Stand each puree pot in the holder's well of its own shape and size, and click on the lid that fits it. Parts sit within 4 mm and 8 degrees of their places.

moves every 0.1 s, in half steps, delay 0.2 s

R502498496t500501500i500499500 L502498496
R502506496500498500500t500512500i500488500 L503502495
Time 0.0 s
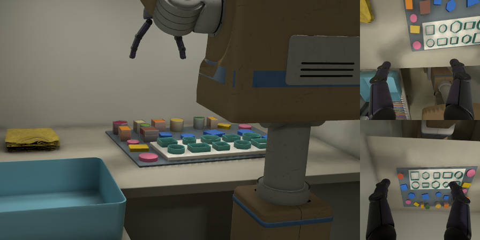C514 R572551635500600500405500468126t500426646i500574647e625467633 L486549628500600500595500532126t500575646i500426647e465467577

R500518496498492499500 L507508490
R499544493496484498500t500511499i500489499 L513524480
R497576489496472498500t500507499i500490499 L521544468
R496600487495464497500t500506500i500489500 L528560458
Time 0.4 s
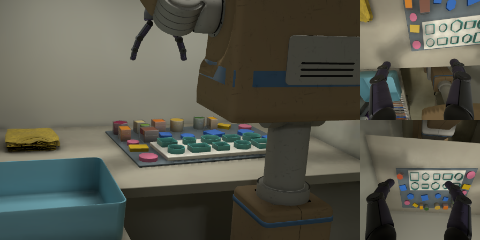C514 R572556635501600499407500463107t500438646i500562647e624470635 L487551626500600500595500532126t500575646i500426647e463468577

R494606486493460496500t500506500i500488500 L529562456
R495610484493460496500t500506500i500488500e452566523 L530564455
R495608484495462497500t500507500i500488500e452564516 L527562456
R497584487496470498500t500507500i500488500 L523548464
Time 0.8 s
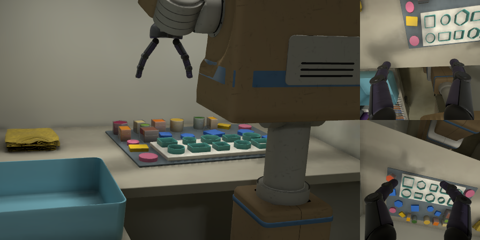C514 R570578632505600494421500439087t500445646i500549647e615483641 L493565618500600500595500532126t500575646i500426647e459474580

R499552493498480499500t500508500i500488500 L517530475
R501526494500490500500t500508500i500495500 L512514486
Rt500508500i500495500 L505504494
Rt500508500i500496500
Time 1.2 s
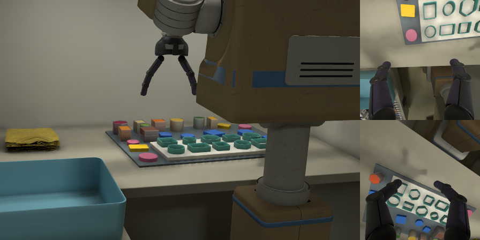C514 R570591631507599493432500427065t500454646i500536647e609491642 L496573612500600500595500532126t500575646i500426647e458478582

R503496499500500500500t500506500i500499500
Rt500507499i500487498
Rt500505500i500499500
R501498498t500503500i500496500
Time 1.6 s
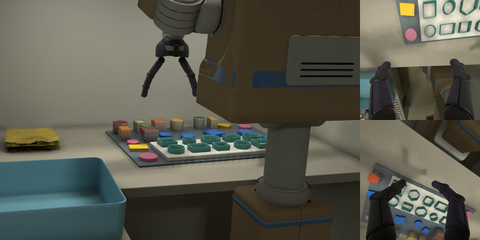C514 R570591630507599493432500427053t500463646i500532646e609491642 L496573612500600500595500532126t500575646i500426647e458479582

Rt500502501i500504501
L504494497
Rt500501500i500503500
hold
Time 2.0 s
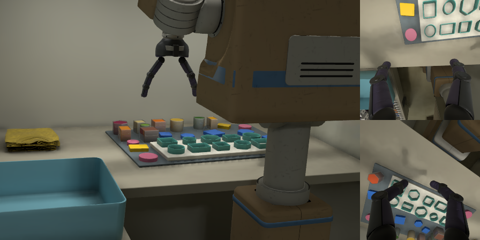C514 R570591631507599493432500427048t500466646i500531647e609491642 L496573612500600500595500532126t500575646i500426647e458479582

hold
hold
B500501501
B497504510
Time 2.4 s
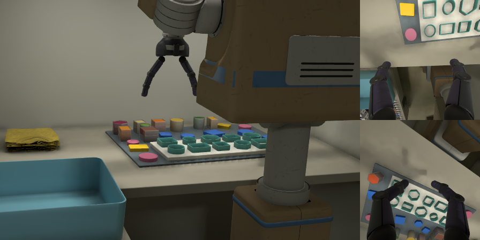C514 R570591631507599493432500427049t500467646i500533647e609491642 L496572612500600500595500532126t500575646i500426647e458478582

B493510526
B488517543
B483523557
B480527566
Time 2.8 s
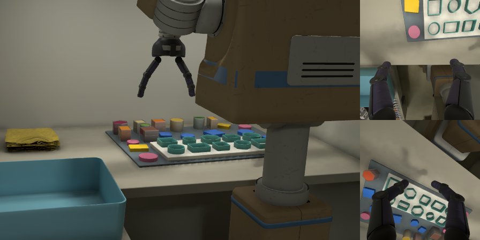C514 R562592627507599493437500423049t500467646i500533647e600491641 L490572604500600499592500538126t500575646i500426647e454478571

B479528570
B480527569
B482524562
B485521551
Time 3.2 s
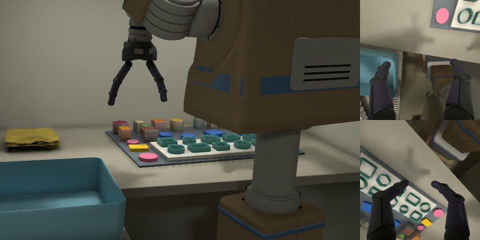C514 R539591612509599495453500412049t500467646i500533647e574491634 L473572575500600500583500555126t500575646i500426647e444478536

B490514534
B495508518
hold
hold
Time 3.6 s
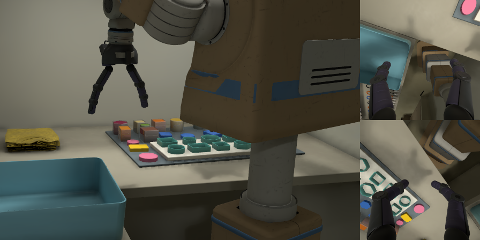C514 R528591602510599497463500407049t500467646i500533647e561491628 L466572558500600500577500564126t500575646i500426647e442478517

hold
hold
hold
hold
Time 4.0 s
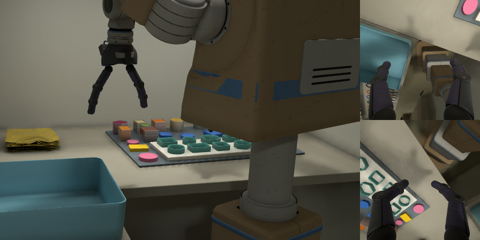C514 R528592603509599496463500407049t500467646i500533647e560491628 L466572559500600500577500564126t500575646i500426647e442478517

hold
R513498509
R528498524498498499500
R557498551497494496500
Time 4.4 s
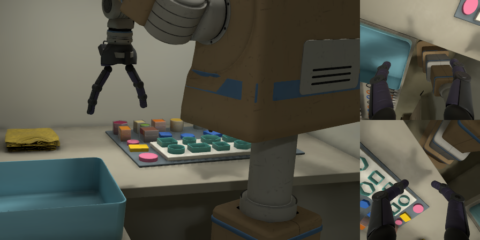C514 R528591603509599496463500407049t500467646i500533647e561491628 L466572559500600500577500564126t500575646i500426647e442478517

R582500578497490492500
R597508592497490492500
R600518594497490492500
R602526595499488493500e589538546
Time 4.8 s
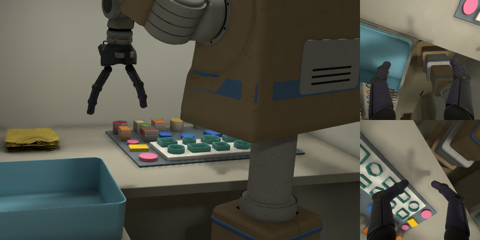C514 R543592617514599495468499405049t500467646i500533647e574491637 L466572559500600500577500564126t500575646i500426647e442478517

R600530594500488491500e582546537
R600532594498490490500e572538526
R600534594498490490500e567538518
R598534593500488491500
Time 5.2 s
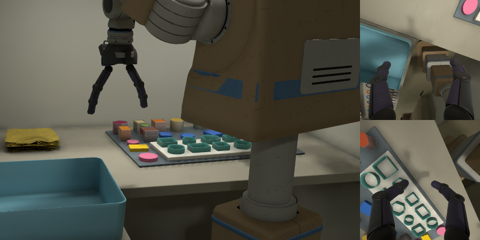C514 R564599638520598494475499403049t500467646i500533647e593498645 L466572559500600500577500564126t500575646i500426647e442478517

R600534594502488492500
R597532592502488492500e542532506
R590528587502490492500e528536503
R567520563501492494500e519528503
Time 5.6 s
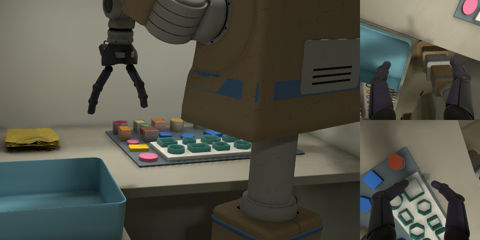C514 R584606658526597495483499401049t500467646i500533647e605504647 L466572559500600500577500564126t500575646i500426647e442478517

R539510538502494496500e510522503
R513502514e500514500
hold
hold
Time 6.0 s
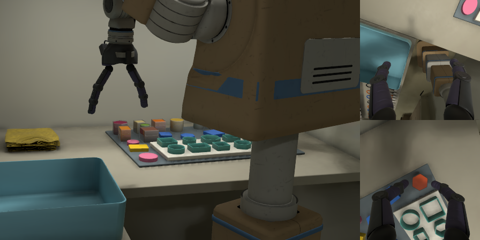C514 R595610667529596495487499401049t500467646i500533647e609509648 L466572560500600500577500564126t500575646i500426647e441478517

hold
hold
hold
R500496496
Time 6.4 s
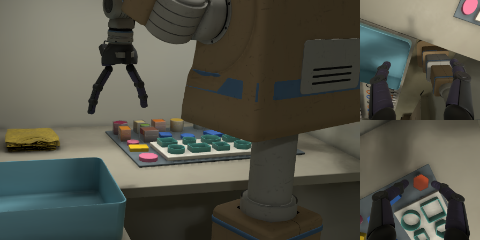C514 R594610667529596496487500401049t500467646i500533647e609509648 L466572559500600500577500564126t500575646i500426647e442478517

R499494493
hold
hold
hold
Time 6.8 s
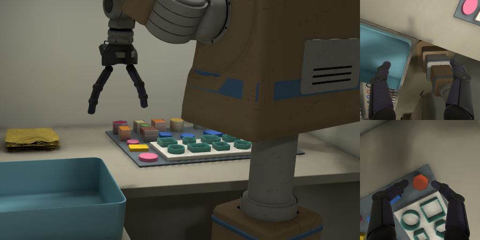C514 R594610667529596496487500401049t500467646i500533647e609508648 L466572559500600500577500564126t500575646i500426647e442478517

R499504497
R499514497501502498500
R498524495
R497526496t500506500i500494500
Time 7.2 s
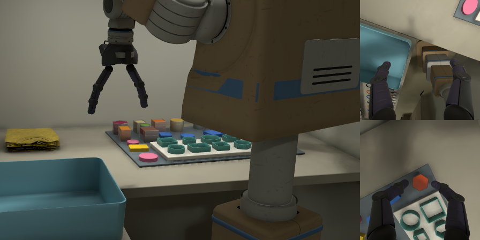C514 R594611667529596496487500401049t500467646i500533647e608510648 L466572559500600500577500564126t500575646i500426647e442478517

R499520497500500500500t500512500i500488500
R502512496t500512500i500488500
R500504496t500502499i500496499
Rt500505498i500491497
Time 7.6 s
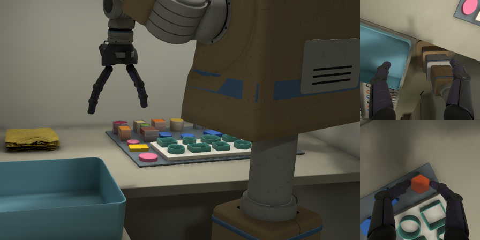C514 R594616667530595496486500401035t500475646i500526647e606513648 L466572559500600500577500564126t500575646i500426647e442478517

Rt500510496i500484494
Rt500512497i500483495
Rt500513497i500483495
hold
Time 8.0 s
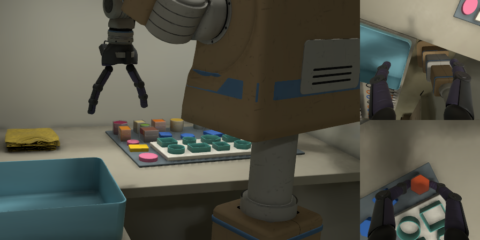C514 R594617667530595496487500401034t500475646i500525646e606513648 L466572559500600500577500564126t500575646i500426647e442478517

R499494497
R497476496i500482495
R488454492
R458436481
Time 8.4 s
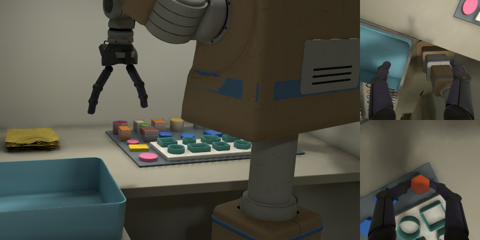C514 R594615667530595496487500401033t500475646i500525646e607512648 L466572559500600500577500564126t500575646i500426647e442478517

R423430470
R395432460
R382442453e404468487
R379464452e388470477
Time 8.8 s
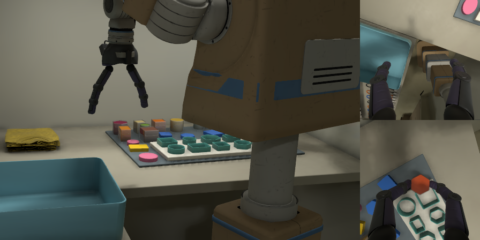C514 R580602662529596496487500401033t500475646i500525646e600505647 L466572559500600500577500564126t500575646i500426647e442478517

R388484456e388486469
R416504466e413508473
R450516479
R480514490
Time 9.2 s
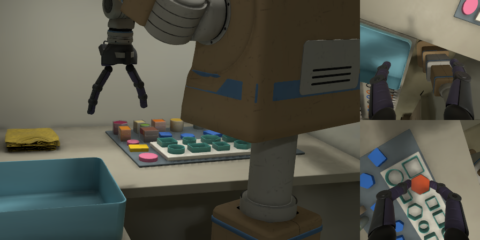C514 R557598653530595496486500401033t500475646i500525646e579502642 L466572559500600500577500564126t500575646i500426647e442478517

hold
R503498499
hold
R502500496
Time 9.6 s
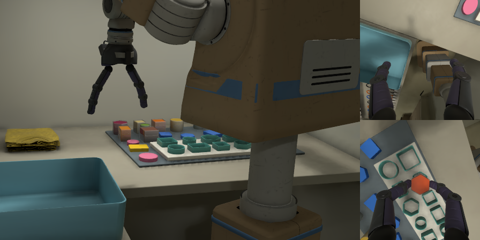C514 R554600652530595496487500401033t500475646i500525646e577504641 L466572559500600500577500564126t500575646i500426647e442478517

R502510496
R503522499
R503532499
R501536498
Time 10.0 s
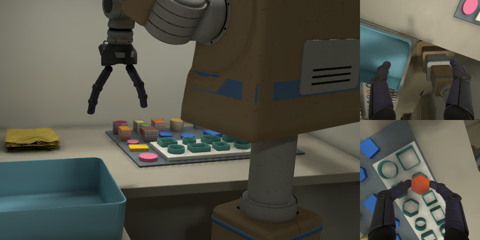C514 R554603653530595496486500401033t500475646i500525646e576506641 L466572559500600500577500564126t500575646i500426647e442478517

R502536496
R502532496
R501520498
R501510498
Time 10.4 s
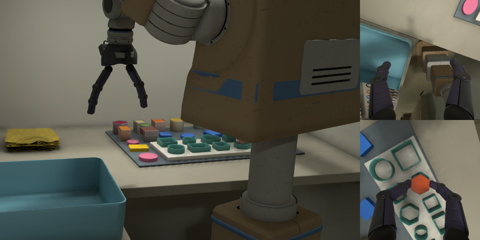C514 R554611653530595496487500401033t500475646i500525646e574511641 L466572559500600500577500564126t500575646i500426647e442478517

hold
R502498496
hold
hold
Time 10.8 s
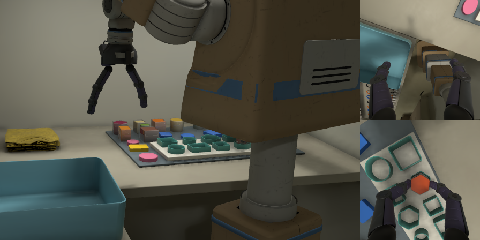C514 R554613653530595496487500401033t500475646i500525646e574512640 L466572559500600500577500564126t500575646i500426647e442478517

hold
hold
R504498497
R505498498
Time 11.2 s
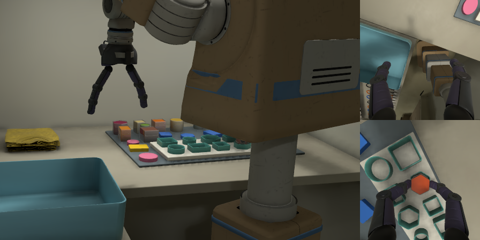C514 R554613653530595496487500401033t500475646i500525646e574512640 L466572559500600500577500564126t500575646i500426647e442478517

hold
hold
hold
Rt500506498i500491498
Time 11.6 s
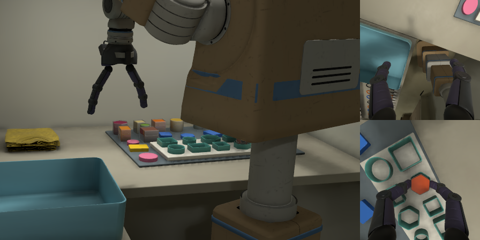C514 R555613653530595496487500401033t500475646i500525646e574512641 L466572559500600500577500564126t500575646i500426647e442478517

Rt500499500i500499500
Rt500498500i500502500
Rt500496500i500504500
hold
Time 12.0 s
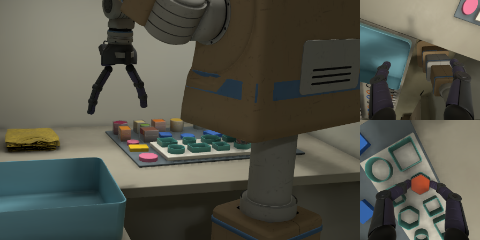C514 R555613653530595496487500401036t500474646i500527647e574512641 L466572559500600500577500564126t500575646i500426647e442478517

hold
Rt500498500
hold
R502490496
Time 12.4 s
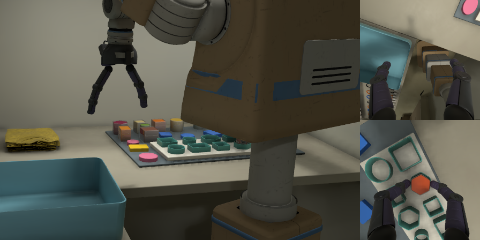C514 R555613653530595496487500401043t500471646i500530647e574512641 L466572559500600500577500564126t500575646i500426647e442478517

R502476496
R504458500
R512442504500498500500
R534444517498490499500t500498500i500502500
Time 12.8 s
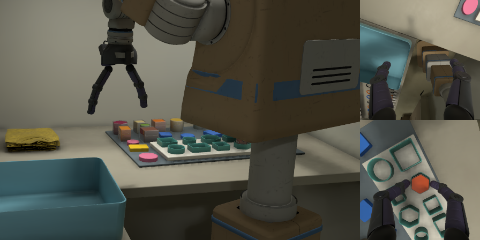C514 R555609653530595496486500401044t500470646i500530647e576509641 L466572559500600500577500564126t500575646i500426647e442478517

R569460540500480496500
R597478556501474494500e555472515
R609490564499472493500
R592496554500474496500
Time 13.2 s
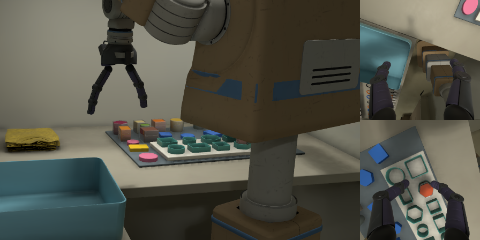C514 R567600660532595500499500400047t500468646i500531647e585502644 L466572559500600500577500564126t500575646i500426647e442478517

R564496537500482496500
R534496517502490496500
R512496504
hold
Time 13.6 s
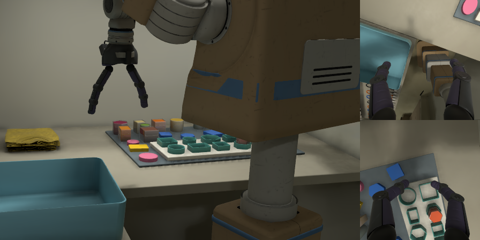C514 R581600670534594504512499401047t500468646i500532647e594500646 L467572559500600500577500564126t500575646i500426647e442478517

R499496497
hold
B500500504
B502501514
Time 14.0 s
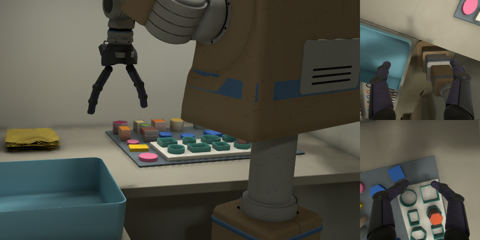C514 R581600670534594504512500401047t500468646i500532647e594500646 L466572559500600500577500564126t500575646i500426647e442478517

B505503529
B508505544
B509506557
B510507565
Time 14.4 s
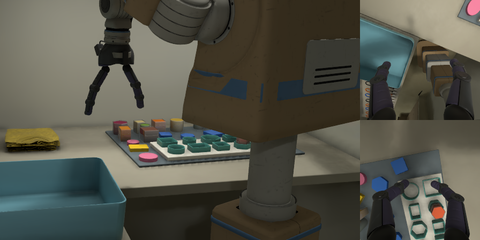C514 R569600672534594507520500402047t500468646i500532647e582501649 L462572553500600500572500570126t500575646i500426647e441478509

B512508573
B512508576
B512507575
B511507569
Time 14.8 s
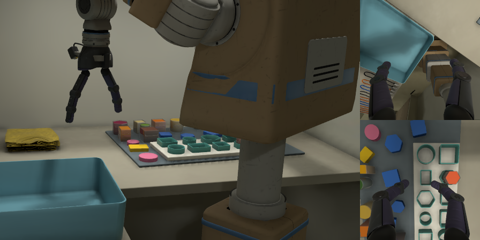C514 R533600673532594514539500408047t500468646i500532647e552500653 L453572535500600500556500583126t500575646i500426647e441478487

B510506562
B508505552
B506504537
B504503522
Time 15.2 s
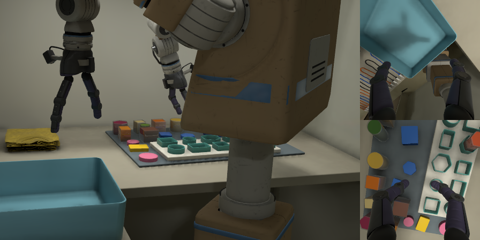C514 R502600668529594519555500417047t500468646i500532647e524500652 L448572518500600500540500592126t500575646i500426647e445478469

hold
hold
R504498500
hold
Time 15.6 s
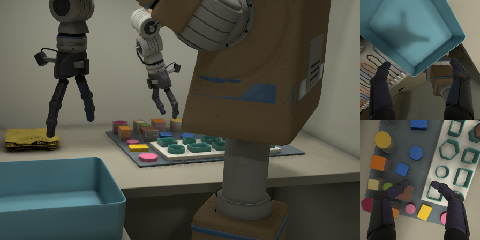C514 R495600666528594520559500419047t500468646i500532647e518500651 L448572514500600500536500593126t500575646i500426647e446478465

hold
hold
R509488509500496500500
R518482527501492498500
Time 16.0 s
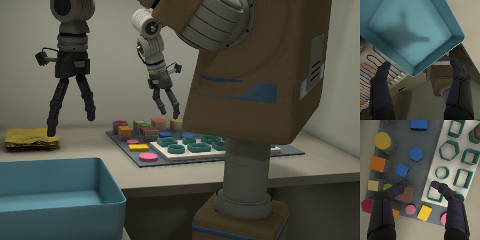C514 R496600666528594520558500419047t500468646i500532647e518500651 L448572514500600500537500593126t500575646i500426647e446478465

R533484558504484497500e531504523
R548490585504476497500
R560494602504472497500e560512537
R560498607505470496500e555522533
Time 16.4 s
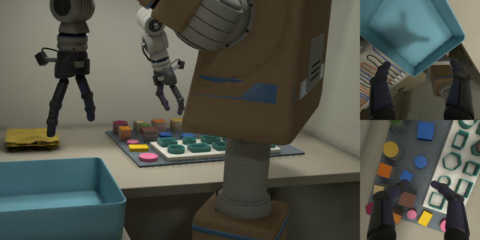C514 R502598678527593524567500426047t500468646i500532647e525500656 L448572514500600500537500593126t500575646i500426647e446478465

R561510610506468496500e560536533
R560522607506468496500e561546529
R559540604506470496500e553560523 Le500502504
R557552599506472496500e544566516 Le500502504
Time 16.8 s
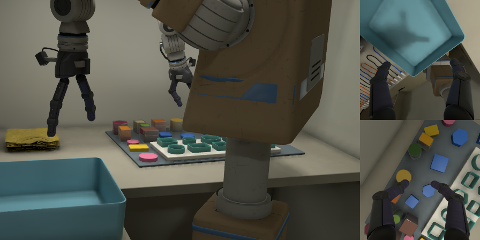C514 R513600701523592532581500442047t500468646i500532647e539506663 L448572514500600500537500593126t500575646i500426647e446478465

R543542574507480499500e529554508
R526524542504486500500e514530503
R510508516e504516500
hold
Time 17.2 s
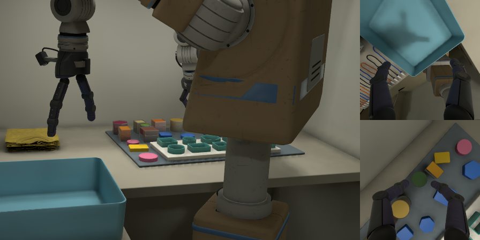C514 R522609717520590538589499455047t500468646i500532647e546516665 L448572514500600500537500593126t500575646i500426647e446478465

R502498496502500501500
hold
hold
R500504496
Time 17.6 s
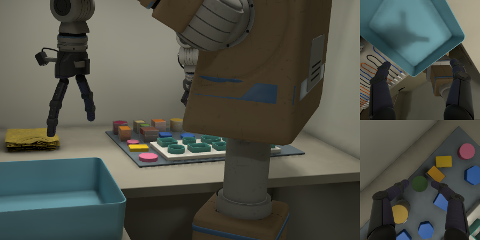C514 R523610718519590539590500456047t500468646i500532647e547517665 L448572514500600500537500593126t500575646i500426647e446478465

R498514495
R498524495502500501500
R502526496t500506500i500494500
R502520496t500502500i500497500
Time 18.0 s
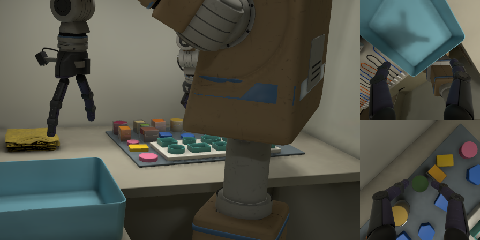C514 R522613718519590539590500456047t500468646i500532647e545519665 L448572514500600500537500593126t500575646i500426647e446478465

R502512496t500506499i500491498
R502504496t500505500i500499500
Rt500501500
Rt500504499i500494499
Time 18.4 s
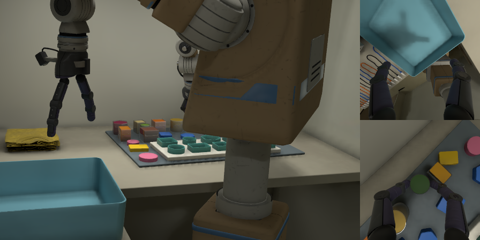C514 R522617718519590539590500456039t500472646i500527646e544521665 L448572514500600500537500593126t500575646i500426647e446478465

Rt500508497i500485496
Rt500512496i500481494
Ri500482495
Rt500512497
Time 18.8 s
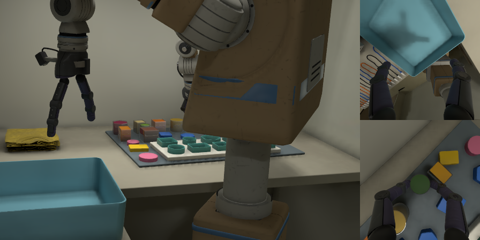C514 R522617718519590539590500456037t500473645i500527646e544521665 L448572514500600500537500593126t500575646i500426647e446478465

hold
R500494496
hold
R500494496
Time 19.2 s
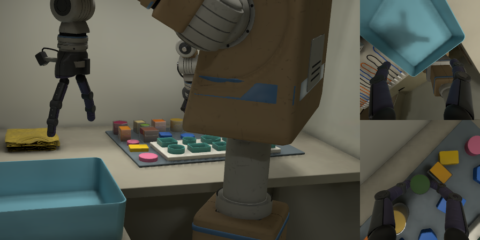C514 R522617717519590539590500456037t500473645i500527646e544521665 L448572514500600500537500593126t500575646i500426647e446478465

hold
hold
hold
R499478484
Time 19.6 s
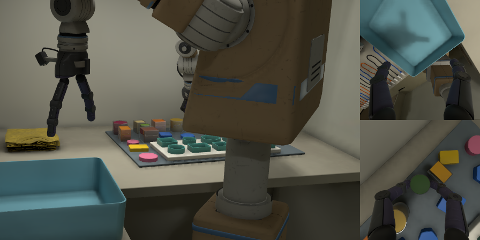C514 R522617717519590539590500456037t500473646i500527646e544521665 L448572514500600500537500593126t500575646i500426647e446478465

R494460463
R486458426
R479464392
R471466373
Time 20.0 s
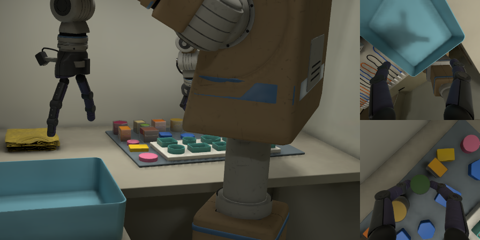C514 R520611710519590539590501456037t500473646i500527646e548517666 L448572514500600500537500593126t500575646i500426647e446478465

R468470369e459476492
R470472366e434464484 Le499500502
R470472361e417454473 Le499502502
R473472365e402448459
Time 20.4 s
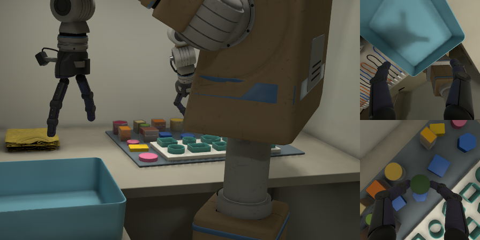C514 R514605684518590540590502456037t500473646i500527646e542512665 L448572514500600500537500593126t500575646i500426647e446478465

R473472367e395450446
R473472365e392452434
R472476366e393456419
R474486370e401474411
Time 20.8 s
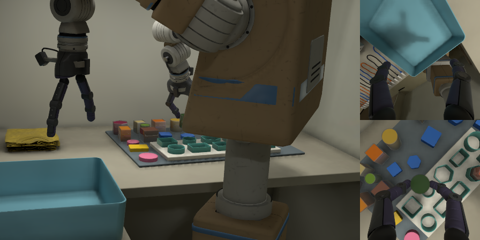C514 R508600657518590540590502456037t500473646i500527646e522501654 L448572514500600500537500593126t500575646i500426647e446478465

R475494377e415486412
R483506406e438494428
R492512442e459502448
R498510474
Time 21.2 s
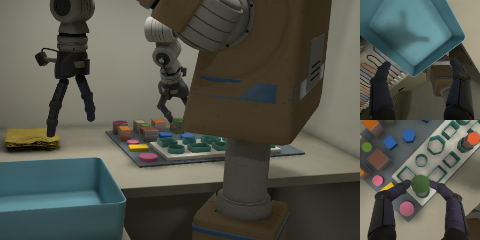C514 R503599633519590540590501456037t500473646i500527646e505497637 L447572514500600500537500593126t500575646i500426647e446478465

hold
hold
hold
hold
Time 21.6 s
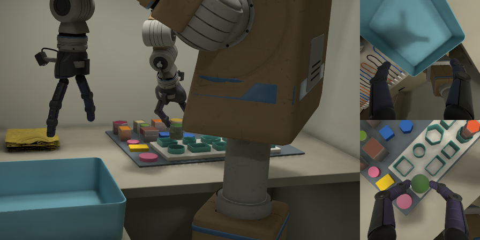C514 R502601630519590540590500456037t500473646i500527646e503498634 L448572514500600500537500593126t500575646i500426647e446478465

hold
R502500501
hold
hold
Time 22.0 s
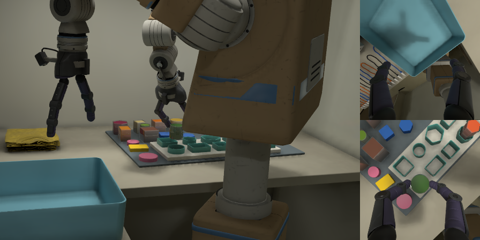C514 R502601630519590539590500456037t500473646i500527646e503498634 L448572514500600500537500593126t500575646i500426647e446478465

hold
R504506500
R504516500
R504524500
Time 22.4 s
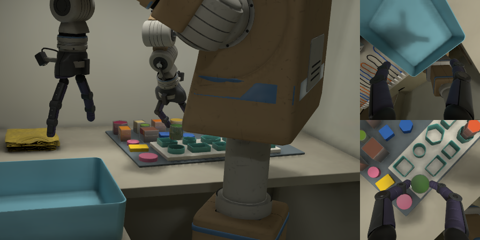C514 R502601630519590539590500456037t500473646i500527646e503499634 L448572514500600500537500593126t500575646i500426647e446478465

R503528499
R502528501
R503528499
R503516499
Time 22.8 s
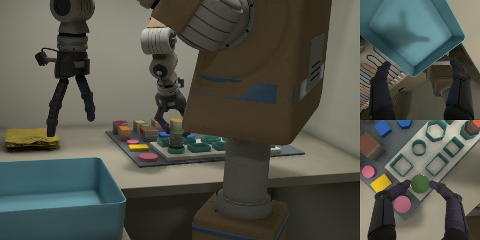C514 R502608631519590539590500456037t500473646i500527646e501504634 L448572514500600500537500593126t500575646i500426647e446478465

R501504498
hold
hold
R503498499
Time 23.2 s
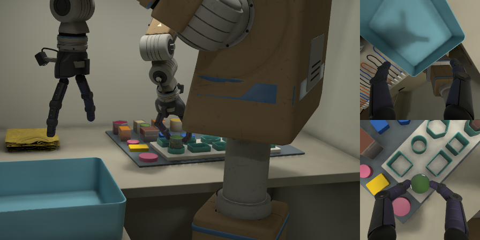C514 R502610631519590539590500456037t500473646i500527646e501506633 L448572514500600500537500593126t500575646i500426647e446478465

R503502499
R503504499
R503506499
R503506499
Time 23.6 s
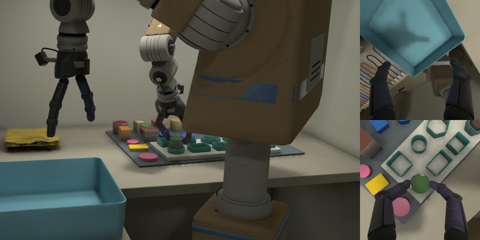C514 R502611631519590539590500456037t500473646i500527646e501507633 L448572514500600500537500593126t500575646i500426647e446478465

R501506498
R501496498
hold
hold
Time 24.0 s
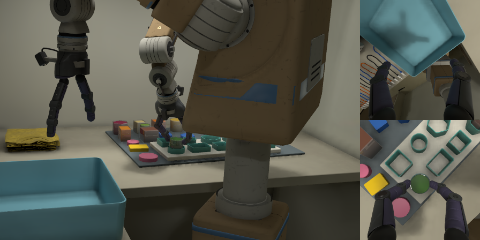C514 R502611630519590540590500456036t500473646i500526646e501507633 L448572514500600500537500593126t500575646i500426647e446478465

hold
hold
hold
Rt500506499i500491498
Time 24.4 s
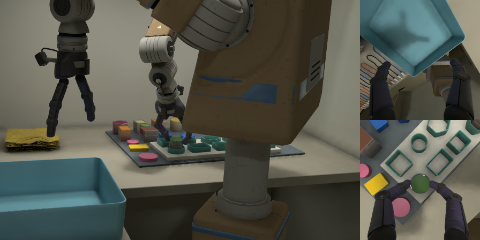C514 R502611630519590539590500456037t500473646i500527646e501507633 L448572514500600500537500593126t500575646i500426647e446478465

Rt500501500i500499500
Rt500498500i500502500
Rt500497500i500503500
hold
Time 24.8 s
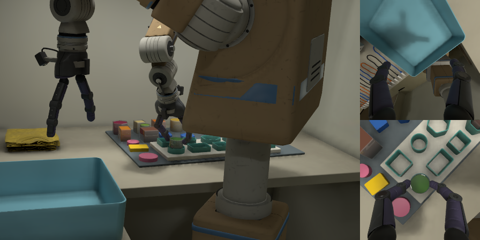C514 R502611630519590539590500456039t500472646i500528646e501507633 L448572514500600500537500593126t500575646i500426647e446478465

hold
Rt500499500i500501500
Rt500499500i500501500
R503492499
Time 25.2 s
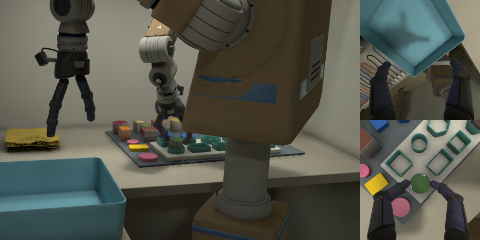C514 R502611630519590539590500456043t500470646i500530646e501507633 L448572514500600500537500593126t500575646i500426647e446478465

R503482499498500499500t500499500i500501500
R499470502t500499500
R495458509500496500500
R478458529503488499500t500495500i500505500
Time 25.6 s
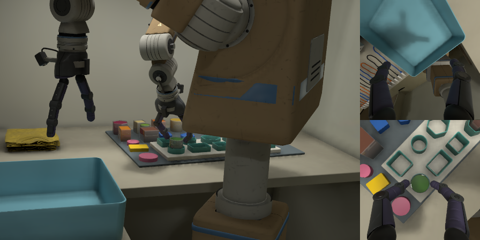C514 R502608631519590539590500456045t500469646i500531646e502505634 L448572514500600500537500593126t500575646i500426647e446478465

R453472557505478498500
R433486583506470496500
R420494596507464499500
R417498601509460500500e512514520
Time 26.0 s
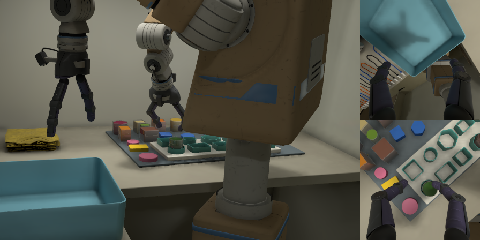C514 R493603641515589543595499468054t500464646i500535646e504500636 L448572514500600500537500593126t500575646i500426647e446478465

R414498602509460500500e519538532
R420502600509462500500e521546533
R418510604510460503500e518554527 Le500500504
R420522599510460503500e515562519 Le500502504
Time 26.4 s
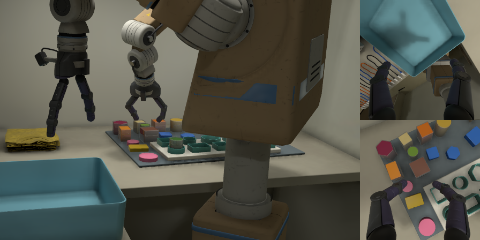C514 R475603662503587550600499495055t500464646i500535646e508505642 L448572514500600500537500593126t500575646i500426647e446478465

R421530597509462505500e513572514
R435528584507468504500e507566504
R457520557507478504500e502548496
R478508525504488505500
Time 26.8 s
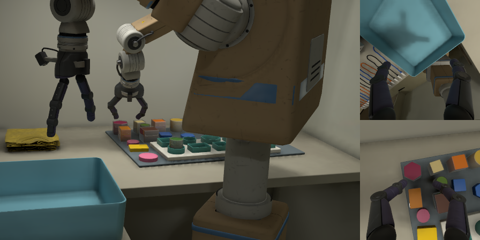C514 R458609682490584553598499520055t500464646i500535646e510518645 L448572514500600500537500593126t500575646i500426647e446478465

R492502507503494504500
hold
hold
hold
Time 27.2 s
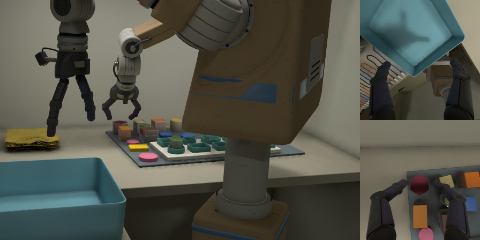C514 R455610686486583554597500526055t500464646i500535646e510520644 L448572514500600500537500593126t500575646i500426647e446478465

hold
hold
R505496496
hold
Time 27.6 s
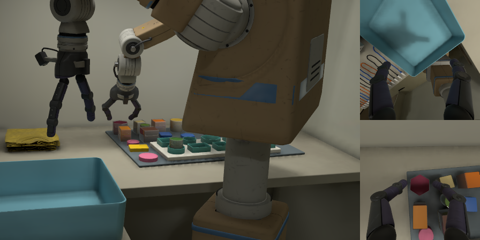C514 R455610686485583554597500526055t500464646i500535646e510521645 L448572514500600500537500593126t500575646i500426647e446478465

hold
hold
R502504496
R502514496
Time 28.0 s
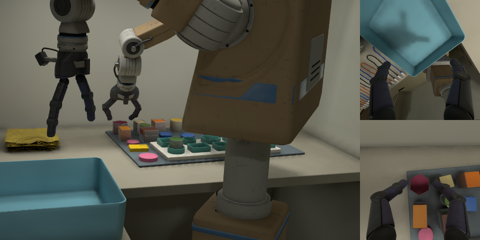C514 R455610686485583554597500526055t500464646i500535646e510520645 L448572514500600500537500593126t500575646i500426647e446478465

R502522496
R502524496t500506500i500494500
R504522497t500501500i500498500
R503512499t500505499i500492499
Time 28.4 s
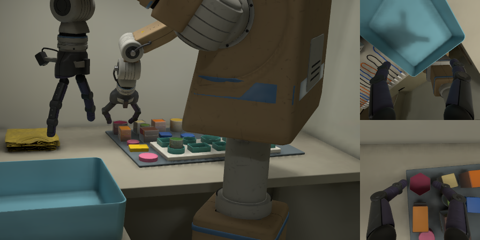C514 R455615685485583554597500526053t500465646i500535646e509524643 L448572514500600500537500593126t500575646i500426647e446478465

R504504497500498500500t500505500i500495500
R504498497t500505500
Rt500501500i500499500
Rt500505499i500491498
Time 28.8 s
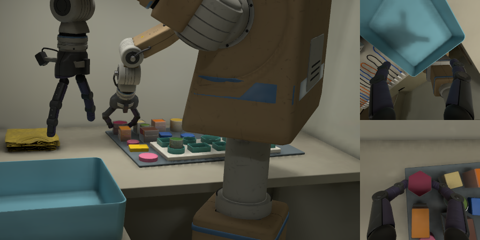C514 R455617685485583554596500526045t500469646i500531646e509525643 L448572514500600500537500593126t500575646i500426647e446478465

Rt500509498i500484496
Rt500511497i500482495
Rt500513497i500481495
hold
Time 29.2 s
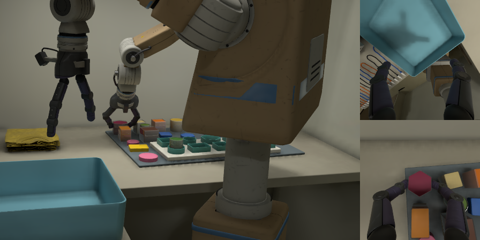C514 R455617686485583554596500526043t500469646i500529646e509525643 L448572514500600500537500593126t500575646i500426647e446478465

hold
R503494499
hold
hold
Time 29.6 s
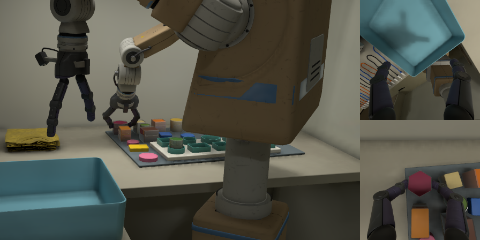C514 R455617686485583554596500527042t500470646i500529646e509525643 L448572514500600500537500593126t500575646i500426647e446478465

hold
R504474497
R505450496
R506428492500502500500
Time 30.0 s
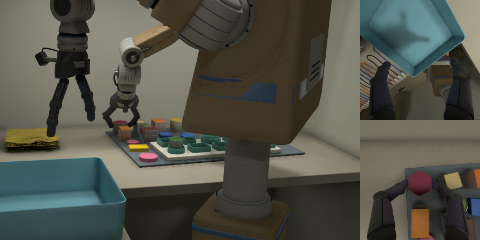C514 R455616686485583554596500527042t500470646i500529646e510524643 L448572514500600500537500593126t500575646i500426647e446478465

R512420481500506500500
R525418455500516500500
R542426427500526500500
R551446409501532498500e476460477 Le499502502
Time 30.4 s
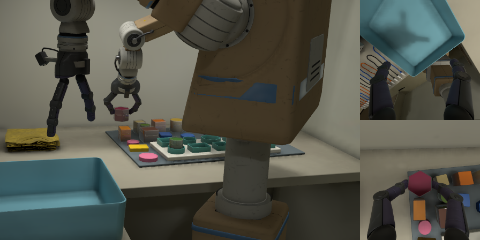C514 R457601682487583554598501522042t500470646i500529646e512514647 L448572514500600500537500593126t500575646i500426647e446478465

R552470407501532498500e464466461
R540492431501524498500e465474459
R526502457499516497500e475484469
R517506480e485496481
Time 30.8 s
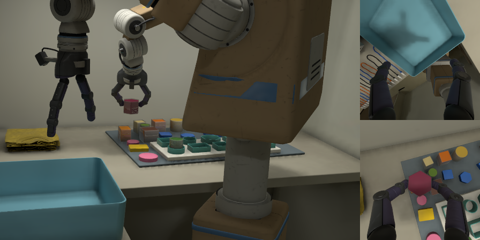C514 R467594665497582557600501503042t500470646i500529646e508506642 L447572514500600500537500593126t500575646i500426647e446478465

hold
hold
R503498499500502500500
hold
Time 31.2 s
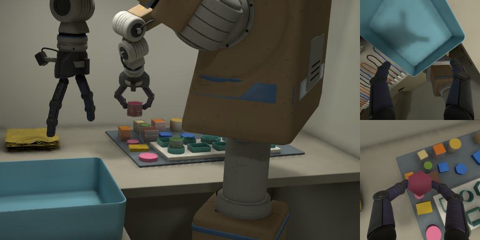C514 R469595663500583556600500499042t500470646i500529646e506505640 L448572514500600500537500593126t500575646i500426647e446478465

hold
B499499500
B495494496
B486484490
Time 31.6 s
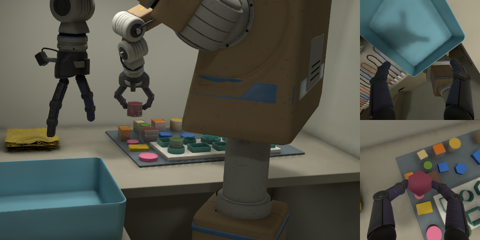C514 R469595663501583556600500499042t500470646i500529646e506505640 L448572514500600500537500593126t500575646i500426647e447478465

B477474484
B470466480
B470465478
B471467479
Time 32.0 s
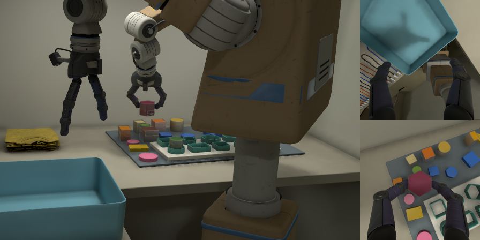C514 R486595671503583556600500495042t500470646i500529646e523505648 L459572523500600500540500592126t500575646i500426647e455478475

B479476485
B488486492
hold
hold
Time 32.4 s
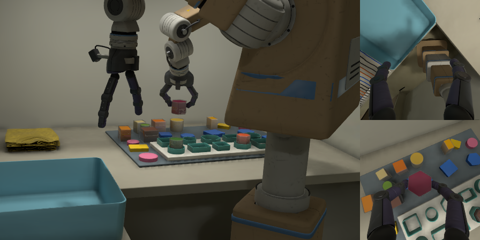C514 R505595681505583556599500490042t500470646i500529646e539505654 L472572534500600500544500590126t500575646i500426647e465478485

hold
hold
hold
hold
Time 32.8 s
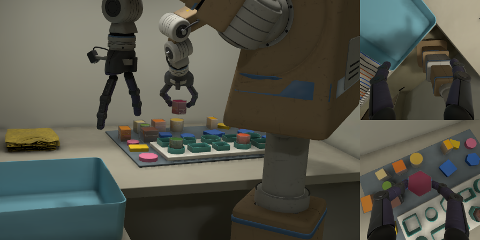C514 R504595680506583556600500490042t500470646i500529646e540505655 L471572534500600500544500590126t500575646i500426647e465478485

hold
hold
hold
hold
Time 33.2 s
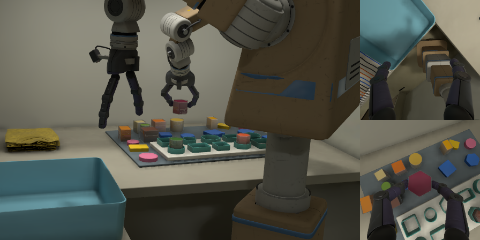C514 R505595680506583556600500490042t500470646i500529646e540505655 L471572534500600500544500590126t500575646i500426647e465478485

R513484491500506500500e495488493
R527474478500516500500e491474487
R553476458500534500500e486470479
R577490438500552500500e481472472
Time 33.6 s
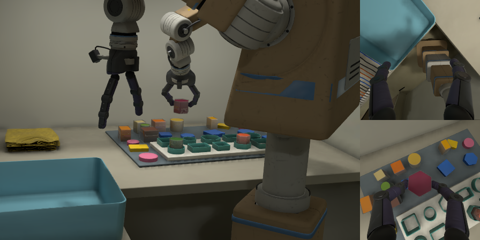C514 R507593679508583555599500485042t500470646i500529646e540503654 L471572534500600500544500590126t500575646i500426647e465478485

R589514431500560500500e472486463
R589534431501560498500e470496462
R571542449501546498500e473508468
R543536468498528499500
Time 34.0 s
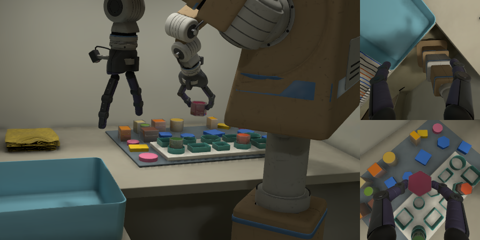C514 R524596666528583549586501449042t500470646i500529646e535498648 L471572534500600500544500590126t500575646i500426647e465478485

R521522486498512499500
R510508494
hold
hold
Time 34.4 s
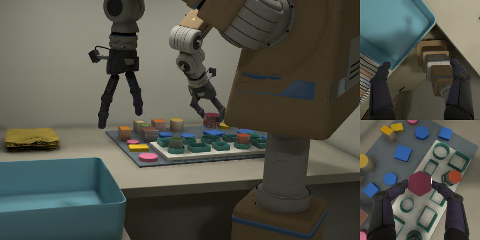C514 R530601662534583545579500439042t500470646i500529646e534501646 L471572534500600500544500590126t500575646i500426647e465478485

R501510498
R501524498
R503534499
R503536499
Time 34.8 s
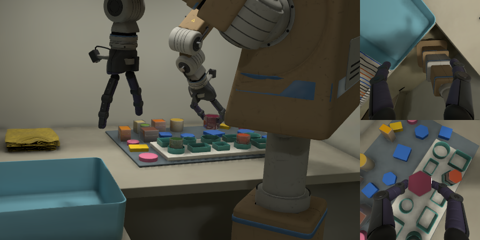C514 R530604662535583545579500439042t500470646i500529646e533503646 L471572534500600500544500590126t500575646i500426647e465478485

R501534498
R501530498
R503520499
R503512499
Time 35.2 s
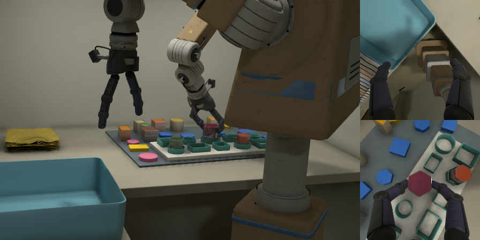C514 R530611662535583545579500439042t500470646i500529646e532510645 L471572534500600500544500590126t500575646i500426647e465478485

hold
hold
hold
Rt500506499i500491499
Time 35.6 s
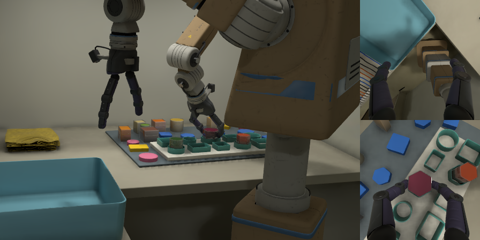C514 R530613662535583545579500439042t500470646i500529646e532511645 L471572534500600500544500590126t500575646i500426647e465478485

Rt500499500i500499500
Rt500498500i500502500
Rt500496500i500504500
hold
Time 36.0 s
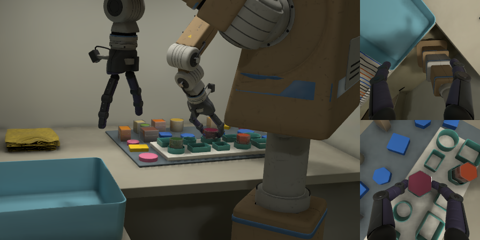C514 R530613662534583545579500439046t500468646i500530646e532511645 L471572534500600500544500590126t500575646i500426647e465478485

hold
hold
Ri500501500
R503492499i500501500
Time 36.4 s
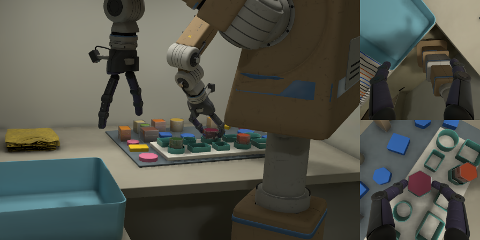C514 R530613662534583545579500439051t500465646i500533646e532511645 L471572534500600500544500590126t500575646i500426647e465478485

R503480499
R503466499i500501500
R503456499
R488458501499492502500t500496500i500504500
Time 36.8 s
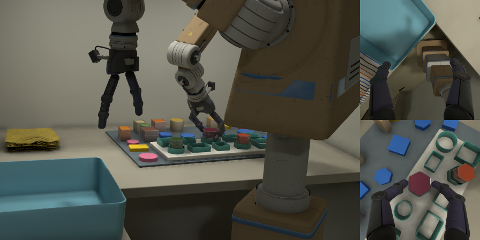C514 R530610662534583545579500439052t500465646i500534646e532508645 L471572534500600500544500590126t500575646i500426647e465478485

R464472504496478503500
R433486508495458502500
R403496513492438503500e491496487
R384498517491426504500e502514505
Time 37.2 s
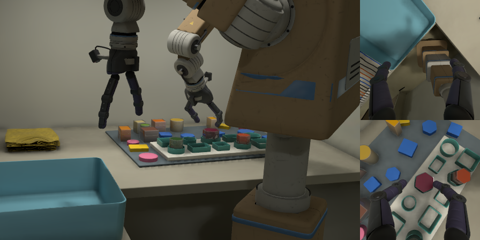C514 R522604663526584547588500452059t500462646i500537646e532503645 L471572534500600500544500590126t500575646i500426647e465478485

R376500518489420503500e511528522
R382508520489422503500e517538529
R384520521489424503500e515550523 Le499502502
R401522521492436503500e510552516 Le499502502
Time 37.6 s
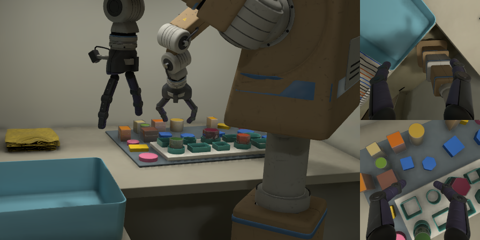C514 R496605666499588547600499504059t500461646i500538646e534507647 L471572534500600500544500590126t500575646i500426647e465478485

R434518516495456502500e505542507
R468508506497476501500
R488502501
hold
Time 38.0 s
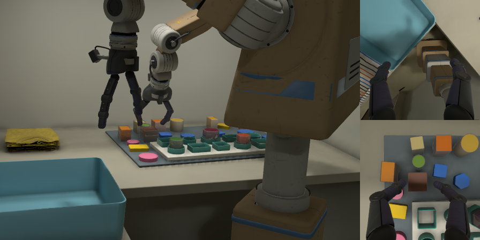C514 R481609669485590540593499537059t500461646i500538646e535514649 L471572534500600500544500590126t500575646i500426647e465478485

hold
hold
hold
hold
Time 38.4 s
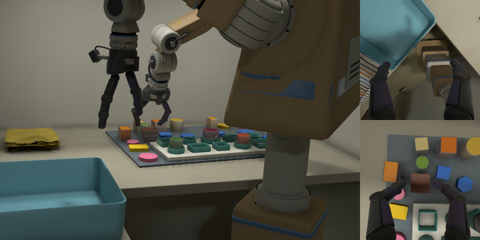C514 R480610669484590540593500538059t500461646i500538646e535515649 L471572534500600500544500590126t500575646i500426647e465478485

R504498500
hold
hold
hold
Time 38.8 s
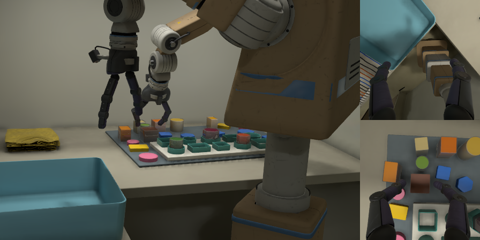C514 R480610669484590540593500538059t500461646i500538646e535515649 L471572534500600500544500590126t500575646i500426647e465478485

R503506499
R503516499
R504524497
R504526497t500506500i500494500
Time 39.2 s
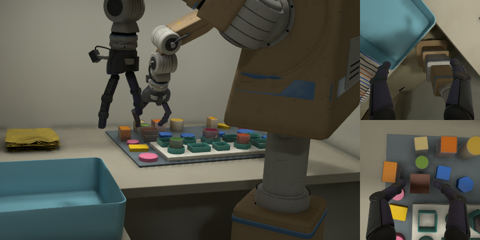C514 R480612670484590540593500537059t500461646i500538646e535516649 L471572534500600500544500590126t500575646i500426647e465478485

R504522497t500512500i500488500
R504514497t500512500i500488500
Rt500502500i500496500
R503500499t500504499i500491498
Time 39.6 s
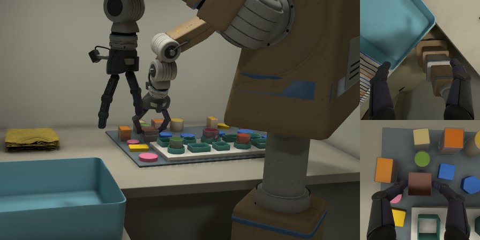C514 R480616669484590540593500538046t500469646i500532647e534520648 L471572534500600500544500590126t500575646i500426647e465478485

Rt500509497i500484495
Rt500511497i500483495
Rt500513497i500481495
hold
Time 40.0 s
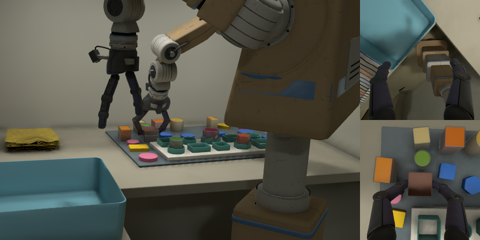C514 R480617669484590540593500538045t500469646i500530646e534520648 L471572534500600500544500590126t500575646i500426647e465478485

R503494499
R503478499
R505460498502502501500
R525450495502510501500
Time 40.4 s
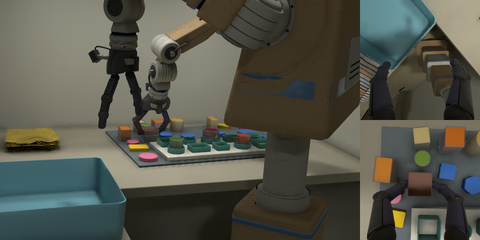C514 R481616669484590540593500538044t500469646i500530646e535519648 L471572534500600500544500590126t500575646i500426647e465478485

R549448491500524500500
R584450489500542500500
R611450485498556499500e523464525 Le499502502
R627452484498564499500e520446517
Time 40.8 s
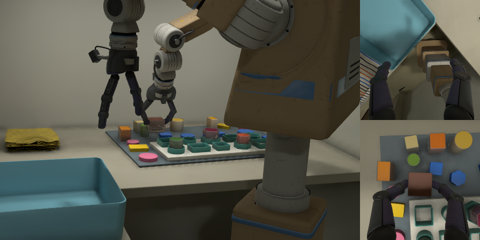C514 R490606668490590543598501522044t500469646i500530646e538512653 L471572534500600500544500590126t500575646i500426647e465478485

R636454484501568498500e518432509
R634466483501568498500e519442507
R636476484499570497500e527456514
R638486485499570497500e534478522
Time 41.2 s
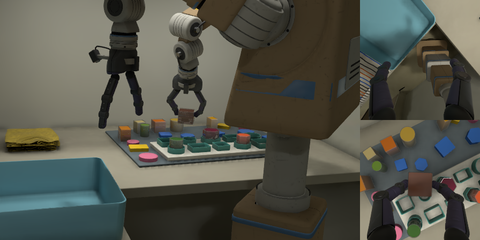C514 R516597665508590542597502477044t500469646i500530646e544500657 L471572534500600500544500590126t500575646i500426647e465478485

R635494486499568497500e542486528
R636498484499570497500e549490532
R638500485499570497500e561498538
R631510486499566497500e572514544
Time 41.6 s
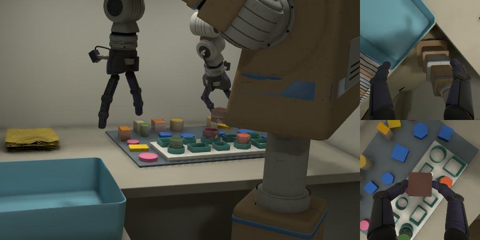C514 R545596662527590533575501434044t500469646i500530646e553495663 L471572534500600500544500590126t500575646i500426647e465478485

R624520487499562497500
R593522489499546497500
R556514492499528497500
R525506495
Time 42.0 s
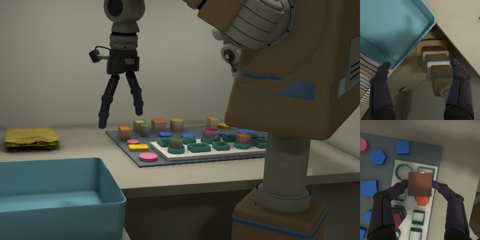C514 R569600660539590519543501409044t500469646i500530646e568499672 L471572534500600500544500590126t500575646i500426647e465478485

hold
R502496496500500500500
hold
R502498496
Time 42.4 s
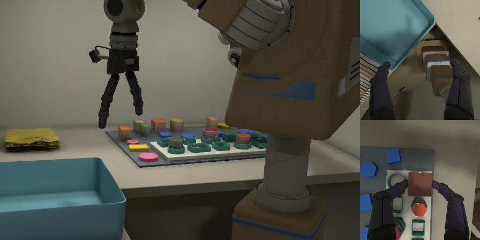C514 R572601659540590516538500407044t500469646i500530646e571501673 L471572534500600500544500590126t500575646i500426647e465478485

R502510496
R499522497
R499530497
R499534497
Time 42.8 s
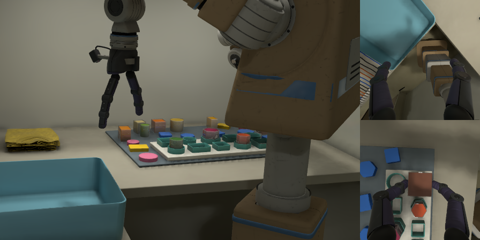C514 R572604659540590516538500407044t500469646i500530646e570502673 L471572534500600500544500590126t500575646i500426647e465478485

R502534496
R502532496
R502520496
R501510498e504520502
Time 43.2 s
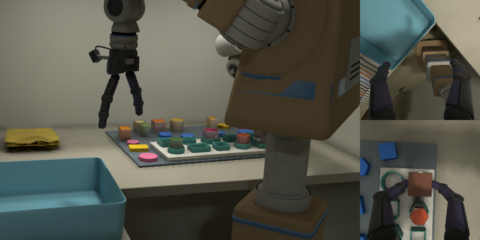C514 R572611659540590516538500407044t500469646i500530646e567508672 L471572534500600500544500590126t500575646i500426647e465478485

hold
hold
hold
hold
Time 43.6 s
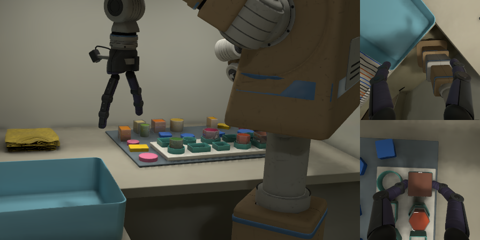C514 R572613659540590516538500407044t500469646i500530646e568510673 L471572534500600500544500590126t500575646i500426647e465478485

hold
R500496496
R498496495
hold
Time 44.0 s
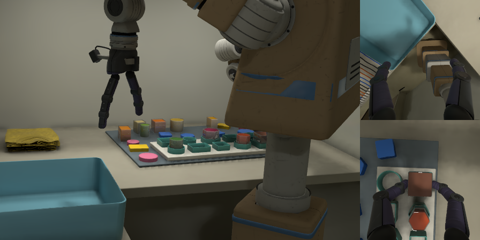C514 R572613659540590516538500407044t500469646i500530646e568510673 L471572534500600500544500590126t500575646i500426647e465478485

hold
hold
R501498498t500507499i500491499
Rt500501500i500499500
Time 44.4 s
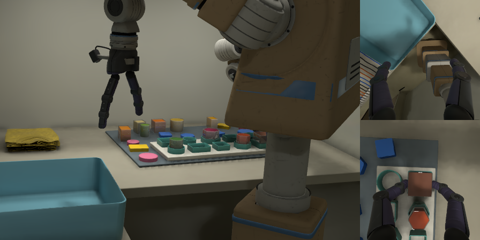C514 R571613659540590516538500407044t500469646i500530646e567510673 L471572534500600500544500590126t500575646i500426647e465478485

Rt500498500i500502500
Rt500496500i500503500
hold
Ri500502500
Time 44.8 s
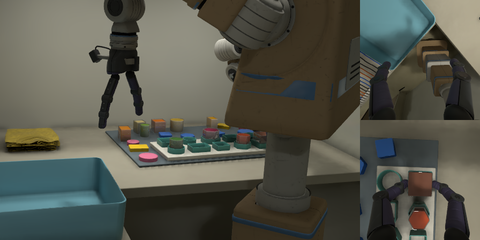C514 R571613659540590516538500407049t500467646i500533646e567510673 L471572534500600500544500590126t500575646i500426647e465478485

hold
hold
R502490496
R502480496
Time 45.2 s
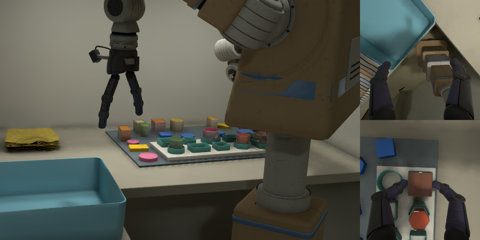C514 R571613659540590516538500407053t500465646i500534646e567511673 L471572534500600500544500590126t500575646i500426647e465478485

R501468498
R501456498t500499500
R487454507500490500500t500497500i500503500
R468462519500470500500
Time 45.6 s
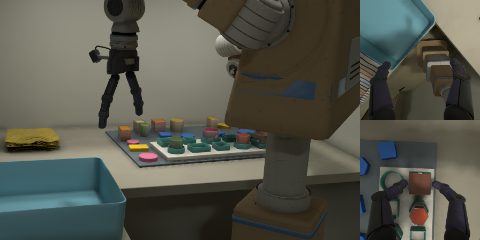C514 R571607659540590516538500407053t500465646i500534646e570507673 L471572534500600500544500590126t500575646i500426647e465478485

R438476538500446500500
R410488557503422499500e452482480
R396494568503408499500e456484480
R388496573502400501500e477488488
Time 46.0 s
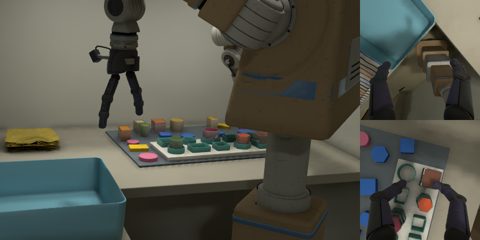C514 R559603667532590529567500426058t500462646i500537646e565502671 L471572534500600500544500590126t500575646i500426647e465478485

R391498572501400503500e511504505
R391498577501400503500e539526520
R392504580501398503500e558544527
R395514579501400503500e557550525
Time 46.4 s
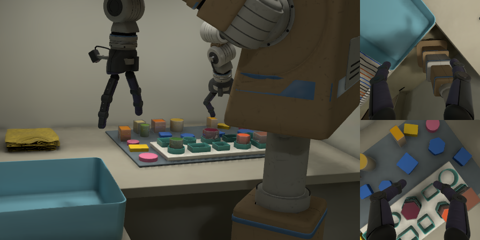C514 R535603683505591542599499488058t500462646i500537646e565503671 L471572534500600500544500590126t500575646i500426647e465478485

R396522580501402503500e541546516
R396526581503404504500e515542505 Le499500502
R411522569502418505500e496540498
R441510544502446505500e488530496
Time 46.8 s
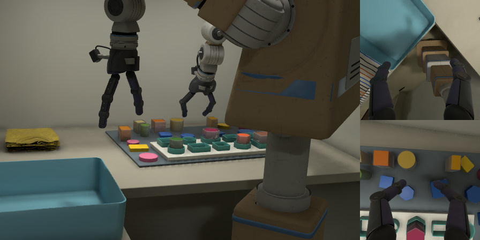C514 R512608699478591535584499555058t500462646i500537646e572512674 L471572534500600500544500590126t500575646i500426647e465478485

R469502520502470505500
R490500506
R500498500
R501496498502500501500
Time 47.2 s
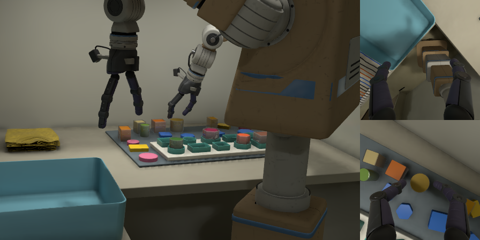C514 R503610706468590528566500575058t500462646i500537646e571515674 L471572534500600500544500590126t500575646i500426647e465478485

hold
hold
R502506496
R503516495
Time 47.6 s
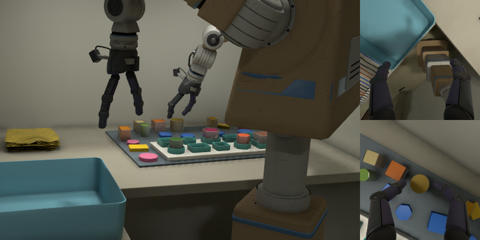C514 R503609706467590529566500575058t500462646i500537646e571515674 L471572534500600500544500590126t500575646i500426647e465478485

R503526495
R502526496500500500500t500506500i500494500
R502522496t500512500i500488500
R502512496t500505500i500496500
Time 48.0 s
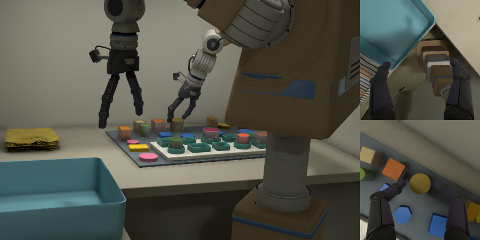C514 R503615706467590529566500575057t500463646i500537646e570519673 L471572534500600500544500590126t500575646i500426647e465478485

R502504496t500504499i500494499
Rt500507498i500488497
R501498498t500512497i500481495
Ri500482496
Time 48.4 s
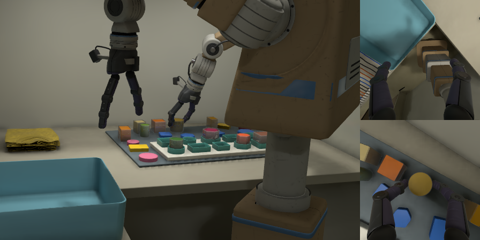C514 R503617706467590529566500575046t500469646i500532646e569520673 L471572534500600500544500590126t500575646i500426647e465478485

Rt500513497i500482496
hold
R505494496
R513478491500506500500
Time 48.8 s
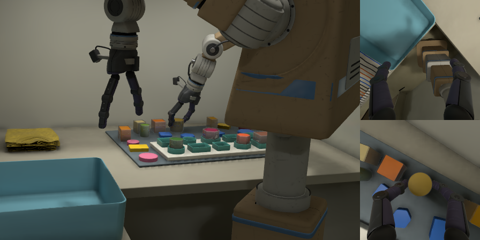C514 R503617706467590529566500575045t500469646i500530646e569520673 L471572534500600500544500590126t500575646i500426647e465478485

R529462483500516500500
R558454467500536500500
R585456452500554500500
R602458445500564500500
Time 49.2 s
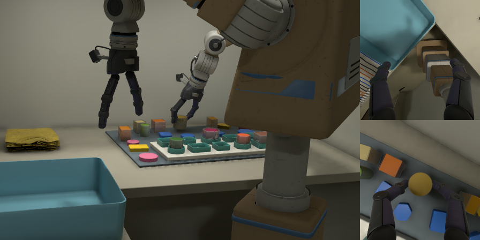C514 R509612703471590532575500566045t500469646i500531646e575516675 L471572534500600500544500590126t500575646i500426647e465478485

R607462445500568500500
R606464446499568497500
R610466444499570497500e496482503
R608466443499570497500e484466496 Le499504502
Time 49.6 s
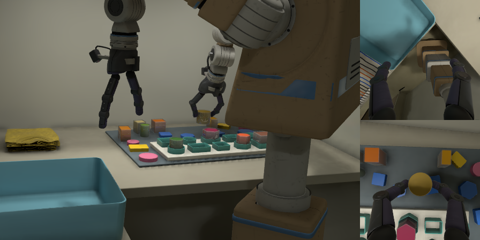C514 R531604692488590542597501526045t500469646i500531646e583513676 L471572534500600500544500590126t500575646i500426647e465478485

R610470444501570498500e476456494
R605480448499566497500e477454493
R601490453499564497500e483466494
R576502465500548496500e486490497
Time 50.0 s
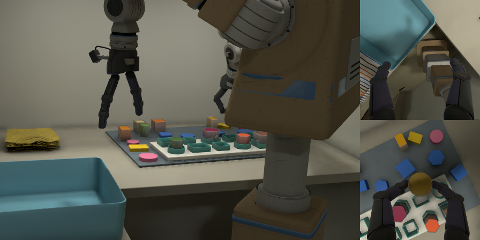C514 R553599681508590542598502479045t500469646i500531646e582505676 L471572534500600500544500590126t500575646i500426647e465478485

R547510479500530496500e485502499
R522510489e489508499
Re496506500
R503498495
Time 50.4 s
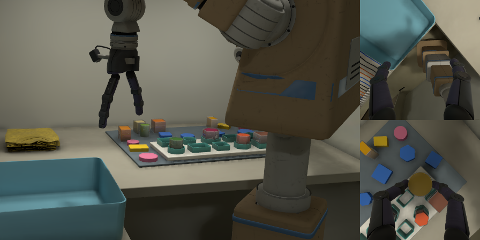C514 R564601676519590539590500456045t500469646i500531646e580505676 L471572534500600500544500590126t500575646i500426647e465478485

hold
R502498496
R501508498500502500500
R501522498
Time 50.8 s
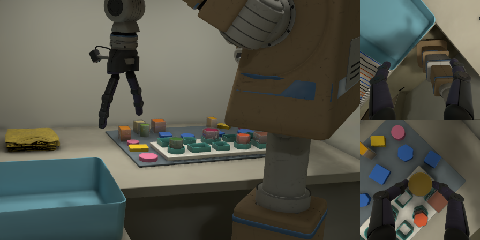C514 R565601676519590539590500456045t500469646i500531646e580505676 L471572534500600500544500590126t500575646i500426647e465478485

R501532498
R502536496
R502534496
R502530496
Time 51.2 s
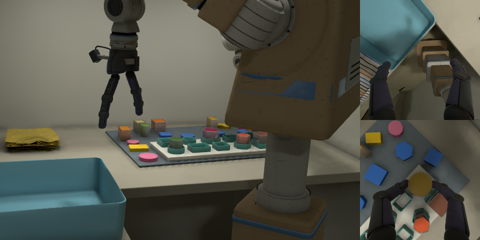C514 R565608676520590539589500455045t500469646i500531646e578509676 L471572534500600500544500590126t500575646i500426647e465478485

R500518496
R500510496
hold
hold
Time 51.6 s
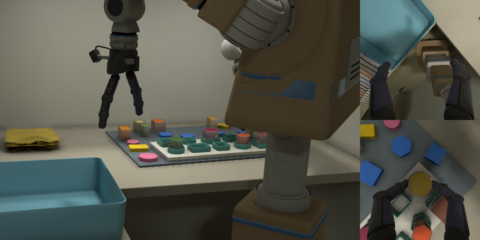C514 R565613676520590539589500455045t500469646i500531646e576512675 L471572534500600500544500590126t500575646i500426647e465478485

hold
Rt500506499i500490498
Rt500499500i500499500
Rt500498500i500502500
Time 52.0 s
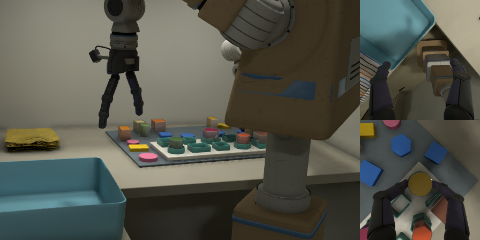C514 R565613676520590539589500455045t500469646i500531646e577512675 L471572534500600500544500590126t500575646i500426647e465478485

Rt500496500i500504500
hold
Rt500498500
Rt500499500
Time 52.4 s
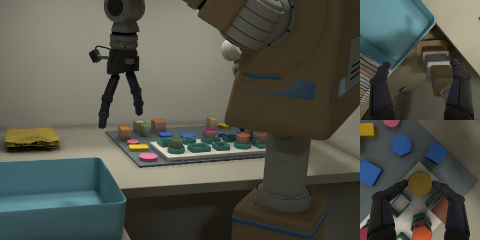C514 R565613676520590539589500455052t500465646i500534646e577512675 L471572534500600500544500590126t500575646i500426647e465478485

hold
R501490498t500499500
R501480498
R501468498i500501500e503478499
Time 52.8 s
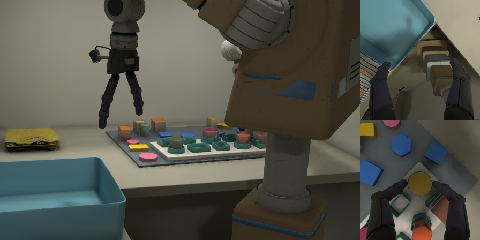C514 R565612676520590539589500455054t500465646i500535646e577512675 L471572534500600500544500590126t500575646i500426647e465478485

R501456498
R493456510500492500500t500505500i500495500
R478472529497480501500i500495500
R461488559495464502500t500505500
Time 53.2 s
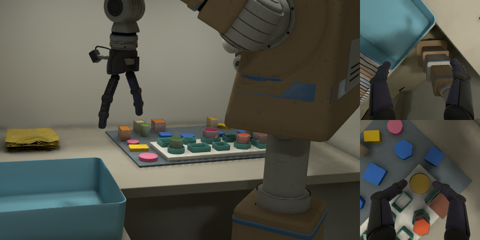C514 R564605677518590539590500457053t500465646i500535646e580507676 L471572534500600500544500590126t500575646i500426647e466479485

R443496585492450503500t500505500i500495500
R432498602490440502500t500502500i500497500e558520505
R427500608490436502500t500506499i500491499e538528504
R429508612490436502500t500502500i500497500e511524501
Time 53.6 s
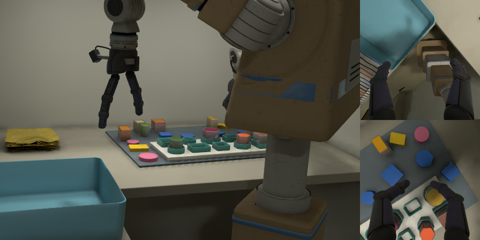C514 R552604693505593537599499488041t500471646i500529646e590508677 L471572534500600500544500590126t500575646i500426647e466479485

R429518608490438502500t500507499i500491498e473522500 Le499502502
R438520590493446501500t500499501i500502501e454526497
R460514556496464503500e458520499
R479508528499480502500
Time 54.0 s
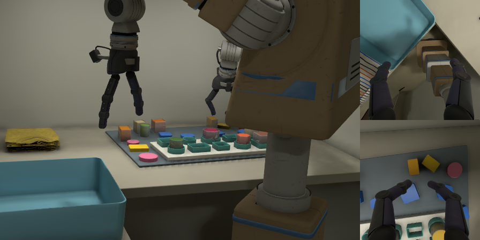C514 R538608715492596528595499530030t500476645i500522645e587513677 L471572534500600500544500590126t500575646i500426647e465479485

hold
Ri500501500
hold
hold
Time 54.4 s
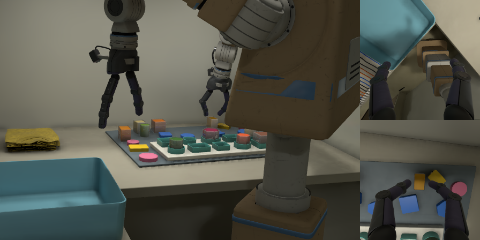C514 R535610719489596527592500538037t500473646i500527647e584514677 L471572534500600500544500590126t500575646i500426647e465478485

R499504497
R499514497
R500524496
R502528496t500507500i500493500
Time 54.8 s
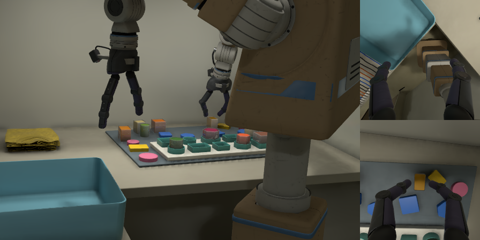C514 R535611719489596527592500538037t500473646i500527647e583515676 L471572534500600500544500590126t500575646i500426647e465478485

R502520496t500513500i500487500
R502510496t500505499i500496499
R502504496t500505498i500493498
Rt500507496i500487495
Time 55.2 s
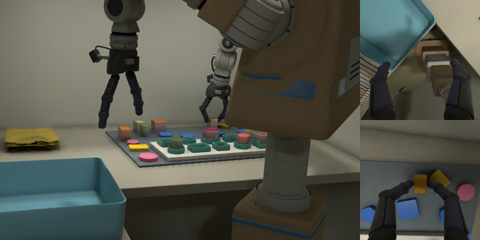C514 R535616719489596527592500538024t500480647i500521647e582518676 L471572534500600500544500590126t500575646i500426647e465478485

Rt500512495i500482493
Rt500511496i500483494
Rt500511496i500483494
hold
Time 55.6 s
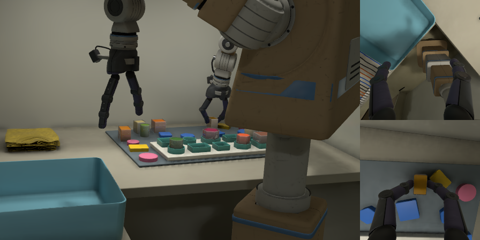C514 R535617719489596527592500538022t500481645i500520646e582518676 L471572534500600500544500590126t500575646i500426647e465478485

R502492496
R502478496
R501460494502504501500
R504452479502516501500
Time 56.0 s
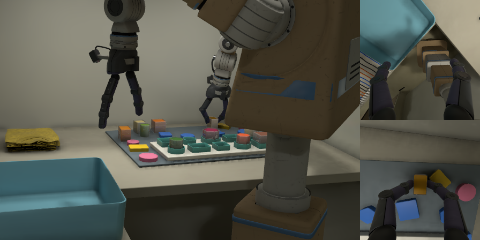C514 R535615719489596527592500538022t500481645i500519646e582517676 L471572534500600500544500590126t500575646i500426647e465478485

R508452459500534500500
R516454429498560499500
R520456407498580499500
R521458398500590500500e465484498
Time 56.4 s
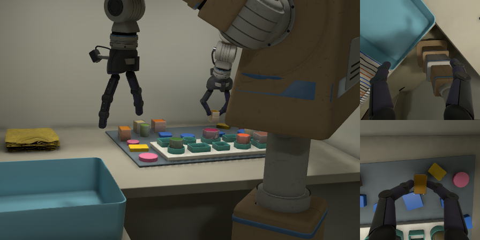C514 R537606711495596529599501515022t500481645i500519646e585513677 L471572534500600500544500590126t500575646i500426647e465478485

R521462394500598500500e446468492 Le498500504
R522472395498598499500e435458487 Le499502502
R527480395499598497500e437454483
R527490399497594496500e444464483
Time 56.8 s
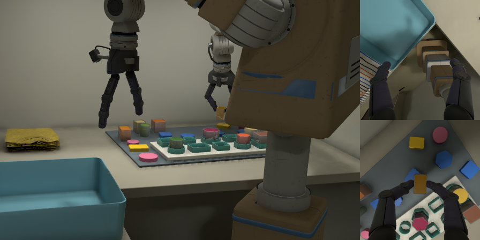C514 R541600690513596526587502451022t500480645i500519646e578507675 L471572534500600500544500590126t500575646i500426647e465478485

R525498407497586496500e454476485
R519506429498566499500e468488488
R512512454498540499500
R507508477498520499500
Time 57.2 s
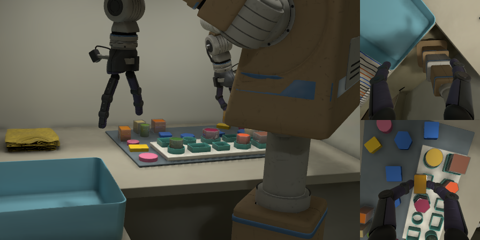C514 R546599672525596514546501411022t500480645i500519646e570501673 L471572534500600500544500590126t500575646i500426647e465478485

hold
R502498496
R502498496498500499500
hold
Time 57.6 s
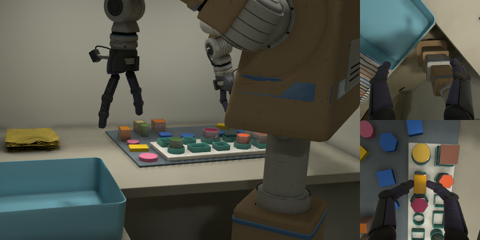C514 R547601670527596511538501407022t500480645i500519646e569502673 L471572534500600500544500590126t500575646i500426647e466479485

hold
R501508498
R503520499
R504530497
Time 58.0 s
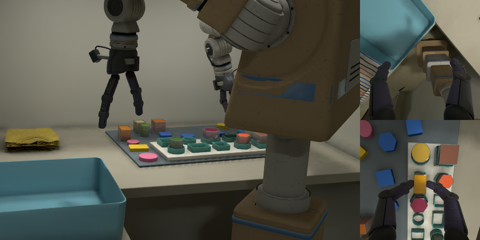C514 R547602670527596511538500407022t500480645i500519646e569503672 L471572534500600500544500590126t500575646i500426647e466479485

R502532496
R502532496
R501528498502500501500
R501516498
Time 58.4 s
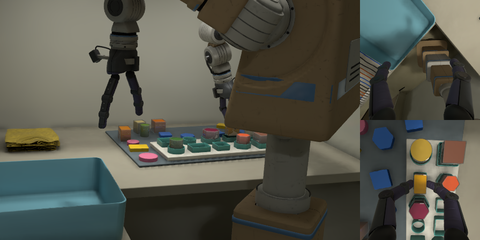C514 R547609670527596511538500407022t500480645i500519646e567507672 L471572534500600500544500590126t500575646i500426647e466479485

hold
hold
hold
R502498496
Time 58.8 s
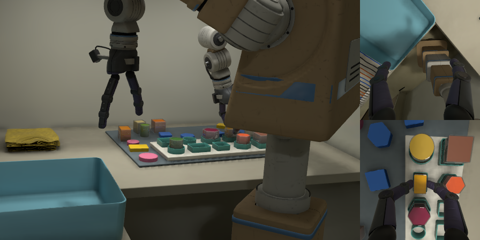C514 R547611670527596511538500407022t500481645i500519646e566509672 L471572534500600500544500590126t500575646i500426647e466479485

R502500496
R502502496
R501502498
R501504498
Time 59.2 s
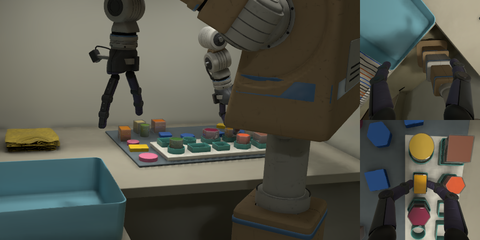C514 R547612670527596511538500407022t500480645i500519646e566509672 L471572534500600500544500590126t500575646i500426647e466479485

R502496496
hold
hold
hold
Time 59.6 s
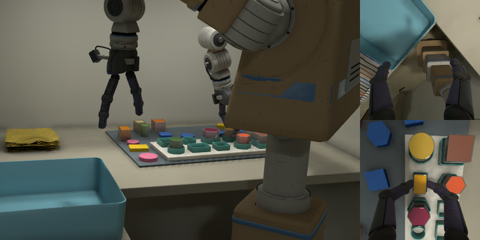C514 R547612670527596511538500407022t500481645i500519646e566509672 L471572534500600500544500590126t500575646i500426647e466479485

hold
hold
Rt500506498i500490497
Rt500501500i500499500
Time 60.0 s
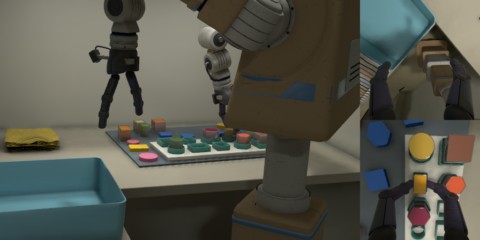C514 R547612670527596511538500407022t500481645i500519646e566509672 L471572534500600500544500590126t500575646i500426647e466479485

Rt500498500i500502500
Rt500497500i500503500
hold
hold
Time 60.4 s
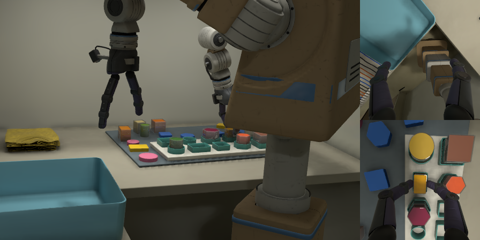C514 R547612670527596511538500407027t500478646i500521646e566509672 L471572534500600500544500590126t500575646i500426647e466479485

R501488498t500499500i500502500
R501472498t500499500
R496448507500492500500t500491500i500509500
R489426526500474500500
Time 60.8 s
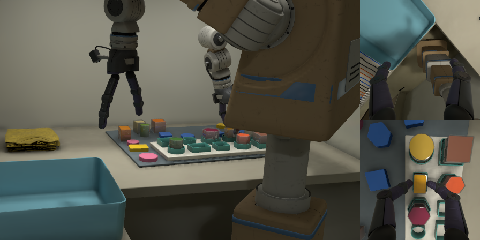C514 R547610670527596511538500407030t500476646i500523646e567508672 L471572534500600500544500590126t500575646i500426647e466479485

R478418552500448500500
R465430581500420500500
R456456603500400500500
R453494609501394498500
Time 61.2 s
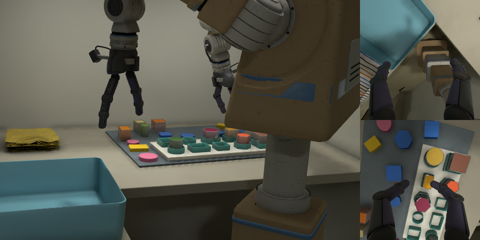C514 R542595680521596519567500426047t500468646i500531646e571499673 L471572534500600500544500590126t500575646i500426647e466479485

R461522594503410499500e515534510
R474532563504438502500e514548512
R490528533504466502500e512540508
R496514512e499518502
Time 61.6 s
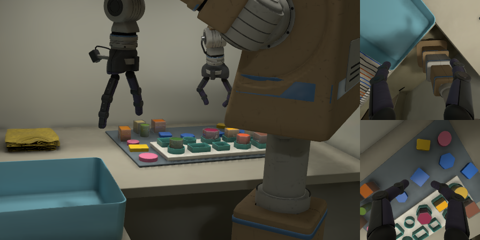C514 R534598700507596528598499479047t500468646i500532646e575504674 L471572534500600500544500590126t500575646i500426647e466479485

R500502500502496501500
hold
hold
B502503502
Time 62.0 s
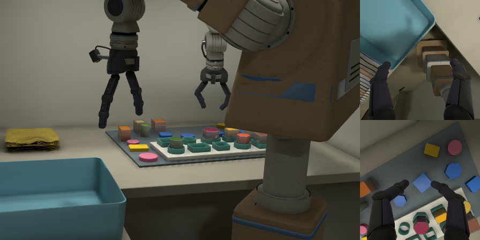C514 R533600702504596529599500486047t500468646i500532646e576506675 L471572534500600500544500590126t500575646i500426647e466479485

B509511507
B519523514
B527533520
B531538523
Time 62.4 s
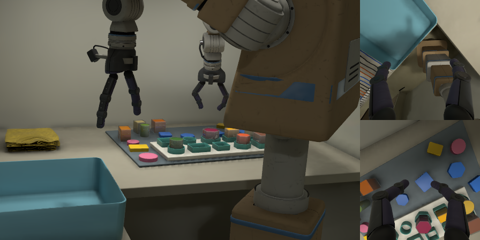C514 R526600699503596529599501487047t500468646i500532646e567506672 L467572530500600500543501590126t500575646i500426647e461479480

B530538523
B525531519
B516520512
hold
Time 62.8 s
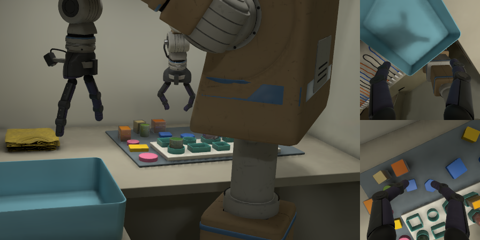C514 R496600687502595530600499494047t500468646i500532646e542506664 L448573514501600500537500593126t500575646i500426647e448479466

R509500505
hold
hold
hold
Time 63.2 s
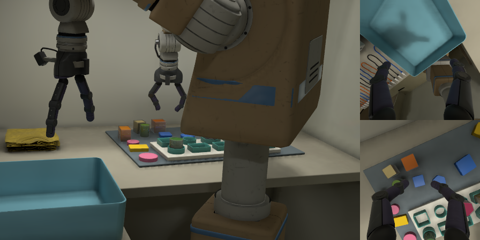C514 R495600686501596529600500494047t500468646i500532646e539506663 L448572513500600500536500593126t500575646i500426647e446479464

hold
hold
hold
hold
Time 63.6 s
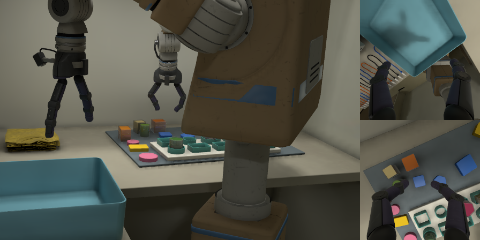C514 R494600686502596529600500495047t500468646i500532646e539506663 L447572513500600500536500593126t500575646i500426647e446479464

hold
R497490501500494500500
R493484510500486500500
R487488525500474500500e505510503
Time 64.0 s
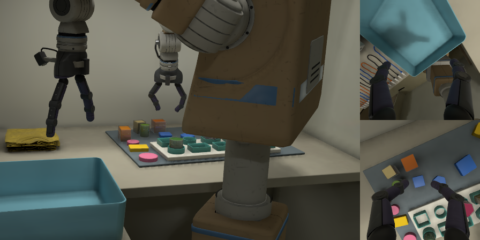C514 R494600686501596529600500496047t500468646i500532646e539505663 L447572513500600500536500593126t500575646i500426647e446479464

R480500539500460500500e509522505
R478528547500454500500e501532503
R477548545502454501500e486536497
R484548532502466501500e486538497 Le500504500
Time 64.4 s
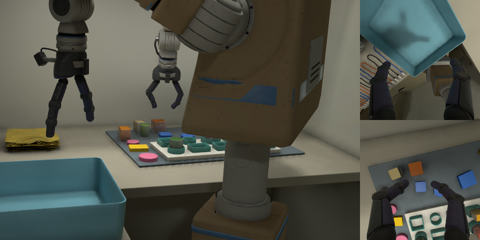C514 R490601694494596528598500521047t500468646i500532646e540509664 L447572513500600500536500593126t500575646i500426647e446479464

R489534517502478501500e488534496
R495516504501490503500
hold
hold
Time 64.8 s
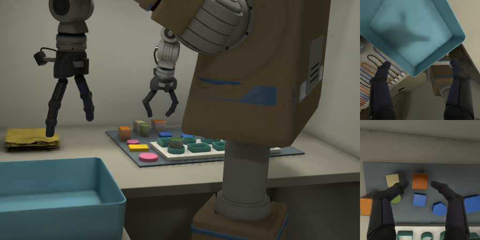C514 R487609699489596527593500538047t500468646i500532646e539515663 L447572513500600500536500593126t500575646i500426647e446479464

hold
hold
hold
R502504496
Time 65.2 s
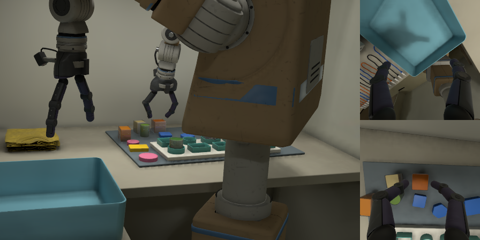C514 R487610699489596527593500538047t500468646i500532646e539515663 L447572513500600500536500593126t500575646i500426647e446479464

R502514496
R502524496
R502526496t500505500i500495500
R504522497t500501500i500498500
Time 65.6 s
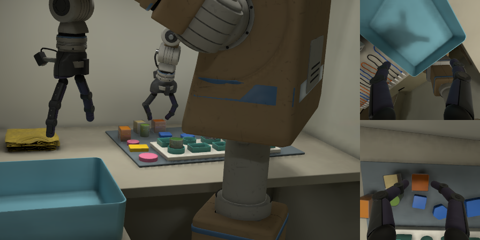C514 R487613699489596527593500538047t500468646i500532646e538517663 L447572513500600500536500593126t500575646i500426647e446479464

R502512496t500505499i500492499
R502504496t500504500i500496500
hold
Rt500501500i500497500
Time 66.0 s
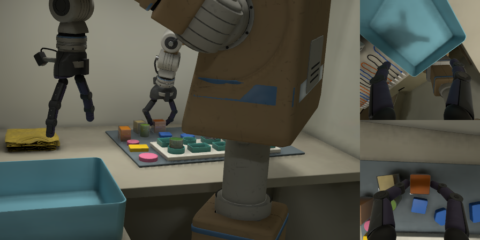C514 R487617699489596527593500538039t500472645i500527646e537519663 L447572513500600500536500593126t500575646i500426647e446479464

Rt500505499i500490498
Rt500509497i500483495
Rt500510497i500482495
R502494496t500512497i500482495
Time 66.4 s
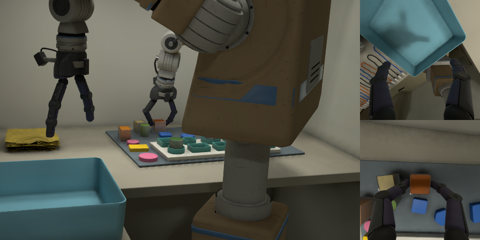C514 R487617699489596527593500538037t500472646i500526646e537519663 L447572513500600500536500593126t500575646i500426647e446479464

R501476494
R503458486
R509446455
R515444422
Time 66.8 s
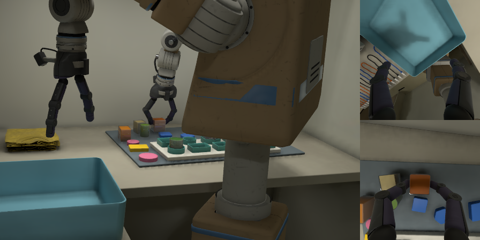C514 R487613698488596527593500538037t500473646i500526646e539517663 L447572513500600500536500593126t500575646i500426647e446479464

R519444397
R521448380
R523458377
R523470377
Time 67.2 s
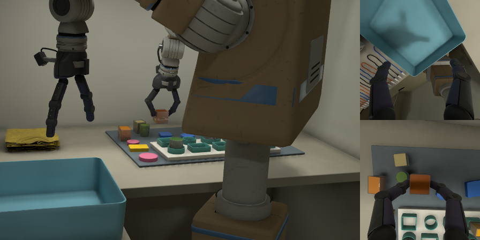C514 R490602679488595528593501538037t500473646i500526646e546511665 L447572513500600500536500593126t500575646i500426647e446479464

R521482376e457478487
R519494384e438474480
R517504414
R512510446
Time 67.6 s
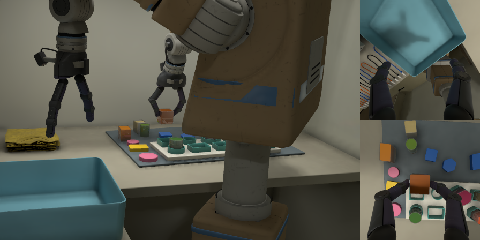C514 R494598655488595528592501538037t500473646i500526646e539507663 L447572513500600500536500593126t500575646i500426647e447479464

R506510474
hold
hold
hold
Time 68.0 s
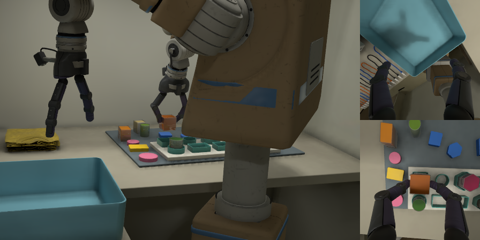C514 R496601648489595527593500538037t500473646i500526646e535508661 L447572513500600500536500593126t500575646i500426647e447479464

R502508496
R502522496
R504534497
R504536497
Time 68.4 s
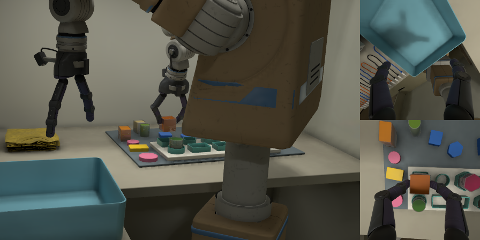C514 R496603648489596527593500538037t500473646i500526646e534509661 L447572513500600500536500593126t500575646i500426647e447479464

R504536497
R502530496
R501520498
R501508498
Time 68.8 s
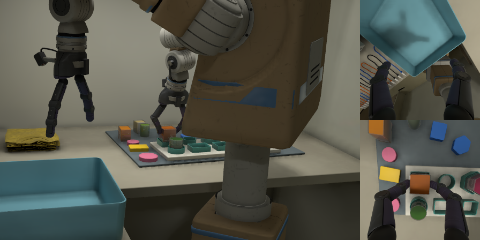C514 R496611648489596527593500538037t500473646i500526646e533514661 L447572513500600500536500593126t500575646i500426647e447479464

R502502496
hold
hold
hold
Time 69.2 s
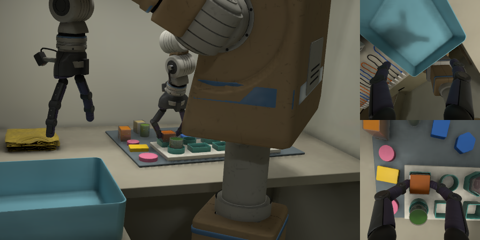C514 R496613648489596527593500538036t500473646i500526646e533515661 L447572513500600500536500593126t500575646i500426647e447479464

Rt500506499i500491498
Rt500499500i500499500
Rt500498500i500502500
Rt500497500i500504500
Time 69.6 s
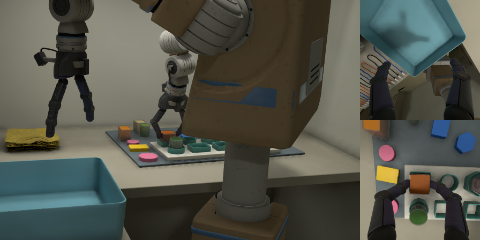C514 R496613648489596527593500538038t500472646i500526646e533515661 L447572513500600500536500593126t500575646i500426647e447479464

hold
hold
Ri500502500
Rt500499500
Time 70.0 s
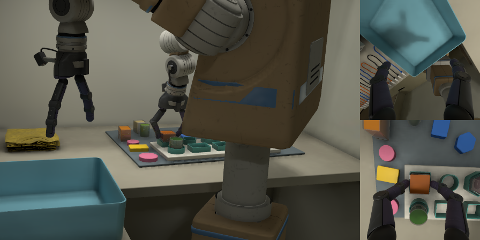C514 R496613648489596527593500538044t500469646i500530646e533515661 L447572513500600500536500593126t500575646i500426647e447479464

R501490498
R501478498
R501464498
R502454496
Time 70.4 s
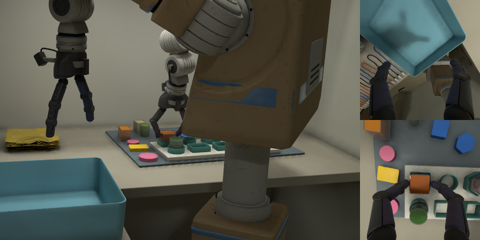C514 R496611648489596527593500538046t500468646i500531646e533514661 L447572513500600500536500593126t500575646i500426647e447479464

R488458505t500503500i500496500
R463476519501502498500t500506499i500491498
R431492539501506498500t500502500i500497500e465492484
R399498556500508500500t500499500i500502500e446494474
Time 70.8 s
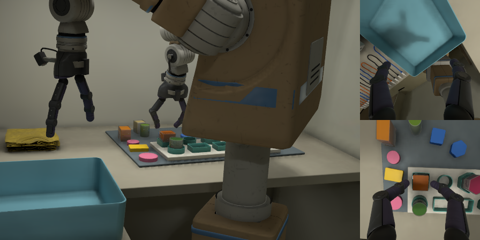C514 R492604650489596527593500537041t500471646i500528646e533510661 L447572513500600500536500593126t500575646i500426647e447479464

R385506567500508500500
R382518568502506501500
R401524557501506503500
R436520537
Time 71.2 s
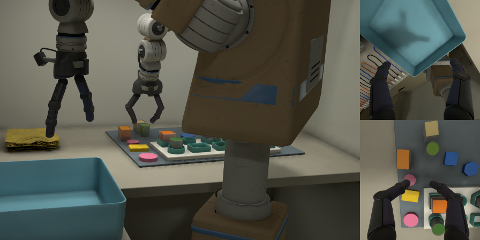C514 R470606663492596527595499532042t500470646i500529646e520511654 L447572513500600500536500593126t500575646i500426647e446479464

R469510518
R490502506504500502500
R500498500
hold
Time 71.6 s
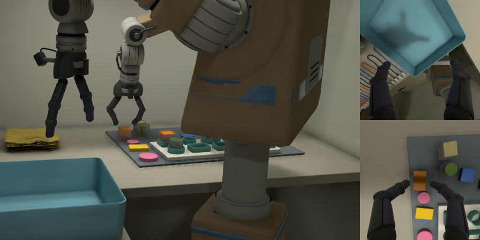C514 R460609668492596528595500530043t500470646i500530646e513515649 L447572513500600500536500593126t500575646i500426647e446479464

R502498496
hold
hold
R504498497
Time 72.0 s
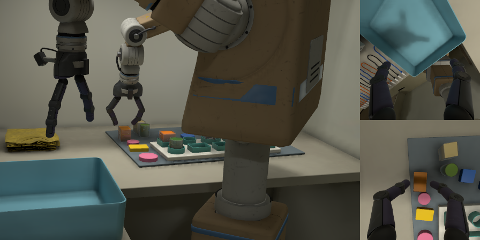C514 R460610668491595528595500530043t500470646i500530646e513515649 L447572513500600500536500593126t500575646i500426647e446479464

hold
hold
hold
R502504496
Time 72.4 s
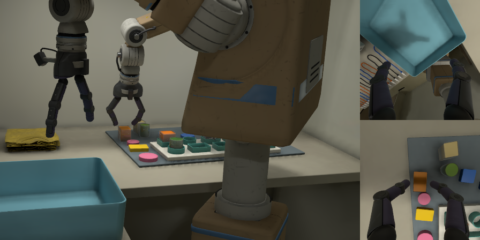C514 R460610668491595528595500530043t500470646i500530646e513515649 L447572513500600500536500593126t500575646i500426647e446479464

R502514496500502500500
R503524499
R503526499t500505500i500495500
R504520497t500511500i500489500
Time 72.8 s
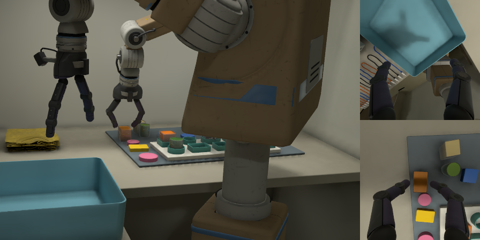C514 R460613668492596528596500530043t500470646i500530646e513517648 L447572513500600500536500593126t500575646i500426647e446479464

R504512497t500511500i500489500
Rt500501500i500498500
Rt500504498i500493497
Rt500508497i500486495
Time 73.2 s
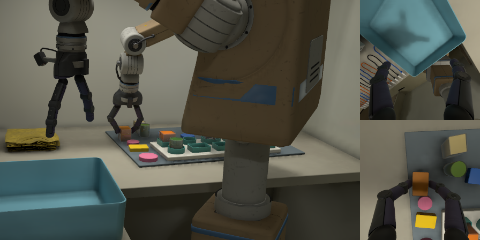C514 R460616668491595528596500530031t500477646i500524647e512520647 L447572513500600500536500593126t500575646i500426647e446479464

R501498498t500511496i500483494
Rt500512496i500483495
hold
hold
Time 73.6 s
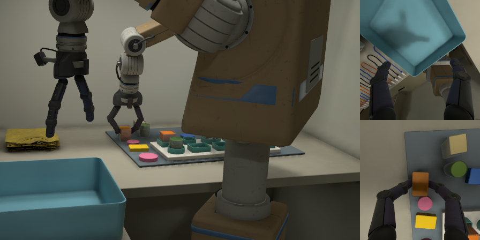C514 R460617668492596528596500530029t500477645i500523646e512520647 L447572513500600500536500593126t500575646i500426647e446479464

hold
hold
hold
hold
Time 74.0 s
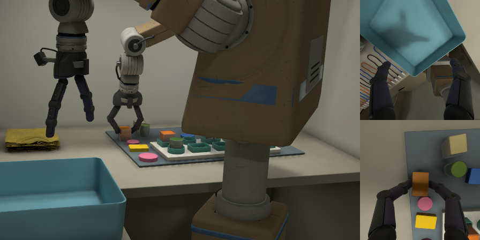C514 R460617668492596528596500530029t500477645i500523646e512520647 L447572513500600500536500593126t500575646i500426647e446479464

R503472499
R506448496500502500500
R522422487500514500500
R547408474498532499500
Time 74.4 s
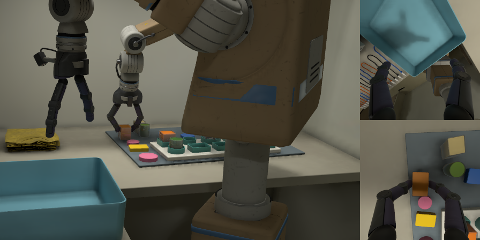C514 R460612668491595528596500529029t500477645i500523646e513517648 L447572513500600500536500593126t500575646i500426647e446479464

R576400456498556499500e524428515
R604402441500578500500e522408505
R623418435501590498500e523408498
R628440435499594497500e522426496
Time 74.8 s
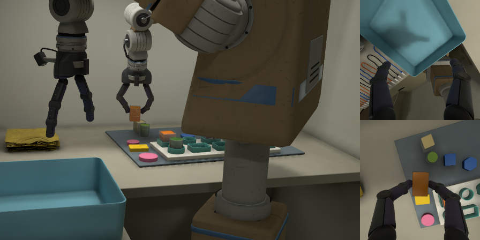C514 R474593660500596529600501494029t500477645i500523646e519502652 L447572513500600500536500593126t500575646i500426647e446479464

R627472437498592495500e521448498
R627500437498594495500e521468502
R627540437499592497500e519506512
R616568440499584497500
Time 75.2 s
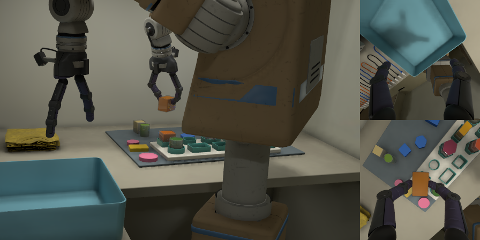C514 R500587647518596522576501435029t500477645i500523646e526490653 L447572513500600500536500593126t500575646i500426647e446479464

R588566455497564496500
R552544473497538496500e512546520
R528522485498518499500
hold
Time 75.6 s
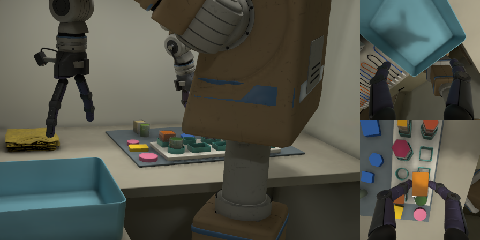C514 R518599638527596511540500408029t500477645i500523646e529498658 L447572513500600500536500593126t500575646i500426647e446479464

R502498496
hold
R501498498
R501510498
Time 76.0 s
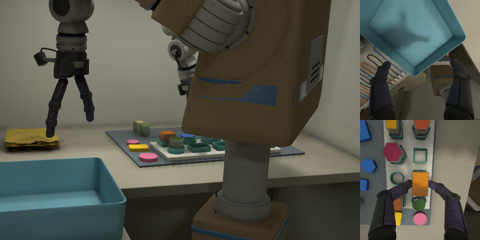C514 R519600638527596510537499407029t500477645i500523646e530500658 L447572513500600500536500593126t500575646i500426647e446479464

R501524498
R501534498
R501536498502500501500
R504534497
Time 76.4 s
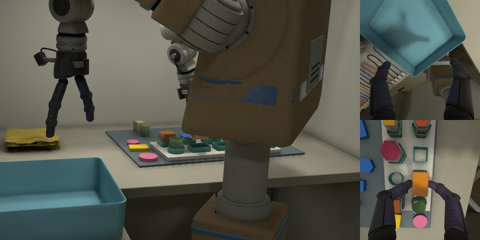C514 R519605638528596510537499407029t500477645i500523646e529503658 L447572513500600500536500593126t500575646i500426647e446479464

R502530496
R502520496500500500500e496524500
R501510498e500522500
Re500510500
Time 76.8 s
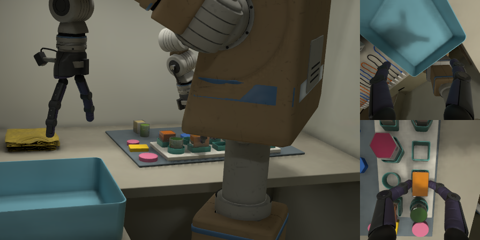C514 R519612638528595511537500407029t500477645i500523646e527509658 L447572513500600500536500593126t500575646i500426647e446479464

hold
hold
hold
Rt500508498i500487496
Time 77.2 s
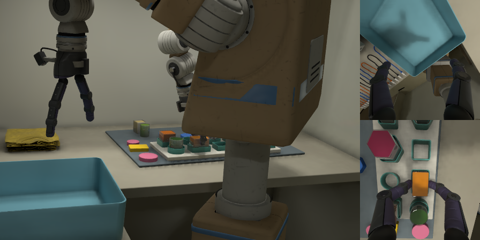C514 R519613638528595511537500407029t500477645i500523646e527510658 L447572513500600500536500593126t500575646i500426647e446479464

Rt500503499i500495499
Rt500499500i500501500
Rt500497500i500503500
Ri500503500
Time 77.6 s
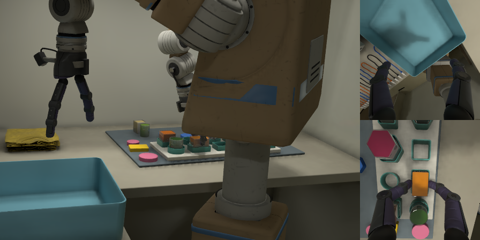C514 R519613638528595511537500407031t500476646i500524646e527510658 L447572513500600500536500593126t500575646i500426647e446479464

hold
R501494498t500499500
R501482498t500499500i500501500
R501464498t500498500i500501500
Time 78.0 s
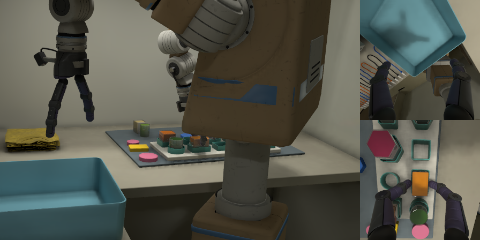C514 R519612638528595511537500407036t500474646i500526646e527510658 L447572513500600500536500593126t500575646i500426647e446479464

R496444503500496500500
R486430513500486500500t500497500i500503500
R459432540500464500500
R434446567501442498500t500498500
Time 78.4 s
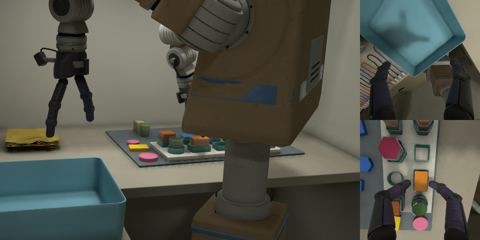C514 R518602639527596512541500409039t500472646i500527646e530503659 L447572513500600500536500593126t500575646i500426647e446479464

R415470587501428498500
R406488596502420501500
R405508598502416501500e471498483
R404526599502416501500e472520488
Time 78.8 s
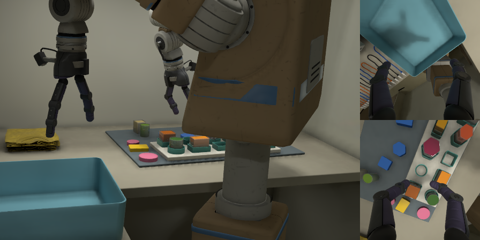C514 R501595656519596522578499437043t500470646i500529646e528498657 L447572513500600500536500593126t500575646i500426647e446479464

R403546598501416503500e477558497
R413562590503424504500e485586503
R440556568503444504500e487572500
R467536542504466502500e491548495 Le499502502
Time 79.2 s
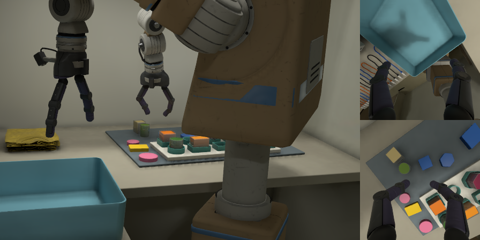C514 R481604676504596528600499490043t500470646i500530646e523508656 L447572513500600500536500593126t500575646i500426647e446479464

R485514517503482504500
R496502503
hold
hold
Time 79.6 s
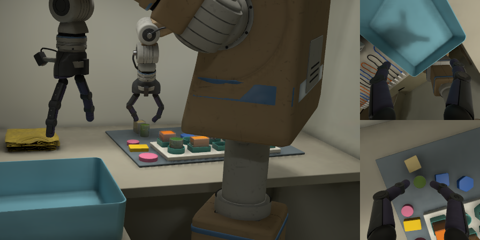C514 R476609682498596529600500506043t500470646i500530646e523513656 L447572513500600500536500593126t500575646i500426647e446479464

hold
hold
R504506497
R505516496
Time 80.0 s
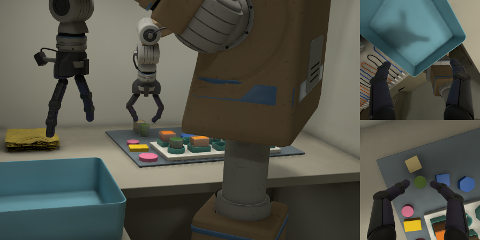C514 R476609682498596529600500506043t500470646i500530646e523513656 L447572513500600500536500593126t500575646i500426647e446479464

R503524495
R502526496t500505500i500494500
R502522496t500511500i500488500
R501514498t500511500
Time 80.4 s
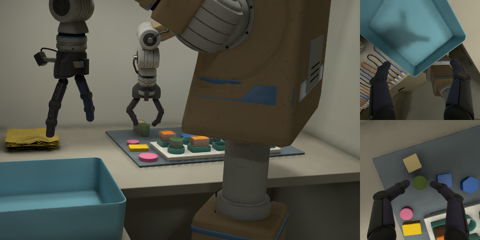C514 R476615682498596529600500506042t500470646i500529646e522517655 L447572513500600500536500593126t500575646i500426647e446479464

Rt500502500i500497500
Rt500504498i500491497
R504498497t500509497i500484494
Rt500511496i500482493
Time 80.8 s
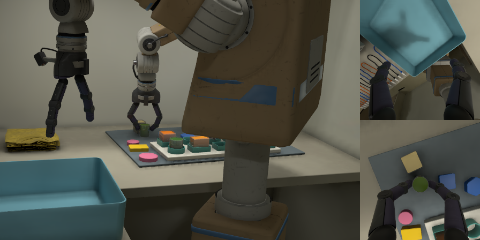C514 R476617682498596529600500506031t500476646i500524647e521518655 L447572513500600500536500593126t500575646i500426647e446479464

Rt500512496i500482494
hold
R505492496
R513476488
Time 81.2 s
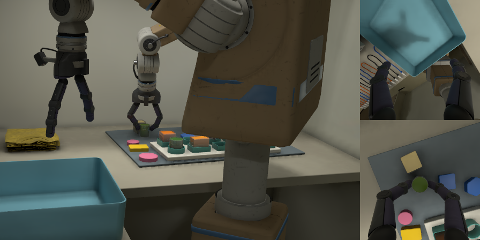C514 R476617682498596529600500506029t500477646i500522646e521518655 L447572513500600500536500593126t500575646i500426647e446479464

R527456478
R558444458
R584440437
R602440424
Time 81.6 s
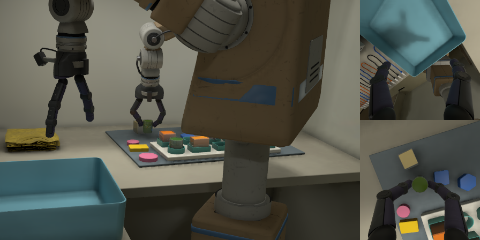C514 R482610678498596530600500506029t500477646i500522646e528513659 L447572513500600500536500593126t500575646i500426647e446479464

R604446423
R602464424e547484513
R595480429e527478505
R571498449e509486500
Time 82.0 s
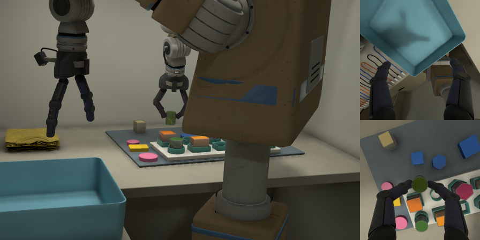C514 R503600662497595530600501507029t500477646i500522646e544507665 L447572513500600500536500593126t500575646i500426647e446479464

R546508467
R523508482
hold
hold
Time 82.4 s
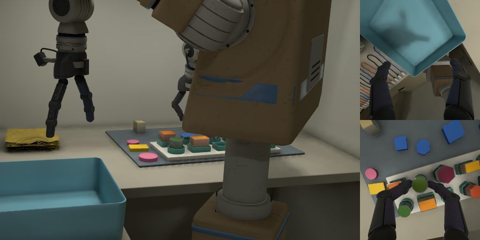C514 R513601655497596530600501506029t500477646i500522646e546506665 L447572513500600500536500593126t500575646i500426647e446478464

hold
R501508498501500498500
R501522498
R501534498
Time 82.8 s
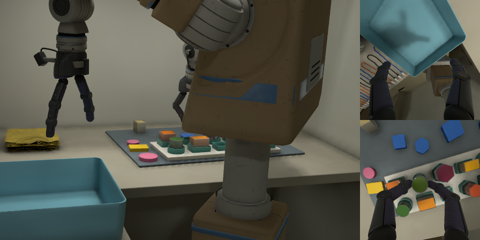C514 R513602655498596529600500506029t500477646i500522646e546506665 L447572513500600500536500593126t500575646i500426647e446478464

R502536496
R502534496
R502530496
R502520496
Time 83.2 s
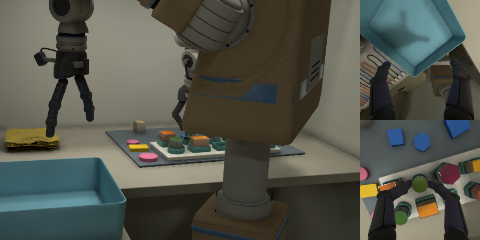C514 R513610655499595530600499506029t500477646i500522646e543511664 L447572513500600500536500593126t500575646i500426647e446478464

R501510498
hold
hold
hold
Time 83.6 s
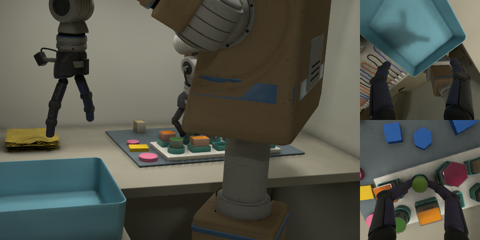C514 R513613655499595530600499506029t500477646i500522646e542513664 L447572513500600500536500593126t500575646i500426647e446478464

Rt500506499i500491498
Rt500501500i500499500
Rt500498500i500502500
Rt500497500i500503500
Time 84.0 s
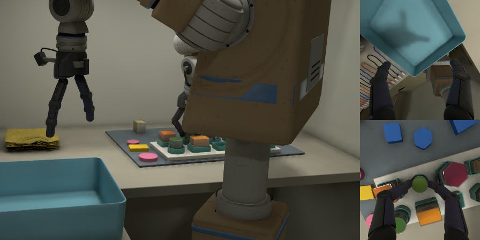C514 R513613655499596530600499506030t500476646i500523646e543513664 L447572513500600500536500593126t500575646i500426647e446478464

hold
hold
Rt500499500i500502500
Rt500499500
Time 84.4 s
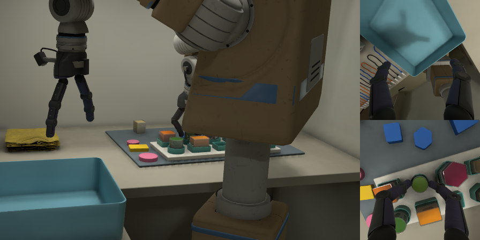C514 R513613655499596530600499506035t500474646i500525647e543513664 L447572513500600500536500593126t500575646i500426647e446478464

R502492496t500499500
R502480496t500499500
R501466498
R501454498
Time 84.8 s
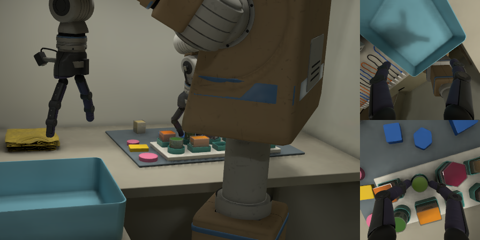C514 R513612655499596530600500506038t500472646i500527647e543512664 L447572513500600500536500593126t500575646i500426647e446478464

R489458508502496501500t500497500i500503500
R468472527504490500500
R440488552507482499500
R414496575509472500500e479494494
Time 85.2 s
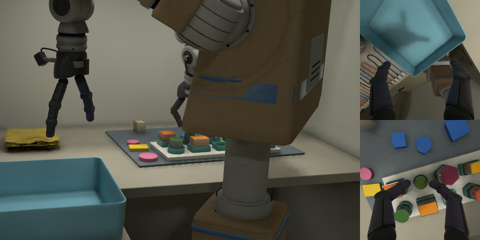C514 R510604658497595531600500510042t500470646i500529647e545508665 L447572513500600500536500593126t500575646i500426647e446478464

R401498589510466503500e476506494
R394500597511464505500e473516495
R396510593511466505500
R398520594512466506500
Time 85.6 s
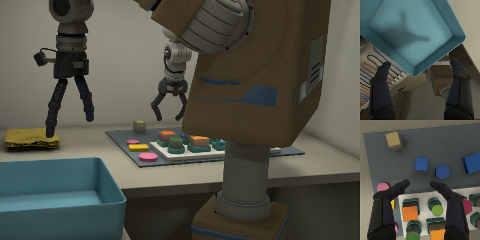C514 R490605675490593534595499531044t500469646i500530647e540509664 L447572513500600500536500593126t500575646i500426647e446479464

R413522577511470505500
R442516551508480506500
R472508524506490505500e488524494
hold
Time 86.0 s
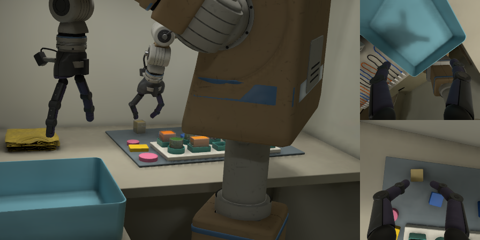C514 R472609691481591537588499548044t500469646i500530647e532514660 L447572513500600500536500593126t500575646i500426647e446479464

R502498501502498501500
hold
hold
R500504496
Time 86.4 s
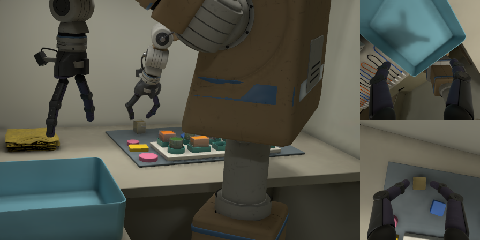C514 R471610693479590538586499550044t500469646i500530647e532516660 L447572513500600500536500593126t500575646i500426647e446479464

R502514496499500502500
R502522496
R502526496t500506500i500494500
R502522496t500512500i500488500
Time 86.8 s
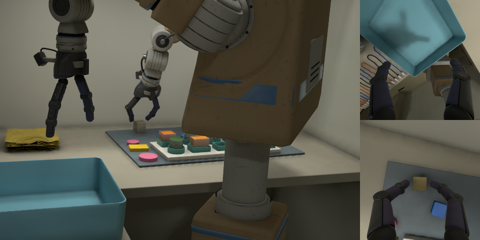C514 R471613693478590537587500550044t500469646i500530647e531518660 L447572513500600500536500593126t500575646i500426647e446479464

R501514498t500512500i500488500
Rt500502499i500496499
Rt500504498i500491497
Rt500509496i500484494
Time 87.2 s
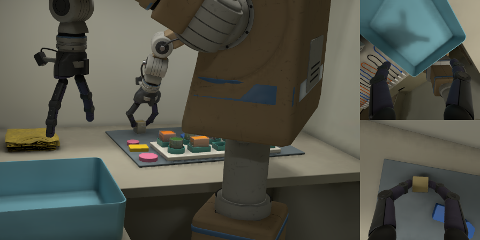C514 R471617692478590537586500550030t500477647i500524647e530520659 L447572513500600500536500593126t500575646i500426647e446479464

Rt500511496i500483494
Rt500512496i500482494
R502496496
R505492496
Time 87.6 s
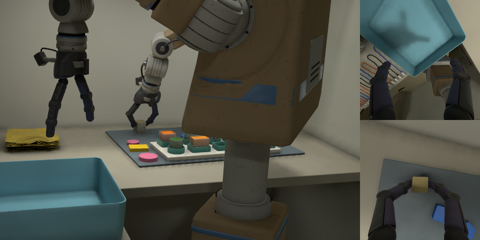C514 R471617693478590537586500550029t500477645i500522646e530520659 L447572513500600500536500593126t500575646i500426647e446479464

R514478487500508500500
R529460474500522500500
R561450450500546500500
R591450427501570498500
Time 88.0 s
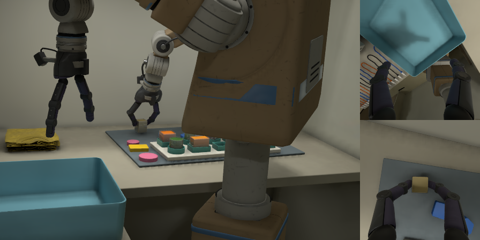C514 R474613690481590538590500544029t500477645i500522646e532518661 L447572513500600500536500593126t500575646i500426647e446479464

R606448415501582498500e490476497
R610448412501588498500e472454488 Le500502504
R613452414501590498500e464442482
R617458416500592496500e472440484
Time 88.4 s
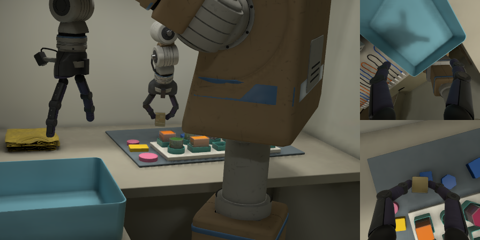C514 R494604675502590543600501493029t500477645i500522646e533511661 L447572513500600500536500593126t500575646i500426647e446479464

R622468414500594496500e482452486
R621482416500592496500e488462487
R619494417499590497500e507476499
R610502421499584497500e521498508
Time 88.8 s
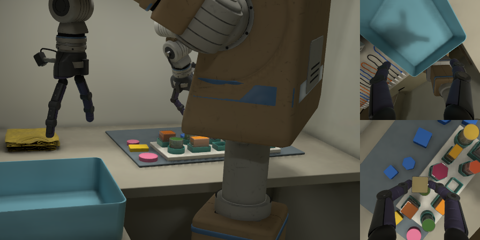C514 R519598658527590533576501435028t500477645i500522646e531501659 L447572513500600500536500593126t500575646i500426647e446479464

R582512441497564496500e523514512
R550518465497538496500
R524512483499518497500
hold
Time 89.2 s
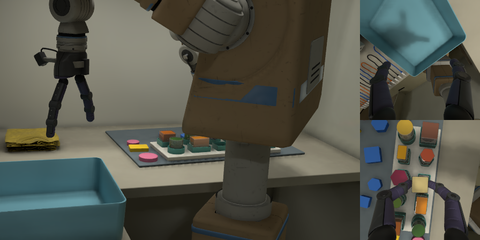C514 R536600646539590518540500409028t500477645i500522646e535502661 L447572513500600500536500593126t500575646i500426647e446479464

hold
hold
R502508496
R502522496
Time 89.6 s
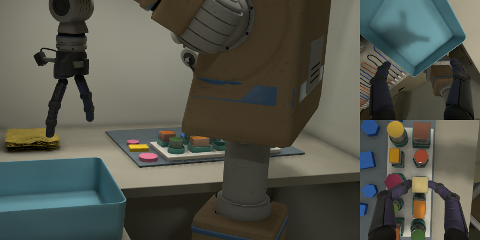C514 R537601645540590517538500407028t500477645i500522646e535503661 L447572513500600500536500593126t500575646i500426647e446479464

R501532498
R501538498
R502536496499502502500
R502530496
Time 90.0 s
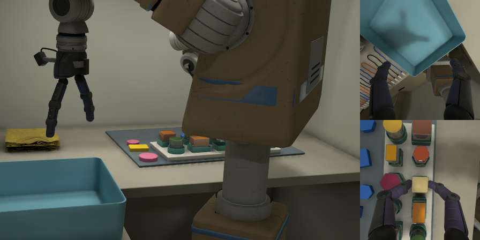C514 R537608645541590516538500407028t500477645i500522646e533507661 L447572513500600500536500593126t500575646i500426647e446479464

R501520498
R501508498
R502502496
hold
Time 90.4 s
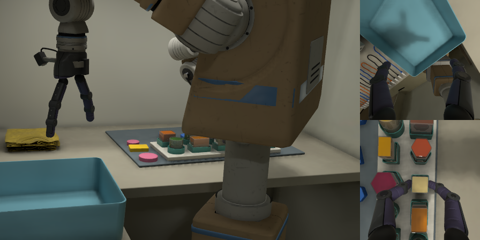C514 R537613645540590516537500407028t500477645i500522646e532511661 L447572513500600500536500593126t500575646i500426647e446479464

hold
hold
Rt500506499i500491498
Rt500500499i500499500
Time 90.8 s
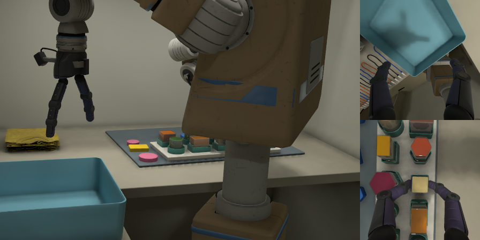C514 R537613645540590516537500407028t500477645i500522646e532511661 L447572513500600500536500593126t500575646i500426647e446479464

Rt500498500i500502500
Rt500496500i500503500
hold
Ri500502500
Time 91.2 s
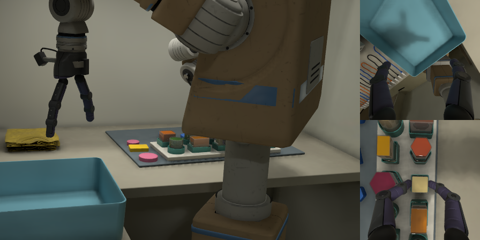C514 R537613645540590516537500407033t500474646i500524647e532511661 L447572513500600500536500593126t500575646i500426647e446479464

Ri500502500
Ri500502500
R501490498
R501476498t500499500
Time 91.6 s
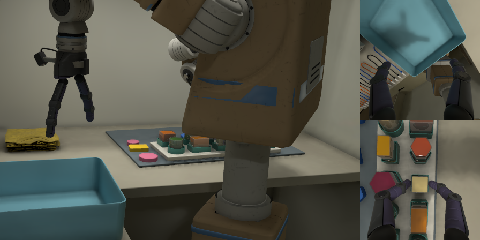C514 R537613645540590516537500407037t500473646i500527647e532511661 L447572513500600500536500593126t500575646i500426647e446479464

R496460498500498500500
R491442500500494500500
R467438503498484504500t500494500i500506500
R431446507496470507500e479454485
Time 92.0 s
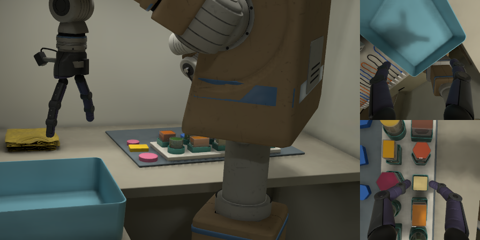C514 R536606645540590516539500408039t500472646i500527647e534506661 L447572513500600500536500593126t500575646i500426647e447479464

R400460512495458511500i500505500e463460476
R383478514492450512500e460474477
R379492517491448513500e462488478
R378498519489448512500e464496479
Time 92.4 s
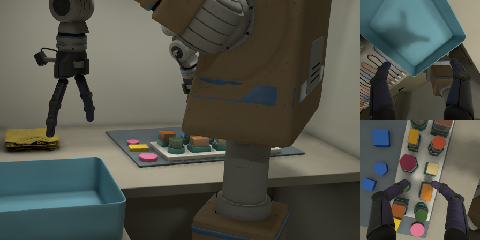C514 R517598648528593521562499421050t500466646i500533647e529499658 L447572513500600500536500593126t500575646i500426647e446479464

R377504520489446512500e459500475
R378514519487446512500e460514477
R375530519486446511500e455538477
R382550520487450509500e452562475
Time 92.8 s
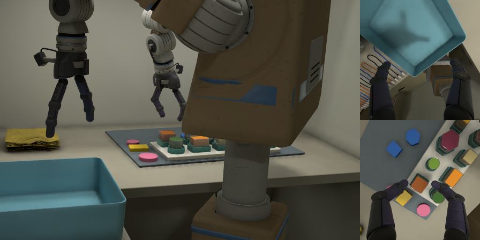C514 R491599652513597521587499450050t500466646i500533647e521499653 L447572513500600500536500593126t500575646i500426647e446479464

R401564517489458508500e452570471
R436568510493470505500e462570474
R468558506497484505500e480560483
R491536500
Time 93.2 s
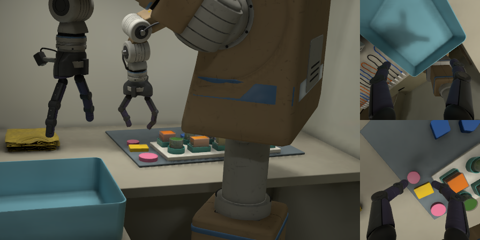C514 R470611655505599514597499478050t500466646i500533647e512511647 L447572513500600500536500593126t500575646i500426647e446479464

R501518498
hold
R503500499500500500500
hold
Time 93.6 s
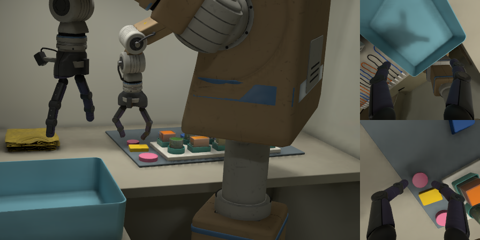C514 R468617655503599514598500480050t500466646i500533647e511516646 L447572513500600500536500593126t500575646i500426647e446479464

hold
hold
R503508499
R503520499501500498500
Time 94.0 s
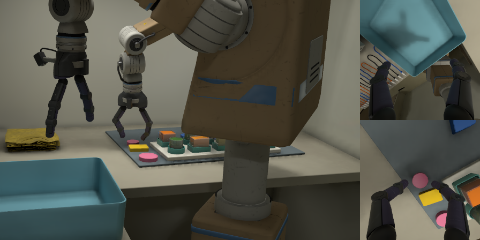C514 R468617656503599514598500480050t500466646i500533647e511516646 L447572513500600500536500593126t500575646i500426647e446479464

R504524497
R502516496
R503506499
hold
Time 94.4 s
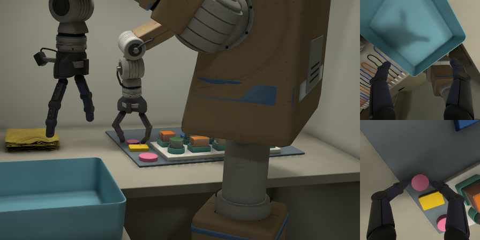C514 R468621656504599514598499480050t500466646i500533647e510519645 L447572513500600500536500593126t500575646i500426647e446479464

hold
hold
R503496499t500511500i500488500
R503494499
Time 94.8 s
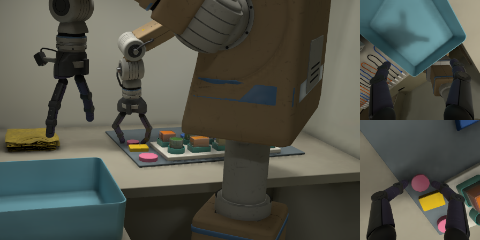C514 R468621656504599514598499480050t500466646i500533646e509519645 L447572513500600500536500593126t500575646i500426647e446479464

Rt500511500i500488500
Rt500501500i500497499
Rt500504498i500492497
Rt500507497i500487495
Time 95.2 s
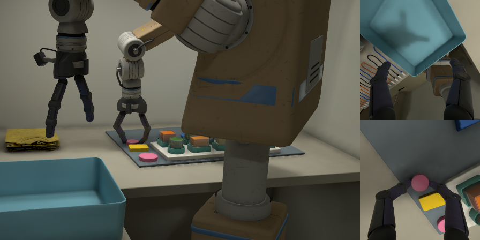C514 R468621656504599514598499480036t500473647i500527647e510519645 L447572513500600500536500593126t500575646i500426647e446479464

Rt500508497i500488496
Rt500510498i500488497
R504492497
R504474497
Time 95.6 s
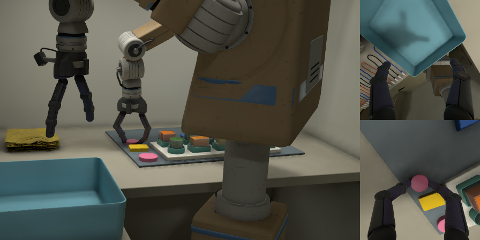C514 R468621656504599514598499480035t500473646i500525646e510519645 L447572513500600500536500593126t500575646i500426647e446479464

R505454498501500503500i500487497
R521436498501504503500
R545428496500508500500
R578432497498512499500
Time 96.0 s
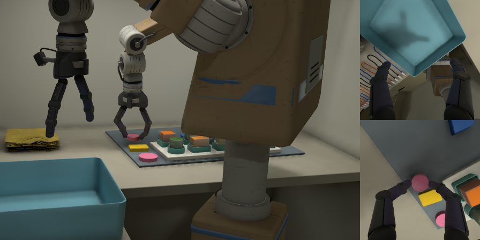C514 R470614656503599515598501479035t500474646i500526646e513514648 L447572513500600500536500593126t500575646i500426647e446479464

R605444497498516499500
R623466497499520497500
R621486497499520497500
R621496497499520497500
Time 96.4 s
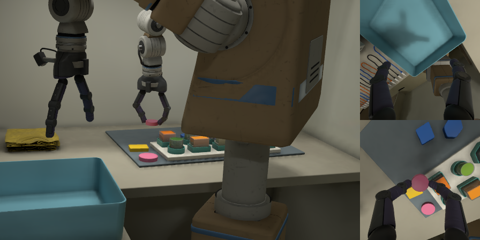C514 R489603656504599514595501469035t500474646i500526647e530506659 L447572513500600500536500593126t500575646i500426647e446479464

R608500495501520498500e578504524
R581506494501514498500e555504515
R549508496499508497500
R522506496
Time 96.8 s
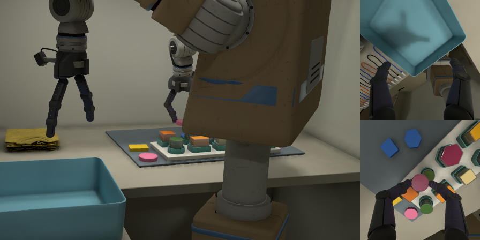C514 R510603655506599514590501457035t500474646i500526647e547507665 L447572513500600500536500593126t500575646i500426647e446479464

hold
R501498498
hold
hold
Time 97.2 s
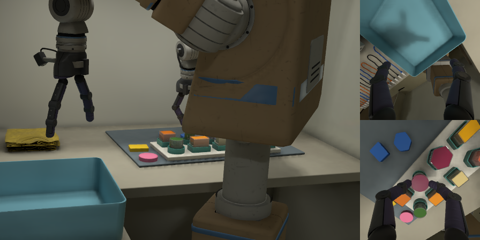C514 R513604655507599513590500456035t500474646i500526647e549508666 L447572513500600500536500593126t500575646i500426647e446479464

R502504496
R499510497498500499500
R499516497
R501516498
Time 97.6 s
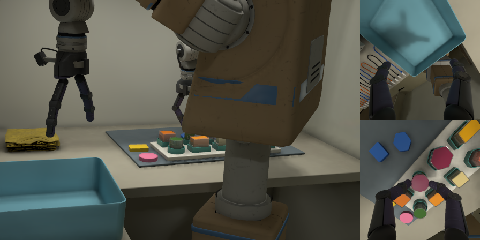C514 R513606655507599513590499456035t500474646i500526647e548509666 L447572513500600500536500593126t500575646i500426647e446479464

R504512497
R502504496
hold
R501498498
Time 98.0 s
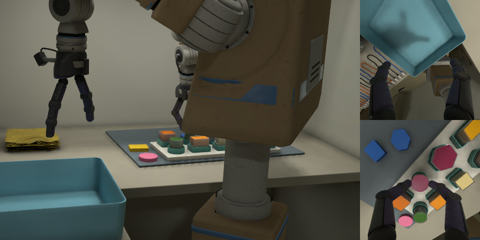C514 R513609655508599512590499456035t500474646i500526647e547510665 L447572513500600500536500593126t500575646i500426647e446479464

hold
hold
Rt500507498i500490497
Rt500502499i500497499
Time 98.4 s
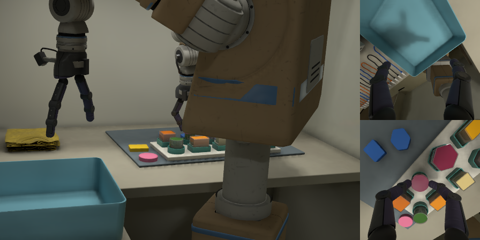C514 R513609655507599512590499456035t500474646i500526647e547510665 L447572513500600500536500593126t500575646i500426647e446479464

Rt500499500i500501500
Rt500497500i500503500
Rt500496500i500504500
hold
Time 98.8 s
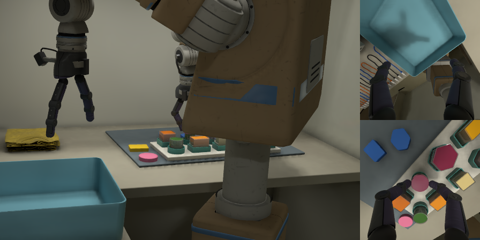C514 R513609655507599512590499456039t500472646i500528647e547510665 L447572513500600500536500593126t500575646i500426647e446479464

hold
Rt500499500
R502494496
R502482496502500501500
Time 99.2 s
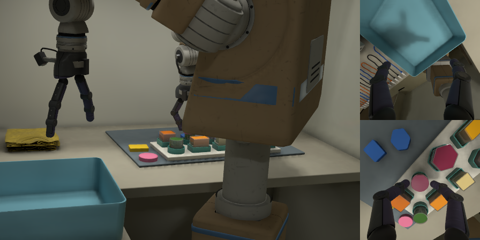C514 R513609655507599512590499456045t500469646i500531647e547510665 L447572513500600500536500593126t500575646i500426647e446479464

R497470496501504503500t500497500i500502500
R480458490501514503500
R456456484502528501500t500498500i500502500
R422470473501548498500
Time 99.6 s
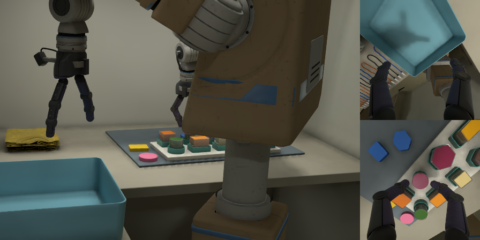C514 R511604655507599513588500452048t500467646i500532647e548508665 L447572513500600500536500593126t500575646i500426647e446479464

R394490466499566497500e379484456
R379512460500578500500e367494439
R381530464502576501500
R399556469501566503500
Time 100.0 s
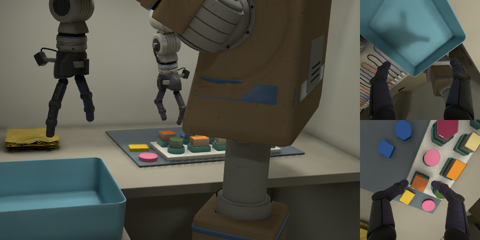C514 R491602649513599509559499419049t500467646i500533647e526505657 L447572513500600500536500593126t500575646i500426647e446479464

R420572472501554503500
R452560484501532503500
R481538493501514503500
R500514500
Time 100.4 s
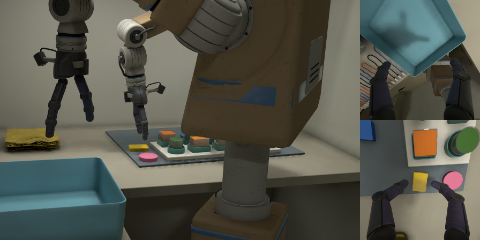C514 R474615643515599503524500403049t500467646i500533647e509516644 L447572513500600500536500593126t500575646i500426647e447479464

hold
R503498499
R503498499500500500500
hold
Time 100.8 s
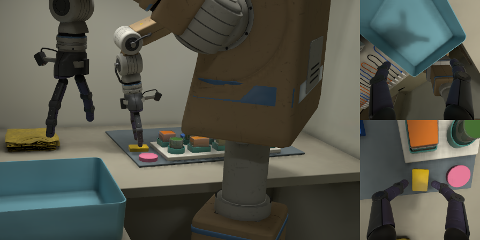C514 R473617643514599504523500403049t500467646i500533647e509518644 L447572513500600500536500593126t500575646i500426647e447479464

hold
hold
hold
R501510498
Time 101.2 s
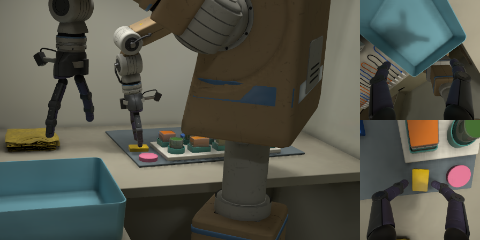C514 R473617643514599503523500403049t500467646i500533647e509518644 L447572513500600500536500593126t500575646i500426647e447479464

R501522498498500499500
R504524497
R504516497
R504506497499500502500
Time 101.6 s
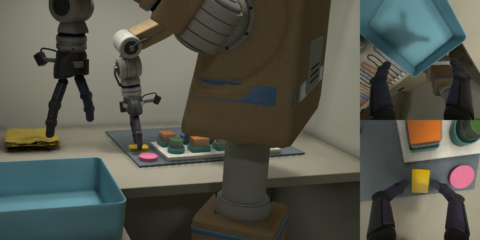C514 R473621643515599503523499403049t500467646i500533647e508521642 L447572513500600500536500593126t500575646i500426647e447479464

hold
hold
hold
R502498496t500511500i500488500
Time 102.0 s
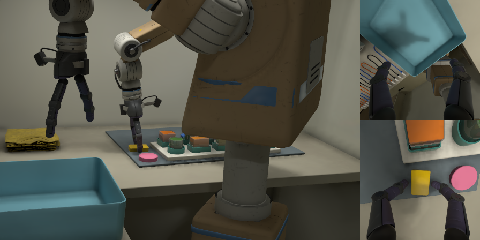C514 R473621643514599502523499403049t500466646i500533646e508521643 L447572513500600500536500593126t500575646i500426647e447479464

R504494497t500512500
Rt500512500
R503496499t500501499i500496499
Rt500504498i500490497
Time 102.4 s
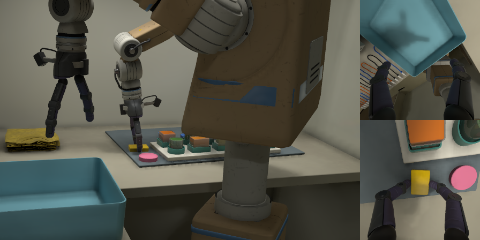C514 R473621643514599502523499403036t500474647i500527647e508521643 L447572513500600500536500593126t500575646i500426647e447479464

Rt500502498i500492497
Rt500505499i500493498
Rt500506499
hold
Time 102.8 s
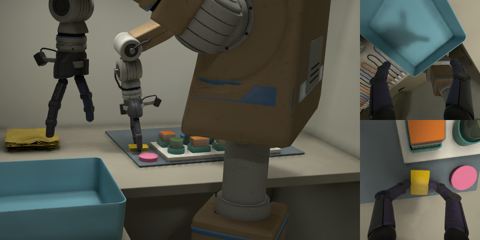C514 R473621643514599502523499403036t500472646i500525646e508521643 L447572513500600500536500593126t500575646i500426647e447479464

R504494497
R504492497
R503492499
hold
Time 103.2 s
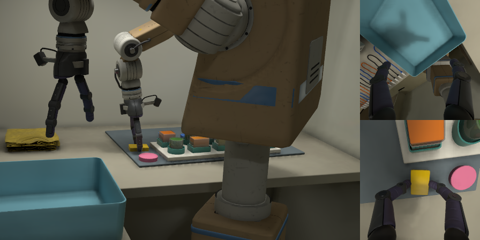C514 R473621643514599502523499403036t500473646i500526647e508521643 L447572513500600500536500593126t500575646i500426647e447479464

hold
hold
R504474497502500501500
R504450497
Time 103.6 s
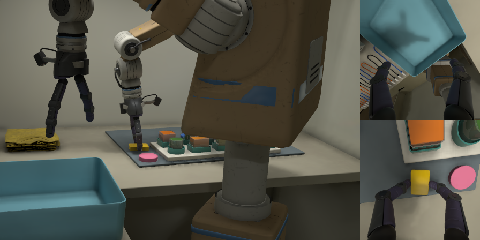C514 R473620643514599502523499403036t500473646i500526647e508520643 L447572513500600500536500593126t500575646i500426647e447479464

R511430497503500499500
R525424495501498498500
R563430492500494500500i500492499e549444541
R601446487500490500500t500506499i500491498e575450556
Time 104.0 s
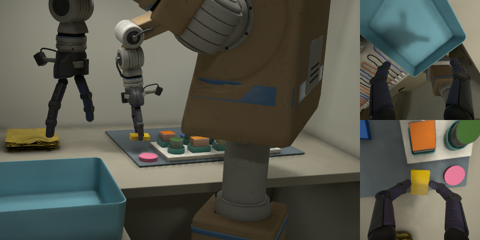C514 R475608643514599504523500403036t500473646i500526647e512512647 L447572513500600500536500593126t500575646i500426647e447479464

R630466483500488500500t500507498i500489497e588470556
R640486482499486497500t500508498i500488497
R637500482499486497500t500509497i500487496
R630506483499486497500t500510497i500485496
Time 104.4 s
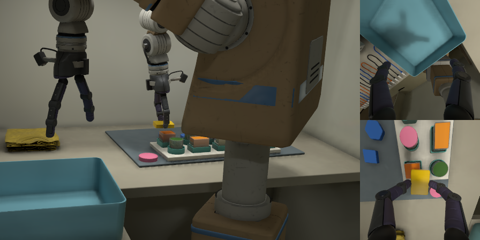C514 R499601640513599505531501405036t500473646i500526647e530505659 L447572513500600500536500593126t500575646i500426647e447479464

R595512486
R562516489499494497500t500508498i500487496
R526510493t500505499i500491498
Rt500504499i500493498
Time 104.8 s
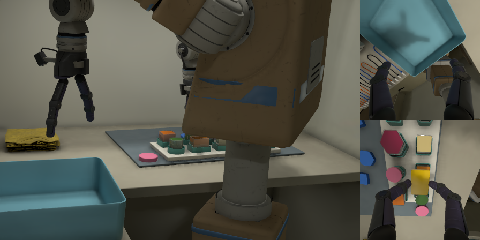C514 R519603638513599506538501407035t500474646i500526647e543508664 L447572513500600500536500593126t500575646i500426647e446479464

hold
hold
R501504498498500499500
R501512498496500498500
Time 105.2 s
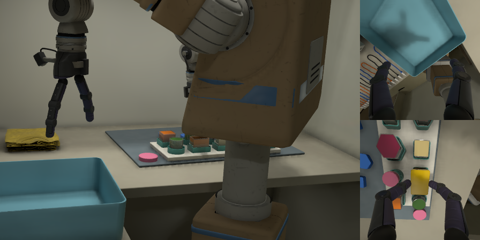C514 R520604638513599506538500408036t500473646i500526647e544509664 L447572513500600500536500593126t500575646i500426647e446479464

R502516496
R502516496
R502512496
R501506498
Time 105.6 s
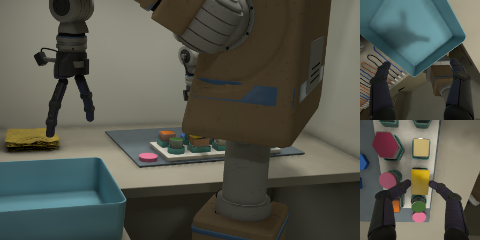C514 R520608638514599504538498408036t500473646i500526647e543511664 L447572513500600500536500593126t500575646i500426647e446479464

R499500497
hold
hold
hold
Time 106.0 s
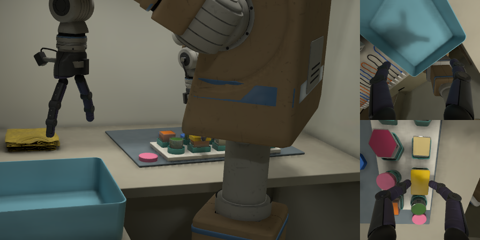C514 R520609638514599504538498408036t500473646i500526647e543512664 L447572513500600500536500593126t500575646i500426647e447479464

Rt500502499i500496499
Rt500501500i500499500
Rt500498500i500502500
Rt500496500i500504500
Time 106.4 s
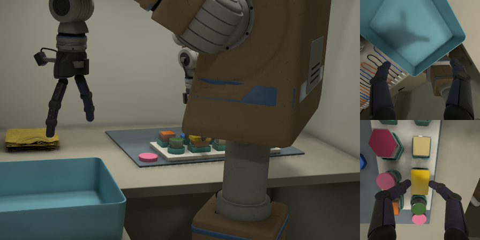C514 R520609638514599504538498408037t500472646i500526647e543512664 L447572513500600500536500593126t500575646i500426647e447479464

hold
Rt500498500i500503500
hold
hold
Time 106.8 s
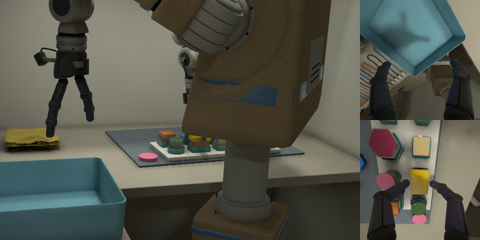C514 R520609638514599504538498408044t500469646i500530647e543511664 L447572513500600500536500593126t500575646i500426647e447479464

R502490496
R502476496502500501500
R495464509503500504500t500498500i500503500
R485456530499502506500e526474502
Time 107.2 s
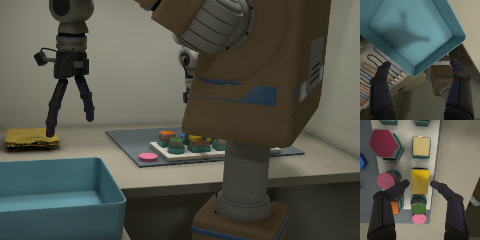C514 R520607637514599505539499408045t500469646i500530647e543511664 L447572513500600500536500593126t500575646i500426647e447479464

R469462561497506510500t500498500i500502500
R453480593495510515500
R440502613493512519500
R435524622494512521500
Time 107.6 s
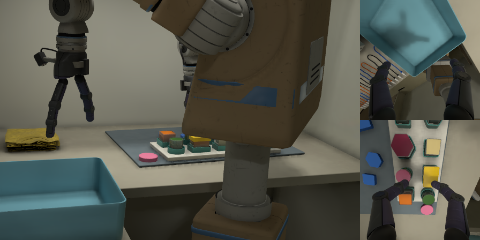C514 R513600649507600502535499406049t500467646i500533647e552507666 L447572513500600500536500593126t500575646i500426647e447479464

R436546620495512522500
R435568622497512523500
R449568600499508520500
R466550566502506514500
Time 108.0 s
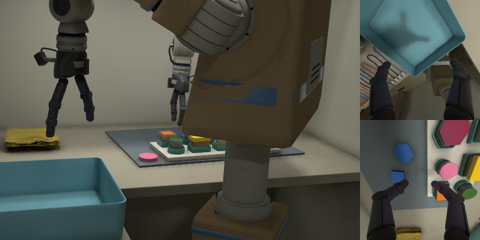C514 R499610675493600496526498404049t500467646i500533647e550513666 L447572513500600500536500593126t500575646i500426647e447479464

R484526532502504510500
R493508510
hold
hold
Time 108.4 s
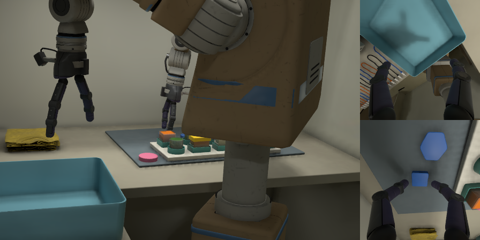C514 R494617685486599496524499403049t500467646i500533647e545517665 L447572513500600500536500593126t500575646i500426647e447479463

R502498496
hold
R502500496
R500510496e481502497
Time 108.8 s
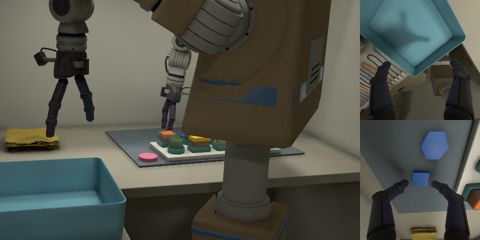C514 R494617685485599496524500403049t500467646i500533647e546517665 L447572513500600500536500593126t500575646i500426647e447479464

R500520496498498499500e477510493
R500520496
R502514496
R502504496
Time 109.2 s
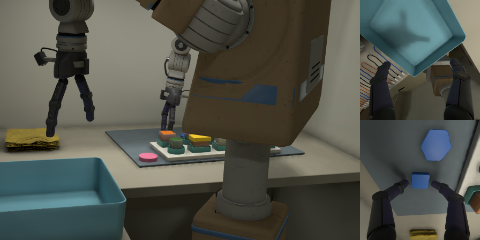C514 R493621684486599495525499403049t500467646i500533647e543519664 L447572513500600500536500593126t500575646i500426647e446479464

hold
hold
Rt500499500i500501500
Rt500504500i500496500
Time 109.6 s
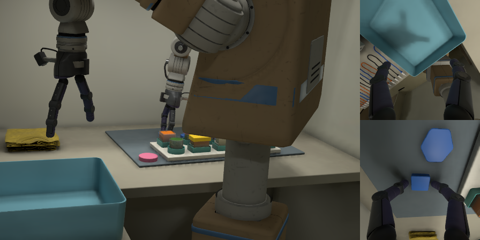C514 R493621684486599495525499403049t500467646i500532646e543519664 L447572513500600500536500593126t500575646i500426647e446479464

R502498496t500512500i500488500
R502494496
Rt500505500i500496500
Rt500503499i500495499
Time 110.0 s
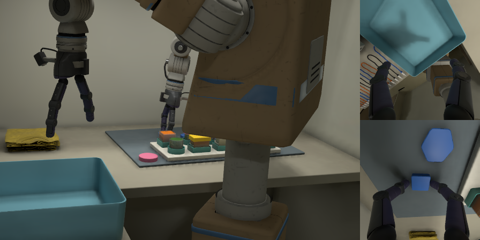C514 R493621684486599495525499403037t500473646i500526647e543519664 L447572513500600500536500593126t500575646i500426647e446479464

Rt500505498i500489497
Rt500505498i500490497
Rt500502499i500495498
Rt500503499
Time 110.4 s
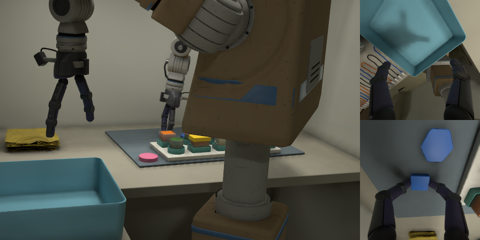C514 R493621684486599495525499403036t500473646i500525647e543519664 L447572513500600500536500593126t500575646i500426647e446479464

R501494498i500497499
R501492498
R502492496
R502492496t500504499i500495499
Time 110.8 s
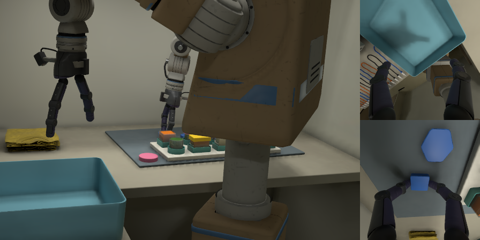C514 R493621684486599495525499403037t500472646i500526646e543519664 L447572513500600500536500593126t500575646i500426647e446479464

hold
hold
hold
R514476487502490501500
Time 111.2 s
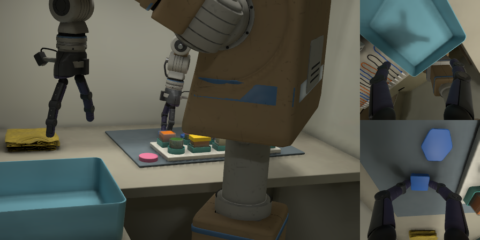C514 R493620684486599495525499403036t500473646i500526646e543519664 L447572513500600500536500593126t500575646i500426647e446479464

R528452476502474501500
R553430453502442501500
R578424432500414500500t500505499i500493498
R592426417500398500500t500506499i500492498
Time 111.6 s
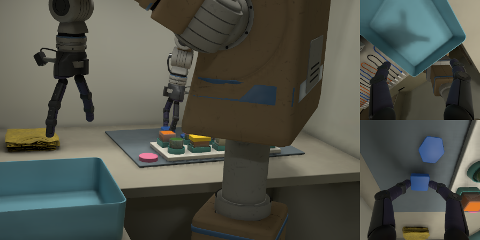C514 R499612680486599494543500410036t500473646i500526646e552513666 L447572513500600500536500593126t500575646i500426647e446479464

R596438412498392499500t500507499i500490498
R597458411499390497500t500507498i500489497
R594480413499390497500t500508498i500488497
R593500415499392497500t500509498i500487497
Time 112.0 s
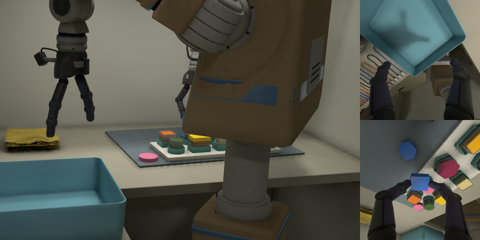C514 R518600663494599487593501463035t500473646i500525646e572511666 L447572513500600500536500593126t500575646i500426647e446479464

R586512420499400497500
R565518439499426497500
R540520462496456498500
R519512480496480498500t500507498i500489497
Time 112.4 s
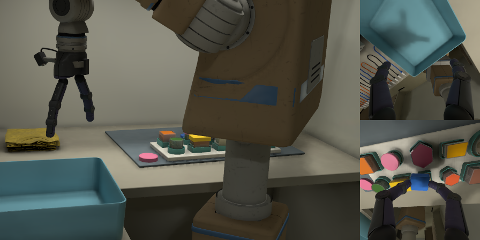C514 R535602647504599487595500530035t500474646i500525646e581514664 L447572513500600500536500593126t500575646i500426647e446479464

Rt500504499i500493498
Rt500503499i500495499
hold
R502498496
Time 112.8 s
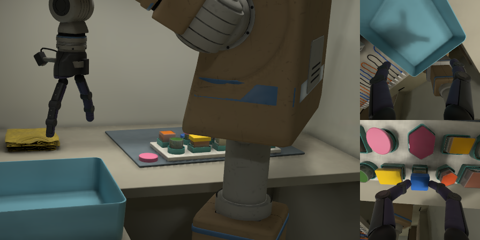C514 R537604645506599486592500538036t500473646i500526646e581515664 L447572513500600500536500593126t500575646i500426647e446479464

R502504496
R502510496501500498500
R500516496
R499516497503500499500
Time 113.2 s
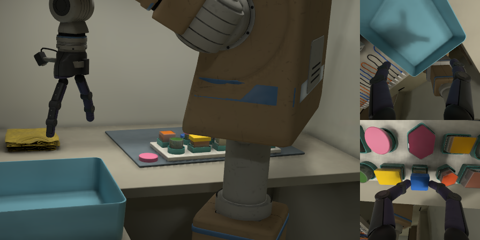C514 R538606645507599486592499538036t500473646i500526647e580515665 L447572513500600500536500593126t500575646i500426647e446479464

R501512498
hold
R502500496
hold
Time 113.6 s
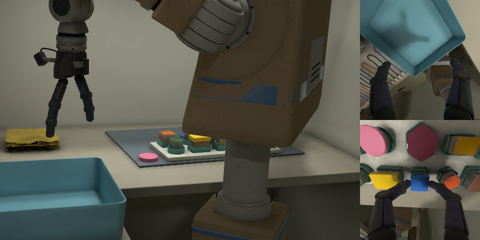C514 R537609645507599487592498538036t500473646i500526647e578515665 L447572513500600500536500593126t500575646i500426647e446479464

hold
hold
Rt500502499i500497499
Rt500499500i500499500
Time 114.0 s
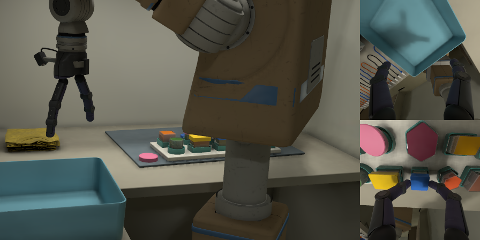C514 R537609645507599487592499538036t500473646i500526647e578515665 L447572513500600500536500593126t500575646i500426647e446479464

Rt500498500i500502500
Rt500496500i500504500
hold
Rt500498500i500503500
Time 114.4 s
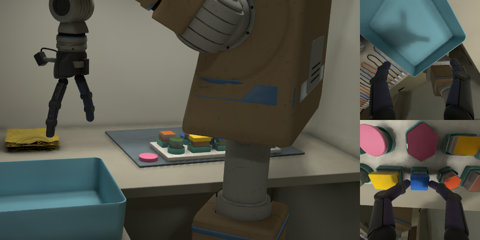C514 R537609645507599487592499538040t500471646i500527647e578515665 L447572513500600500536500593126t500575646i500426647e446479464

Ri500502500
hold
R501492498
R501482498499500502500
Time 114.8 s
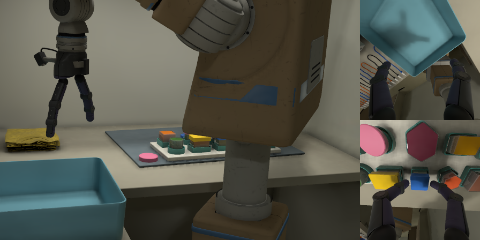C514 R537609645507599487592499538045t500469646i500530647e578515665 L447572513500600500536500593126t500575646i500426647e446479464

R495468509503504504500t500494500i500506500
R486454527506510505500
R474456556515518505500
R457472588524526506500i500503500
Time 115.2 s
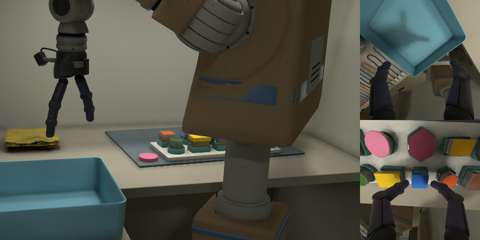C514 R536603648504599488594500535053t500465646i500534647e581515664 L447572513500600500536500593126t500575646i500426647e446479464

R444486609530532507500
R440494613531536505500
R440496613534536504500
R444496610534534504500
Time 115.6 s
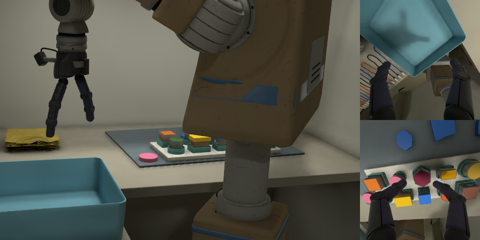C514 R525600669500600506599500514057t500463646i500537647e575512666 L447572513500600500536500593126t500575646i500426647e446479464

R453496593529528501500
R468498562520518501500
R482498531513510500500
R495496511
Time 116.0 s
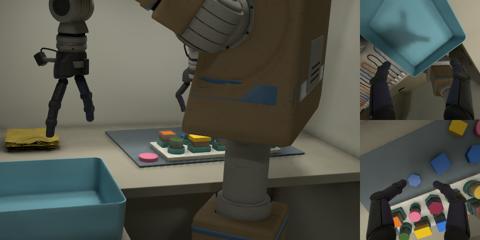C514 R515600689502597524600500494057t500463646i500537647e562510667 L447572513500600500536500593126t500575646i500426647e446479464

hold
hold
hold
B498498499
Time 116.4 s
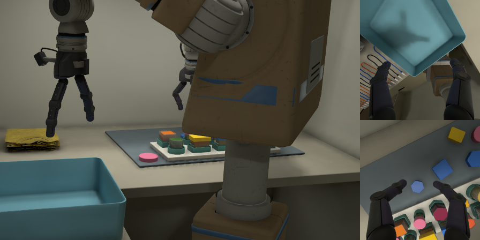C514 R514600691502596527600500492057t500463646i500537647e561510667 L447572513500600500536500593126t500575646i500426647e446479464

B492490494
B483480488
B476472483
R510500503 B471467480
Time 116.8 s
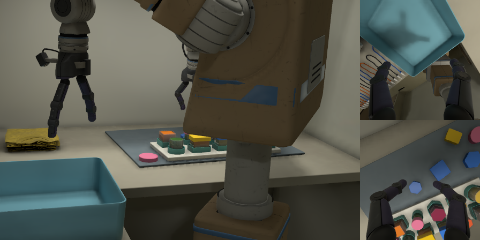C514 R521600693503596527600499491057t500463646i500537647e568510669 L450573516501600500538500593126t500575646i500426647e450479468

B470467479
B472469480
B479476485
B488485491
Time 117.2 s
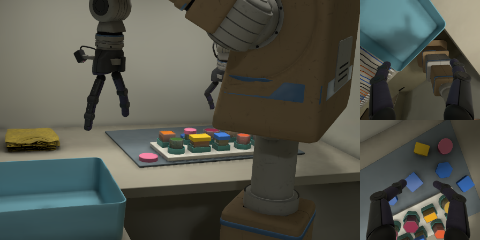C514 R548600703504596526599500485057t500463646i500537647e592510675 L468572531500600500543500590126t500575646i500426647e463479481

hold
hold
hold
hold
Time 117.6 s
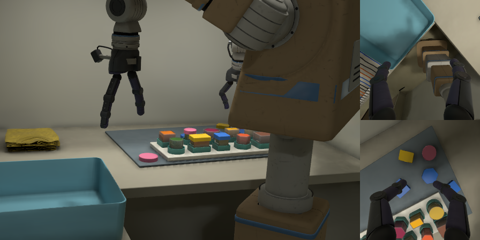C514 R554600704505596526599500484057t500463646i500537647e598510677 L471573534500600500544500590126t500575646i500426647e466479484

hold
hold
hold
hold
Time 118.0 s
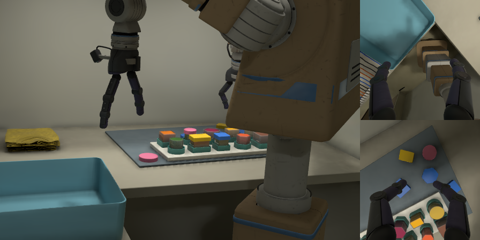C514 R555600705504596526599500484057t500463646i500537647e599510677 L472572534500600500545500590126t500575646i500426647e466479485

hold
hold
R496508512504504500500
R486524531510510498500
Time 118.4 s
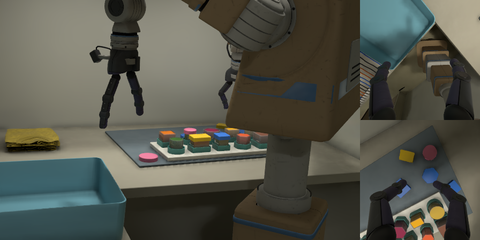C514 R554600705505596526599500484057t500463646i500537647e598510677 L471572534500600500544500590126t500575646i500426647e466479485

R471556566518520496500
R458578591523526494500
R464568576521522495500
R475542548515514497500
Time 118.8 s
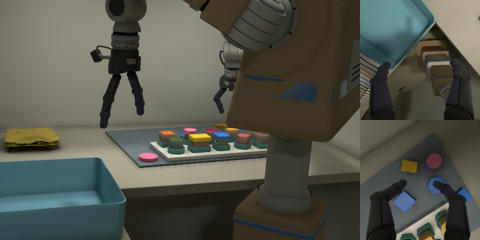C514 R549611718511593535596499471057t500463646i500537647e582515676 L471572534500600500544500590126t500575646i500426647e466479485

R492518521
R500502504504502500500
hold
R502496496502500501500
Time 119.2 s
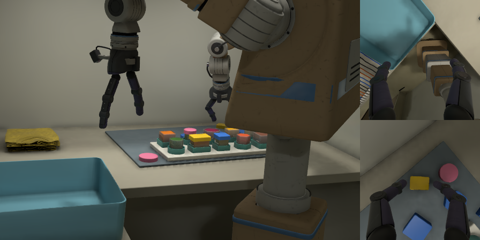C514 R546617725516590540594499465057t500463646i500537647e572521674 L472572534500600500544500590126t500575646i500426647e466479485

hold
hold
R501508498
R499518497498502499500
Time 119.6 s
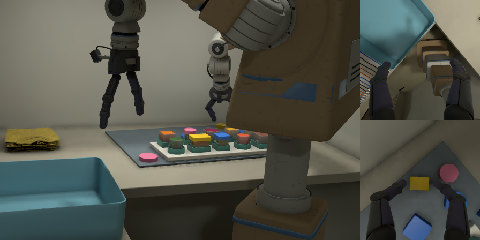C514 R546617725515590541594500465057t500463646i500537647e573521674 L471572534500600500544500590126t500575646i500426647e466479485

R500520496
R500512496
R502506496
hold
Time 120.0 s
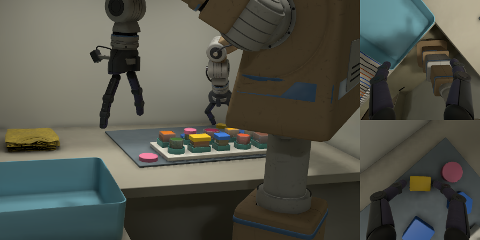C514 R545621725516590540593499464057t500463646i500537647e570524673 L471572534500600500544500590126t500575646i500426647e466479485

hold
hold
R504496497t500512500i500488500
R504492497
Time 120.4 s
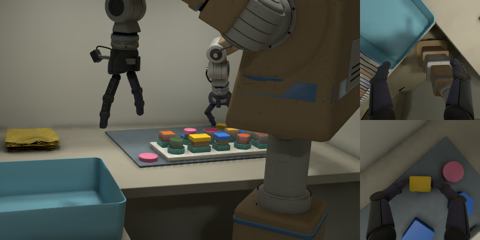C514 R545621725516590540593499464057t500463646i500537647e570524672 L471572534500600500544500590126t500575646i500426647e466479485

Ri500488500
Rt500501499i500496499
Rt500504498i500490497
Rt500508498i500486496
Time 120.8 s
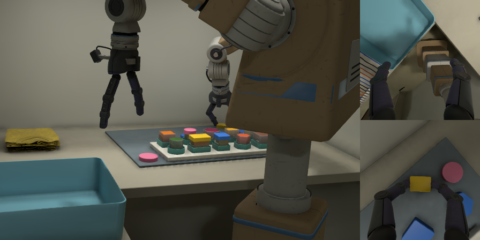C514 R546621725516590540593499464044t500470646i500531647e570524673 L471572534500600500544500590126t500575646i500426647e466479485

Rt500509498i500488497
Rt500511498i500487497
R501492494t500510498
R502476483502494501500
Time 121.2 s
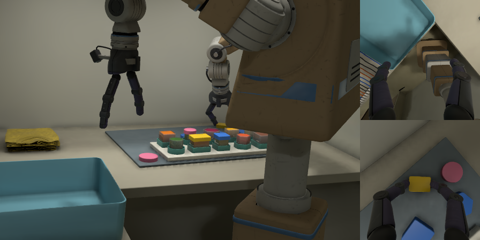C514 R546621725516590540593499464043t500470646i500529646e570524673 L471572534500600500544500590126t500575646i500426647e466479485

R503460468502488501500
R505450433502476501500
R507448403500464500500
R508448383500456500500
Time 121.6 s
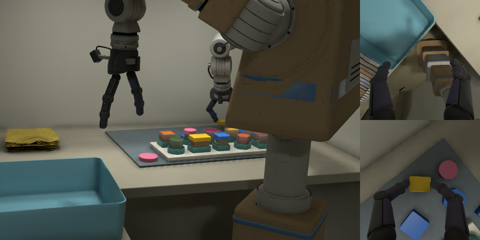C514 R546615718512590542596500473043t500470646i500529646e578518676 L471572534500600500544500590126t500575646i500426647e466479485

R508450378498454499500
R506454375498454499500
R506460375498452499500
R507474380500454500500
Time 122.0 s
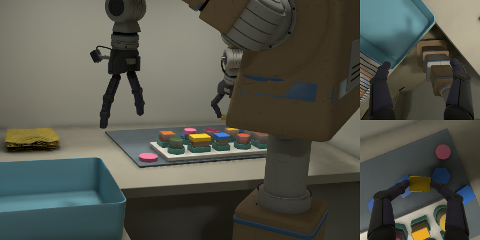C514 R547605694497590544600501505043t500470646i500529646e591513677 L472572534500600500544500590126t500575646i500426647e466479485

R507488389499458497500
R507504416499468497500
R504512448498480499500
R503510477
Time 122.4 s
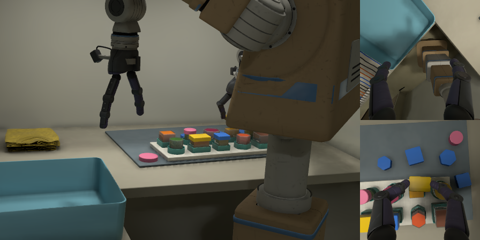C514 R548602672485590541594500534043t500470646i500529646e588513677 L471572534500600500544500590126t500575646i500426647e466479485

R501502489
hold
hold
R500504496501500498500
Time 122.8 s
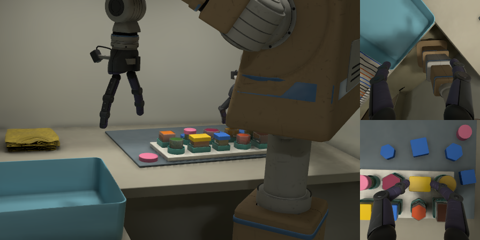C514 R548604669483590540593501537043t500470646i500529646e587514677 L471572534500600500544500590126t500575646i500426647e466479485

R500512496502500496500
R500518496
R501516498e491502500
R502512496e495502502
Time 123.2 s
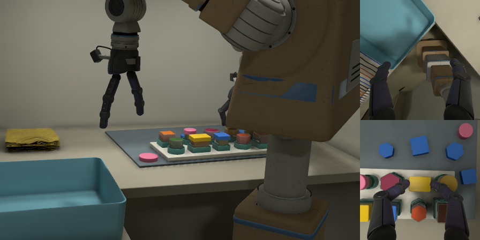C514 R548606669485590541593499537043t500470646i500529646e584516677 L471572534500600500544500590126t500575646i500426647e466479485

R502504496
R502500496
hold
hold
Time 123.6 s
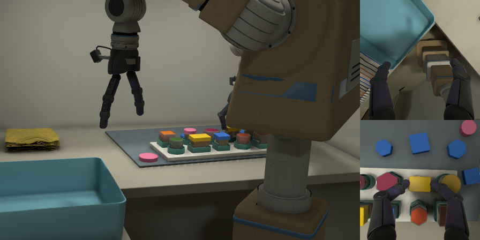C514 R548609669485590541593499537043t500470646i500529646e584516676 L471572534500600500544500590126t500575646i500426647e466479485

Rt500505499i500493499
Rt500501500i500499500
Rt500498500i500502500
Rt500496500i500504500
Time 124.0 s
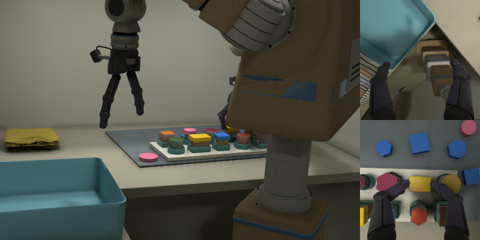C514 R548609669485590541593499537044t500470646i500530647e584516676 L471572534500600500544500590126t500575646i500426647e466479485

hold
hold
hold
Rt500499500
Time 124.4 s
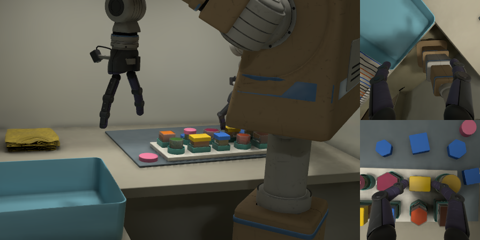C514 R548608669485590541593499537051t500466646i500534647e584516676 L471572534500600500544500590126t500575646i500426647e466479485

R502492496
R501482498499500502500
R496476507497498501500t500493500i500507500
R490480524492494498500
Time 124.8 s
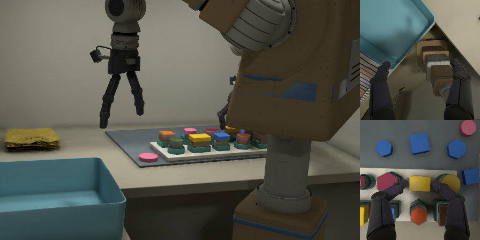C514 R548607669484590540593499537052t500465646i500534647e585515677 L471572534500600500544500590126t500575646i500426647e466479485

R479490550486488493500
R468500580479480489500
R460520596474476489500
R457544602472476488500
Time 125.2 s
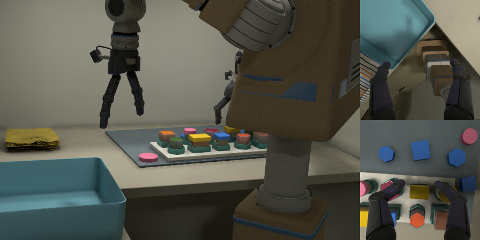C514 R544606679486594530590499544065t500459646i500540647e596513677 L472572534500600500544500590126t500575646i500426647e466479485

R463552586479478489500
R474542554488484492500
R489524526496492495500
R499508506498496499500
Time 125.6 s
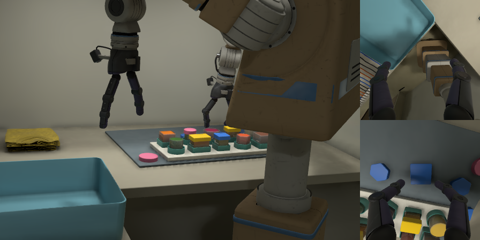C514 R536616696491599513582500557065t500458646i500540647e587516677 L471572534500600500544500590126t500575646i500426647e466479485

hold
R502496496
hold
R499504497
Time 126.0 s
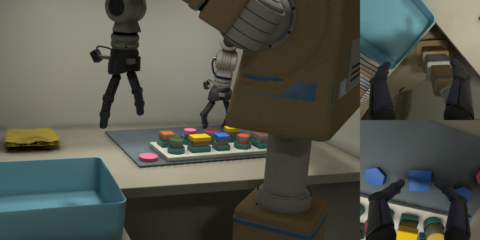C514 R536617698491599512581500558065t500458646i500540647e585517677 L472572534500600500544500590126t500575646i500426647e466479485

R500516496501502498500
R502520496502502496500
R502516496
R500508496502500501500
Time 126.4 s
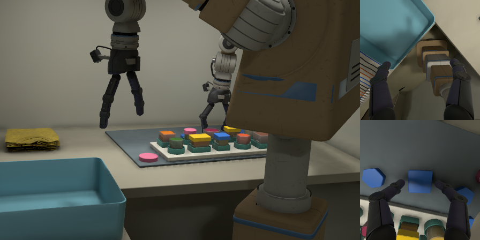C514 R535620698493599512582499558065t500458646i500540647e583518676 L471572534500600500544500590126t500575646i500426647e466479485

R502504496
hold
hold
hold
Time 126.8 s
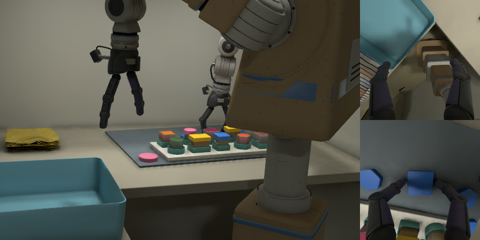C514 R535621697492599513582499558065t500458646i500540647e583519676 L472572534500600500544500590126t500575646i500426647e466479485

R501496498t500511500i500489500
R501492498t500512500i500488500
Rt500512500
R502494496t500501499i500496499
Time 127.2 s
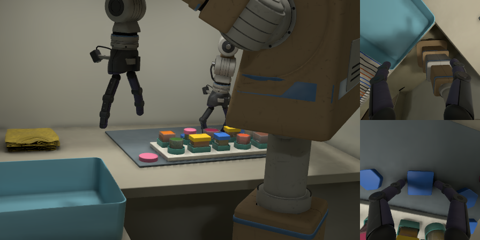C514 R535621697492599513582499558053t500465646i500535647e583519676 L471572534500600500544500590126t500575646i500426647e466479485

Rt500504499i500490498
Rt500507498i500485497
Ri500487497
Rt500511498i500486497
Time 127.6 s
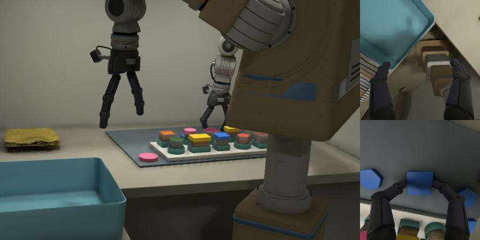C514 R535621697492599513582499558052t500465646i500533647e583519676 L471572534500600500544500590126t500575646i500426647e466479485

R502494496
R503476495500502500500
R507456490499510502500
R523440473499534502500
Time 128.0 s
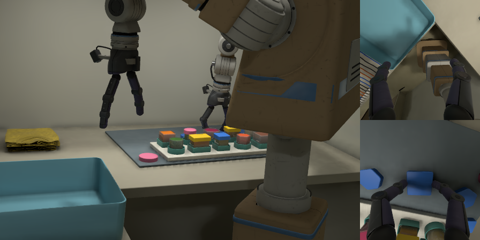C514 R536619697493599513582499557051t500465646i500533646e584518676 L471572534500600500544500590126t500575646i500426647e466479485

R542432452499560502500e540472505
R558432435500580500500e541474503
R568434425500596500500e536478500 Le499500502
R569448423499600497500e525486499
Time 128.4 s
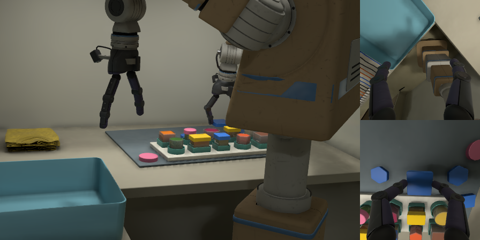C514 R543607689496599515597501523051t500465646i500533646e593513677 L472572534500600500544500590126t500575646i500426647e466478485

R569464423499602497500e514484498 Le501502503
R569480423499602497500e507486499
R570494424498600499500e510490498 Le500500500
R570506425498598499500e513502497
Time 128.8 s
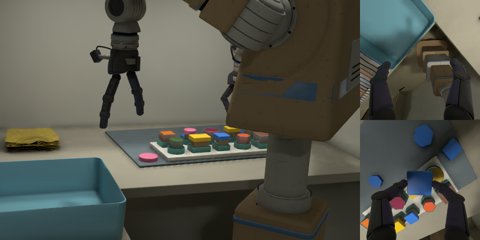C514 R557599674506599514588501453051t500465646i500533646e599510677 L471572534500600500544500590126t500575646i500426647e466479485

R566516428498594499500e514510498
R550520447499568497500
R531520466498542499500
R513512484498520499500
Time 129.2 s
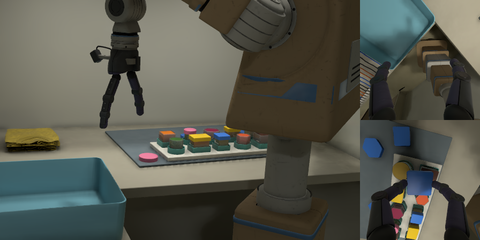C514 R570602660513599508545501411051t500465646i500533646e602511676 L472572534500600500544500590126t500575646i500426647e466478485

hold
hold
hold
R501504498498498499500
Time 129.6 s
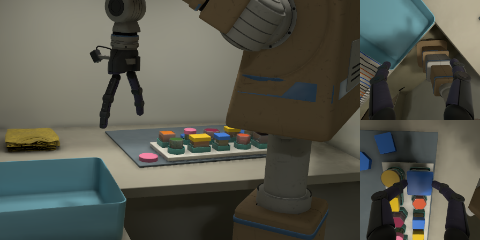C514 R572604659514599506537500407051t500465646i500533646e603512676 L471572534500600500544500590126t500575646i500426647e466478485

R503510499496496498500
R503516499
R501516498
R500512496
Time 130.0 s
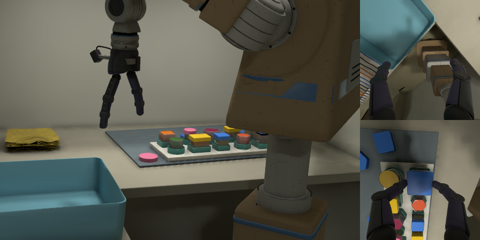C514 R572606659515599504538498408051t500465646i500533646e602513676 L471572534500600500544500590126t500575646i500426647e466478485

R500504496
R502500496
hold
hold
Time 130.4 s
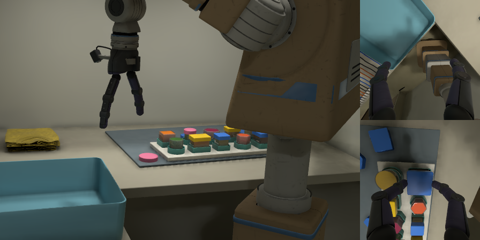C514 R572609659515599504538498408051t500465646i500533646e601513677 L471572534500600500544500590126t500575646i500426647e466478485

hold
Rt500505499i500493499
Rt500499500i500499500
Rt500498500i500502500
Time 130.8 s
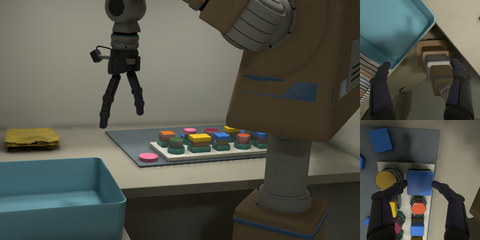C514 R572609659515599504538498408051t500465646i500533646e602513677 L471572534500600500544500590126t500575646i500426647e466478485

Rt500496500i500504500
Rt500497500i500504500
hold
Ri500503500
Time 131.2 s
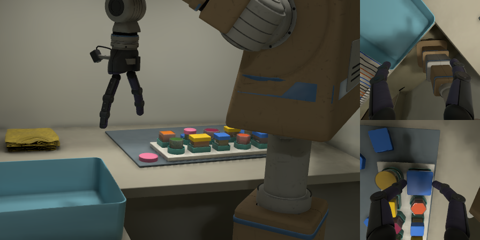C514 R572609659515599504538498408058t500461646i500536647e602513677 L471572534500600500544500590126t500575646i500426647e466478485

hold
R501490498
R501478498502500501500
R500466509504494502500t500503500i500496500
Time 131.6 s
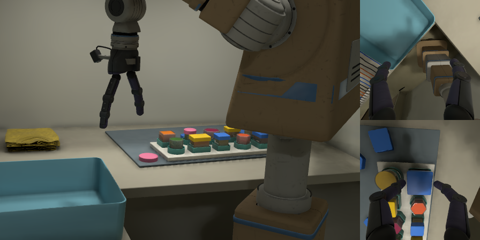C514 R572608659515599504538498408061t500461646i500539647e602513677 L471572534500600500544500590126t500575646i500426647e466478485

R498456530503486499500t500506499i500491499
R494462564503472495500t500502500i500497500
R490478603504456493500i500501500e505488498
R488492624505446494500e503490499
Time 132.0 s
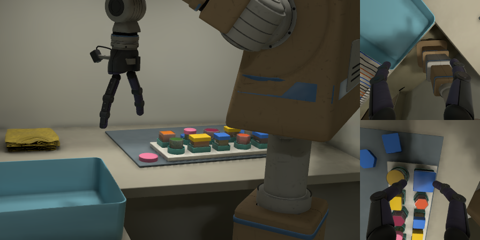C514 R571601666515599508548500412052t500465646i500533646e605511676 L472572534500600500544500590126t500575646i500426647e466478485

R489498636507440495500e491494500
R490512634510440494500t500499500
R490534639510438494500
R491554632511442497500
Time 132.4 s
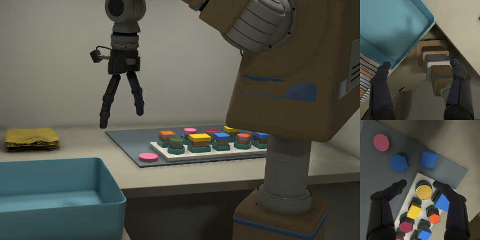C514 R568602693514598516579499438057t500463646i500536646e605510676 L471572534500600500544500590126t500575646i500426647e466478485

R489564631513442497500e461534505 Le499502502
R493558611512450499500e465542502
R497542572509466500500e472534502
R499520538506482501500e485520499
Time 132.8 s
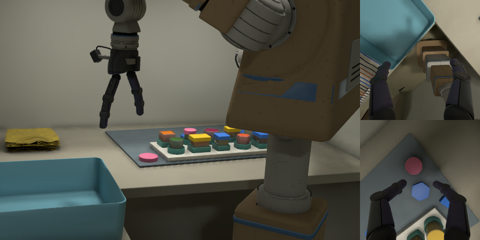C514 R566614720509596525596499473057t500463646i500536646e597516677 L471572534500600500544500590126t500575646i500426647e466479485

Re491510500
R500498500504498502500
hold
R501498498
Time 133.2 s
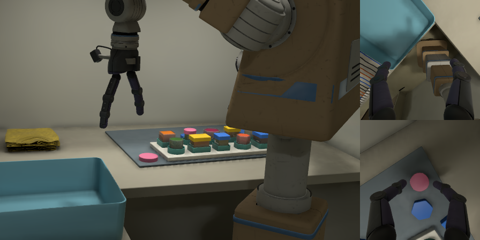C514 R565617725506596528598500480057t500463646i500536646e596518677 L471572534500600500544500590126t500575646i500426647e466478485

hold
hold
R502508496501500498500
R502518496499500497500
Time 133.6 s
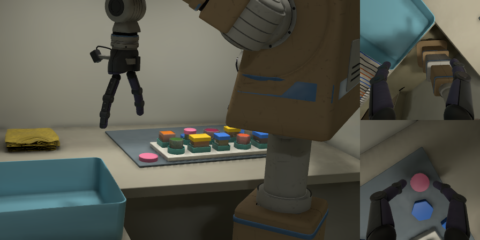C514 R565617725506596529598500480057t500463646i500536646e596518677 L471572534500600500544500590126t500575646i500426647e466478485

R500520496
R500512496
R502504496
hold
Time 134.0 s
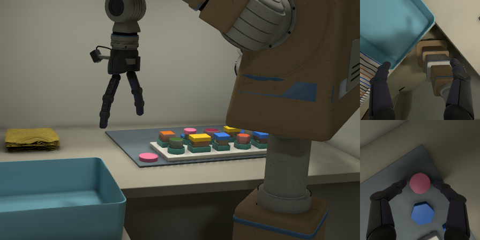C514 R565621725507596528598499480057t500463646i500536646e593520677 L471572534500600500544500590126t500575646i500426647e466478485

hold
hold
R501496498t500511500i500489500
R501494498t500512500i500488500
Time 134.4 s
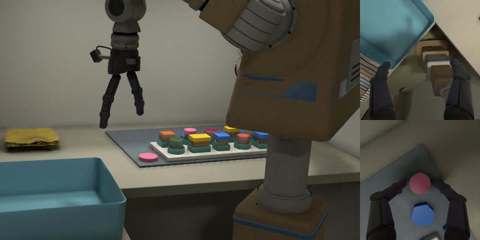C514 R565621725507596528598499480057t500463646i500536646e594520677 L471572534500600500544500590126t500575646i500426647e466478485

Rt500512500i500489500
R502494496t500502499i500496499
Rt500504498i500490497
Rt500507498i500486496
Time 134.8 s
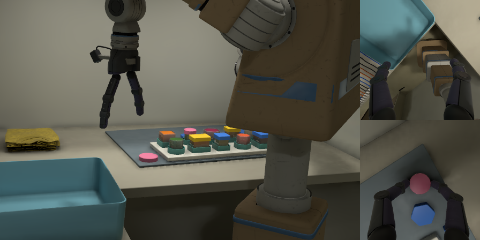C514 R565621725507596528598499481044t500470647i500531647e594520677 L471572534500600500544500590126t500575646i500426647e466478485

Rt500508498
Rt500510498i500487497
R500494496
R494478486502502501500
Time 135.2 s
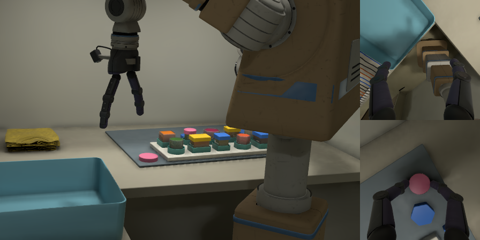C514 R565621725507596528598499480043t500469646i500529646e594520677 L471572534500600500544500590126t500575646i500426647e466478485

R484462469501504503500
R462454438501506503500
R444458411500506500500
R432460396500508500500
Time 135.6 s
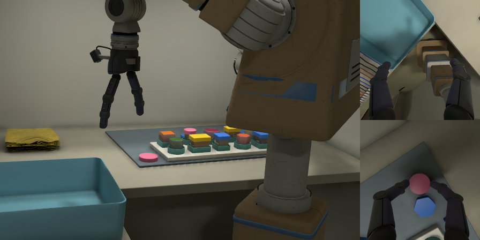C514 R561615719506596529598500478043t500469646i500529646e596517677 L472572534500600500544500590126t500575646i500426647e466478485

R428462391498508499500
R429464389498508499500e425484498
R428464387498510499500e405470492
R428464387498510499500e392460483 Le499498502
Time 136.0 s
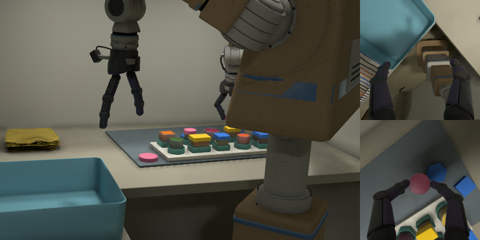C514 R547608697507596529596501473043t500469646i500529646e588515677 L471572534500600500544500590126t500575646i500426647e466479485

R426468386499510497500e380458470
R429480388499508497500e381468460
R429486388498508499500e382472446
R430494390498510499500e385478435
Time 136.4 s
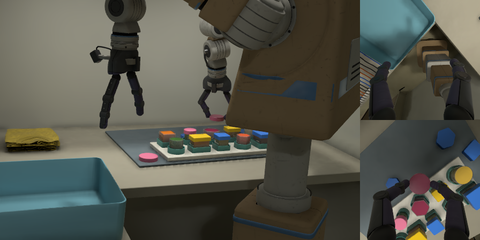C514 R532602675510595528594500467043t500469646i500529646e565507671 L471572534500600500544500590126t500575646i500426647e466478485

R429496389500510500500e392482427
R430496390500510500500e399494417
R430498390500508500500e406494407
R430502390499508502500e417506404
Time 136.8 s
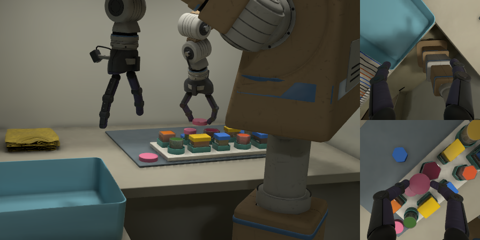C514 R517602652512595528592500461043t500469646i500529646e543503657 L471572534500600500544500590126t500575646i500426647e466478485

R436506400499508502500e435514413
R455508425497506501500e455510430
R474508458e472504450
R489504483e488496476
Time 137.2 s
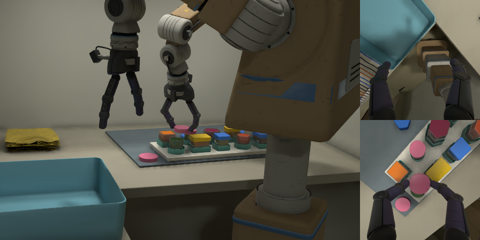C514 R504603632514595527590500456043t500469646i500529646e529504638 L471572534500600500544500590126t500575646i500426647e466478485

R498500495e496498491
hold
hold
hold
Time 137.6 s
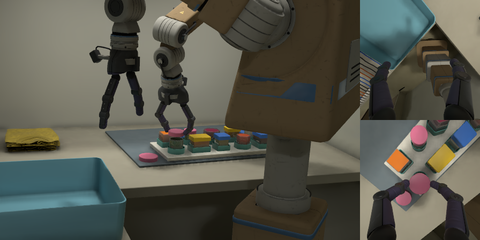C514 R502604630513596526590500456043t500469646i500529646e527503635 L471572534500600500544500590126t500575646i500426647e466478485

hold
R504498502
R505498503
hold
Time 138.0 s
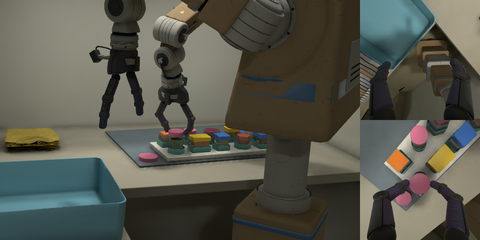C514 R502604630513596526590500456043t500469646i500529646e527503635 L471572534500600500544500590126t500575646i500426647e466478485

hold
hold
R503504499
R503512499499502497500
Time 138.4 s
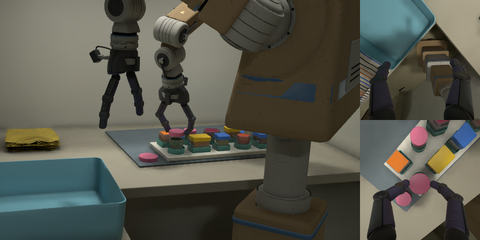C514 R503604630513596526590500456043t500469646i500529646e527503636 L471572534500600500544500590126t500575646i500426647e466478485

R503518499
R503518499
R503512499
R504506500
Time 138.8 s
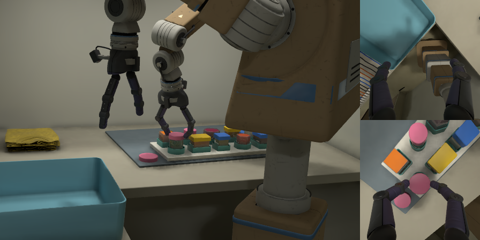C514 R502608630515596526589498455043t500469646i500529646e527506635 L471572534500600500544500590126t500575646i500426647e466478485

hold
hold
hold
Rt500505499i500493499
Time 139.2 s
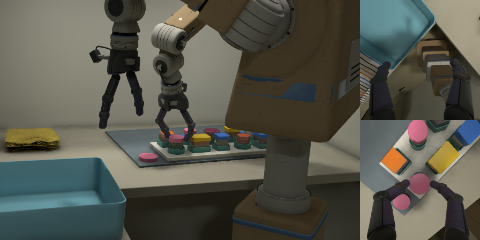C514 R503609630515596526589498455043t500469646i500529646e527507635 L471572534500600500544500590126t500575646i500426647e466478485

Rt500499500i500499500
Rt500498500i500502500
Rt500496500i500504500
Rt500497500i500504500
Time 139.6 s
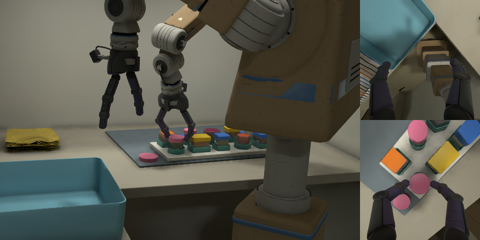C514 R503609630515596526589498455046t500468646i500530647e527507635 L471572534500600500544500590126t500575646i500426647e466478485

hold
Ri500502500
Rt500499500
R501490498i500501500
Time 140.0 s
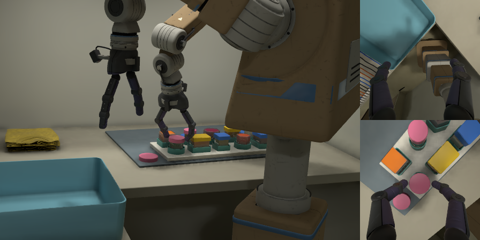C514 R503609630515596526589498455052t500465646i500534647e527507635 L471572534500600500544500590126t500575646i500426647e466478485

R501478498501500503500i500501500
R489468495495500506500t500494500i500507500
R474468489483500511500
R458480481472500515500
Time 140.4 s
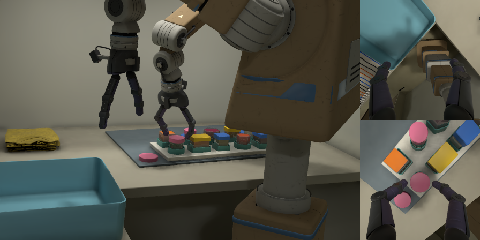C514 R502605630513596525589500455055t500463646i500536647e527504636 L471572534500600500544500590126t500575646i500426647e466478485

R448498478467500517500
R442524477464498518500i500501500
R442556477464498518500
R454566481469500516500
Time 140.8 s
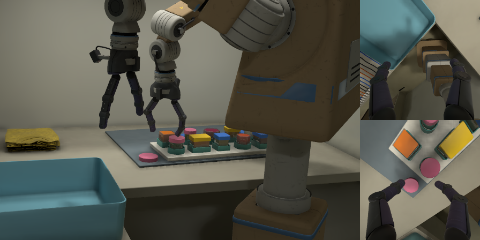C514 R491605625502600503590499455065t500459646i500541646e531506642 L471572534500600500544500590126t500575646i500426647e466478485

R471554487480500512500
R486530493489500508500
R496512495
hold
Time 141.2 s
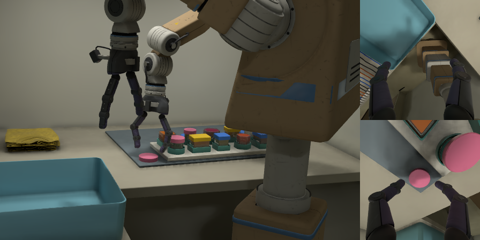C514 R483616621495599487590499456066t500459646i500541646e531516644 L471572534500600500544500590126t500575646i500426647e466478485

hold
hold
R504510497
R506522496498500499500
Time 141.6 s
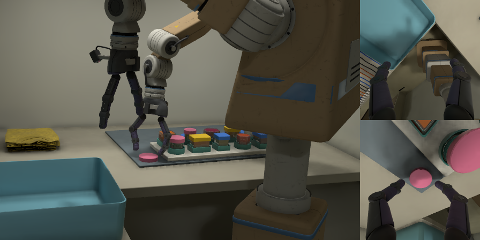C514 R482617621494599487590500456066t500459646i500541646e531516644 L471572534500600500544500590126t500575646i500426647e466478485

R505522498
R503514499
R503506499
hold
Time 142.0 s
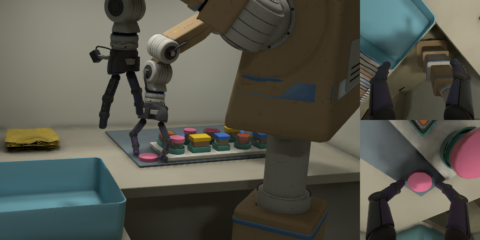C514 R483621621494599486590499456066t500459646i500541646e531520643 L471572534500600500544500590126t500575646i500426647e466478485

hold
R503496499t500512500i500488500
hold
R503496499t500511500i500488500
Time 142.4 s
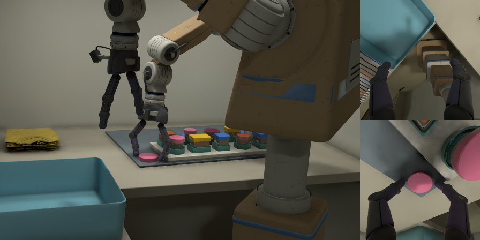C514 R483621621494599486590499456063t500460646i500540647e531520643 L471572534500600500544500590126t500575646i500426647e466478485

Rt500502499i500496499
Rt500505499i500491498
Rt500508498i500487497
R503496499
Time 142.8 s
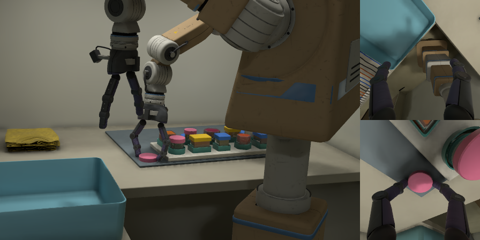C514 R483621621494599486590499456052t500465646i500534647e531520643 L471572534500600500544500590126t500575646i500426647e466478485

Rt500510498i500486497
hold
hold
R503476499501500503500
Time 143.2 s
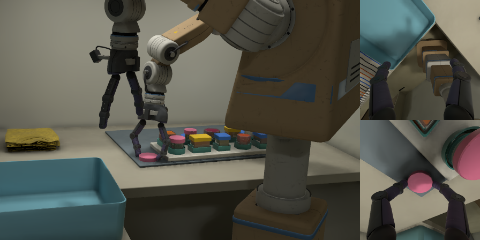C514 R483621621494599486590499456051t500466646i500534646e531520643 L471572534500600500544500590126t500575646i500426647e466478485

R504456500
R504442500
R508436502500498500500
R526434515500490500500
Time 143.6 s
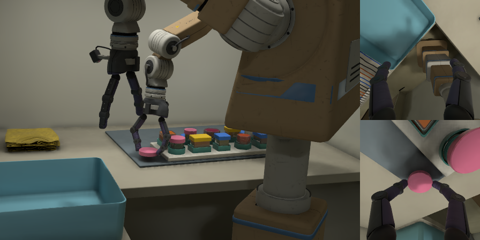C514 R483614621493599486590500456051t500466646i500534646e532515645 L471572534500600500544500590126t500575646i500426647e466478485

R552434534500478500500e536442539
R584438554500462500500
R608446571501452498500
R619464579499446497500e593474572
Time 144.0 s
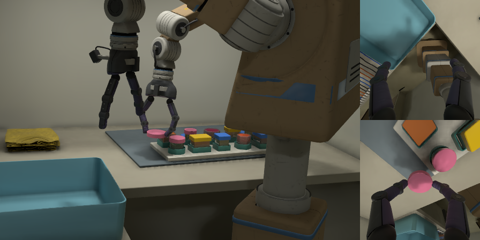C514 R492601627494599486595501470051t500466646i500534646e541503654 L471572534500600500544500590126t500575646i500426647e466478485

R623480581499444497500e600498569
R622494578501446498500e599508557
R622498578501446498500e604518551
R624498579501444498500
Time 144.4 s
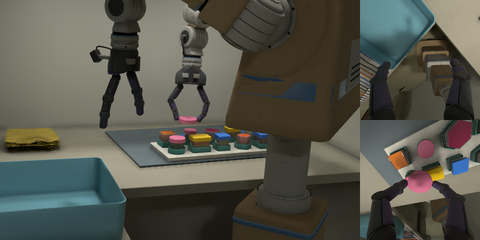C514 R516596644500599485600501507051t500466646i500534646e562500669 L471572534500600500544500590126t500575646i500426647e466478485

R620500577501446498500
R618506576501446498500
R620514577501444498500
R615526574501446498500
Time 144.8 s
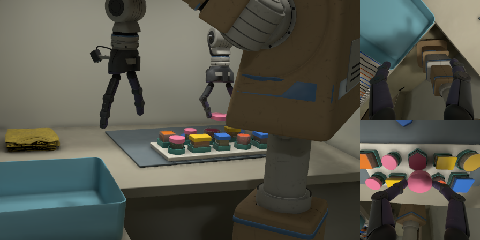C514 R541597660505599486589501545051t500466646i500534646e585502676 L472572534500600500544500590126t500575646i500426647e466478485

R607534568501450498500
R580530550501464498500
R550518530503478499500e532522498
R521506511503490499500
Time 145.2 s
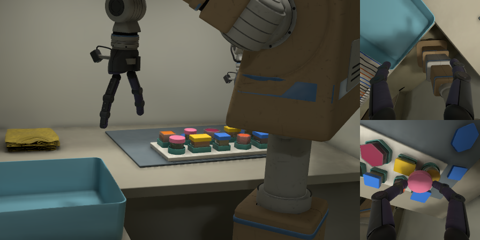C514 R563603675510599488570502572051t500466646i500534646e602508676 L472572534500600500544500590126t500575646i500426647e466478485

hold
hold
hold
hold
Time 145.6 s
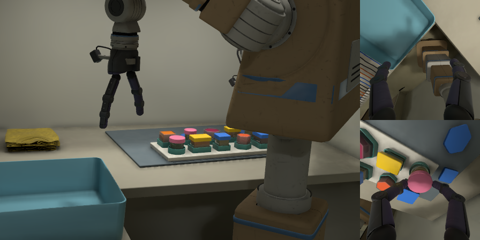C514 R565605676511599490566501575051t500466646i500534646e604510676 L471572534500600500544500590126t500575646i500426647e466478485

hold
R500496496
R498496495
hold
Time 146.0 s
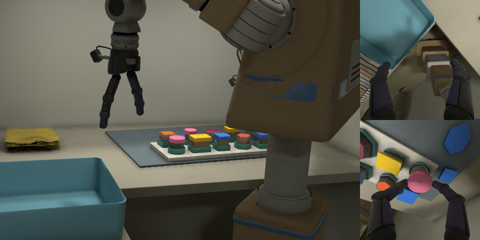C514 R565605676511599490566501575051t500466646i500534646e604510676 L471572534500600500544500590126t500575646i500426647e466478485

hold
hold
R502502496501498498500
R502510496
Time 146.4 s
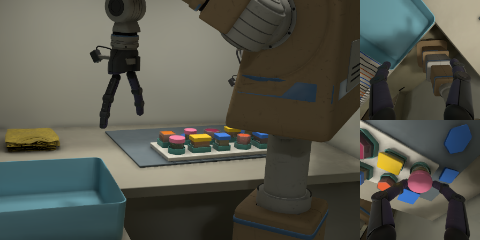C514 R565605676511599490566501575051t500466646i500534646e603510676 L471572534500600500544500590126t500575646i500426647e466478485

R501514498503500499500
R501516498
R501510498
R502504496e494512499
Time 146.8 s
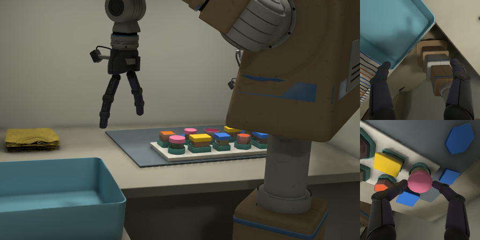C514 R565608676512599491566499575051t500466646i500534646e601510677 L471572534500600500544500590126t500575646i500426647e466478485

hold
R502498496
hold
hold
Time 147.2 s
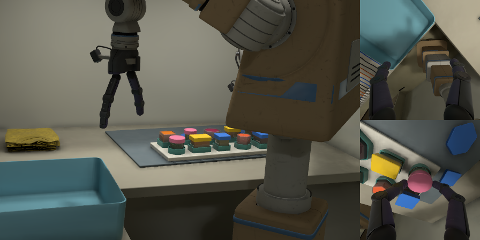C514 R565609676512599491566499575051t500466646i500534646e602512677 L471572534500600500544500590126t500575646i500426647e466478485

Rt500505499i500493499
Rt500499500i500499500
Rt500498500i500502500
Rt500496500i500504500
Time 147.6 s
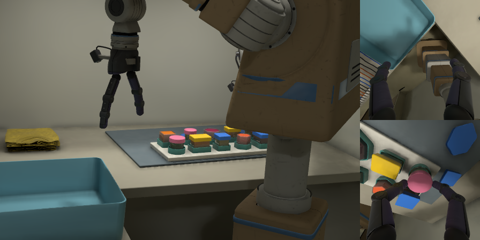C514 R565609676512599491566499575052t500465646i500534646e602512677 L471572534500600500544500590126t500575646i500426647e466478485

hold
hold
hold
hold
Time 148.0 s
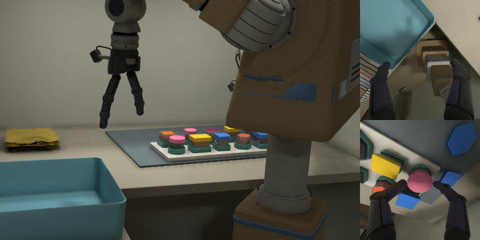C514 R565609676512599491566499575059t500462646i500537646e602512677 L471572534500600500544500590126t500575646i500426647e466478485

R501490498
R501476498
R501468507499502502500t500498500i500502500
R502466523501506503500
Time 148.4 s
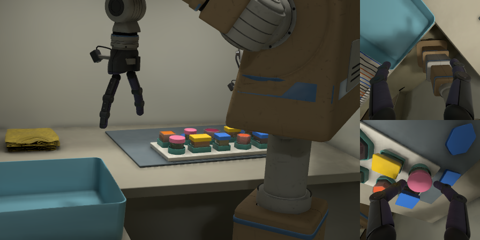C514 R565607676512599491566499575060t500461646i500538646e602511676 L471572534500600500544500590126t500575646i500426647e466478485

R503478551504514506500
R502496580509522509500
R500524597512526508500
R499556598513526509500
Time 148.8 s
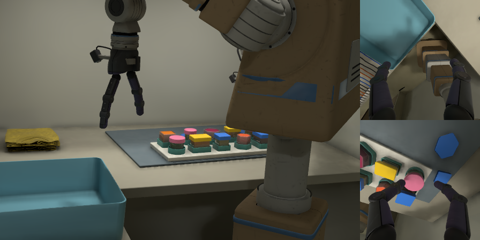C514 R565604687506600492573501568063t500460646i500539646e605511676 L471572534500600500544500590126t500575646i500426647e466478485

R500566583512522508500
R501550555511514505500
R502528528507508504500
hold
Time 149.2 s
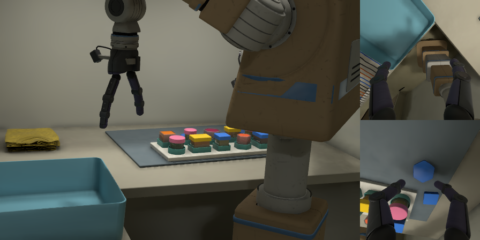C514 R564615704501600498583500556063t500460646i500539646e599514677 L471572534500600500544500590126t500575646i500426647e466478485

R501500498
hold
hold
R499510497503500499500
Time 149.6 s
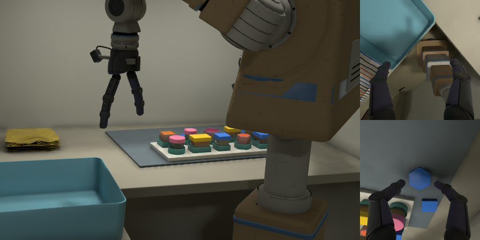C514 R564617706500600500583500555063t500460646i500539646e599515677 L471572534500600500544500590126t500575646i500426647e466478485

R499522497
R499522497501500498500
R499514497
R502506496
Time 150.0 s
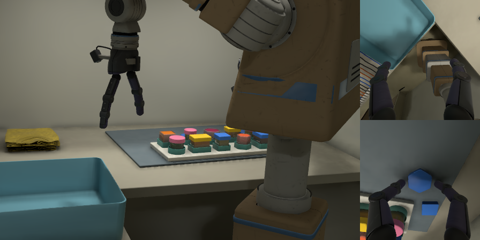C514 R564621706501600500583499555063t500460646i500539646e597517677 L471572534500600500544500590126t500575646i500426647e466478485

hold
hold
Ri500501500
Rt500506500i500494500
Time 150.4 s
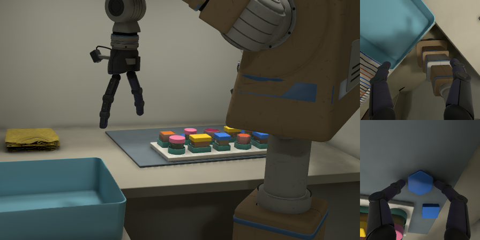C514 R564622706501600500583499555063t500460646i500539646e596517677 L471572534500600500544500590126t500575646i500426647e466478485

R501496498t500512500i500488500
R501494498
Rt500502500i500498500
R502494496t500503499i500493499
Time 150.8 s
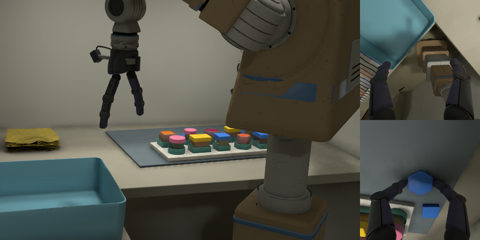C514 R564621706501600500583499555050t500466646i500533647e596517677 L471572534500600500544500590126t500575646i500426647e466478485

Rt500506498i500488497
Rt500508498i500487497
R502496496t500510498i500486497
hold
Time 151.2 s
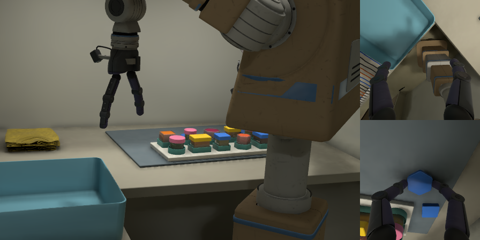C514 R564621706501600501583499555049t500466646i500532646e596517677 L471572534500600500544500590126t500575646i500426647e466478485

R502492496
R498474495
R493452487499500502500
R474434462499504502500
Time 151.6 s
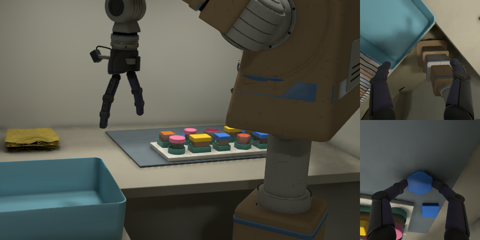C514 R564620706501600501583499555049t500467646i500532646e597516677 L471572534500600500544500590126t500575646i500426647e466478485

R453426433499508502500
R432430409500510500500
R423444396500512500500
R420468392498512499500
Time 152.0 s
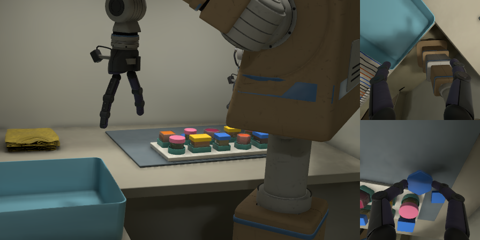C514 R555606694499600501586500551049t500467646i500532646e600512677 L472572534500600500544500590126t500575646i500426647e466478485

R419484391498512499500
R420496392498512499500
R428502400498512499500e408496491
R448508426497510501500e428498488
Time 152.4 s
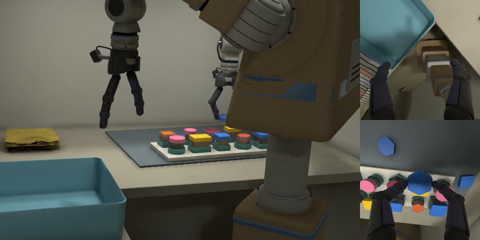C514 R538602672500600501590499544049t500467646i500532646e586510677 L471572534500600500544500590126t500575646i500426647e466478485

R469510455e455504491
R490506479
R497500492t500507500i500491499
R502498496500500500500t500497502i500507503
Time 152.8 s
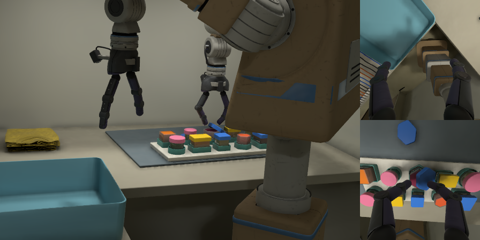C514 R530604662500600500592500540028t500475644i500520644e576510675 L471572534500600500545500590126t500575646i500426647e466478485

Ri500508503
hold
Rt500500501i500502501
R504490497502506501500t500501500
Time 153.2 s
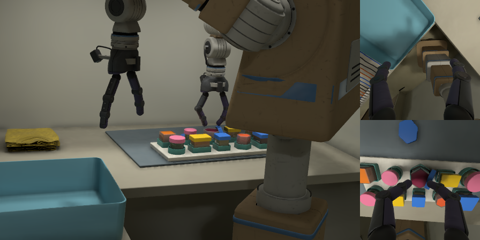C514 R530604662500600500592500540035t500473646i500525646e576510675 L471572534500600500544500590126t500575646i500426647e466478485

R505482496503512504500t500498500i500503500
R510472494504528509500t500486500i500514500
R515466492508548515500t500487500
R521470490508562520500
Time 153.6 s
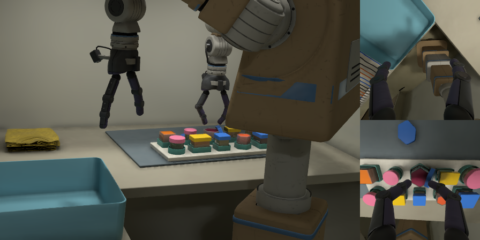C514 R531602661497600502595502531042t500470646i500528647e579509676 L471572534500600500544500590126t500575646i500426647e466478485

R521482490507566522500
R521492490506568523500
R521498490503566524500
R519498489500566527500
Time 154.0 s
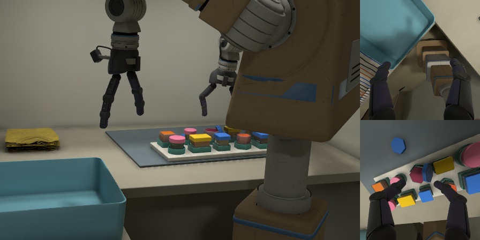C514 R535598660485598511598517486061t500461646i500539647e588510677 L472572534500600500544500590126t500575646i500426647e466478485

R519498489499564529500
R522500489498566530500e527508500
R521504490495562531500e523510498 Le497502501
R521510490492562534500e529516497
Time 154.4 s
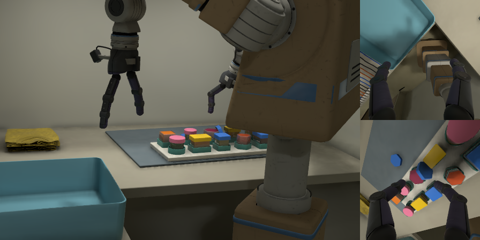C514 R538598659473594521576534445062t500461646i500539647e594513677 L472572534500600500544500590126t500575646i500426647e466478485

R521518490490558533500e531526496
R513510491493544528500
R510508494495528518500
R505504496498514508500
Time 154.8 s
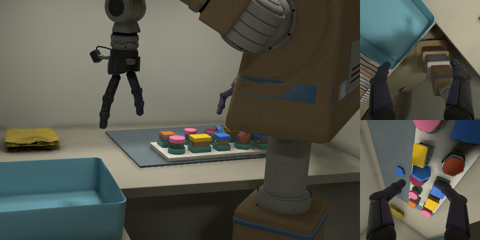C514 R542601658462588528539543419062t500461646i500539647e600516677 L471572534500600500544500590126t500575646i500426647e466479485

R502498496
hold
hold
hold
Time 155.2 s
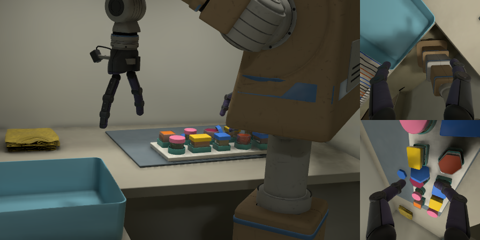C514 R542602658461587530532544416062t500461646i500539647e601517676 L471572534500600500544500590126t500575646i500426647e466479485

R499500497
R499506497503498504500
R500508500504498505500
R501508503
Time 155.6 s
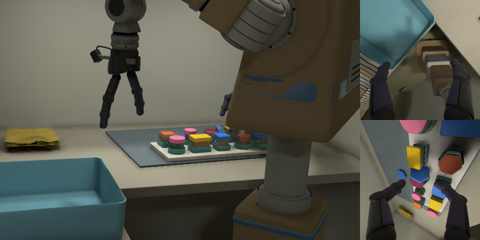C514 R542603658460586530532544416062t500461646i500539647e602518676 L471572534500600500544500590126t500575646i500426647e466479485

R499506502
R497506501
R496506500502500501500
R497508501
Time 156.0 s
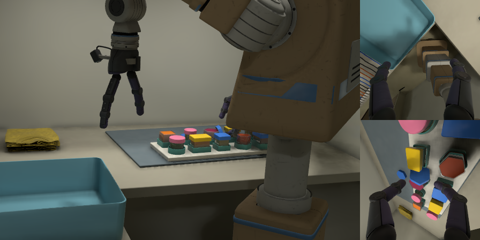C514 R542605659459585531532546417062t500461646i500539647e604519676 L471572534500600500544500590126t500575646i500426647e466479485

R497508501
R499506502
R499506502
R496506503
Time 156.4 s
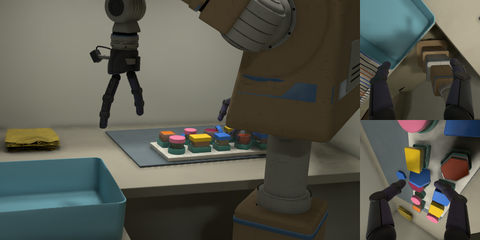C514 R541607660459585532532546417062t500461646i500539647e605520676 L471572534500600500544500590126t500575646i500426647e466479485

R496508503
R497508501
R497508501
R497506501
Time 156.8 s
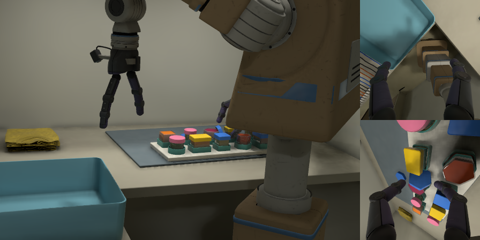C514 R540609661459585532532547417062t500461646i500539647e605521676 L471572534500600500544500590126t500575646i500426647e466479485

R499506502
R499508502
R498508504
R496506503
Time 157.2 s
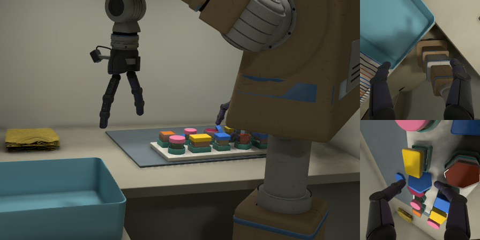C514 R539611661459585532532547417062t500461646i500539647e605522675 L471572534500600500544500590126t500575646i500426647e466479485

R497506501
R498504499
hold
hold
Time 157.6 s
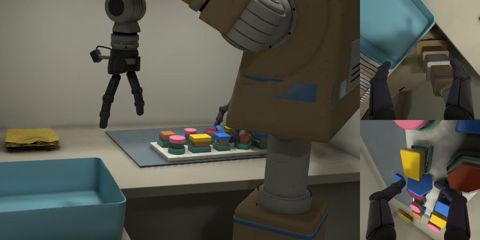C514 R539613662459585532532546417062t500461646i500539647e605523675 L471572534500600500544500590126t500575646i500426647e466479485

Rt500502500i500498500
Rt500509500i500492500
Rt500504499i500494499
Rt500505500i500494500
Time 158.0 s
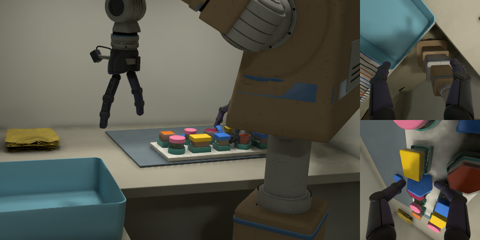C514 R539613662458585532532546417058t500463646i500537647e605523675 L471572534500600500544500590126t500575646i500426647e466479485

Rt500501500i500499500
Rt500505500i500495500
Rt500508499i500489498
Rt500510498i500486497
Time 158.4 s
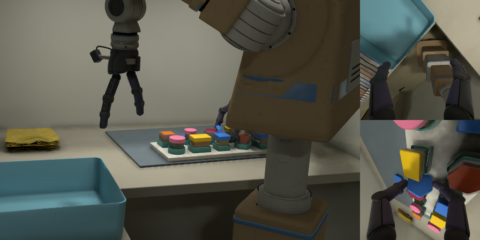C514 R539613662458585532532546417051t500466646i500534647e605523675 L471572534500600500544500590126t500575646i500426647e466479485

hold
Rt500510498i500486497
hold
hold
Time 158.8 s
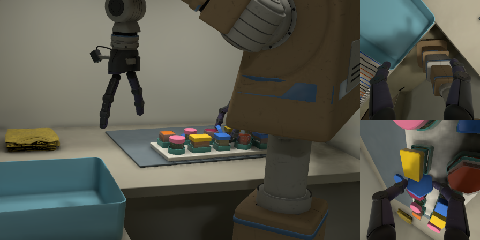C514 R539613662458585532532547417049t500467646i500533646e605523675 L471572534500600500544500590126t500575646i500426647e466479485

R501492498
R501486498
R500476496
R499466493
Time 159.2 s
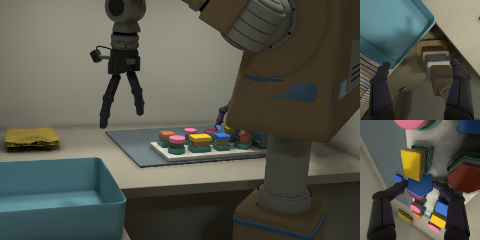C514 R539612662458585532532546417049t500467646i500533646e605522675 L471572534500600500544500590126t500575646i500426647e466479485

R500458491
R499454493
R500456496495504502500
R499460497489512503500
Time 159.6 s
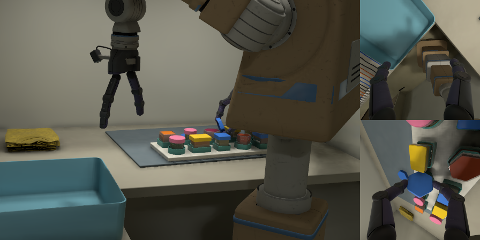C514 R538604661458585532532547417049t500467646i500533646e604519676 L471572534500600500544500590126t500575646i500426647e466479485

R498468499478524507500
R496476500468534510500
R495484502458546512500
R496488500449556512500
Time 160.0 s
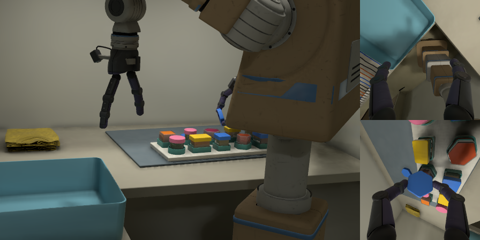C514 R538598661458587525516535408049t500467646i500533646e607516676 L471572534500600500544500590126t500575646i500426647e466479485

R495492502443562511500
R495496502440566508500
R492498503439568505500
R492498503438568502500
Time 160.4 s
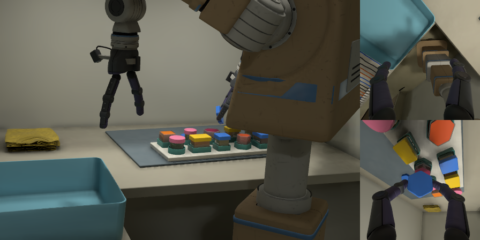C514 R536597662459591508473496404049t500467646i500533646e613515674 L472572534500600500544500590126t500575646i500426647e466479485

R495498502437568499500
R495498502437568495500
R495500502437568492500
R495502502434566489500
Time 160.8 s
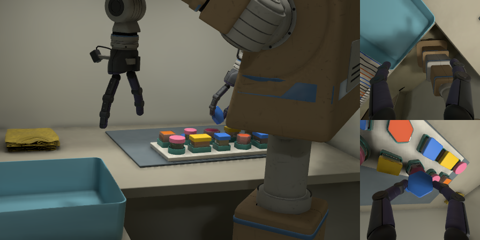C514 R535597662459590487432460439049t500467646i500533646e615515673 L471572534500600500544500590126t500575646i500426647e466479485

R495502502433564486500
R495504502433564482500
R495508502432562479500e473504509
R495512502431558476500e466504510
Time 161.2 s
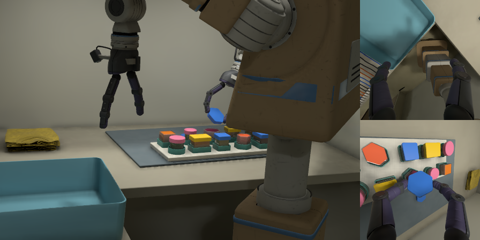C514 R533598662457583465412453499049t500467646i500533646e613516674 L471572534500600500544500590126t500575646i500426647e466479485

R495516502435552473500e459514510
R495520502442544473500e454520510
R496520498453532478500e459522506
R499520497464524482500
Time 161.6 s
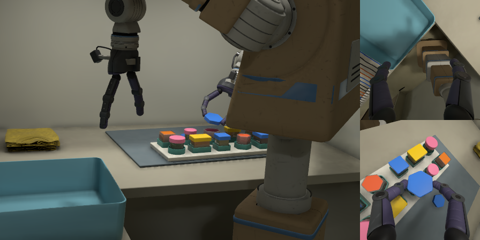C514 R532602663454571446414482548049t500467646i500533646e606519676 L471572534500600500544500590126t500575646i500426647e466479485

R499514497479516489500
R499506497489508495500
hold
hold
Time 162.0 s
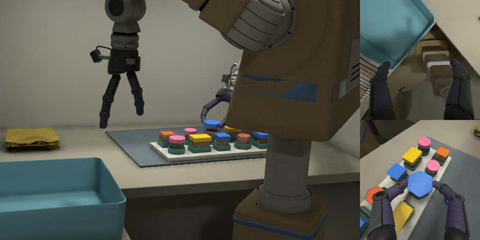C514 R531605663454564439420500560049t500467646i500533646e601522676 L471572534500600500544500590126t500575646i500426647e466479485

R502498496500500500500
hold
hold
R501504498493498501500
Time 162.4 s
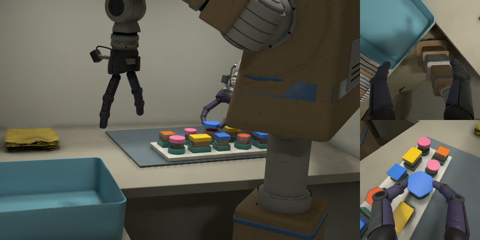C514 R532606663454564439420500561049t500467646i500533646e601522676 L471572534500600500544500590126t500575646i500426647e466479485

R501512498486496502500
R499516497
R500516496
R502508496
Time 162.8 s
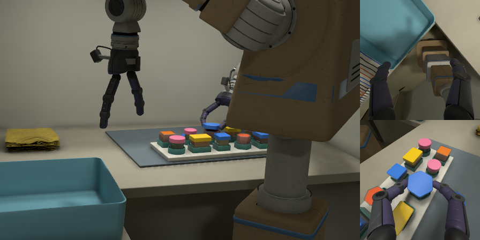C514 R531608663455560434419504559049t500467646i500533646e597525676 L471572534500600500544500590126t500575646i500426647e466479485

hold
R501498498
hold
hold
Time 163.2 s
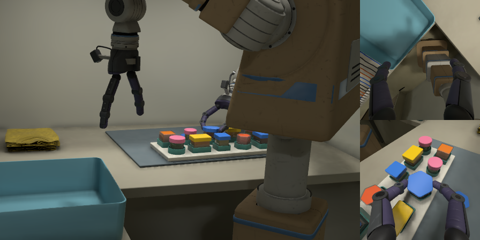C514 R532610663454560434419504559049t500467646i500533646e596526676 L471572534500600500544500590126t500575646i500426647e466479485

R502498496
R502500496
R501500498
R499502497
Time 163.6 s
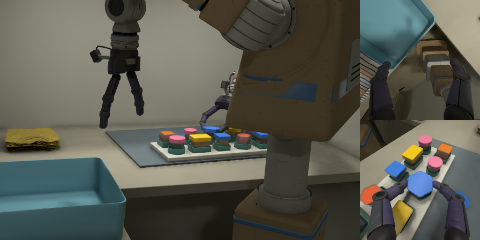C514 R532610663454560434419504559049t500467646i500533646e596526676 L471572534500600500544500590126t500575646i500426647e466479485

hold
R501496498
R502496496
hold
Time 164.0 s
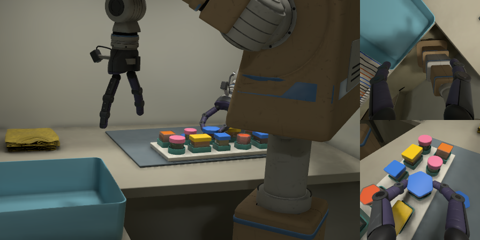C514 R531610663454560434419504559049t500467646i500533646e596527676 L471572534500600500544500590126t500575646i500426647e466479485

hold
hold
hold
Ri500487498
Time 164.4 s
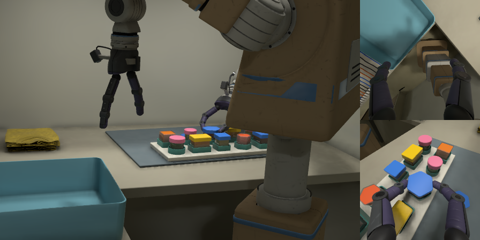C514 R531610663454560434419504559049t500467646i500533646e596526676 L471572534500600500544500590126t500575646i500426647e466479485

Rt500505499i500494499
Rt500499500i500501500
Rt500497500i500502500
Rt500496500i500504500
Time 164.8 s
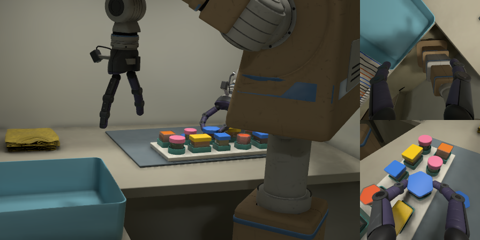C514 R531610663454560434419504559050t500467646i500534646e596526676 L471572534500600500544500590126t500575646i500426647e466479485

Ri500503500
Rt500497500i500502500
hold
hold
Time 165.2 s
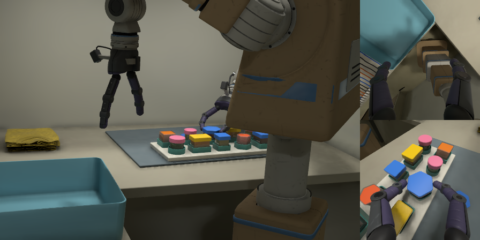C514 R531611663454560434419504559057t500463646i500537646e596526676 L471572534500600500544500590126t500575646i500426647e466479485

R501488498
R501476498502498501500t500501500i500499500
R496458503514492507500t500503500i500496500
R489442508528480515500t500507499i500491499
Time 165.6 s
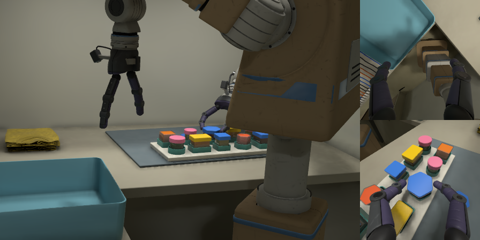C514 R531609663455560434419503559058t500462646i500537646e597525676 L471572534500600500544500590126t500575646i500426647e466479485

R484436514542470519500t500503500i500496500
R479440519551460524500t500499500i500502500
R477456519555454524500
R477476518556450522500
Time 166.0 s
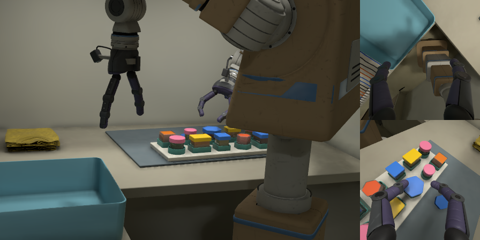C514 R528598666458571443411478540049t500466646i500532646e600517677 L471572534500600500544500590126t500575646i500426647e466479485

R477490518554448518500
R477494519553446516500
R477496518552446513500
R477498518551444510500e456472498
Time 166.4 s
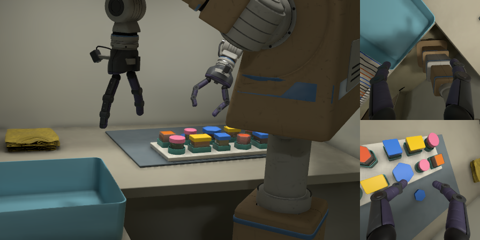C514 R523595671465584459409458493055t500464646i500535646e595512677 L471572534500600500544500590126t500575646i500426647e466479485

R477514518549442505500
R477532519548440502500
R477550518545440500500e437512495
R477560518544438498500
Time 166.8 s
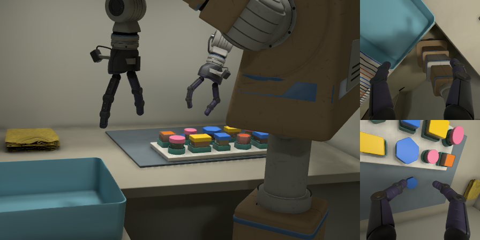C514 R519599676473594477425465444055t500464646i500536646e585508677 L471572534500600500544500590126t500575646i500426647e466479485

R477562518541438494500
R477560518540438491500e425528480
R483548511533450492500
R490532506522468493500
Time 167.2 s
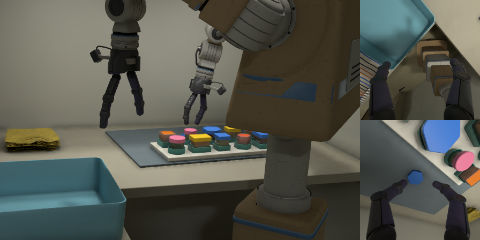C514 R514612681483598496458489410055t500464646i500536646e571512674 L471572534500600500544500590126t500575646i500426647e466478485

R496514503511484497500
hold
hold
hold
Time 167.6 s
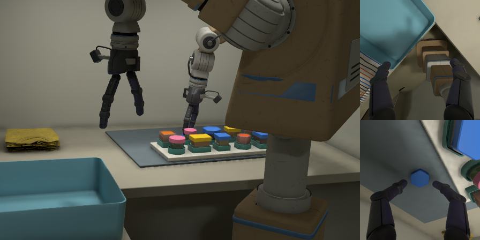C514 R513617683486599503473499404055t500464646i500536646e566515672 L471572534500600500544500590126t500575646i500426647e466478485

R502498496
R502508496
R502518496
R502518496499498502500
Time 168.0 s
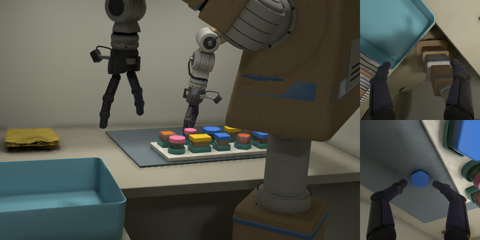C514 R513618683486599503473499404055t500464646i500536646e566515672 L471572534500600500544500590126t500575646i500426647e466478485

R502512496
R501504498
hold
hold
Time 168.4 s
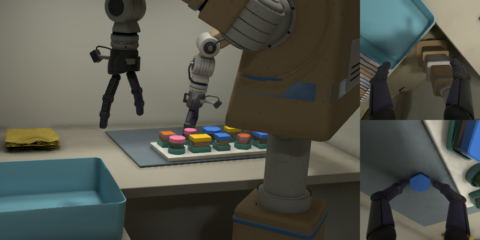C514 R513621683485599503474499404055t500464646i500536646e566517672 L471572534500600500544500590126t500575646i500426647e466478485

Rt500506500i500494500
R502494496t500512500i500488500
hold
Rt500502500i500497500
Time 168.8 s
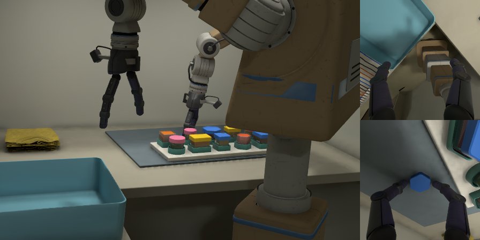C514 R513621683485599503474499404046t500469646i500531646e566517672 L471572534500600500544500590126t500575646i500426647e466478485

Rt500503499i500493498
Rt500506498i500488497
Rt500508498i500488497
Rt500510498i500487497
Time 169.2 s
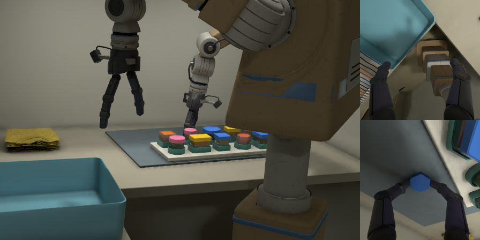C514 R513621683485599503474499404041t500471646i500528646e566517672 L471572534500600500544500590126t500575646i500426647e466478485

R501492498i500487497
R501474498503500499500
R505452494503498499500
R521432481503486499500
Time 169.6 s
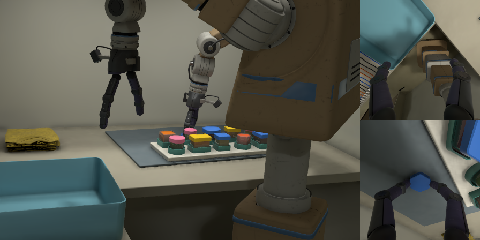C514 R513620683485599503473499404040t500472646i500528646e566516672 L471572534500600500544500590126t500575646i500426647e466478485

R543422468500468500500
R573420445500442500500e587468520
R601426426500420500500e611480516
R612450418499410497500
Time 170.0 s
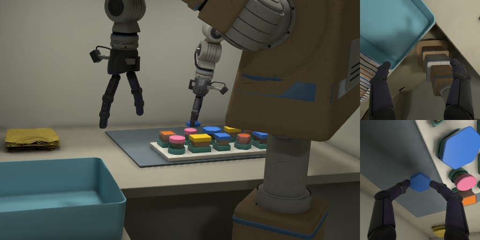C514 R521605676485599501496500400040t500472646i500528646e579508676 L471572534500600500544500590126t500575646i500426647e466478485

R613474414499408497500
R609496414499410497500
R606516420499414497500
R577526441499438497500
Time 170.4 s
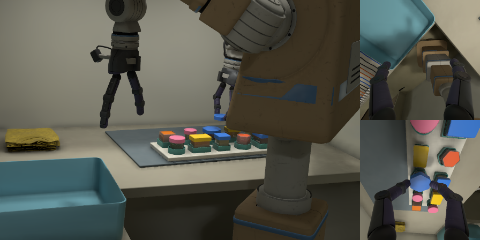C514 R544599660487599493556501417040t500472646i500528646e601509676 L471572534500600500544500590126t500575646i500426647e466479485

R548528464498462499500
R521518481498482499500
hold
R502496496
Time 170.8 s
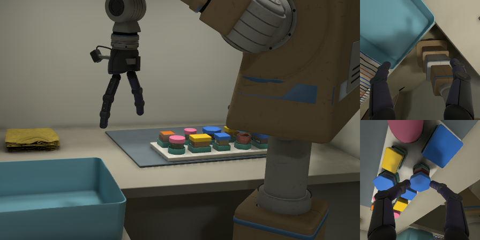C514 R555604651491599488580501439040t500472646i500528646e607513676 L471572534500600500544500590126t500575646i500426647e466479485

hold
R502498496
R501504498498500499500
R500512500499498497500
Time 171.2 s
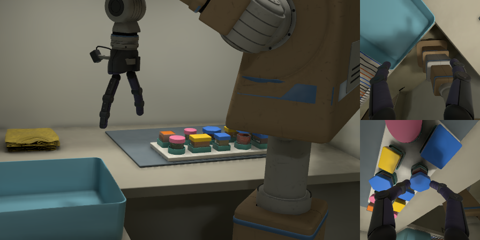C514 R555604651491599488580500440040t500472646i500528646e607513676 L471572534500600500544500590126t500575646i500426647e466479485

R500516500499498497500
R501516498
R501510498
R502506496e500510500 Le498502504
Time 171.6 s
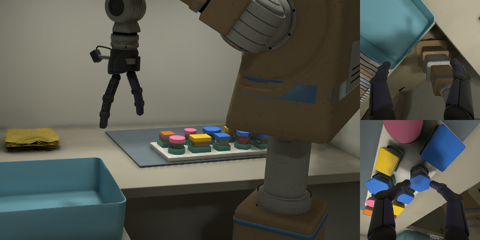C514 R555608652493599487580498440040t500472646i500528646e605513676 L471572534500600500544500590126t500575646i500426647e466479485

hold
hold
hold
Rt500507498i500490498
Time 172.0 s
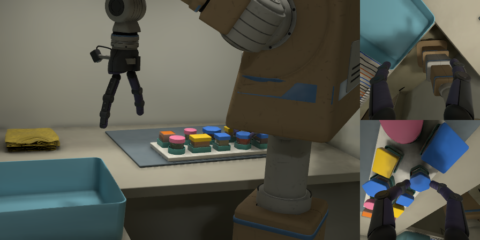C514 R555609651492599487580498440040t500472646i500528646e605514676 L471572534500600500544500590126t500575646i500426647e466479485

Rt500502499i500497499
Rt500499500i500501500
Rt500497500i500503500
Rt500496500i500504500
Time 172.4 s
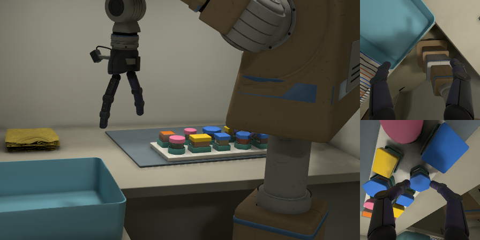C514 R555609651492599487580498440042t500470646i500529646e605514676 L471572534500600500544500590126t500575646i500426647e466479485

Rt500497500
Ri500502500
hold
R501494498
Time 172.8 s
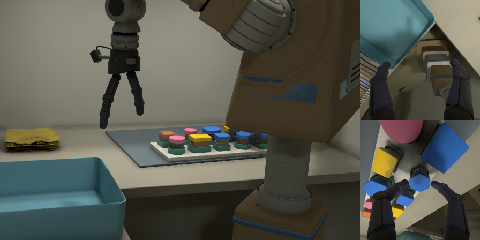C514 R555609651492599487580498440049t500467646i500532646e605514676 L471572534500600500544500590126t500575646i500426647e466479485

R504482502501498503500
R509466509501490503500t500497500i500503500
R529448535498466504500
R550438566494440504500t500497500
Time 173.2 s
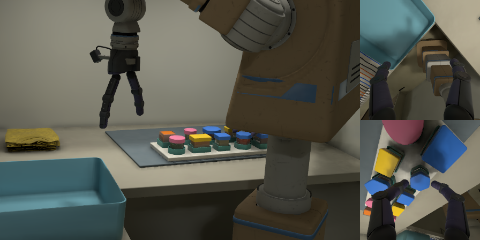C514 R556606653491599487582500442050t500466646i500533646e608514675 L471572534500600500544500590126t500575646i500426647e466479485

R566452590490418502500
R573474598488410501500
R557490577491428500500
R534496547496456500500
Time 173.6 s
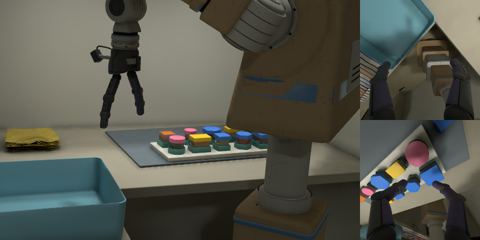C514 R568597669498598478600500491055t500464646i500535646e618514672 L472572534500600500544500590126t500575646i500426647e466479485

R525498531499470497500
R522498527499474497500
R523498525498474499500
R522500527498474499500
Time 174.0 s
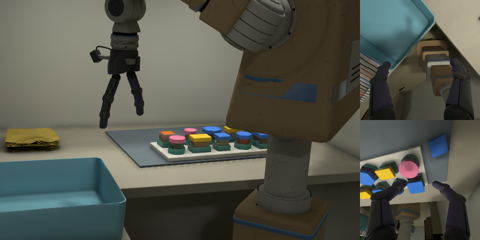C514 R574597678505597475598500517055t500464646i500535646e616512673 L471572534500600500544500590126t500575646i500426647e466479485

R520498526498474499500
R524506528498472499500
R532530543496460498500
R535556550496454498500
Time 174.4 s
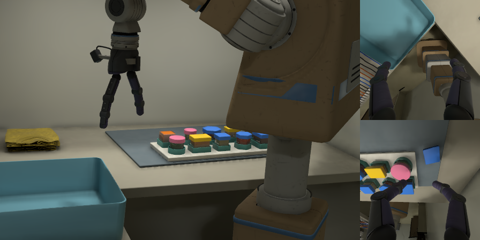C514 R579598684510596474593500536055t500464646i500535646e612510674 L471572534500600500544500590126t500575646i500426647e466479485

R526574533499468497500e443522511
R512578511500486500500e462538508
R504560497502496501500e478534504
R500532496
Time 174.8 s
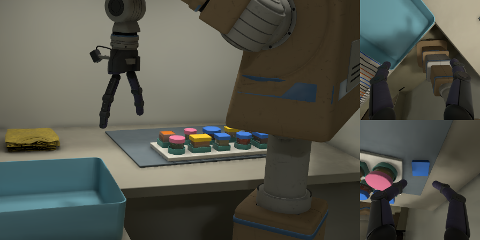C514 R584612692517595474583500556055t500464646i500535646e601513677 L471572534500600500544500590126t500575646i500426647e466479485

R500510496
hold
hold
R499508497
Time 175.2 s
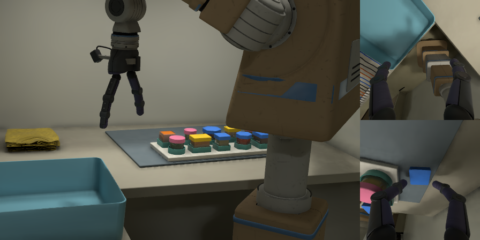C514 R584617691517595475583500556055t500464646i500535646e600516677 L471572534500600500544500590126t500575646i500426647e466479485

R498520499501500498500
R499522497e482522500
R501514498e489516499
R502506496
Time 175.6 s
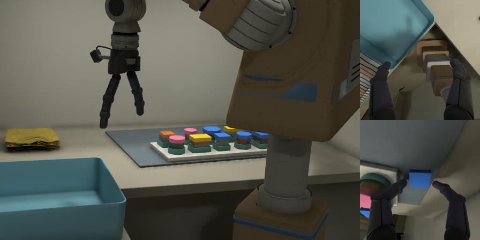C514 R583621692518595475583499556055t500464646i500535646e598518677 L471572534500600500544500590126t500575646i500426647e466479485

hold
hold
R501498498
Rt500506500i500495500
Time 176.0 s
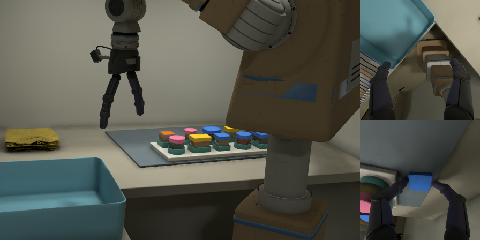C514 R584621691517595475583500556055t500464646i500535646e598519677 L471572534500600500544500590126t500575646i500426647e466479485

R501496498t500501500i500498500
R502492496t500505499i500493499
Rt500509498i500488498
Rt500510498i500486497
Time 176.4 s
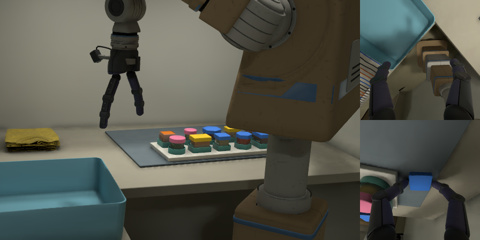C514 R584621692517595475583499556050t500466646i500533646e598518677 L471572534500600500544500590126t500575646i500426647e466479485

Rt500509499i500488498
Rt500509499i500488498
hold
Ri500487497
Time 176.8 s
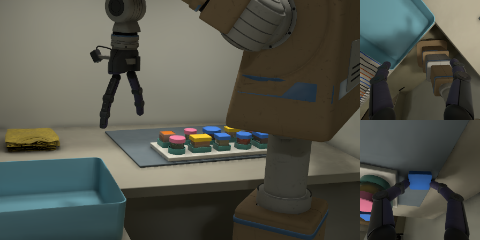C514 R584621691518595476583499556042t500470646i500529646e598518677 L471572534500600500544500590126t500575646i500426647e466479485

R501496498
R501494498
hold
R502494496t500507498i500491498
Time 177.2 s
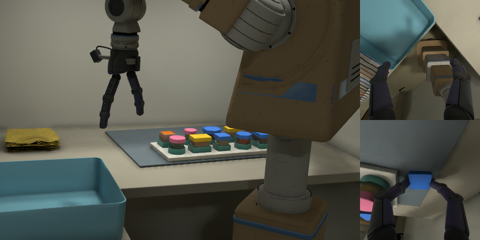C514 R584620692518595476583499556041t500470646i500528646e598518677 L471572534500600500544500590126t500575646i500426647e466479485

Rt500505499i500495499
hold
Rt500505499i500494499
R501496498
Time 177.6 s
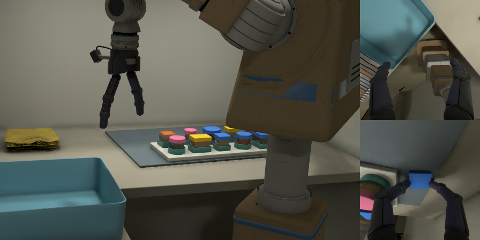C514 R584620692518595476583499556039t500471645i500527645e599518677 L471572534500600500544500590126t500575646i500426647e466479485

R502484496
R502468496499500502500
R502448496t500504499i500494499
R496434494500502500500t500505499i500494499
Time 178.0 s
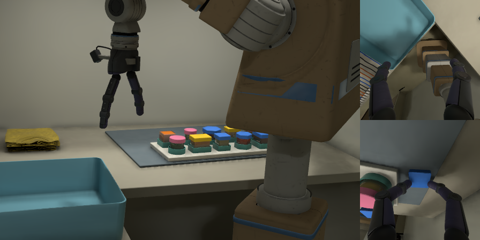C514 R584617692517595475583500556029t500476645i500522645e600517677 L471572534500600500544500590126t500575646i500426647e466479485

R477428484500514500500t500499502i500503502
R474452485500514500500t500499501i500500501
R487478491t500497502i500505502
Ri500503501
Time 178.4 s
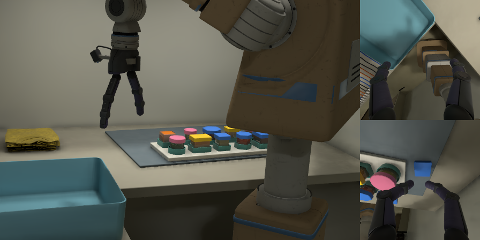C514 R580605690515596475586500551027t500477645i500521646e604513676 L471572534500600500544500590126t500575646i500426647e466479485

hold
Rt500492500i500510500
R504502497500498500500t500488500i500512500
R509516500500496500500
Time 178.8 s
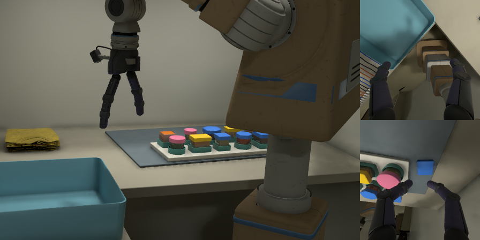C514 R580605690515596474586500551033t500475646i500524646e604513676 L471572534500600500544500590126t500575646i500426647e466479485

R514540503500494500500
R518554505500492500500
R515546501502492501500
R509526500
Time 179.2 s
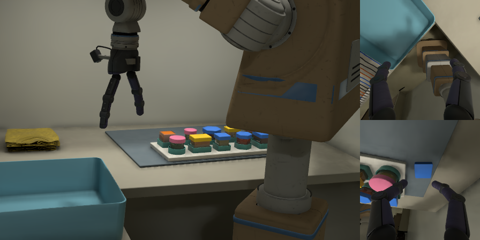C514 R582613691516595474584500554053t500464646i500534646e601515677 L471572534500600500544500590126t500575646i500426647e466479485

R505510498502498501500
hold
hold
R499508497
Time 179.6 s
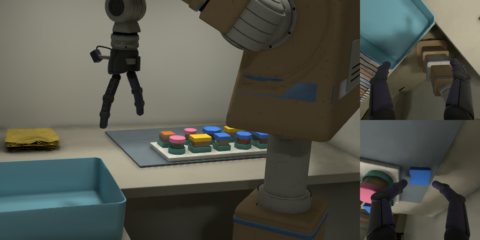C514 R584617691517595475583500556054t500464646i500535646e601517677 L471572534500600500544500590126t500575646i500426647e466479485

R499518497501498498500
R499520497
R499514497
hold
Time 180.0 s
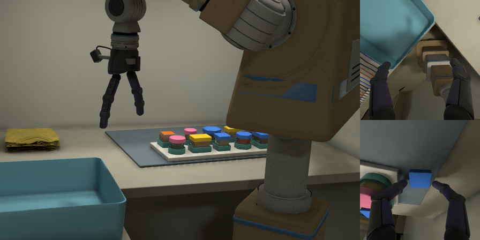C514 R583620691518595476582499557054t500464646i500535646e598518677 L471572534500600500544500590126t500575646i500426647e466479485

hold
hold
Rt500505500i500496500
R501496498t500502500i500499500
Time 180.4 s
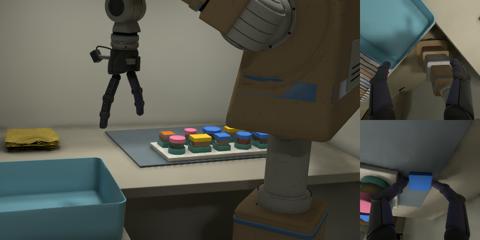C514 R583621691518595476582499557054t500464646i500535646e598519677 L471572534500600500544500590126t500575646i500426647e466479485

Rt500505499i500494499
Rt500508498i500488498
Rt500509498i500486497
Rt500508499
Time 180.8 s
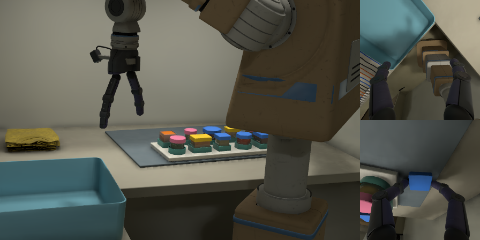C514 R583621692518595476582499557045t500468645i500530646e598519677 L471572534500600500544500590126t500575646i500426647e466479485

Rt500509499i500488498
hold
R502492496
R502476496
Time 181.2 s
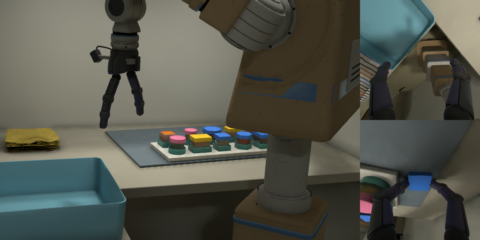C514 R583621692518595476582499557043t500469646i500529646e598519677 L471572534500600500544500590126t500575646i500426647e466479485

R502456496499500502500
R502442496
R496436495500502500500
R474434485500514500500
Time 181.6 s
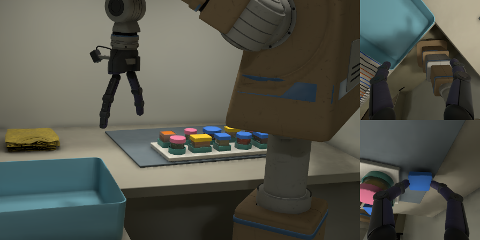C514 R583614692517596476582500557043t500470646i500529646e602516676 L471572534500600500544500590126t500575646i500426647e466479485

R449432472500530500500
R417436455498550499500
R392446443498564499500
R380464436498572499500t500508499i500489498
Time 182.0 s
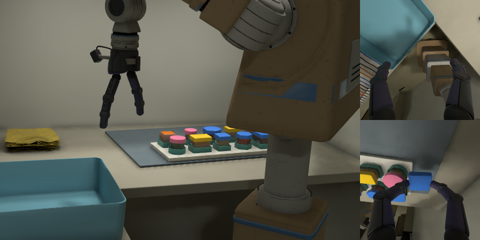C514 R573601687511596473592500539033t500474645i500524645e603512676 L471572534500600500544500590126t500575646i500426647e466479485

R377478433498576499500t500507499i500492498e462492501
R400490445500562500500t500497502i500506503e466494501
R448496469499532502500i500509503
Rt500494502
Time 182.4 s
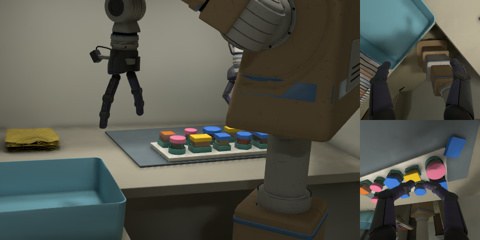C514 R549596674499596471600499492016t500481644i500514644e597510677 L471572534500600500544500590126t500575646i500426647e466479485

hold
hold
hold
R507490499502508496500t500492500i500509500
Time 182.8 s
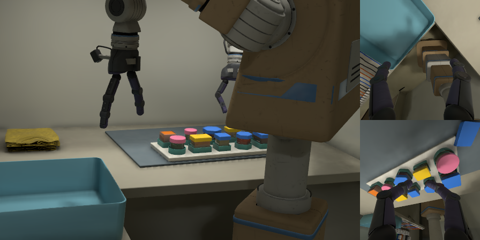C514 R547596674496595471599500487031t500476646i500523646e597511677 L472572534500600500545500590126t500575646i500426647e466479485

R513482505502520492500t500488500i500512500
R531482514504540484500i500511500e509490496
R545488521503558477500e514492498
R553492525505570473500e519498498
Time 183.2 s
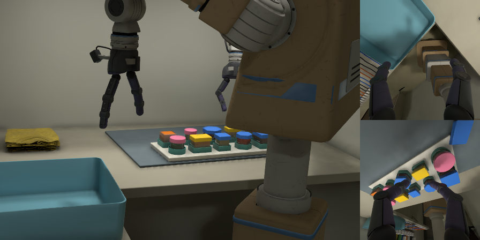C514 R550594675498596472596494473051t500466646i500533647e599510677 L471572534500600500544500590126t500575646i500426647e466479485

R553496527507574472500
R555502528509574473500
R556512526509576473500
R556532526511576474500e513506497
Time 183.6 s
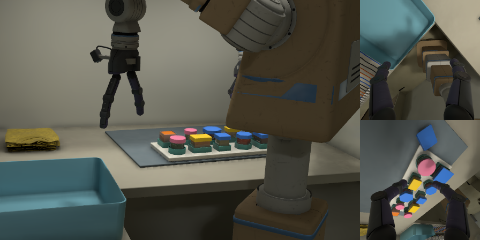C514 R561594682503597476567481429055t500464646i500535646e604510676 L471572534500600500544500590126t500575646i500426647e466479485

R553552527513576475500
R553560527512574477500
R551560524513568480500
R537544516510550485500
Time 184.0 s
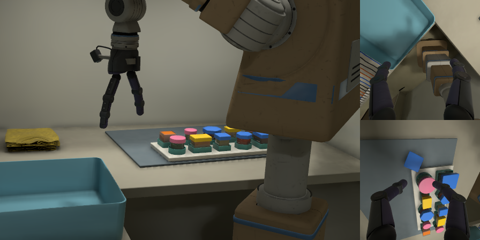C514 R572604688508598480516479403055t500464646i500535646e607513676 L471572534500600500544500590126t500575646i500426647e466479485

R522526509507532490500
R510508503505514496500
hold
hold
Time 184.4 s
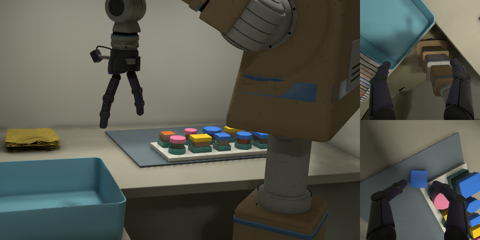C514 R578611691512598483489484402055t500464646i500535646e606515676 L471572534500600500544500590126t500575646i500426647e466479485

hold
R500500496
R500504496
R500508496502498501500
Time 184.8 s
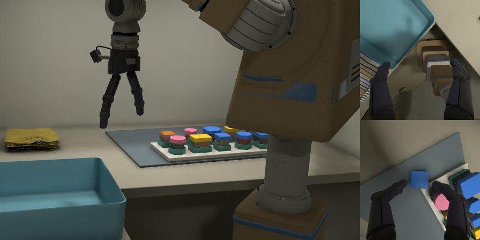C514 R578611691512598483489484402055t500464646i500535646e607515676 L471572534500600500544500590126t500575646i500426647e466479485

R500508496503498499500
R501508494
R501508494
R500508496
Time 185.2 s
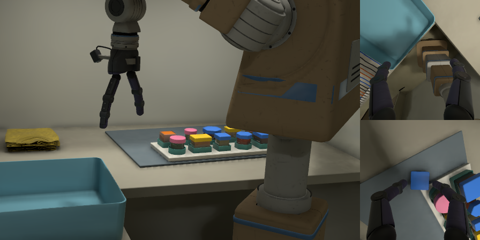C514 R578614691512598484490485402055t500464646i500535646e606515676 L471572534500600500544500590126t500575646i500426647e466479485

R500508496
R500508496
R502508496
R502508496
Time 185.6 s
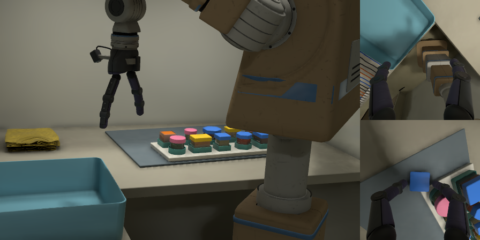C514 R578616690512598484490485402055t500464646i500535646e605516676 L471572534500600500544500590126t500575646i500426647e466479485

R500508496
R500508496
R500506496
R500504496
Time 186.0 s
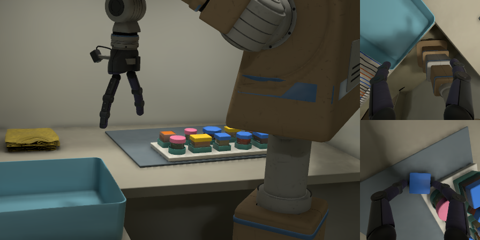C514 R578619690512598484490485402055t500464646i500535646e604517676 L471572534500600500544500590126t500575646i500426647e466479485

hold
R502498496
hold
hold
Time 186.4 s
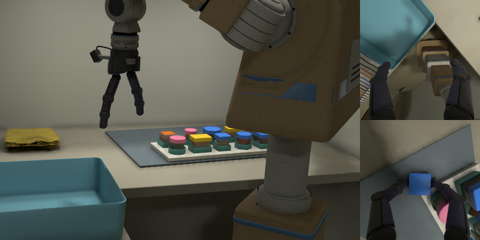C514 R577620690512598484490486402055t500464646i500535646e604517676 L471572534500600500544500590126t500575646i500426647e466479485

Rt500507500i500493500
Rt500502500i500498500
Rt500506499i500492499
Rt500505500i500495500
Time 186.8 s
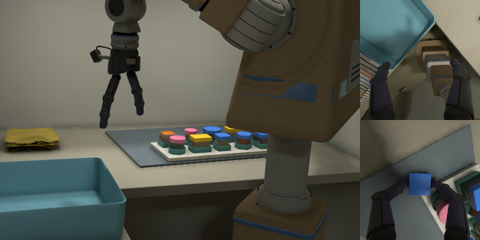C514 R577620690512598484490485402048t500468646i500532647e604517676 L471572534500600500544500590126t500575646i500426647e466479485

hold
Rt500502500i500497500
Rt500505499i500491498
Rt500509497i500485496
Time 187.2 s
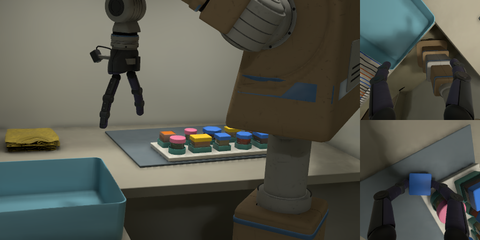C514 R577620690512598484490486402045t500469647i500531647e604517676 L471572534500600500544500590126t500575646i500426647e466479485

Ri500485496
Rt500511497i500484496
hold
hold
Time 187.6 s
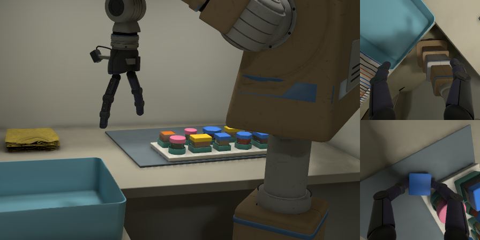C514 R577620690512598484490485402043t500470646i500529646e604517676 L471572534500600500544500590126t500575646i500426647e466479485

R502492496
R502484496501500498500
R499470497505500491500
R496458495509498482500
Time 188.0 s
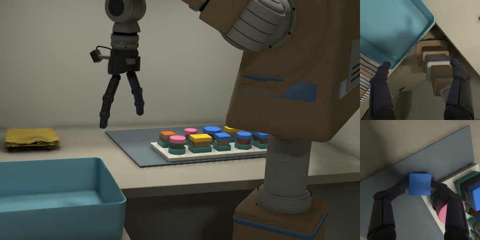C514 R578619690513598484490486402043t500470646i500529646e604517676 L471572534500600500544500590126t500575646i500426647e466479485

R494448495512498472500
R493440492514496469500
R484440487513492475500e440470503 Le500502504
R473444482509484482500e437458499
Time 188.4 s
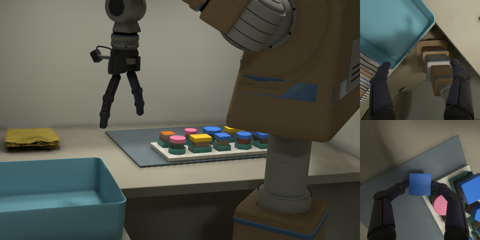C514 R577609689529596492490495401043t500470646i500529646e597514677 L471572534500600500544500590126t500575646i500426647e466479485

R457456474505474491500e435458496
R441466465502462496500e434464493
R423478454501450498500e417468487
R408488446501438498500e403472479
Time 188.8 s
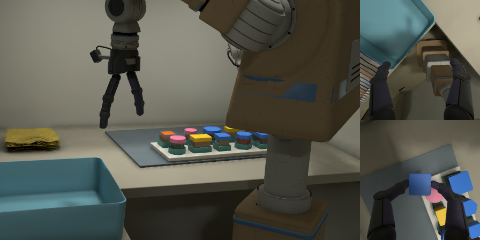C514 R568600685536593503508501400043t500470646i500529646e586506676 L471572534500600500544500590126t500575646i500426647e466479485

R394494439498426499500e389482470
R388496434498418499500e389488461
R386496433499416502500e398490454
R388498434499416502500e404494446
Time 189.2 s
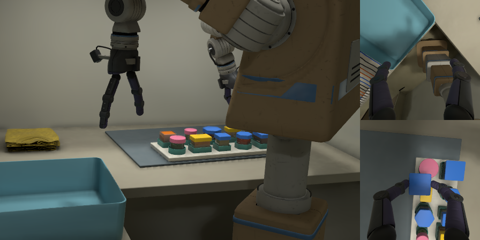C514 R547599674531593521556500417043t500470646i500529646e565501670 L471572534500600500544500590126t500575646i500426647e466479485

R385496435499414502500e409492440
R389498436500416500500
R392498438500416500500
R396502440499416502500
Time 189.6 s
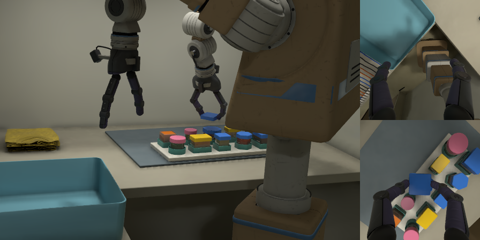C514 R523599661514593535593500464043t500470646i500529646e546499659 L471572534500600500544500590126t500575646i500426647e466479485

R405506449499422502500
R421510457499432502500
R440516467499446502500
R461518480501462503500
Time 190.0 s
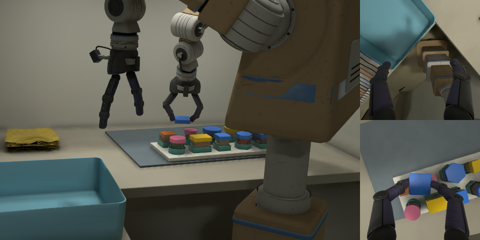C514 R502601650494593537598499519043t500470646i500529646e537500650 L471572534500600500544500590126t500575646i500426647e466479485

R479516489501480503500e496524500
R489512495499490502500e498524504
Re502514505
R503500499
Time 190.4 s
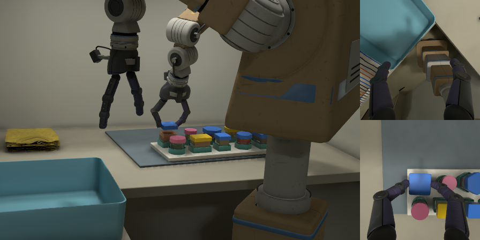C514 R495605647486593535593500537043t500470646i500529646e535504648 L471572534500600500544500590126t500575646i500426647e466479485

hold
hold
hold
hold
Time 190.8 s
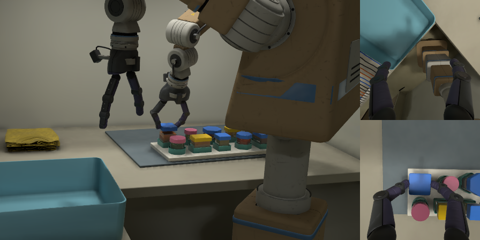C514 R496605647486593534593500537043t500470646i500529646e536505649 L471572534500600500544500590126t500575646i500426647e466479485

hold
R504498502
hold
hold
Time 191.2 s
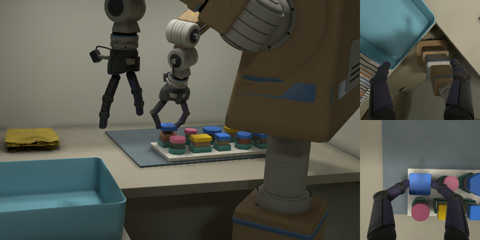C514 R496605647486593534593500537043t500470646i500529646e536505649 L471572534500600500544500590126t500575646i500426647e466479485

R503496499
hold
R503498499496498498500
R503504499491498495500e511512514
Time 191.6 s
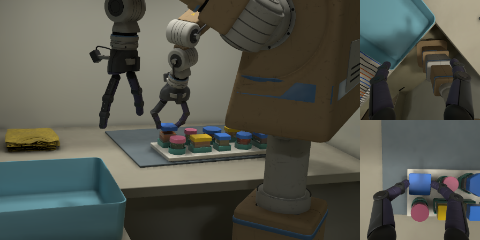C514 R496605647486593534593500537043t500470646i500529646e536504649 L471572534500600500544500590126t500575646i500426647e466479485

R504508502491498495500
R504514502495498497500e504524509
R503512499e502524505
Re501516503
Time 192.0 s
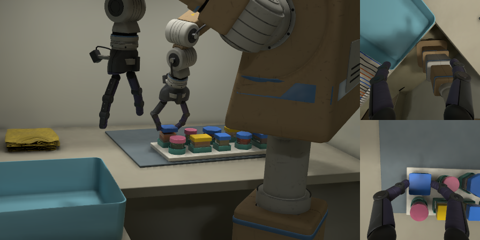C514 R496607647488595529592500539043t500470646i500529646e538507652 L471572534500600500544500590126t500575646i500426647e466479485

hold
hold
hold
R501498498
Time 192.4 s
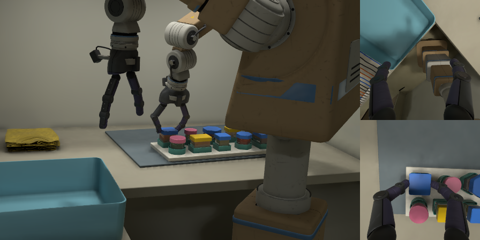C514 R496608647488595529592500539043t500470646i500529646e538509652 L471572534500600500544500590126t500575646i500426647e466479485

R501500498
R503502499
R503502499
R503502499
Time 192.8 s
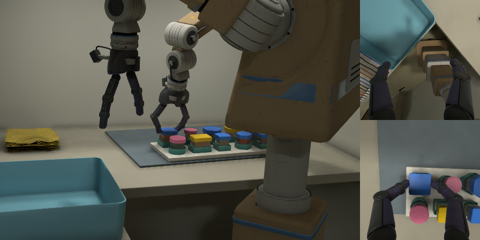C514 R496609647488595529592500539043t500470646i500529646e538509652 L471572534500600500544500590126t500575646i500426647e466479485

R503502499
hold
hold
R503498499
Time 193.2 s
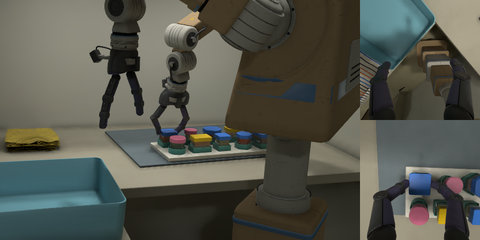C514 R496610647488595529592500539043t500470646i500529646e538510652 L471572534500600500544500590126t500575646i500426647e466479485

hold
hold
Rt500505499i500492498
Rt500501500i500500501
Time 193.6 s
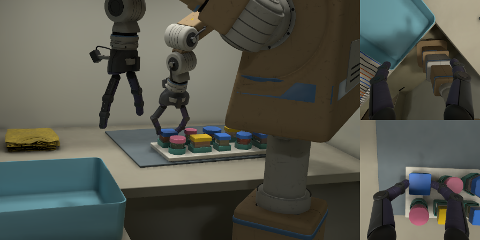C514 R496610647488595529592500539043t500470646i500529646e538510652 L471572534500600500544500590126t500575646i500426647e466479485

Rt500498500i500502500
Rt500496500i500504500
hold
Rt500498500
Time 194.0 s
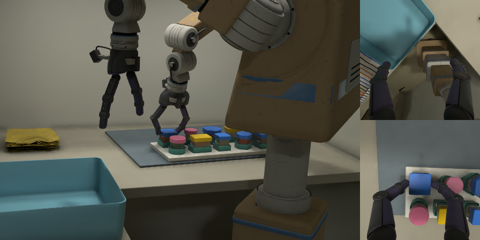C514 R496610647488595529592500539047t500468646i500532647e538510652 L471572534500600500544500590126t500575646i500426647e466479485

hold
hold
R501490498498504499500
R501480498494512499500
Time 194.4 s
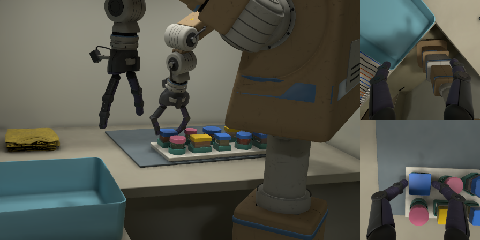C514 R496610647488595529592500539051t500466646i500534646e538510652 L471572534500600500544500590126t500575646i500426647e466479485

R500470500486526497500t500505500i500495500
R499468502476546494500
R501474503469560495500t500505500
R502486501465564498500t500505500i500495500
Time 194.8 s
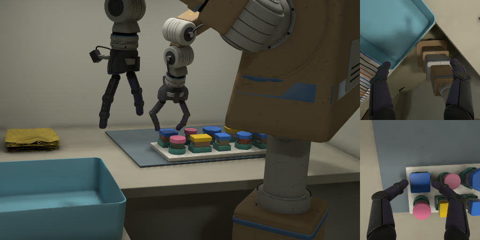C514 R496605647495598521598500521045t500469646i500531646e539508653 L471572534500600500544500590126t500575646i500426647e466479485

R502494501469554500500t500505500i500495500
R502498501479536501500t500505500i500495500
R504498502490520502500t500505500i500495500
Rt500505500i500495500
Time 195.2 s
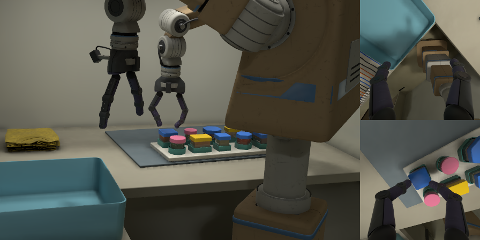C514 R496604647500600502599500484034t500475646i500526646e543510657 L471572534500600500544500590126t500575646i500426647e466479485

Rt500505500i500495500
Rt500505500i500495500
Rt500505500i500495500
Rt500505500i500495500
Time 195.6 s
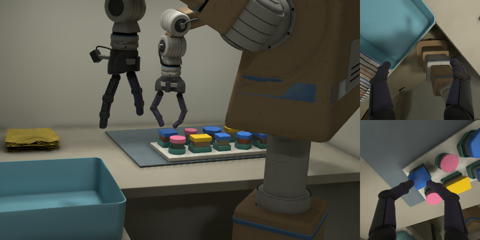C514 R496604647500600500598500480023t500481646i500520646e543510658 L471572534500600500544500590126t500575646i500426647e466479485

Rt500505500i500495500
Rt500505500i500495500
Rt500505500i500495500
Rt500505500i500495500
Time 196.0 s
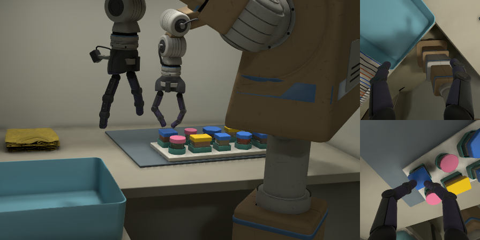C514 R496604647500600500598500480011t500487646i500515646e543510658 L471572534500600500544500590126t500575646i500426647e466479485

Rt500505500i500495500
Rt500505500i500495500
R502500496t500504500i500495500
R502508496i500495500
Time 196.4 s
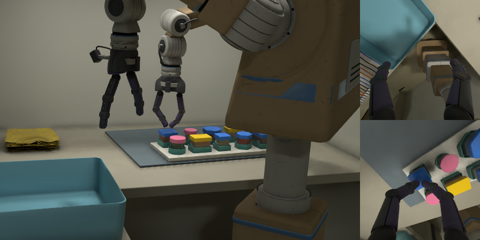C514 R496604647500600500598500480000t500493646i500509647e543510658 L471572534500600500544500590126t500575646i500426647e466479485

R501514498t500506497i500491496
R501516498t500511495i500485493
R504516497t500505498i500494497
R504516497t500507497i500490496
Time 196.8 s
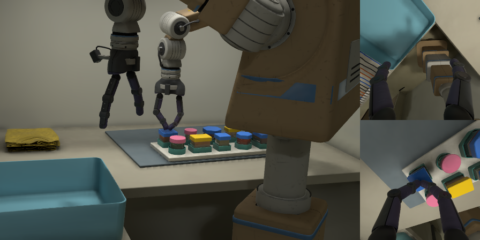C514 R495606647500600500598500480000t500495646i500507646e543512657 L471572534500600500544500590126t500575646i500426647e466479485

R504518497t500516492i500476487
Rt500525485i500464476
Rt500526483i500463474
Rt500525484
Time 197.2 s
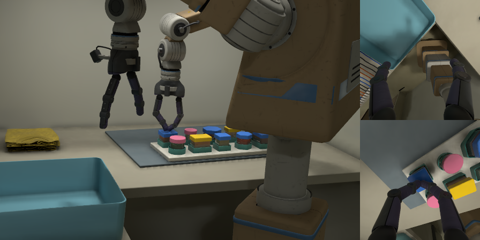C514 R495607647499600500598501480000t500496645i500507646e542513657 L471572534500600500544500590126t500575646i500426647e466479485

hold
R507506499i500463475
R507488499
R509474491
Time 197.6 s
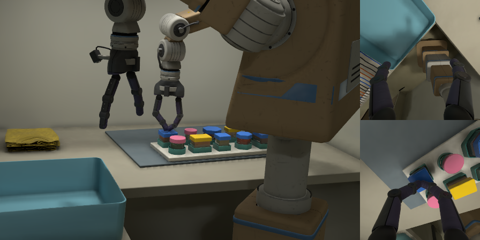C514 R495607647499600500598501480000t500497645i500506645e542513657 L471572534500600500544500590126t500575646i500426647e466479485

R512470477
R523480455
R534490430e497490496
R536500420e492500494
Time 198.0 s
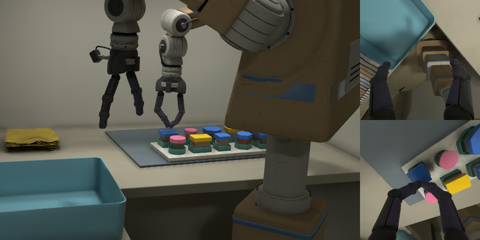C514 R497603643499600500598501480000t500497645i500507646e544510658 L471572534500600500544500590126t500575646i500426647e466479485

R529510434
R517518462
R508524484t500520488i500469480
R505524496t500513493i500478488
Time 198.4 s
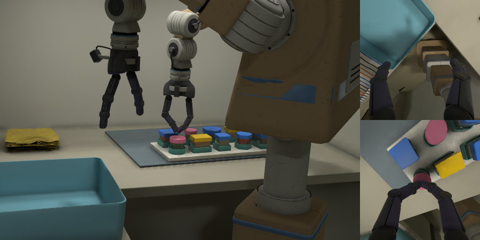C514 R503605630500600501598500480000t500497645i500507646e543511657 L471572534500600500544500590126t500575646i500426647e466479485

R503518499t500506496i500487494
R503518499t500513492i500478488
Rt500523485i500466477
Rt500524485i500464476
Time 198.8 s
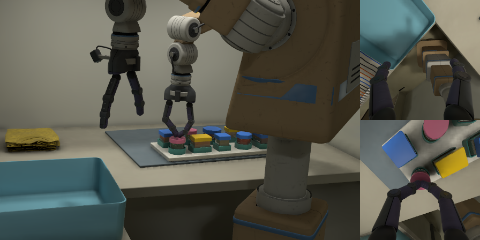C514 R503607630499600500598501480000t500496644i500506645e542513657 L472572534500600500544500590126t500575646i500426647e466479485

hold
R504514500t500498502i500501502
R504506500t500488502i500508502
R504486500t500489502
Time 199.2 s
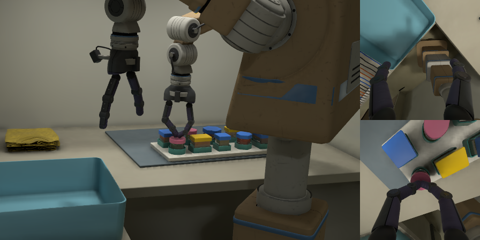C514 R503607630499600500598501480000t500496644i500506645e542513657 L471572534500600500544500590126t500575646i500426647e466479485

R510474503498504499500t500501502i500498502
R521470506500516500500t500503501i500497501
R545480516500536500500e530478524
R572490530500560500500t500501499i500498499e551482537
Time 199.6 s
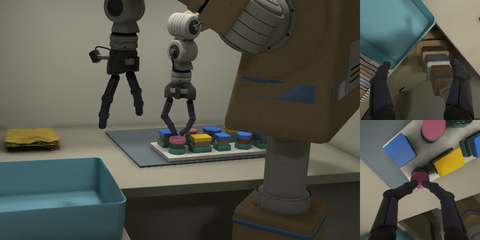C514 R505604630500600500597500476000t500492646i500509647e544511658 L471572534500600500544500590126t500575646i500426647e466479485

R582500533500568500500t500510495i500485493
R566512525500556500500t500520489i500472483
R539520516499534497500t500526484i500464474
R515524505t500520488i500471481
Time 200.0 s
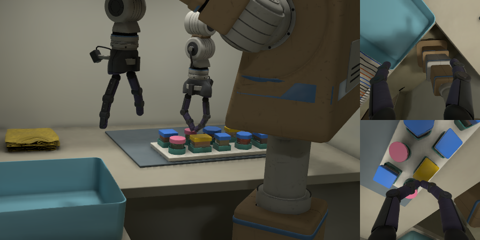C514 R519604636499600500579501439000t500494645i500506646e555510667 L472572534500600500544500590126t500575646i500426647e466479485

R504524500t500512493i500480488
R501516498t500505497i500489495
R501518498t500512493i500480488
R501518498500500500500t500521487i500468478
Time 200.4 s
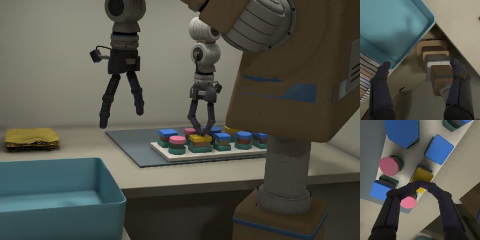C514 R520607637500600500575500434000t500495644i500506645e556512667 L472572534500600500544500590126t500575646i500426647e466479485

Rt500522486i500466477
Rt500498503i500501503
hold
R504504497t500489503i500508503
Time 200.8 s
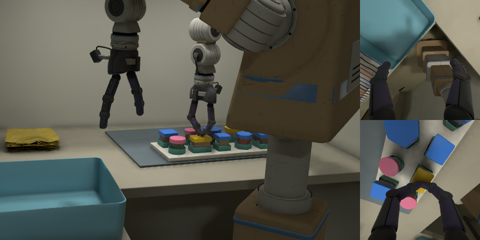C514 R520607637500600500575500434000t500496643i500506644e556512667 L471572534500600500544500590126t500575646i500426647e466479485

R504486497
R500474504t500501502i500498502
R494470517t500503501i500496501
R486480536
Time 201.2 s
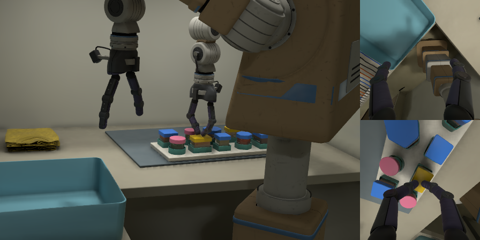C514 R520605638500600500575500434007t500488646i500512647e557511668 L471572534500600500544500590126t500575646i500426647e466479485

R473490565t500504498i500493497
R470500577t500515493i500479489
R476510564t500524486i500467478
R486520536t500526484i500463474
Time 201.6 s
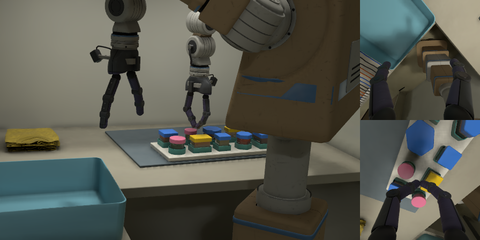C514 R515603650500600499575499434000t500494646i500506646e559509669 L471572534500600500544500590126t500575646i500426647e466479485

R496524512t500520488i500470480
R500522500t500513492i500479487
R502518496t500512493i500481489
R502520496t500521487i500468479
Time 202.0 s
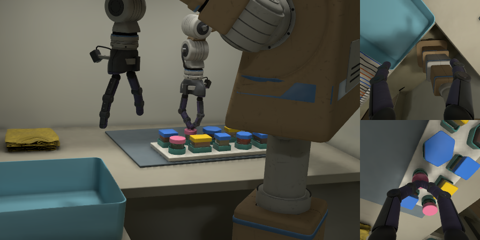C514 R513607655500600500575500434000t500495645i500505645e558512668 L472572534500600500544500590126t500575646i500426647e466479485

Rt500524486i500465476
hold
Ri500464476
hold
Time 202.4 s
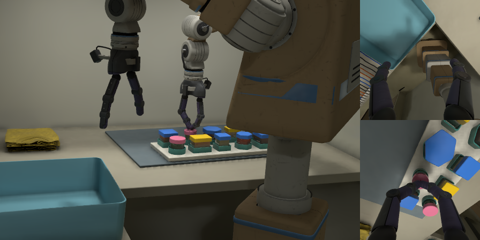C514 R513607655500600500575500434000t500496644i500506645e558512668 L471572534500600500544500590126t500575646i500426647e466479485

R504508497
R504488497e498486499
R511474501
R522470505
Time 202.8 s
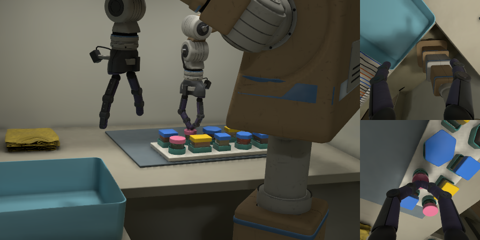C514 R513607655500600500575500434000t500496644i500505645e558511668 L471572534500600500544500590126t500575646i500426647e466479485

R546478512t500524485i500464475
R558488518
R542494515
hold
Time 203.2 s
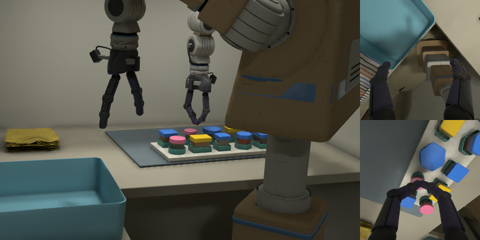C514 R521603657500600500575500434000t500496644i500505645e566508672 L471572534500600500544500590126t500575646i500426647e466479485

hold
Rt500520488i500468479
Rt500514492i500476486
Rt500508495i500486492
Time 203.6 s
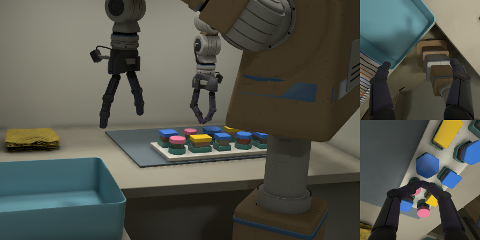C514 R522603658500600500575500434000t500496644i500505645e568508673 L471572534500600500544500590126t500575646i500426647e466479485

R513496502t500501499i500495498
R528498507t500499500i500499500
R538504513t500499500i500499500
R540514514t500500499i500499499
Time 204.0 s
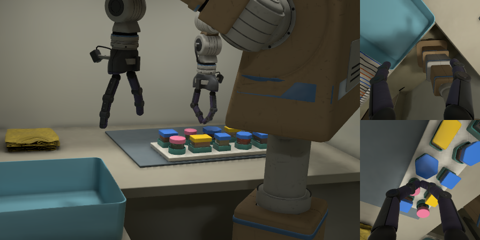C514 R525603659500600500575500434000t500493645i500506646e570508673 L471572534500600500544500590126t500575646i500426647e466479485

R531520509
R516524504
R504522500t500506497i500491495
R500518496t500516492i500478487
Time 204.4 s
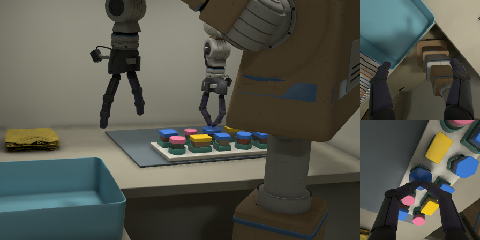C514 R531607662500600500575500434000t500492644i500506645e575511675 L472572534500600500544500590126t500575646i500426647e466479485

R502520496t500524485i500466476
Rt500523487i500467478
hold
Rt500495504i500503504
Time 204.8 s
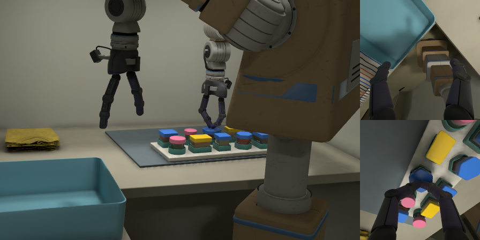C514 R530607662500600500575501434000t500495642i500505643e575511675 L471572534500600500544500590126t500575646i500426647e466479485

Rt500493504i500505504
R506502496t500490503i500510503
R505482498t500493503i500507503
R506472492t500499502i500500502
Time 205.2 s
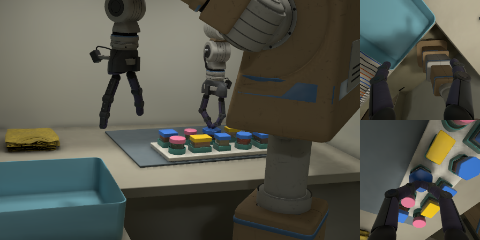C514 R530607661500600500575500434000t500492644i500506644e575511675 L471572534500600500544500590126t500575646i500426647e466479485

R510470476t500502501i500497501
R522480448t500504500i500495500
R532490420t500504500i500495500
R532502420t500504500
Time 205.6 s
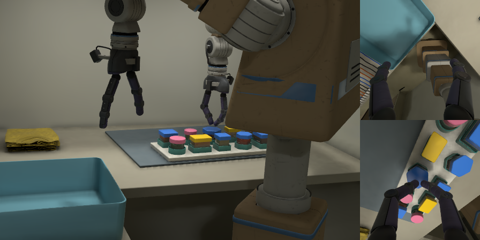C514 R533603657500600500575500434001t500490646i500508647e577509675 L471572534500600500544500590126t500575646i500426647e466479485

R525512438t500501500i500499499
R512520468t500511495i500482491e482510495
R505526487t500505498i500492497e487510500
R502524496t500503499i500494498
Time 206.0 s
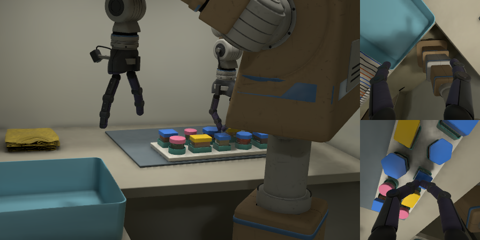C514 R538605645500600500575500434000t500493646i500506646e574511674 L471572534500600500544500590126t500575646i500426647e466479485

R502520496
R502522496t500513494i500480490
Rt500522488i500468480
Rt500526484i500463474
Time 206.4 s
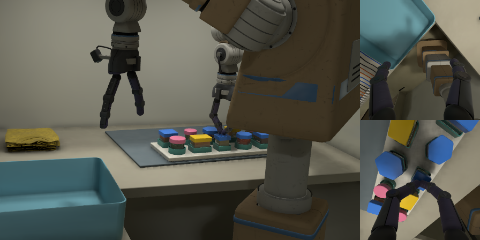C514 R538607645500600501575501434000t500493645i500505646e573512674 L472572534500600500544500590126t500575646i500426647e466479485

Rt500525485
hold
R505504498t500524486
R505484498
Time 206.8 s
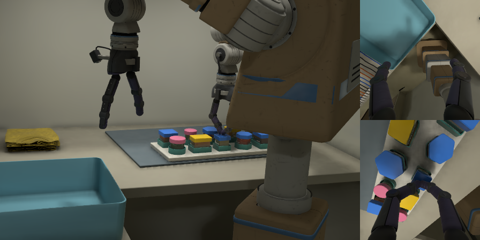C514 R537607644500600501575501434000t500495644i500504645e573512674 L471572534500600500544500590126t500575646i500426647e466479485

R513472502501508498500i500464475
R524470506504518497500
R549482514507540490500
R577492526510564485500e527486505
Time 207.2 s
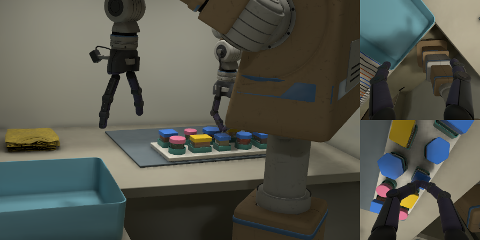C514 R540603645501600501571500429000t500495645i500504645e575510675 L471572534500600500544500590126t500575646i500426647e466479485

R578502528511568483500e524486506
R559512521507552486500e514498503
R532522512505528491500e500512500
R514526503t500518490i500471482e492516498
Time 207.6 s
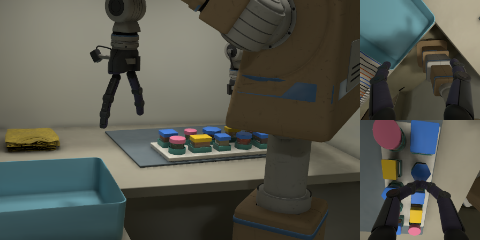C514 R553604651512599504537500407000t500495645i500505645e580508676 L472572534500600500544500590126t500575646i500426647e466479485

R504522497501502498500t500512494i500480489
R502518496t500513492i500477487
R502520496t500523486i500466476
Rt500524485i500465475
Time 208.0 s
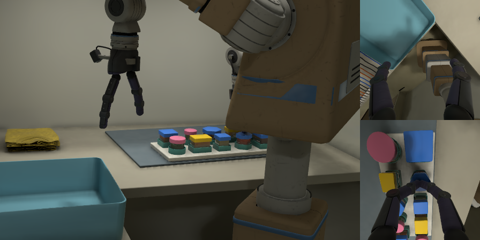C514 R555607651514599505532500405000t500494644i500504645e580510676 L471572534500600500544500590126t500575646i500426647e466479485

hold
Rt500525486i500464476
hold
R504504497
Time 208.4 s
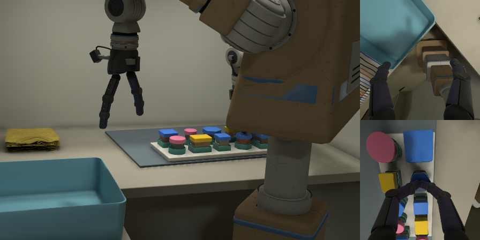C514 R555607651514599505532501405000t500494644i500504644e579510676 L471572534500600500544500590126t500575646i500426647e466479485

R504484497
R511474501499500497500
R522472505502500496500i500464474
R546482515504500488500
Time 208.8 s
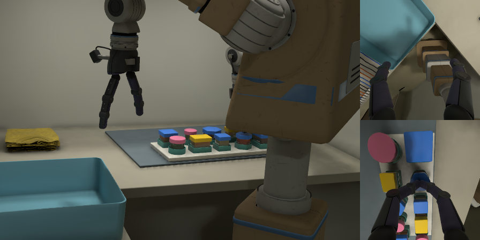C514 R556605652515599505532500405000t500494645i500504646e581509676 L471572534500600500544500590126t500575646i500426647e466479485

R553492520505500487500
R532496512
hold
hold
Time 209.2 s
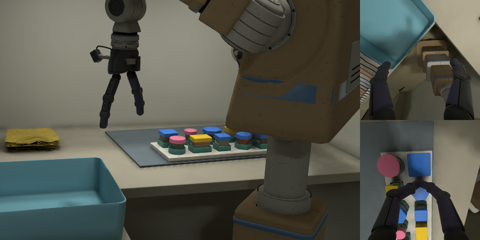C514 R564603655521598507531500405000t500494645i500504646e586508677 L472572534500600500544500590126t500575646i500426647e466479485

R516496504502500496500t500520488i500469479
R531498509504500493500t500514492i500478486e508494502
R538508513503500490500t500507496i500487493e502492501
R536516514503498490500t500500499i500497498
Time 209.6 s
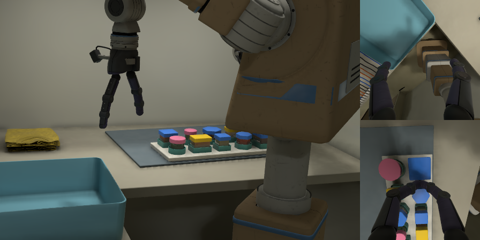C514 R567603657523597508531500405000t500494645i500504646e587508677 L471572534500600500544500590126t500575646i500426647e466479485

R522522509504498493500t500499499i500499499
R509524500
R502518496
R502516496t500510496i500486494
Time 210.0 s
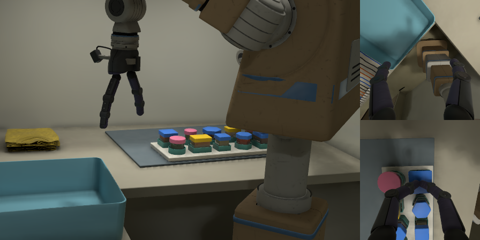C514 R572607659528595510532500405000t500491644i500505645e586509677 L471572534500600500544500590126t500575646i500426647e466479485

R501516498t500519490i500474484
Rt500526486i500466476
hold
Ri500467477
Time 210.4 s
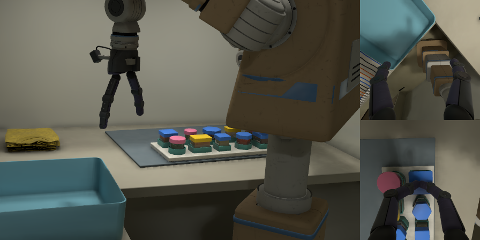C514 R572607659528595511532501405000t500493643i500503644e585510677 L471572534500600500544500590126t500575646i500426647e466479485

R501510494t500523488
R501494494t500517492i500476485
R502478496t500498503i500502503
R497470510496502503500t500499502i500500502
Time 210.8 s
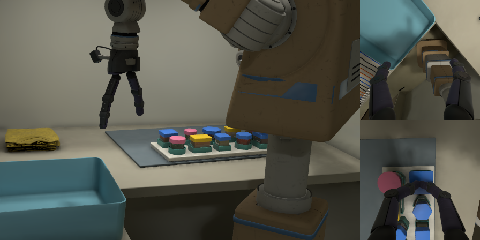C514 R571607659528595510532501405000t500493644i500504644e586509677 L471572534500600500544500590126t500575646i500426647e466479485

R491474527496500507500t500501502i500500502
R481486555495500513500t500504500
R472494578494500520500t500510495i500485492
R473504570495500518500t500520488i500470481
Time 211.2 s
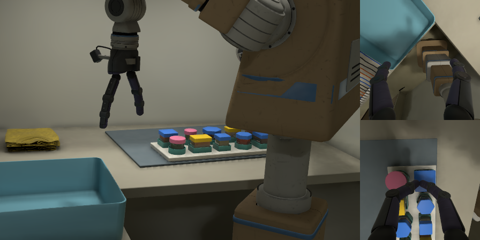C514 R569603665523597507532500405000t500492647i500506648e594508677 L471572534500600500544500590126t500575646i500426647e466479485

R484514545498500513500t500527483i500461471
R492522521t500523486i500465476
R498522504t500516491i500474484
R499516497t500509495i500483491
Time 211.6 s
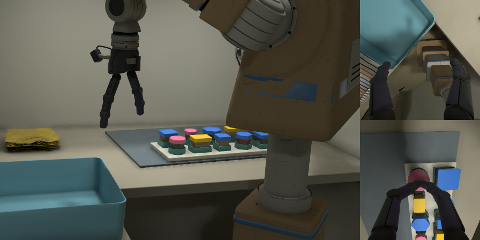C514 R565606676514599504532500405000t500495645i500505646e600510677 L471572534500600500544500590126t500575646i500426647e466479485

R501516498i500483491
R501516498t500519488i500470480
Rt500524485i500464474
hold
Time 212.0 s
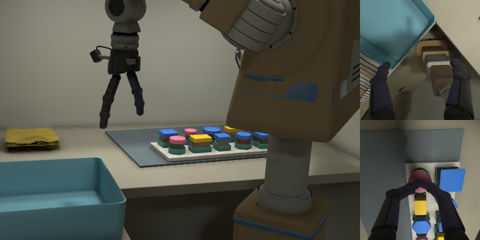C514 R565607676514599505532500405000t500494644i500504645e599510677 L471572533500600500544500590126t500575646i500426647e466479485

Ri500464475
R501510498t500524486
R501494498t500525486
R499478497
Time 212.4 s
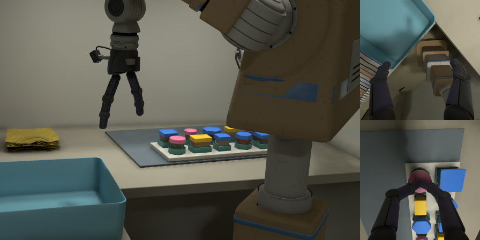C514 R565607676514599505532500405000t500494644i500504645e599510677 L471572534500600500544500590126t500575646i500426647e466479485

R490470493498500504500i500463474
R472474484496500507500
R445484472495500513500
R425494466495500518500
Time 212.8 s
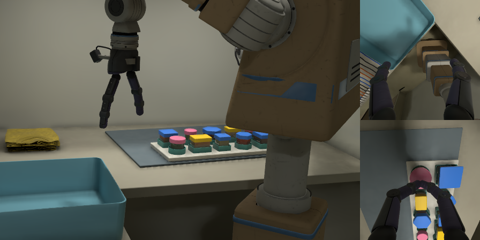C514 R562603675511599504532500405000t500495644i500505646e600509677 L471572534500600500544500590126t500575646i500426647e466479485

R432508470495500518500
R455516479496500512500
R480522490t500519489i500469480
R496522495498500504500t500512493i500478487
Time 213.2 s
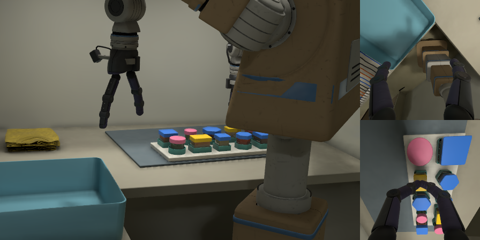C514 R548604670501600501532500405000t500495645i500505646e594509677 L471572534500600500544500590126t500575646i500426647e466479485

R502518496t500505497i500487494
R502514496e499512502
R501514498t500517491i500474485e494514499
Rt500525485i500465475
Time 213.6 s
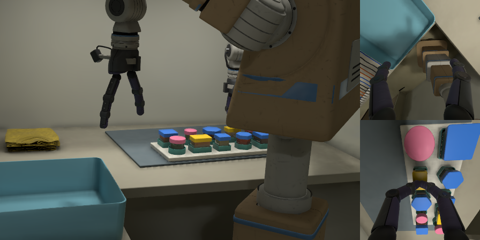C514 R548607669500600500532500405000t500493644i500504645e593511677 L472572534500600500544500590126t500575646i500426647e466479485

hold
R503512499500500500500
R503508499t500524486i500465476
R503488499t500513493i500477486
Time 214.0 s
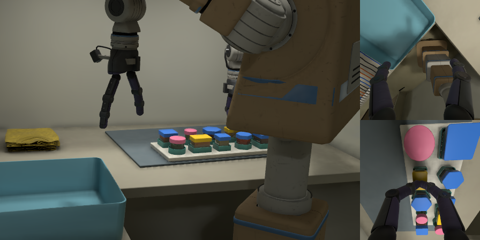C514 R548607669500600500532500405000t500494644i500504645e593511677 L471572534500600500544500590126t500575646i500426647e466479485

R503466499t500491501i500506499
R502460501t500476502i500526501
R502468501i500529502
R502470505t500480501
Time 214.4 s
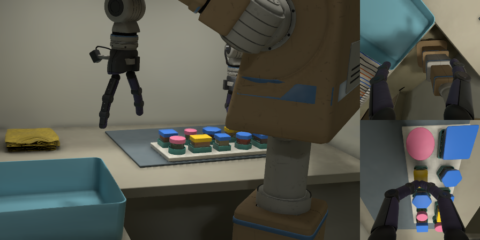C514 R547603670500600500532500405005t500486645i500508644e595510677 L471572534500600500544500590126t500575646i500426647e466479485

R498466513
R497464519
R498466521
R500470518
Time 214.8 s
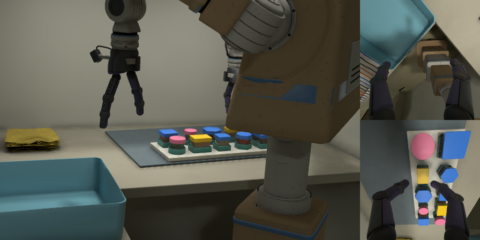C514 R547596672500600500532500405049t500467646i500532647e596508677 L471572534500600500544500590126t500575646i500426647e466479485

R499474515
R499482511
R497488505
R500494500
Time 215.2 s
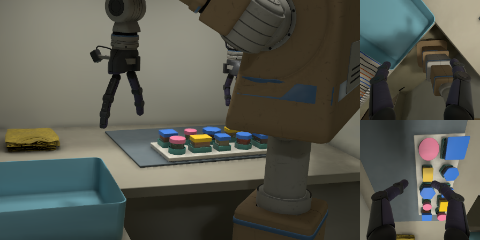C514 R547592676500600500532500405050t500466646i500533647e597507677 L471572534500600500544500590126t500575646i500426647e466479485

hold
hold
hold
hold
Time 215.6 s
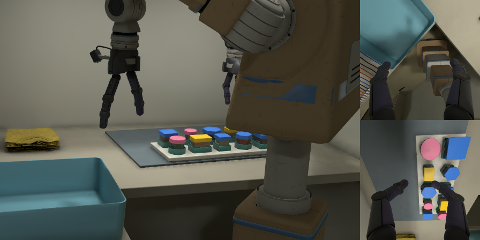C514 R547591677500600500532500405050t500466646i500533647e597506677 L471572534500600500544500590126t500575646i500426647e466479485

R501498494
hold
hold
hold
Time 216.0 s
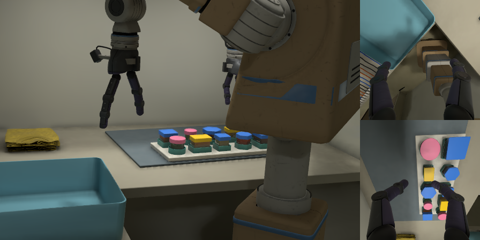C514 R547592676500600500532500405050t500466646i500533647e597506677 L471572534500600500544500590126t500575646i500426647e466479485

hold
hold
hold
hold
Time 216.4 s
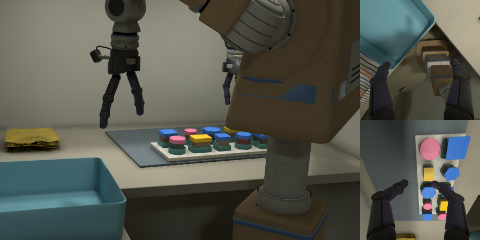C514 R547592676500600500532500405050t500466646i500533647e597506677 L471572534500600500544500590126t500575646i500426647e466479485

hold
hold
hold
hold
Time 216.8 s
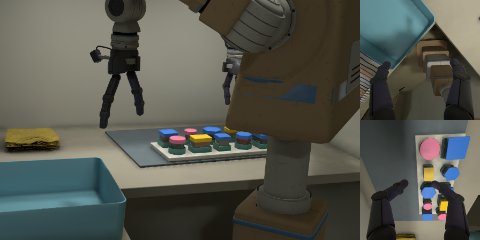C514 R547592676500600500532500405050t500466646i500533647e597506677 L471572534500600500544500590126t500575646i500426647e466479485

hold
hold
hold
hold
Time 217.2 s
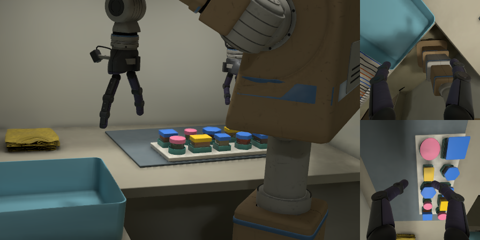C514 R547592676500600500532500405050t500466646i500533647e597506677 L471572534500600500544500590126t500575646i500426647e466479485

hold
hold
hold
hold
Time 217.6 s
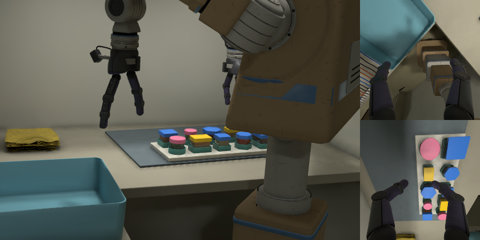C514 R547592676500600500532500405050t500466646i500533647e597506677 L471572534500600500544500590126t500575646i500426647e466479485

done
